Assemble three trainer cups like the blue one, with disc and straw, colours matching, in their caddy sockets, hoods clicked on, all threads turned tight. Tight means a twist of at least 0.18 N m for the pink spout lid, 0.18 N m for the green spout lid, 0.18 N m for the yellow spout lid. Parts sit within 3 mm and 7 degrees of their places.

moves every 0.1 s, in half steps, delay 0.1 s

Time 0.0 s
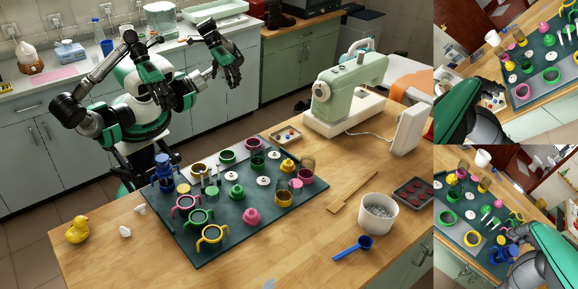C538 R445656519500600500564500423096t515488623i521606624m504606625r487607622l472604602e367655503 L502667565500600501437499577096t515512623i521394624m504394625r487393622l472396602e516675642

hold
R499494502 L499494502
R496480505498500499500e510492496 L496480505e505494487
R495464507e513480495 L495464507499500497500e508482482
R495454507e509466499 L496452505e504470484
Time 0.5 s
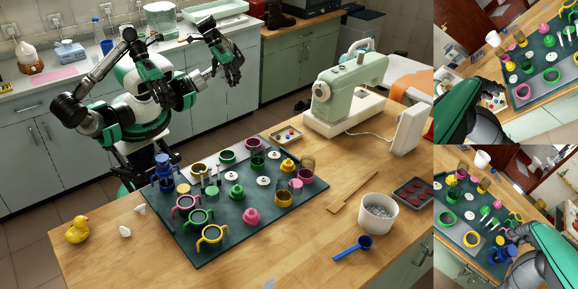C538 R445653519501600499564499423096t515488623i521606624m504606625r487607622l472604602e368655503 L502664565500600501437500578096t515512623i521394624m504394625r487393622l472396602e517674640

R496448505e507462503 L496448505e501464483
R497450501500500500500e505462504 L499450502e498462490
R501458498e500462504 L501458498500500500500e496462500
R501462498e496462505 L501462498e495462502
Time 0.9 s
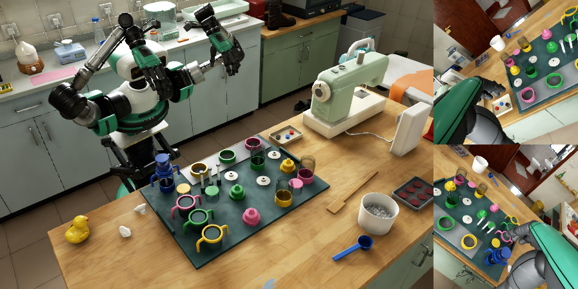C538 R444642520501600499564498423096t515488623i521606624m504606625r487607622l472604602e370646503 L501653566501600500437500578096t515512623i521394624m504394625r487393622l472396602e517666637

R500462500e496462505 L500460500e495462502
R500462500e496462505 L499460502e495462502
R500462500e496462505 L500462500e495462502
R501460498e495460507 L501462498e495462502
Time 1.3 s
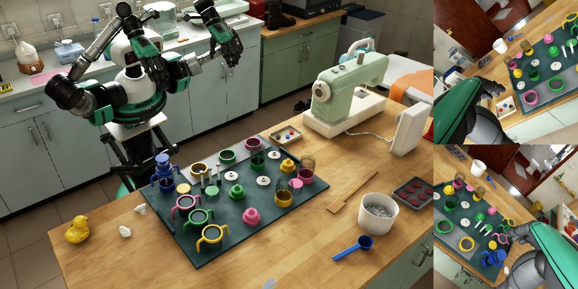C538 R444634520501600499564498423096t515488623i521606624m504606625r487607622l472604602e369638505 L501645566501600500437501578096t515512623i521394624m504394625r487393622l472396602e516658638

R502460496e497460507 L503460499e493460501
R503464499e498464506 L503462499e493462501
R503464499e500464506 L503464497500498500500e494464498
R503468497e498468504 L503468497e496466500
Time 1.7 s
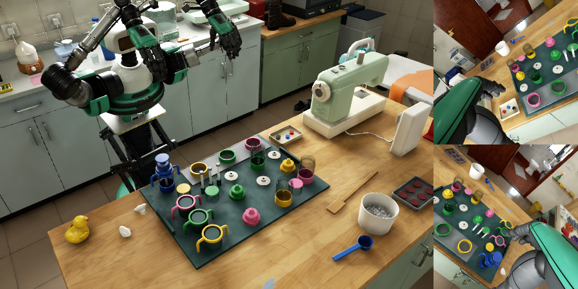C538 R445625520501600499564499423096t515488623i521606624m504606625r487607622l472604602e369629506 L502636566501600500437500578096t515512623i521394624m504394625r487393622l472396602e514649638

R502480494502500501500e496474498 L503480497502500501500e497472507
R502494494e499488497 L502494496
Re503500499
hold
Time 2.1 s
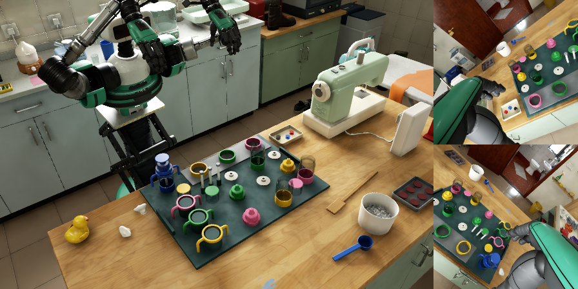C538 R445622519500600500564500423096t515488623i521606624m504606625r487607622l472604602e368624506 L502633565500600501437499578096t515512623i521394624m504394625r487393622l472396602e513644639

hold
hold
hold
B503504500
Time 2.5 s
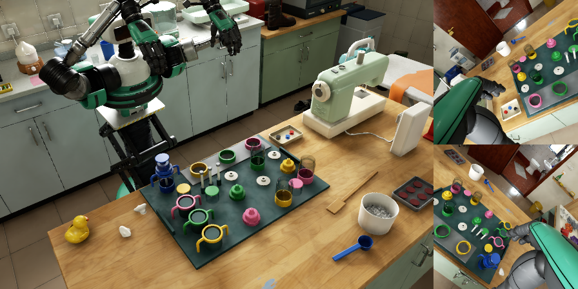C538 R446622518500600500564500423096t515488623i521606624m504606625r487607622l472604602e369625506 L502633565500600501437499577096t515512623i521394624m504394625r487393622l472396602e514644638

B508513500
L507502499 B515523500
B521532500
B526540500
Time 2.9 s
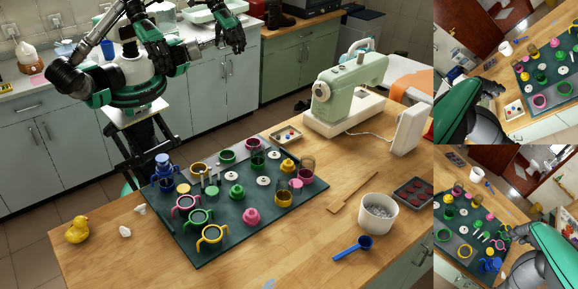C538 R452621519501600500564499423096t515488623i521606624m504606625r487607622l472604602e375625507 L509632566501600501437500577096t515512623i521394624m504394625r487393622l472396602e520644639

B529546500
B532550499
B535553499
B536554500
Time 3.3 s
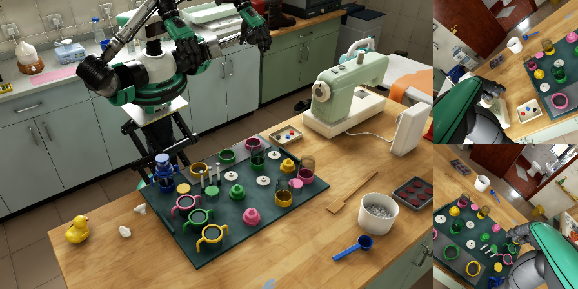C538 R477622522500600499564499423096t515488623i521606624m504606625r487607622l472604602e398625509 L535633568501600501437500578096t515512623i521394624m504394625r487393622l472396602e543644642

R504500500 B535553500
B533551500
B529546500
B525539500
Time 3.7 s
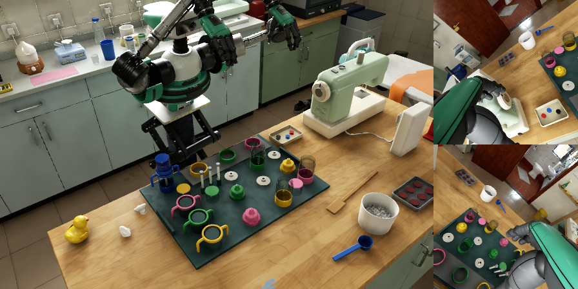C538 R506622525500600500564500423096t515488623i521606624m504606625r487607622l472604602e425625512 L563633571500600501437499578096t515512623i521394624m504394625r487393622l472396602e570644644

B520532500
B515523500
B509512500
hold
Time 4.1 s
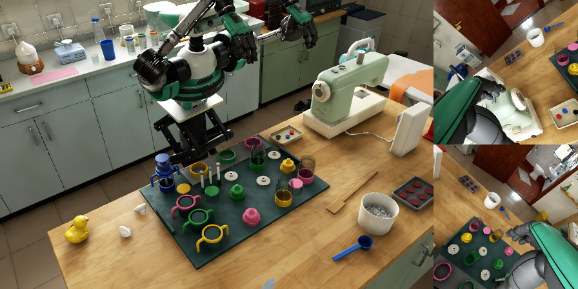C538 R521622527500600499564500423096t515488623i521606624m504606625r487607622l472604602e442624514 L577633573500600501437499578096t515512623i521394624m504394625r487393622l472396602e587644647

hold
hold
hold
hold
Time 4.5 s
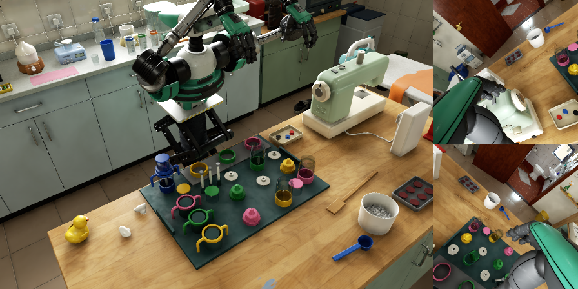C538 R519621527501600500564499423096t515488623i521606624m504606625r487607622l472604602e443624514 L576632573501600501437500578096t515512623i521394624m504394625r487393622l472396602e588644646

hold
hold
hold
hold
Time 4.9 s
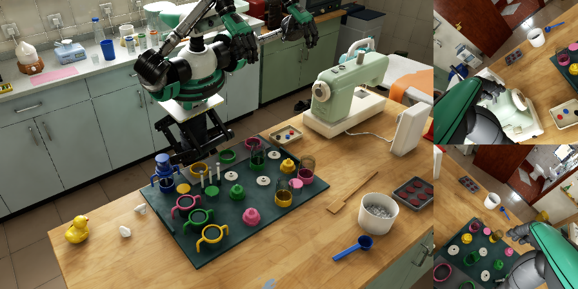C538 R520622527500600500564500423096t515488623i521606624m504606625r487607622l472604602e443624514 L577633573500600501437499578096t515512623i521394624m504394625r487393622l472396602e588644646

hold
hold
Ri501500500r500494501l500499500
Ri502500500m501500500r500467498l502482507
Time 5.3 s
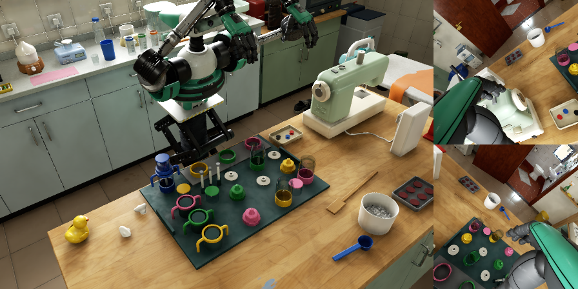C538 R520622527500600499564499423096t515488623i521606624m504606625r487607622l472604602e443624514 L577633573500600501437499578096t515512623i521394624m504394625r487393622l472396602e588644646

Rm502500500r502439474l505451500
Ri502500500m502500500r502446453l507438474
Rr504471452l505458454
Rr502494474l503487462
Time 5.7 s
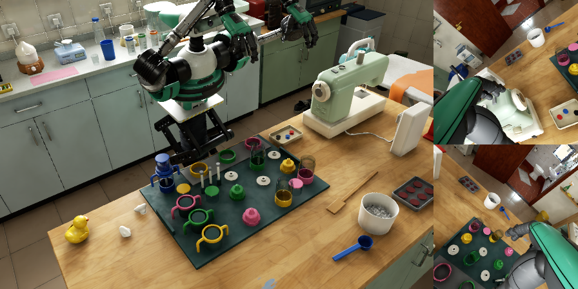C538 R520622527500600500564499423096t515488623i524605624m506606625r490542586l477543590e443624514 L577633573500600501437499578096t515512623i521394624m504394625r487393622l472396602e588644646

Rr500499492l501500483
Rr500500495l501500494
Rl500500496
R503502503503500499500r500500498l500500498
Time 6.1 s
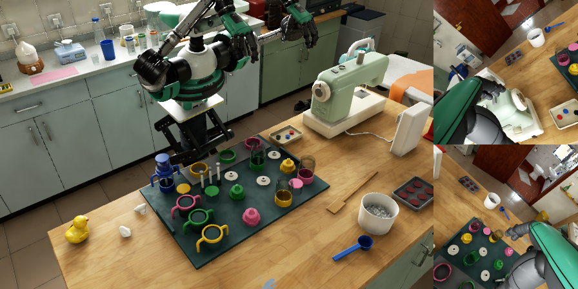C538 R520622527500600499564499423096t515488623i524605624m506606625r490540568l479539561e443624514 L577633573500600501437499578096t515512623i521394624m504394625r487393622l472396602e588644646

R509506510508498497500r500501499l500500499
R515512517513496495500e495504496
R519516523518494492500e493502497
R524518532524494488500e489506495
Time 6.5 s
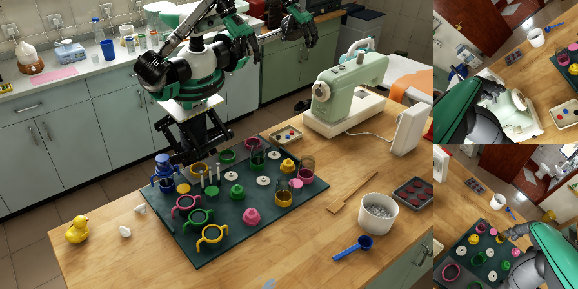C538 R522624530503600507565503424096t515488623i524605624m506606625r490540566l479539560e443625514 L577633573500600501437499578096t515512623i521394624m504394625r487393622l472396602e588644646

R526522541531494487500e492510492
R529522549540494486500e489510491
R529520560549494486500e487512490
R528516568558498485500e483516489
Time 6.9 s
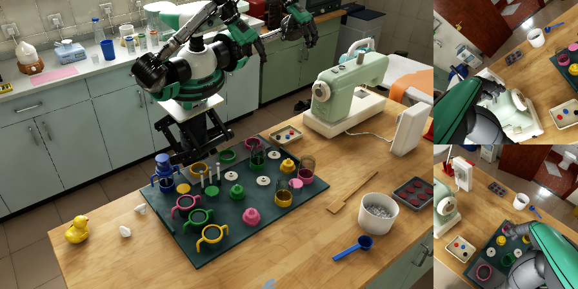C538 R529628540511594532570516430096t515488623i524605624m506606625r490540566l479539560e441627513 L577633573500600501437499578096t515512623i521394624m504394625r487393622l472396602e588644646

R528508574568502487500e486518488
R525498575576504488500e483516489
R523484575586508492500e479520487
R520468567597514497500e481520488
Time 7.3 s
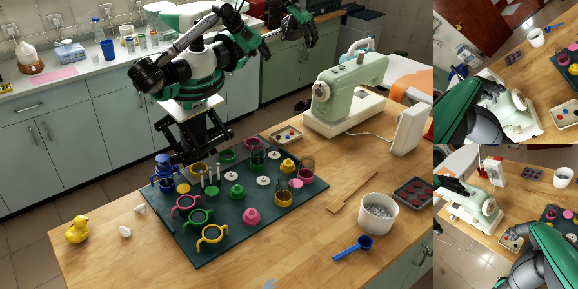C538 R535628558520564574571543444096t515488623i524605624m506606625r490540566l479539560e438630510 L577633573500600501437499578096t515512623i521394624m504394625r487393622l472396602e588644646

R522452552603520502500e479522487
R524440532609526509500e479524487
R527432507618528514500e477524488
R533428479622530518500e479524489
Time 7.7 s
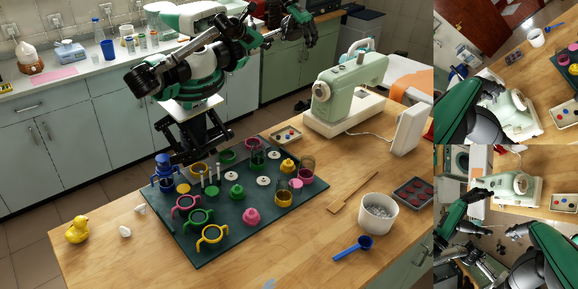C538 R541615569534495594563576481096t515488623i524605624m506606625r490540566l479539560e434634508 L577633573500600501437499578096t515512623i521394624m504394625r487393622l472396602e588644646

R538430451624534524500e482522490
R540444426627534529500e480524490
R538462403628534531500e482524490
R535484389627534533500e486522492
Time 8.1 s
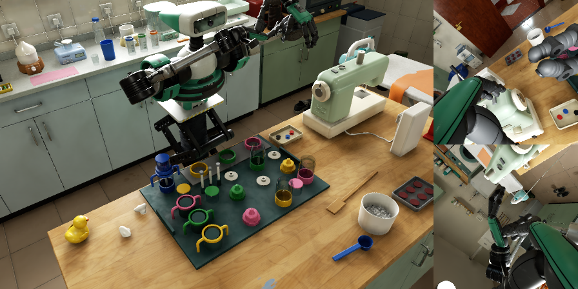C538 R550599555560434545550575542096t515488623i524605624m506606625r490541566l479539560e430638506 L577633573500600501437499578096t515512623i521394624m504394625r487393622l472396602e588644646

R532510381627534533500
R527536379625534533500
R518560380623536532500e492518494
R507580384621538531500
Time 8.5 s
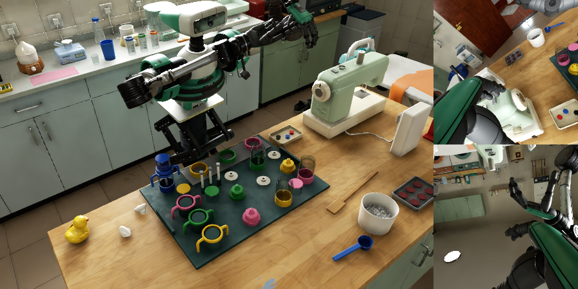C538 R557603526578447465554526580096t515488623i524605624m506606625r490540566l479539560e427642505 L577633573500600501437499578096t515512623i521394624m504394625r487393622l472396602e588644647

R498596395618538529500
R489604407614540528500
R480610422610542528500
R471608438604542526500
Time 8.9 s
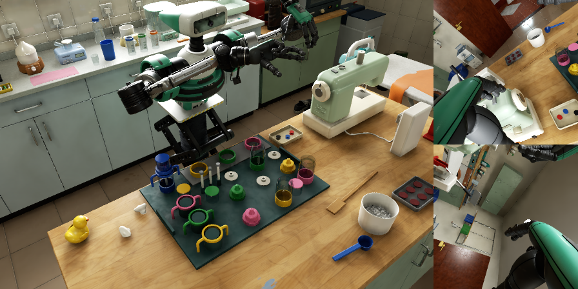C538 R556624505568506427572479566096t515488623i524605624m506606625r490541566l479539560e427646503 L577633573500600501437499578096t515512623i521394624m504394625r487393622l472396602e588644646

R466604456598542525500e513522495
R462596471589542526500
R460586486582538526500
R461574499574536524500e512514496
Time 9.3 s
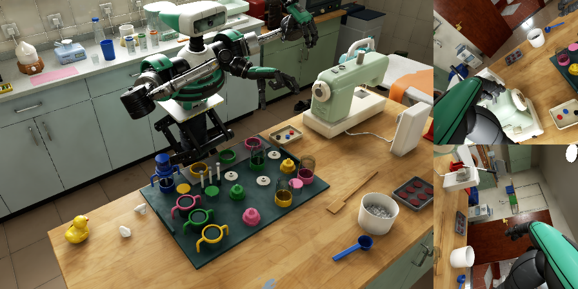C538 R547652494535575443593465510096t515488623i524605624m506606625r490541566l479539560e429650502 L577633573500600501437499578096t515512623i521394624m504394625r487393622l472396602e588644646

R463562506564532522500e515522495
R465550511555526523500
R468540515545522521500
R472530514538518518500
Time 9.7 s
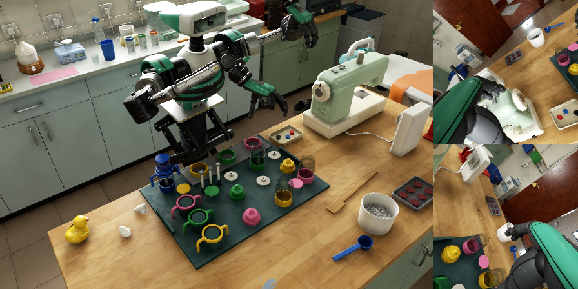C538 R538665497511597479596484476096t515488623i524605624m506606625r490541566l479539560e431654501 L577633573500600501437499578096t515512623i521394624m504394625r487393622l472396602e588644646

R478520512529514514500e507510499
R485514511521510511500e507510499
R491508507512506507500e503506499
R497502503506502502500
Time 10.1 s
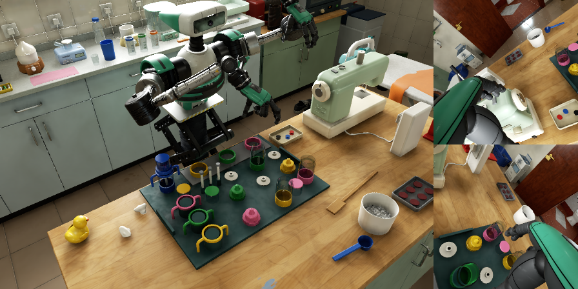C538 R533670501501600499594499465096t515488623i524605624m506606625r490541566l479539560e432656501 L577633573500600501437499578096t515512623i521394624m504394625r487393622l472396602e588644647

hold
R500498500
hold
Rt500501500i500497501m500499500
R500512500t500506501i500490501m500493500
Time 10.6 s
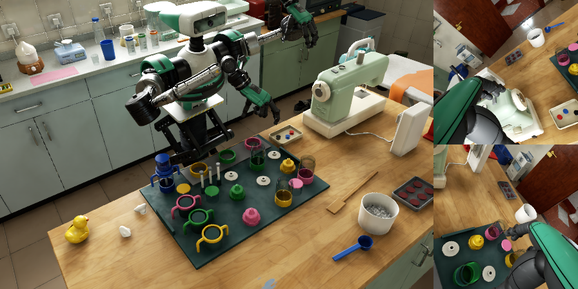C538 R533670501500600500593500464096t515488623i524605624m506606625r490541566l479539560e432656501 L577633573500600501437499578096t515512623i521394624m504394625r487393622l472396602e588644646

R500530500t500511501i500487501m500488500
R499556502t500508501i500495500m500488500
R501578503t500505500i500497500m500495500
R501588503497500501500t500502500i500499500
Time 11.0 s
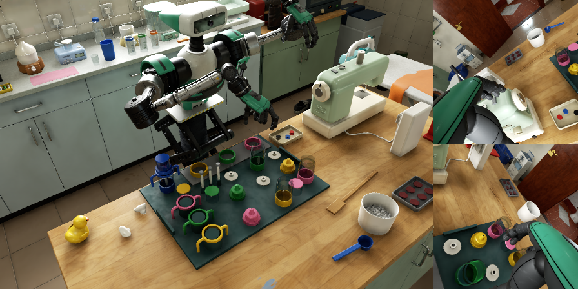C538 R533679501500600500593500464081t515498624i524594626m506594625r490541566l479539560e431659501 L577633573500600501437499578096t515512623i521394624m504394625r487393622l472396602e588644646

R501586503t500509501i499495500m500497500r500500499l500500499
R499572502t500501500i500501500m500499500r500499500l501500500
R499552502t500507500i500498500m500496500r500500499l500500499e491514501
R499528502t500498500i500501500m500501500r500500501l500500501
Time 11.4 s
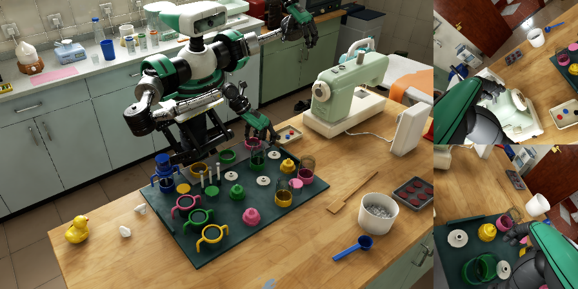C538 R533696501500600499594500465074t515503625i524592626m506592625r490540566l479539559e428667501 L577633573500600501437499578096t515512623i521394624m504394625r487393622l472396602e588644646

R500510500t500498500m500501500
hold
hold
R499520502500498500500r500500499
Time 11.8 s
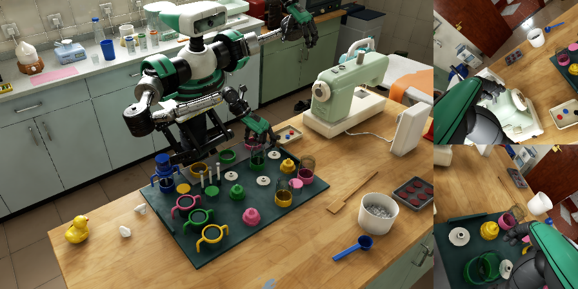C538 R534699501500600499594500465075t515502625i524592626m506593625r490540567l479539560e427667501 L577633573500600501437499578096t515512623i521394624m504394625r487393622l472396602e588644646

R499540502
R499552502
R502552501t500501500i500499500m500497500
R500542500t500503500i500496500m500495500
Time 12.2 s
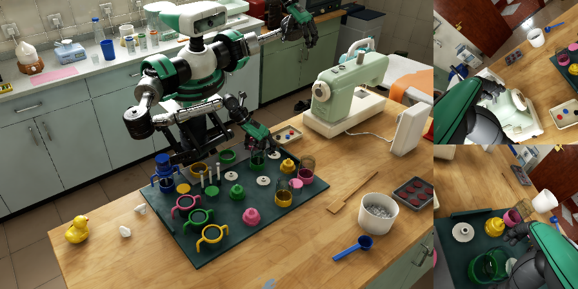C538 R534708502500600499594500465076t515501625i524592626m506593625r490540566l479539560e426670501 L577633573500600501437499578096t515512623i521394624m504394625r487393622l472396602e588644646

R500528500m500495500
Rt500503500i500496500
R499506502t500500499i500501500m500499500r500500501l500500499
Rt500505500i500498500m500497500r499500500
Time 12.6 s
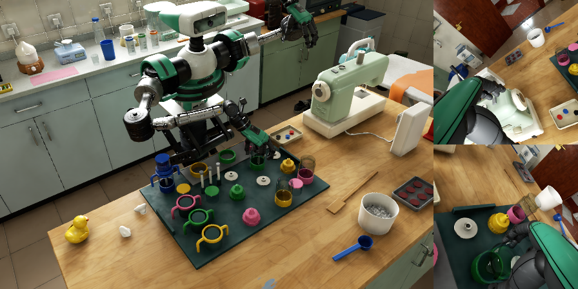C538 R534712502500600499594500465068t515505625i523588626m506587625r490540565l479539560e426673501 L577633573500600501437500578096t515512623i521394624m504394625r487393622l472396602e588644646

Rt500513500i500494500m500493499r500501498l501500497
Rt501522498i499488499m500488498r500500497
Rt501523497i499487499m500488498r500500497l501501497
Rt501521496i499486498m500487498r500500497l501500497
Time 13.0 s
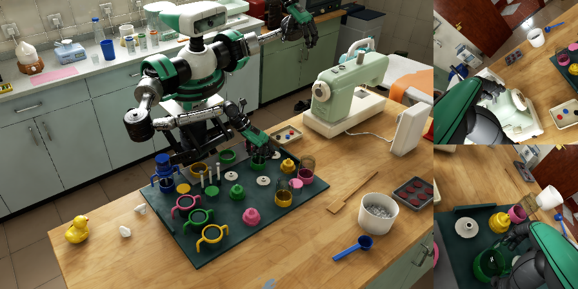C538 R534713502500600499594500465051t515516624i523583625m506580624r490540563l479539557e426673501 L577633573500600501437499578096t515512623i521394624m504394625r487393622l472396602e588644646

Ri499485498r500500497l501500498
R497494501t501521496m500488498l500500498
R489472506i499487499r500501497l500500498
R473450513t502523496m500490498l500500498
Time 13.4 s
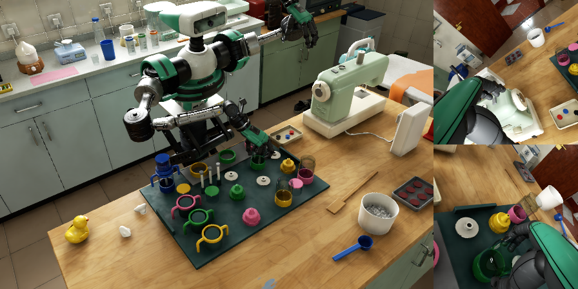C538 R533712502500600499594500465049t515515624i523581625m506578625r490540560l479539554e426673501 L577633573500600501437499578096t515512623i521394624m504394625r487393622l472396602e588644646

R444444524e450474505
R421450534r500501498l500501499e430474512
R408460540502500501500e416480519
R410470540e416484526
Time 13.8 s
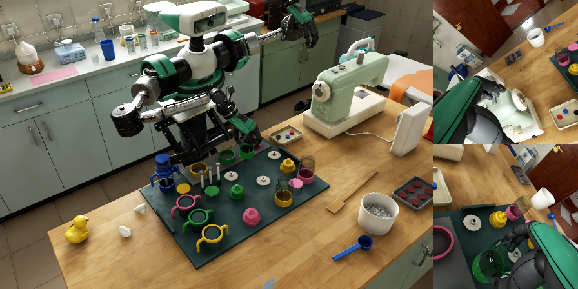C538 R520701508500600499594499465049t515515625i523581625m506578625r490542557l479540552e416668502 L577633573500600501437499578096t515512623i521394624m504394625r487393622l472396602e588644646

R423488535r499501499l500501499
R441504527
R465518516
R487522505
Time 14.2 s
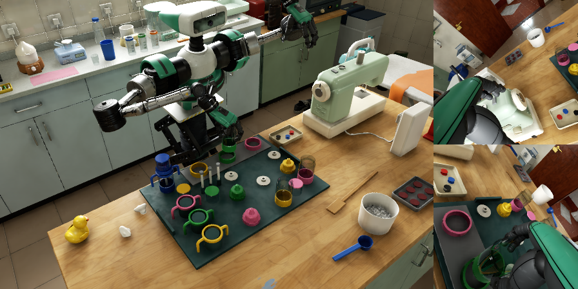C538 R505700515500600499594499465049t515515625i523580625m506578625r490543556l478541551e400666508 L577633573500600501437499578096t515512623i521394624m504394625r487393622l472396602e588644647

R498516499
hold
hold
hold
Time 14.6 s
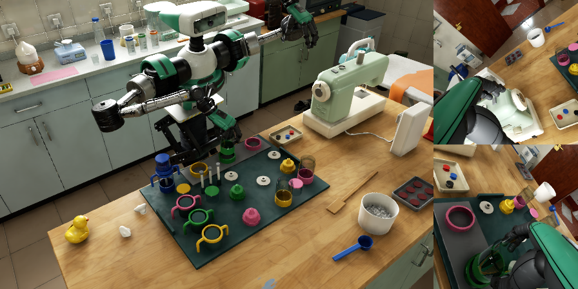C538 R504703515500600500594500465049t515515625i523580625m506578625r490543556l478541551e398667509 L577633573500600501437499578096t515512623i521394624m504394625r487393622l472396602e588644647

hold
hold
R498504499501500498500
R496508500500500496500
R496510500500500494500
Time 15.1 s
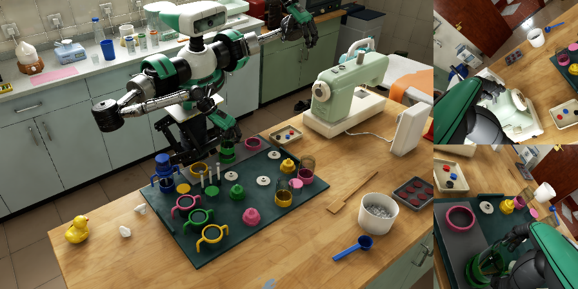C538 R504703515500600500594500465049t515515625i523580625m506578625r490543556l478541551e397667510 L577633573500600501437499578096t515512623i521394624m504394625r487393622l472396602e588644647

R496510500
R496510498500500496500
R496510498500500496500
R496510500
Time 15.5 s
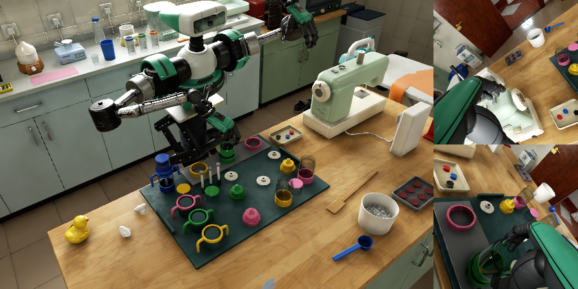C538 R504705515504600500594496465049t515515625i523580625m506578625r490543556l478541551e394668511 L577633573500600501437499578096t515512623i521394624m504394625r487393622l472396602e588644647

R497510501
R500510500
R500510500
R500510500
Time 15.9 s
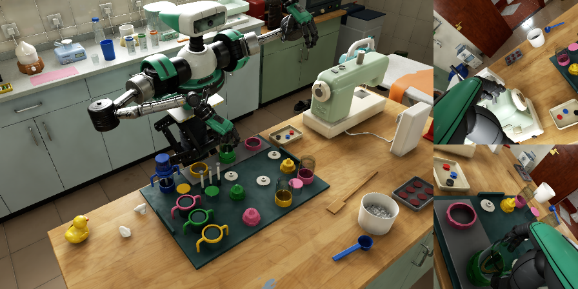C538 R503708515505600500594495465049t515515625i523580625m506578625r490543556l478541551e393668512 L577633573500600501437499578096t515512623i521394624m504394625r487393622l472396602e588644647

R500512500
R500512500
R499510502
R499510502
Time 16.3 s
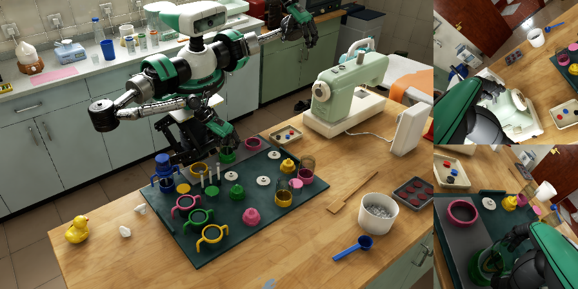C538 R503710514505600500594495465049t515515625i523580625m506578625r490543556l478541551e393669512 L577633573500600501437499578096t515512623i521394624m504394625r487393622l472396602e588644647

R500510500
R500508500
hold
hold
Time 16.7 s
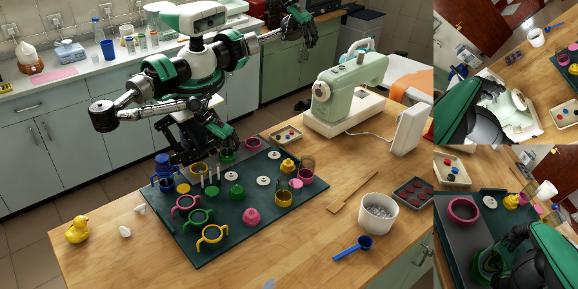C538 R503712514505600500594495465049t515515625i523580625m506578625r490543556l478541551e393669512 L577633573500600501437499578096t515512623i521394624m504394625r487393622l472396602e588644647

Rt501513498i500493499m500494499
Rt500501500i500499500m500499500
Rt500499500i500501500m500501500
Rt500499500i500502500m500502500
Rt500499500i500502500m500502500
Rt500498500i500503500m500502500
Rt500496500i500503500m500503500
R500500500i500501500m500503500r500499502l500500502
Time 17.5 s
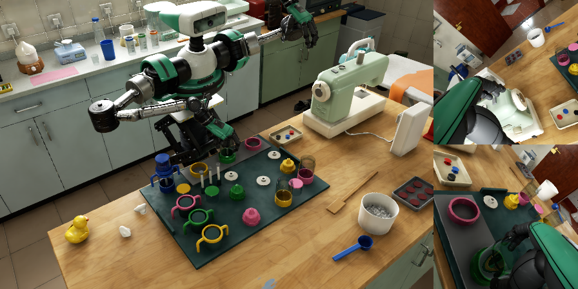C538 R503713515505600500594495465056t515511625i524584625m506581625r490543556l478541551e393669512 L577633573500600501437499578096t515512623i521394624m504394625r487393622l472396602e588644647

Rt500498500r500499504
Ri500499500l501498505
R500488500t500497500i500502500m500504500r500499506l500499503
R500464500l501499505
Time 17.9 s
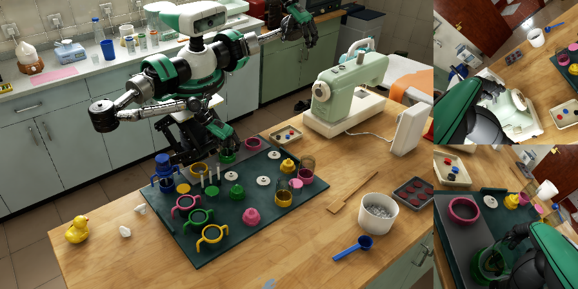C538 R503713515505600500594495465060t515508625i524585625m506584625r490541560l478540555e393669512 L577633573500600501437499578096t515512623i521394624m504394625r487393622l472396602e588644647

R500440500t500498500r500499505
R503424499r500500502l501499503
R512424486t500499500i500502500m500502500r500500502
R533436457499500502500
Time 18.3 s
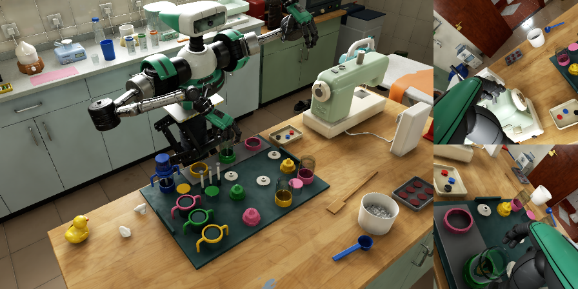C538 R504699514505600500594495465066t515506625i524587625m506587625r490540565l479539559e394667512 L577633573500600501437500578096t515512623i521394624m504394625r487393622l472396602e588644647

R552458437t500499500e561492469
R561480426501500503500e564496470
R563494420e565498475
R563500420
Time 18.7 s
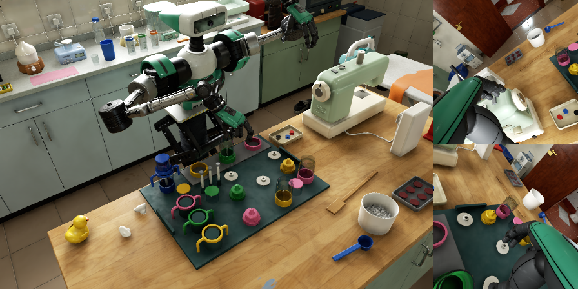C538 R515691500503600501594497465068t515505625i524588625m506589625r490540566l479539560e406666506 L577633573500600501437499578096t515512623i521394624m504394625r487393622l472396602e588644646

R563502420497500501500
R563504420
R563506420
R563506420497500501500
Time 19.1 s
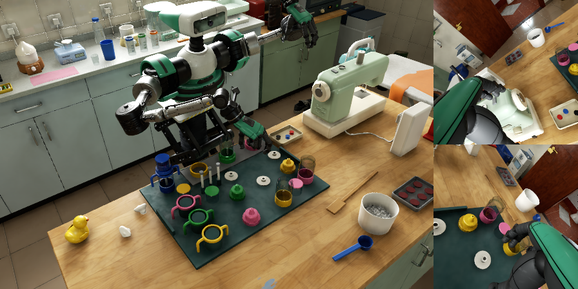C538 R529691483502600501594498466068t515505625i524588625m506589625r490540566l479539560e421666501 L577633573501600501437500578096t515512623i521394624m504394625r487393622l472396602e588644646

R563506420e579494498
R563506420e585490503
R561510421498502499500e587492510
R557514426
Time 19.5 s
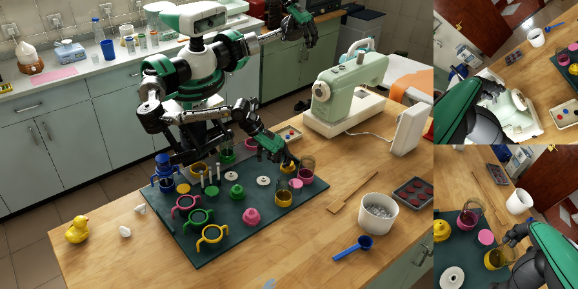C538 R543693466501600501594499466068t515505625i524588625m506589625r490540566l479539560e440665501 L577633573501600501437500578096t515512623i521394624m504394625r487393622l472396602e588644646

R547524439497502501500
R529530462
R512528481
R501516492
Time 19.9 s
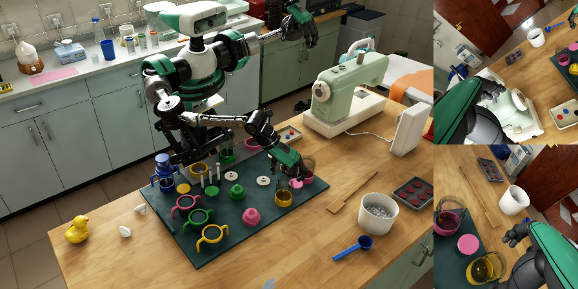C538 R551698455500600501594500466068t515505625i524588625m506589625r490540566l479539560e457664505 L577633573500600501437499578096t515512623i521394624m504394625r487393622l472396602e588644646

R501504498
hold
hold
R500520500
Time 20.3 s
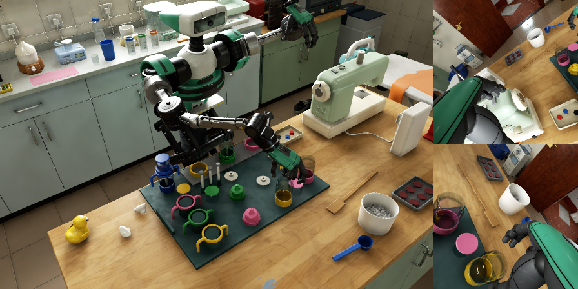C538 R551699455500600500594500465068t515505625i524588625m506589625r490540566l479539560e458665505 L577633573500600501437499578096t515512623i521394624m504394625r487393622l472396602e588644646

R498540499
R496550498
R498550499497498501500t500502500i500498500m500498501
R500540500t500504500m500498500r500500499
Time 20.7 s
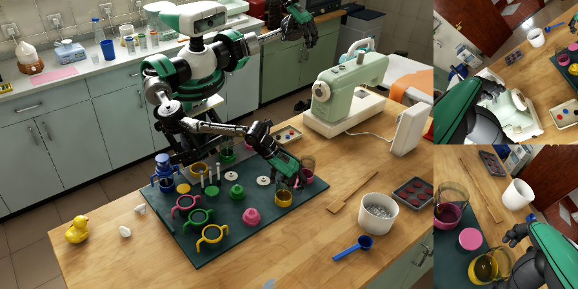C538 R551708454500600500594500466068t515505625i524588625m506589625r490540566l479539560e457669504 L577633573500600501437499578096t515512623i521394624m504394625r487393622l472396602e588644646

R500526500500500500500t500501500r501500500
R499512502r501500500
Rr500500501
R500504500
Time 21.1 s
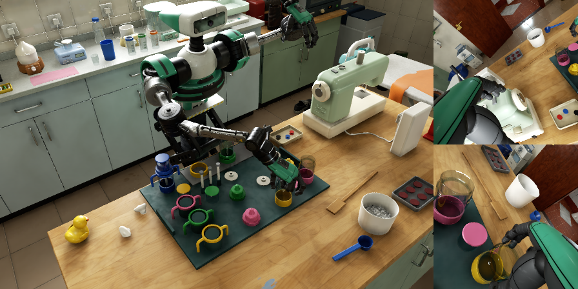C538 R551712454500600499594500466065t515507625i524587625m506587625r491540565l479539560e456672505 L577633573500600501437500578096t515512623i521394624m504394625r487393622l472396602e588644646

R500504500t500502500i500497500m500497500
Rt500504500i500495500m500495500
Ri500495500
Rt500504500i500495500m500495500
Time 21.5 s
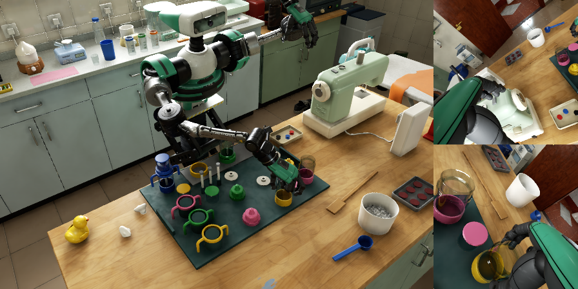C538 R551713454500600499594500466061t515508625i524584625m506584625r490540566l479539560e456672505 L577633573500600501437499578096t515512623i521394624m504394625r487393622l472396602e588644646

Rt500504500i500495500m500495500
Rt500499500i500495500m500495500
Ri499500500m500495500
Ri500501500m500496500
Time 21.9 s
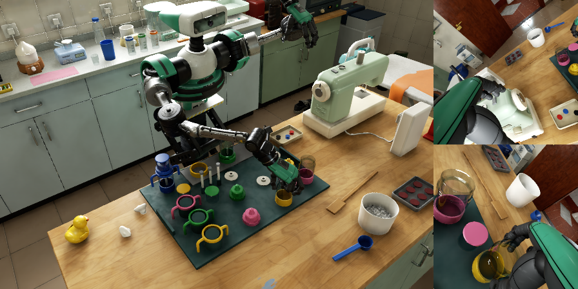C538 R551713454500600500594500466053t514509625i524579626m506577625r490540566l479539560e456672505 L577633573500600501437499578096t515512623i521394624m504394625r487393622l472396602e588644646

Rm500496500
Rt501505500i500497500m500499500
Rt501515499i499492499m500496499r500500497l500501498
Rt501524497i499489498m500492497l501500497
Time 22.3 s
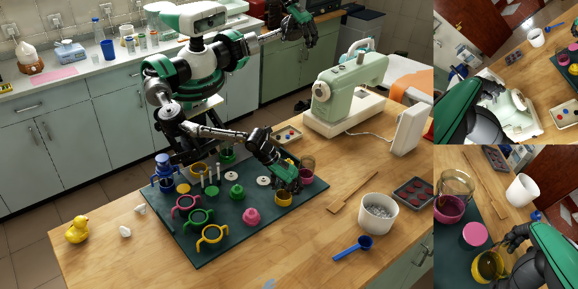C538 R551713454500600500594500466052t515509625i524578626m506575625r490540566l479539560e456672505 L577633573500600501437499578096t515512623i521394624m504394625r487393622l472396602e588644646

R497494501t501523496i499489498m500489496r500500497l501500497
R494470504t501524496i499487498m500487497r500500497l501500497
R485444509r500500497
R460432522i499487498r500500497l500500498e446472484
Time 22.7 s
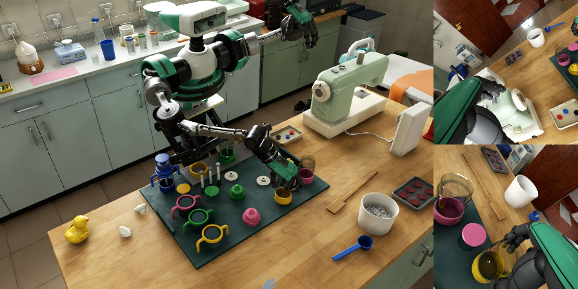C538 R550709455500600499594500466049t515512624i524577625m506574625r490540562l479539556e455671504 L577633573500600501437499578096t515512623i521394624m504394625r487393622l472396602e588644646

R435434536r500500497l500500498
R421444543
R415454547t502524496r500501497l500501498
R413458548
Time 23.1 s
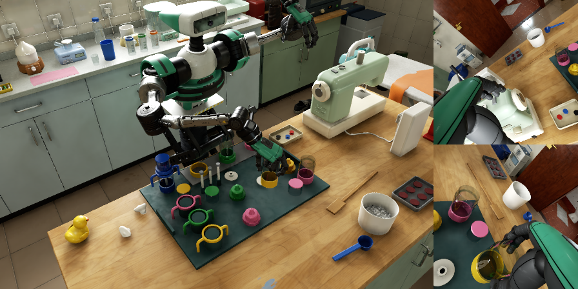C538 R536696462500600499594499466049t515512624i524577625m506574625r490540559l479539553e439667501 L577633573500600501437499578096t515512623i521394624m504394625r487393622l472396602e588644647

R412460550
R412462550r499501499l500501499e411486511
R412462550
R412460550
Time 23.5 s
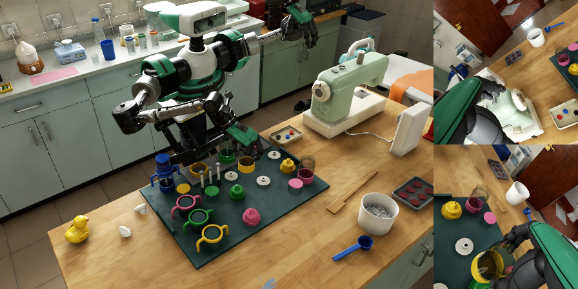C538 R517687473500600498594499466049t515512624i524577625m506574625r490541557l478541552e419665502 L577633573500600501437499578096t515512623i521394624m504394625r487393622l472396602e588644646

R412460550r500502499l500501499
R412462550
R412462550
R412466550
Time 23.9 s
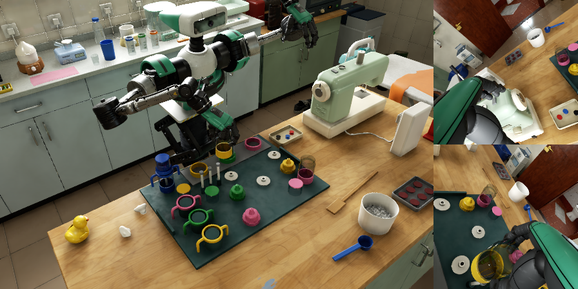C538 R498679484500600498594499466049t515512624i524577625m506574625r490543556l478542551e401663508 L577633573500600501437499578096t515512623i521394624m504394625r487393622l472396602e588644646

R412478550
R418510546
R430546538
R456578523
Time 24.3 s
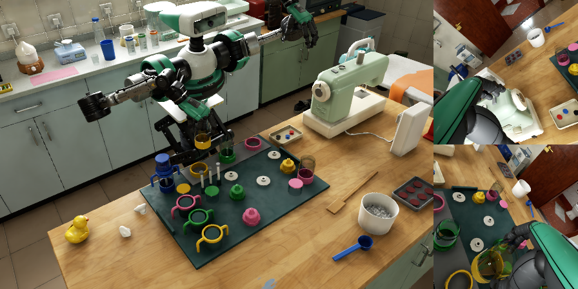C538 R480678494500600498594499466049t515512624i524577625m506574625r490543556l478542551e384663519 L577633573500600501437499578096t515512623i521394624m504394625r487393622l472396602e588644646

R481592509
R497586503
R500568500
R499548502
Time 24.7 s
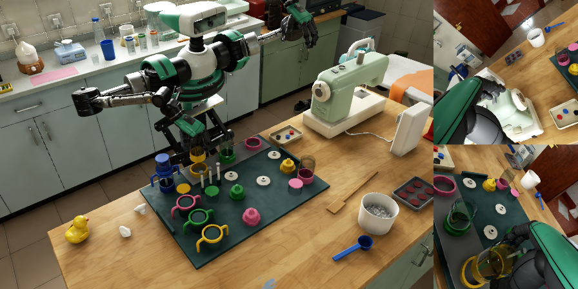C538 R476697496500600499594500466049t515511624i524577625m506574625r490543556l478542551e374663529 L577633573500600501437499578096t515512623i521394624m504394625r487393622l472396602e588644646

R497530501
R499514502
hold
hold
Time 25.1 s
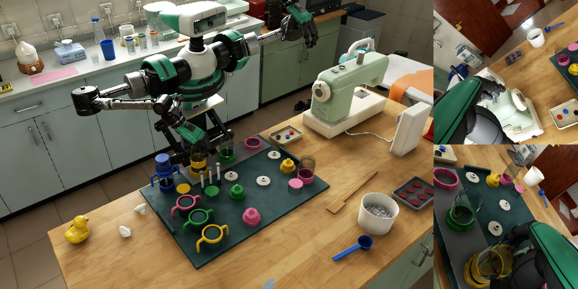C538 R476702496500600500594500466049t515511624i524577625m506574625r490543556l478542551e373663531 L577633573500600501437500578096t515512623i521394624m504394625r487393622l472396602e588644646

hold
R498500499
R499506497
R499510497
R499510497501500498500
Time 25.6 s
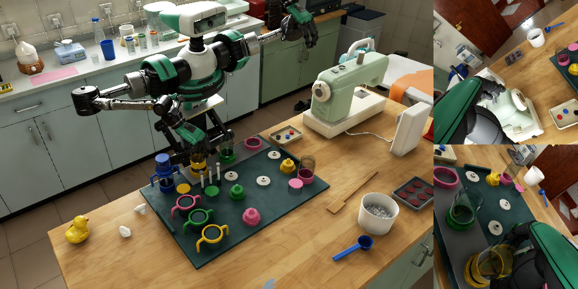C538 R476703496500600499594500466049t515511624i524577625m506574625r490543556l478542551e373663531 L577633573500600501437499578096t515512623i521394624m504394625r487393622l472396602e588644646

R498510499
R498510499
R500510500
R500510500
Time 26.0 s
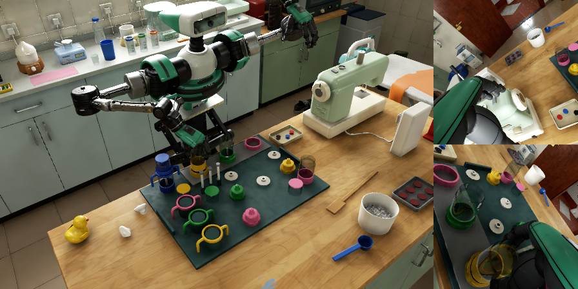C538 R476706496501600500594499466049t515511624i524577625m506574625r490543556l478542551e373663531 L577633573500600501437499578096t515512623i521394624m504394625r487393622l472396602e588644646

R500510500
R500510500
R500510500
R499510502
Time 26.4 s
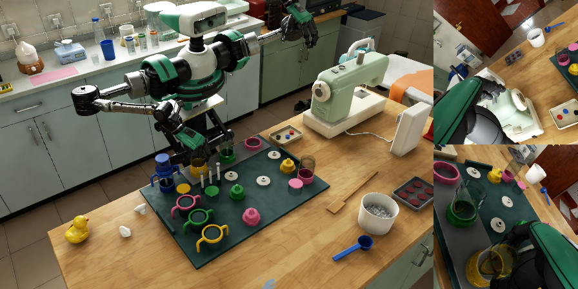C538 R476708496501600500594499466049t515511624i524577625m506574625r490543556l478542551e373663531 L577633573500600501437499578096t515512623i521394624m504394625r487393622l472396602e588644646

R499510502
R500512500
R500512500
R500510500
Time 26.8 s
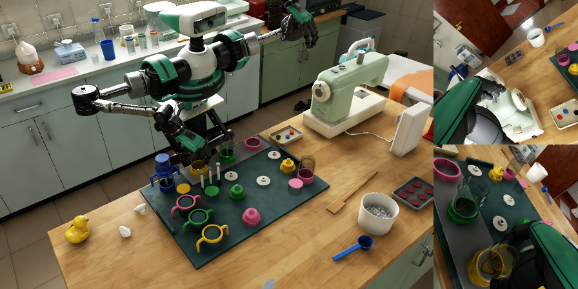C538 R476711496501600500594499466049t515511624i524577625m506574625r490543556l478542551e373663532 L577633573500600501437499578096t515512623i521394624m504394625r487393622l472396602e588644646

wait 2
Rt501520498i499490499m500490497
Rt500508500i500496500m500496499
Rt500499500i500501500m500501500
Rt500499500
Rt500499500i500502500m500502500
R500502500t500498500i500502500m500502500
Rt500496500i500506500m500506500r500499501l500500501
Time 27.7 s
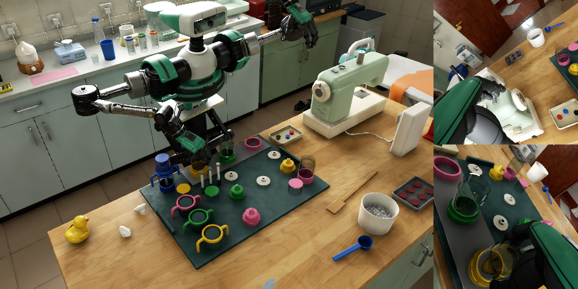C538 R476712496501600500594499466053t514509624i524579625m506576625r490543556l478542551e373663532 L577633573500600501437499578096t515512623i521394624m504394625r487393622l472396602e588644646

Rt500496500i500506500m500510500r500498504l500498504
Rt500499500m500508500l501497504
Rt501501500r500499506l501499503
R500496500t501500500i500503500m500503500l501500502
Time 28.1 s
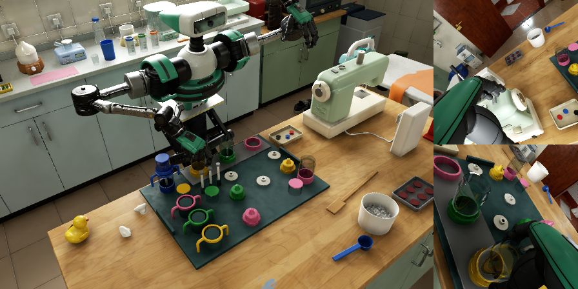C538 R476712496501600500594499466065t514505625i524585625m506585626r490541559l478540554e373663531 L577633573500600501437499578096t515512623i521394624m504394625r487393622l472396602e588644646

R500474500t500499500i500504500m500503500r500500504l500500502e498506499
R500450500e501506498
R502428501t500499500r500500502l500500502
R506418500r500500502
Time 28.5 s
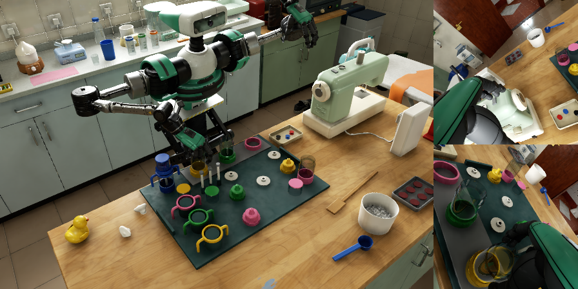C538 R476707495501600500594499466068t515505625i524589625m506589626r490541564l478539556e373664531 L577633573500600501437500578096t515512623i521394624m504394625r487393622l472396602e588644646

R532420496l501500502
R562434491r500499501
R586460486
R599482485l500500501
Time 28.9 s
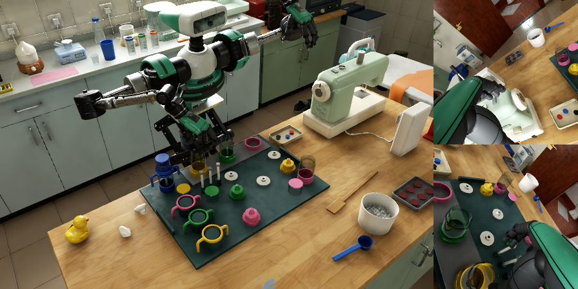C538 R483690495501600500594499466069t515505625i524589625m506589625r490541566l479539559e380664523 L577633573501600501437500578096t515512623i521394624m504394625r487393622l472396602e588644646

R604496485
R604504485e594500446
R603508487
R603506487
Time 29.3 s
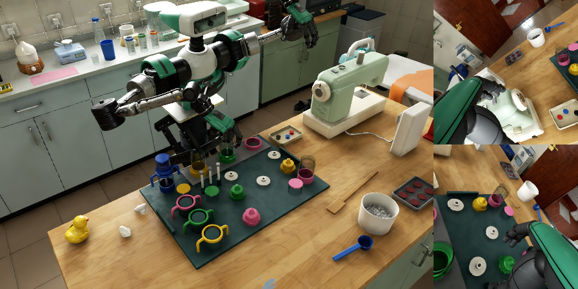C538 R505688491500600501594500466069t515505625i524589625m506589625r490540566l479539559e401665508 L577633573501600501437500578096t515512623i521394624m504394625r487393622l472396602e588644646

R604506485
R604508485
R604508485
R604506485
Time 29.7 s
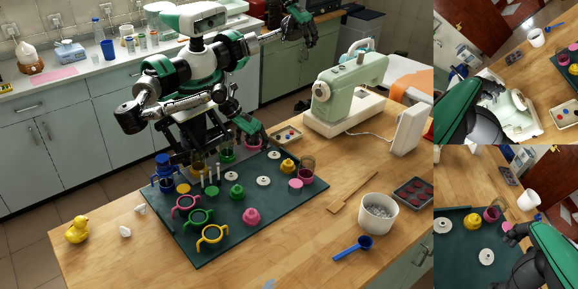C538 R525689488500600501594500466069t515505625i524589625m506589625r490540566l479539559e423665501 L577633573501600501437500578096t515512623i521394624m504394625r487393622l472396602e588644646

R604506485e598490504
R602508484
R602508484
R602510484
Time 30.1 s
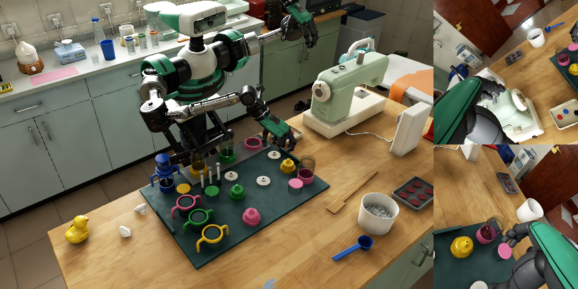C538 R550691485500600501594500466069t515505625i524589625m506589625r490540566l479539559e445664502 L577633573501600501437500578096t515512623i521394624m504394625r487393622l472396602e588644646

R598514484
R589522485
R561528489496502498500
R534532492
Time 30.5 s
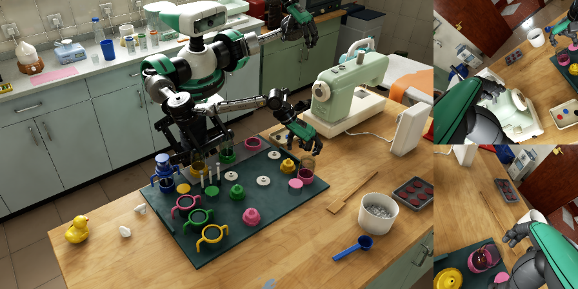C538 R571694482500600501594501466069t515505625i524589625m506589625r490540566l479539559e468663510 L577633573500600501437499578096t515512623i521394624m504394625r487393622l472396602e588644646

R512522492
hold
hold
R500500500500500500500
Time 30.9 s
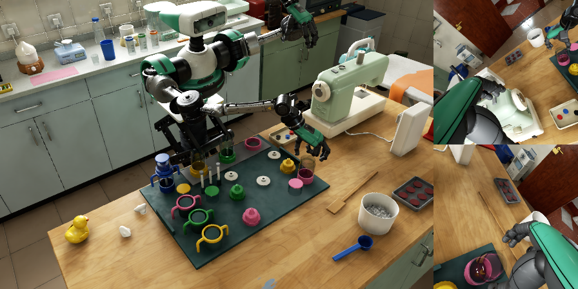C538 R576699481500600500594500465069t515505625i524589625m506589625r490540566l479539559e473664513 L577633573500600501437499578096t515512623i521394624m504394625r487393622l472396602e588644646

hold
hold
R498520499
R498542499
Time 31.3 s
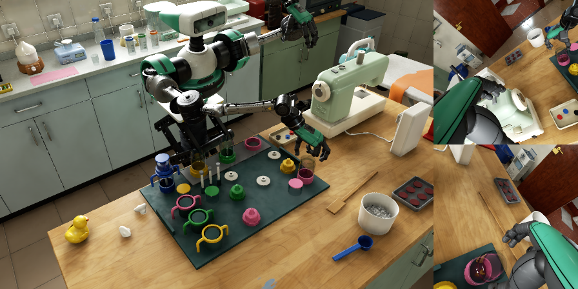C538 R576699481500600500594500465069t515505625i524589625m506589625r490540566l479539559e473664513 L577633573500600501437499578096t515512623i521394624m504394625r487393622l472396602e588644646

R500554500
R500552500t500502500i499498500m500498500e495518496
R500540500t500504500
R500524500t500502500i500498500
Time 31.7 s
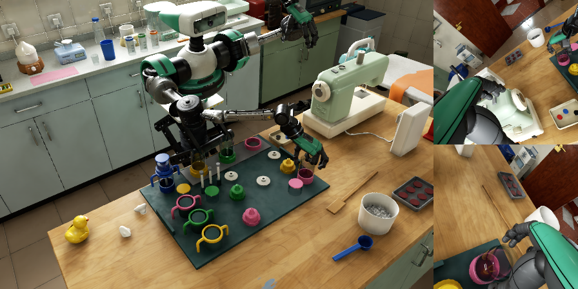C538 R576709481500600500594500465069t515505625i524589625m506589626r490540566l479539559e472669512 L577633573500600501437499578096t515512623i521394624m504394625r487393622l472396602e588644646

R499512502t500505500i500497500m500497500
Rt500499500i500499500m500499500
Rt500499500
Rt500502500i500497500m500497500
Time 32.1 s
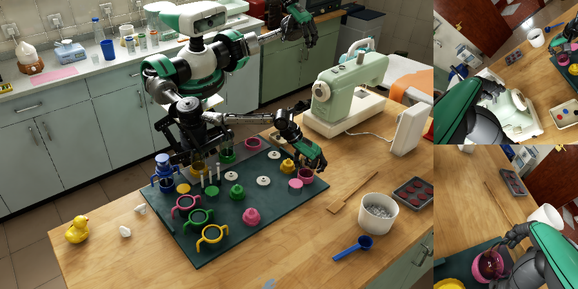C538 R576713481500600500594500465062t515509625i524586625m506586626r490540566l479539559e472670512 L577633573500600501437500578096t515512623i521394624m504394625r487393622l472396602e588644646

Rt500504500i500495500m500495500
Rt500504500i500495500m500495500
Rt500504500i500495500m500495500
Rt500504500i500495500m500495500
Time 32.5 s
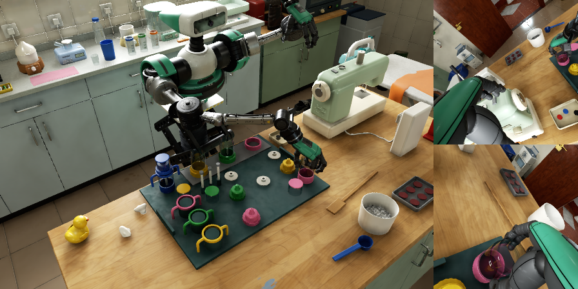C538 R576713481500600500594500465056t515511625i523582625m506582626r490540566l479539559e472670512 L577633573500600501437499578096t515512623i521394624m504394625r487393622l472396602e588644646

Rt500499500i501500500m500495500
Ri500501500m500494500
Rt500504500i500498500m500498500
Rt501515498i499493499m500496498r500501498l500500498
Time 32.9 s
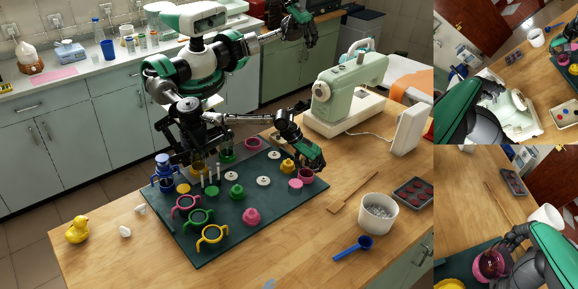C538 R576713481500600500594500465053t515510625i524580625m506577626r490540566l479539559e472670512 L577633573500600501437499578096t515512623i521394624m504394625r487393622l472396602e588644646

Rt501524497i499489499m500492497r500500497
R500494500t501524496i499488499m500490497r500500497l501500497
R499470502t501524496i499486498m500488497r500500497
R495440507r500500497l501501498
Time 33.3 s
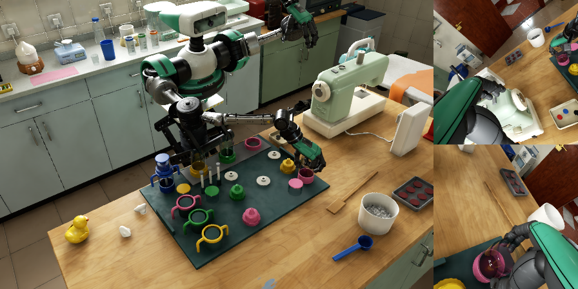C538 R576712481500600500594500465050t515513624i524579626m506577625r490540563l479539557e472670512 L577633573500600501437499578096t515512623i521394624m504394625r487393622l472396602e588644646

R483420519t502524496r500500497l501501498
R470416535r500500497l500500498
R454434554l500500498e444472472
R441458569r500501497l500500498
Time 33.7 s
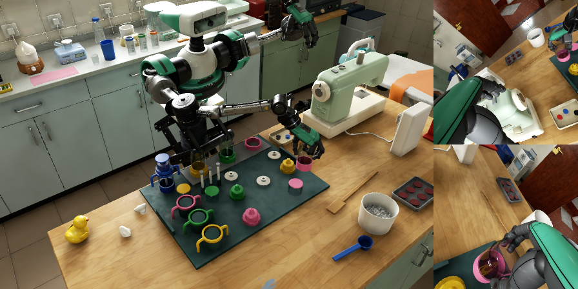C538 R573697485500600499594499465049t515513624i524579625m507576625r490540560l479540554e468665509 L577633573500600501437499578096t515512623i521394624m504394625r487393622l472396602e588644646

R433484578
R431500582l500501498
R431506584
R432508585r499501499e443500487
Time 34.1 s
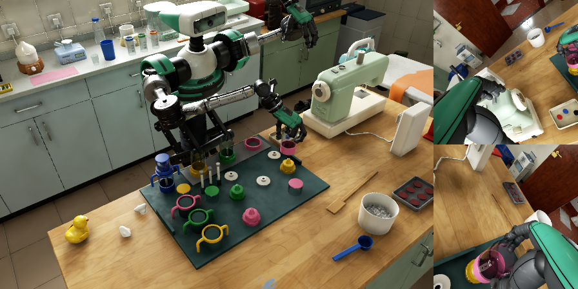C538 R559692501501600499594499465049t515513624i524579625m507576625r490541557l479541552e453663503 L577633573500600501437499578096t515512623i521394624m504394625r487393622l472396602e588644646

R433508583e450496490
R431508582e457500493
R431512582t503525496r500502499e461504495
R435516577e467504497
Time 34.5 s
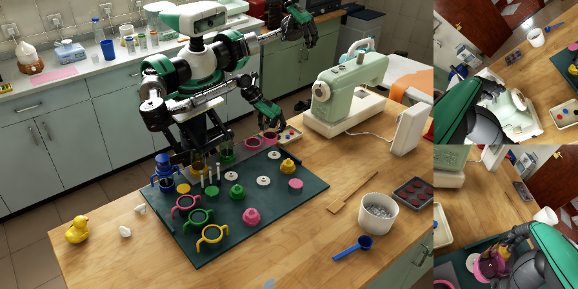C538 R544694519501600499594499465049t515513624i524579625m507576625r490542556l478541551e441664501 L577633573500600501437499578096t515512623i521394624m504394625r487393622l472396602e588644646

R448524563e475506498
R464530546e483508499
R481530525
R494524510
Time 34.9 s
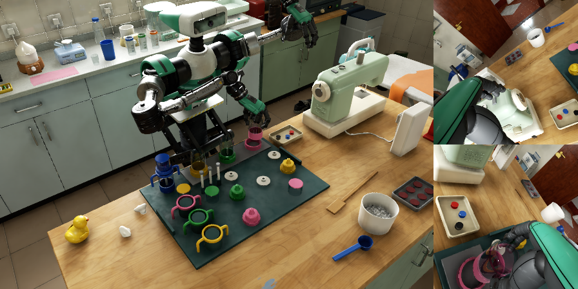C538 R533699532501600499594499465049t515513625i524579625m507576625r490543556l478541551e435665500 L577633573500600501437499578096t515512623i521394624m504394625r487393622l472396602e588644646

R498514504
R500504500
hold
hold
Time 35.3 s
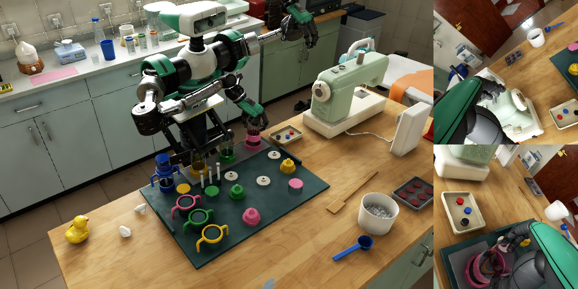C538 R532702533500600499594500465049t515513625i524579625m507576625r490543556l478541551e435666500 L577633573500600501437499578096t515512623i521394624m504394625r487393622l472396602e588644646

R498500499
R498504499502500501500
R498508499503500499500
R498510499503500499500
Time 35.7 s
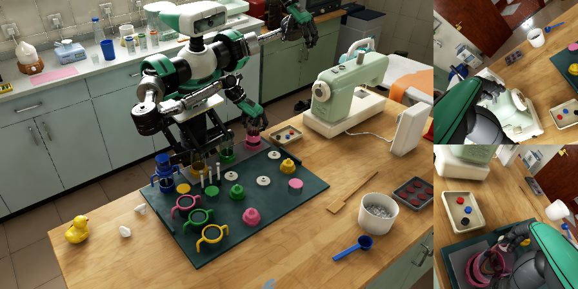C538 R532703533500600500594500465049t515513625i524579625m507576625r490543556l478541551e434666500 L577633573500600501437499578096t515512623i521394624m504394625r487393622l472396602e588644646

R498512499503500499500
R498512499503500499500
R500510500
R500510500
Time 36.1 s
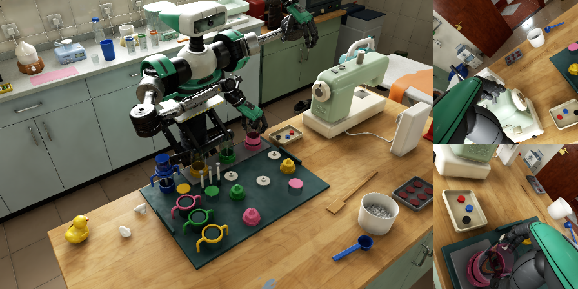C538 R532706533501600502594500465049t515513625i524579625m507576625r490543556l478541551e433668500 L577633573500600501437499578096t515512623i521394624m504394625r487393622l472396602e588644646

R499510502
R499510502
R500510500
R500510500
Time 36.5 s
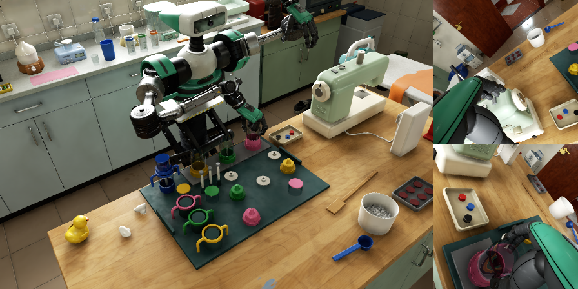C538 R532708533501600502594500465049t515513625i524579625m507576625r490543556l478541551e433669501 L577633573500600501437499578096t515512623i521394624m504394625r487393622l472396602e588644646

R500510500
R500510500
R499510502
R499510502
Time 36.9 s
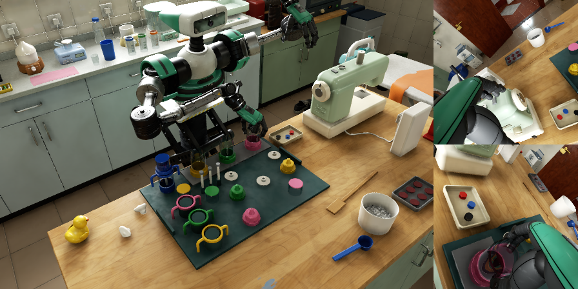C538 R532710533501600502594500465049t515513625i524579625m507576625r490543556l478541551e432670501 L577633573500600501437499578096t515512623i521394624m504394625r487393622l472396602e588644646

R500508500
R498504499
hold
hold
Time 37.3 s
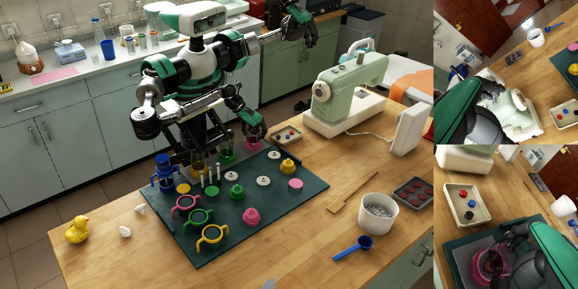C538 R532712533501600502594500465049t515513624i524578625m507576625r490543556l478541551e432671501 L577633573500600501437499578096t515512623i521394624m504394625r487393622l472396602e588644646

Rt502520497i499490499m499491498
Rt501508500i499496500m500497500
Rt500499500i500501500m500501500
Rt500499500i500501500
Rt500499500i500502500m500502500
Rt500498500i500502500m500502500
Rt500495500i500505500m500506500r500499501l500500501
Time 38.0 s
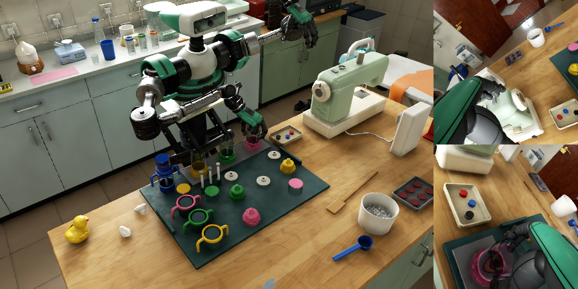C538 R532712533501600502594500465054t515510625i524581626m506578625r490543556l478541551e432671501 L577633573500600501437499578096t515512623i521394624m504394625r487393622l472396602e588644646

Rt500497500i500504500m500507500r500498504l500500503
Rt500499500m500505500r500499503l500499503
Rt500501500r500498506l501498505
R500496500t500499500i500503500m500503500r500500504
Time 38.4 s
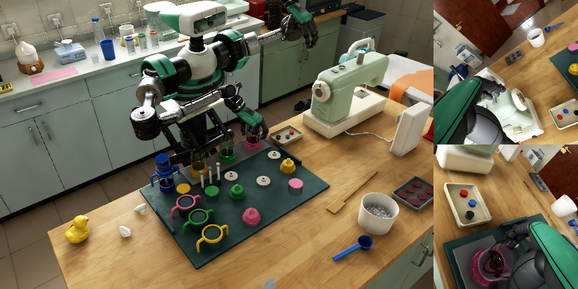C538 R532712533501600502594500465063t515507625i524585626m506585625r490542559l478541554e432671501 L577633573500600501437499578096t515512623i521394624m504394625r487393622l472396602e588644646

R500476500t500498500m500503500r500500504l500500503
R501452498r500500502l500500502
R501430498r500500502l500500502e505466498
R495418496500498500500t500497500i500502500m500503500r500500502e500458500
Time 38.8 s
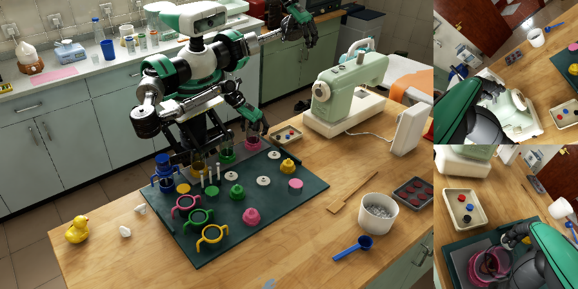C538 R532705533501600502594500465067t515506625i524588626m506588625r490541564l478539558e432669501 L577633573500600501437499578096t515512623i521394624m504394625r487393622l472396602e588644646

R480422474500496500500t500496500i500504500m500504500
R462434450500496500500r500499501
R449462431499496502500
R442488422499494502500
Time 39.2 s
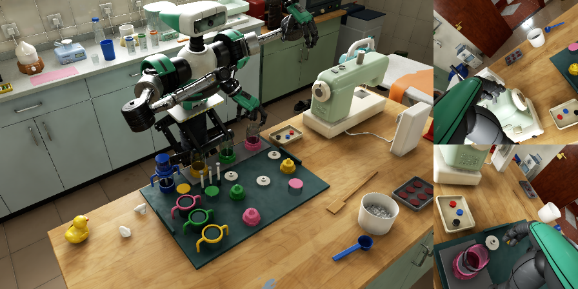C538 R526690526501600502595499468074t515502625i524591626m506591625r490541566l478539559e427663501 L577633573500600501437499578096t515512623i521394624m504394625r487393622l472396602e588644646

R439506418
R439510418500496500500
R439512418500496500500
R439512418499496502500
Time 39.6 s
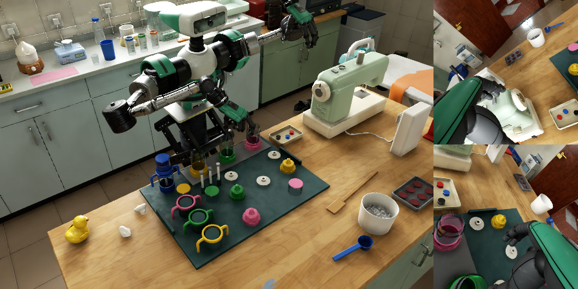C538 R513691508501600502596500471074t515502625i524592626m506591625r490540566l478539559e410665504 L577633573500600501437499578096t515512623i521394624m504394625r487393622l472396602e588644646

R439514418497496501500
R439514418498496499500
R437512417500496500500
R439512418499496502500
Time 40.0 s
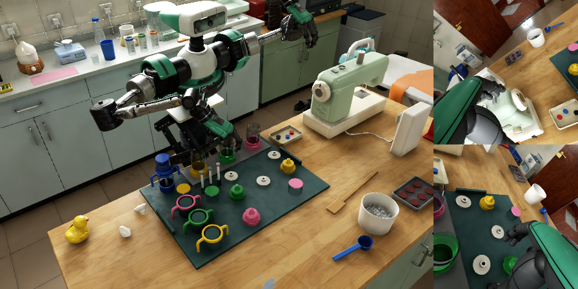C538 R500694490501600501597500474074t515502625i524592626m506591625r490540566l478539559e396667510 L577633573500600501437499578096t515512623i521394624m504394625r487393622l472396602e588644646

R439514418499496502500
R439512418
R439512418498496499500
R438512420e489492506
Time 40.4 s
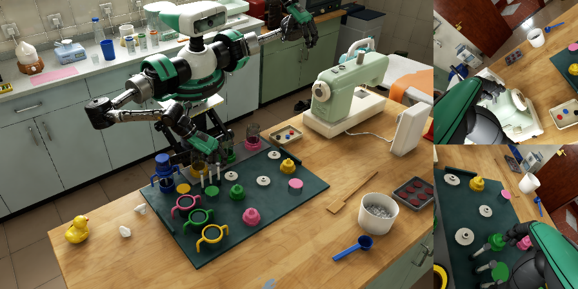C538 R486696472500600501597500477074t515502625i524592626m506591625r490540566l478539559e391667514 L577633573500600501437499578096t515512623i521394624m504394625r487393622l472396602e588644646

R438516420499496502500
R441518419499496502500
R447532428499496502500
R455542440498496499500
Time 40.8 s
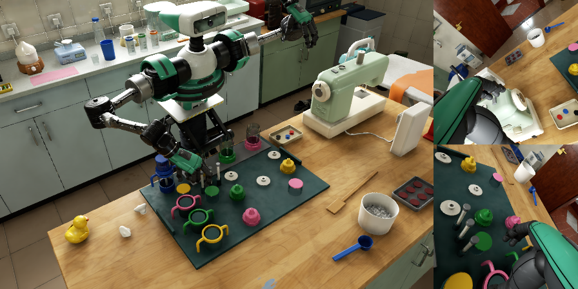C538 R473701454500600501598500480074t515502625i524592626m506591625r490540566l478539559e390666514 L577633573500600501437500578096t515512623i521394624m504394625r487393622l472396602e588644646

R470546462
R486542481497498501500
R495526496
hold
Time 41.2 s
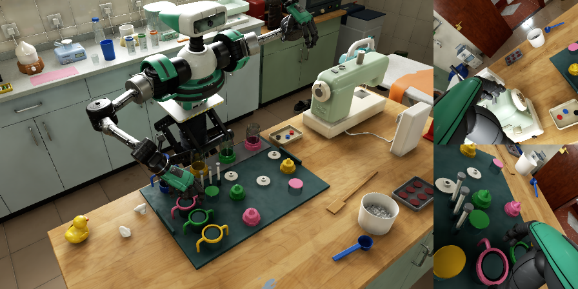C538 R467710447500600500598500483074t515502625i524592626m506591625r490540566l478539559e391668513 L577633573500600501437499578096t515512623i521394624m504394625r487393622l472396602e588644646

R499500502500500500500
hold
R500500500
R500512500
R497526501t500501500i500498500m500498500
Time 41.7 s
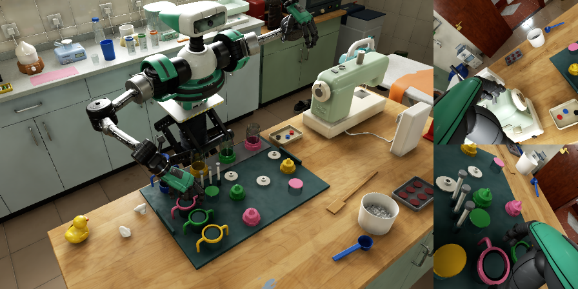C538 R467711447500600500598500483074t515502625i524592626m506591625r490540566l478539559e391668514 L577633573500600501437499578096t515512623i521394624m504394625r487393622l472396602e588644646

R497530501t500502500i500499500
R499522502t501509500i499496500m500495499r500500498l501500499
R499512502t501500500i499500500m500499500r500500501l501500500
Rt500499500m500501500r500500501
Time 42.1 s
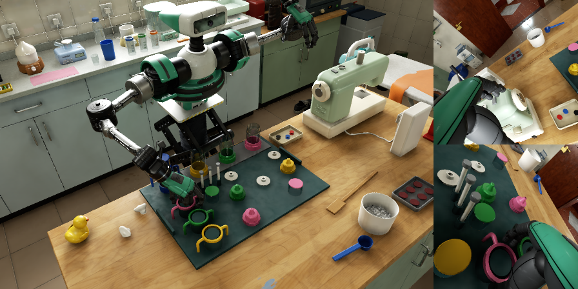C538 R467716447500600500598500483066t515507625i524589626m506588625r490540565l479539559e391669514 L577633573500600501437499578096t515512623i521394624m504394625r487393622l472396602e588644646

Ri500501500
Rt500501500i501498500m500497500
Rt500504500i501496500m500495500
Ri500496500m500495500
Rt500504500i500496500m500495500
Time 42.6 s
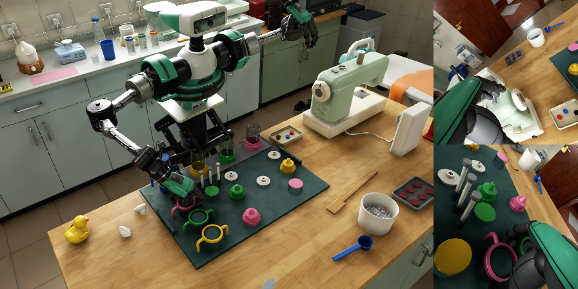C538 R467716447500600500598500483065t515507625i524587626m506586625r490540566l479539559e391669514 L577633573500600501437499578096t515512623i521394624m504394625r487393622l472396602e588644646

Rt500503500i500496500m500495500
Rt500499500i500495500m500499500
Ri500495500m500501500
Rt500502500i500499500m500499500
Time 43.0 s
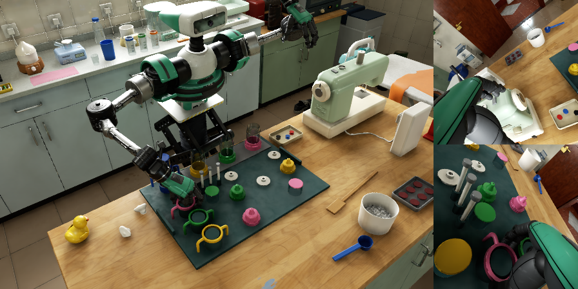C538 R467716447500600500598500483061t515507625i524583626m506583625r490540566l479539559e391669514 L577633573500600501437499578096t515512623i521394624m504394625r487393622l472396602e588644646

Rt500512499i500497499m500494499r500500498l500500499
Rt501520498i499494499m500491498r500500497l500500497
R500496500t501521498i499491499m500490498r500500497
R500474500t501521498i499488500m500488498r500500497l501500497
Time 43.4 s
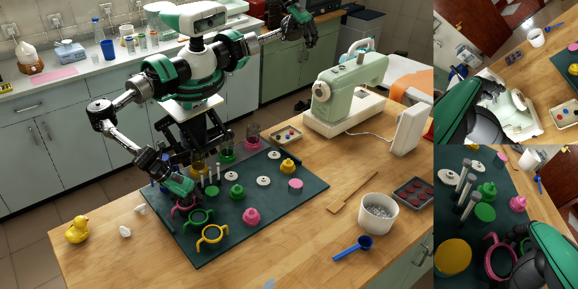C538 R467716447500600500598500483058t515509624i524583625m506582625r490540564l479539557e391669514 L577633573500600501437499578096t515512623i521394624m504394625r487393622l472396602e588644646

R502446501t501521498i499488499r500500497
R504422506500498500500r500500497l501501498
R510406513r500500497l500500498
R522410531502496501500
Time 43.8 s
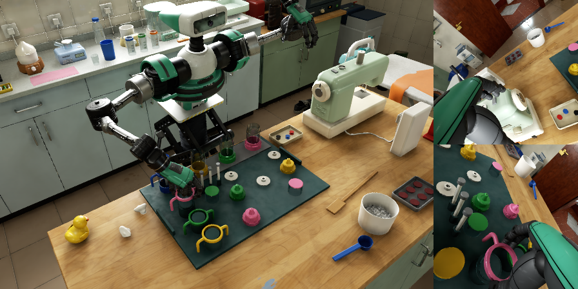C538 R467703448500600500599500483057t515509624i524581625m507581625r490540560l479540554e391668514 L577633573500600501437499578096t515512623i521394624m504394625r487393622l472396602e588644646

R536422548i499490499r500501497l500500498
R549444564500496500500
R557466576
R559484581500498500500t501522497r499501499l500501499
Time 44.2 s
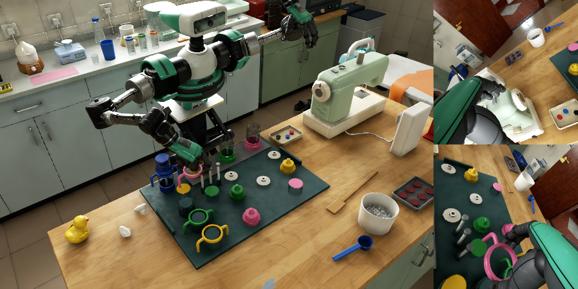C538 R476689459500600499599500486057t515509624i524581625m507581625r491541557l479540552e392666513 L577633573500600501437499578096t515512623i521394624m504394625r487393622l472396602e588644646

R561490582500496500500e503490497
R561494582
R562494584503498499500r500501499l500501499
R562496584503498499500
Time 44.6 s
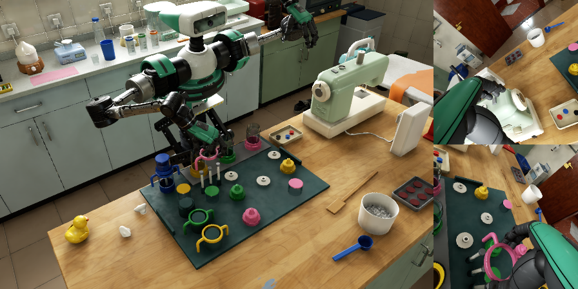C538 R490687477499600499599500488057t515509624i524581625m507581625r490541557l478541551e393664512 L577633573500600501437499578096t515512623i521394624m504394625r487393622l472396602e588644646

R563494583501496498500
R561494582
R561494584500496500500
R562494584
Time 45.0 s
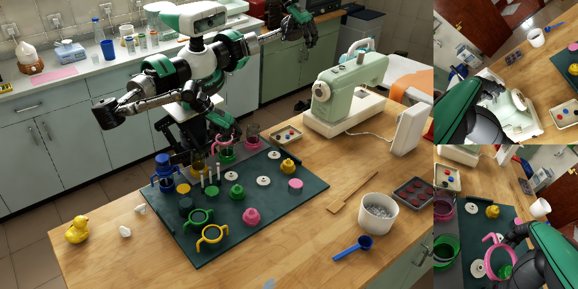C538 R503686495500600499599500490057t515509624i524581625m507581625r490542556l478542551e399664509 L577633573500600501437499578096t515512623i521394624m504394625r487393622l472396602e588644646

R563494583e552490478
R561492582501498498500e562486480
R561494584501496498500e566488482
R561500584e572490484
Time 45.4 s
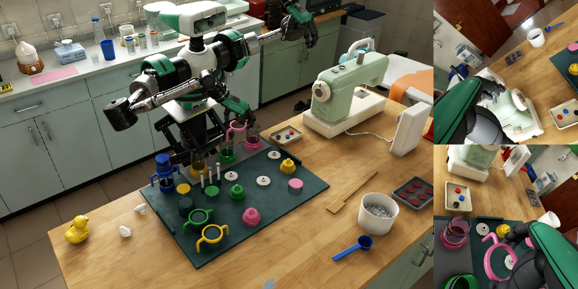C538 R517684513500600499600500492057t515509624i524581625m507581625r490542556l478542551e411663504 L577633573500600501437499578096t515512623i521394624m504394625r487393622l472396602e588644646

R561506582500496500500e579490487
R554524572e568498492
R545542560501498498500
R528548538501498498500
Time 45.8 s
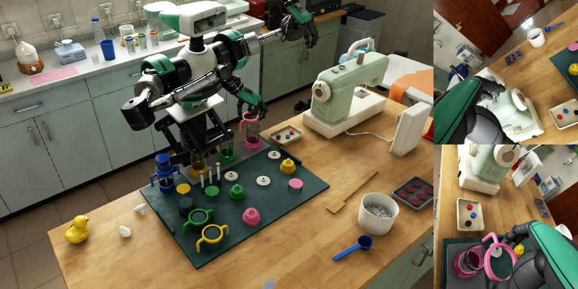C538 R530688530500600499600500494057t515509624i524581625m507581625r490542556l478542551e427661501 L577633573500600501437499578096t515512623i521394624m504394625r487393622l472396602e588644646

R510546517
R502536505501498498500
R500526500
R498514499
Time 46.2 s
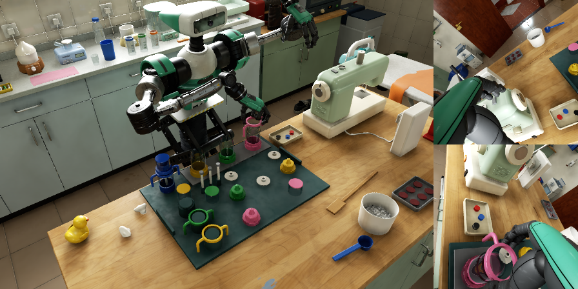C538 R532697534500600500600500495057t515509624i524581625m507581625r490542556l478542551e431665501 L577633573500600501437499578096t515512623i521394624m504394625r487393622l472396602e588644646

hold
R500500500
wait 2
R499502502498498499500
R500508504496498500500
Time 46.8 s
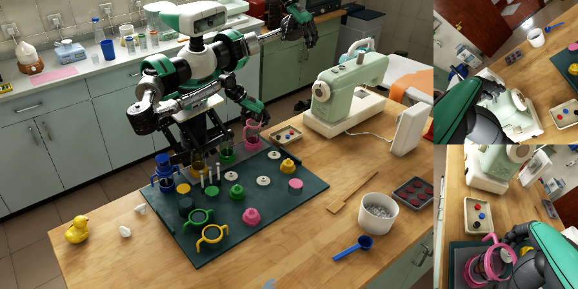C538 R532698534501600500600499495057t515509624i524581625m507581625r490542556l478542551e431666501 L577633573500600501437499578096t515512623i521394624m504394625r487393622l472396602e588644646

R500510504496496500500
R500510504
R499510502498500499500
R500512500
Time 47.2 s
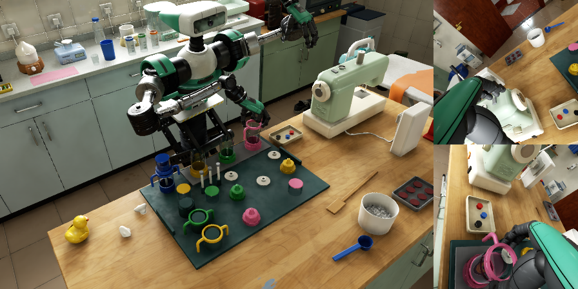C538 R532700534501600497600499498057t515509624i524581625m507581625r490542556l478542551e431666501 L577633573500600501437499578096t515512623i521394624m504394625r487393622l472396602e588644646

R500512500
R500510500
R500510500
R500510500
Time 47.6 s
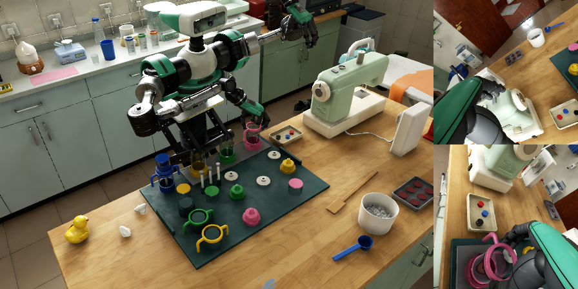C538 R532703534501600497600499497057t515509624i524581625m507581625r490542556l478542551e431668501 L577633573500600501437499578096t515512623i521394624m504394625r487393622l472396602e588644646

R500510500
R500510500
R500510500
hold
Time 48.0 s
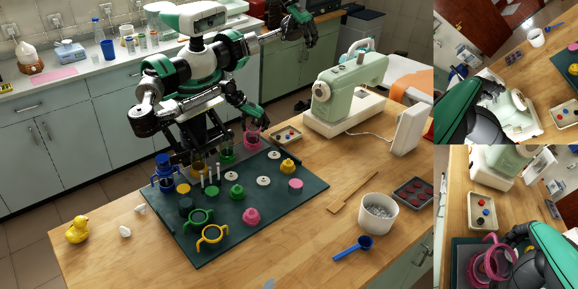C538 R533705534501600497600499497057t515509624i524581625m507581625r490542556l478542551e431669501 L577633573500600501437499578096t515512623i521394624m504394625r487393622l472396602e588644646

hold
R500500500
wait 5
Rt501511500i500495500m499494499
Rt500501500i500500501m500499500
Rt500499500i500501500m500501500
Rt500499500i500501500m500502500
Rt500498500i500502499m500502500
Rt500498500i500503500m500503500
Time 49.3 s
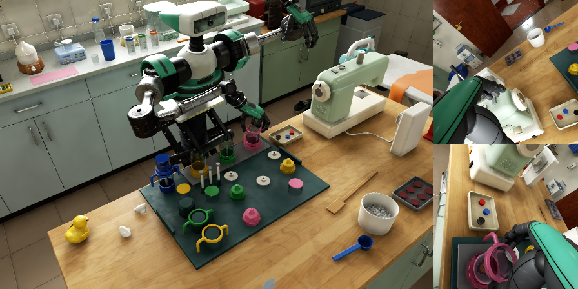C538 R533706534501600497600499497062t515506624i524583625m506583625r490542556l478542551e431669501 L577633573500600501437499578096t515512623i521394624m504394625r487393622l472396602e588644646

Rt500496500i500505500m500506500r500500503l500499503
Rt500499500m500505500r500499504
Rr500498507l501498506
Rl500499504
R498484499t500498500i500504500m500503500r500499504l500500503
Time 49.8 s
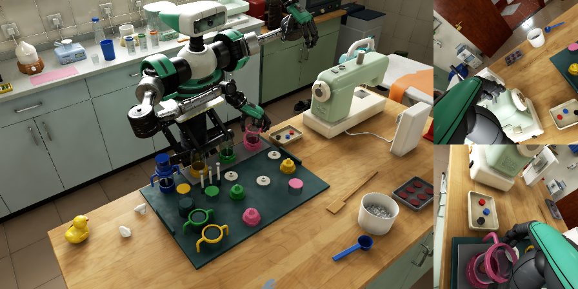C538 R533706534501600497600499497069t515504624i524588626m506589625r490541560l478540554e431669501 L577633573500600501437499578096t515512623i521394624m504394625r487393622l472396602e588644646

R499456497r500500502l500500502
R490442478500502500500r500500502
R472448447500504500500
R457466421502504501500r500500501l501500501
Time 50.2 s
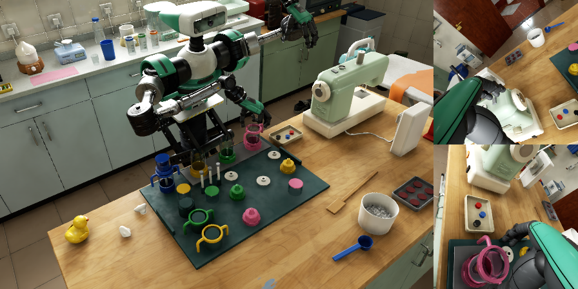C538 R532698532501600497600499497074t515502624i524592626m506591625r490540565l478540558e430666501 L577633573500600501437499578096t515512623i521394624m504394625r487393622l472396602e588644646

R450488408502504501500
R449504403
R450508406500502500500l500499501e437502515
R450510406500504500500e446500516
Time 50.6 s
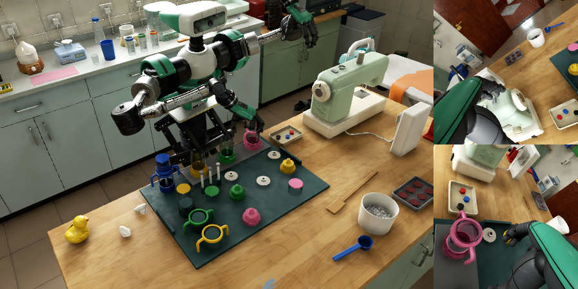C538 R522695513501600498600499494075t515502624i524592626m506592625r490540566l479540559e416667503 L577633573500600501437499578096t515512623i521394624m504394625r487393622l472396602e588644646

R450510406502504501500e454502516
R450512406502504501500
R450510406500504500500
R450510406499504502500
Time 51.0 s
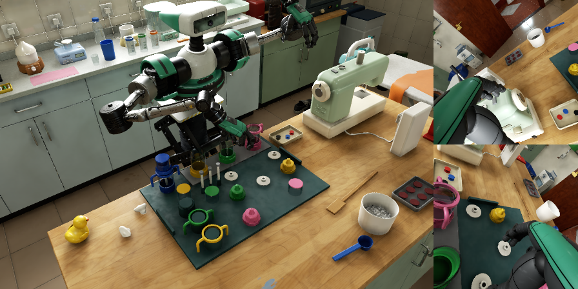C538 R511697493501600499600499491075t515502624i524592626m506592625r490540566l479539560e405667506 L577633573500600501437500578096t515512623i521394624m504394625r487393622l472396602e588644647

R451510404499504502500
R450512406500504500500
R450510406500504500500
R449510405500504500500
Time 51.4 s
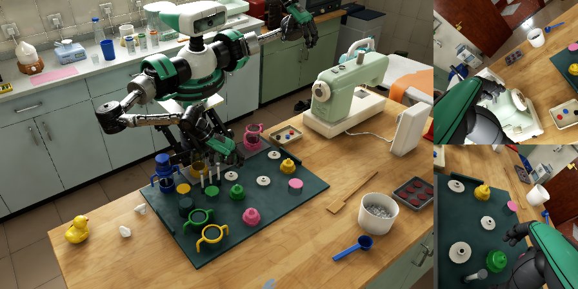C538 R500699472500600499599499489075t515502624i524592626m506592625r490540566l479539560e401668508 L577633573500600501437499578096t515512623i521394624m504394625r487393622l472396602e588644647

R450510406e508500497
R450510406499504502500e516498494
R450510406499504502500e526500489
R453516409500504500500e534502486
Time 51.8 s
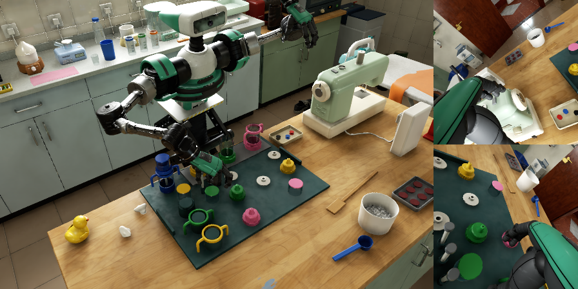C538 R489702451500600500599500486075t515502624i524592626m506592625r490540566l479539560e403669507 L577633573500600501437500578096t515512623i521394624m504394625r487393622l472396602e588644647

R455522414e538502486
R464528431499504502500
R478532458
R491528481
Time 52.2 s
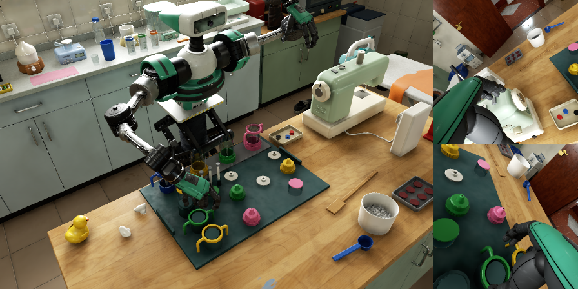C538 R479706433500600501599500484075t515502624i524592626m506592625r490540566l479539560e411669504 L577633573500600501437499578096t515512623i521394624m504394625r487393622l472396602e588644646

hold
hold
hold
hold
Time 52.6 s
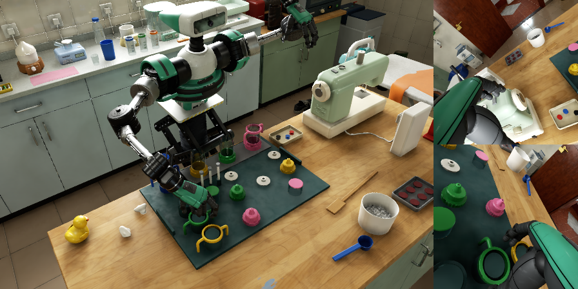C538 R478710431500600500599500483075t515502624i524592626m506592625r490540566l479539560e413670503 L577633573500600501437500578096t515512623i521394624m504394625r487393622l472396602e588644646

R498516499498502499500
R498530499t500502500i500498500m500498500
R499530502t500505500l500500499
R500520500t500502500l500501500
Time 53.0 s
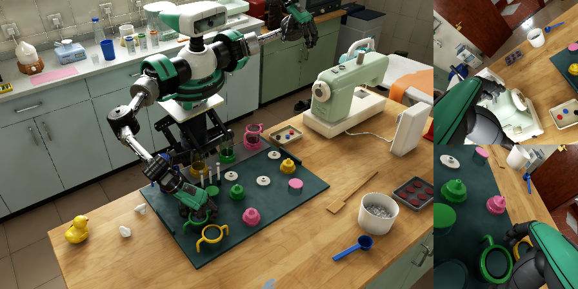C538 R478713430500600499598500482074t515502624i524592626m506591625r490540566l479539560e412672504 L577633573500600501437499578096t515512623i521394624m504394625r487393622l472396602e588644646

R500510500
hold
hold
Rt500505500i500495500m500495500l500499500
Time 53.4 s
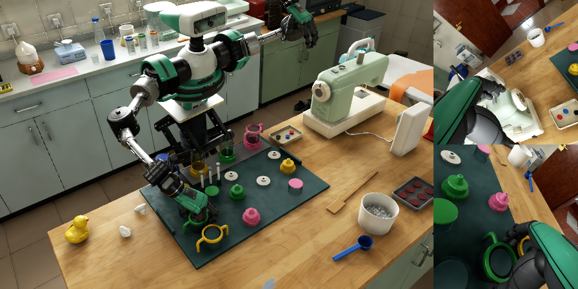C538 R478716430500600499598500482070t515505624i524590626m506590625r490540566l478540560e412673504 L577633573500600501437499578096t515512623i521394624m504394625r487393622l472396602e588644646

hold
Rt500505500i500495500m500495500
Rt500505500i500495500m500495500
Rt499500500i500495500m500495500
Rt500504500i499499500m500499500
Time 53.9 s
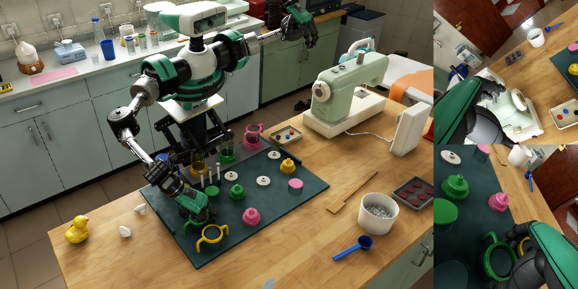C538 R478716430500600499598500482061t515509624i524585625m506585625r490540566l478539560e412673504 L577633573500600501437499578096t515512623i521394624m504394625r487393622l472396602e588644646

Rt501513499i499497500m500496499r500501498l501501498
Rt501522498i499493500m500493499r500500497
R499486502t501521497i499491499m500491498r500500497l501501497
R500460504t501521497i499488499m500488498r500500497
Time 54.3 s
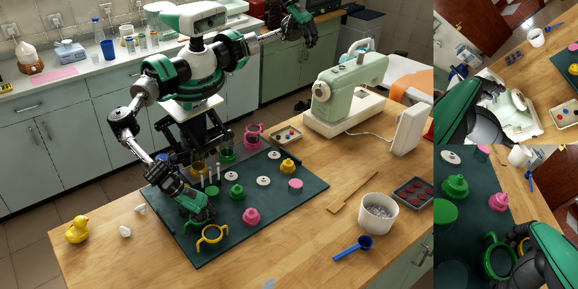C538 R478716430500600499598500482058t515511624i524584626m506584625r490540564l479539558e412673504 L577633573500600501437499578096t515512623i521394624m504394625r487393622l472396602e588644646

R507438520500498500500r500500497l501500498
R515430547r500500497l500500498
R520436571500496500500r500500497l500500498
R525450586
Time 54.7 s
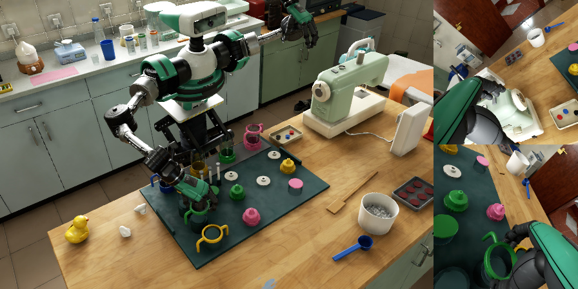C538 R479707433500600499599500483057t515511624i524584625m506583625r490540561l479540556e408670505 L577633573500600501437499578096t515512623i521394624m504394625r487393622l472396602e588644646

R527460591503496499500r500501497l500501498
R529466592503496499500e465484516
R530468595
R529468597502496501500r499501499l500501498
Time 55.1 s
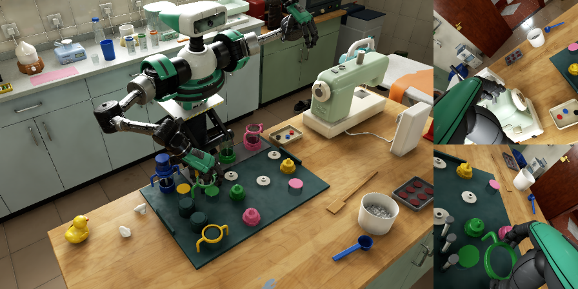C538 R485695454500600499599500486057t515511624i524584625m506583625r490541557l478541553e399667509 L577633573500600501437499578096t515512623i521394624m504394625r487393622l472396602e588644646

R530470595
R530468595503496499500
R530468595503496499500r500502499
R530470595502496501500
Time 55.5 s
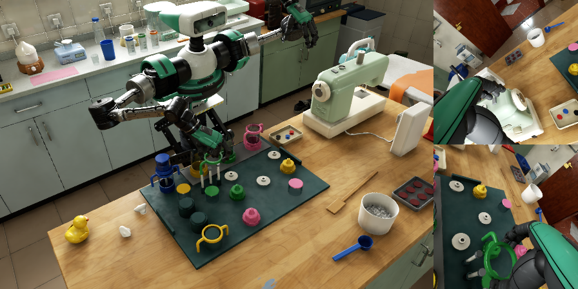C538 R492689475500600499599500488057t515511624i524584625m506583625r490542557l478542551e395665511 L577633573500600501437499578096t515512623i521394624m504394625r487393622l472396602e588644646

R530470595500496500500
R530468595500496500500
R530478595502496501500
R530498595502496501500
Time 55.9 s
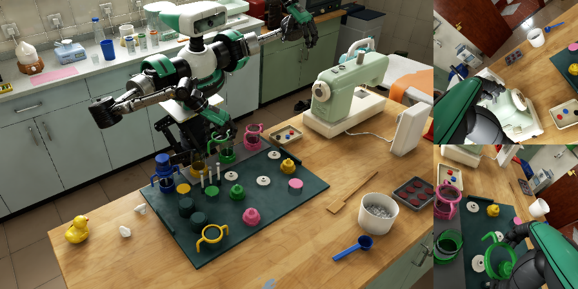C538 R498682496500600499600500491057t515511624i524584625m506583625r490543556l478542551e397664510 L577633573500600501437499578096t515512623i521394624m504394625r487393622l472396602e588644646

R526526582501494498500e510496496
R519554558501494498500
R510564534
R505558515502498501500
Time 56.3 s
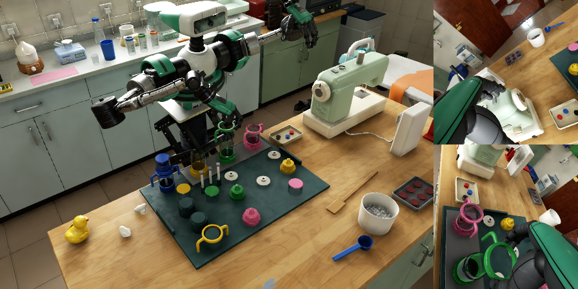C538 R504687513500600499600500494057t515511624i524584625m506583625r490543556l478542551e399664509 L577633573500600501437499578096t515512623i521394624m504394625r487393622l472396602e588644646

R500544504
R500532500
R500518500
R500506500
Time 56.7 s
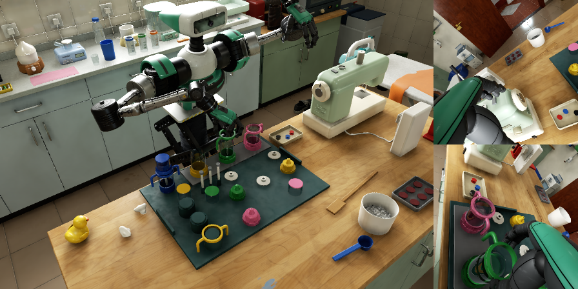C538 R505698515500600499600500495057t515511624i524583625m506583625r490543556l478542551e398666509 L577633573500600501437499578096t515512623i521394624m504394625r487393622l472396602e588644646

hold
hold
R499500502
R497504503499498497500
R495506502495494496500
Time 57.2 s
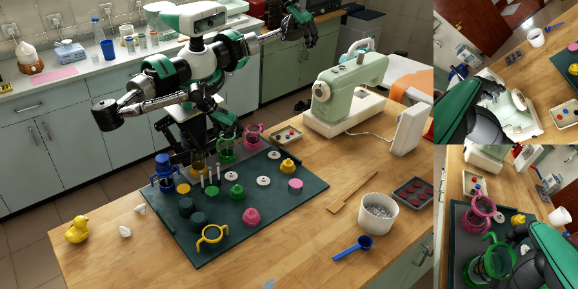C538 R505698515500600499600500495057t515511624i524583625m506583625r490543556l478542551e398667509 L577633573500600501437499578096t515512623i521394624m504394625r487393622l472396602e588644646

R495508502
R497510503498498499500
R497512501
R500510500
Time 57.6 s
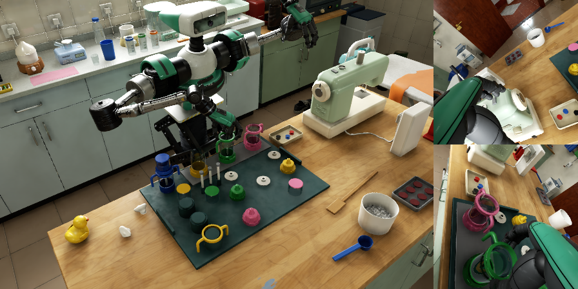C538 R504700516502600497600498498057t515511624i524584625m506583625r490543556l478542551e396667511 L577633573500600501437499578096t515512623i521394624m504394625r487393622l472396602e588644646

R500510500
R500512500
R500512500
R500510500
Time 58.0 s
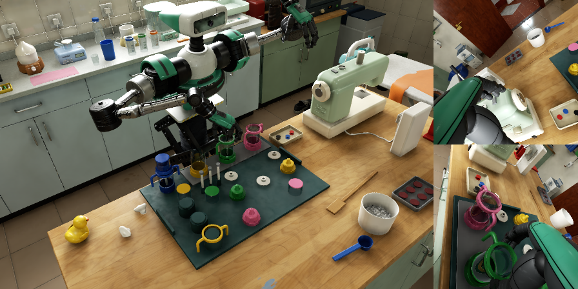C538 R504703516502600497600498498057t515511624i524584625m506583625r490543556l478542551e395668511 L577633573500600501437499578096t515512623i521394624m504394625r487393622l472396602e588644646

R499510502
R499510502
R500508500
hold
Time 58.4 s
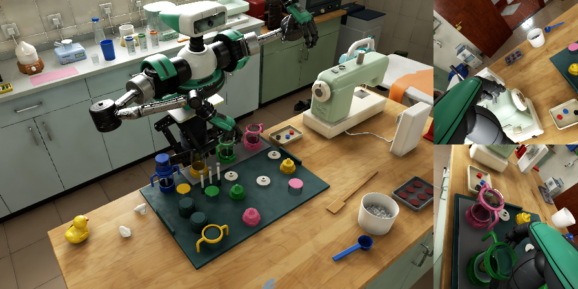C538 R504705516502600497600498498057t515511624i524583625m506583625r490543556l478542551e395668511 L577633573500600501437499578096t515512623i521394624m504394625r487393622l472396602e588644646

R500500500
hold
hold
hold
hold
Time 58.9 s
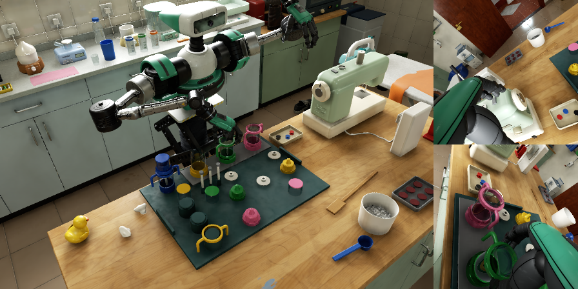C538 R504705516502600497600498498057t515511624i524583625m506583625r490543556l478542551e395668511 L577633573500600501437499578096t515512623i521394624m504394625r487393622l472396602e588644646

hold
Rt501518498i500491499m499491498
Rt500508500i500496500m500496500
Rt500499500i500501500m500501500
Rt500499500
Rt500499500i500502500m500502500
Rt500498500i500502500m500502500
Rt500497500i500503500m500503500
hold
R500496500i500501500r500498503l500498504
R498476499t500497500i500503500m500503500r500499503l500499503
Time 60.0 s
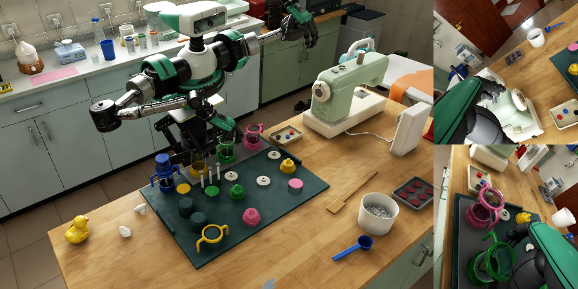C538 R504706516502600497600498498066t515506624i524588625m506587625r490543556l478542551e395668511 L577633573500600501437499578096t515512623i521394624m504394625r487393622l472396602e588644646

R500452496500504500500t500499500i500501500m500501500r500498506l501498506
R496446468500510500500t500496500i500503500m500504500r500499504l501499504
R492452432500516500500t500497500l500500503
R486472408502516501500r500500502l500500502
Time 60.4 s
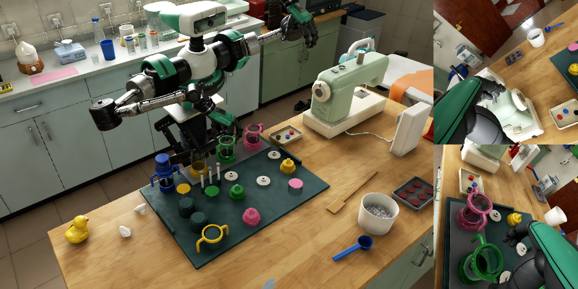C538 R503696511502600497600498493072t515503624i524590625m506591625r490541562l479539557e395667511 L577633573500600501437500578096t515512623i521394624m504394625r487393622l472396602e588644646

R484494398502512501500r500500502
R485508396500512500500r500500502
R485510396500514500500r500500502l501500501
R485512396499514502500
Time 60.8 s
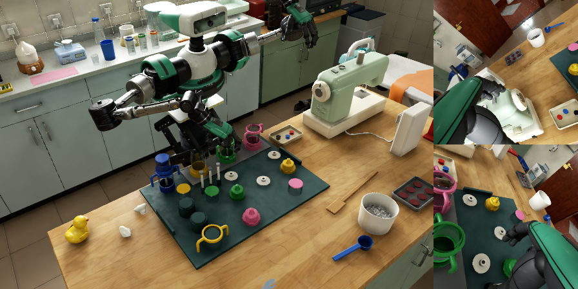C538 R500695489501600498598498483075t515502624i524591625m506592625r490541564l478539559e395667511 L577633573500600501437499578096t515512623i521394624m504394625r487393622l472396602e588644646

R485512396499514502500
R485512396498514499500r500499501
R487512397498512499500e522500490
R485512396500512500500e530498486
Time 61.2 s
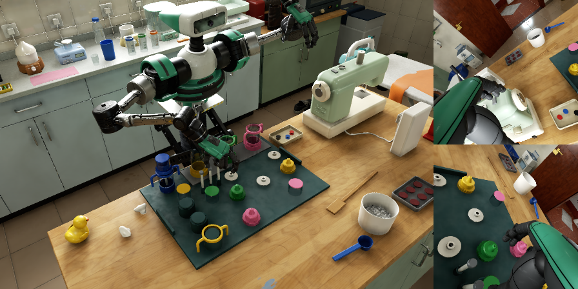C538 R496698466501600499596499473075t515502624i524591625m506592625r490540566l479539559e399668509 L577633573500600501437500578096t515512623i521394624m504394625r487393622l472396602e588644646

R485510396500514500500
R487512397498514499500
R487512397497514501500
R485512396497512501500
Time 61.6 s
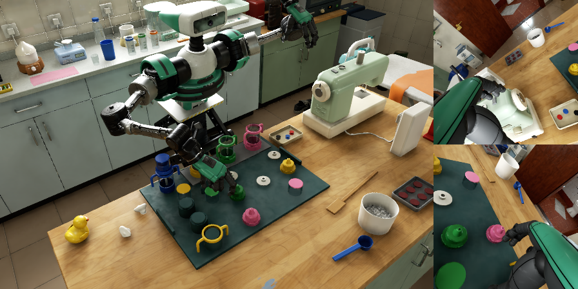C538 R493701443501600500593499464075t515502624i524591625m506592625r490540566l479539559e407669505 L577633573500600501437500578096t515512623i521394624m504394625r487393622l472396602e588644647

R487512397498512499500
R488516404498512499500
R489522413497512501500
R491526433497512501500
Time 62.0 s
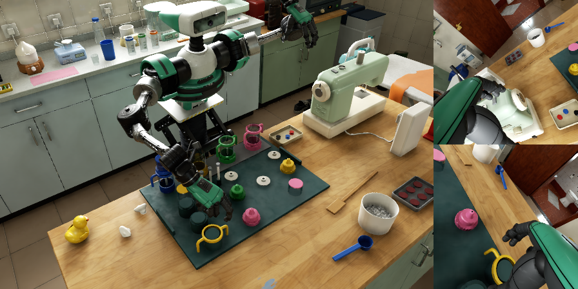C538 R490704422501600500590499456075t515502624i524591625m506592625r490540566l479539559e422669501 L577633573501600501437500578096t515512623i521394624m504394625r487393622l472396602e588644647

R496532462499510502500
R499524482497508501500
R499510493
hold
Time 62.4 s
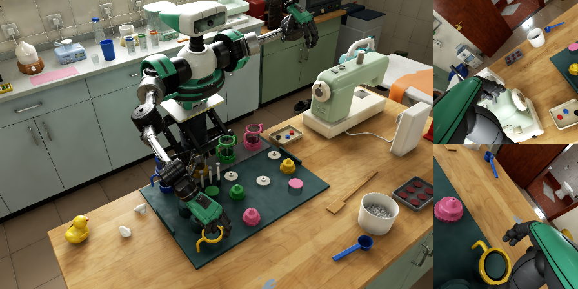C538 R489710414500600501587500450075t515502624i524591625m506592625r490540566l479539559e435668501 L577633573500600501437499578096t515512623i521394624m504394625r487393622l472396602e588644647

hold
R503502499
R501516498
R500528500502500501500t500502500i500499500m500498500
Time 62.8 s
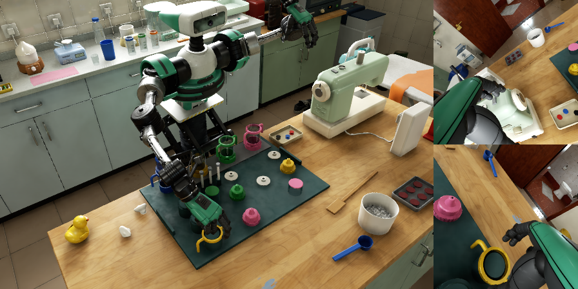C538 R489710414500600499587499450075t515502624i524591625m506592625r490540566l479539559e435668501 L577633573500600501437499578096t515512623i521394624m504394625r487393622l472396602e588644647

R500528500t500505500i499498500r500500499
R500520500t500502500i500499500r500501500
R500510500
hold
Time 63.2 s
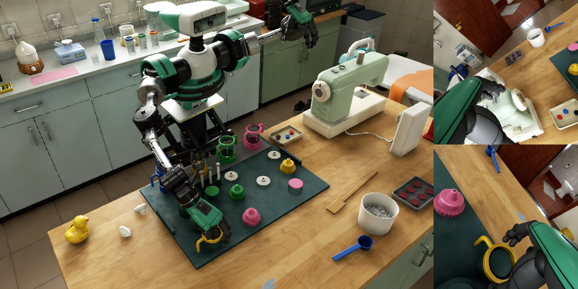C538 R489716414500600500587500450070t515505624i524590625m506590625r490540566l479539559e436671501 L577633573500600501437499578096t515512623i521394624m504394625r487393622l472396602e588644647

hold
Rt500503500i500497500m500497500
Rt500505500i500495500m500495500
Rt500505500m500495500
Rt500505500i500495500m500495500
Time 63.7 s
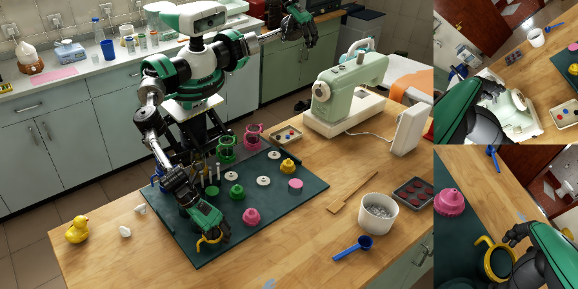C538 R489716414500600500587500450066t515507624i524587625m506588625r490541566l479539559e436671501 L577633573500600501437499578096t515512623i521394624m504394625r487393622l472396602e588644647

Rt500505500i500495500m500495500
Rt500499500i499500500m500495500
Rt500507500i499498500m500497499r500500499
Rt501516499i499494500m500495499r500500497l500500498
R500494500t501523497i500490499m500492498
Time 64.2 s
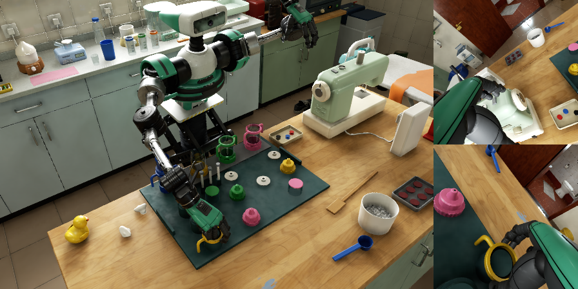C538 R489716414500600500587500450059t515509624i523584625m506583625r490541566l479539559e436671501 L577633573500600501437499578096t515512623i521394624m504394625r487393622l472396602e588644647

R499472502500498500500m500491498r500500497l501500497
R500446506t501521497i499489499m500489498r500500497
R496428526498498499500r500500497l501501498e443478496
R490424550500496500500r500500497l500500498
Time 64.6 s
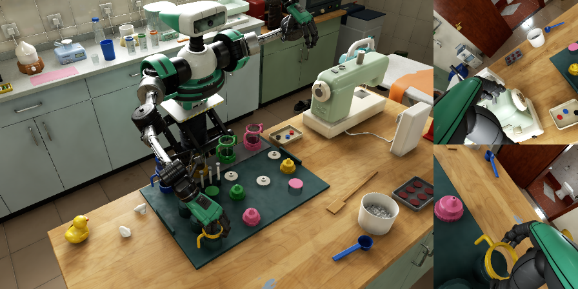C538 R489708415500600500587500451057t515511624i524583625m506583625r490541562l479539556e435669501 L577633573500600501437499578096t515512623i521394624m504394625r487393622l472396602e588644647

R486438574
R484454591500496500500r500501497l500500498
R483468599
R483476603503496499500r500501498l500501498
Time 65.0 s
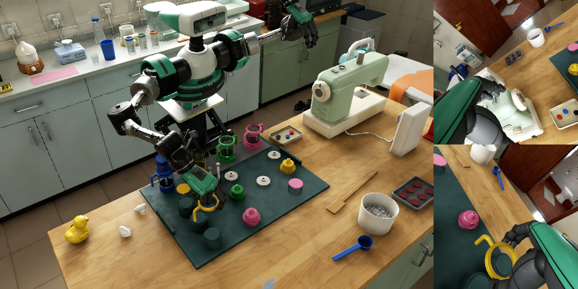C538 R486696431500600499588500453057t515511624i524583625m506583625r490541558l479540554e414667503 L577633573500600501437499578096t515512623i521394624m504394625r487393622l472396602e588644646

R485478604503494499500
R485478604r499501498
R483478603504496502500l500501499
R484478602504496502500
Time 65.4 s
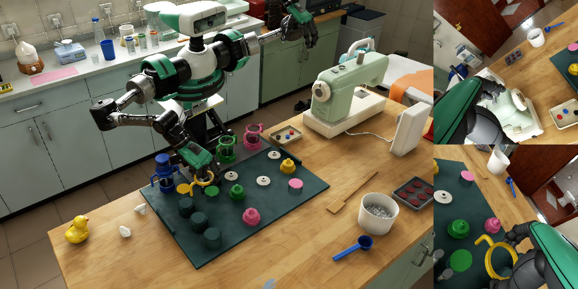C538 R483691454500600499590499456057t515511624i524583625m506583625r490542557l479541552e396666510 L577633573500600501437499578096t515512623i521394624m504394625r487393622l472396602e588644646

R484480602503496499500
R485480604503496499500
R485482604502496501500
R484488602502494501500
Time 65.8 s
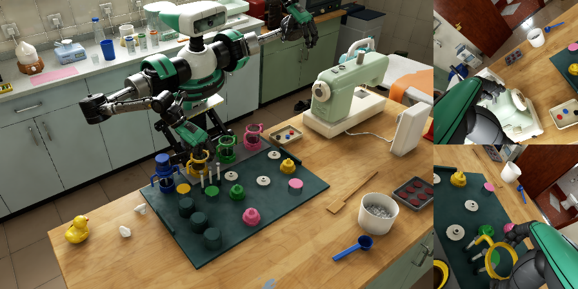C538 R479687476500600499591500458057t515511624i524583625m506583625r490542556l478541551e385664518 L577633573500600501437499578096t515512623i521394624m504394625r487393622l472396602e588644646

R485508593
R488530582502496501500e463500537
R491542553502494501500
R496544524
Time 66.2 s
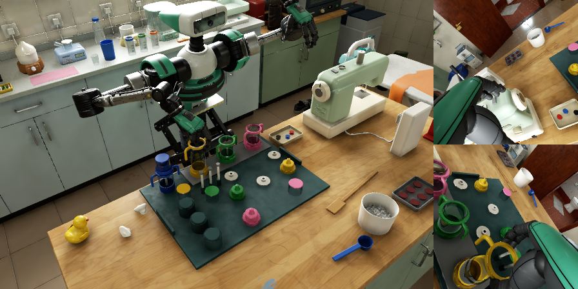C538 R476691495499600499592500461057t515511624i524583625m506583625r490542556l478541551e376663527 L577633573500600501437499578096t515512623i521394624m504394625r487393622l472396602e588644646

R500538506
R500526500
R500514500
hold
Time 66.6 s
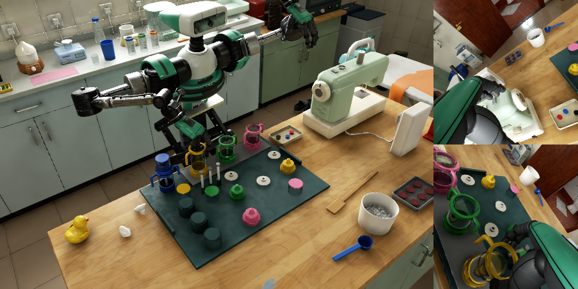C538 R476698497499600500593500462057t515511624i524583625m506583625r490542556l478541551e374663530 L577633573500600501437499578096t515512623i521394624m504394625r487393622l472396602e588644646

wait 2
R499500502
R498504504499502497500
R496508505497504497500
R496510505497504497500
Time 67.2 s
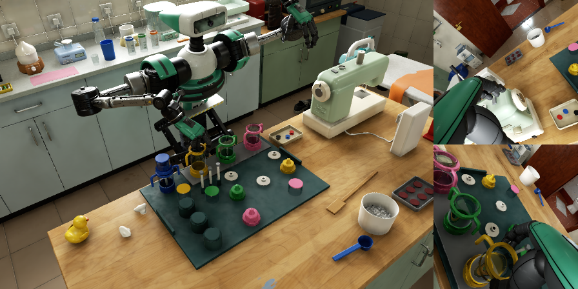C538 R476699497500600499592500462057t515511624i524583625m506583625r490542556l478541551e373663531 L577633573500600501437499578096t515512623i521394624m504394625r487393622l472396602e588644646

R498510504
R500510500
R500512500
R500512500
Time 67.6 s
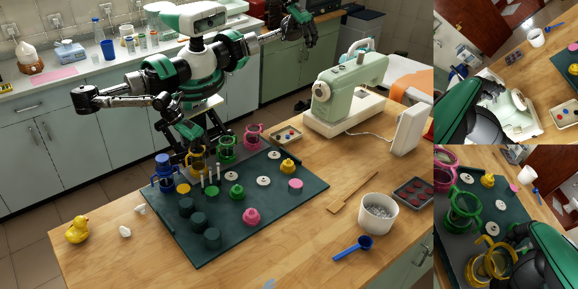C538 R475701498502600498592498460057t515511624i524583625m506583625r490542556l478541551e372663533 L577633573500600501437499578096t515512623i521394624m504394625r487393622l472396602e588644646

R500510500
R500510500
R499510502
R499512502
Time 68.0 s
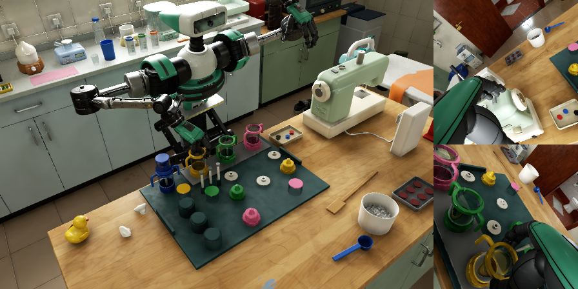C538 R476704497502600498592498460057t515511624i524583625m506583625r490542556l478541551e372663533 L577633573500600501437499578096t515512623i521394624m504394625r487393622l472396602e588644646

R500510500
R500506500
hold
hold
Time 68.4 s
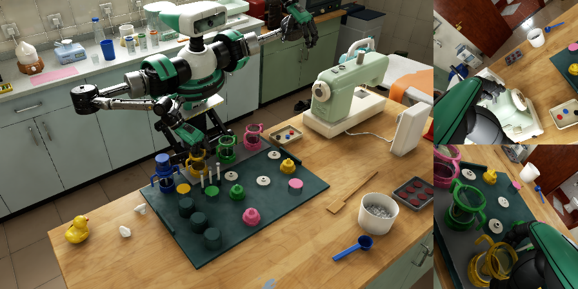C538 R476705498502600498592498460057t515511624i524583625m506583625r490542556l478541551e372663533 L577633573500600501437499578096t515512623i521394624m504394625r487393622l472396602e588644646

Rt501512499i499494500m500494499
Rt500501500i500499500m500499500
Rt500499500i500501500m500501500
Rt500499500i500502500m500502500
Rt500499500i500502500m500502500
Rt500498500i500503500m500503500
Rt500497500
Ri500501500m500501500r500499502l500499502
R500488500t500496500i500503500m500503500r501497503l500499504
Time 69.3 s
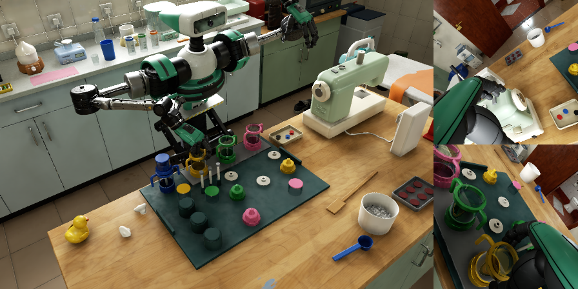C538 R475706498502600498592498460065t515507624i524587625m506587625r490542556l478541551e372663533 L577633573500600501437499578096t515512623i521394624m504394625r487393622l472396602e588644646

R502462501r500499506l500499503
R519448495t500507500i500494500m500494500r500499508l501499506
R554458486502498501500t500513500i500488500m500488500l501499505
R582480475502496501500t500512500i500488500m500488500r500500504
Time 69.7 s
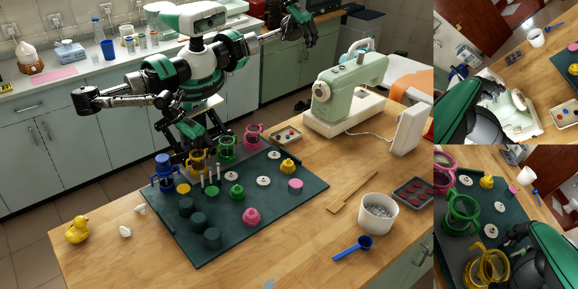C538 R478698497502600498592498460062t515508624i524586625m506586625r490540564l478539557e373663531 L577632573501600501437500578096t515512623i521394624m504394625r487393622l472396602e588644646

R594506472t500511500i500488500m500488500
R596520473500498500500t500509500i500489500m500489500e587514430
R595528475500498500500t500508500i500495500m500495500e590512440
R593528474498498499500t500502500i500497500m500497500e588512450
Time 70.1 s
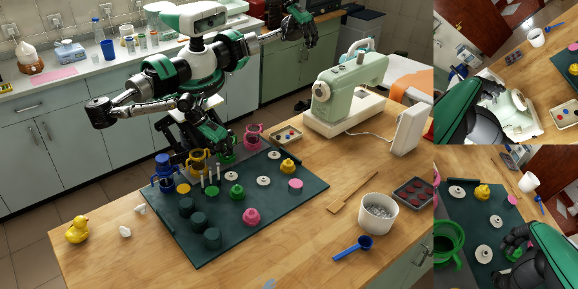C538 R499699491501600500593499462033t515522624i524570626m506570625r490540566l479539559e390666514 L577633573500600501437499578096t515512623i521394624m504394625r487393622l472396602e588644646

R593532474498498499500t500499500e584514459
R594532472498498499500t500504499i499495499m500495499r500500499l500500499
R594534472500498500500t500501500i500499500m500499500r500501500l501500500
R589536474t500506499i500497499m500497499r500500499l500500499
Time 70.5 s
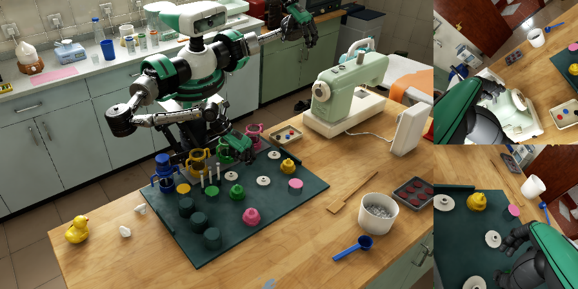C538 R519706485500600500593500464027t515525624i523567625m506567625r490540566l479539559e410669504 L577633573501600501437500578096t515512623i521394624m504394625r487393622l472396602e588644646

R581540477t500500501i500502500m500502500r500500501l500500501
R564542481498498499500t500499500
R538540488
R516532492t500499500
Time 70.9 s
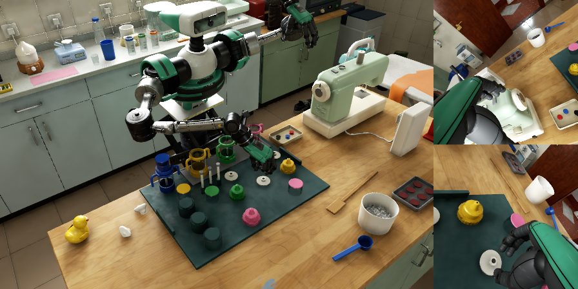C538 R535715481499600501594501465027t515526624i523568625m506568625r490540567l479539560e428673501 L577633573500600501437499578096t515512623i521394624m504394625r487393622l472396602e588644646

R503516497
Rr500500499
R500500500
hold
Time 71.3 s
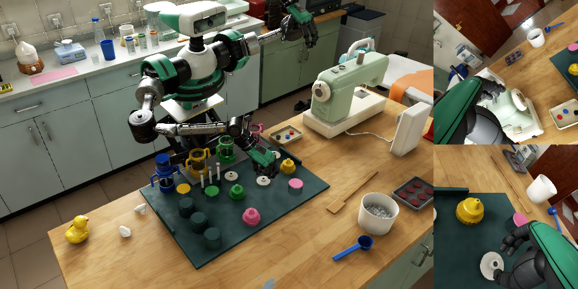C538 R536718480500600500594500465028t515525624i523568625m506569625r490540566l479539560e430675501 L577633573500600501437500578096t515512623i521394624m504394625r487393622l472396602e588644646

R500508500
R498520499
R498528499
R498526499t500505499i500499500m500498500l500500499
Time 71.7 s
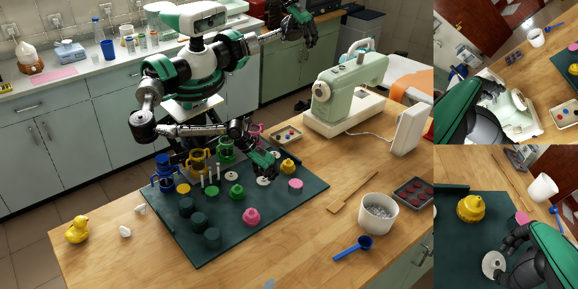C538 R536721480500600500594500465028t515525624i523568625m506569625r490540566l479539560e430676501 L577633573500600501437499578096t515512623i521394624m504394625r487393622l472396602e588644646

R500518500t500502500i500500501m500499500
Rt500502500i500500501
Rt501507498i500497499m500497499r500500498l501500499
R500502500500498500500t501513497i500494498m500494498r500500497l501500497
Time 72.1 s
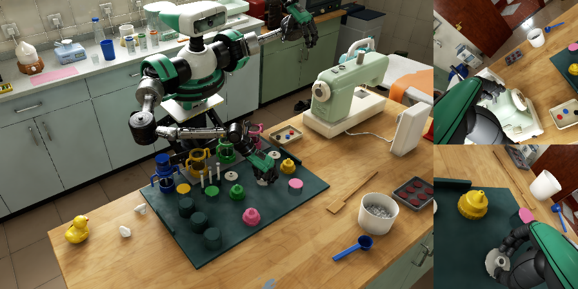C538 R536724480500600500594500465024t515528624i523568626m506567625r490540566l478539559e430677501 L577633573500600501437500578096t515512623i521394624m504394625r487393622l472396602e588644646

Rt501514496i499493498m500493498r500500497
R499498502r500500497l501500497
R495478507t501508498i499495499m500497499r500500497e494484498
R488456512r500500497l500500498
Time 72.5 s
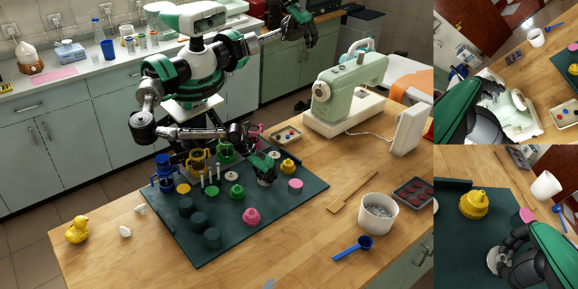C538 R536723480500600500594500466010t515537622i523564624m506561623r490540562l479539556e429677501 L577633573500600501437499578096t515512623i521394624m504394625r487393622l472396602e588644646

R473440528i500493498m500497499r500500497l500500498
R457436545t501508498m500496500l500500498
R446436556r500501498l500501498
R444442561t501509497i499493499
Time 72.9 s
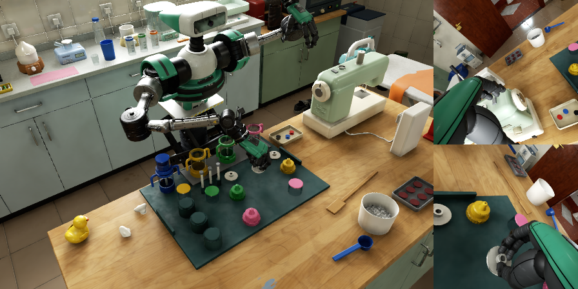C538 R529711487500600499594499466010t515537623i524563624m506561624r490540559l479540553e423672501 L577633573500600501437499578096t515512623i521394624m504394625r487393622l472396602e588644646

R444446561t502510497m500496499r500501498l500501499
R444448561i499492498m499495498r499501499l500501499
R444446561t502511497e453474513
R443448563
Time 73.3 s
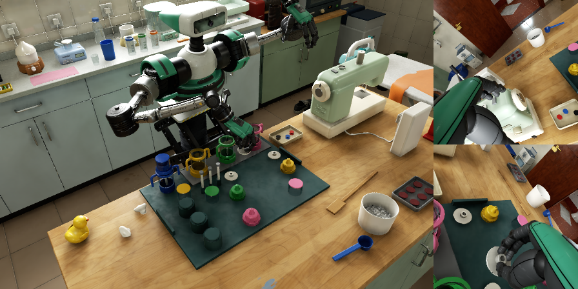C538 R517699501501600499594499466009t516537623i524563625m506560624r490541557l478541552e412669504 L577633573500600501437499578096t515512623i521394624m504394625r487393622l472396602e588644646

R445454559i498492498r500502499l500501499
R449464555
R461484542
R476504527
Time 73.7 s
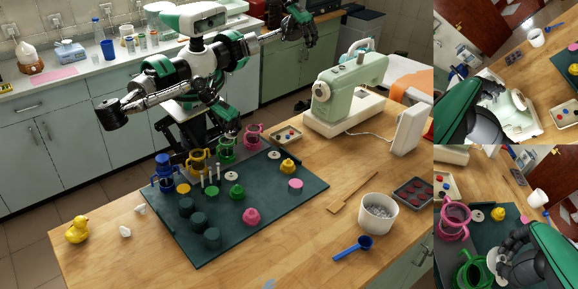C538 R506691513501600499594499466008t516537623i524562625m505559624r490543556l478542551e402665507 L577633573500600501437499578096t515512623i521394624m504394625r487393622l472396602e588644646

R488516512
R497520503
R500514500
hold
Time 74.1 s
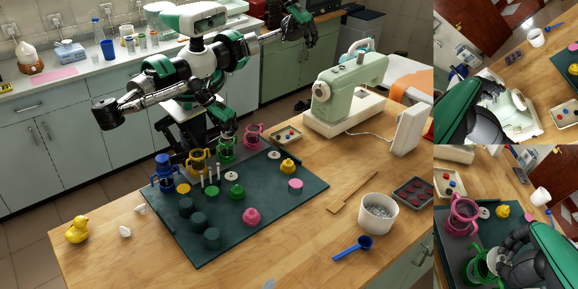C538 R504694515500600500594500466008t516537623i524562625m505559624r490543556l478542551e399665509 L577633573500600501437499578096t515512623i521394624m504394625r487393622l472396602e588644646

Rt501512496
hold
hold
R497502501503500497500
R495508502505500493500
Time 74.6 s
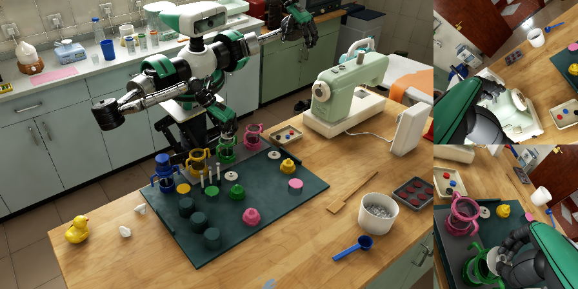C538 R504694515500600500594500466008t516538623i524562625m505559624r490543556l478542551e398665509 L577633573500600501437499578096t515512623i521394624m504394625r487393622l472396602e588644646

R493510501505500493500
R496510500504500495500
R499510502
R499510502
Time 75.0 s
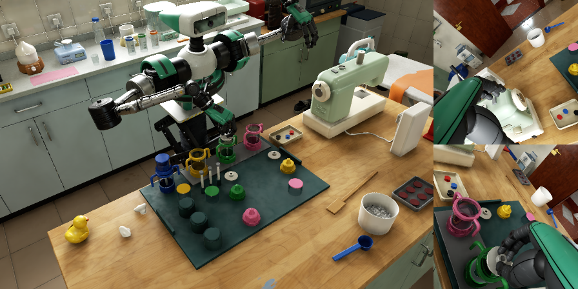C538 R503696516504600503594497466008t516538623i524562625m505559624r490543556l478542551e395666511 L577633573500600501437499578096t515512623i521394624m504394625r487393622l472396602e588644646

R500510500
R500512500
R499510502t500511496i498491497m501496499
R499506502
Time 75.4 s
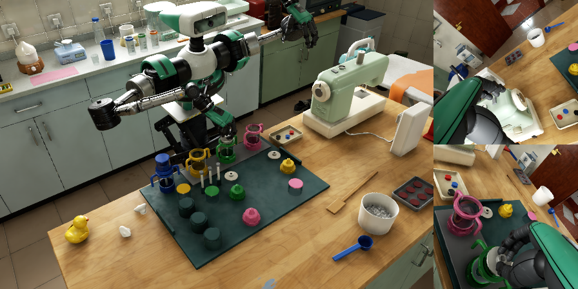C538 R503699516504600504594497466008t516538623i524562625m505559624r490543556l478542551e394667511 L577633573500600501437499578096t515512623i521394624m504394625r487393622l472396602e588644646

R500500500
hold
hold
hold
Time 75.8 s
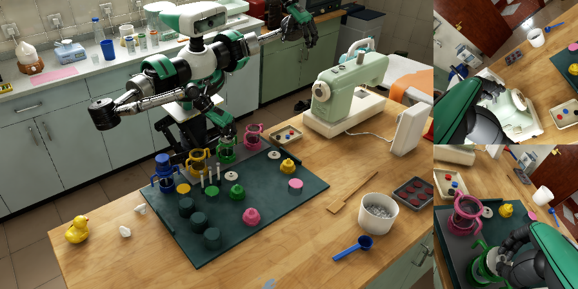C538 R503699516505600503594497466009t516537623i523562625m506560624r490543556l478542551e394667511 L577633573500600501437499578096t515512623i521394624m504394625r487393622l472396602e588644646

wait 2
Rt500507498i499495499m500497499
Rt500501500i500499500m500499500
Rt500499500i500501500m500501500
Rt500499500i500501500m500502500
Rt500498500i500502500m500503500
Rt500497500i500502500m500503500
Rt500496500i500503500m500503500
Ri500501500
Rt500497500i500499500
Rt500497500
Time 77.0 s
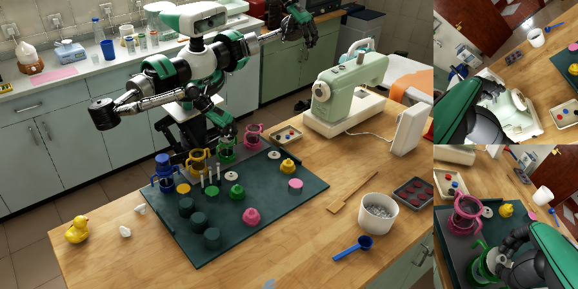C538 R503699516504600504594497466017t516533623i524567626m506564625r490543556l478542551e394667511 L577633573500600501437499578096t515512623i521394624m504394625r487393622l472396602e588644646

R498490499t499492500i500502499m500503500r500499502l500499501
R499470497t499490501i500504500m500504501r500497503l501497503
R497452486t499496501i500501500m500502501r500498506l501497505
R492448458497500501500t500500501r500499504l500500505
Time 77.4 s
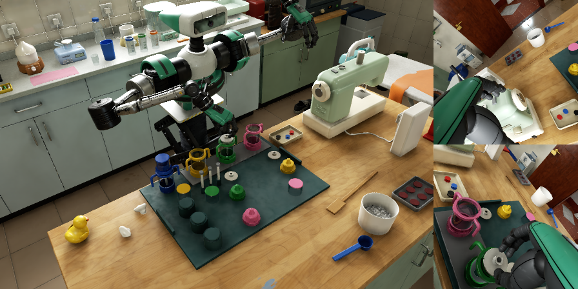C538 R503695515504600504594497466028t515525624i524568625m506567625r490541558l478540553e395666511 L577633573500600501437499578096t515512623i521394624m504394625r487393622l472396602e588644646

R485458431497500503500i500499500l500500504
R481474416498500504500r500500502l501500504
R479492409498500504500r500500502
R480504407r500500502
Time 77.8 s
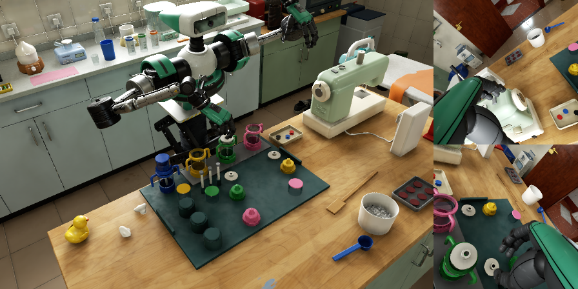C538 R499687500502600502594499466026t515526624i524567625m506567626r490540563l479539558e394665511 L577633573500600501437500578096t515512623i521394624m504394625r487393622l472396602e588644646

R480514412497502501500r500500502l500500501
R483528426497502503500r500500502
R488538445
R493540469497500501500r500500501
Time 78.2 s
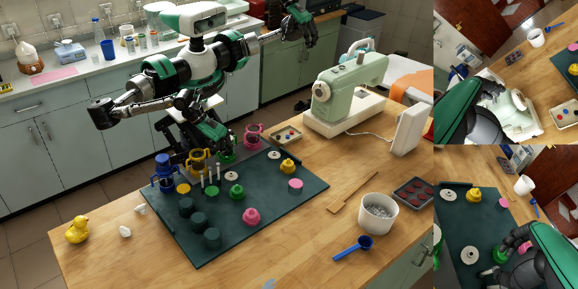C538 R495692482500600501594500466026t515526624i524567625m506567626r490540565l479539560e394666512 L577633573500600501437500578096t515512623i521394624m504394625r487393622l472396602e588644646

R496532488
R499516497497500501500
R499504502
hold
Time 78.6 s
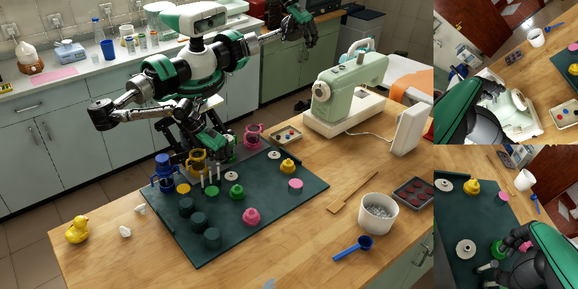C538 R495697479500600500594500466026t515526624i524567625m506567626r490540566l479539560e393667512 L577633573500600501437499578096t515512623i521394624m504394625r487393622l472396602e588644646

hold
R499514502
R499528502t500502500i500498500m500498500
R499528502t500505499m500497499l500500499
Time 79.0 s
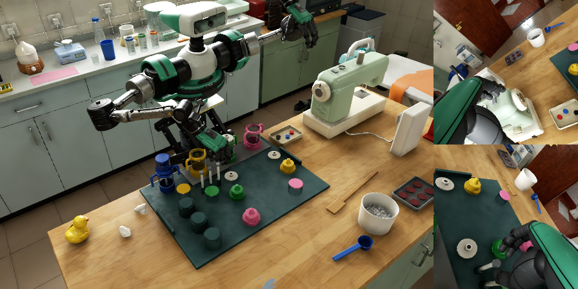C538 R495700480500600500594500466026t515526624i524567625m506567626r490540566l479539560e393668512 L577633573500600501437499578096t515512623i521394624m504394625r487393622l472396602e588644646

R500520500t500502500m500499500l501500500
R500512500l501500500
hold
hold
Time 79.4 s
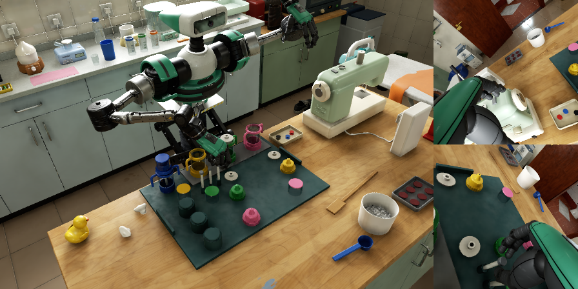C538 R495703480500600500594500466022t515529624i524565625m506565625r490540566l479539560e392668513 L577633573500600501437499578096t515512623i521394624m504394625r487393622l472396602e588644646

Rt500502500i500498500m500497500
Rt500505500i500495500m500495500
Rm500495500
Rt500505500i500495500m500494500
Rt500504500i500495500m500494500
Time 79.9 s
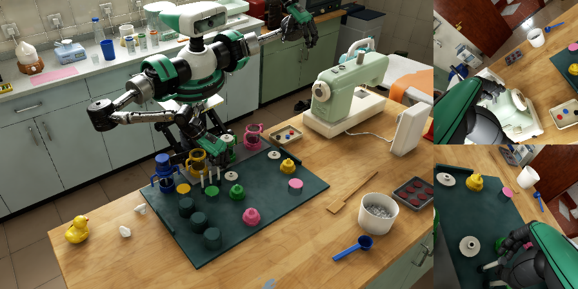C538 R495703480500600500594500466013t515533624i524561625m506561626r490540566l479539560e392668513 L577633573500600501437499578096t515512623i521394624m504394625r487393622l472396602e588644646

Rt500504500i500495500m500494500
Rt500501500i500498500m500499500
Rt500506498i499498499m500498498l500500499
Rt501512496i499497498m500496497r500500497l500500497
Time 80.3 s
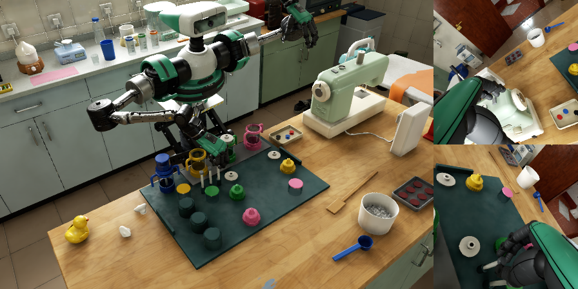C538 R495703480500600500594500466009t515533625i524558626m506557626r490540566l479539560e392668513 L577633573500600501437499578096t515512623i521394624m504394625r487393622l472396602e588644646

Rt501515495i499495498m499494497
R500496500t501513496i499494498r500500497l500500497
R500472500i499493498m500493497r500500497l500500498
R500446504m500493497l501501498
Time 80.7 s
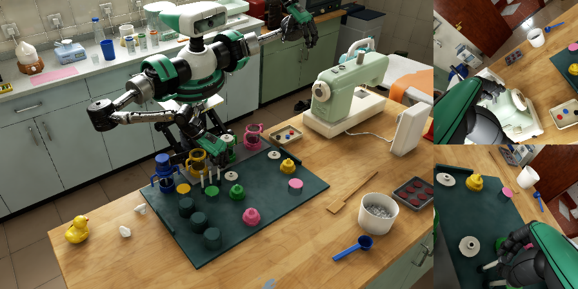C538 R495703480500600500594500466006t515536624i524558625m506557625r490540563l479539556e392668513 L577633573500600501437499578096t515512623i521394624m504394625r487393622l472396602e588644646

R505428524r500500497l501501498e507482494
R512420544
R517424563r500501497l500500498
R520430578
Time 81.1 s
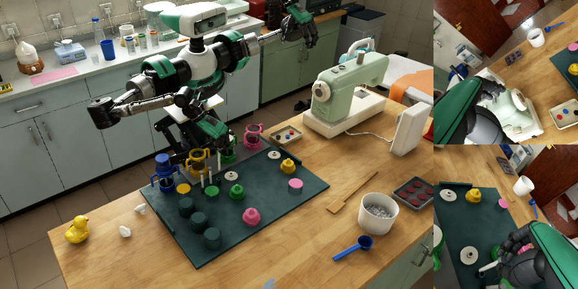C538 R496687486500600499594500466006t515536624i524558625m506557625r490540559l479540554e394665511 L577633573500600501437499578096t515512623i521394624m504394625r487393622l472396602e588645646

R521436585r500501498l500500498
R522440587
R523448585r499501498l500501499
R522458578
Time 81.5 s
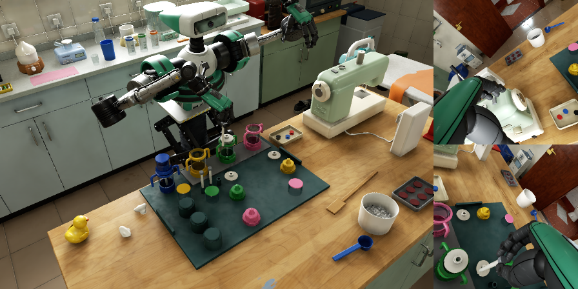C538 R500675502500600499594500465006t515536624i524558625m506557625r491541557l479540552e400662508 L577633573500600501437499578096t515512623i521394624m504394625r487393622l472396602e588645646

R515484558
R509506536
R504510517
R500504504
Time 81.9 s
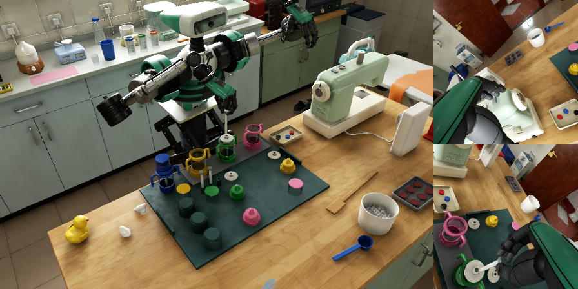C538 R504671516500600499594500466006t515536624i524558625m506557625r490542556l478541551e406659506 L577633573500600501437499578096t515512623i521394624m504394625r487393622l472396602e588645646

hold
hold
R498504499503500497500
R496508498505500493500
R496506498504500495500
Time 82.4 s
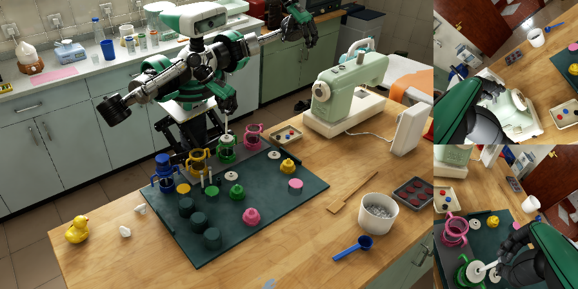C538 R504672516501600500594500466006t515536624i524558625m506557625r490542556l478541551e405660506 L577633573500600501437499578096t515512623i521394624m504394625r487393622l472396602e588645646

R498502499
hold
hold
R500502500
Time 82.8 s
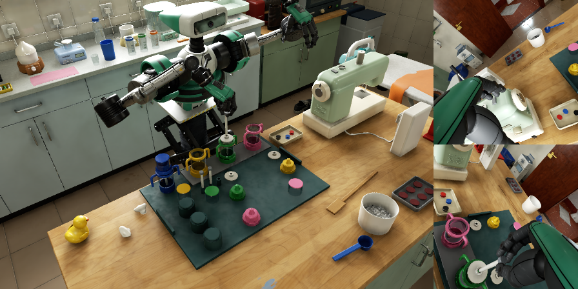C538 R504673515503600502594498465006t515536624i524558625m506557625r490542556l478541551e403660507 L577633573500600501437499578096t515512623i521394624m504394625r487393622l472396602e588645646

R499508502
R499510502
R500510500
R500512500
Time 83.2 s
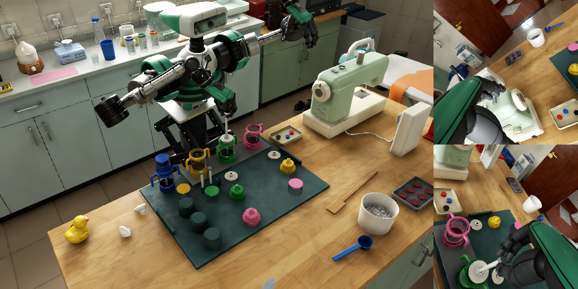C538 R504674516503600502594498466006t515536624i524558625m506557625r490542556l478541551e403661507 L577633573500600501437499578096t515512623i521394624m504394625r487393622l472396602e588645646

R500512500
R500508500
R500504500
hold
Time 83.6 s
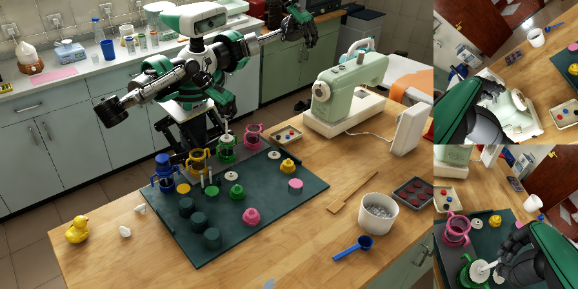C538 R504676516503600502594498466006t515536624i524558625m506557625r490542556l478541551e402662507 L577633573500600501437499578096t515512623i521394624m504394625r487393622l472396602e588645646

Ri498493497m500494498r500501500
hold
R499504502
R499522502
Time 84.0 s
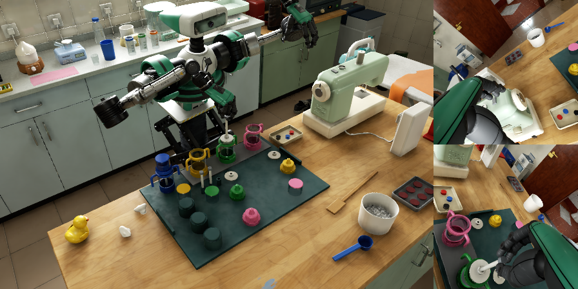C538 R504677516503600502594498466006t515536624i524558625m506557626r490542556l478541551e402662507 L577633573500600501437499578096t515512623i521394624m504394625r487393622l472396602e588645646

R500542500
R498554499e476510510
R498560499
R500558500
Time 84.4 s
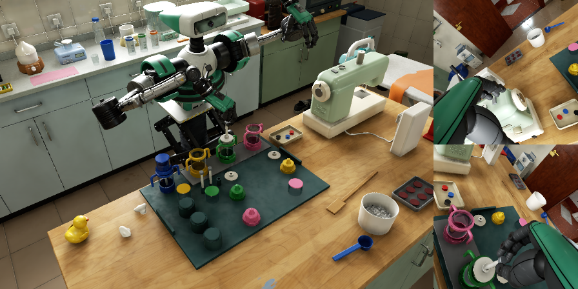C538 R504685516503600502594498466006t515536624i524558625m506557626r490543556l478541551e399664508 L577633573500600501437499578096t515512623i521394624m504394625r487393622l472396602e588645646

R499554502
R499540502
R500526500t501509497i499495498m500496498
Rt500503499i500499499m500499499
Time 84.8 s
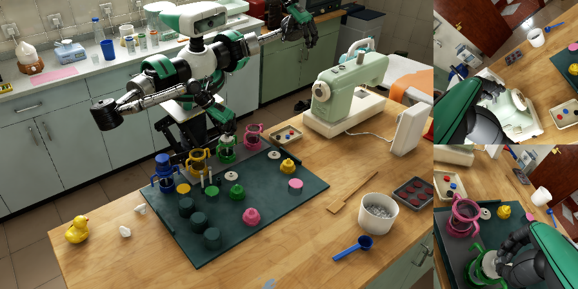C538 R504696516503600502594498466006t515536624i524558625m506557626r490543556l478541551e397666510 L577633573500600501437499578096t515512623i521394624m504394625r487393622l472396602e588644646

Rt500499500i500501500m500501500
Rt500499500i500501500m500501500
R500500500t500498500i500502500m500502500
Rt500498500i500502500m500503500
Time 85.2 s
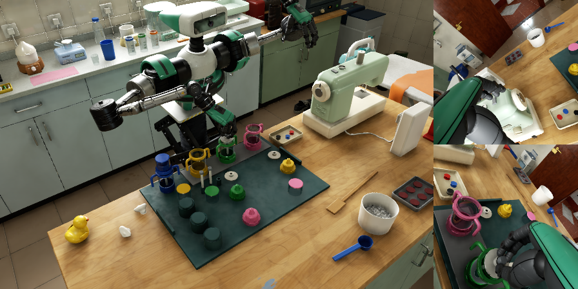C538 R504697516503600502594498466009t515534624i524559625m506558626r490543556l478541551e396667510 L577633573500600501437499578096t515512623i521394624m504394625r487393622l472396602e588644646

Rt500497500i500504500m500504500
Ri500502500m500504500r500500501l500500501
Rr500499502
Rr500498506l500498505
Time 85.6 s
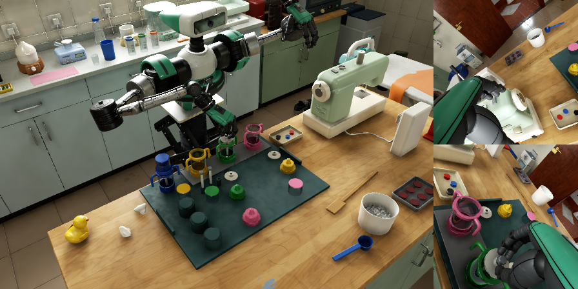C538 R504697516503600502594498466016t515531624i524563625m506562626r490543557l478541552e396667510 L577633573500600501437499578096t515512623i521394624m504394625r487393622l472396602e588644646

R500494500t500497500i500503501m500503500r500499504l500499503
R500472500i500503500
R500456494i500503500r500500502l500500502
R502466468497500501500t500497500i500504500m500503500
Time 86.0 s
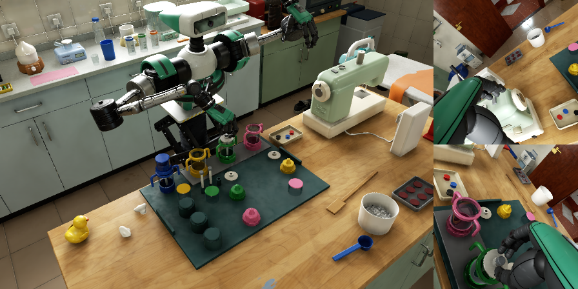C538 R504695516503600502594498466021t515529624i524565626m506565626r490541561l478540555e397666510 L577633573500600501437499578096t515512623i521394624m504394625r487393622l472396602e588644646

R506490444r500500502
R508526434499500502500r500500502l501500502
R508558434499500502500r500500502
R507572436497500501500r500500502
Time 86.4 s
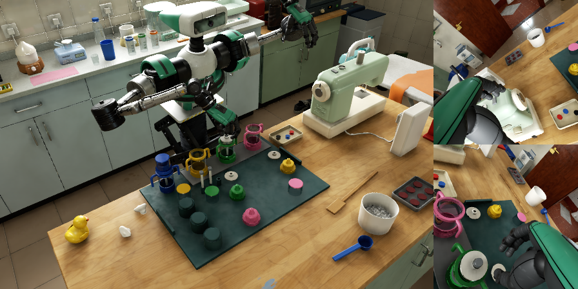C538 R505693505502600501594499466027t515526624i524568625m506568626r490541564l478540558e398666509 L577633573500600501437500578096t515512623i521394624m504394625r487393622l472396602e588644646

R506574440l500500501
R506572448r500499501l500499501e500510500
R504568458497500501500
R503554473
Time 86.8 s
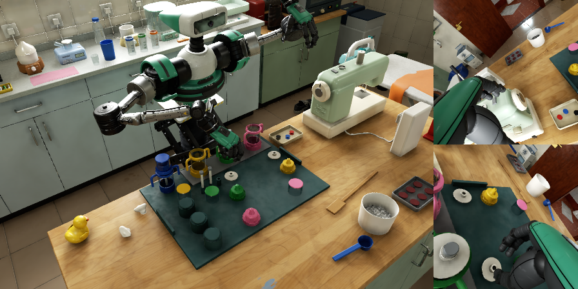C538 R506709492501600501594500466027t515526624i524569626m506568626r490541566l478539559e399670509 L577633573500600501437500578096t515512623i521394624m504394625r487393622l472396602e588644646

R501540487
R502520496
hold
hold
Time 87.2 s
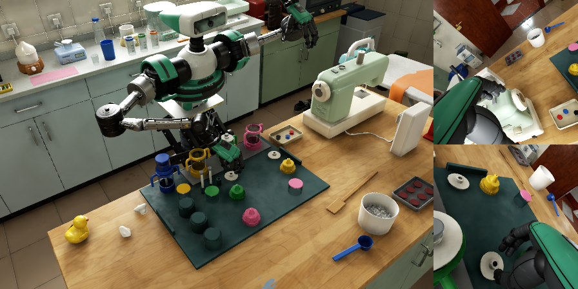C538 R507718488500600500594500466027t515526624i524569626m506568626r490540566l478539560e400672509 L577633573500600501437499578096t515512623i521394624m504394625r487393622l472396602e588644646

hold
hold
R497514501
R497528501t500501500i500499500m500499500
R498530499t501505499i499497499m500497499r500500499l501500499
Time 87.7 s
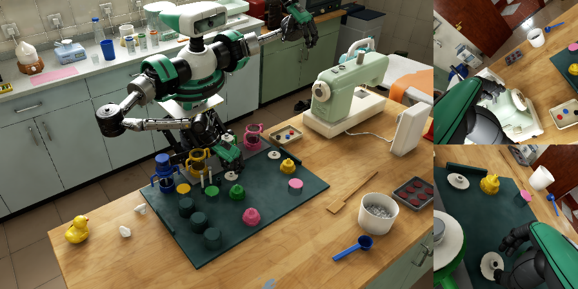C538 R507718488501600500594499466027t515526624i524569626m506568626r490540566l478539560e399672509 L577633573500600501437499578096t515512623i521394624m504394625r487393622l472396602e588644646

R500522500t500501500i500498500m500498500r500501500l501500500
R500512500i500499500
Rr500500501
Rt500501500i500498500m500497500
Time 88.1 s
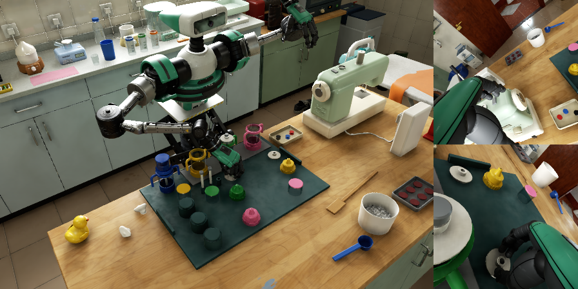C538 R507724488501600500594499466023t515528624i524566625m506566625r490540566l479539559e399673509 L577633573500600501437499578096t515512623i521394624m504394625r487393622l472396602e588644646

Rt500504500i500495500m500495500
Rm500494500
R500502500t500504500i500495500m500495500
Rt500504500i500495500m500495500
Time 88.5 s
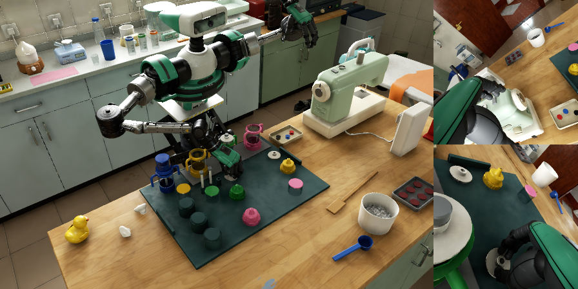C538 R507724488501600500594499466017t515530624i524562625m506561626r490540566l479539560e399673509 L577633573500600501437500578096t515512623i521394624m504394625r487393622l472396602e588644646

Rt500505500i500495500m500495500
Rt500505500i500495500m500494500
Rt500504499i499498499m500498499r500500499
Rt501511496i499496498m499496497r500500497l500501498
Rt502517494i498494497m499494496l500500497
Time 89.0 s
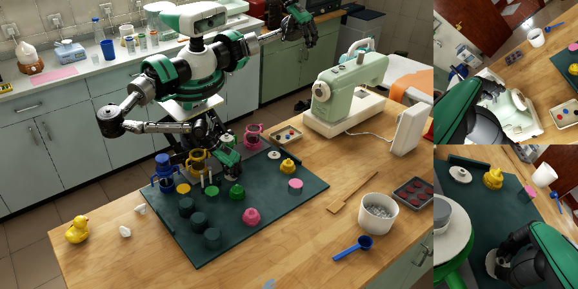C538 R507723488501600500594499466011t515531625i524558626m507556626r490540566l479539560e399673509 L577633573500600501437499578096t515512623i521394624m504394625r487393622l472396602e588644646

R497498501r500500497l501500497
R497476501t501516495i498492497m500493497r500500497l501500497
R496446500r500500497
R485424505r500500497l500500498
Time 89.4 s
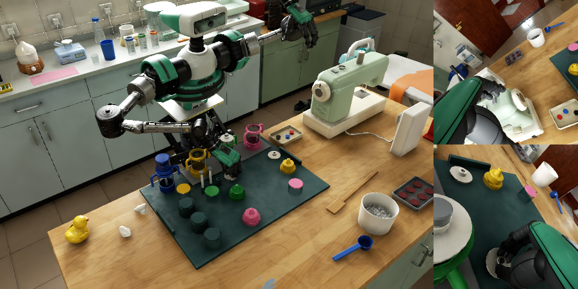C538 R506722489500600500594500466008t515533624i523558625m506556625r490540562l479539556e399673509 L577633573500600501437499578096t515512623i521394624m504394625r487393622l472396602e588644646

R470414509r500500497l500500498
R453416513
R439424516r500501497l500501498
R429434520
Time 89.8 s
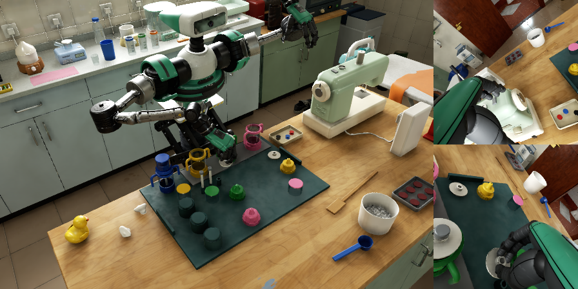C538 R500705490501600499594499466008t515534624i523558625m506556625r490540559l479539553e394668512 L577633573500600501437499578096t515512623i521394624m504394625r487393622l472396602e588644646

R422444522
R422456522r499501499l500501499
R427466519501500503500
R446488514
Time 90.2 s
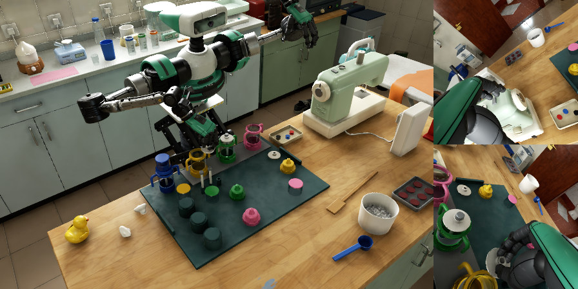C538 R484692495501600499594499466008t515534624i523558625m506556625r490541557l479540552e381664522 L577633573500600501437499578096t515512623i521394624m504394625r487393622l472396602e588644646

R466508510r500502499l500501499
R483518504
R496520500
R500514500
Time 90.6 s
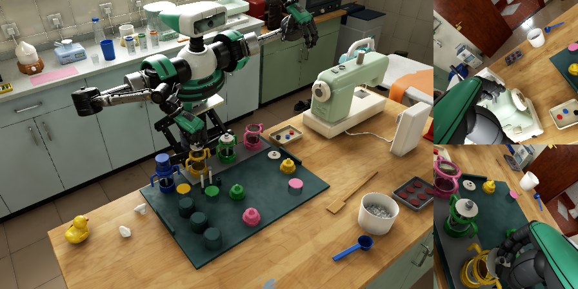C538 R476693497500600499594500466008t515534624i523558625m506556625r490543556l478542551e374663530 L577633573500600501437499578096t515512623i521394624m504394625r487393622l472396602e588644646

hold
hold
hold
R500502500
R500506500498500499500
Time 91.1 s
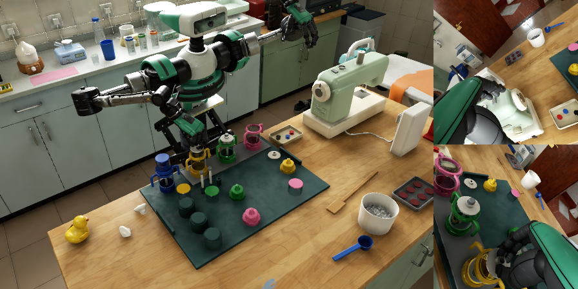C538 R476694497500600500594500466008t515534624i523558625m506556625r490543556l478542551e374663530 L577633573500600501437499578096t515512623i521394624m504394625r487393622l472396602e588644646

R498510499
R500510500
R500510500
R499510502
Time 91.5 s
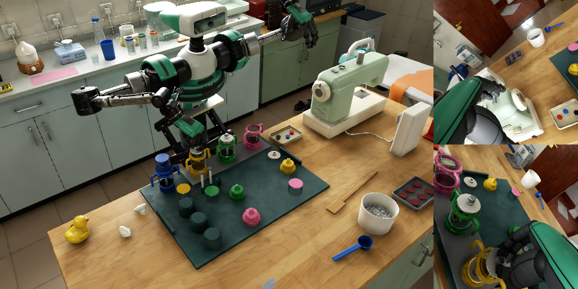C538 R476696497500600499594500466008t515534624i523558625m506556625r490543556l478542551e374663531 L577633573500600501437499578096t515512623i521394624m504394625r487393622l472396602e588644646

R499512502
R500512500
R500510500
Rt500515495
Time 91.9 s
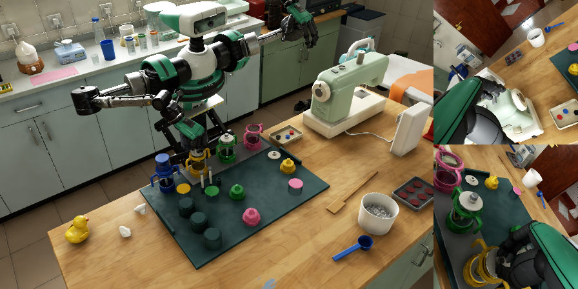C538 R476699497500600499594500466008t515534624i523558625m506556625r490543556l478542551e373663531 L577633573500600501437499578096t515512623i521394624m504394625r487393622l472396602e588644646

R500500500
hold
hold
hold
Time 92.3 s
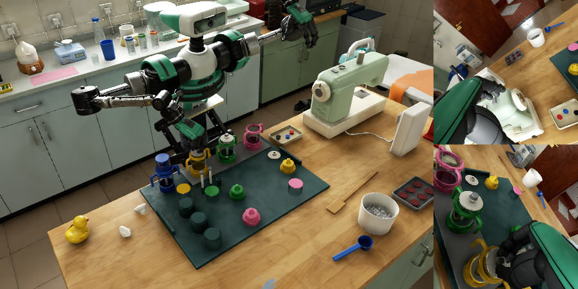C538 R476699497500600499594500466008t515533624i523558625m506556625r490543556l478542551e373663531 L577633573500600501437499578096t515512623i521394624m504394625r487393622l472396602e588644646

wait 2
Rt500508498i500496499m500496499
Rt501500500i500499500m500499500
Rt500499500i500501500m500501500
Rt500499500i499502500m500502500
Rt500498500i499503500m500503500
Rt500497500i500503500m500503500
R500500500t500495500i500505500m500508500r500498504l500499503
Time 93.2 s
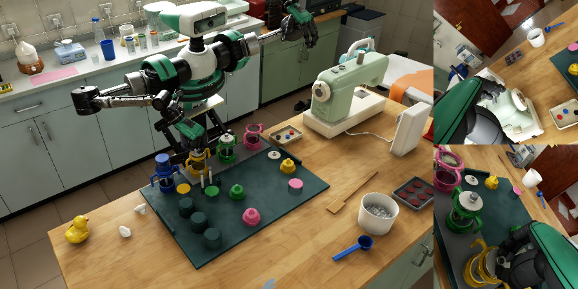C538 R476699497500600499594500466012t515532624i523560625m506558626r490543556l478542551e373663531 L577633573500600501437499578096t515512623i521394624m504394625r487393622l472396602e588644646

Rt500495500i501505500r500499504
Rt500495500i500504500m500504500r500498507l501498506
Rl500499503
R500488500t501496500i500503500m500503500r500500503l500500503
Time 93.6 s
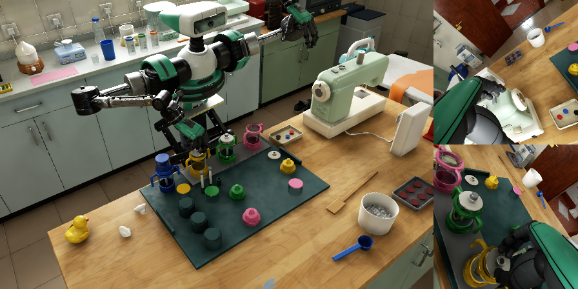C538 R476699497500600499594500466023t515527624i524565625m506565626r490542559l478541553e373663531 L577633573500600501437499578096t515512623i521394624m504394625r487393622l472396602e588644646

R500466500t501500500r500500502l500500502
R508454486t500502500i500501500m500501500r500500502
R521454461i500499500
R532468438r500500502l501500501
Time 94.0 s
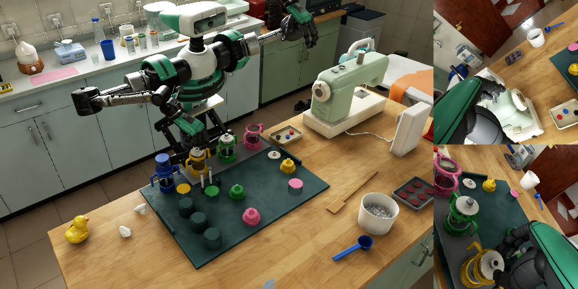C538 R476693496500600499594499466028t515525624i524568625m506568626r490541564l478540558e375663529 L577633573500600501437500578096t515512623i521394624m504394625r487393622l472396602e588644646

R539492427
R539514427
R533526436l500499501
R524532454
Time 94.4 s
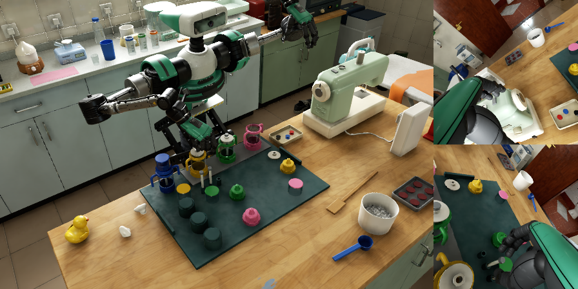C538 R484690481500600500594500466025t515526624i524567625m506567625r490541566l479540559e385665518 L577633573500600501437499578096t515512623i521394624m504394625r487393622l472396602e588644646

R513534475
R504526491
R501512498
hold
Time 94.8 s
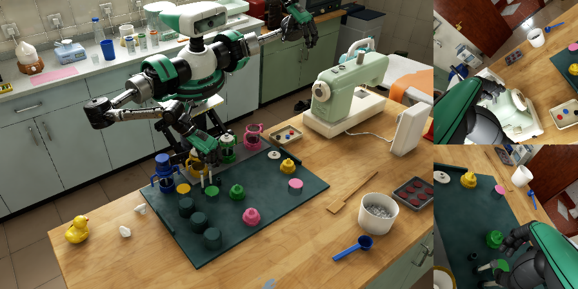C538 R487697474500600499594500466026t515526624i524567625m506567625r490541566l478539560e389667515 L577633573500600501437499578096t515512623i521394624m504394625r487393622l472396602e588644646

hold
hold
R499514502502500501500
R499528502t500502500i500498500m500498500
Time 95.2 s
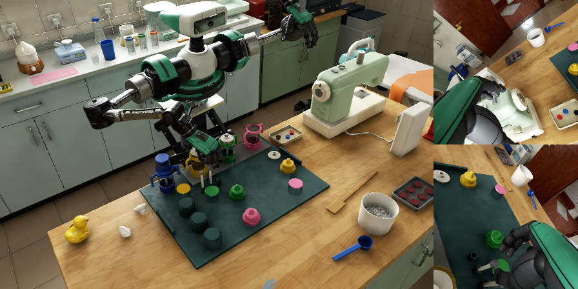C538 R487697474500600499594500466026t515526624i524567625m506567625r490541566l478539560e389667515 L577633573500600501437499578096t515512623i521394624m504394625r487393622l472396602e588644646

R500530500t500503499m500498499r500500499
R500522500t500501500m500499500
R499512502t500502500i500499500m500498500
Rt501506499i500497499m500496499r500500498l500501498
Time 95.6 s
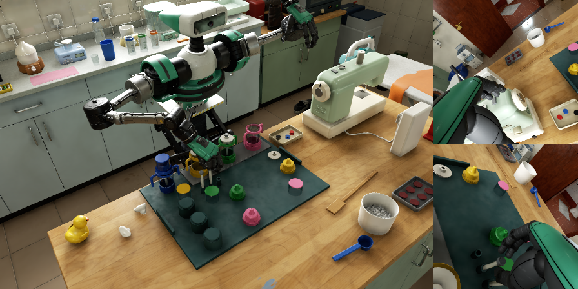C538 R487703475500600500594500466022t515528624i524565625m506565625r490541566l478539560e388668515 L577633573500600501437499578096t515512623i521394624m504394625r487393622l472396602e588644646

Rt500500501i500499500m500499500r500499500l501500500
Rt500500501i500498500m500498500r500500501
Rt499502501i500497501m500496501l500500501
Rt500505500i500496500
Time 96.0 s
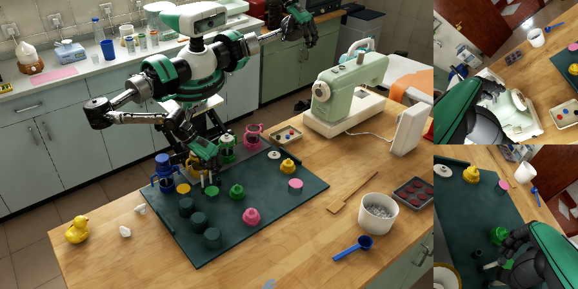C538 R487703475500600500594500466018t515530625i524563625m506563625r490540566l479539559e388668516 L577633573500600501437499578096t515512623i521394624m504394625r487393622l472396602e588644646

Rt500506500i500495500m500495500
Rt500505500i500494500m500494500
Rt500500499i500497500m500494500
Rt500505498m500499499
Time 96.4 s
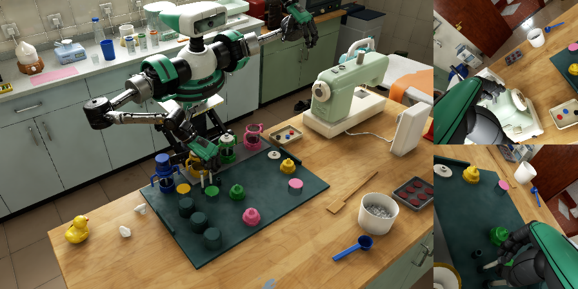C538 R487703475500600500594500466008t515534625i524558626m506557626r490540566l478539560e388668516 L577633573500600501437499578096t515512623i521394624m504394625r487393622l472396602e588644646

Rt501511496i499498498m500498497r500500498l501500498
Rt501515496i499496498m500497497r500500497
Rt501512497r500500497l501500497
R500494500i499494498m499494498r500500497
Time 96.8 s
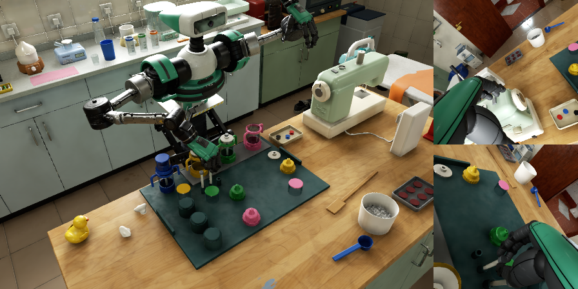C538 R487703475500600500594500466007t515536624i524559625m507558625r490540564l479539558e388668516 L577633573500600501437499578096t515512623i521394624m504394625r487393622l472396602e588644646

R500472500r500500497l501500498
R498444504r500500497l500500498
R490422518t501511496r500500497l500500498
R481410535l500500498
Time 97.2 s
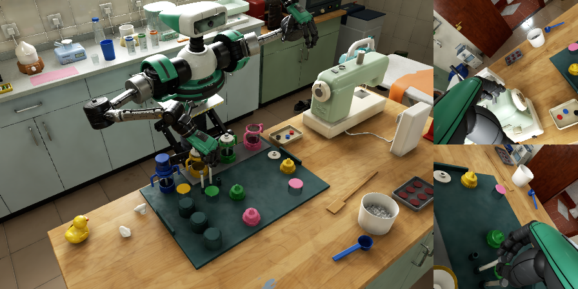C538 R487695475500600500594500466006t515536624i524559625m506557625r490540561l479539555e389667515 L577633573500600501437499578096t515512623i521394624m504394625r487393622l472396602e588644646

R471410553t501512496i498493498m500494497r500501497l500501498
R467416564l500501498
R465424568
R466436566r499501499l500501499
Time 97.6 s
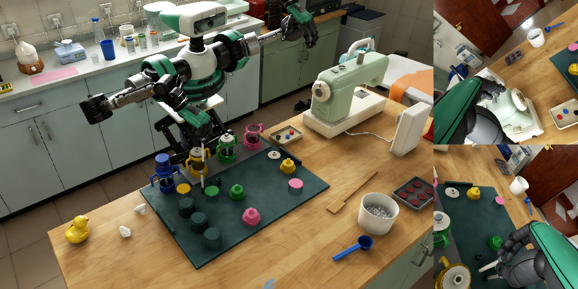C538 R481676487500600499594500466006t515536624i523559626m506557625r490541557l479540552e386664518 L577633573500600501437499578096t515512623i521394624m504394625r487393622l472396602e588644646

R472468551
R482498534502500501500
R491506516r500501499l500501499
hold
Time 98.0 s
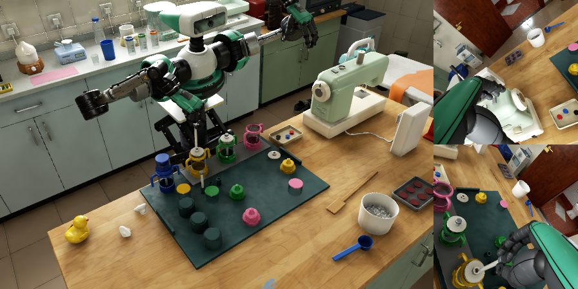C538 R476671497500600499594500465006t515536624i523559626m506557625r490542557l478541552e381663522 L577633573500600501437499578096t515512623i521394624m504394625r487393622l472396602e588644646

hold
hold
R500504500503500497500
R497508501505500493500
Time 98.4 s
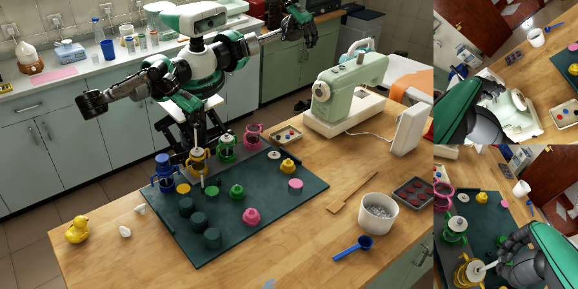C538 R476671497500600500594500466006t515536624i523559626m506557625r490542556l478542551e381662522 L577633573500600501437499578096t515512623i521394624m504394625r487393622l472396602e588644646

R497506501
hold
hold
hold
R501500498
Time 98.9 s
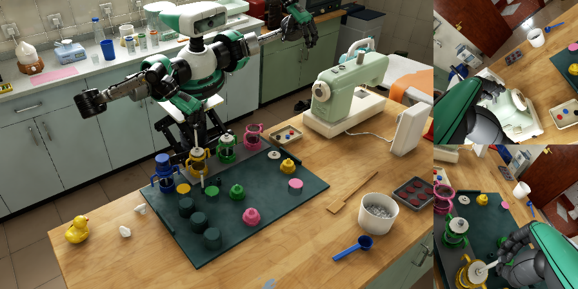C538 R476672497503600502594498465006t515536624i523559626m506557625r490542556l478542551e379662524 L577633573500600501437499578096t515512623i521394624m504394625r487393622l472396602e588644646

hold
hold
hold
R500502500498500499500
R500508500
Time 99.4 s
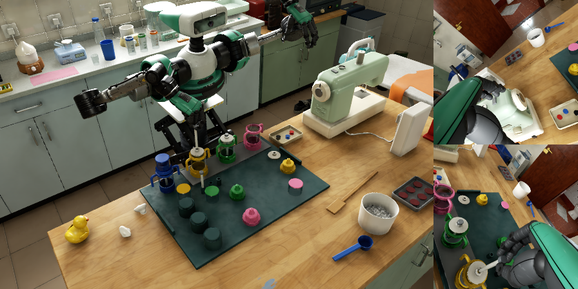C538 R476673497503600502594498465006t515536624i523559626m506557625r490542556l478542551e379662524 L577633573500600501437499578096t515512623i521394624m504394625r487393622l472396602e588644646

R499510502
R499510502t500511496r500501500
R500510500
R500512500
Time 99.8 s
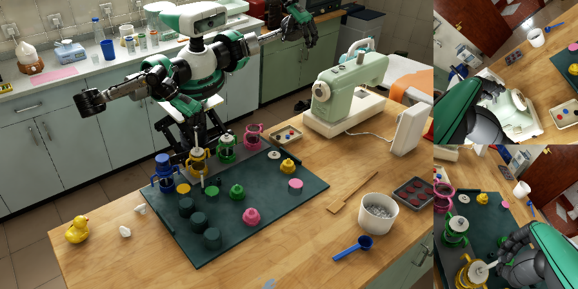C538 R476675497503600501594498465006t515536624i523558626m506557625r490543556l478542551e378662525 L577633573500600501437499578096t515512623i521394624m504394625r487393622l472396602e588644646

R500510500
hold
hold
R500502500
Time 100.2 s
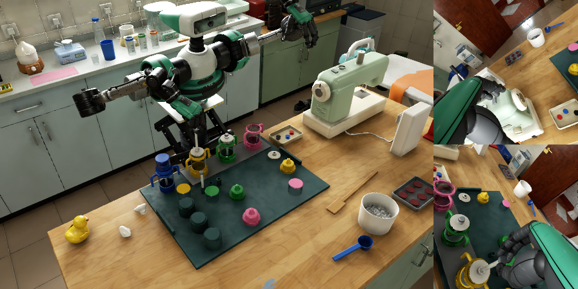C538 R476677497503600501594498466006t515536624i523558626m506557625r490543556l478542551e377662526 L577633573500600501437499578096t515512623i521394624m504394625r487393622l472396602e588644646

R499520502
R499540502
R498554499e485506515
R498558499
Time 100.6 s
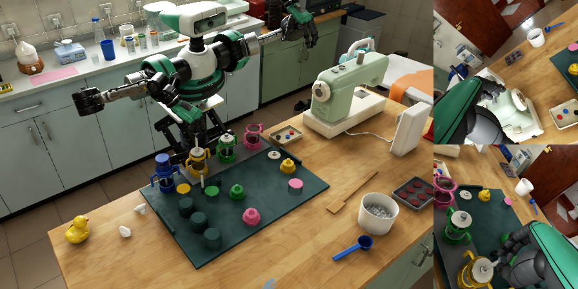C538 R476683497503600501594498465006t515536624i523558626m506557625r490543556l478542551e376662528 L577633573500600501437499578096t515512623i521394624m504394625r487393622l472396602e588644646

R500558500
R499556502
R499540502
R500526500t500509498i499495498m500496499
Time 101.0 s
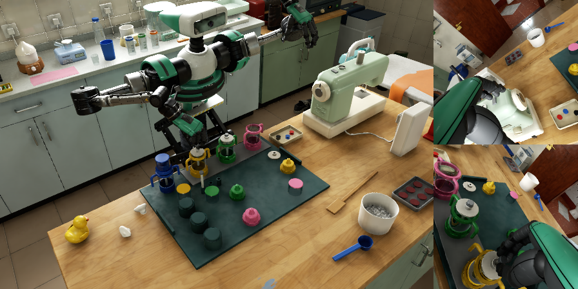C538 R476695497503600502594498466006t515536624i523558626m506557625r490543556l478542551e373663531 L577633573500600501437499578096t515512623i521394624m504394625r487393622l472396602e588644646

R498512499t500503499i500498499m500499499
Rt500499500i500501500m500501500
Ri500502500m500502500
R500504500t500499499i500502500m500502500
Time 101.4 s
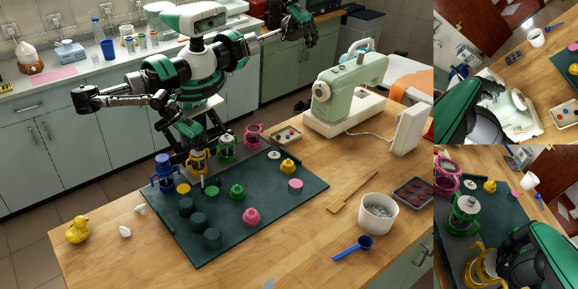C538 R476697497503600501594497465009t515534624i524559625m506557624r490543556l478542551e373663532 L577633573500600501437500578096t515512623i521394624m504394625r487393622l472396602e588644646

R500504500t500498500i500503500m500503501
Rt500497500i500503500m500504501
Rm500505502
R500500500t500498500i500502500m500508502
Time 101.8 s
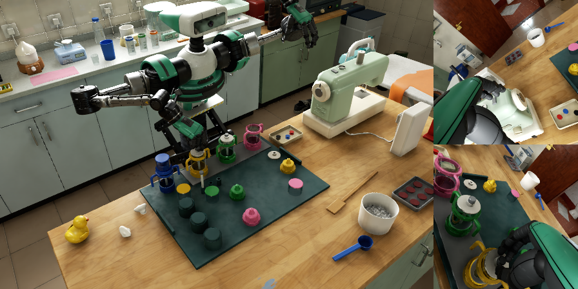C538 R476697497503600501594497465013t515531624i523562625m506558623r490543556l478542551e373663532 L577633573500600501437499578096t515512623i521394624m504394625r487393622l472396602e588644646

R500484500500502500500t500497500i500503500m500511502r500500503l500499501
R504468502500506500500m500511502r500498506l501498505
R517466505502518501500t500496500i500504500r500499504l500498504
R535476510501528503500m500501500r500498505l501498506
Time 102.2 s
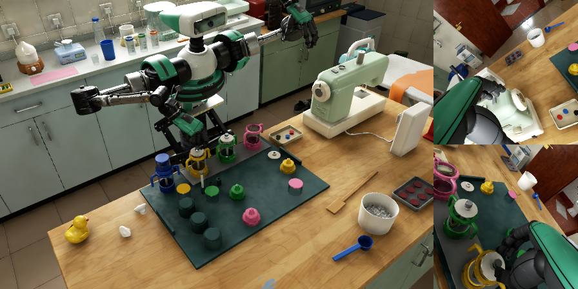C538 R476693497503600501592497462024t514528624i523565625m506569626r490542560l478540554e373663532 L577633573500600501437499578096t515512623i521394624m504394625r487393622l472396602e588644646

R560490516499532502500t501497500
R582502521498532499500r500498503l501500504
R594512524500532500500m500499500r500500502l500500502
R594516524499532502500r500500502e608516422
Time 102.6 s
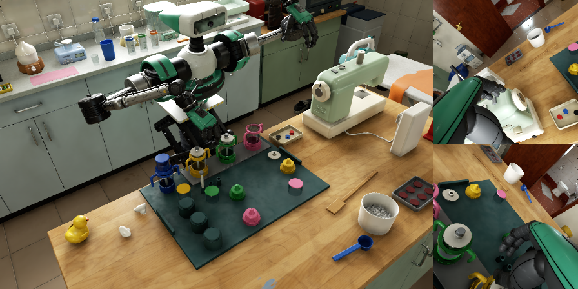C538 R490691501503600500581498441028t515525624i523568625m506569626r490540564l479539559e384665519 L577633573501600501437500578096t515512623i521394624m504394625r487393622l472396602e588644646

R592518523499532502500e621512433
R591518525498532499500e628510447
R591520527500534500500e630510459
R590518524499534502500e631506472
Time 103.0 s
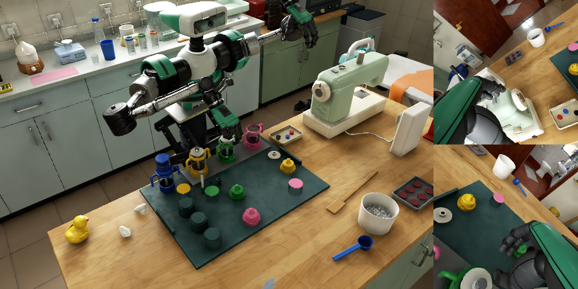C538 R511695506502600500564499423028t515525624i524568625m506569626r490540566l478539560e409668504 L577633573501600501437499578096t515512623i521394624m504394625r487393622l472396602e588644646

R590518524499534502500e632504485
R590520524500534500500e630502500
R591522525500534500500
R591524525499532502500
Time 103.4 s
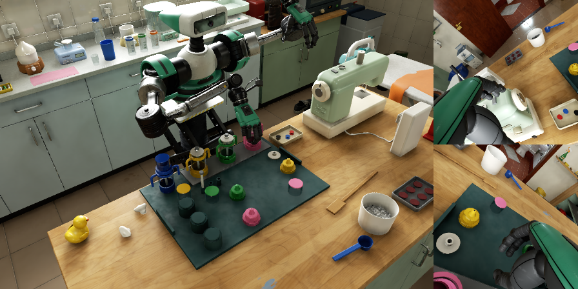C538 R530700511501600500542500409028t515525624i524568625m506569626r490540566l478539560e438669501 L577633573500600501437499578096t515512623i521394624m504394625r487393622l472396602e588644646

R583532524499532502500e607488529
R572538519500534500500e591482531
R555546514498534499500e574486531
R539554510500532500500e559498529
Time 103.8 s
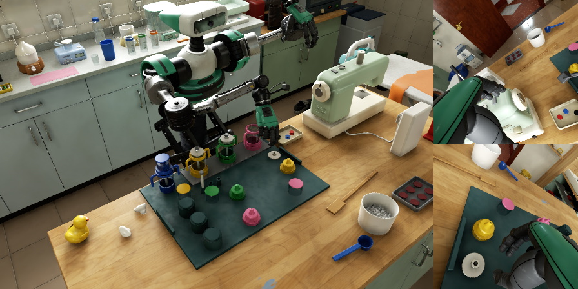C538 R548707516500600500518500402028t515525624i524568625m506569626r490540566l479539560e462667506 L577633573500600501437499578096t515512623i521394624m504394625r487393622l472396602e588644646

R522548505500526500500e538498522
R507542503500520500500e522496514
R502524501e508496506
R500508500
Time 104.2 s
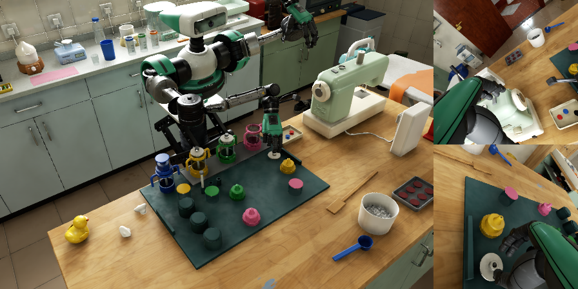C538 R552717517499600500500500400028t515525624i524568625m506569626r490540566l478539560e472667511 L577633573500600501437499578096t515512623i521394624m504394625r487393622l472396602e588644646

R500500500501500498500
hold
R500500500
R497514501
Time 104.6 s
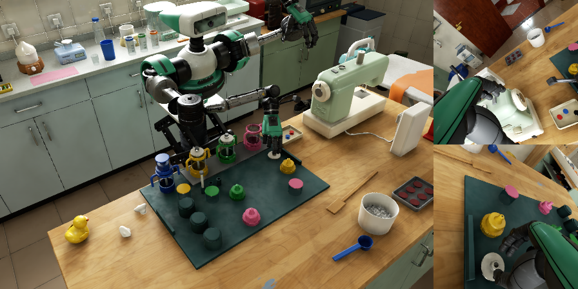C538 R552718517500600500499500400028t515525624i524568625m506569626r490540566l479539560e472667512 L577633573500600501437499578096t515512623i521394624m504394625r487393622l472396602e588644646

R497528503t500502500i500498500m500498500
R497528503t500503500m500497499
R497522501t500501500m500498500
Rt500503499i500498499m500498499
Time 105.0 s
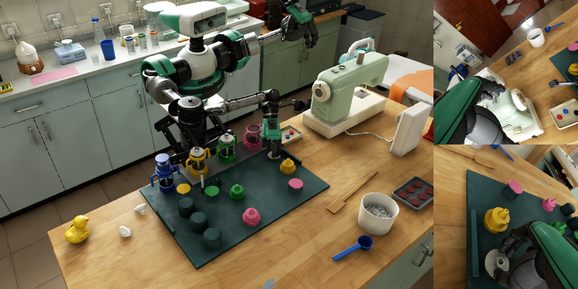C538 R552723517500600500500500400024t515527624i523566625m506566625r490540566l479539560e472669511 L577633573500600501437499578096t515512623i521394624m504394625r487393622l472396602e588644646

R500502500t499500500i501500500m501500500
Rt500501500i500498500m500498500
R500500500t500502501i500497501m500496501
Rt500503500i500496500
Rt500504500i500495500m500495500
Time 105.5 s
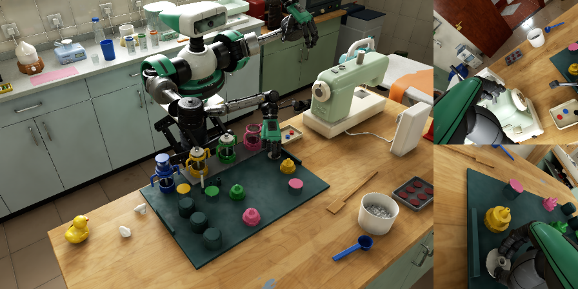C538 R552724517500600500500500400019t515529624i524564626m506563626r490540566l479539560e472670512 L577633573500600501437499578096t515512623i521394624m504394625r487393622l472396602e588644646

Rt500504500i500494500m500494500
Rt500504500i500495500
Rt500499500i500494500m500495500
Rt500501499i500498499m500499499
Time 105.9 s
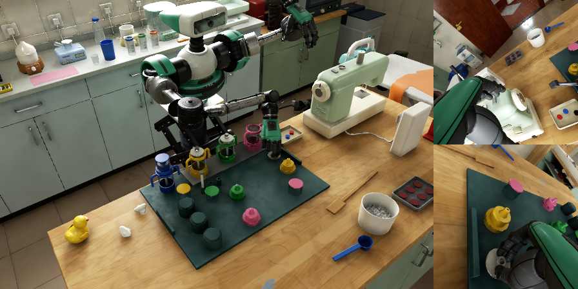C538 R552723517500600500500500400011t515532625i524559626m506557626r490540566l479539560e472670511 L577633573500600501437499578096t515512623i521394624m504394625r487393622l472396602e588644646

Rt501508498i499496498m500497498r500500499l500500499
Rt501515496i498495498m500495497r500500497l501500497
R499496502500498500500t502518495i498493498m500493497
R499468502500494500500i498492497r500500497l501501497
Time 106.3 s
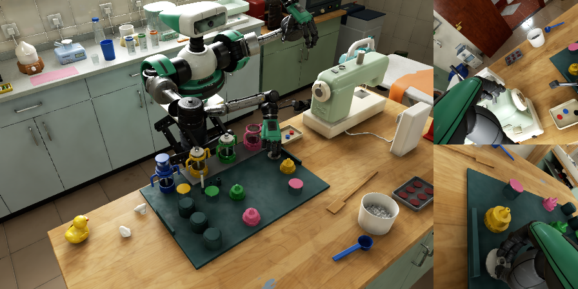C538 R552723517500600500500500400009t515533624i524558626m506556625r490540564l479539558e472670511 L577633573500600501437499578096t515512623i521394624m504394625r487393622l472396602e588644646

R497436501500488500500i498491497r500500497l501501497
R488410508500478500500t501515495e477452488
R476400520500470500500r500500497l500500498e466442484
R461402531500466500500e453432483
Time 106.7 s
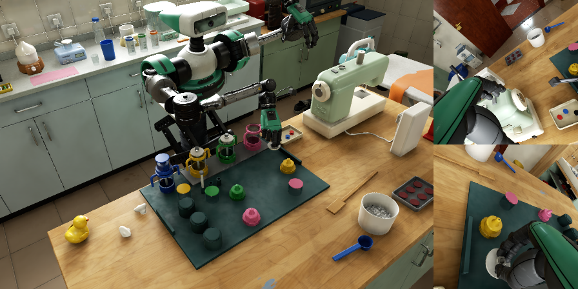C538 R550709518501600500512500401008t516534624i524558626m507556625r490540561l479540555e469664510 L577633573500600501437499578096t515512623i521394624m504394625r487393622l472396602e588644646

R447416543500466500500t500515495r500501497l500500498e448440485
R439430553500470500500e444444488
R435450557501472503500e447452491
R446478547501472503500r499501499l500501499e456474492
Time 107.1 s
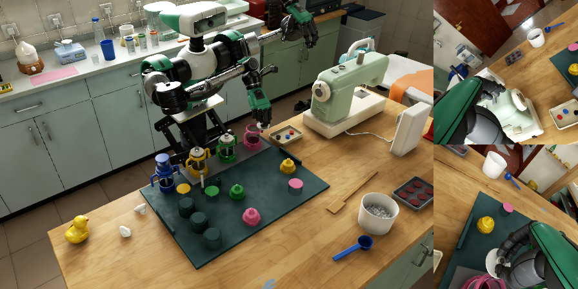C538 R538692528501600499536499407008t516534624i524558626m507556625r490541558l479540552e458651507 L577633573500600501437499578096t515512623i521394624m504394625r487393622l472396602e588644646

R463500532502474501500
R482518516502482501500
R494522504r500501499l500501499
R499514502
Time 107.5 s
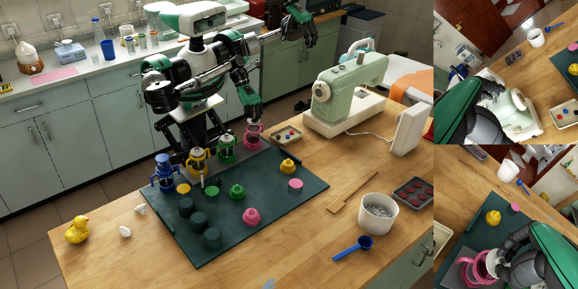C538 R532693534501600500550499413008t516534624i524558626m507556625r490542557l478541552e450648505 L577633573500600501437499578096t515512623i521394624m504394625r487393622l472396602e588644646

hold
R500500500
R500500500
hold
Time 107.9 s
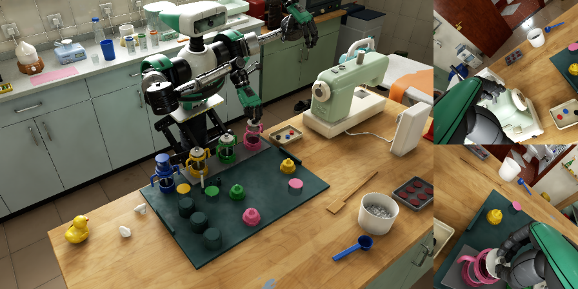C538 R532694534500600500550500413008t516534624i524558626m507556625r490542556l478542551e450649504 L577633573500600501437499578096t515512623i521394624m504394625r487393622l472396602e588644646

R500504500
R501508498498500499500
R501510498497500497500
R500510500
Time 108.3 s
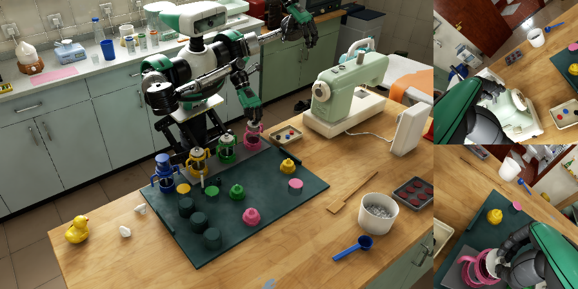C538 R532695534501600499550499413008t516534624i524558626m507556625r490542556l478542551e450650504 L577633573500600501437499578096t515512623i521394624m504394625r487393622l472396602e588644646

R500512500
R500512500
R499510502
R500500500
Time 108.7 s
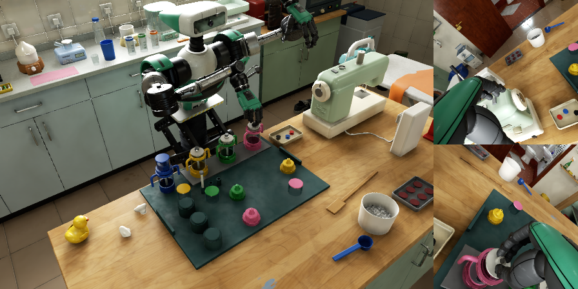C538 R532697534502600499550498413009t516533624i524558626m507556625r490542556l478542551e450651504 L577633573500600501437499578096t515512623i521394624m504394625r487393622l472396602e588644646

R500498500
hold
hold
hold
hold
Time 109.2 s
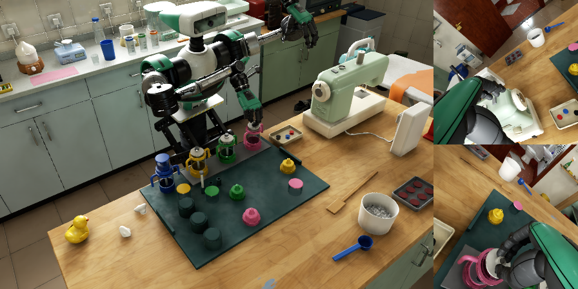C538 R532697534502600499550498413008t516533624i524558626m507556625r490542556l478542551e450651504 L577633573500600501437499578096t515512623i521394624m504394625r487393622l472396602e588644646

hold
R497500501
hold
R497502501
R499508502
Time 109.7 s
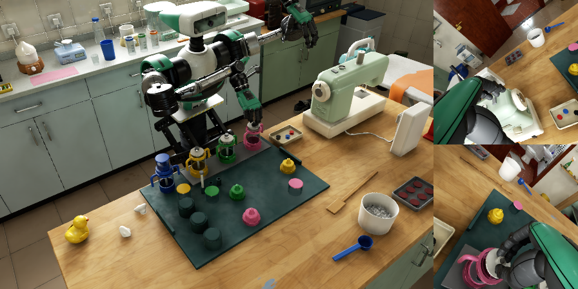C538 R532697534502600499550498413008t516534624i524558626m507556625r490542556l478542551e450651504 L577633573500600501437499578096t515512623i521394624m504394625r487393622l472396602e588644646

R499510502
R500510500
R500506500
R500500500
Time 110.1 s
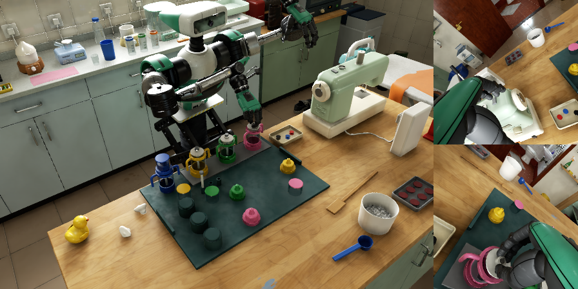C538 R532699534502600499550498413008t515534624i524558626m507556625r490542556l478542551e450652504 L577633573500600501437500578096t515512623i521394624m504394625r487393622l472396602e588644646

hold
Rt499514495i499491497r500501499
hold
hold
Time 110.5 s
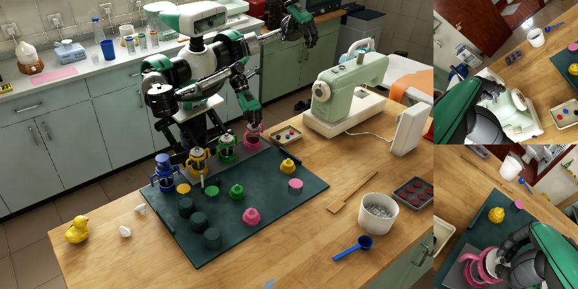C538 R532699534502600499550498413008t515533624i524557626m507556625r490543556l478542551e450652504 L577633573500600501437499578096t515512623i521394624m504394625r487393622l472396602e588644646

hold
Rt500511497i498495498m499495498
Rt500504499i499498499m500498499
Rt500499500i500501500m500501500
Rt500499500i500501500
Rt500498500i500502500m500502500
Rt500498500i500502500m500503500
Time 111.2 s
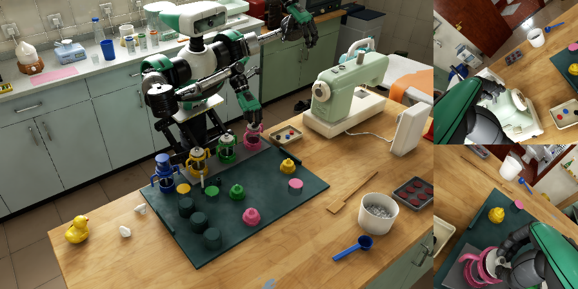C538 R532699534502600499550498413012t515532624i525559626m506558626r490543555l478542551e450652504 L577633573500600501437499578096t515512623i521394624m504394625r487393622l472396602e588644646

Rt500495500i500506500m500507500r500499501l500499501
Rt500494500r500499502
Rt500494500r500499505l501498505
Ri499501500r500499504l501499504
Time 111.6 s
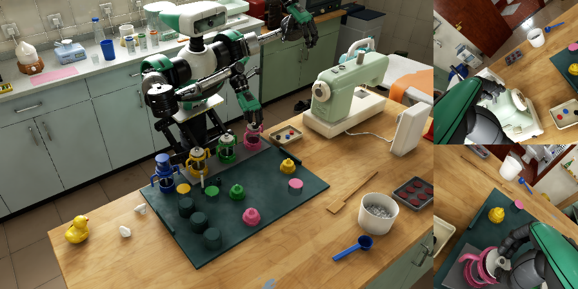C538 R532699534502600499550498413022t515527624i524565626m506564625r490542557l478541552e450652504 L577633573500600501437499578096t515512623i521394624m504394625r487393622l472396602e588644646

R500494500t501494501i499503500m500503500r500499507l501498504
R499470497500498500500t501494501r500499505l500499504
R493444491500496500500t500501500i500502500r500499504l500500504
R474436468500490500500t500504500
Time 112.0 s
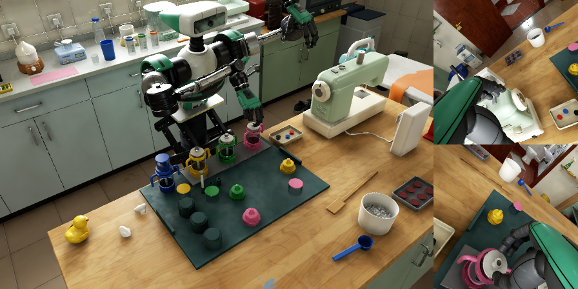C538 R532696534502600499551498414030t515522625i524567626m506567625r490541564l479539557e449651504 L577633573500600501437499578096t515512623i521394624m504394625r487393622l472396602e588644646

R454442444500486500500r500500501
R438466425500488500500
R433490416502490501500e387518496
R431504415501488503500e386526504
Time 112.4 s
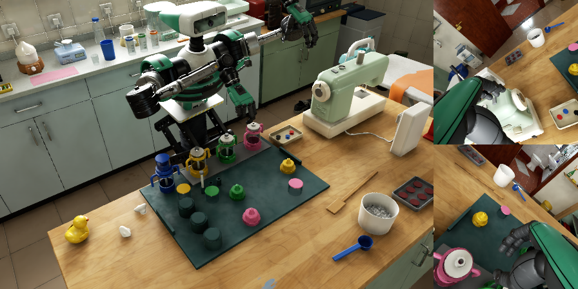C538 R521685521502600499558498419027t515526625i524568626m506568626r490540566l478539560e433650502 L577633573500600501437499578096t515512623i521394624m504394625r487393622l472396602e588644646

R431508415499488502500e388528514
R432510418500490500500
R432510418500490500500
R431512415499490502500
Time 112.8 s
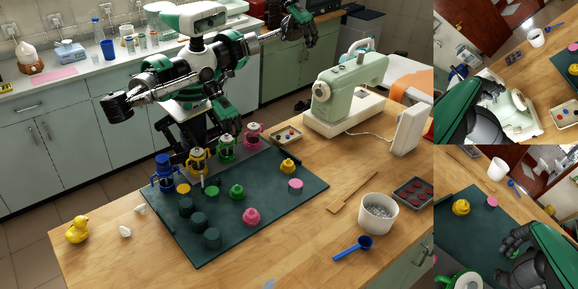C538 R506687502501600500565499424027t515526625i524568626m506568626r490540566l478539560e409656505 L577633573500600501437500578096t515512623i521394624m504394625r487393622l472396602e588644646

R432512413499490502500
R431512415500490500500
R432512418500490500500
R435516421500490500500
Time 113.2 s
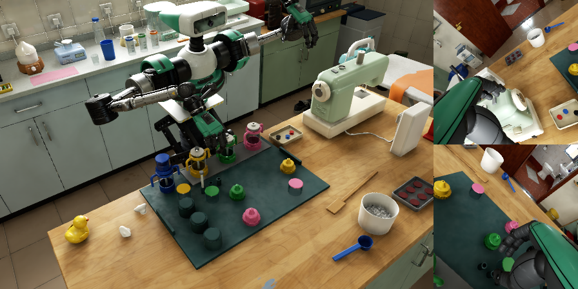C538 R491689484500600500571500429027t515526625i524568626m506568626r490540566l478539560e393662513 L577633573500600501437499578096t515512623i521394624m504394625r487393622l472396602e588644646

R443524429499490502500
R461532449499492502500
R479534472500494500500
R491522490498496499500
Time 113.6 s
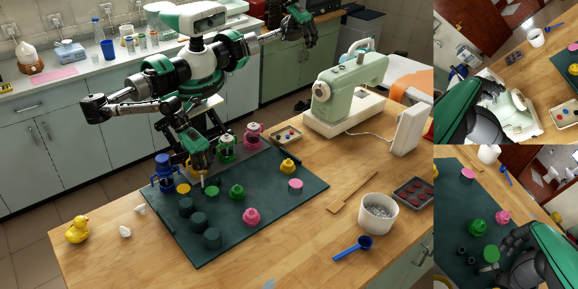C538 R481695471500600500575501434027t515526625i524568626m506568626r490540566l478539560e385664518 L577633573500600501437499578096t515512623i521394624m504394625r487393622l472396602e588644646

hold
hold
hold
R502514501
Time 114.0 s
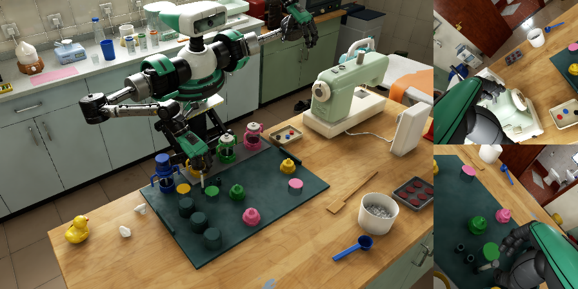C538 R480697470500600500576500435027t515526625i524568626m506568626r490540566l478539560e384664519 L577633573500600501437499578096t515512623i521394624m504394625r487393622l472396602e588644646

R501528503t500501500i500498500m500499500
R499530502t500506499i500496499m500497499l500500499
R499522502t500502500i500498500m500498500l501500500
hold
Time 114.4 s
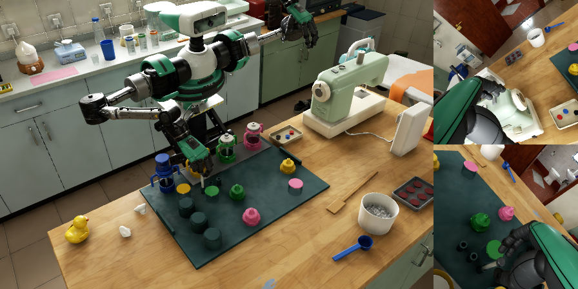C538 R480702470500600500576500435021t516529624i524565625m506566625r490540566l478539559e384665519 L577633573500600501437499578096t515512623i521394624m504394625r487393622l472396602e588644646

R500502500
hold
Rt500505500i500494500m500495500
hold
Rt500505500i500493500m500494500
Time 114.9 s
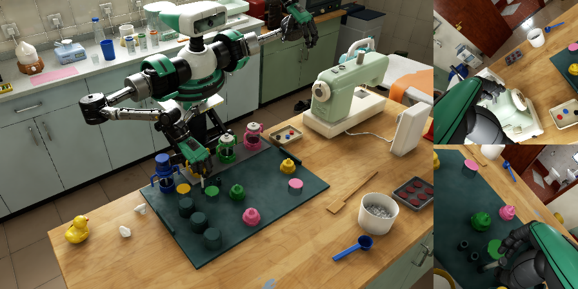C538 R480703470500600500576500435020t515529625i524564626m506564626r490540566l479539559e384665519 L577633573500600501437499578096t515512623i521394624m504394625r487393622l472396602e588644646

Rt500505500i500493500m500494500
Rt499505500i500493500m500494500
Rt499500499i500494499m500499499
Rt500506498i499497498m500498498
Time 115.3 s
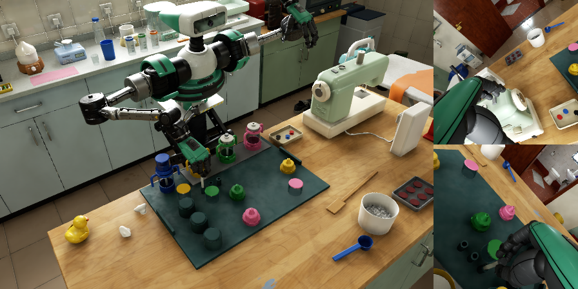C538 R480703470500600500576500435008t515533625i524555627m507558626r490540566l479539559e384665519 L577633573500600501437499578096t515512623i521394624m504394625r487393622l472396602e588644646

Rt502512496i498497498m499496498r500500497l500500498
Rt502514496i499497498m499495498
Rt502510497r500500497l500500497
R500486500i499495498m500495498r500500497
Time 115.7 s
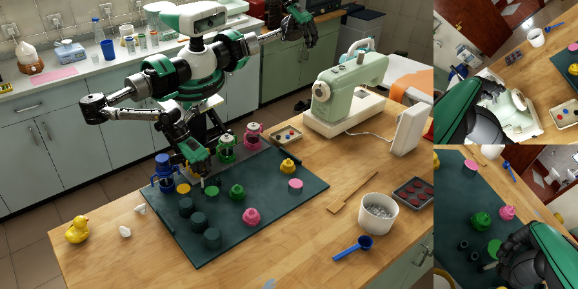C538 R480703470500600500576500435007t515535624i524556626m506558625r490540564l479539558e384665519 L577633573500600501437499578096t515512623i521394624m504394625r487393622l472396602e588644646

R500462500l501500498
R509442510r500500497l501501498
R523434529502498501500
R538438548t500509497r500500497l500500498
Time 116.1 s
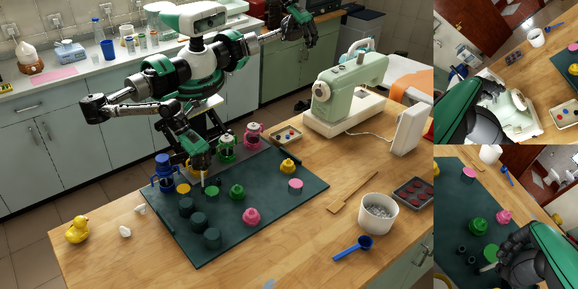C538 R481694472500600500576500435006t516535624i524555625m506558625r491540560l479540555e385664518 L577633573500600501437499578096t515512623i521394624m504394625r487393622l472396602e588644646

R553450565e532482474
R561460573r499501498l500500498e540480471
R562466575t500511497i499494498m500494497e545478471
R559472577t501512496r500501499e551478471
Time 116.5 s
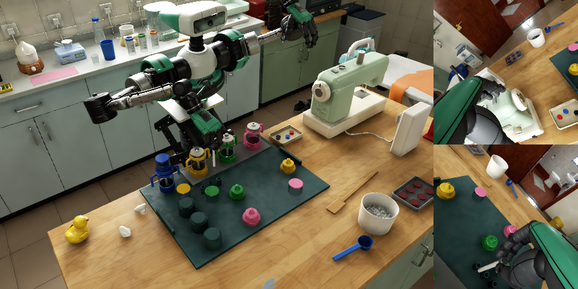C538 R493684486500600500577500436006t516535624i524555625m506558625r490541558l479540553e392661513 L577633573500600501437499578096t515512623i521394624m504394625r487393622l472396602e588644646

R560470575m500493497r500501499l500501499
R561470577i498494498
R561468577r500501499
R561468577r500501499l500501499
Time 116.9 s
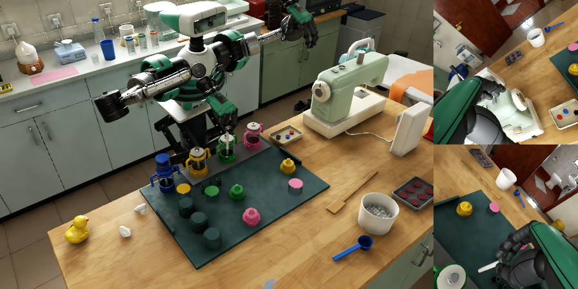C538 R506678503500600500577500436006t516535624i524555625m506558625r490542557l478541552e404656507 L577633573500600501437499578096t515512623i521394624m504394625r487393622l472396602e588644646

R562470575e581458488
R562472575
R561470577
R559474577
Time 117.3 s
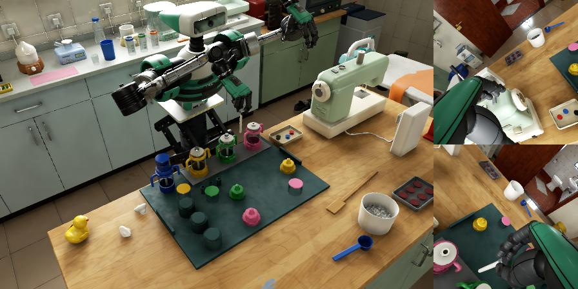C538 R520671519499600500577500436006t516535624i524555625m506558625r490542556l478542551e422648504 L577633573500600501437499578096t515512623i521394624m504394625r487393622l472396602e588644646

R557482571
R545498558
R528514536
R513518516
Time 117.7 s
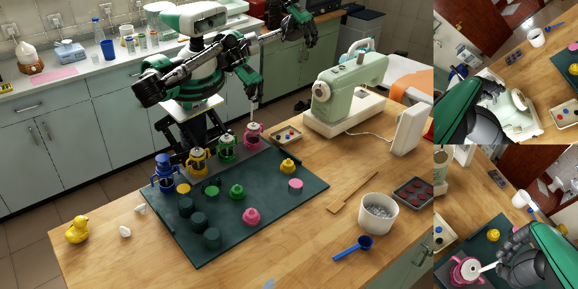C538 R531669533499600500577500436006t516535624i524555625m506558625r490542556l478542551e439642505 L577633573500600501437499578096t515512623i521394624m504394625r487393622l472396602e588644646

R504510506
hold
hold
hold
R497506501497500497500
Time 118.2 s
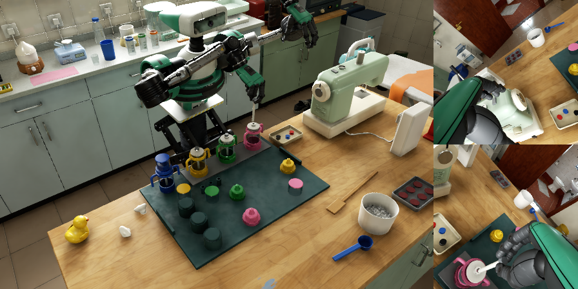C538 R532671534500600500577500436006t516535624i524555625m506558625r490542556l478542551e442642505 L577633573500600501437499578096t515512623i521394624m504394625r487393622l472396602e588644646

R497510501496500494500
Re493494501
hold
hold
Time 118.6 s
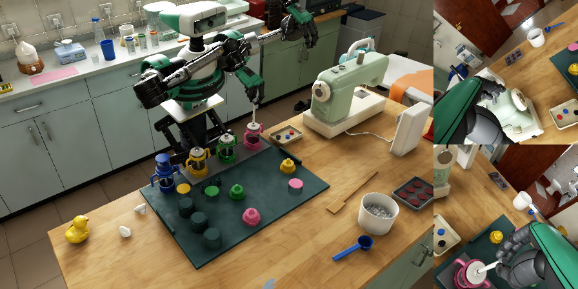C538 R532672534502600498577497436006t516535624i524555625m506558625r490542556l478542551e441642505 L577633573500600501437499578096t515512623i521394624m504394625r487393622l472396602e588644646

hold
R500500500
R500504500
R500510500
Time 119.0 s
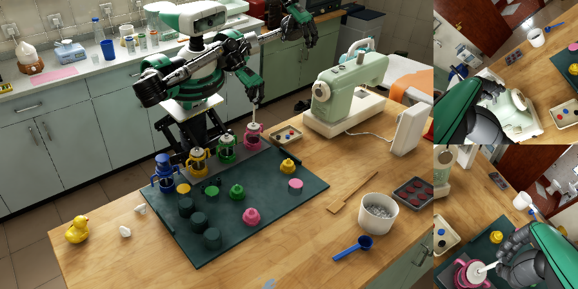C538 R532672534502600498577497436006t516535624i524555625m506558625r490542556l478542551e441642505 L577633573500600501437499578096t515512623i521394624m504394625r487393622l472396602e588644647

R500512500
R500510500
R500510500
R500510500
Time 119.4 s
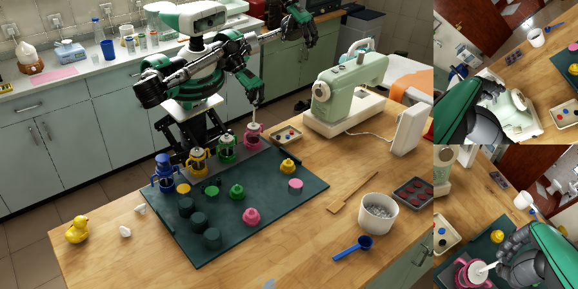C538 R532675534502600498577497436006t516535624i524555625m506558625r490542556l478542551e441643505 L577633573500600501437499578096t515512623i521394624m504394625r487393622l472396602e588644647

R500508500
Rt500512497r499501500
hold
hold
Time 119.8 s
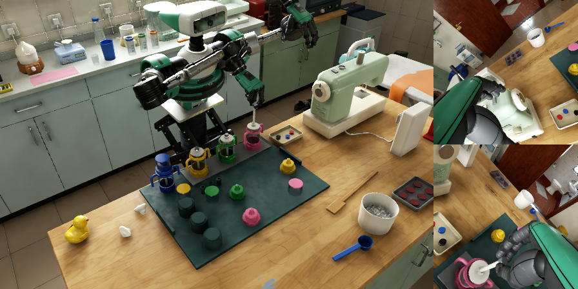C538 R532676534502600498577497436006t516535624i524555625m506558625r490543556l478542551e441643505 L577633573500600501437499578096t515512623i521394624m504394625r487393622l472396602e588644647

hold
hold
R500520500
R500542500
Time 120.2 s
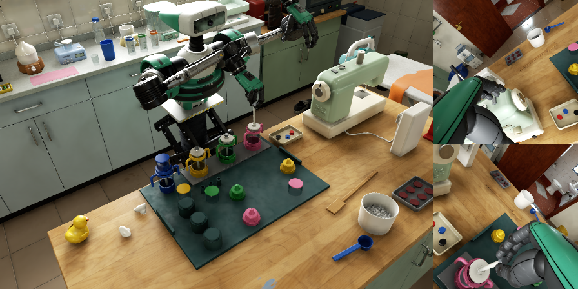C538 R532676534502600498577497436006t516535625i524555625m506558625r490543556l478542551e441643505 L577633573500600501437499578096t515512623i521394624m504394625r487393622l472396602e588644647

R500556500
R498558499
R497558501
R499554502
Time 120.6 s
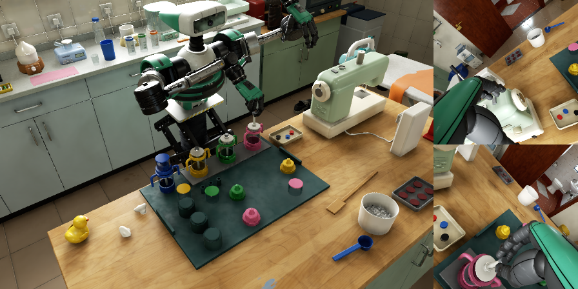C538 R532687534502600498577497436006t516535625i524555625m506558625r490543556l478542551e440648503 L577633573500600501437499578096t515512623i521394624m504394625r487393622l472396602e588644647

R499542502e501510498
R500526500t500509497i499495499m500495498e502502501
R500512500t500503499i500498499m500498499e502502501
Rt500499500i500501500m500501500e502502501
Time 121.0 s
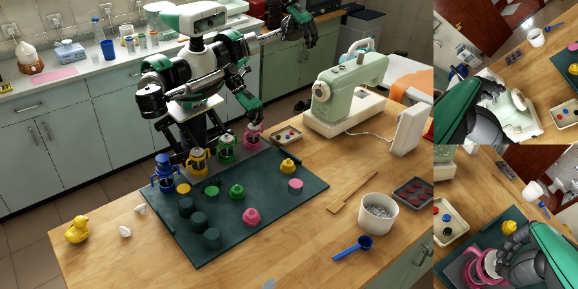C538 R532697534503600498577497436006t516535625i524555626m506557625r490543556l478542551e440651502 L577633573500600501437499578096t515512623i521394624m504394625r487393622l472396602e588644646

R497504501i500502500m500502501
Rt500499500i500503500m500503501
Rt500498500i500503500m500504501
Rt500496500i500506500m500506501r500499501l500499501
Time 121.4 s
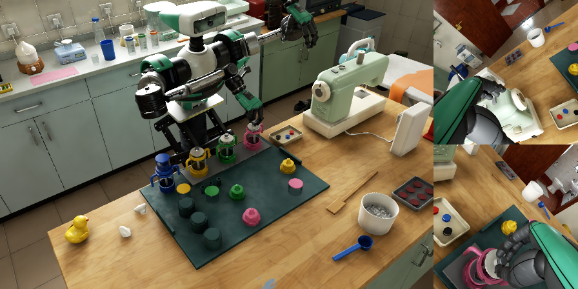C538 R532697535503600498577496436010t516533625i524557626m506558624r490543556l478542551e440651502 L577633573500600501437499578096t515512623i521394624m504394625r487393622l472396602e588644646

Rm500507502r500500503
Rt499499500m500508502r500499504l501498505
Rr501497505l501499503
R501500498t500499499i499502499m500509502r500498506l501499506
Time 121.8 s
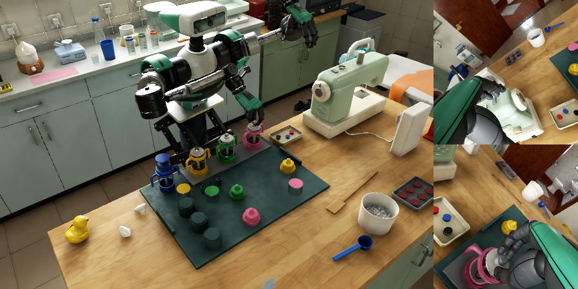C538 R532697535503600498577497436017t515529625i524563626m506561624r490542559l478540553e440651502 L577633573500600501437500578096t515512623i521394624m504394625r487393622l472396602e588644646

R501486498i499503500m500510503r500499505
R499470497500496500500i500502500l500499504
R496466490500484500500t500493500i500507500m500505500r500500502
R492476477500472500500t500488501i500511500m500507499
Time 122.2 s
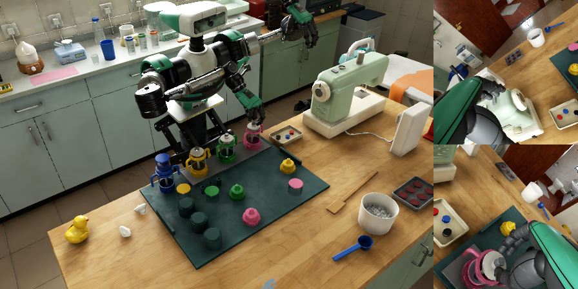C538 R532694534503600498577497437024t515529624i524565625m506571627r490540565l479539559e440651502 L577633573500600501437499578096t515512623i521394624m504394625r487393622l472396602e588644646

R486490455500466500500t500484500i500516500m500511499
R481502436502466501500t500488500
R477510421502468501500
R474518416500470500500
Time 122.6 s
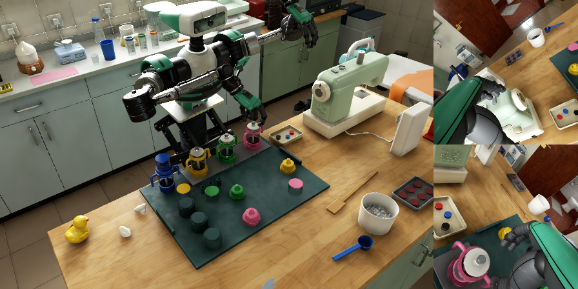C538 R529691525502600499590498456052t515514624i524581625m506582626r490540566l478539560e428654502 L577633573500600501437500578096t515512623i521394624m504394625r487393622l472396602e588644646

R474520418500470500500
R476520423500468500500
R478520424499466502500e467516506
R478520424499466502500e476510505
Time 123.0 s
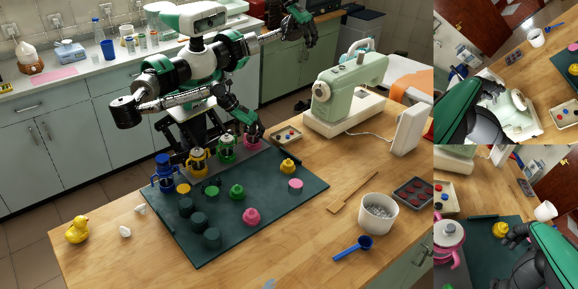C538 R524695508502600500598498479056t515511624i524582625m506583626r490540566l478539560e415661503 L577633573500600501437499578096t515512623i521394624m504394625r487393622l472396602e588644646

R478520424498466499500
R476520423498466499500
R476522423499466502500
R476522423499468502500
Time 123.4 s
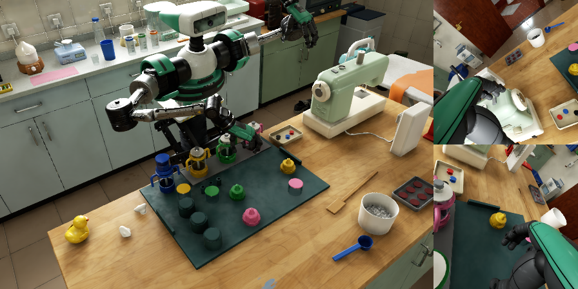C538 R519700491501600500600499504056t515511624i524582625m506583626r490540566l478539560e412664503 L577633573500600501437500578096t515512623i521394624m504394625r487393622l472396602e588644646

R475526418499468502500
R474530416498468499500
R478532428498468499500
R484532446497468501500
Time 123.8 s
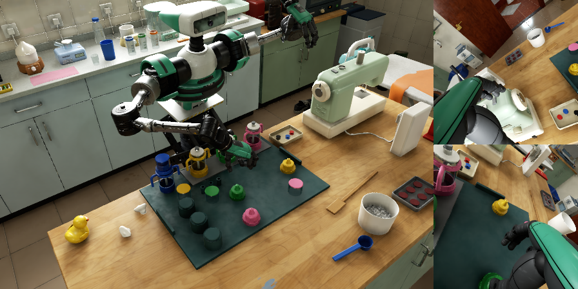C538 R513705473501600500596499528056t515511624i524582625m506583626r490540566l478539560e417667502 L577633573500600501437500578096t515512623i521394624m504394625r487393622l472396602e588644646

R490530468497470501500
R495528485499476502500
R498518495499486502500
hold
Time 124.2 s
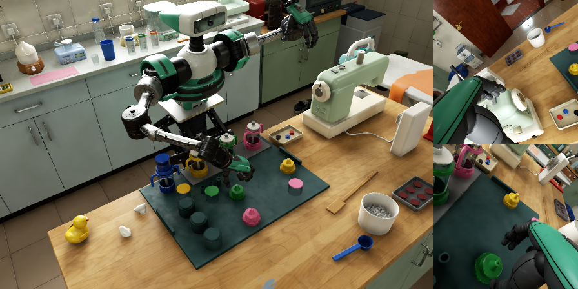C538 R511712465500600500588500548056t515511624i524583625m506583626r490540566l478539560e426670501 L577633573500600501437500578096t515512623i521394624m504394625r487393622l472396602e588644646

hold
hold
hold
R502522501e498500499
R502544501t500502500
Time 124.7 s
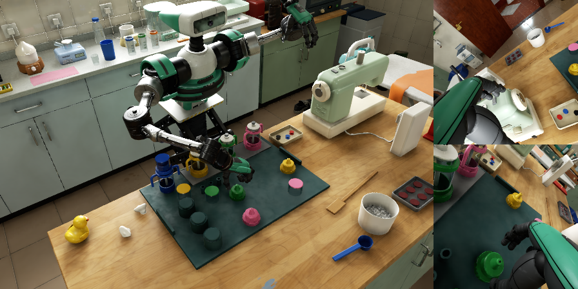C538 R511713465500600500587500550056t515511624i524582625m506583626r490540566l478539560e426671501 L577633573500600501437499578096t515512623i521394624m504394625r487393622l472396602e588644646

R502544501i500498500m500498500
R500530500t500504500i500497500m500497500
R500516500t500505500i500495500m500495500
Ri500495500m500495500
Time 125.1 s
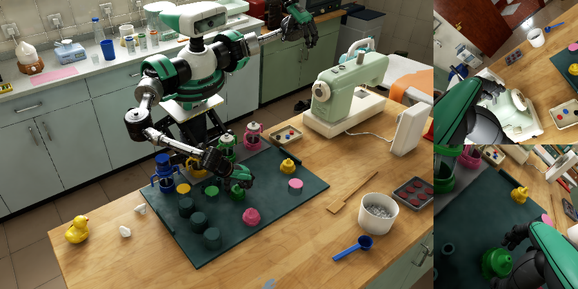C538 R511721465500600500587500550053t515513624i524581625m506581626r490540566l478539560e427673501 L577633573500600501437499578096t515512623i521394624m504394625r487393622l472396602e588644646

Rt500504500i500495500m500494500
Rt500504500i500495500m500494500
Rt500504500i500495500m500494500
Rt500504500i500495500m500494500
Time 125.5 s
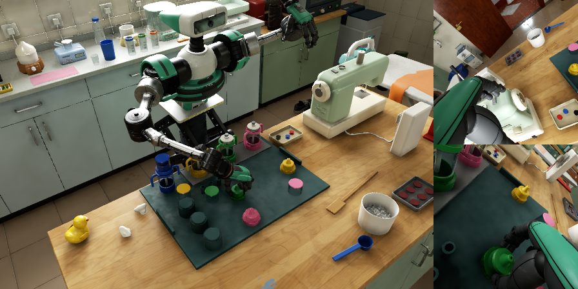C538 R511722465500600500587500550041t515518624i524575625m506574626r490540566l478539560e427673501 L577633573500600501437499578096t515512623i521394624m504394625r487393622l472396602e588644646

Rt500499500i499500500m500494500
Rt500507499i499497500m500497499
Rt501520496i499492498m500493497r500500497l501501498
Rt502525494i499489497m500491496
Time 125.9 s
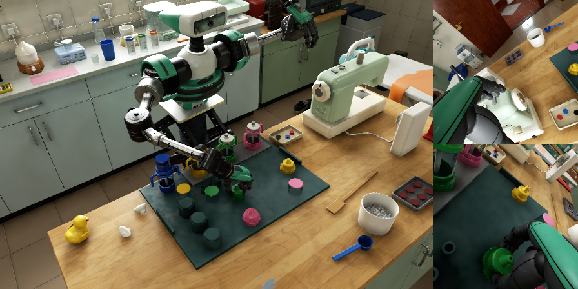C538 R511722465500600500587500550038t515518625i523573626m506570626r490540566l478539560e427673501 L577633573500600501437499578096t515512623i521394624m504394625r487393622l472396602e588644646

Rt501522494r500500497l501501497
R499496502500498500500t501523494i499488497m500488496r500500497
R500478506500482500500t501523494r500500497l500500498
R498458514500462500500t502524494i499487498m500487496r500500497l500500498
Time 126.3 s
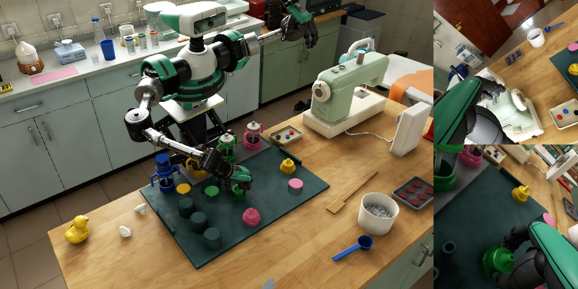C538 R511722465500600500586500551035t515521624i524572625m506571625r490540562l479540556e427673501 L577633573500600501437499578096t515512623i521394624m504394625r487393622l472396602e588644646

R497444538500444500500t502526493i498486497m499486495r500500497l500500498
R494436562500432500500t503529491i498485496m499485494l500501498
R490434580500432500500t503532490i498484496m499484494r500501497l500501498e511474500
R487436590500434500500l500501498e504472500
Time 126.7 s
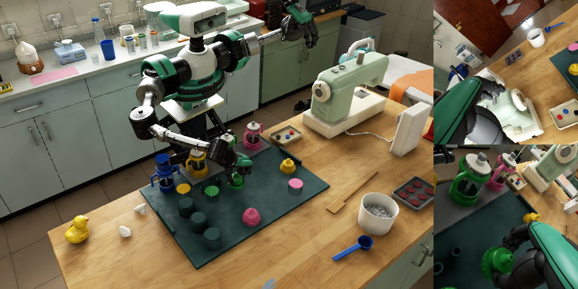C538 R510711472501600499561500579034t515521624i524571625m506570625r490540559l479540554e432670500 L577633573500600501437499578096t515512623i521394624m504394625r487393622l472396602e588644646

R485438593501430503500l500501498e511476500
R487438594501426503500r500501499e522480500
R489440593502428501500e523482501
R489440593502430501500e523470503
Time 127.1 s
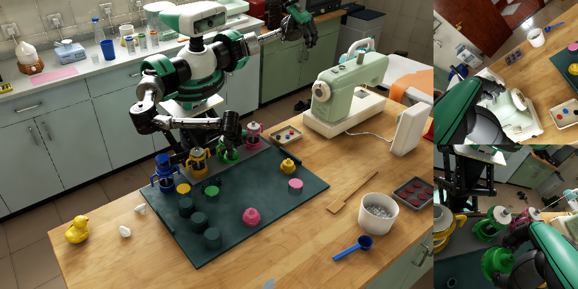C538 R507698492500600499513501599034t515521624i524571625m506570625r490541557l478542551e434665500 L577633573500600501437499578096t515512623i521394624m504394625r487393622l472396602e588644646

R488450590501432503500r499501499e522456505
R490460582501434503500e523444507
R492482562501432503500e522428514
R495504539502434501500e524426516
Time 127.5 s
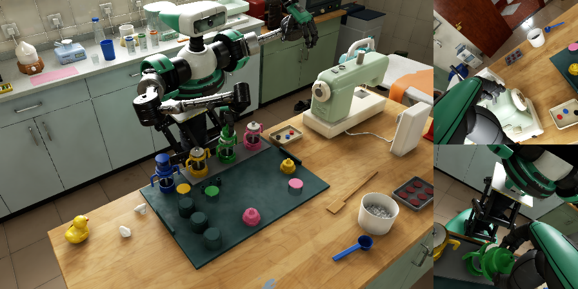C538 R505687511501600499463501593034t515521624i524571625m506570625r490542556l478542551e438656501 L577633573500600501437499578096t515512623i521394624m504394625r487393622l472396602e588644646

R496516520502458501500e515454515
R497520507e504482506
R497514501e504494502
Re500500500
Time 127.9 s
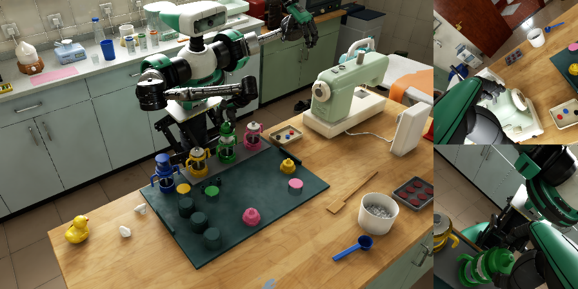C538 R504689516500600499436500577034t515521624i524571625m506570625r489542556l478542551e441645504 L577633573500600501437499578096t515512623i521394624m504394625r487393622l472396602e588644646

R500500500
hold
hold
R500504500
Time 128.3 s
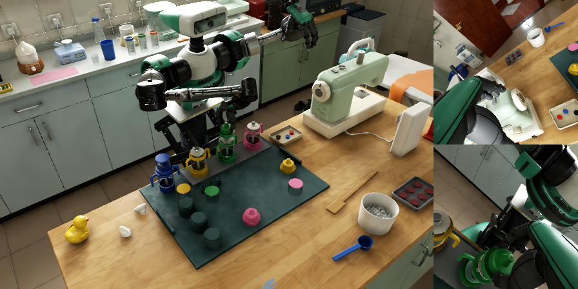C538 R504690516500600500436500577034t515521624i524571625m506570625r489542556l478542551e441645504 L577633573500600501437499578096t515512623i521394624m504394625r487393622l472396602e588644646

R500508500
R498510499499500502500
R498510499
R499510502
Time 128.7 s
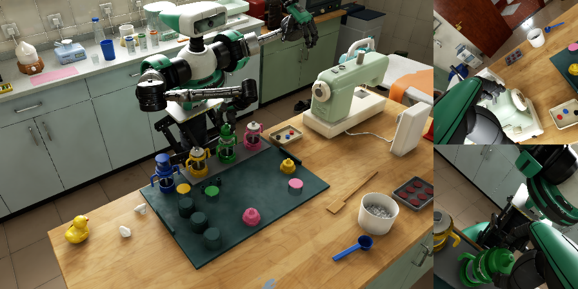C538 R504691516500600499436500577034t515521624i524571625m506570625r489542556l478542551e441646504 L577633573500600501437499578096t515512623i521394624m504394625r487393622l472396602e588644646

R499510502
R497510501
R498512499
R500512500
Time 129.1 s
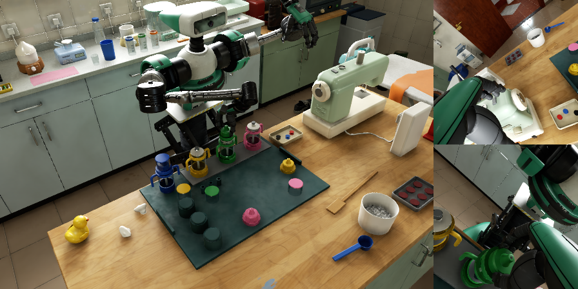C538 R504694516499600499436500577034t515521624i524571625m506570625r489542556l478542551e441647503 L577633573500600501437499578096t515512623i521394624m504394625r487393622l472396602e588644646

R500510500
R500508500
R500506500
hold
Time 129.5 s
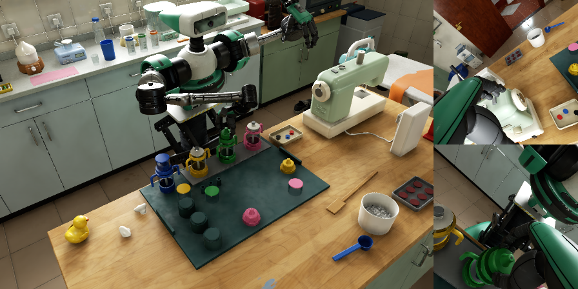C538 R504696516499600499436500577034t515521624i524571625m506570625r489542556l478542551e441648503 L577633573500600501437499578096t515512623i521394624m504394625r487393622l472396602e588644646

hold
R500502500
R500502500502502501500t504534488i497483495m500483494r500501500
R500502500500518500500t504536487i497482494
R498504499500540500500i497481494m500482493
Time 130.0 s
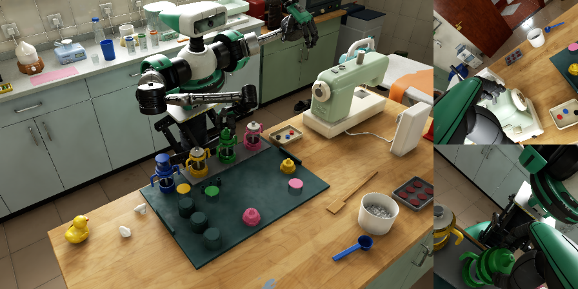C538 R504696516499600500436500577034t515521624i524571625m506570625r489542556l478542551e441649503 L577633573500600501437499578096t515512623i521394624m504394625r487393622l472396602e588644646

R498504499500568500500t504536487
R497504497500588500500
R497506497500598500500
R497506497500600500500
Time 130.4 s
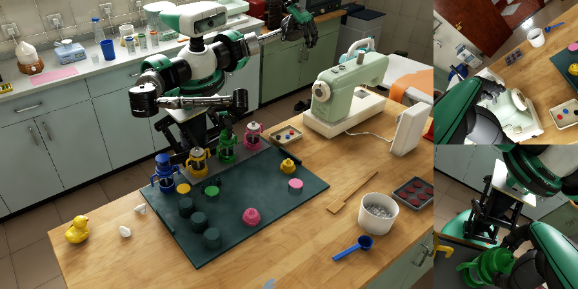C538 R504697516499600499477501597034t516522624i523571625m506570625r490543556l478542551e432651502 L577633573500600501437499578096t515512623i521394624m504394625r487393622l472396602e588644646

R497506497500602500500
R497504497500602500500
R496506498500600500500
R498506499500600500500
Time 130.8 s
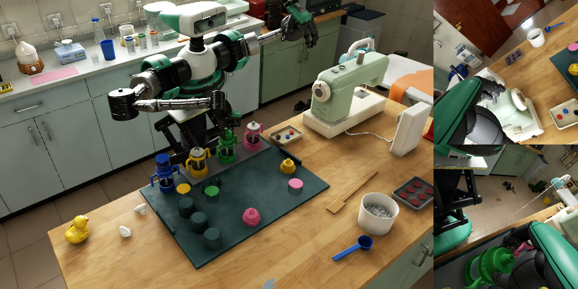C538 R504697516499600499550501587034t516522624i523571625m506570625r490543556l478542551e413653504 L577633573500600501437499578096t515512623i521394624m504394625r487393622l472396602e588644646

R498506499500600500500
R496506500500600500500
R496506500500600500500
R497506501500600500500
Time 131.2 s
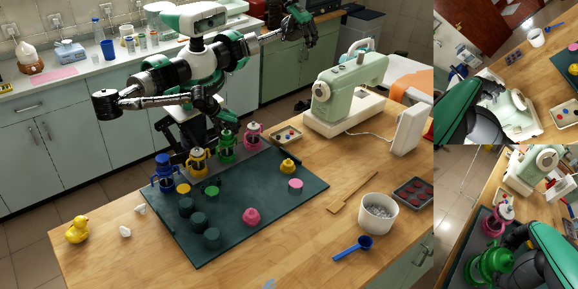C538 R504697515499600500595501530034t516522624i523571625m506570625r490543556l478542551e398656510 L577633573500600501437499578096t515512623i521394624m504394625r487393622l472396602e588644646

R499506502499600502500
R499508502499602502500
R499506502499602502500
R499506502500600500500
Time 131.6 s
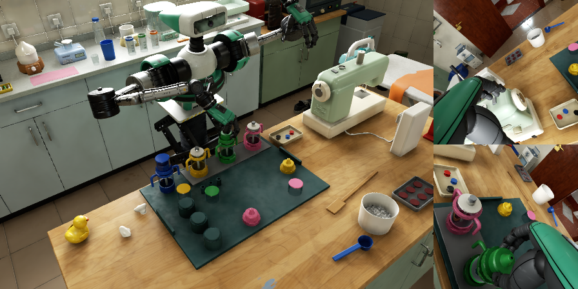C538 R504697515499600500590501457034t516522624i523571625m506570625r490543556l478542551e397654511 L577633573500600501437499578096t515512623i521394624m504394625r487393622l472396602e588644646

R500506500499600502500
R500506500499600502500
R500508500499600502500
R500508500499602502500
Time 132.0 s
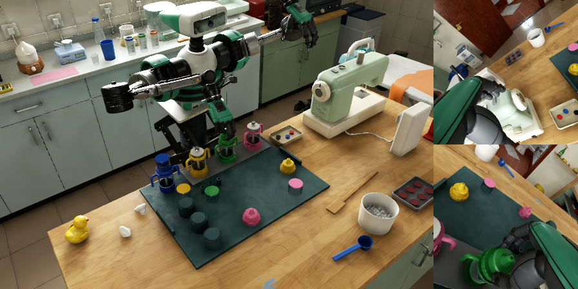C538 R503697515501600501537500407034t516521624i523571625m506570625r490543556l478542551e414646506 L577633573501600501437500578096t515512623i521394624m504394625r487393622l472396602e588644646

R502506501499602502500
R502506501499600502500
R500506500501600503500
R500508500501600503500
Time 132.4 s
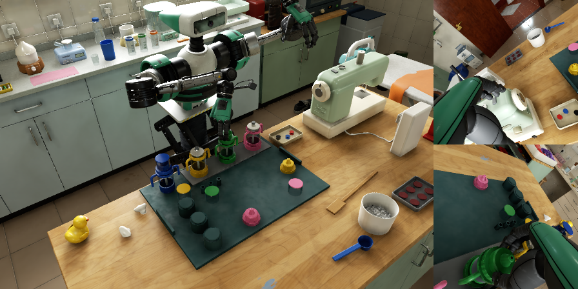C538 R503697515501600500464500407034t516521624i523571625m506570625r490543556l478542551e435643504 L577633573501600501437500578096t515512623i521394624m504394625r487393622l472396602e588644646

R502506501499600502500
R504506506500596504500
R502506501501580503500
R499506497500562500500
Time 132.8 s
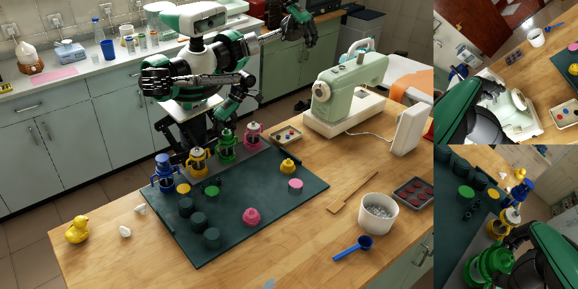C538 R504697516499600499411499455034t516522624i523571625m506570625r490543556l478542551e447632511 L577633573501600501437500578096t515512623i521394624m504394625r487393622l472396602e588644646

R499504497499536497500
R502504496500514500500
hold
hold
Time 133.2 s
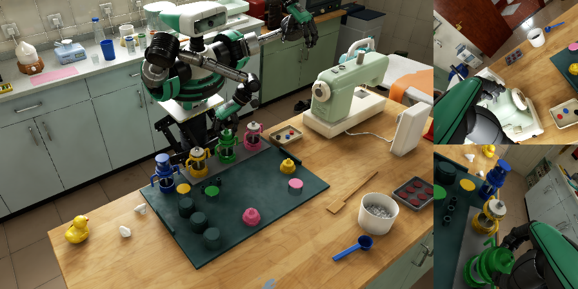C538 R503697515500600499401499483034t516522624i523571625m506570625r490543556l478542551e453615525 L577633573500600501437500578096t515512623i521394624m504394625r487393622l472396602e588644646

Re507488514
R500500500t502530490i498485496m500486495e500500500
Rt500512498i499494499m500494499e497504497
Rt500499500i500501500m500501500e501496507
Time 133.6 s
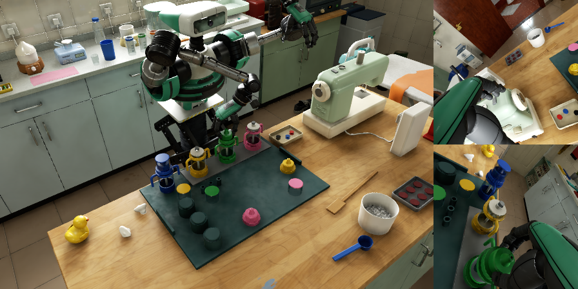C538 R503697515499600499401499483034t516522624i523571625m506570625r490543556l478542551e454615526 L577632573500600501437500578096t515512623i521394624m504394625r487393622l472396602e588644646

Rt500499500
R500500500t500499500i500501500m500502500
Rt500499500i500502500m500502500
Rt500495500i500505500m500505500r500500501l500500501
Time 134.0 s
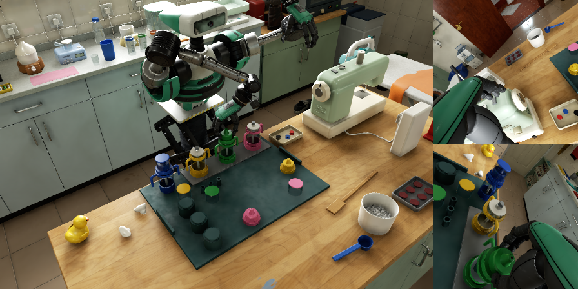C538 R503697515499600499401499483038t516519624i523573625m506572625r490543556l478542551e454614527 L577633573500600501437500578096t515512623i521394624m504394625r487393622l472396602e588644646

Rt500494500i500507500m500506500r500498503l501498503
Rt499497500i500504500r501497504l500499503
Ri500501500m500502500r500500505l501498505
R499498502500498500500t499499500i500501500m500502500r500499504l500500503
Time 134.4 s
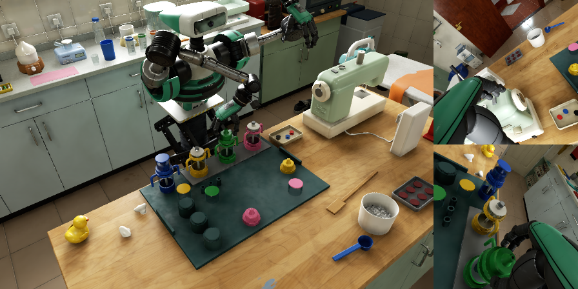C538 R503697515499600499401499483050t516514624i523579625m506578626r490541559l478540554e454614527 L577633573500600501437499578096t515512623i521394624m504394625r487393622l472396602e588644646

R500494500500486500500m500502500r500500502l500500503
R500490500500468500500r500500502l500500502
R500492500500440500500t500499500i500501500r500500502
R497498501500414500500r500500502e455496488
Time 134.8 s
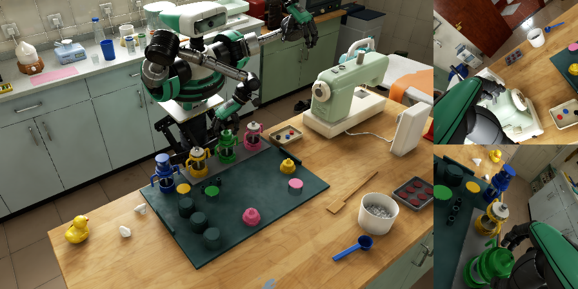C538 R503696515499600499404499472052t515513624i523580625m506580626r490541563l478540558e453613527 L577633573500600501437499578096t515512623i521394624m504394625r487393622l472396602e588644646

R497500501501400498500r500500502l501500501e437516463
R500500500501396498500r500500502e424538444
R500500500500396500500e417550444
R498500499500398500500l500499501e409552453
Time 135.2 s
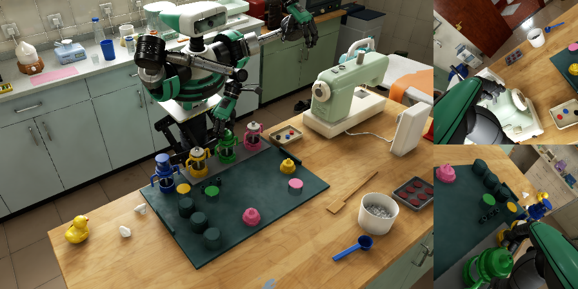C538 R504696515500600500446500416053t515513624i523581625m506581626r490541566l479540559e440617520 L577632573500600501437500578096t515512623i521394624m504394625r487393622l472396602e588644646

R500500500501398498500e399558462
R499498502499398497500e393570471
R497500501499398497500
R498500499501398498500
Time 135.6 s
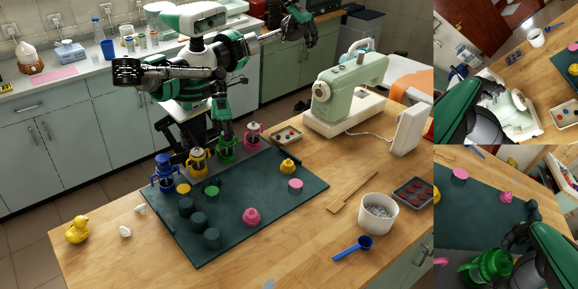C538 R504696515500600500521500402053t515513624i523581625m506581626r490540566l479539560e419630512 L577633573500600501437499578096t515512623i521394624m504394625r487393622l472396602e588644646

R498502499500398500500
R500502500500398500500e419564512
R500500500503400499500
R501498498503404499500
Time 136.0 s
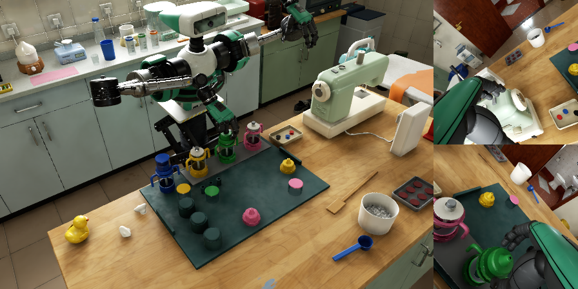C538 R503696515499600499583500445053t515513625i523581625m506581626r490540566l479539560e399645512 L577633573500600501437499578096t515512623i521394624m504394625r487393622l472396602e588644646

R501500498503406499500
R501500498503406499500
R501500498503404499500
R502500501504400500500
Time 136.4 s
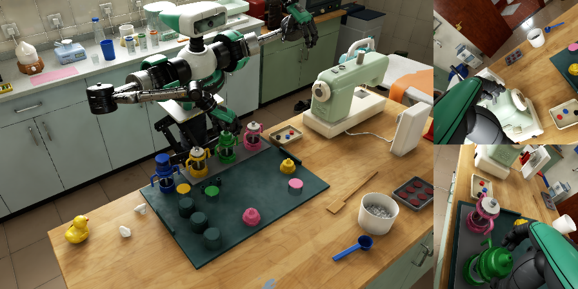C538 R503696515499600499599501514053t515513625i523581625m506581626r490540566l479539560e396652512 L577633573500600501437500578096t515512623i521394624m504394625r487393622l472396602e588644646

R502500501504398500500
R502498501503396499500
R504498502502396501500e590492472
R503500503504396502500 Le498494506
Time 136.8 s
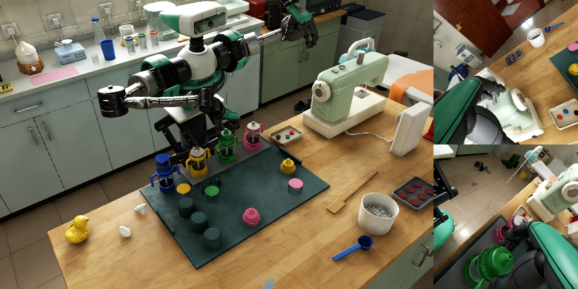C538 R503696515500600499562501579053t515513624i523581625m506581626r490540566l479539560e409651506 L577633573501600501437500578096t515512623i521394624m504394625r487393622l472396602e588644646

R501500503503396503500
R501500503501396503500e594492492
R501502503501396503500e591484499
R502502501499396502500
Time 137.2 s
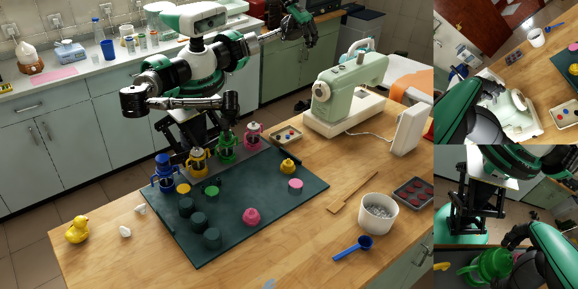C538 R503696515500600500488500599053t515513624i523581625m506581626r490540566l479539560e428650502 L577633573501600501437500578096t515512623i521394624m504394625r487393622l472396602e588644647

R502502501499408502500t500502500i500499500m500499500e569490507
R501502503501430503500t501509499i500496500m500495499r500500498l500501498
R501500503499456502500t500502500i500499500m500498500r500500499l500500499e530486506
R500500500499482502500t500509499i500495500m500495499r500500498l501500499
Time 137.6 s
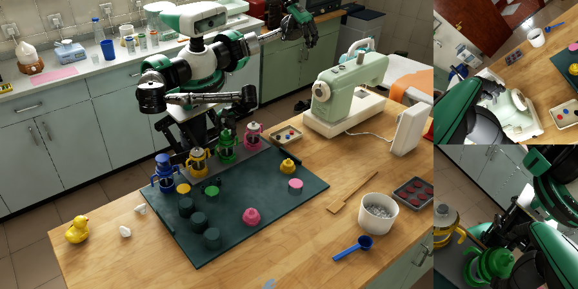C538 R504696515500600500429500571048t515516624i523579625m506579625r490540566l478539560e442648503 L577633573500600501437499578096t515512623i521394624m504394625r487393622l472396602e588644647

R500498500499496502500t499498500i500499500m500501500r500500501l501500501
Rm500501500
Rt500502500i500496500m500496500l500500501
Rm500496500
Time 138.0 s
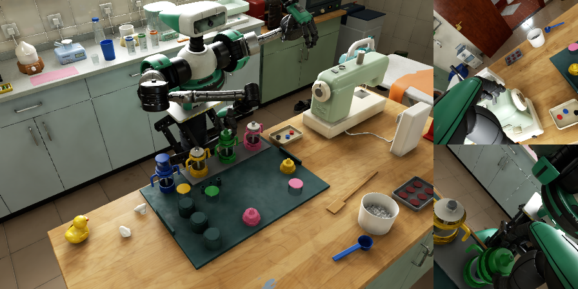C538 R504697515499600500424500564044t515518624i523577625m506577625r490540566l479539559e444646504 L577633573500600501437499578096t515512623i521394624m504394625r487393622l472396602e588644647

Ri500495500m500495500
Rt500499500i501500500m500496500
Rt500500501i500499500m501500500
Rt501514498i499493499m500495499r500500499l500500499
Rt502528492i498486497m500489496r500500497l500500497
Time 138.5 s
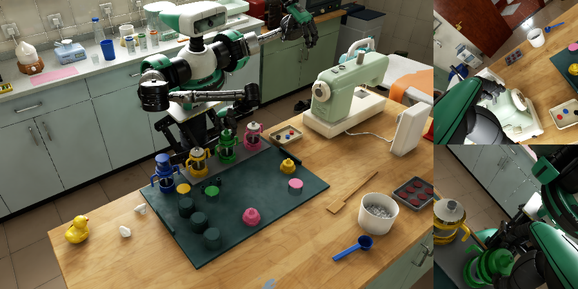C538 R504696515499600500424500565039t515519624i524574626m506572625r490540566l479539560e444646504 L577633573500600501437499578096t515512623i521394624m504394625r487393622l472396602e588644647

Rt502526492l501500497
Rt502526492i498485496m499486495r500500497
Rt502526492i498484496r500500497l501501497
Rt502527492m499485495
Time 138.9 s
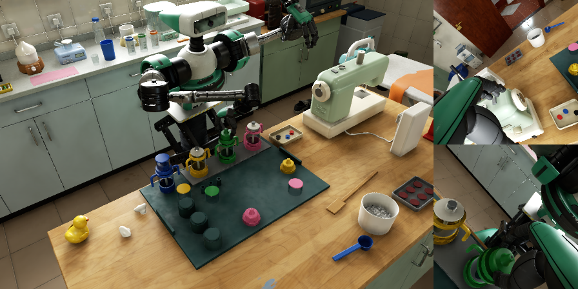C538 R504697515499600500424500565034t515523624i524572625m506572625r490540563l479539557e444646504 L577633573500600501437499578096t515512623i521394624m504394625r487393622l472396602e588644647

Rt502528491r500500497l500500498
Rt502529491i499484496r500500497l500500498
R499502502500510500500t502530490m500485495l500500498
R499508502500530500500i498483496r500501498l500501498
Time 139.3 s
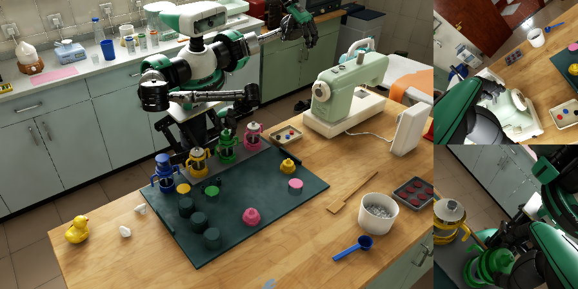C538 R504697515499600499424500565034t515523624i524572625m506572625r490540559l479540553e444646504 L577633573500600501437499578096t515512623i521394624m504394625r487393622l472396602e588644647

R499514502500554500500t503531490m500484495
R500516500500576500500t503534487i497482495m500483494r499501498l500501499
R500516500500590500500t503535487m500482494r499501499l500501499
R500516500500594500500
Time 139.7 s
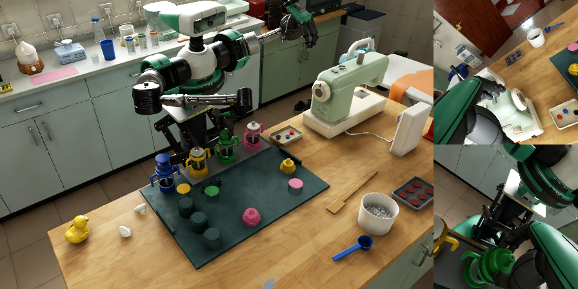C538 R503697516499600499460500592033t515523624i524571625m506572625r490541557l478541552e437648503 L577633573500600501437500578096t515512623i521394624m504394625r487393622l472396602e588644647

R500514500501596498500r500502499
R500514500503596499500
R501514498502596501500
R501516498500596500500
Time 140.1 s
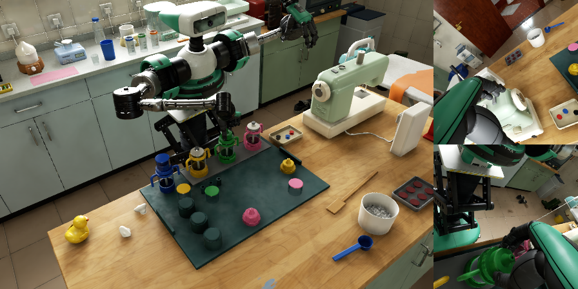C538 R503697516500600500530500595033t515523624i524571625m507571625r490543556l478542551e420652503 L577633573500600501437500578096t515512623i521394624m504394625r487393622l472396602e588644647

R500516500500596500500
R500516500500594500500
R501516498502594501500
R501516498502596501500
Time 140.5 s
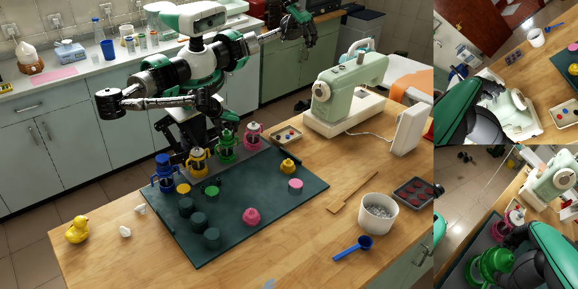C538 R503697516500600499580501560033t515523624i524571625m507571625r490543556l478542551e404654508 L576633573500600501437500578096t515512623i521394624m504394625r487393622l472396602e588644647

R500516500500596500500
R500516500500594500500
R500518500500594500500
R498518499500596500500
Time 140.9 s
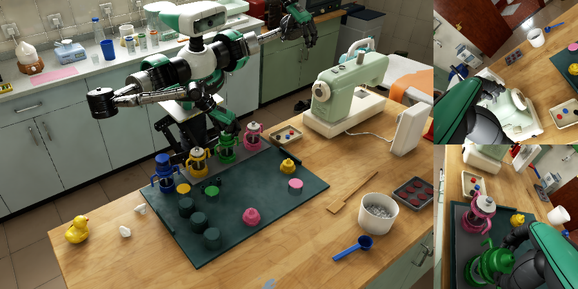C538 R504698516500600500599500485033t514523624i524571625m507572625r490543556l478542551e395656512 L576632573500600501437500578096t515512623i521394624m504394625r487393622l472396602e588644647

R501518498501596503500
R501518498501596503500
R501516498499596502500
R499516497499596502500
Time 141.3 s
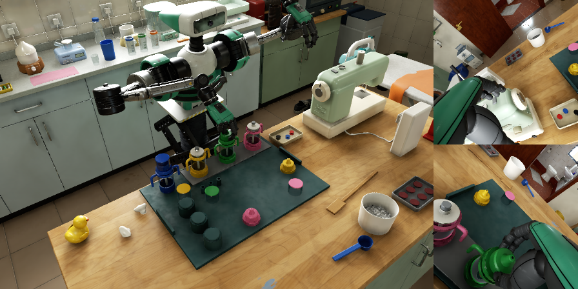C538 R504698516501600500565499424033t514523624i524571625m507572625r490543556l478542551e403651509 L577633573501600501437500578096t515512623i521394624m504394625r487393622l472396602e588644647

R499518497499584502500
R498516499501562503500
R498516499501548503500
R498518499501542503500
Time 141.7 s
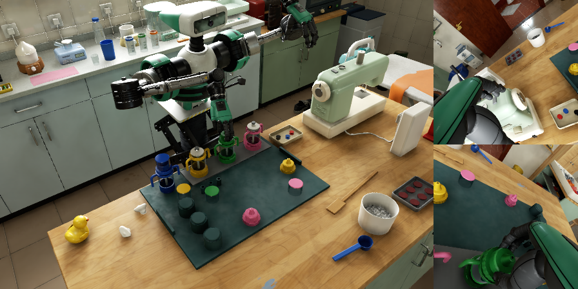C538 R504698516501600499515499401033t514523624i524571625m507572625r490543556l478542551e420644505 L577633573500600501437500578096t515512623i521394624m504394625r487393622l472396602e588644647

R498518499501538503500
R498516499501532503500
R498516499501528503500
R498516499501526503500
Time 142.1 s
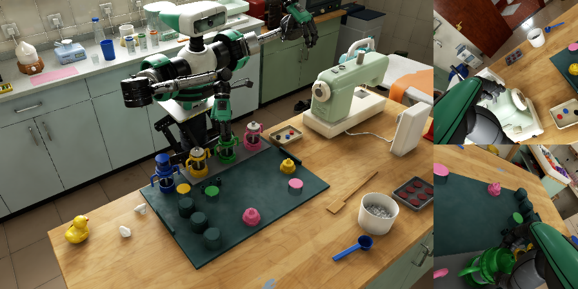C538 R504698516501600498489499401033t514523624i524571625m507572625r490543556l478542551e429642505 L577633573500600501437500578096t515512623i521394624m504394625r487393622l472396602e588644647

R498518499501526503500
R498518499502526501500
R498516499502526501500
R498516499501526503500
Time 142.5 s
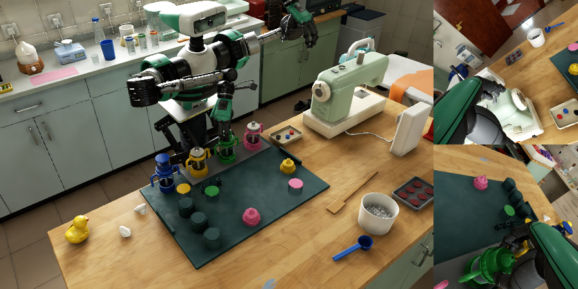C538 R504698516501600498470499405033t514523624i524571625m507572625r490543556l478542551e434642505 L577633573500600501437500578096t515512623i521394624m504394625r487393622l472396602e588644647

R498516499501526503500
R498518499502526501500
R498518499502524501500
R498516499501524503500
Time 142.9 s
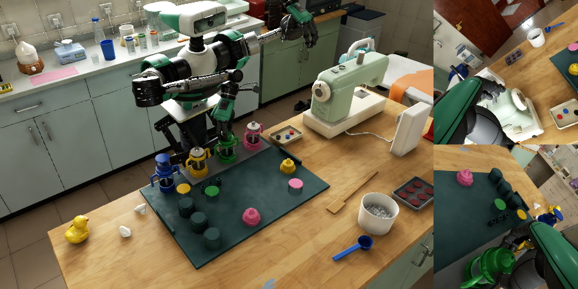C538 R504698515501600498452499412033t514523624i524571625m507572625r490543556l478542551e438642505 L577633573500600501437500578096t515512623i521394624m504394625r487393622l472396602e588644647

R498516499501526503500
R497516501502526501500
R497516501502526501500
R497516501502526501500
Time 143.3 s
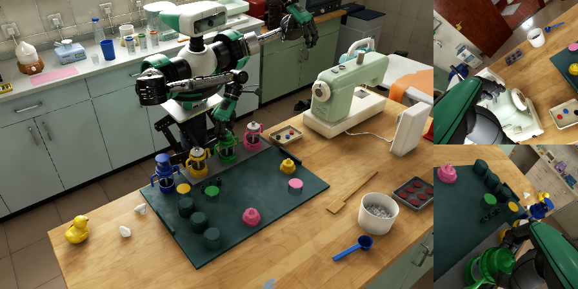C538 R504698515501600498437499423033t512523624i524571625m507572625r490543556l478542551e442642505 L577633573500600501437500578096t515512623i521394624m504394625r487393622l472396602e588644647

R497516501502524501500
R497516501501516503500
R497516501501512503500
R497516503502510501500
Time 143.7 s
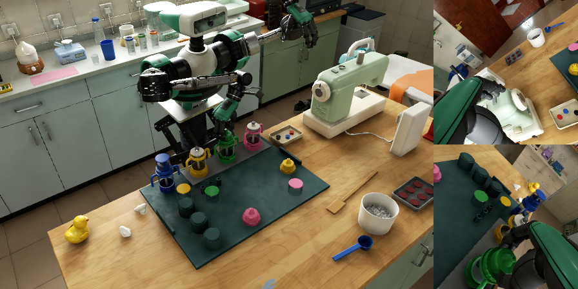C538 R504698515500600498427498432033t509524623i525570625m507573625r490543556l478542551e444639506 L577633573500600501437500578096t515512623i521394624m504394625r487393622l472396602e588644647

R498500499500496500500
hold
hold
hold
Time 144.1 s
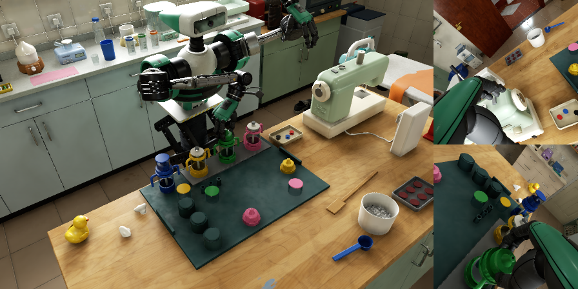C538 R504697515500600498427498431033t511523624i524570625m507572625r490543556l478542551e444638507 L577633573500600501437499578096t515512623i521394624m504394625r487393622l472396602e588644647

R500502500500502500500
Rt505535487m499482494
R500500500
R498498499500498500500e497482507
R497498501500486500500e491472511
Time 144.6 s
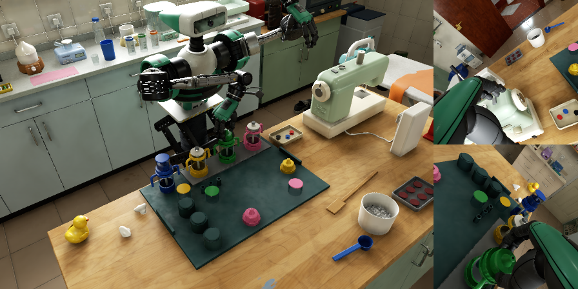C538 R504697515500600498427498432033t511523624i524570625m507573625r490543556l478542551e444638507 L577633573500600501437500578096t515512623i521394624m504394625r487393622l472396602e588644647

R498500504500478500500e488470512
R499500502500486500500
R497500501t503524493i498488497m499488496e497484507
Rt500506499i500497499m500497499
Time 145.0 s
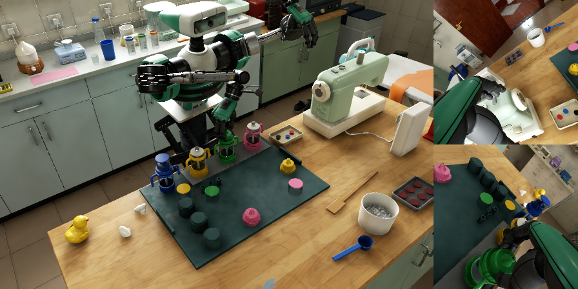C538 R504697515500600498435498424033t511523624i524571625m507573625r490543556l478542551e443633509 L577632573500600501437500578096t515512623i521394624m504394625r487393622l472396602e588644647

Rt500499500i500501500m500501500
R500500500t500499500i500501500
Rt500499500i500502500m500502500
Rt500499500i500502500m500502500
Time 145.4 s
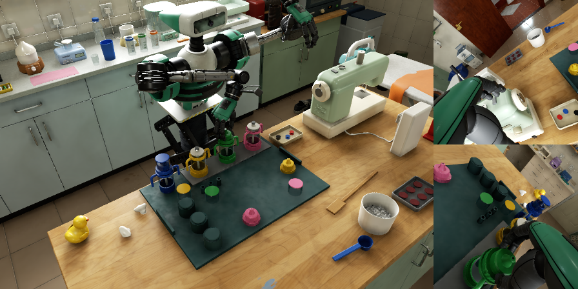C538 R504697515500600498435498424037t511521624i524572625m506574625r490543556l478542551e442632510 L577633573500600501437499578096t515512623i521394624m504394625r487393622l472396602e588644647

Rt501493500i500507500m500507500r500499502l500499501
Rt503493500i499506500m500505500r500500504l501497503
Rt503496500i499503500m500501500r500499504l500498505
Rt503500500r500497504l500499503
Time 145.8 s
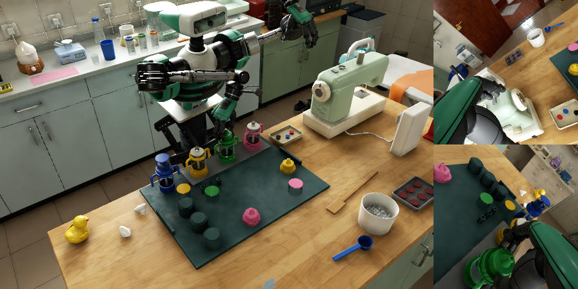C538 R504697515500600498435498424049t512515624i524578625m506580625r490542558l478540552e442632510 L577633573500600501437499578096t515512623i521394624m504394625r487393622l472396602e588644647

R500492500t502498500i500502500m500501500r500498504l500500502
R500470500r500499505l501500502e492466518
R497450492500498500500t501497500i500503500m500503500e482444532
R489440469500492500500t500495500i500505500m500505500l501500502e465448531
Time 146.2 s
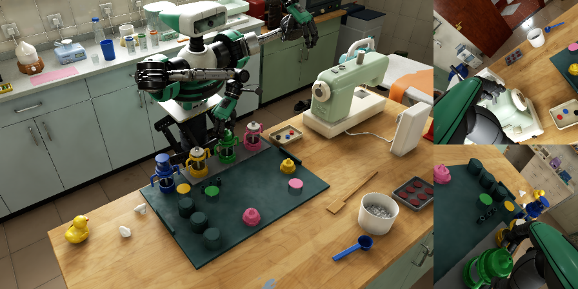C538 R504695515500600498435498424052t515513624i524580625m506580625r490540563l478539556e442629511 L577633573500600501437499578096t515512623i521394624m504394625r487393622l472396602e588644647

R483452443502490501500r500500501l500500502e453476513
R477488421502492501500e453506493
R474520411500492500500e458524482
R474538411500492500500l500500501e461532479
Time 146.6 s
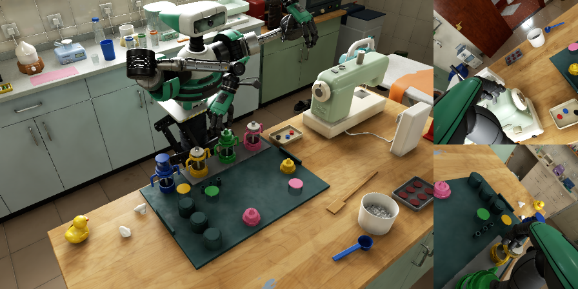C538 R500686504500600499439499421061t515509624i524585625m507585625r490540566l479539559e433623515 L577633573500600501437500578096t515512623i521394624m504394625r487393622l472396602e588644647

R475544414500494500500e465544475
R475544414500494500500e468542478
R473544413498494499500e472534484
R473546415498494499500e477530488
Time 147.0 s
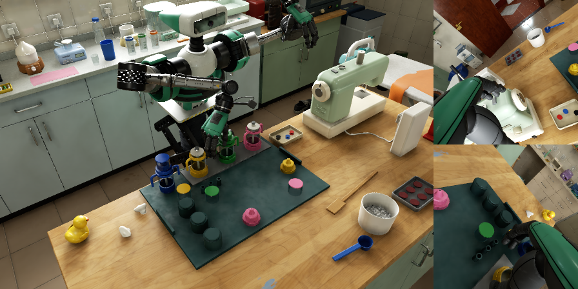C538 R495695485500600500443500418062t515508624i524585625m507585625r490540566l478539560e425631510 L577633573500600501437499578096t515512623i521394624m504394625r487393622l472396602e588644647

R475548418e482536486
R479552426500496500500e484546482
R482550438498494499500e485548483
R488546462498494499500e490540487
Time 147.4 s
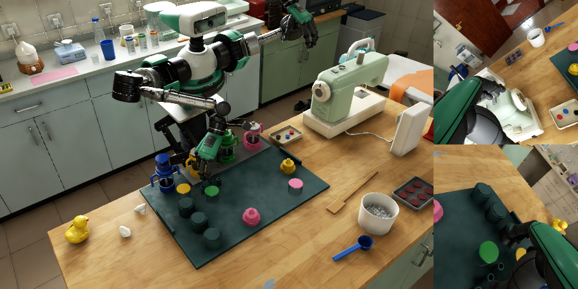C538 R490703469500600500446500416062t515508624i524585625m507585625r490540566l478539560e421639507 L577633573500600501437499578096t515512623i521394624m504394625r487393622l472396602e588644647

R494538482498496499500e495528491
R499520493498498499500e495516496
hold
hold
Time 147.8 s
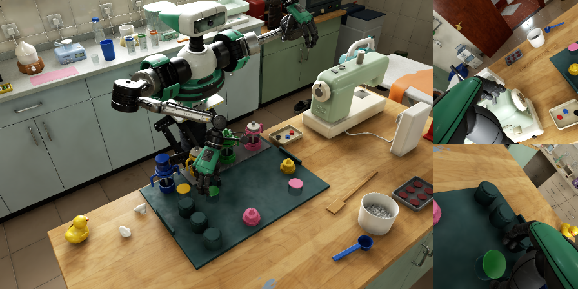C538 R488712462500600500449500414062t515508624i524585625m507585625r490540566l478539560e419645505 L577633573500600501437500578096t515512623i521394624m504394625r487393622l472396602e588644647

hold
hold
R502522501
R502544501500498500500t500502500i500499500
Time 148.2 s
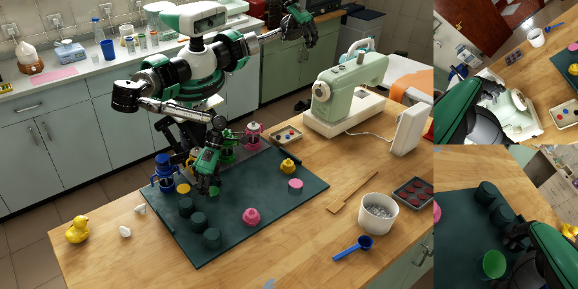C538 R488713462500600500449500414062t515508624i524585625m507585625r490540566l478539560e419646505 L577633573500600501437500578096t515512623i521394624m504394625r487393622l472396602e588644647

R502546501t500506500i500497500m500497499r500500499l501500499
R500534500t500503500m500498500r500500501l501500500
R500518500t500506500i500495500m500495500r500500501
Ri500495500m500495500
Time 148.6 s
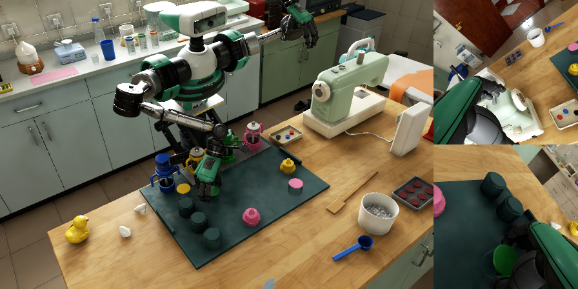C538 R488722462500600500450500413055t515512624i524582625m506583625r490540566l479539559e421649504 L577633573500600501437499578096t515512623i521394624m504394625r487393622l472396602e588644647

Rt500504500i500495500m500495500
Rt500504500i500495500m500495500
Ri500495500m500495500
Rt500499500i500501500m500495500
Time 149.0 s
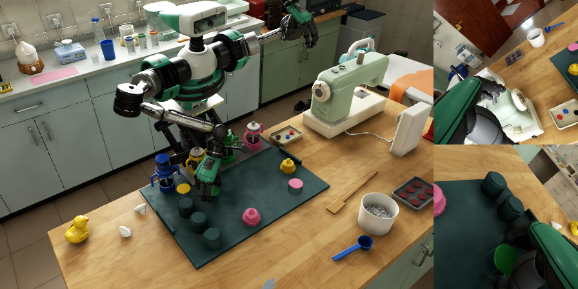C538 R488722462500600500450500413046t515516624i524577625m506576625r490540567l479539560e421649503 L577633573500600501437499578096t515512623i521394624m504394625r487393622l472396602e588644647

Rt501509499i499496499m500497499r500500499
Rt502524495i499489498m500491497r500500497l500500498
Rt503538489i498482496m499485494l500500497
R499496502500498500500t503537488i498481496m499483494r500500497
R500480504500484500500t503537488i498480496m499481494r500500497l501501497
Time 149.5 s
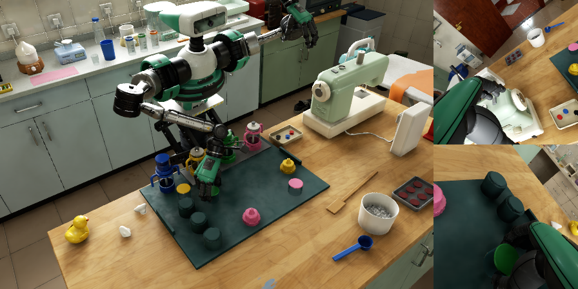C538 R488722462500600500450500413042t515518624i524576625m506575625r490540564l479539558e421649503 L577633573500600501437499578096t515512623i521394624m504394625r487393622l472396602e588644647

R504460510500468500500r500500497
R508444532500452500500r500500497l501501498
R514438554500442500500r500500497l500500498
R517438568500442500500
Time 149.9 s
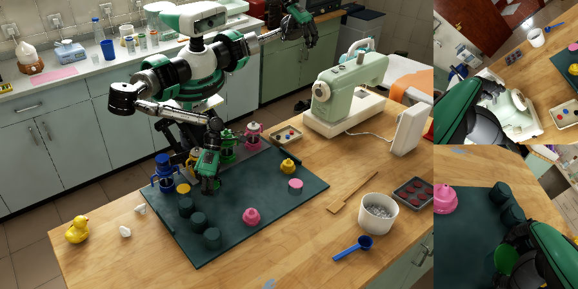C538 R489715465500600500471500404042t515518624i524575625m505575625r490540561l479540555e414648505 L577633573500600501437499578096t515512623i521394624m504394625r487393622l472396602e588644647

R521440576500448500500t504538487r500501497l500500498
R522442578500446500500
R522444578502440501500e464492518
R522444578502436501500r499501499l500501499
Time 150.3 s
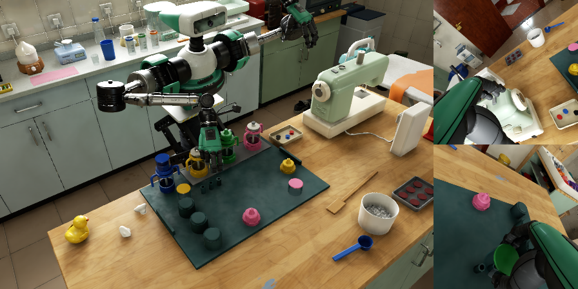C538 R493703479499600499507499400042t515518624i524575625m505575625r490541558l479540553e404647509 L577633573500600501437499578096t515512623i521394624m504394625r487393622l472396602e588644647

R523442579503436499500
R523444581503440499500
R522444578502444501500t503537488r500501499l500501499
R522450576502446501500
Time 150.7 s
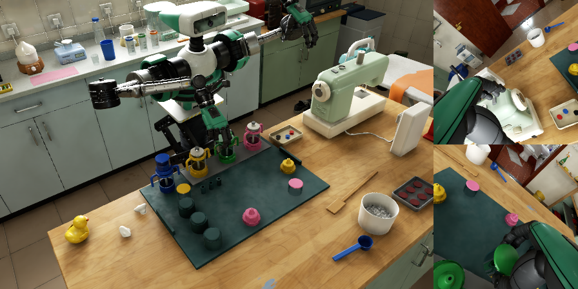C538 R498689498499600499556499417041t515519624i524575625m505575625r490542557l478541551e399646512 L577633573500600501437499578096t515512623i521394624m504394625r487393622l472396602e588644647

R520460571503446499500
R516478556503442499500e491500505
R512498540503440499500
R507516520503460499500
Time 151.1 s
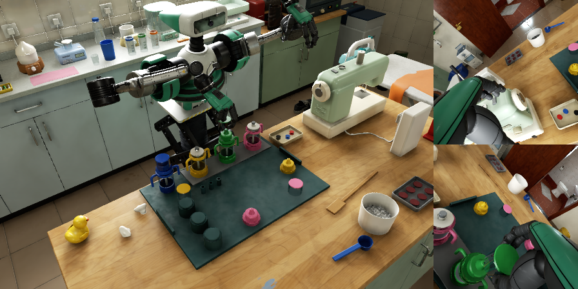C538 R502681513499600498585500448042t515518624i524575625m505575625r490542556l478542551e398645513 L577633573500600501437499578096t515512623i521394624m504394625r487393622l472396602e588644647

R502528505503482499500
R500522500502494501500
hold
hold
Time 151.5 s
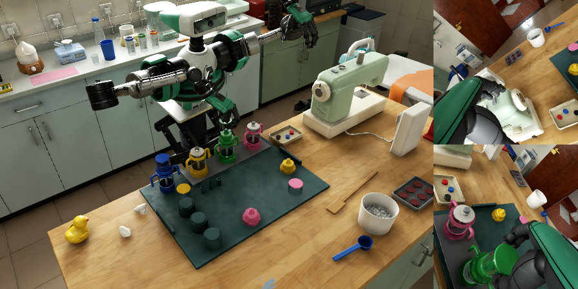C538 R503685516499600499594500466042t515518624i524575625m505575625r490542556l478542551e396648513 L577633573500600501437499578096t515512623i521394624m504394625r487393622l472396602e588644647

hold
R500502500
R503506499503500499500
R503510499
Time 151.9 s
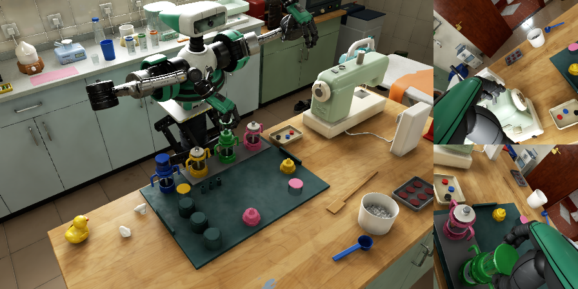C538 R503686516499600499594500466042t515518624i524575625m505575625r490542556l478542551e397648513 L577633573500600501437500578096t515512623i521394624m504394625r487393622l472396602e588644647

R501510498
R500510500
R500510500
R500512500
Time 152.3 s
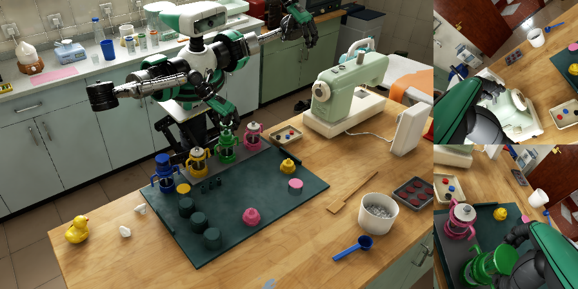C538 R504688515500600500594501466042t515518624i524575625m505575625r490542556l478542551e397649512 L577633573500600501437499578096t515512623i521394624m504394625r487393622l472396602e588644647

R500512500i497480495m501482494r500501500
R500510500
R500510500
R500512500
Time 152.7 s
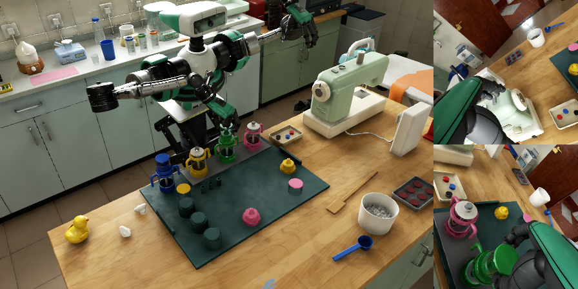C538 R504691515500600500594501466042t514518624i524575625m507575625r490543556l478542551e396650512 L577633573500600501437500578096t515512623i521394624m504394625r487393622l472396602e588644647

R500512500
R500510500
R500510500
R500510500
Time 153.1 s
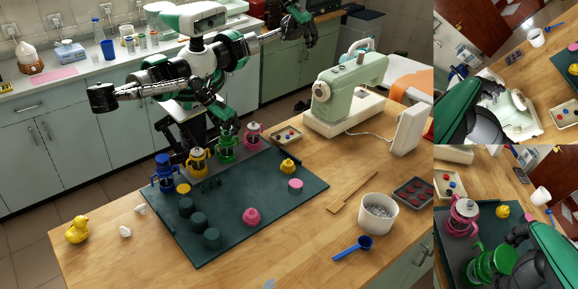C538 R504693515500600500594501466042t514518624i524575625m507575625r490543556l478542551e396651512 L577633573500600501437499578096t515512623i521394624m504394625r487393622l472396602e588644647

R500510500
R499512502
R500516500
R501520498
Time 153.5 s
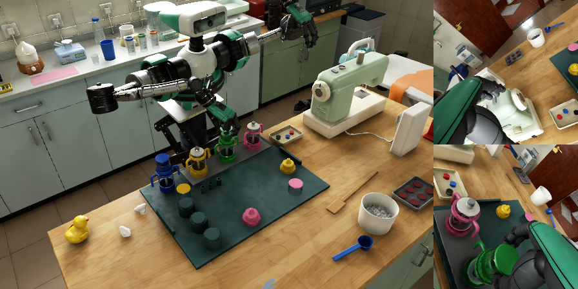C538 R504694516500600500594500466042t514518624i524575625m507575625r490543556l478542551e396651512 L577632573501600501437500578096t515512623i521394624m504394625r487393622l472396602e588644647

R500524500
R500526500
hold
hold
R499512497t502520496i499490499m499491498
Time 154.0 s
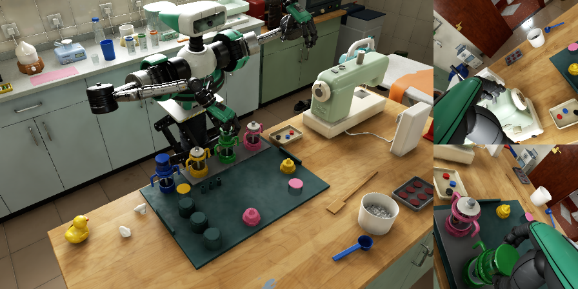C538 R504695516501600500594499465042t514518624i523574625m507574624r490543556l478542551e396651512 L576633573501600501437500578096t515512623i521394624m504394625r487393622l472396602e588644647

R499502497t500501500i500500501m500500501
R501500498t500499500i500501500m500501500
R500502500t500499500i500501500m501501500
Rt500499500i500502500m500502500
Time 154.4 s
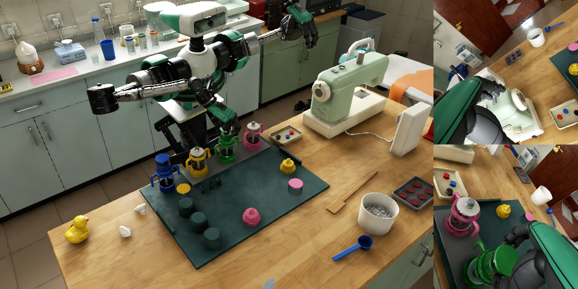C538 R504694515500600500594501466046t514515624i524576625m506576625r490543556l478542551e396651512 L577633573500600501437499577096t515512623i521394624m504394625r487393622l472396602e588644647

Rt500498500i500503500m500503500
Rt500495500i500506500m500506500r500498503l500499503
Rt501497500i500504500m500504500r500497504
Rt501499500i500501500m500502500r500500505l501498506
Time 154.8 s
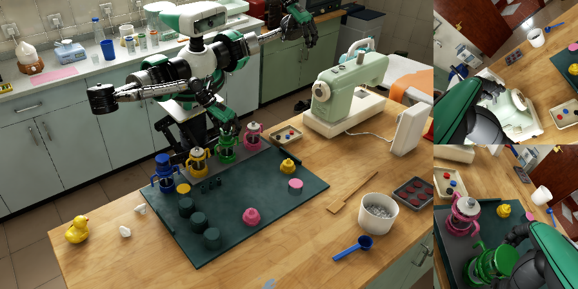C538 R504695515500600500594500466054t514512624i524581625m506580625r490542558l478541552e396651512 L577633573500600501437500578096t515512623i521394624m504394625r487393622l472396602e588644647

R500494500t501499500i500502500m500503500r500499504l500499503
R500474500r500500502e501488503
R502450496r500500502l500500502e503480503
R506440476500496500500r500500502e506478502
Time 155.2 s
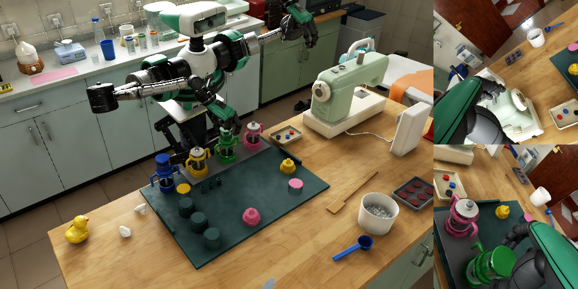C538 R504691515500600500594500466058t515510624i524583626m507584625r490541562l478540556e396650512 L577633573500600501437499578096t515512623i521394624m504394625r487393622l472396602e588644647

R511444453500494500500t500501500i500499500m500499500
R515474426500494500500r500500502l501500502
R519510408500494500500r500500502
R521530403500494500500
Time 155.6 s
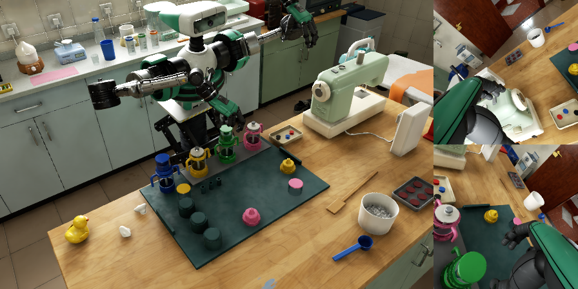C538 R506683503499600500595501470057t515511624i524583626m507583625r490541565l479540559e399647512 L577633573500600501437500578096t515512623i521394624m504394625r487393622l472396602e588644647

R521536403500496500500l500499501
R520536404500496500500e532502485
R520536404498494499500e537500485
R520536404498494499500e544508482
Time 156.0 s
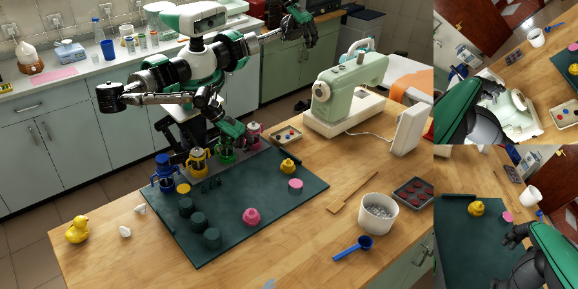C538 R511690482499600501596501474056t515511624i524582626m507583625r490541566l479539560e405648508 L577633573500600501437500578096t515512623i521394624m504394625r487393622l472396602e588644647

R520538404498496499500e549510481
R520540404498496499500e553516481
R520536404498496499500e563514483
R520540404498496499500
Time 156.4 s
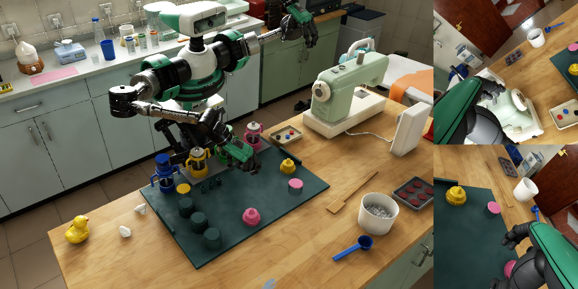C538 R515698461499600501597501478056t515511624i524582626m507583625r490541566l479539560e416650504 L577633573501600501437500578096t515512623i521394624m504394625r487393622l472396602e588644647

R521540407498496499500
R519544413498496499500
R517546423498496499500
R512546451498496499500
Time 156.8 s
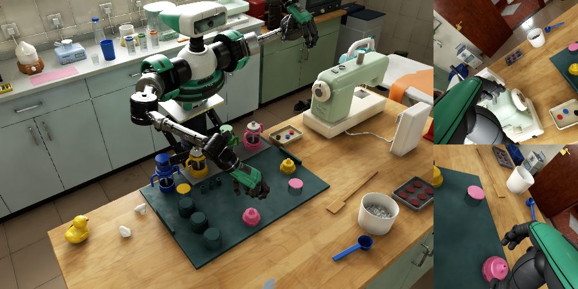C538 R519706444499600501598501481056t515511624i524582626m507583625r490541566l479539560e433657501 L577633573501600501437500578096t515512623i521394624m504394625r487393622l472396602e588644647

R506540476497496501500
R502524490
R501506498498500499500
R500500500
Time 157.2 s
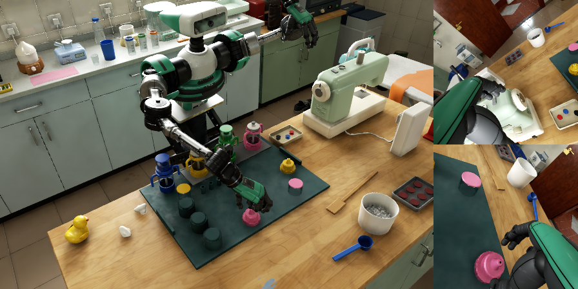C538 R521714436499600501599501483056t515511624i524582626m507583625r490541566l479539560e444663501 L577633573500600501437499578096t515512623i521394624m504394625r487393622l472396602e588644647

hold
R500504500
R498520499
R498538499498500499500t500502500i500498500m500498500
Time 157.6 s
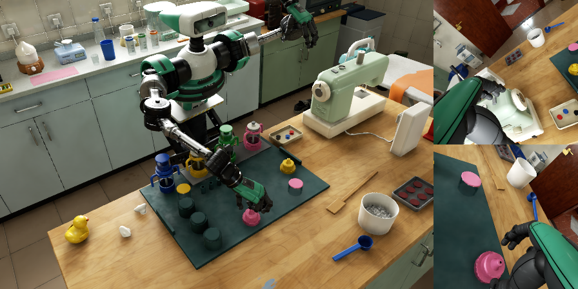C538 R521715436499600500599501483056t515511624i524582626m507583625r490541566l479539560e444663501 L577633573500600501437499578096t515512623i521394624m504394625r487393622l472396602e588644647

R498540499t500505500l500500499
R499530502t500502500
R499514502t500505500i500495500m500495500e500500500
Rt500504500i500495500
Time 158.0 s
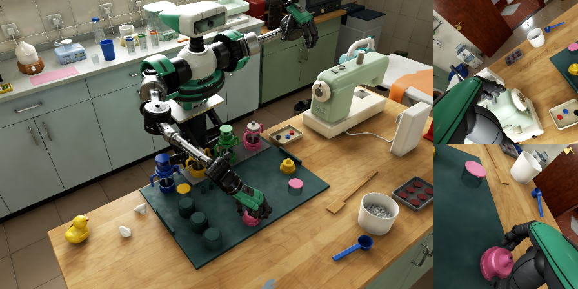C538 R521722436500600500599500483051t515514624i524580626m506581625r490541566l478539559e443666501 L577633573500600501437499578096t515512623i521394624m504394625r487393622l472396602e588644647

Rt500504500i500495500m500495500
Rt500504500i500495500m500496500
Ri500494500m500496500
Rt500504500i500494500m500496500
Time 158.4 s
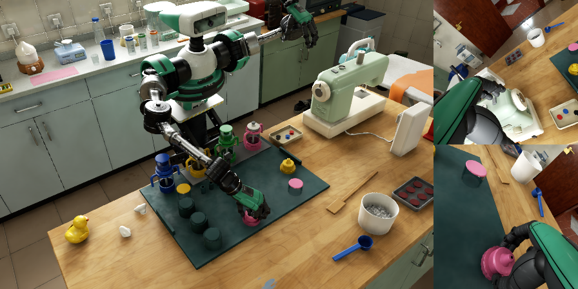C538 R521722436500600500599500483040t515519624i524574626m506575625r490541566l478539559e443666501 L577633573500600501437499578096t515512623i521394624m504394625r487393622l472396602e588644647

Rt500499500i500499500m500496500
Rm500496500
Rt500503500i499497499m499500500
Rt501516497i499491498m500496498r500500499l501501499
Rt502525494i499487497m500492497r500500497l501501497
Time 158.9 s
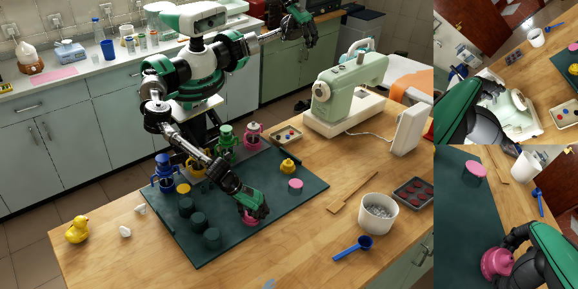C538 R521722436500600500599500483038t515518625i524572625m506571625r490541566l478539559e443666501 L577633573500600501437499578096t515512623i521394624m504394625r487393622l472396602e588644647

R500496500500498500500m500491497
R501480507500484500500t502523494i498487497m500490497r500500497l501500497
R503462519500466500500i498486497m499489497r500500497
R506450544501450498500t502523494l500500498
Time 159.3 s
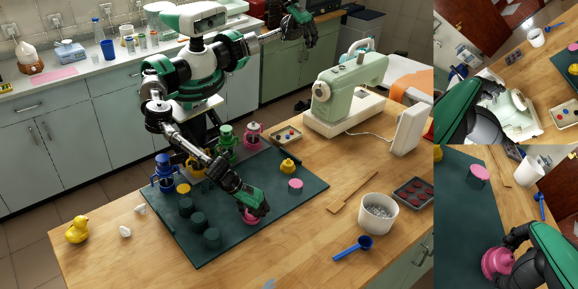C538 R521720437500600500600500492035t515521624i524571625m506571625r490541562l479540556e444666501 L577633573500600501437499578096t515512623i521394624m504394625r487393622l472396602e588644647

R508450570500440500500t502525493i498485496m500488496r500500497l500500498
R509454588500442500500t503529492i498484496m500487496l500500498
R510460595502446501500t503531490i497483495m500486495r500501497l500501498e477480499
R509464599502444501500l500501498e487476499
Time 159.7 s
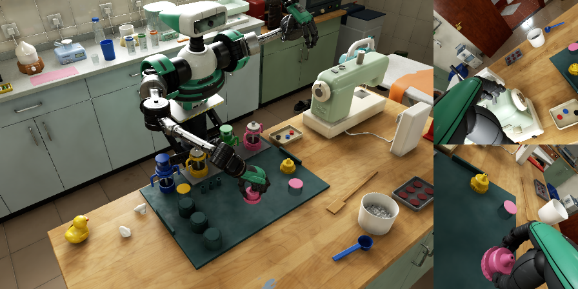C538 R523710453500600499594500533034t515521624i525570625m506570625r491540559l479540553e444663501 L577633573500600501437499578096t515512623i521394624m504394625r487393622l472396602e588644647

R511466600502438501500r499501498
R512466600502436501500r499501498l500501499
R512468600502436501500
R511466600502436501500
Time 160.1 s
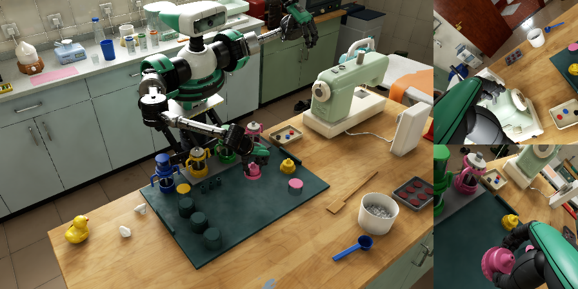C538 R525702474500600499570501571034t515521624i524570625m506570625r490542556l478541551e442659501 L577633573500600501437499578096t515512623i521394624m504394625r487393622l472396602e588644647

R511466600502436501500e527482507
R512466600502436501500
R511466600501434503500
R511466600501434503500
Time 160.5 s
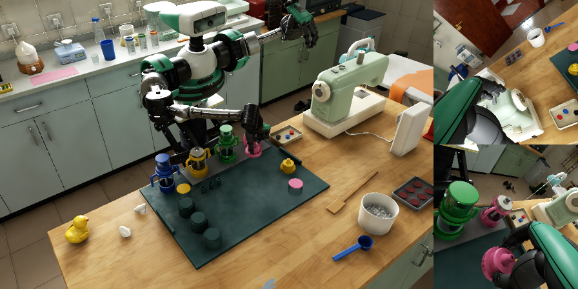C538 R528695495501600499529501596034t515521624i524570625m506570625r490542556l478541551e447656503 L577633573500600501437499578096t515512623i521394624m504394625r487393622l472396602e588644647

R512466600502436501500e541482517
R512468600502442501500e542480518
R511470600499446502500e542484520
R510474595500444500500e549486523
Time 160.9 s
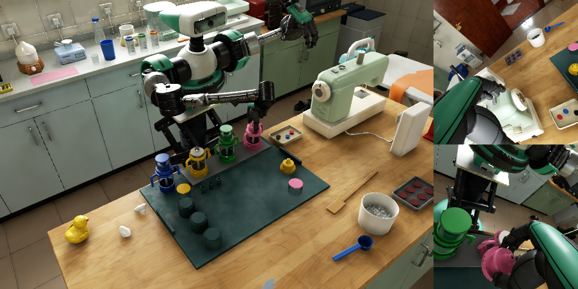C538 R530688517500600499483501599034t515521624i524570625m506570625r490542556l478541551e457652506 L577633573500600501437499578096t515512623i521394624m504394625r487393622l472396602e588644647

R510482586502444501500e552490526
R506500563502444501500e548498524
R504516538500446500500e541502521
R502522516500466500500
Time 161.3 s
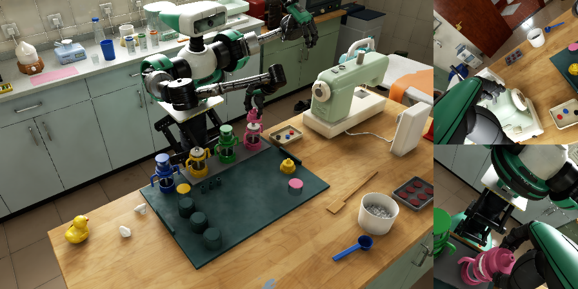C538 R532686533501600499443501582034t515521624i524570625m506570625r490542556l478541551e467650511 L577633573500600501437499578096t515512623i521394624m504394625r487393622l472396602e588644647

R500520504
R498512499
R498504499
hold
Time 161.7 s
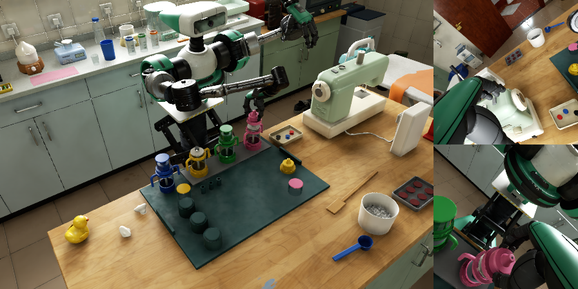C538 R532690534500600500436501576034t515521624i524570625m506570625r490542556l478541551e470652512 L577633573500600501437499578096t515512623i521394624m504394625r487393622l472396602e588644647

hold
R500502500
R499506502501500503500
R497510501
R497510501
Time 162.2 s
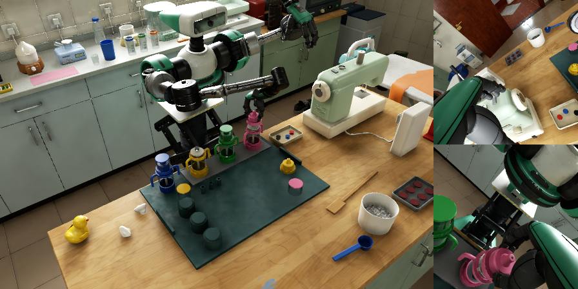C538 R532691534500600500436500577034t515521624i524570625m506570625r490542556l478541551e470652512 L577633573500600501437499578096t515512623i521394624m504394625r487393622l472396602e588644647

R500510500
R499512502
R499512502
R498510499
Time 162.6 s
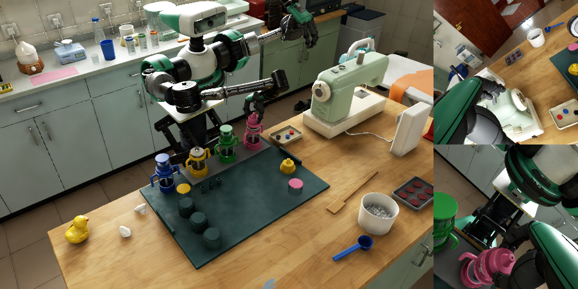C538 R532693534499600500436500577034t515521624i524570625m506570625r490542556l478541551e470653512 L577633573500600501437499578096t515512623i521394624m504394625r487393622l472396602e588644647

R498510499
R500510500
R500510500
R500510500
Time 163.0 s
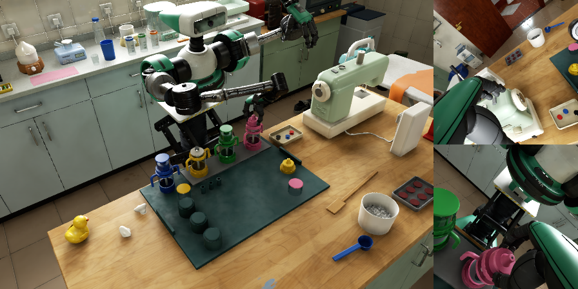C538 R532696534499600500436499577034t515521624i524570625m506570625r490542556l478541551e470655511 L577633573500600501437499578096t515512623i521394624m504394625r487393622l472396602e588644647

hold
hold
hold
R500504500502504501500t504533489i498482495m499485494r500501500
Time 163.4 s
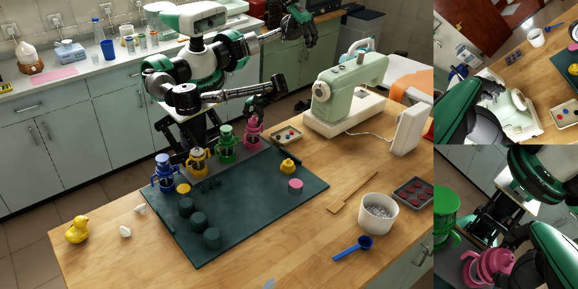C538 R532697534499600500436500577034t515521624i524570625m506570625r490542556l478541551e470655511 L577633573500600501437500578096t515512623i521394624m504394625r487393622l472396602e588644647

R500504500502522501500t504535488i498481494m499484494
R498506499500546500500t504536487
R499506497500572500500
R499506497500592500500
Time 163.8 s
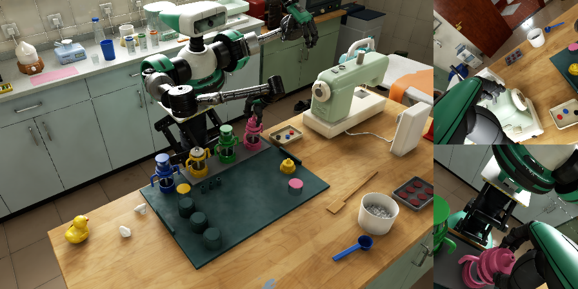C538 R532697534500600500456500590033t514521624i524570625m505570625r490543556l478541551e466656509 L577633573500600501437500578096t515512623i521394624m504394625r487393622l472396602e588644647

R499506497500600500500
R499506497502600501500
R499504497502600501500
R499506497500600500500
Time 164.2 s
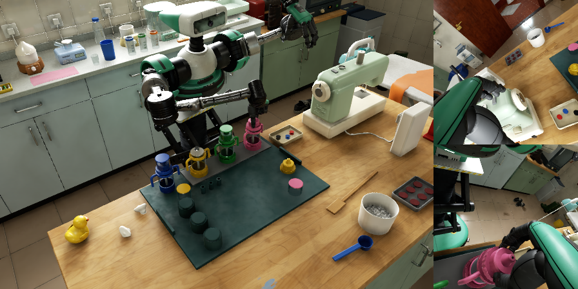C538 R532697534499600501527500596033t514522624i524570625m505570625r490543556l478541551e449658503 L577633573500600501437499578096t515512623i521394624m504394625r487393622l472396602e588644647

R498506499500602500500
R496506498500602500500
R498506499500600500500
R498506499500600500500
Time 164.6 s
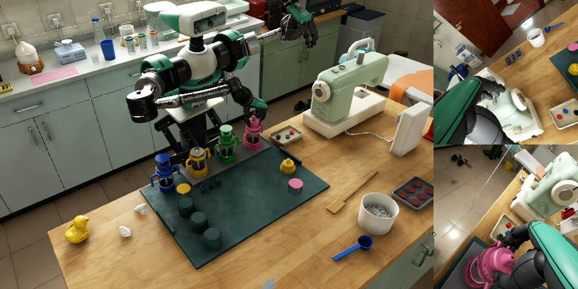C538 R532697534500600500585500552033t514522624i524570625m505570625r490543556l478541551e432654501 L577633573500600501437499578096t515512623i521394624m504394625r487393622l472396602e588644647

R498506499499600502500
R498506499499600502500
R498508499499600502500
R500508500499600502500
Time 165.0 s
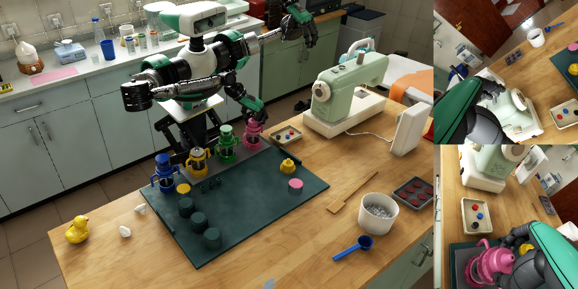C538 R532697534500600501599500490033t514522624i524570625m505570625r490543556l478541551e428645504 L577633573500600501437499578096t515512623i521394624m504394625r487393622l472396602e588644647

R500506500499602502500
R500506500499602502500
R500508500499600502500t506535487i497480494
R500506500498600504500
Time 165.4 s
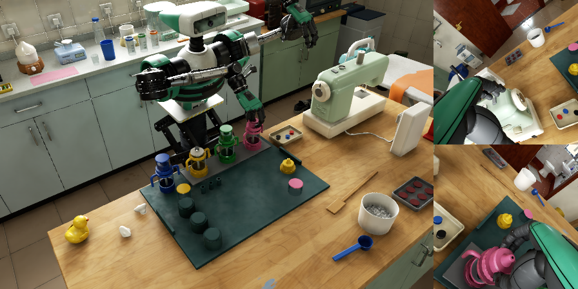C538 R532697534501600501558500419033t514522624i524570625m505570625r490543556l478541551e443638507 L577633573501600501437500578096t515512623i521394624m504394625r487393622l472396602e588644647

R500506500498602504500
R500508500498602504500
R500506500499600502500
R500506500501600503500
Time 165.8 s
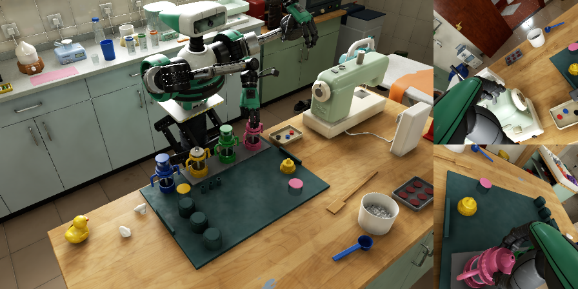C538 R532697534500600499487499401033t515521624i524570625m505570625r490543556l478541551e462636514 L577633573501600501437500578096t515512623i521394624m504394625r487393622l472396602e588644647

R501508498501600503500
R500508500501600503500
R499508502501600503500
R499506502501594503500
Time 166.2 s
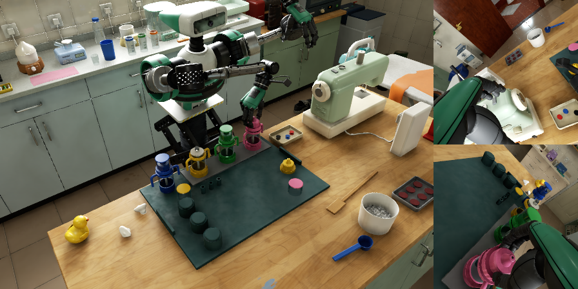C538 R532697534500600500423499436033t515522624i524570625m505570625r490543556l478541551e474639520 L577633573501600501437500578096t515512623i521394624m504394625r487393622l472396602e588644647

R500506500499576502500
R502504496499560497500t502536487i497481494
R502502496501532498500
hold
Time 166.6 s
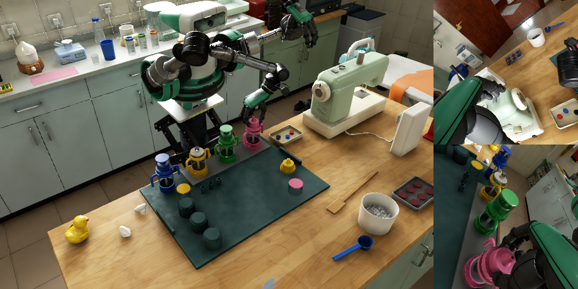C538 R532698534499600499402499481033t515522624i524570625m505570625r490543556l478541551e480621539 L577633574500600501437500578096t515512623i521394624m504394625r487393622l472396602e588644647

hold
R500504500
Re503494514
hold
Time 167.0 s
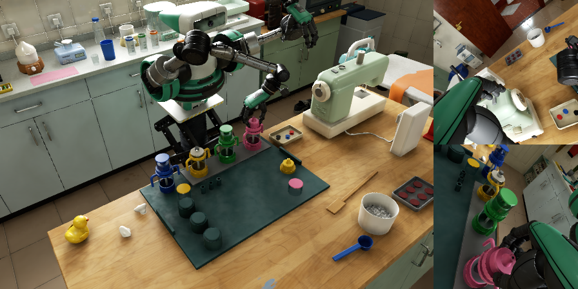C538 R532698534499600500401499483033t514522624i524570625m505570625r490543556l478541551e480621541 L577633573500600501437500578096t515512623i521394624m504394625r487393622l472396602e588644647

R500500500t504526493i499486497m500488496e500502496
Rt501508499i500496499m500496499e499502493
Rt500499500i500501500m500501500
R500500500t500499500
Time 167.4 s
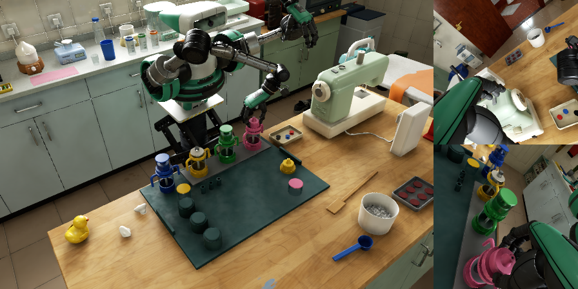C538 R532697534499600500401499483035t514520624i524570625m505571625r490543556l478541551e480620542 L577633573500600501437500578096t515512623i521394624m504394625r487393622l472396602e588644647

Rt500499500i499502500m500502500
Rt500499500i499502500m500502500
Rt500495500i500506500m500506500r500499502l500499501
Ri500506500m501507500
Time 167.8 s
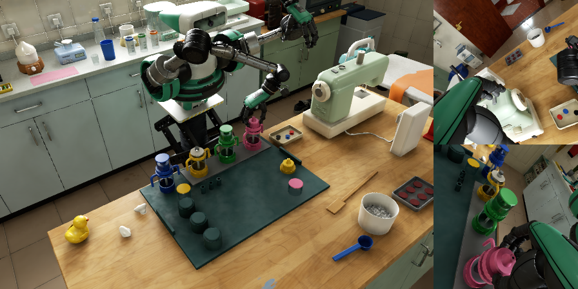C538 R532698534499600500402499483040t514518624i523573625m505574625r490543556l478541551e480620542 L577633573500600501437499578096t515512623i521394624m504394625r487393622l472396602e588644647

Rt501497500i500504500m501504500r500498506l500498505
Rt501500500r500499504
R500498500500496500500t501498500i500503500m500502500
R500494500500484500500t500498500r500500502l501500502
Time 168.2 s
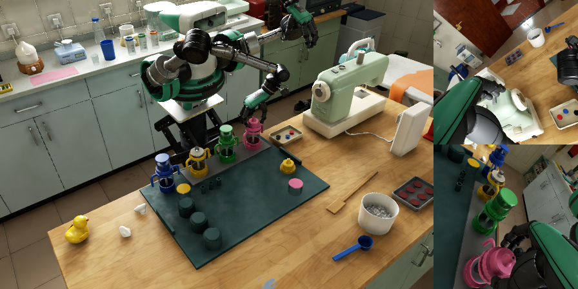C538 R532698534499600500402499482049t515515624i523578625m506579625r490541562l478539556e480620542 L577633573500600501437499578096t515512623i521394624m504394625r487393622l472396602e588644647

R499490502500464500500i500502500r500500502e486498486
R499492502500434500500r500500502l501500502e475508457
R498498499500408500500r500500502e466500456
R500498500500398500500r500500502l500500502
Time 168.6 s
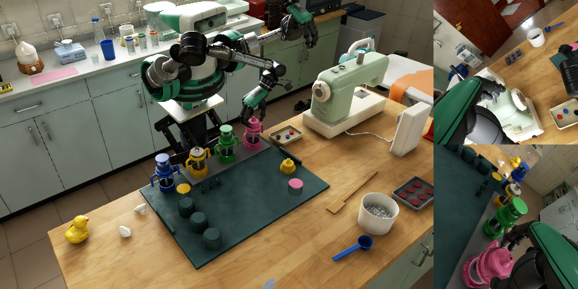C538 R532696534499600500415499447053t515513624i524581625m506581625r490541564l479539558e477620538 L577633573500600501437499578096t515512623i521394624m504394625r487393622l472396602e588644647

R499498502500398500500
R499500502500398500500e444490464
R499500502500398500500
R500500500500398500500
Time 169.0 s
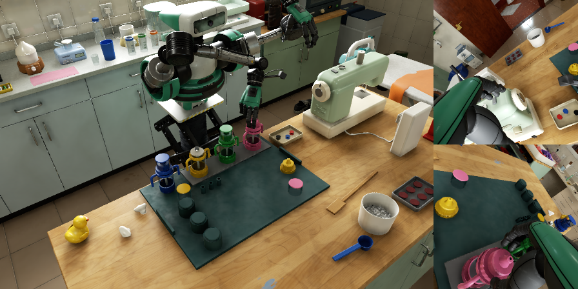C538 R532696534498600499477499403053t515513624i524581625m506581625r490541566l478539559e466617531 L577633573500600501437500578096t515512623i521394624m504394625r487393622l472396602e588644647

R500498500501398498500
R497498501501398498500
R497500501500398500500e407526448
R498500499500398500500
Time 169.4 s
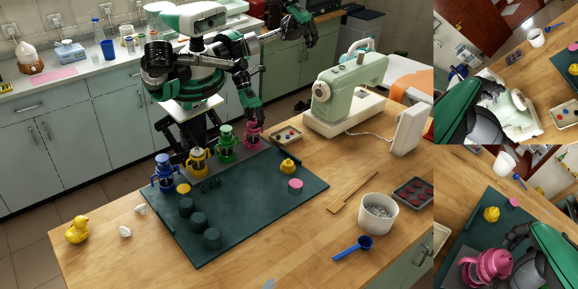C538 R532696534499600498552499414053t515513624i524581625m506581625r490541566l478539559e449619520 L577633573500600501437500578096t515512623i521394624m504394625r487393622l472396602e588644647

R498500499503398499500e413552453
R499500497503404499500
R499500497503410499500
R501500498503414499500e465552475
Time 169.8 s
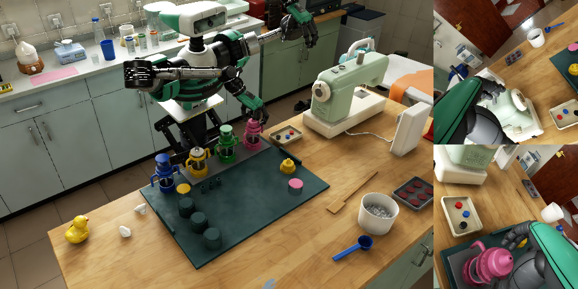C538 R532696534499600498596500473053t515513624i524581625m506581625r490541566l479539559e432629511 L577633573500600501437500578096t515512623i521394624m504394625r487393622l472396602e588644647

R501502498503418499500e482542482
R501500498502420501500
R501500498502416501500
R501500498504412502500
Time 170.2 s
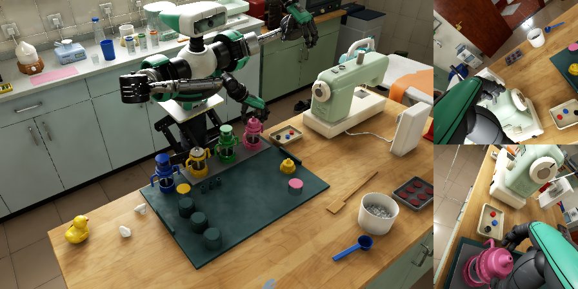C538 R532696534500600497594501535053t515513624i524581625m506581625r490541566l479539559e427639506 L577633573500600501437500578096t515512623i521394624m504394625r487393622l472396602e588644647

R501502498504406502500e554548486
R502502501504400502500
R502500501502396501500e586530501
R501500503502396501500
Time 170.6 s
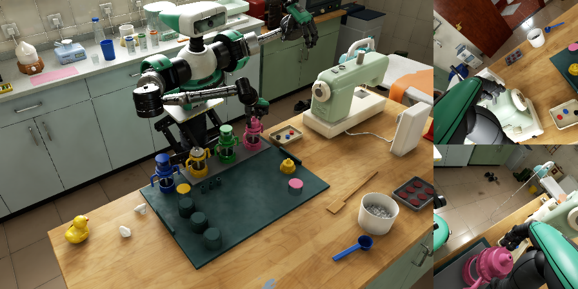C538 R532696534501600499547501588053t515513624i524581625m506581625r490541566l479539559e438650502 L577633573501600501437500578096t515512623i521394624m504394625r487393622l472396602e588644647

R501500503501396503500e596514520
R499502502501396503500
R500502500499396502500e591500536
R500504500499398502500t500503500i500498500m500498500
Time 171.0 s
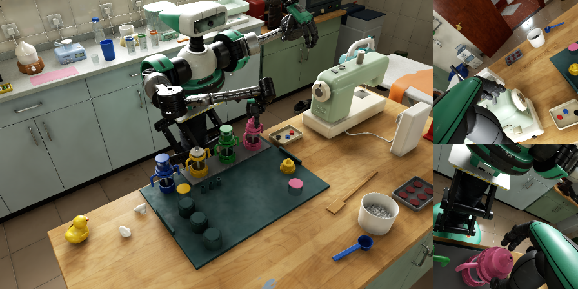C538 R532696534501600501471500596053t515513624i524581625m506581625r490541566l479539559e458654506 L577633573500600501437500578096t515512623i521394624m504394625r487393622l472396602e588644647

R501500503498416504500t500504500m500499500
R501502503498440504500t501511499i500495499m500495499r500500498l500500498e545492527
R500500500499466502500t500501500i500499500m500499500r500499500l501500500
Rm500499500
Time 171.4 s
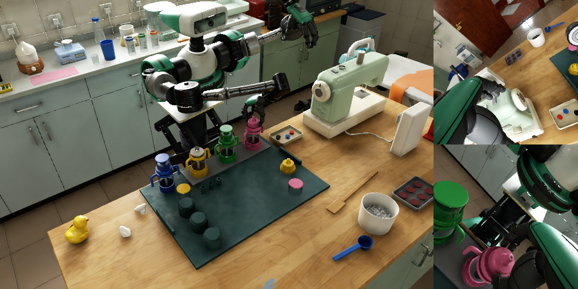C538 R532697534500600501425500566043t516520624i523577625m506578625r490541565l478539559e471654513 L577633573500600501437499578096t515512623i521394624m504394625r487393622l472396602e588644647

Rl500500501
Rt500501500i500498500m500499500r500500501
Rt500505500i500495500m500496500
Ri500495500
Rt500504500i500495500m500496500
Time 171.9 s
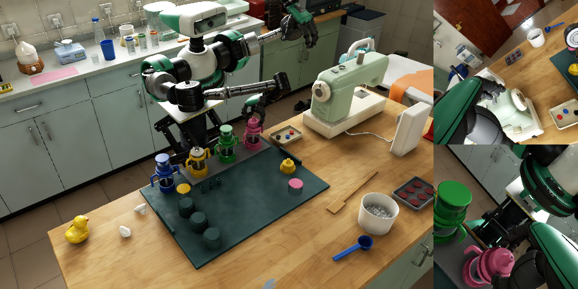C538 R532697534500600501423499564043t515518624i524576625m506576625r490540566l478539560e472653513 L577633573500600501437499578096t515512623i521394624m504394625r487393622l472396602e588644647

Rt500504500i500499500m500496500
Rt500499500m500496500
Rt500504500i500497500m500499500
Rt501519496i499489498m500493498r500501498l501500498
Rt502527492i499486497m500489496r500500497
Rr500500497l501500497
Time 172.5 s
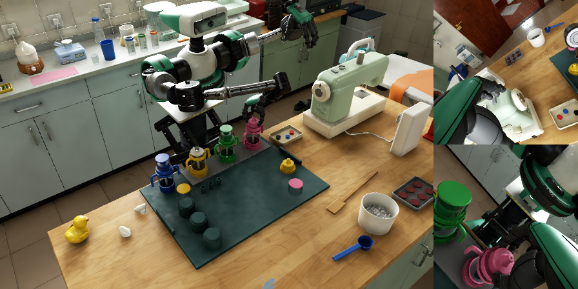C538 R532697534500600501423499564036t515522624i524573626m506573625r490540566l479539559e472653513 L577633573500600501437499578096t515512623i521394624m504394625r487393622l472396602e588644647

Rt502526492i498485496m500486495r500500497
Rt502526492r500500497l501500497
Rt502527492r500500497
Rt503528491i498485496r500500497l500500498
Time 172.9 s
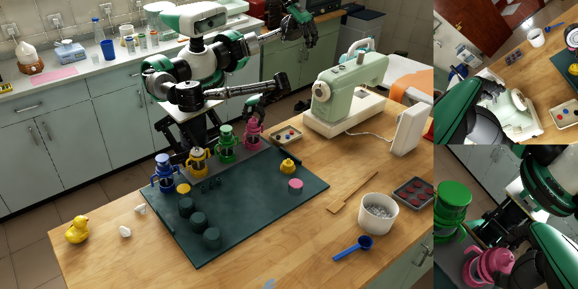C538 R532697534500600501424499564034t515523624i524572625m506572625r490540562l479539556e472653513 L577633573500600501437499578096t515512623i521394624m504394625r487393622l472396602e588644647

Rt503529491m500486496r500501497l500500498
R499500502500502500500t503530490i498484496m500485495l500501498
R499504502498518499500r500501498
R498510499498538499500t503531490i498483496m499484495l500501499
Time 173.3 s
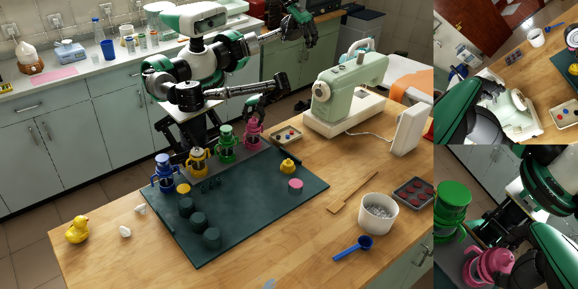C538 R532697534500600501424499565034t515523624i524572625m506572625r490541558l479539553e472653513 L577633573500600501437499578096t515512623i521394624m504394625r487393622l472396602e588644647

R498514499500562500500t503535487i497481495m499483494r499501498l500501499
R500516500500584500500t504536487m499482494
R500516500500594500500m500483494r500501499l500501499
R499516497500594500500r500502499
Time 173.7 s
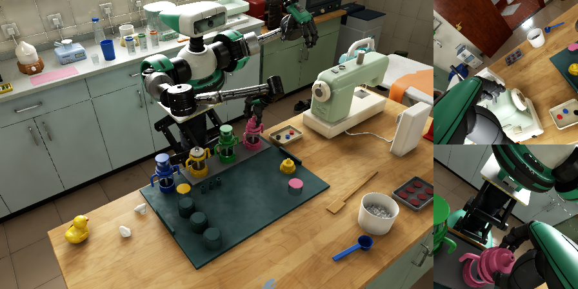C538 R532697534500600499459501591033t515523624i524571625m506571624r490542556l479541552e464655508 L577633573500600501437500578096t515512623i521394624m504394625r487393622l472396602e588644647

R499516497502594501500
R501516498501596498500
R500516500501596498500
R498516499500596500500
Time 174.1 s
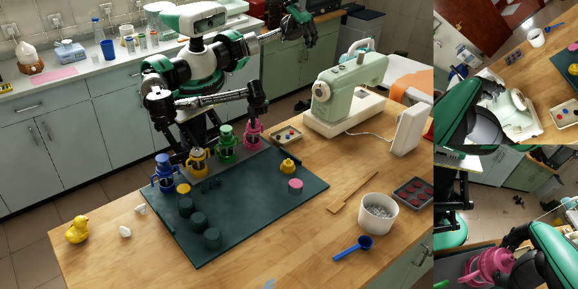C538 R532697534501600499528501596033t516523624i524571625m506571624r490543556l478542551e446656502 L577633573500600501437500578096t515512623i521394624m504394625r487393622l472396602e588644647

R501516498500596500500
R501518498500594500500
R498518499500594500500
R498518499500594500500
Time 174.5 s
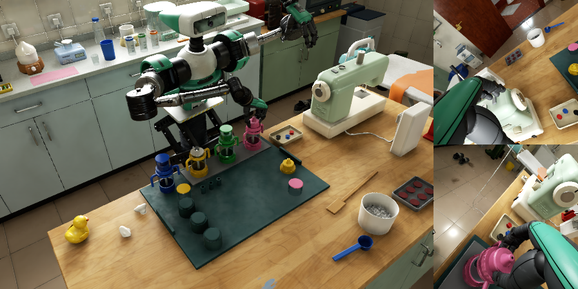C538 R532697534501600498584501554033t516523624i524571625m506571624r490543556l478542551e431652502 L576633573500600501437500578096t515512623i521394624m504394625r487393622l472396602e588644647

R500518500500594500500
R501518498500596500500
R499518497500596500500
R501518498500596500500
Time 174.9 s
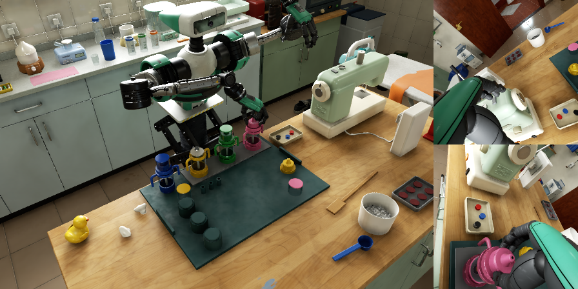C538 R532698534500600498599499487033t515523624i524571625m506571624r490543556l478542551e429643504 L576633573500600501437500578096t515512623i521394624m504394625r487393622l472396602e588644647

R501518498499596502500
R501518498499596502500
R502518496499596502500
R499518497499592502500
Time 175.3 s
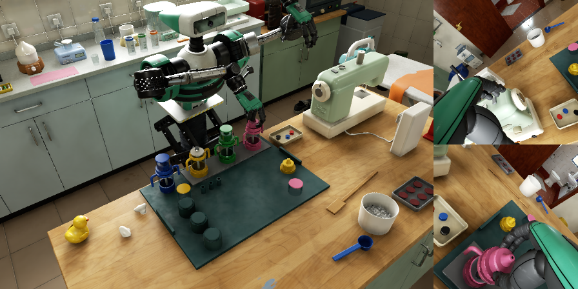C538 R532698534500600498566499425033t515523624i524571625m506571624r490543556l478542551e443636508 L576632573501600501437500578096t515512623i521394624m504394625r487393622l472396602e588644647

R499518497499576502500
R499518497498556504500
R499518497498544504500
R499518497499542502500
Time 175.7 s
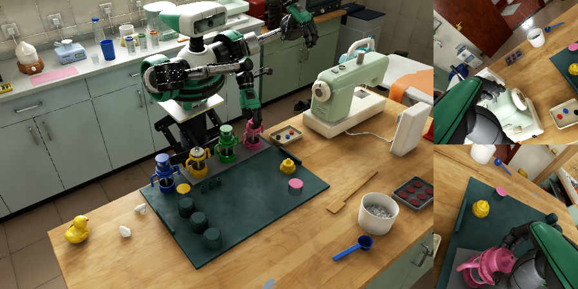C538 R532698534500600498516498401033t515523624i524571625m506571624r490543556l478542551e458634513 L577633573501600501437500578096t515512623i521394624m504394625r487393622l472396602e588644647

R499516497499536502500
R499516497499530502500
R499518497499526502500
R499518497499526502500
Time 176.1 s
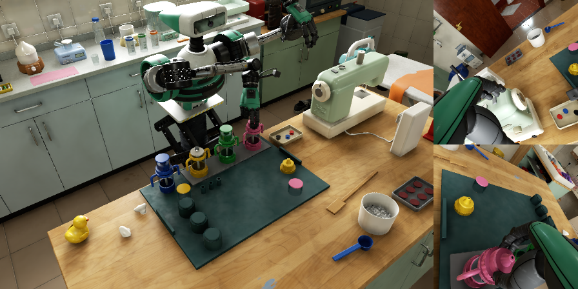C538 R532698534499600498489498401033t515523624i524571625m506571624r490543556l478542551e464635516 L577633573501600501437500578096t515512623i521394624m504394625r487393622l472396602e588644647

R499516497501526503500
R499518497501526503500
R499518497499526502500
R499516497499526502500
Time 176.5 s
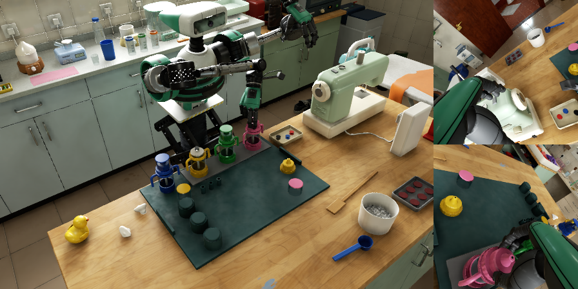C538 R532698534499600498470498404033t515523624i524571625m506571624r490543556l478542551e468636517 L577633573501600501437500578096t515512623i521394624m504394625r487393622l472396602e588644647

R499516497499524502500
R499518497501526503500
R499516497501526503500
R498516499499526502500
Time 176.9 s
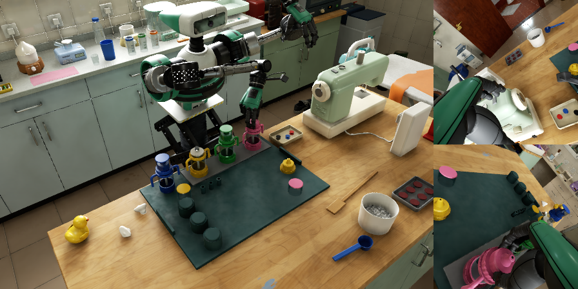C538 R532698534499600499453498412033t514523624i524571625m506572624r490543556l478542551e471637518 L577633573501600501437500578096t515512623i521394624m504394625r487393622l472396602e588644647

R498518499500526500500
R498516499502526501500
R497516501501520503500
R497516501499514502500
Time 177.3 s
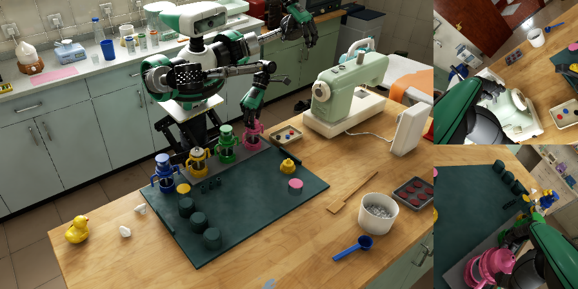C538 R532698534499600499437498422033t511523624i525571625m507572625r490543556l478542551e473638519 L577633573500600501437500578096t515512623i521394624m504394625r487393622l472396602e588644647

R497516501499510502500
R497518501502510501500
R497516501502510501500
R500500500500498500500
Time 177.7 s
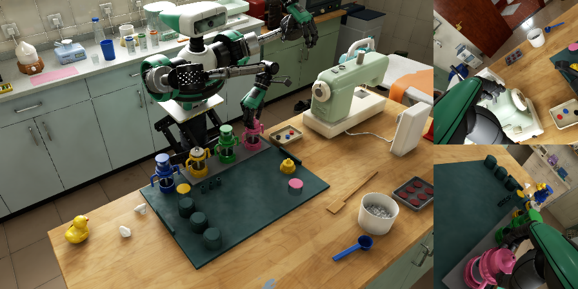C538 R532698534499600498431498427033t510524624i525570625m507573625r490543556l478542551e474639520 L577633573500600501437500578096t515512623i521394624m504394625r487393622l472396602e588644647

hold
Rt507535487
R498502499
hold
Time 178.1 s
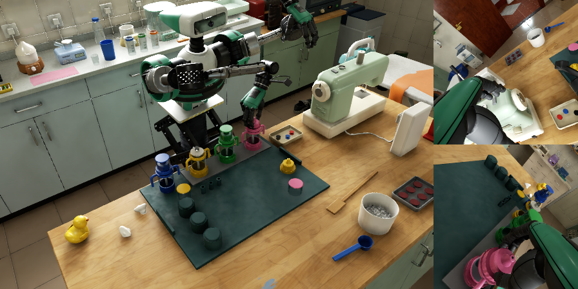C538 R532698534499600498432498427033t512523624i524571625m507572625r490543556l478542551e474638520 L577633573500600501437499578096t515512623i521394624m504394625r487393622l472396602e588644647

Rt503527491i498486496m499487496
Rt501510498i499495499m500495499
R500500500t500499500i500501500m500501500e500488506
Rt500499500
Rt500499500i500502500m500502500
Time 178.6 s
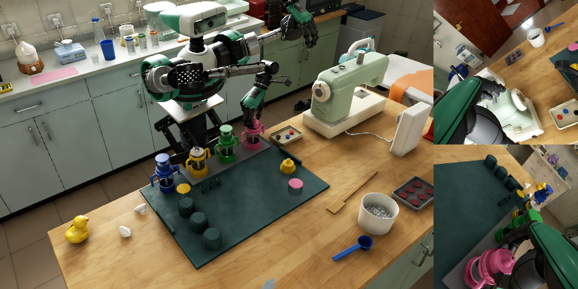C538 R532697534499600498432498427036t512521624i525572625m506573625r490543556l478542551e474637521 L577633573500600501437499578096t515512623i521394624m504394625r487393622l472396602e588644647

Rt500499500i500502500m500502500
Rt501497500i500504500m500504500
Rm500503500
Rt501495500i500503500r500499502l500499501
Rt501496500i499502500m500501500r500498504l500499503
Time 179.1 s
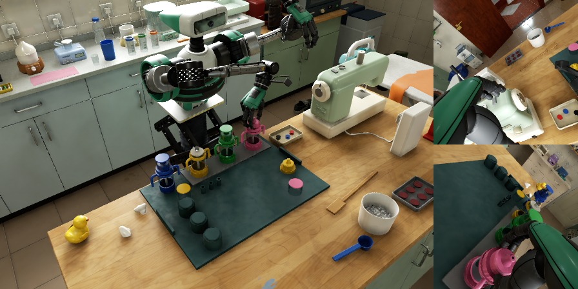C538 R532698534499600498432498427043t513518624i525576625m506578625r490543556l478542551e474637521 L577633573500600501437499578096t515512623i521394624m504394625r487393622l472396602e588644647

R500496500t502497500i499502500m500501500r500497505l500499503
R500480500t502497500i499504500m500503500r500499506l501499505e496480509
R501462498500498500500i500503500e494468515
R505462489500486500500t501494500i500506500m500506500r500501503l500500503e486466512
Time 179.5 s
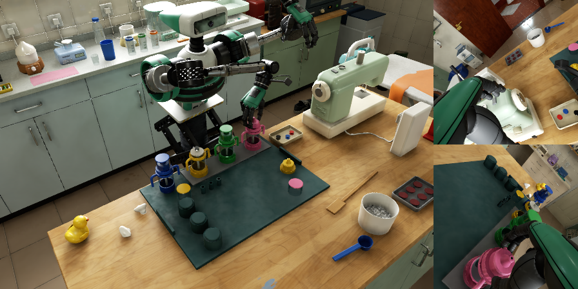C538 R532696534499600498432498427050t514514624i524579625m506579625r490540561l478540555e474635522 L577633573500600501437499578096t515512623i521394624m504394625r487393622l472396602e588644647

R510474476500472500500r500500502l500500502e481474503
R521490450500466500500r500500502l500500502e483492493
R530504428500466500500e486506486
R537516416500468500500r500499501e491518481
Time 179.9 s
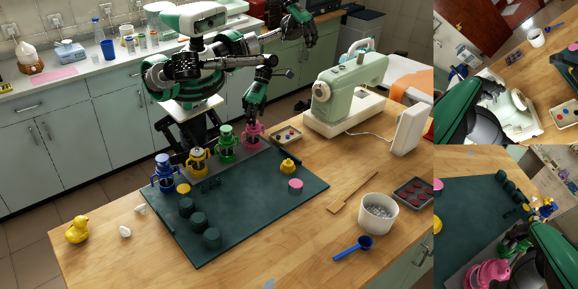C538 R535690528499600498446498416061t515509624i524585625m506585625r490541565l478540558e471630523 L577632573500600501437500578096t515512623i521394624m504394625r487393622l472396602e588644647

R539522412500470500500l501499501e492520482
R539526412500468500500e496522483
R538524414501466498500e492522482
R537524416501466498500e490522483
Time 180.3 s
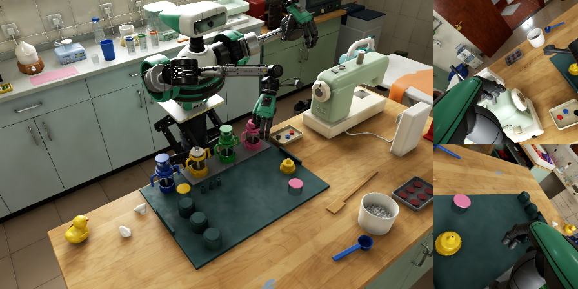C538 R543694509498600499467498406062t515508624i524585625m506585625r490540566l479539560e469634519 L577633573500600501437499578096t515512623i521394624m504394625r487393622l472396602e588644647

R537524416499466497500e494524484
R537526416499464497500e498528484
R538526414499464497500e499528487
R539528412499468497500
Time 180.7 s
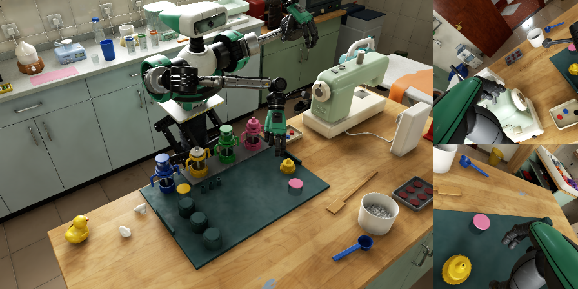C538 R551699491498600500493500400062t515508624i524585625m506585625r490540566l479539560e468639516 L577633573500600501437499578096t515512623i521394624m504394625r487393622l472396602e588644647

R539532412499470497500
R537534420499470497500
R529538434499468497500
R520538456499470497500
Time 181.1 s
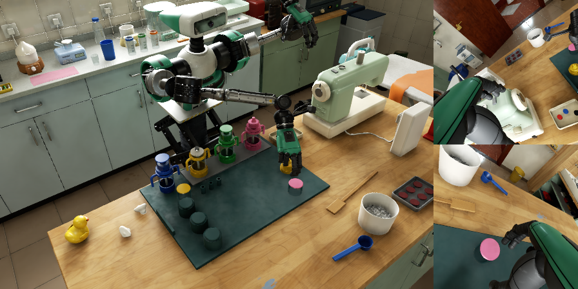C538 R560706473499600500517500401062t515508624i524585625m506585625r490540566l479539560e472649514 L577633573500600501437500578096t515512623i521394624m504394625r487393622l472396602e588644647

R509534478499476497500
R503520493501486498500
hold
hold
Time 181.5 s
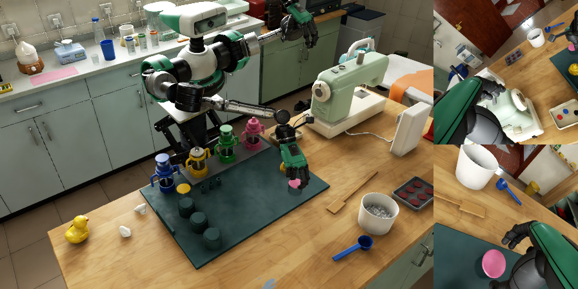C538 R562713466499600500534500406062t515508624i524585625m506585625r490540566l479539560e472654513 L577633573500600501437499578096t515512623i521394624m504394625r487393622l472396602e588644647

hold
R502524501498500499500
R504546502t500502500e507514503
R504548502t500506500i500498500m500498500l500500499
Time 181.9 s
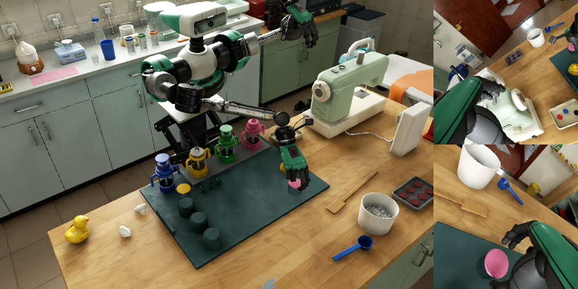C538 R563716466499600499534500406062t515508624i524585625m506585625r490540566l479539560e472655513 L577633573500600501437500578096t515512623i521394624m504394625r487393622l472396602e588644647

R502532501t500502500l500501500
R499520502
hold
hold
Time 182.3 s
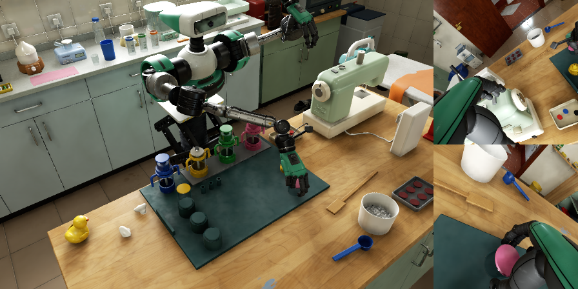C538 R563723466500600499534500406057t515511624i524583625m506583625r490540566l479540560e473658513 L577633573500600501437499578096t515512623i521394624m504394625r487393622l472396602e588644647

Rt500503500i500497500m500497500l500499500
Rt500505500i500495500m500495500
Ri500495500m500495500
Rt500504500i500495500m500495500
Rt500504500i500495500m500495500
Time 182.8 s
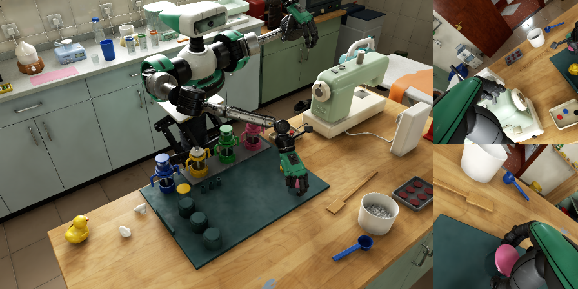C538 R563722466500600499534500406049t515515624i524579625m506579625r490540566l479539560e473658513 L577633573500600501437499578096t515512623i521394624m504394625r487393622l472396602e588644647

Rt500499500i500495500m500495500
Rt500507499i500497499m500498499
Rt501523496i499491498m500492497r500501498l500501498
Rt503537490i498485497m499486495r500500497l501500497
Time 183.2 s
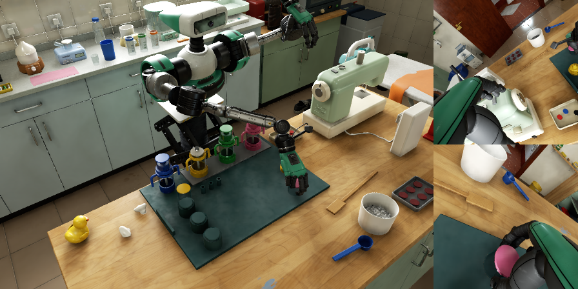C538 R563722466500600499534500406045t515514624i524575625m506575625r490540566l479539560e473658513 L577633573500600501437499578096t515512623i521394624m504394625r487393622l472396602e588644647

Rt503538488i498482496m499483495r500500497l501500497
R499496502t503538488i498480495m500481494r500500497l501501497
R498480506500492500500i498479495r500500497l501500497
R495460513500482500500r500500497l500500498
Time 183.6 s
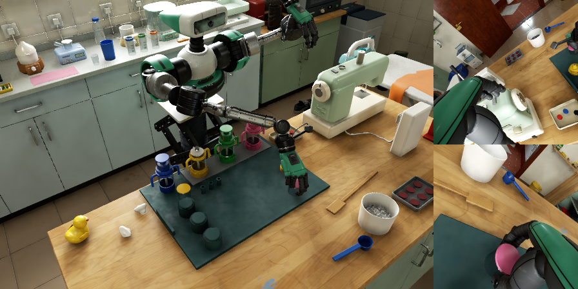C538 R563722467500600499534500406042t515519624i524575625m506576625r490540562l479539556e473658513 L577633573500600501437499578096t515512623i521394624m504394625r487393622l472396602e588644647

R484446534500474500500t504538487m499481494r500500497l500500498
R472444558500470500500
R464444572500472500500r500501498l500501498e432450481
R463446580502472501500e434452486
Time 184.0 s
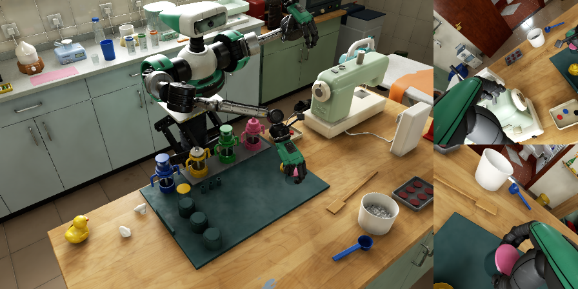C538 R560712474500600499550499413042t515518624i524575625m506575625r490540559l479540553e463651509 L577633573500600501437499578096t515512623i521394624m504394625r487393622l472396602e588644647

R460450585502470501500e437460491
R460452585502468501500r499501499l500501499
R460454585501466503500
R460450585501466503500
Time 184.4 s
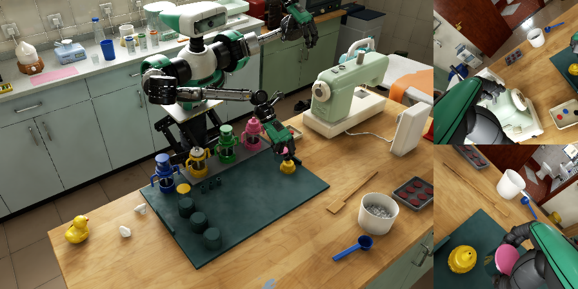C538 R551702492500600498568499427041t515518624i524575625m506575625r490541557l479541552e449642507 L577633573500600501437499578096t515512623i521394624m504394625r487393622l472396602e588644647

R460452585502466501500r500501499l500501499e452478502
R462452586502466501500
R461452588502468501500
R460454585502470501500
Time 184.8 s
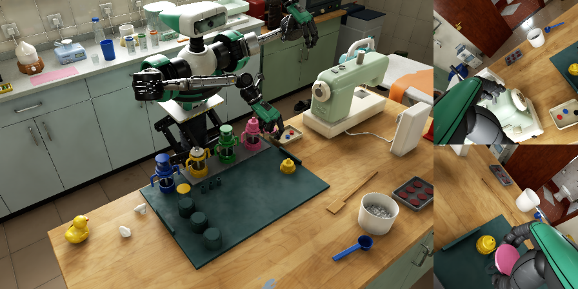C538 R543691510500600498584498446041t515518624i524575625m506575625r490542556l478542551e438637507 L577633573500600501437499578096t515512623i521394624m504394625r487393622l472396602e588644647

R462458582501470503500e469484507
R463466578501470503500e474486506
R471482564502470501500e478498502
R479500545502470501500
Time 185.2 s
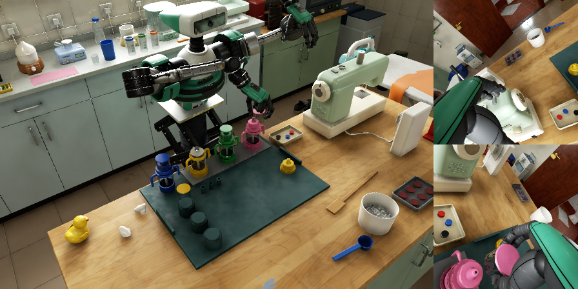C538 R535682528500600498594499466041t515518624i524575625m506575625r490542556l478542551e430635508 L577633573500600501437499578096t515512623i521394624m504394625r487393622l472396602e588644647

R490518524503478503500
R497528507502488501500
R499522502
hold
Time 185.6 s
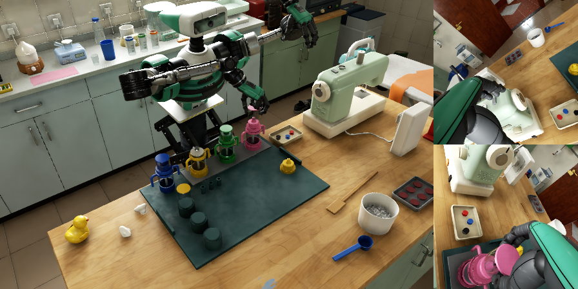C538 R532685534500600498598500482041t515518624i524575625m506575625r490542556l478542551e428637507 L577633573500600501437499578096t515512623i521394624m504394625r487393622l472396602e588644647

hold
R500500500
hold
R500504500501500503500
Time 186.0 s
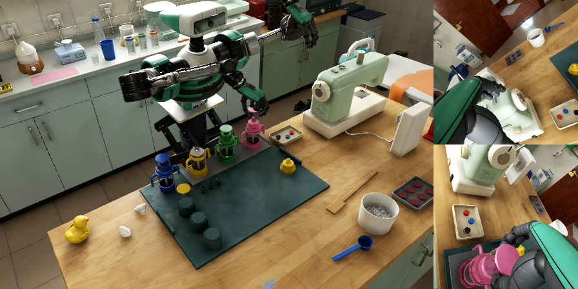C538 R532686534500600499598499482041t515518624i524575625m506575625r490542556l478542551e428638506 L577633573500600501437500578096t515512623i521394624m504394625r487393622l472396602e588644647

R498508499
R497510501502500501500
R497510501502500501500
R500512500
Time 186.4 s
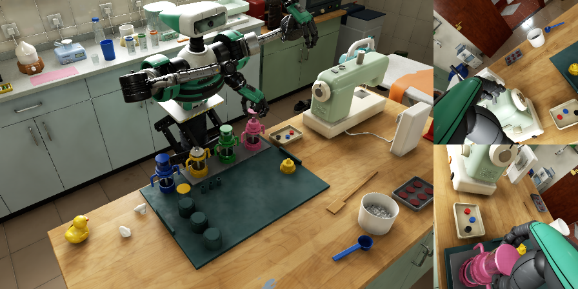C538 R532688534499600500598501482041t515518624i524575625m506575625r490542556l478542551e428638506 L577633573500600501437499578096t515512623i521394624m504394625r487393622l472396602e588644647

R500512500
R499510502
R499510502
R500510500t505538487i497480495r500501500
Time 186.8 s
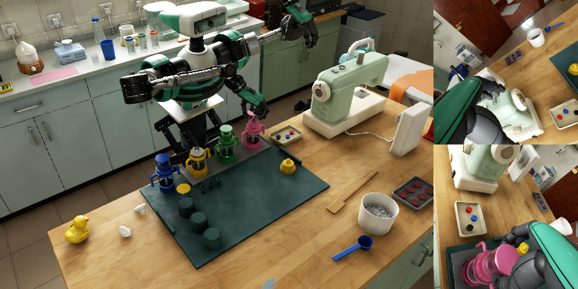C538 R532690534499600500598501482041t515518624i524575625m506575625r490542556l478542551e429639506 L577633573500600501437499578096t515512623i521394624m504394625r487393622l472396602e588644647

R500510500
R500510500
R499512502
R499512502
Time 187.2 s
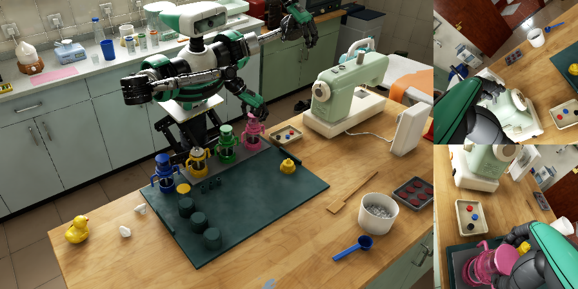C538 R532693534499600500598501482042t516518624i524575625m505575625r490543556l478542551e429640505 L577633573500600501437499578096t515512623i521394624m504394625r487393622l472396602e588644647

R500510500
R500510500
R498512499
R497516501e500500500
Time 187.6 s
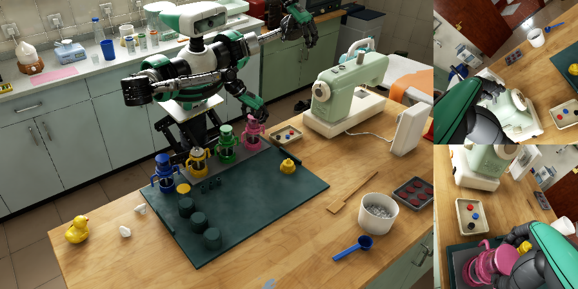C538 R532695534499600500598501482041t516518624i523575625m505575625r490543556l478542551e429641505 L577633573500600501437500578096t515512623i521394624m504394625r487393622l472396602e588644647

R499522502e500498500
R499524502
hold
R497522501
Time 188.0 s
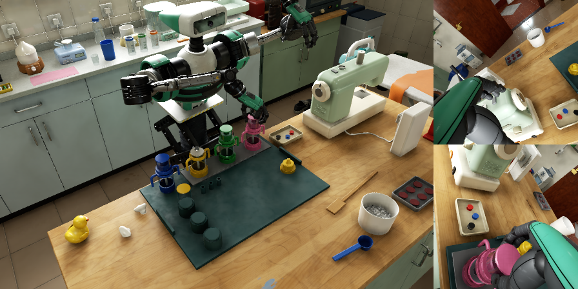C538 R532695534500600500598500482041t516518624i523575625m505575624r490543556l478542551e429641505 L576633573500600501437500578096t515512623i521394624m504394625r487393622l472396602e588644647

hold
hold
R497512501t501520496i499490498m500491498
R497502501t500499500i500499500m500499500
R499502502i500501500m500501500
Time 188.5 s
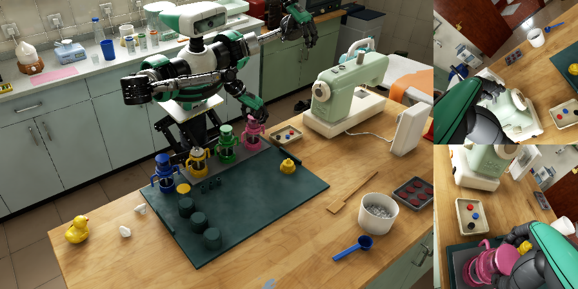C538 R532695534499600500598501482042t516518624i523575625m505575625r490543556l478542551e429640505 L577633573500600501437500578096t515512623i521394624m504394625r487393622l472396602e588644647

R499502502t500499500i500501500m500501500
Rt500499500i500502500m500502500
Rt500498500i500503500m500502500
Rt500494500i500506500m501506500r500499502l500498503
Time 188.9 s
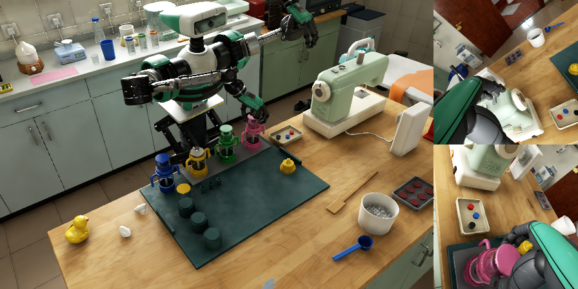C538 R532695535499600500598501482047t516515624i523578625m505577625r490543556l478542551e429640505 L577633573500600501437499578096t515512623i521394624m504394625r487393622l472396602e588644647

Rt500497500i500504500m501507500r500498506l500499503
Ri500501500m501504500r500499505l501498506
R500494500t499498500i500502500m501503500r500499503l500499503
R501470498m500500501r500500502l500500503
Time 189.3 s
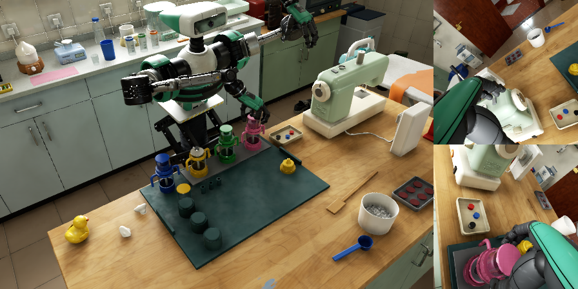C538 R532695535499600500598501482056t516511624i524582625m506584625r490541561l478540556e429640505 L577633573500600501437499578096t515512623i521394624m504394625r487393622l472396602e588644647

R504446495r500500502l500500502
R518444477500506500500r500500502
R536456456500510500500t500501500i500499500r500499503l501499502
R550492436500510500500m500499500r500500502e534496501
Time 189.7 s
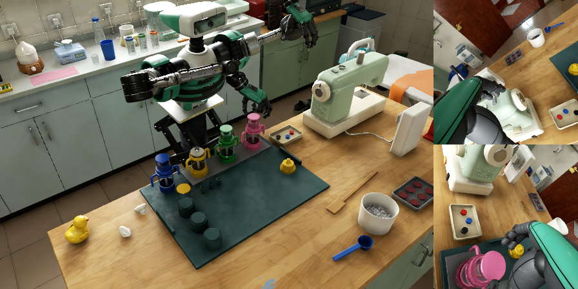C538 R534685531499600500598501480059t515509624i524584625m506584626r490541564l478540558e430638506 L577632573501600501437500578096t515512623i521394624m504394625r487393622l472396602e588644647

R559530425500508500500r500500502e545510497
R563550422500508500500r500500501e550520495
R560556423498508499500
R559558425498508499500
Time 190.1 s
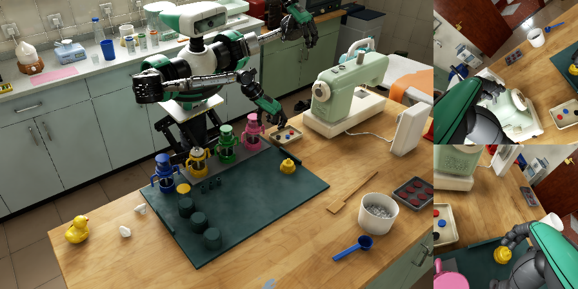C538 R547691515498600501596502474057t515510624i524583625m506583626r490540566l479539559e439640506 L577633573500600501437499578096t515512623i521394624m504394625r487393622l472396602e588644647

R557560426499506497500
R551568435499506497500e548534500
R542572446498508499500
R526564468498508499500
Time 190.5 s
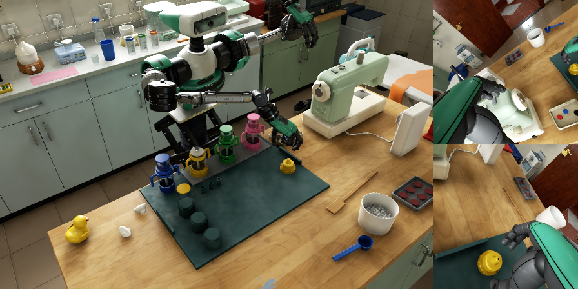C538 R559705500498600501595502469057t515510624i524583625m506583626r490540566l479539559e450647505 L577633573501600501437500578096t515512623i521394624m504394625r487393622l472396602e588644647

R511554485
R502530496499502497500
R500510500
hold
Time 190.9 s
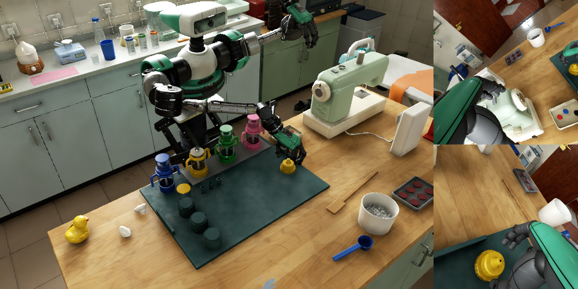C538 R561714497499600501594501466057t515510624i524583625m506583626r490540566l479539559e455652505 L577633573500600501437499578096t515512623i521394624m504394625r487393622l472396602e588644647

hold
R502520501498500499500
R503540499t500502500i500498500m500498500
R502542501t500505500m500497499r500500499
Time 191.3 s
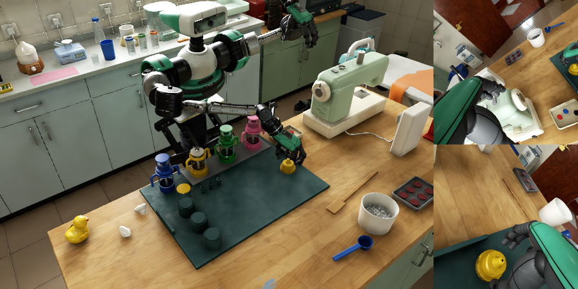C538 R562717497499600500594501466057t515510624i524583625m506583626r490540566l479539559e455653505 L577633573500600501437500578096t515512623i521394624m504394625r487393622l472396602e588644647

R500530500t500502500m500498500r499500500e506506500
R500514500t500505500i500498500m500497500
Rt500499500i500499500m501500500
Ri501500500
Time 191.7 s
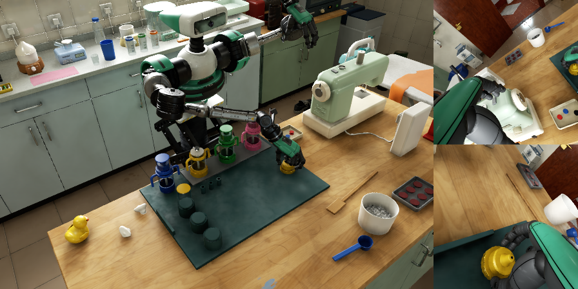C538 R562722497499600500594501466050t515515624i523580625m506579625r490540566l479539559e456655505 L577633573500600501437499578096t515512623i521394624m504394625r487393622l472396602e588644647

Rt500504500i500495500m500495500r501500500
Rt500505500m500495500
Ri500495500m500495500
Rt500504500i500495500m500495500
Rt500504500i500495500m500495500
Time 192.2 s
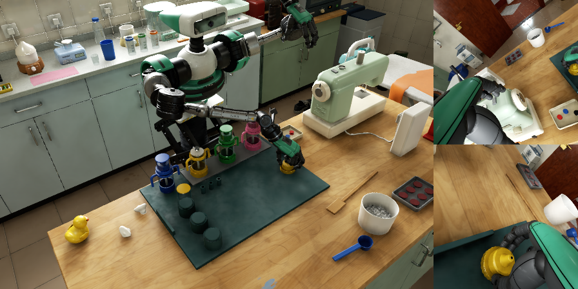C538 R562722497499600500594501466042t515518624i524575625m506575625r490540566l479539559e456655505 L577633573500600501437499578096t515512623i521394624m504394625r487393622l472396602e588644647

Rt500504500i500495500m500495500
Rt500505499i500498499m500498499
Rt501517496i499493498m500493497r500500498l500500498
Rt502528492i498488497m499488495r500500497
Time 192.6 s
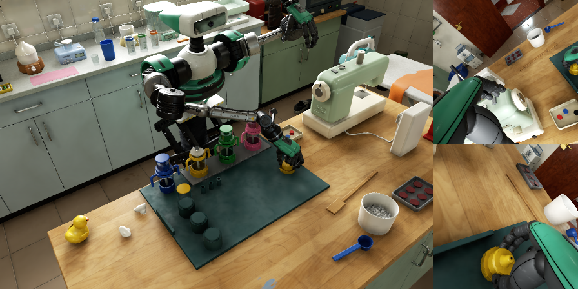C538 R562722497499600500594501466038t515519625i524572625m507571626r490540566l479539559e456655505 L577633573500600501437499578096t515512623i521394624m504394625r487393622l472396602e588644647

Rt503531491i498485497m499486495l501500497
R496488500498496499500i498484496m499485495r500500497
R491470501498488499500t502530491r500500497l501501498
R471454501500480500500m500485495l500500498
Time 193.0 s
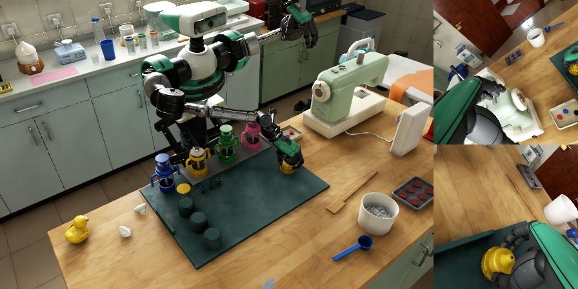C538 R562722497499600499594500467034t516522624i524572625m506571625r491540563l479539556e455655505 L577633573500600501437499578096t515512623i521394624m504394625r487393622l472396602e588644647

R442448500500474500500t502530490r499500497l500500498
R418450499500472500500
R407454500502474501500r500501497l500501498
R402460501502474501500e405500495
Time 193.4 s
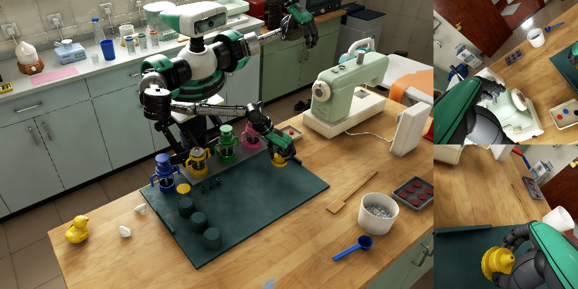C538 R551711497500600498599500484034t515522624i524572625m506571625r490540559l479539554e442653502 L577633573500600501437499578096t515512623i521394624m504394625r487393622l472396602e588644647

R402460501502470501500e406498502
R402460501501468503500r500501498l500501499
R404462501501470503500
R402462501502470501500
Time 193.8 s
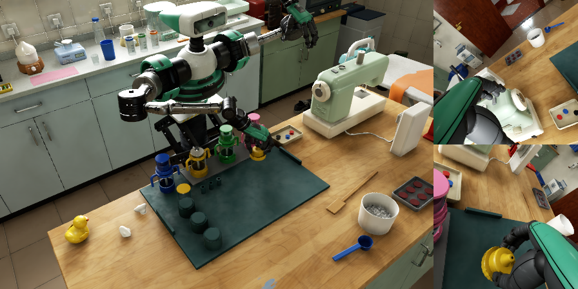C538 R530703497500600499600500505034t515522624i524572625m506571625r490541557l479541552e422654502 L577633573500600501437499578096t515512623i521394624m504394625r487393622l472396602e588644647

R402462501502468501500r499501499l500501499
R402462501501468503500
R402462501501468503500
R402462501501470503500
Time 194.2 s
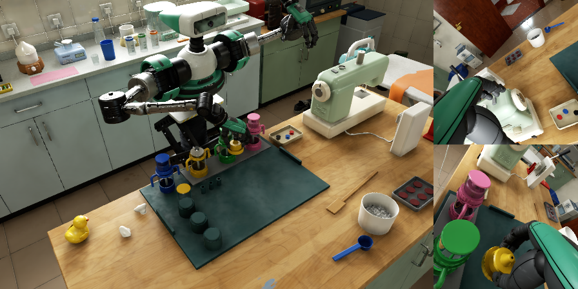C538 R509695497501600499596500528034t515522624i524572625m506571625r490542556l478542551e405657507 L577633573500600501437499578096t515512623i521394624m504394625r487393622l472396602e588644647

R402462501501472503500
R404468501501474503500
R409474501501474503500
R426488500501472503500
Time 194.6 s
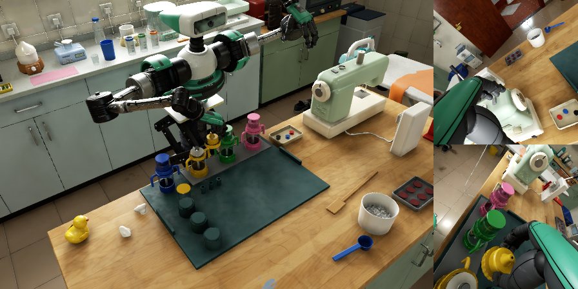C538 R488687497501600498588500547034t515522624i524572625m506571625r490543556l478542551e392660513 L577633573500600501437499578096t515512623i521394624m504394625r487393622l472396602e588644647

R450506501503472503500
R472518499503478503500
R487522499502488501500
R497518501
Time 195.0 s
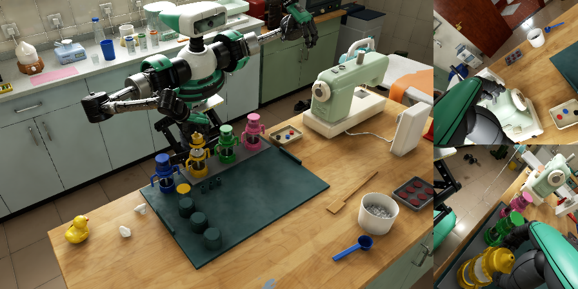C538 R476687497500600499578501563034t515522624i524572625m506571625r490543556l478542551e388662516 L577633573500600501437499578096t515512623i521394624m504394625r487393622l472396602e588644647

R500508500499500502500
hold
hold
hold
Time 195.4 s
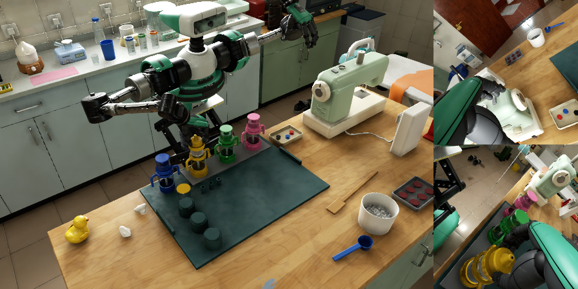C538 R476690497499600499577501564034t515522624i524572625m506571625r490543556l478542551e388662516 L577633573500600501437499578096t515512623i521394624m504394625r487393622l472396602e588644647

R499502502
R499506502
R500510500t501530490i498484496r500501500
R500510500
R497510501
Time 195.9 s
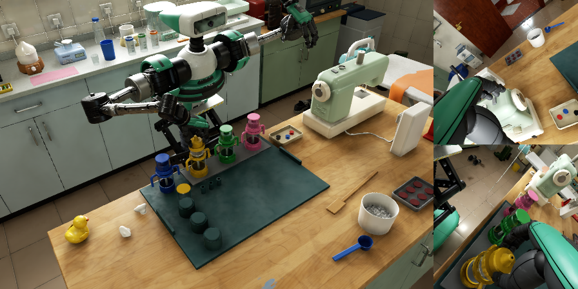C538 R476691497499600499577501564034t515522624i524572625m506571625r490543556l478542551e388662516 L577633573500600501437499578096t515512623i521394624m504394625r487393622l472396602e588644647

R497510501501500498500
R500512500
R500512500
R500510500
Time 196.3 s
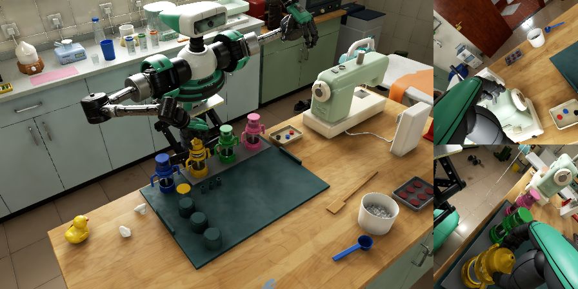C538 R475693497500600500577500564034t515522624i524572625m506571625r490543556l478542551e387663517 L577633573500600501437499578096t515512623i521394624m504394625r487393622l472396602e588644647

R500510500
R499510502
R499510502
R500506500
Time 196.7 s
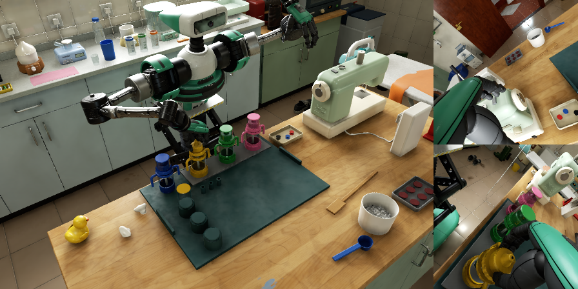C538 R475696497500600500577500564034t515522624i524572625m506571625r490543556l478542551e387663517 L577633573500600501437499578096t515512623i521394624m504394625r487393622l472396602e588644647

hold
hold
R500502500500510500500t503534488i498482495m500483494
R500504500500530500500m500482493
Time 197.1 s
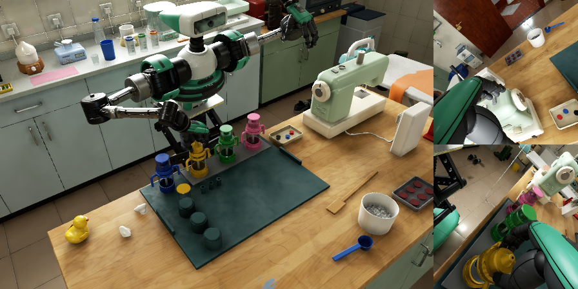C538 R476697497500600499577500564034t514522624i524571625m506571625r490543556l478542551e387663517 L577633573500600501437499578096t515512623i521394624m504394625r487393622l472396602e588644647

R497506501500554500500t503535487
R497506501500578500500
R498504499500594500500
R498506499500600500500
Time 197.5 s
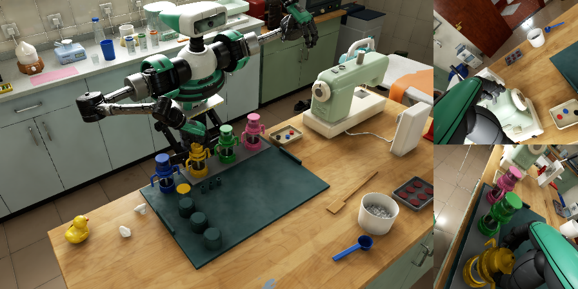C538 R476697497500600499597501522034t513522624i524571625m507571625r490543556l478542551e380665523 L577633573500600501437499578096t515512623i521394624m504394625r487393622l472396602e588644647

R500506500500600500500
R500506500500600500500t505534487
R500506500500600500500
R500506500499600502500
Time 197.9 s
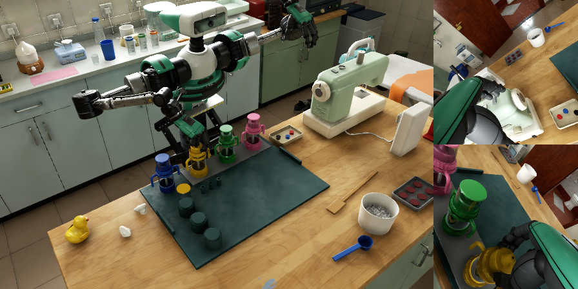C538 R476697497500600499587500450034t514523624i524571625m507571625r490543556l478542551e374666530 L577633573500600501437499578096t515512623i521394624m504394625r487393622l472396602e588644647

R500506500499600502500
R500506500500602500500
R500506500500602500500
R502506501501602503500
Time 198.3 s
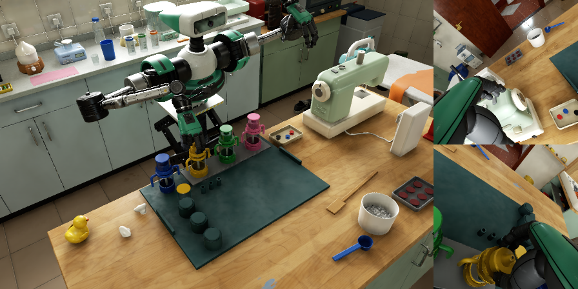C538 R476697497500600500529500404034t514523624i524571625m507571625r490543556l478542551e381664522 L577633573500600501437500578096t515512623i521394624m504394625r487393622l472396602e588644647

R502508501501600503500
R506516507505598504500
R503508503502600505500
R499502497500604504500
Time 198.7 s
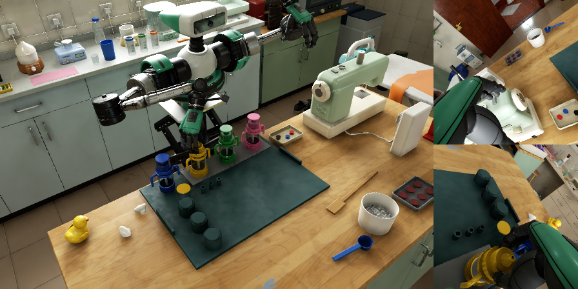C538 R476697497500600500459501409034t514523624i524572625m507572625r490543556l478542551e401660508 L576632573501600501437500578096t515512623i521394624m504394625r487393622l472396602e588644647

R497502497499600502500
R499502497499576502500
R498504499502548501500
R498504499502522501500
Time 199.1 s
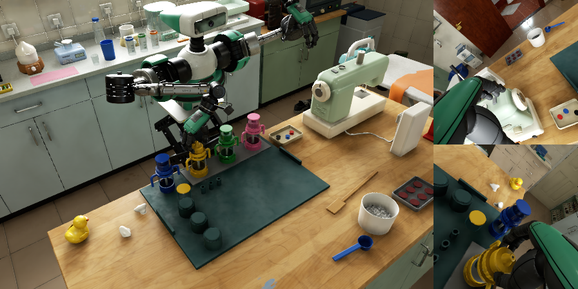C538 R476697497499600499413499451034t514523624i524572625m507572625r490543556l478542551e414640508 L577633573500600501437499577096t515512623i521394624m504394625r487393622l472396602e588644647

hold
hold
hold
R500500500t502520495i498490498m499490497
R498500499t500502500i500499500m500499500e502488505
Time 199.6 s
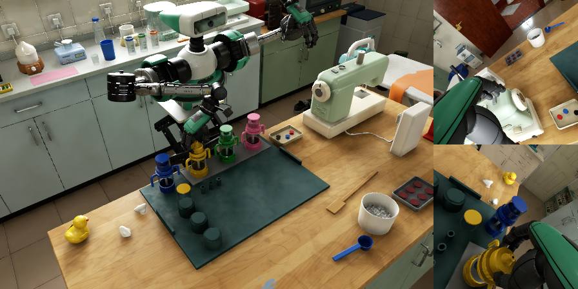C538 R476697497499600500411499455034t514523624i524572625m507572625r490543556l478542551e416639508 L577633573500600501437500578096t515512623i521394624m504394625r487393622l472396602e588644647

Rt500499500i500501500m500501500e502488505
Rt500499500i500502500m501502500
Rt500499500i500502500m500502500
Rt500498500i500502500m500502500
Rt501494500i500506500m500505500r500499502l500499501
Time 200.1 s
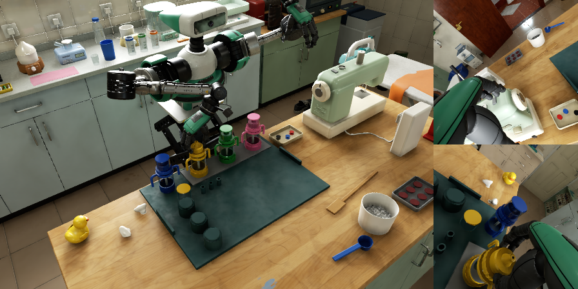C538 R476697497499600500411499455039t514520624i524574625m507574625r490543556l478542551e416637509 L577633573500600501437499578096t515512623i521394624m504394625r487393622l472396602e588644647

Rt501495500i500505500m500506500r500498506l501498505
Rt501497500i499502500m500506500r500499504l500499504
R500498500500498500500t501498500i499501500r500497504l501498504
R500492500500486500500t501498500i499502500m500501500r500498504l501498503
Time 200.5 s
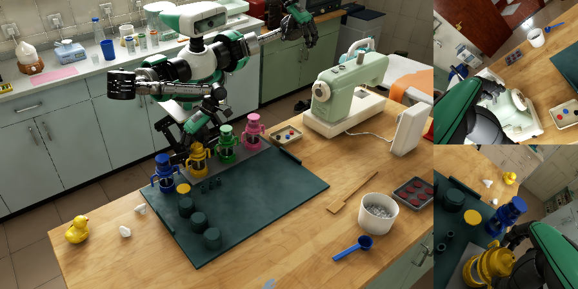C538 R476697497499600500411499455050t514515624i524579625m506580625r490541560l478540555e416637509 L577633573500600501437499578096t515512623i521394624m504394625r487393622l472396602e588644647

R500488500500466500500l501499503
R498492499500438500500
R498496499501416498500r500500502l500500502e438520513
R498498499501406498500
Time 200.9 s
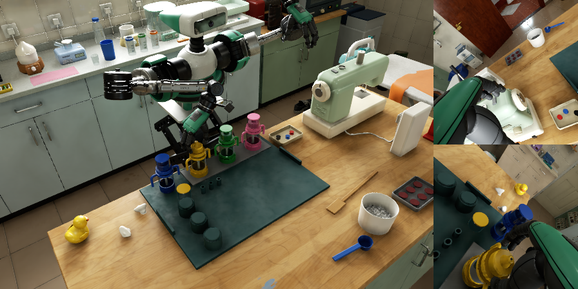C538 R476696497498600500425499434053t515513624i523581625m506581625r490539564l479539558e412638510 L577633573500600501437499578096t515512623i521394624m504394625r487393622l472396602e588644647

R497500501500402500500r500501501l500500501
R499500502500402500500r500501501
R500500500501402498500
R500500500501402498500
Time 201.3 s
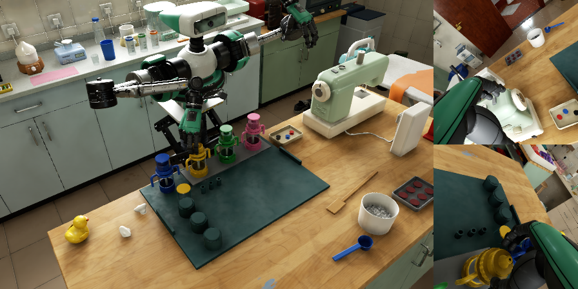C538 R476695497498600500488500401053t515513624i523581625m506581625r490540566l478539559e394649514 L577633573500600501437499578096t515512623i521394624m504394625r487393622l472396602e588644647

R498500499499402497500
R497500501501402498500
R497500501501404498500
R500500500501404498500
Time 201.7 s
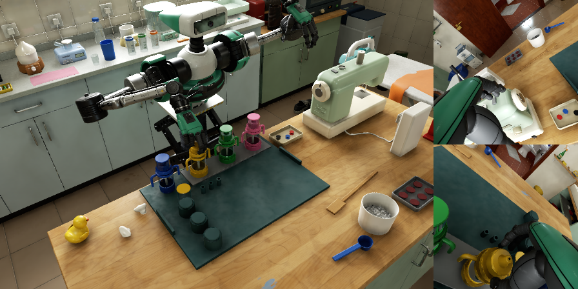C538 R475695497498600499559501419053t515513624i523581625m506581625r490540566l478539559e379668524 L577633573500600501437499578096t515512623i521394624m504394625r487393622l472396602e588644647

R501500498501402498500
R499502497503402499500
R498502499503402499500
R500502500503402499500
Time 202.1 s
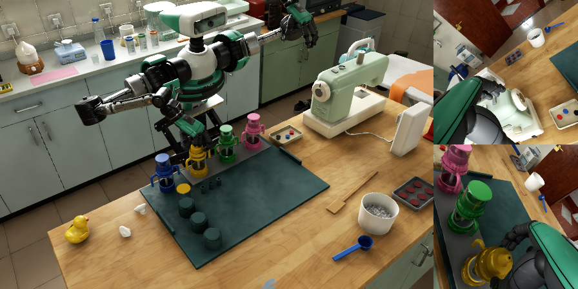C538 R475696497498600498598502479053t515513624i523581625m506581625r490540566l478539559e376671527 L577633573500600501437500578096t515512623i521394624m504394625r487393622l472396602e588644647

R501502498503406499500t500503500i500497500m500498500
R501502498503422499500t500504500i500498500m500499500
R500500500503442499500t500511499i500495500m500495499r500500498l500501498
R500500500501470498500t500501500i501500500m500499500r500499500l501500500
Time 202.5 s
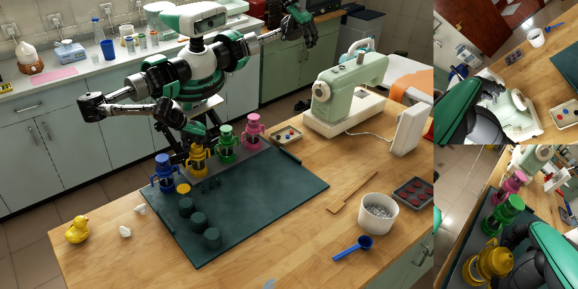C538 R475696497499600499589501545049t515515624i523579625m506580625r490540566l478539559e383663520 L577633573500600501437500578096t515512623i521394624m504394625r487393622l472396602e588644647

R500500500500490500500t500507500i500496500m500496500r500500499l501500499
Rt500496501i500501500m500500501r500500501l500500501
Rt500500501i500498500m500498500l500500501
Rt500498500i500501500m500496500
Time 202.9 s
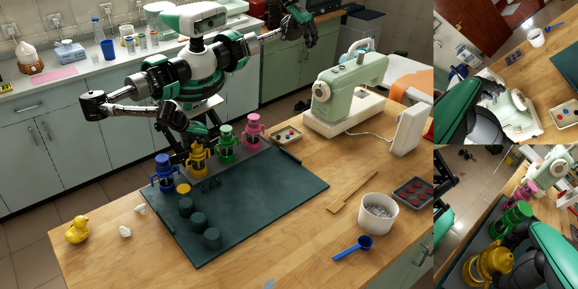C538 R475696497500600499582501557041t515521624i524576625m506577625r490540565l479539559e385661518 L577633573500600501437500578096t515512623i521394624m504394625r487393622l472396602e588644647

hold
Rm500496500
Rm500496500
Rm500499500
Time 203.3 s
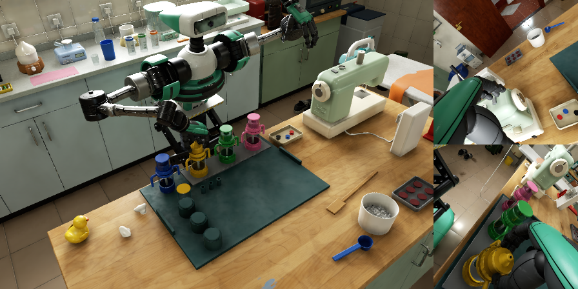C538 R475696497500600499582501557041t515518624i524577625m506573625r490540566l479539560e385661518 L577633573500600501437499578096t515512623i521394624m504394625r487393622l472396602e588644647

Rt501513498i500494500m500495499r500500499l500500499
Rt502527493i499487498m499489496r500500497l500500497
Rt503536488i498483496m499483493l501500497
Rt502533489m499482493r500500497
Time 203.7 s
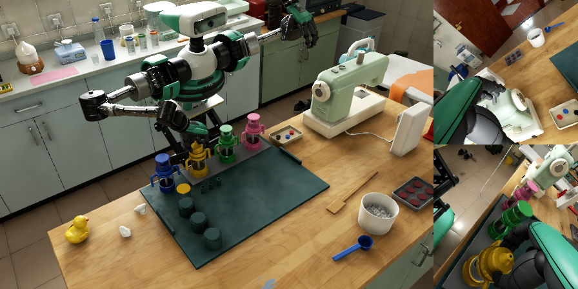C538 R475696497500600499582501557035t516523624i524574625m506572625r490540564l479539558e385661518 L577633573500600501437499578096t515512623i521394624m504394625r487393622l472396602e588644647

Rt501527492i499487497m500484494r500500497l501501497
Rt501523494i499489498m500485496
Rt501524493r500500497l500500498
R499500502500504500500r500500497l500500498
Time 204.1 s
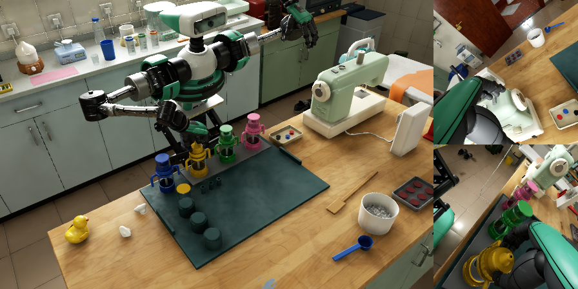C538 R475696497499600499582501557035t516523624i524573625m506571625r490540561l479540555e385661518 L577633573500600501437499578096t515512623i521394624m504394625r487393622l472396602e588644647

R499502502500522500500
R499506502500542500500
R499508502500568500500t501526492i499488497m500485494r500501498l500501498
R499506502500590500500t502530490i499486497m500483493
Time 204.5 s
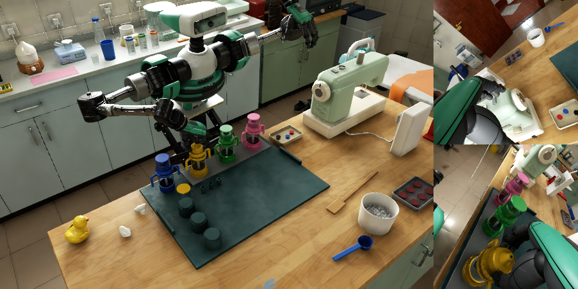C538 R475697497499600499593501537035t515523624i524573625m506571625r490540558l479540553e382664521 L577633573500600501437499578096t515512623i521394624m504394625r487393622l472396602e588644647

R499506502500598500500t503533489i498485497m500482493
R502506501500600500500t504535488i498485497m500481493r499501499l500501499
R502508501500600500500
R502508501500600500500i498485496r500502499
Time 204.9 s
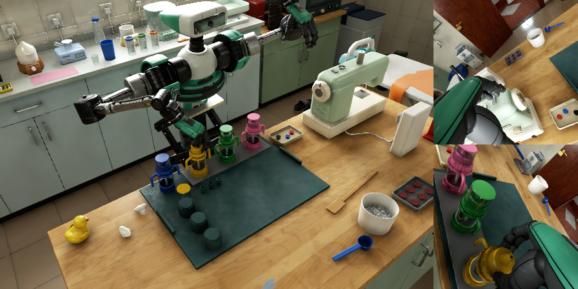C538 R475697497499600499594501466034t514522624i524572625m507571625r490541556l478541551e375671528 L577633573500600501437499578096t515512623i521394624m504394625r487393622l472396602e588644647

R502506501500600500500
R502506501500602500500
R501506498500602500500
R501506498500600500500
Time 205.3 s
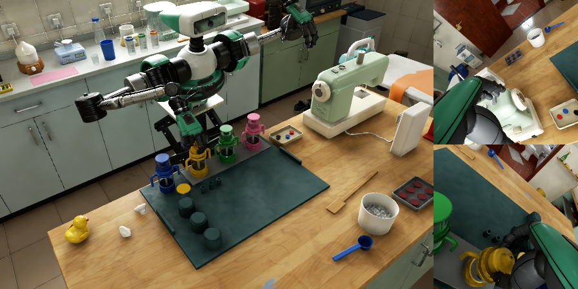C538 R475697497500600500545500411034t514522624i524572625m507571625r490543556l478542551e378667524 L577633573500600501437500578096t515512623i521394624m504394625r487393622l472396602e588644647

R503508499499600502500
R501508498499602502500t506535487
R501508498501600503500
R503508499501600503500
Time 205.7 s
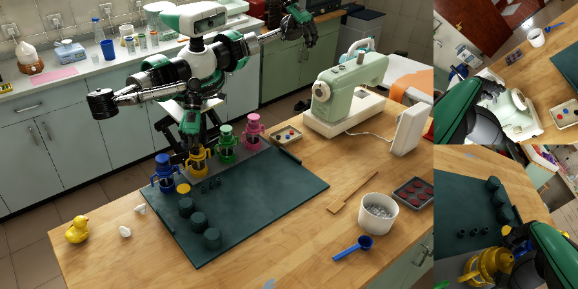C538 R476697497501600500472500404034t514522624i524572625m507571625r490543556l478542551e395656512 L577633573501600501437500578096t515512623i521394624m504394625r487393622l472396602e588644647

R503506499501600503500
R499506497501598503500
R499506497499580502500
R499506497499558502500
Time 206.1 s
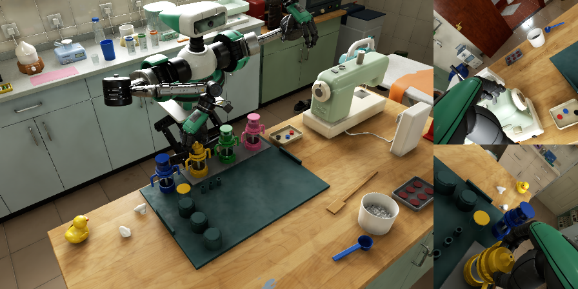C538 R476697497501600500416500446034t515523624i524572625m507571625r490543556l478542551e412642508 L577633573501600501437500578096t515512623i521394624m504394625r487393622l472396602e588644647

R499506497501532503500
R499506497502512501500
hold
R498506499
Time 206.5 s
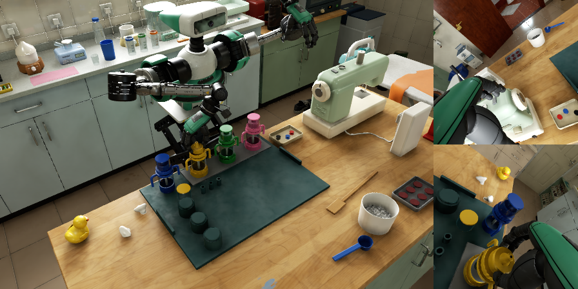C538 R476697497500600499407500464034t515523624i524572625m507571625r490543556l478542551e417638508 L577633573500600501437500578096t515512623i521394624m504394625r487393622l472396602e588644647

R501500498t504527492i498488498m499485495
R499500497t501509498i499496499m500495498
Rt499500500i500501500m500501500e502488505
Rt499499500
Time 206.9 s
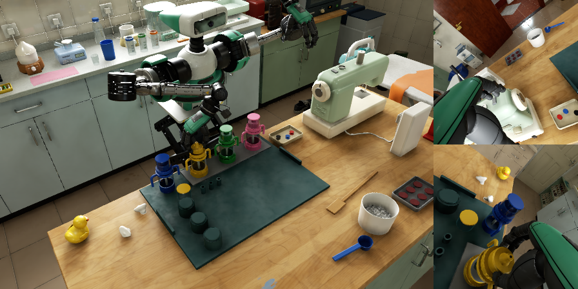C538 R476697497500600500407500464036t515521624i524573625m507572625r490543556l478542551e417638508 L577633573500600501437499578096t515512623i521394624m504394625r487393622l472396602e588644647

Rt500499500i500502500m500502500
Rt500499500i500502500m500502500
Rt500494500i500506500m500505500r500499502l500499501
Ri500505500m500505500r500497503l501497503
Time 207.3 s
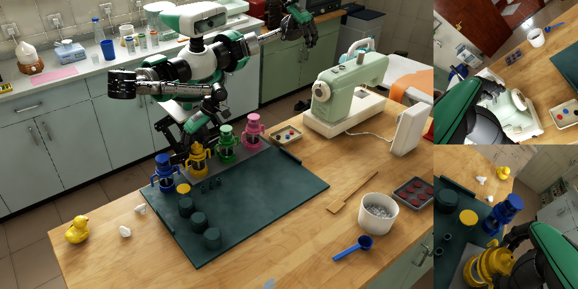C538 R476697497500600500407500464041t514519624i524576625m507575625r490543556l478542551e417637509 L577633573500600501437499578096t515512623i521394624m504394625r487393622l472396602e588644647

Rt501497500i500502500m500503500r500498506l500499504
Rr500499504l500499503
R499498502500498500500t500498500i500501500m499502500r500500503l500500505
R499496502500484500500t500498500r500500502
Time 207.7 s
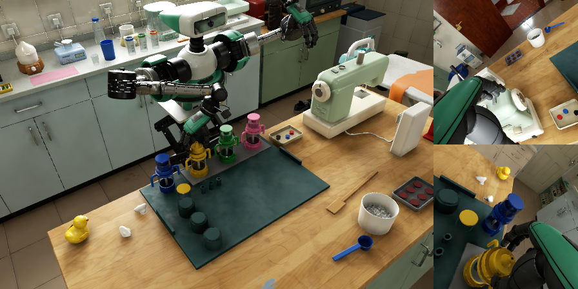C538 R476697497500600500407500464049t515515624i524579625m507579625r490540561l478539555e417637509 L577633573500600501437500578096t515512623i521394624m504394625r487393622l472396602e588644647

R498492499500466500500r500500502l501500504
R498494499500440500500m500501500r500500502
R498498499500416500500r500500502e445514512
R497500501500404500500r500500502
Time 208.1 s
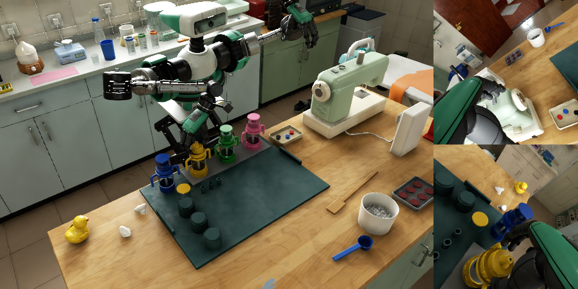C538 R475696497500600500425500434052t515513624i524580625m506581625r490540564l479539559e412638509 L577633573500600501437499578096t515512623i521394624m504394625r487393622l472396602e588644647

R499498502500402500500
R499500502500404500500
R500500500501404498500
R500500500501402498500
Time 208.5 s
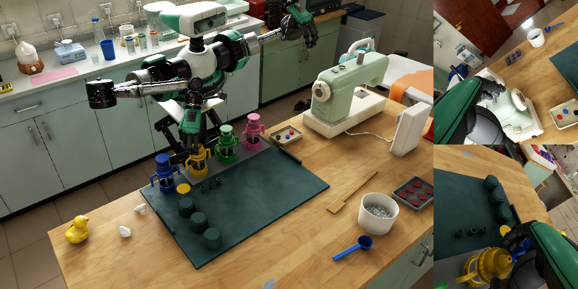C538 R475696497499600500488500401052t515513624i524580625m506581625r490540566l479539560e396647514 L577633573500600501437499578096t515512623i521394624m504394625r487393622l472396602e588644647

R498500499500402500500
R497500501500404500500
R498500499501404498500
R500500500503404499500
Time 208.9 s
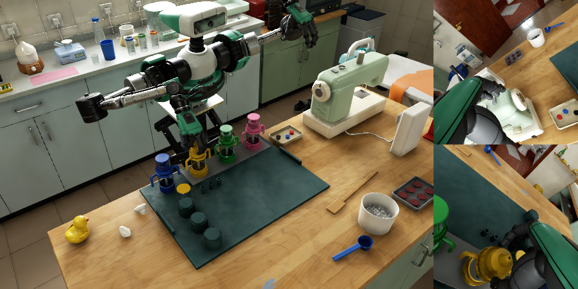C538 R475696497498600500558501418052t515513624i524580625m506581625r490540566l479539560e380666523 L577633573500600501437499578096t515512623i521394624m504394625r487393622l472396602e588644647

R500500500503404499500
R501500498503402499500
R499500497503402499500
R498500499503404499500
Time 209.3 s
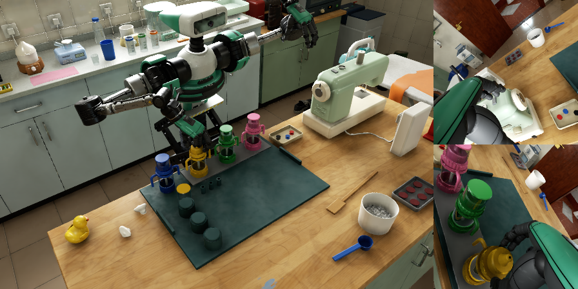C538 R475696497497600499598503478052t515513624i524580625m506581625r490540566l479539560e376671527 L577633573500600501437500578096t515512623i521394624m504394625r487393622l472396602e588644647

R500502500503404499500
R500502500503402499500
R500502500503406499500t500503500i500497500m500497500
R502502501503422499500t500504500i499498500m500498500e549452466
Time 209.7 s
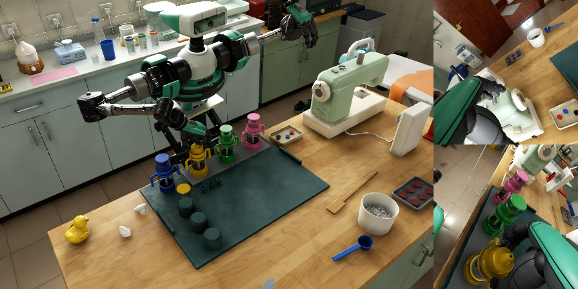C538 R475697497498600499587502549052t515513624i524580625m506581625r490540566l479539560e382664521 L577633573501600501437500578096t515512623i521394624m504394625r487393622l472396602e588644647

R502502501502442501500t501511499i499495500m500496499r500500498l500500498
R500500500500470500500t500502500i500499500m500499500r499500500l500499500
R499500502500490500500t500498500l500500501
Rl500500501
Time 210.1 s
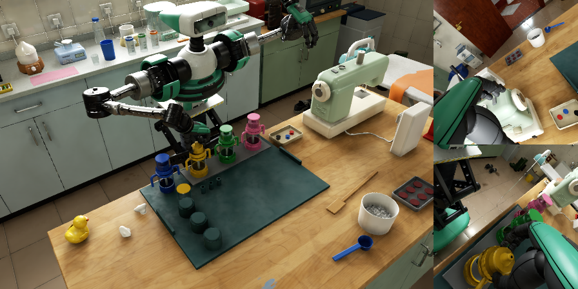C538 R475697497499600499565502576042t515520624i524577625m506578625r490540565l479539559e390656515 L577633573500600501437499578096t515512623i521394624m504394625r487393622l472396602e588644647

Rt500502500i500498500m500498500r500500501
Rt500504500i500496500m500495500
Rt500505500i500496500
R500500500t500504500i500496500m500495500
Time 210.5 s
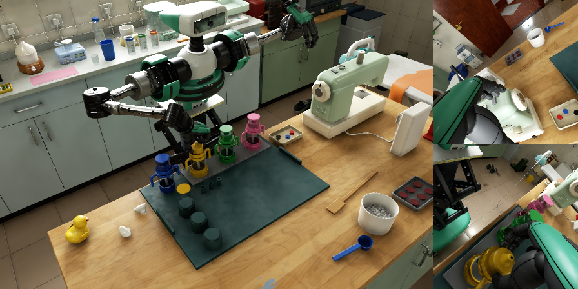C538 R475697497498600499565502576040t515520624i524574625m506575625r490540566l479539560e390656515 L577633573500600501437499578096t515512623i521394624m504394625r487393622l472396602e588644647

Rt500499500i500496500m500501500
Rt500504500i500498500m500497500
Rt501519496i499492499m500491498r500501498l500500498
Rt503533490i498486497m500485495r500500497l501500497
Rt503535487i498483495m500483493r500500497
Rt503535487i498480495m499480493r500500497l501501497
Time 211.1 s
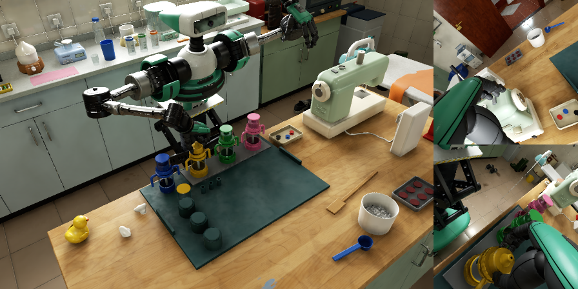C538 R475697497498600499565502576035t515523624i524572625m506573625r490540564l479539558e390656515 L577633573500600501437499578096t515512623i521394624m504394625r487393622l472396602e588644647

Rr500500497
Rr500500497l500500498
Rr500500497l500500498
R500500500500504500500
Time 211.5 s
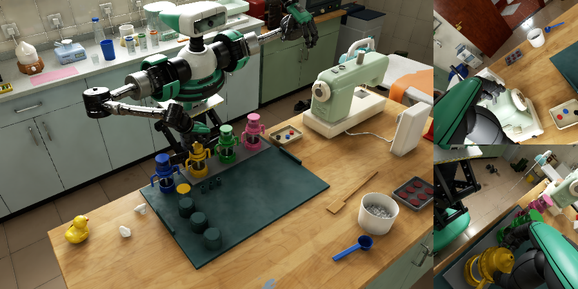C538 R475697497498600499565502576034t515523624i525572626m505572625r490540561l479540555e390656515 L577633573500600501437499578096t515512623i521394624m504394625r487393622l472396602e588644647

R500506500500520500500t504535487i497481494m500482493r500501497l500501498
R500510500500538500500
R498516499499562502500
R498516499499582502500r500501499l500501499
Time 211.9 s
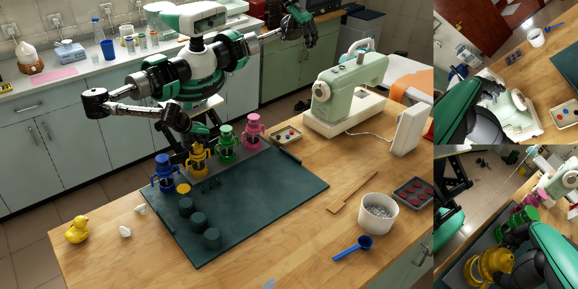C538 R475697497499600499575502566033t514523624i524572625m505572625r490541557l478540552e387659517 L577633573500600501437500578096t515512623i521394624m504394625r487393622l472396602e588644647

R501514498500590500500
R501516498500592500500
R499516497500592500500m501483494r500501499
R499516497500592500500
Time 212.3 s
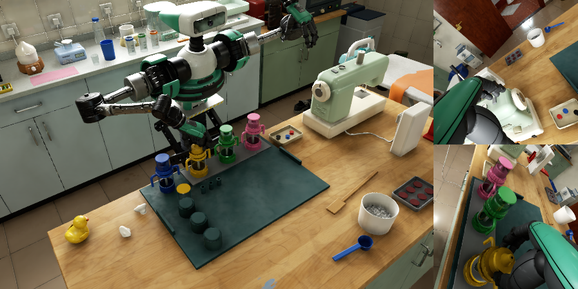C538 R475697497498600499600502508033t514523624i524571625m505572625r490542557l478541552e378668525 L577633573500600501437500578096t515512623i521394624m504394625r487393622l472396602e588644647

R499516497500592500500
R499516497502592501500
R499516497502592501500
R501516498500592500500
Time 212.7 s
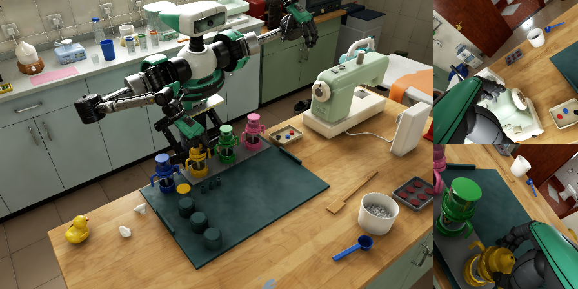C538 R475697497499600501582501443033t514523624i525571625m507572625r490542556l478541551e375670528 L577633573500600501437500578096t515512623i521394624m504394625r487393622l472396602e588644647

R501516498500592500500
R499516497499588502500
R499516497499570502500
R499516497499554502500
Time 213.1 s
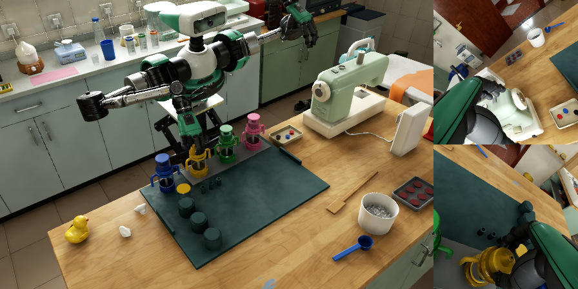C538 R476698497500600501528500404033t514523624i525571625m507572625r490542556l478541551e383663520 L577633573501600501437500578096t515512623i521394624m504394625r487393622l472396602e588644647

R499516497501546503500
R499516497501542503500
R499516497501534503500
R499516497502528501500
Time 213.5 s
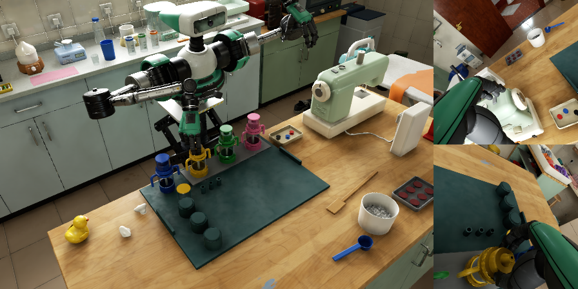C538 R476698497501600500493500400033t514523624i525571625m507572625r490542556l478541551e392657514 L577633573501600501437500578096t515512623i521394624m504394625r487393622l472396602e588644647

R499516497500526500500
R498518499499526502500
R499518497501526503500
R499516497501526503500
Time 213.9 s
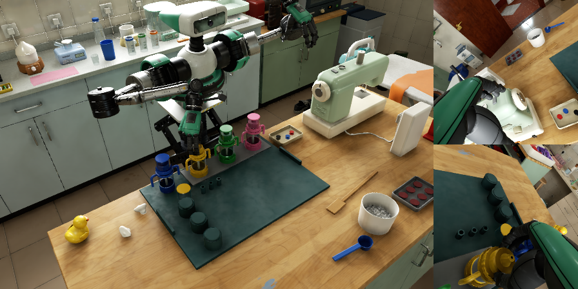C538 R476698497502600500473500404033t513523624i525571625m507572625r490542556l478541551e397655511 L577632573500600501437500578096t515512623i521394624m504394625r487393622l472396602e588644647

R498516499501526503500
R499516497501526503500
R499518497502526501500
R498516499502526501500
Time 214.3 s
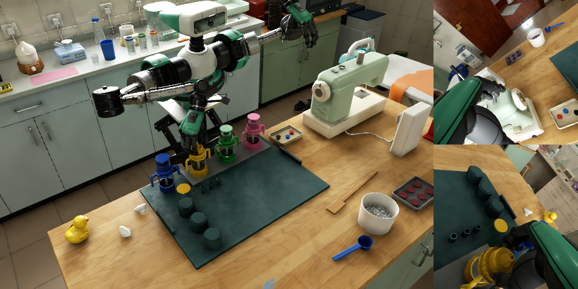C538 R476698497501600500455500411033t513523624i525571625m507572625r490542556l478541551e402653509 L577633573500600501437500578096t515512623i521394624m504394625r487393622l472396602e588644647

R498516499501526503500
R499516497501526503500
R498516499501526503500
R498516499501526503500
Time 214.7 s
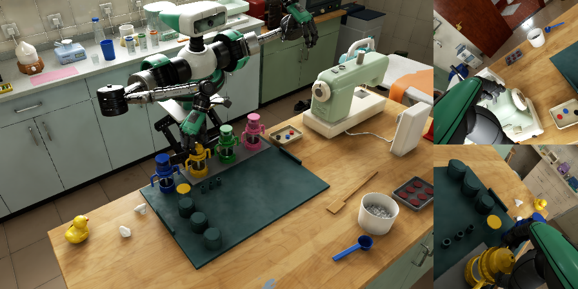C538 R476698497501600500439501421033t511523624i525570625m507572625r490542556l478541551e406650507 L577633573500600501437500578096t515512623i521394624m504394625r487393622l472396602e588644647

R496516498502526501500
R496516498502526501500
R497516501501520503500
R497516501501514503500
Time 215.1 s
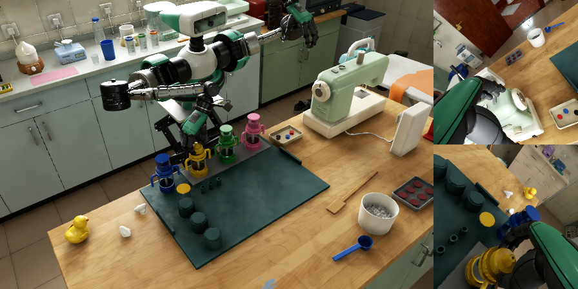C538 R476698496502600499425501433033t509523623i525570625m507573625r490542556l478541551e410646507 L577633573500600501437500578096t515512623i521394624m504394625r487393622l472396602e588644647

R497516501502510501500
R497516501502510501500
R497516501502510501500
R497516501502510501500
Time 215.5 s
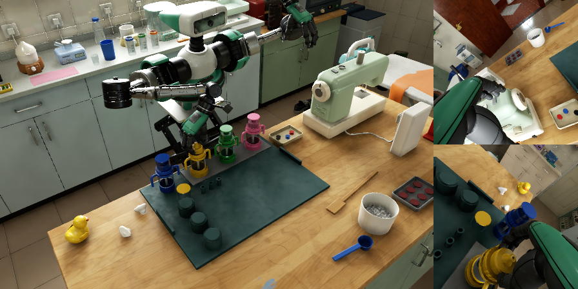C538 R476698496501600499420500440033t508524623i525570625m508573625r490542556l478541551e412644507 L577633573500600501437500578096t515512623i521394624m504394625r487393622l472396602e588644647

R497516501502510501500
R499500497500496500500
hold
Rt509535488i497484496r499501500l500500499
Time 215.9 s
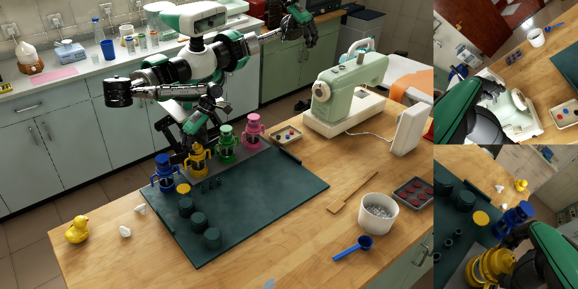C538 R476697496502600499419501441033t508523623i525570625m507573625r490542556l478541551e412643507 L577633573500600501437499578096t515512623i521394624m504394625r487393622l472396602e588644647

hold
hold
R500502500t506535487i497483495
R500500500e502484505
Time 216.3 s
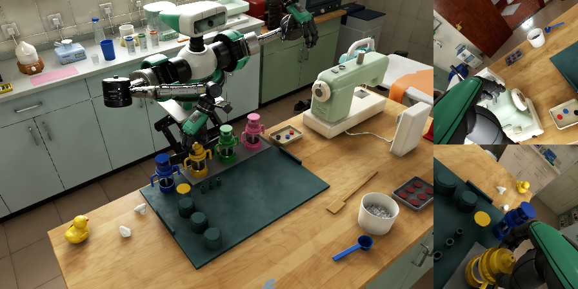C538 R476697496502600499420501440033t510523624i525570625m507573625r489543556l478541551e412643508 L577633573500600501437500578096t515512623i521394624m504394625r487393622l472396602e588644647

R498500499500490500500e494478510
R499500502500482500500e489482511
R498500504500486500500
Rt504527492i498487497m499486496
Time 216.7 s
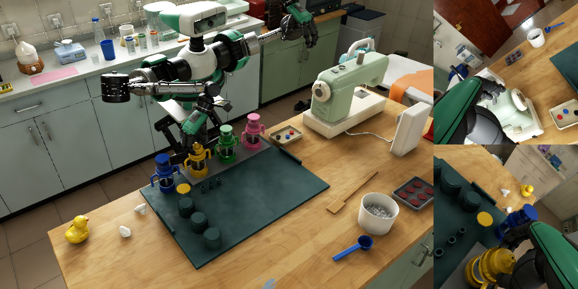C538 R476697497502600499425501434033t509523623i525570625m507573625r489543556l478541551e411640509 L577632573500600501437500578096t515512623i521394624m504394625r487393622l472396602e588644647

Rt501509498i499496499m500495499
Rt500499500i500501500m500501500
R497500501t501499500i500501500
Rt501499500i500502500m500502500
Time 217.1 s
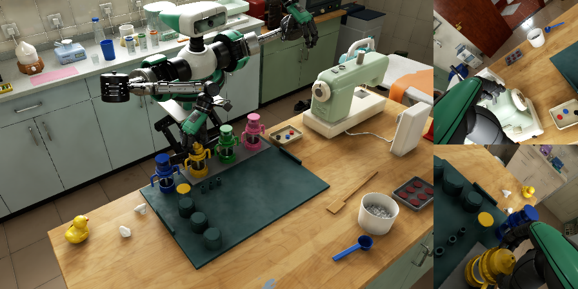C538 R476697497502600499425501434037t508521624i525571625m507574625r489543556l478541551e410640509 L577633573500600501437499578096t515512623i521394624m504394625r487393622l472396602e588644647

Rt500499500i500502500m500502500
Rt501494500i500506500m500505500r500499501l500499501
Rt504493500i499506500r500500503l501497503
Rt505495500i499504500m500502500r500499504l500499504
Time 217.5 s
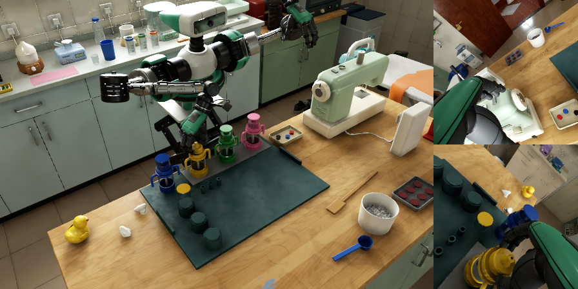C538 R475697497502600499425501434045t509517624i525576625m507578625r490543557l478541551e410640509 L577633573500600501437499578096t515512623i521394624m504394625r487393622l472396602e588644647

Rt504499501i499501500m500499500l501499503
R500496500t502498501i499503500m499502500r501497504l501500505
R500480500r501498504
R500464500500496500500t501498500l501500503
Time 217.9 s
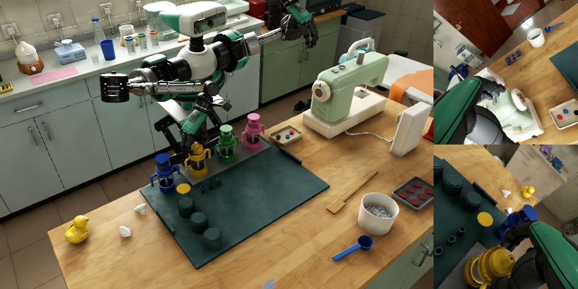C538 R475697497502600499425501434051t514513625i524580625m506580625r490540562l478539557e410640509 L577633573500600501437499578096t515512623i521394624m504394625r487393622l472396602e588644647

R499462497500474500500r500500502l500500502
R496468490500448500500t501497500i500503500m500502500r500500502e459508515
R491472481500434500500t500496500i500504500m500504500l500500501e442522519
R486474470499430502500e429540520
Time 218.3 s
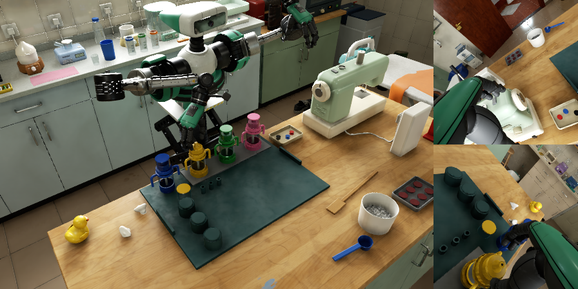C538 R475689495502600500445501416056t515511625i524583625m506582625r491540565l478539559e405640512 L577633573500600501437499578096t515512623i521394624m504394625r487393622l472396602e588644647

R481474457500428500500t500498500e428564522
R477474447500428500500e431576525
R474476442500432500500
R476480442500434500500
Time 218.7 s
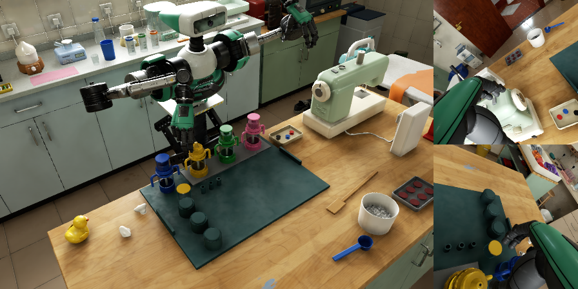C538 R471683485501600501495501400062t515508625i524585625m506585625r491540565l479539559e389652516 L577633573500600501437499578096t515512623i521394624m504394625r487393622l472396602e588644647

R478484450498432499500
R479492457498430499500
R484502461498428499500
R486508466498428499500
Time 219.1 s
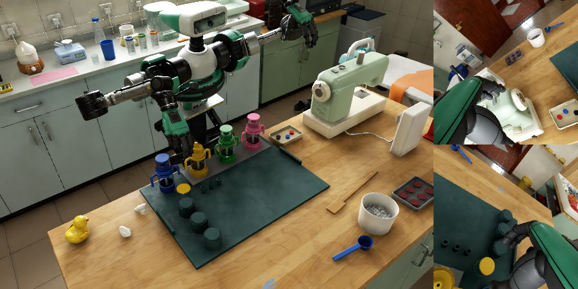C538 R466681475499600501546501411062t515508625i524585625m506585625r491540565l479539559e381663522 L577633573500600501437500578096t515512623i521394624m504394625r487393622l472396602e588644647

R486516470500428500500
R489522474500428500500
R491530479498428499500
R494536484499428497500
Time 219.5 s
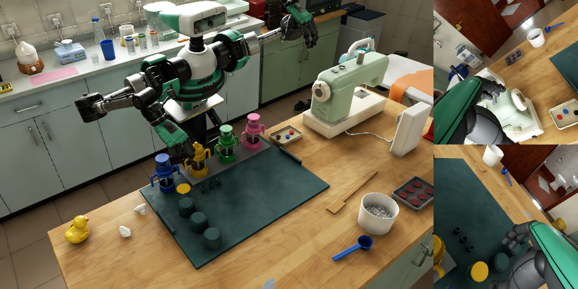C538 R464685468498600501585502448062t515508625i524585625m506585625r491540565l479539559e379666524 L577633573500600501437500578096t515512623i521394624m504394625r487393622l472396602e588644647

R494544489501428498500
R495550491500428500500
R498556495498426499500
R501560498498426499500
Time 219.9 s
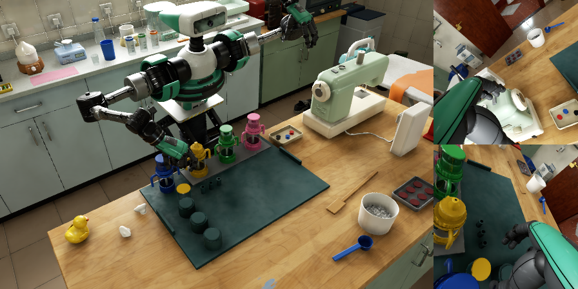C538 R462695466499600500600501500062t515508625i524585625m506585625r491540565l479539559e381664522 L577633573500600501437500578096t515512623i521394624m504394625r487393622l472396602e588644647

R500560500500428500500
R500558500500430500500e546478467
R500552500498440499500
R499544502500454500500
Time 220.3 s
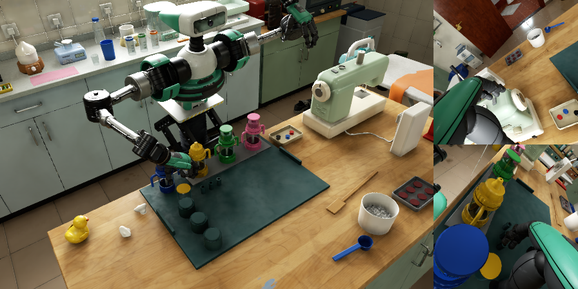C538 R463708466499600500586501551062t515508625i524585625m506585625r491540565l479539559e389660515 L577632573501600501437500578096t515512623i521394624m504394625r487393622l472396602e588644647

R499526502500476500500
R500508500500492500500
hold
hold
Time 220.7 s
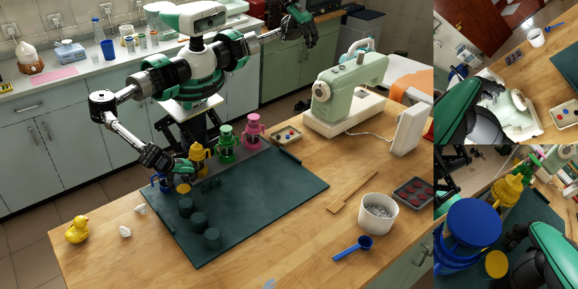C538 R463713466499600500577501564062t515508625i524585625m506585625r491540565l479539559e394659512 L577633573500600501437499578096t515512623i521394624m504394625r487393622l472396602e588644647

R502522501498500499500
R503544499t500502500i500498500m500498500
R503544499t500505500i500497500
R501532498t500502500i500499500
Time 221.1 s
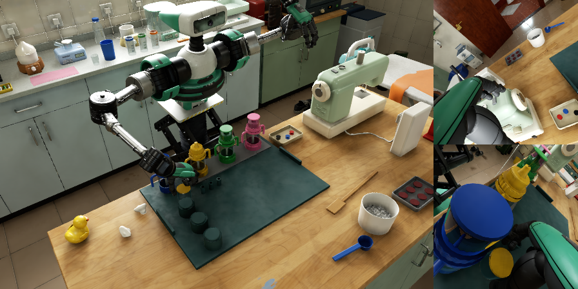C538 R463717466499600499577501564061t515509625i524585625m506585625r491540565l479539559e395660511 L577633573500600501437500578096t515512623i521394624m504394625r487393622l472396602e588644647

R500518500
hold
hold
Rt500502500i500497500m500497500
Rt500504500i500495500m500495500
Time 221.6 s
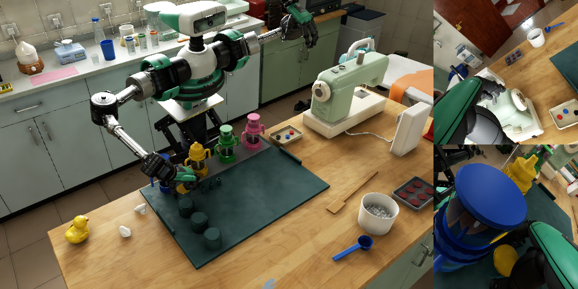C538 R463722466500600499577501564057t515511625i524583625m506583625r491540565l479539559e395661511 L577633573500600501437500578096t515512623i521394624m504394625r487393622l472396602e588644647

Rt500504500i500495500m500495500
Rt500504500i500495500m500495500
Rt500504500i500495500m500495500
Rt500504500i500495500m500495500
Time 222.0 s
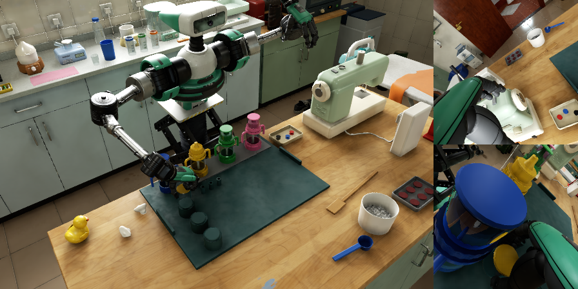C538 R463722466500600499577501564048t515515625i524578625m506578625r491540565l479539559e395661511 L577633573500600501437499578096t515512623i521394624m504394625r487393622l472396602e588644647

Rt500501500i500501500m501500500
Rt501515497i499494499m500494498r499500499l500500499
Rt502530493i499487498m500488496r500500497l501500497
Rt503538488i498481496m499482494r500500497
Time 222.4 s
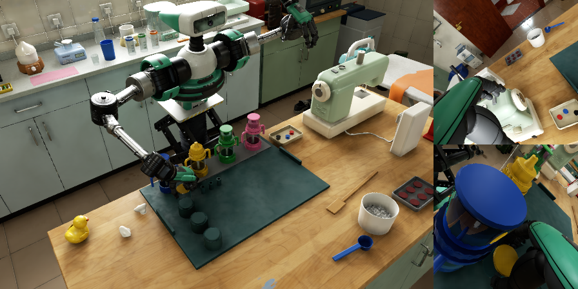C538 R463722466500600499577501564045t515516625i524576625m506576625r490540565l479539559e395661511 L577633573500600501437499578096t515512623i521394624m504394625r487393622l472396602e588644647

R499494502r500500497l501501497
R501474507501504498500t503537488i498478495m499480493r500500497l501500497
R505450513501510498500l500500498
R510428528500514500500r500500497l500500498
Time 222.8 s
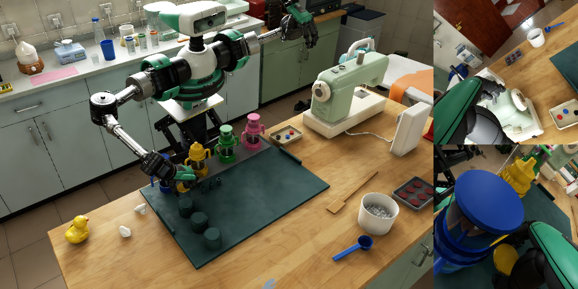C538 R463720466500600500578500563042t515518624i523576625m505575625r490540561l479540555e394661512 L577633573500600501437499578096t515512623i521394624m504394625r487393622l472396602e588644647

R516418544500514500500
R522418552500512500500t503531491i498483496m501485495r500501497l500501498
R522420557500512500500l500501498
R522420557500512500500t503535490i498482496m500483495
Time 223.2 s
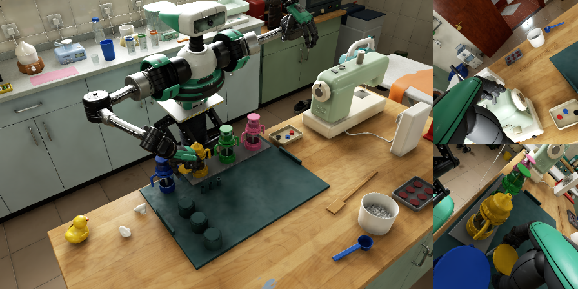C538 R467703475500600499584501555042t515518624i524575625m505574625r491540558l479540553e388661516 L577633573500600501437499578096t515512623i521394624m504394625r487393622l472396602e588644647

R522422557502514501500t503539487i498480495m499481494r499501499l500501499
R523424559503514499500l500501499
R523432559501514498500r499502499
R523458555500518500500
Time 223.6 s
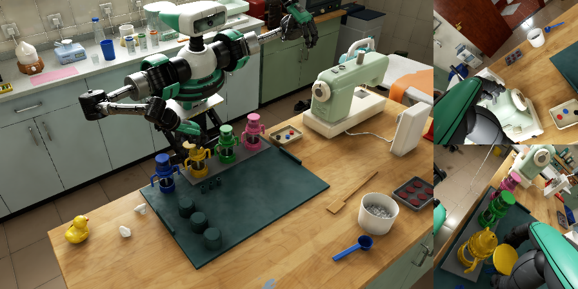C538 R471686487500600499589501546042t515518624i524575625m505574625r490541556l478541551e385660518 L577633573500600501437499578096t515512623i521394624m504394625r487393622l472396602e588644647

R519488547502520501500t503535489i498481495m500483494
R511514526503514499500t504538487i498480495m500481494
R503528508501506498500t503531491i498483496m500485495r500501499
R499522502500502500500t502527493i499485497m501487496
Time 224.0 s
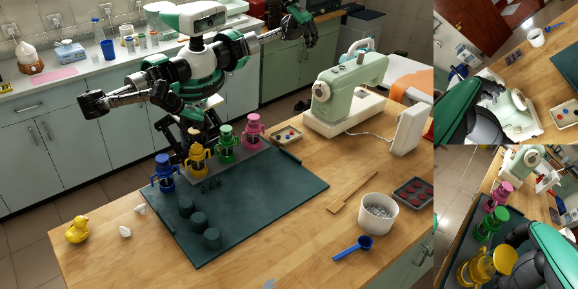C538 R475682497500600499594501535042t515518624i524575625m505574625r490542556l478542551e383661520 L577633573500600501437499578096t515512623i521394624m504394625r487393622l472396602e588644647

R500508500r500501500
Rt502528493
hold
hold
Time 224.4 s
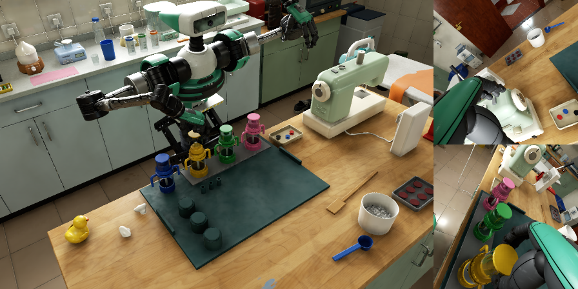C538 R475685497500600499594501534042t515517624i524575625m507574625r490543556l478542551e382662521 L577633573500600501437499578096t515512623i521394624m504394625r487393622l472396602e588644647

R500504500
R501508498502500501500
R501512498
R501512498
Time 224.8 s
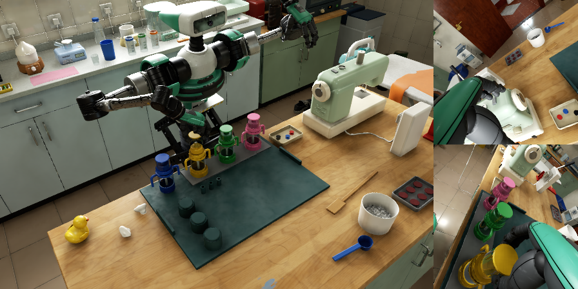C538 R476687497499600500594501534042t515517624i525575625m507574625r490543556l478542551e382662521 L577633573500600501437499578096t515512623i521394624m504394625r487393622l472396602e588644647

R500510500
R500510500
R500510500
R500510500
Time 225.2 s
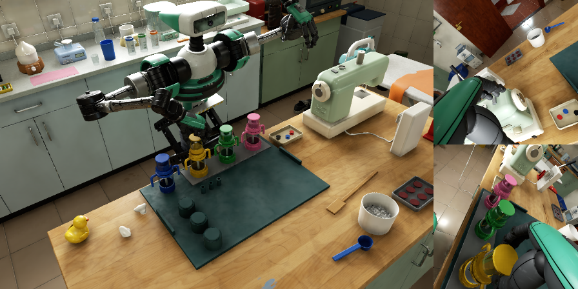C538 R476689497499600500594501534042t515517624i525575625m507574625r490543556l478542551e382663521 L577633573500600501437499578096t515512623i521394624m504394625r487393622l472396602e588644647

R499510502
R499510502
R500510500
R500510500
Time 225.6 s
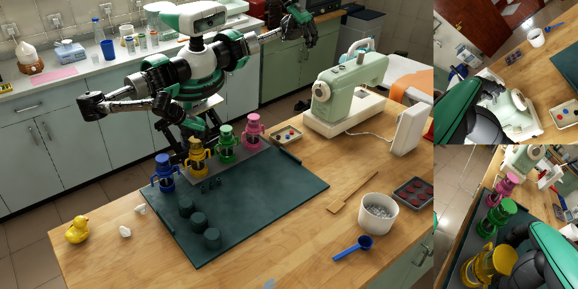C538 R476692497499600500594501534042t515517624i525575625m507574625r490543556l478542551e382663521 L577633573500600501437499578096t515512623i521394624m504394625r487393622l472396602e588644647

R500510500
R500510500t503528493m499487496
R500510500
R500512500
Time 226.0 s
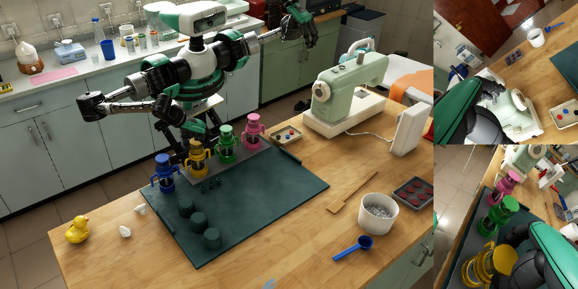C538 R476694497500600500594500534042t515517624i525575625m506574625r490543556l478542551e381664522 L577633573500600501437499578096t515512623i521394624m504394625r487393622l472396602e588644647

R500514500t504530492i497484497m499486496
R500518500t504534490i497483496m499484495
R500522500t505537488i498481495m500483494
R500526500t503539487m500482494
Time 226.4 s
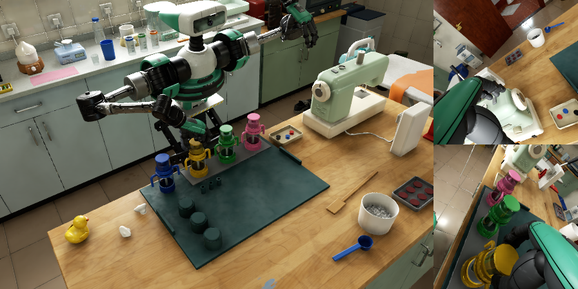C538 R476694497500600499594500534042t515517624i523575625m505574625r490543556l478542551e381664522 L577633573500600501437500578096t515512623i521394624m504394625r487393622l472396602e588644647

hold
hold
R498510499t503530492i498486497m500487496
R498502499t501511499i499495500m500495499
R501500498t500499500i501500500m500499500
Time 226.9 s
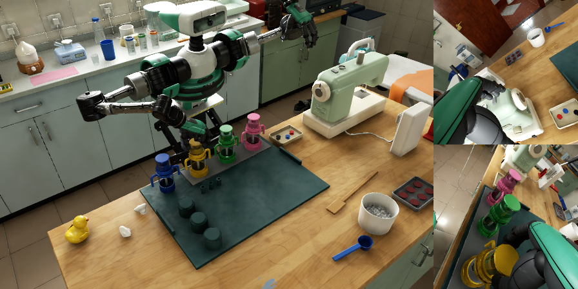C538 R476695497500600499594500533042t515517624i524574625m506573624r490543556l478542551e381664522 L577633573500600501437500578096t515512623i521394624m504394625r487393622l472396602e588644647

Rt500499500i500501500m500501500
Rt500499500i500501500m500502500
Rt500499500i500502500m500502500
Rt500496500i500505500m500505500r500499501l500500501
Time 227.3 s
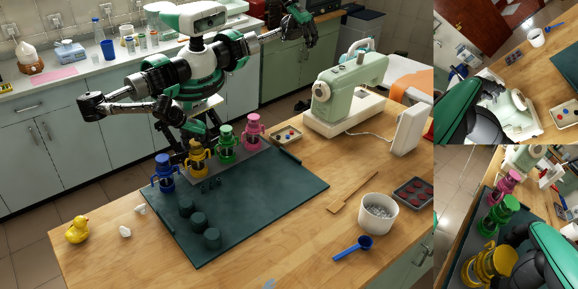C538 R476694497500600500594501534047t515514624i524576625m506575625r490543556l478542551e381664522 L577633573500600501437499578096t515512623i521394624m504394625r487393622l472396602e588644647

Rt500497500i500505500r500498503l500499504
Rt500499500i500503500r500497504l500499503
R499494502t500499500i500502500m500503500r500498506l501498505
R500472500t500496500i500506500m500507500r500499504l500500503
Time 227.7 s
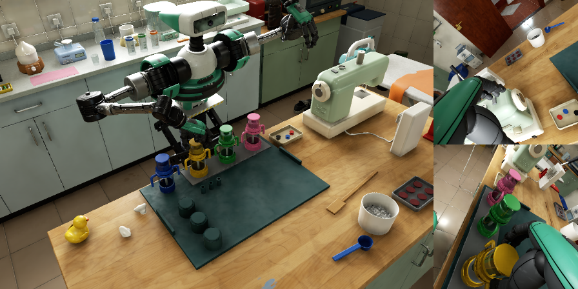C538 R476695497499600500594501534054t515511624i524581625m506580625r490541559l478541554e381664522 L577633573500600501437499578096t515512623i521394624m504394625r487393622l472396602e588644647

R500446500500502500500l500500503
R497432497500512500500r500500502l500500502
R493430495500524500500r500500502
R483436489500532500500r500500502l501500501
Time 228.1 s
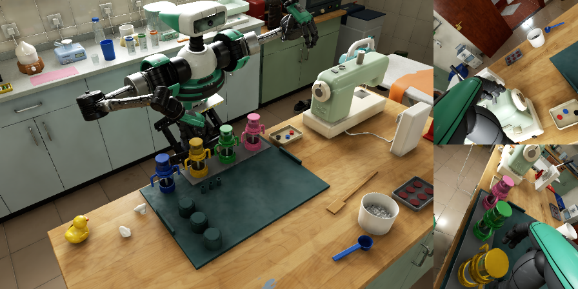C538 R475685496500600500595500530064t515507624i524586625m506587625r490540563l478540558e382662521 L577633573500600501437499578096t515512623i521394624m504394625r487393622l472396602e588644647

R471446481500536500500r500500502l501500501
R460456472500538500500
R451466467500538500500l500499501
R443474461499536502500
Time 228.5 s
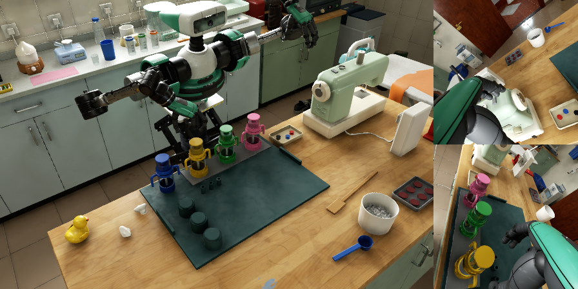C538 R470673492500600500600500504065t515507624i524587625m506587625r490540566l479540559e380663523 L577633573500600501437499578096t515512623i521394624m504394625r487393622l472396602e588644647

R441478460499534502500
R448484468500530500500
R462488476502522501500
R479494487499510502500
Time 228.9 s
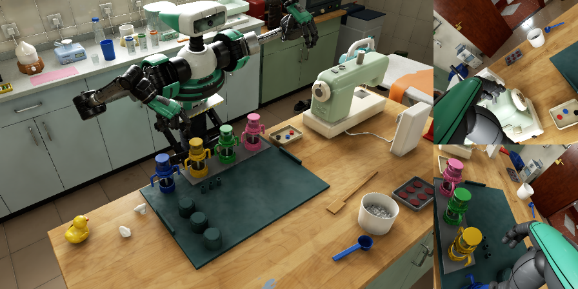C538 R458668484500600500598500478065t515507624i524587625m506587625r490540566l478539560e376666527 L577633573500600501437499578096t515512623i521394624m504394625r487393622l472396602e588644647

R495498496499502502500
hold
hold
hold
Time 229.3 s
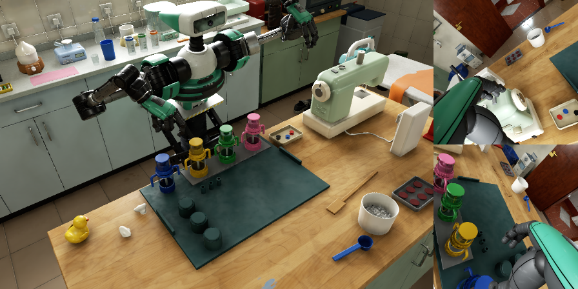C538 R455667483499600500596501474065t515507624i524587625m506587625r490540566l478539560e376666527 L577633573500600501437499578096t515512623i521394624m504394625r487393622l472396602e588644647

hold
hold
hold
hold
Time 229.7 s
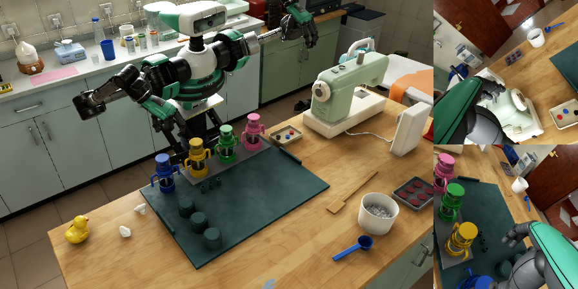C538 R455667483499600500597501474065t515507624i524587625m506587625r490540566l478539560e376666527 L577633573500600501437499578096t515512623i521394624m504394625r487393622l472396602e588644647

hold
hold
hold
hold
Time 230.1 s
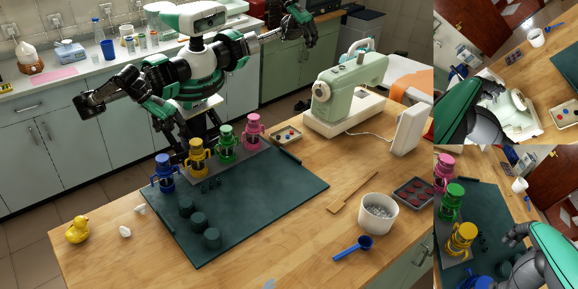C538 R455667483499600500597501474065t515507624i524587625m506587625r490540566l478539560e376666527 L577633573500600501437499578096t515512623i521394624m504394625r487393622l472396602e588644647

done
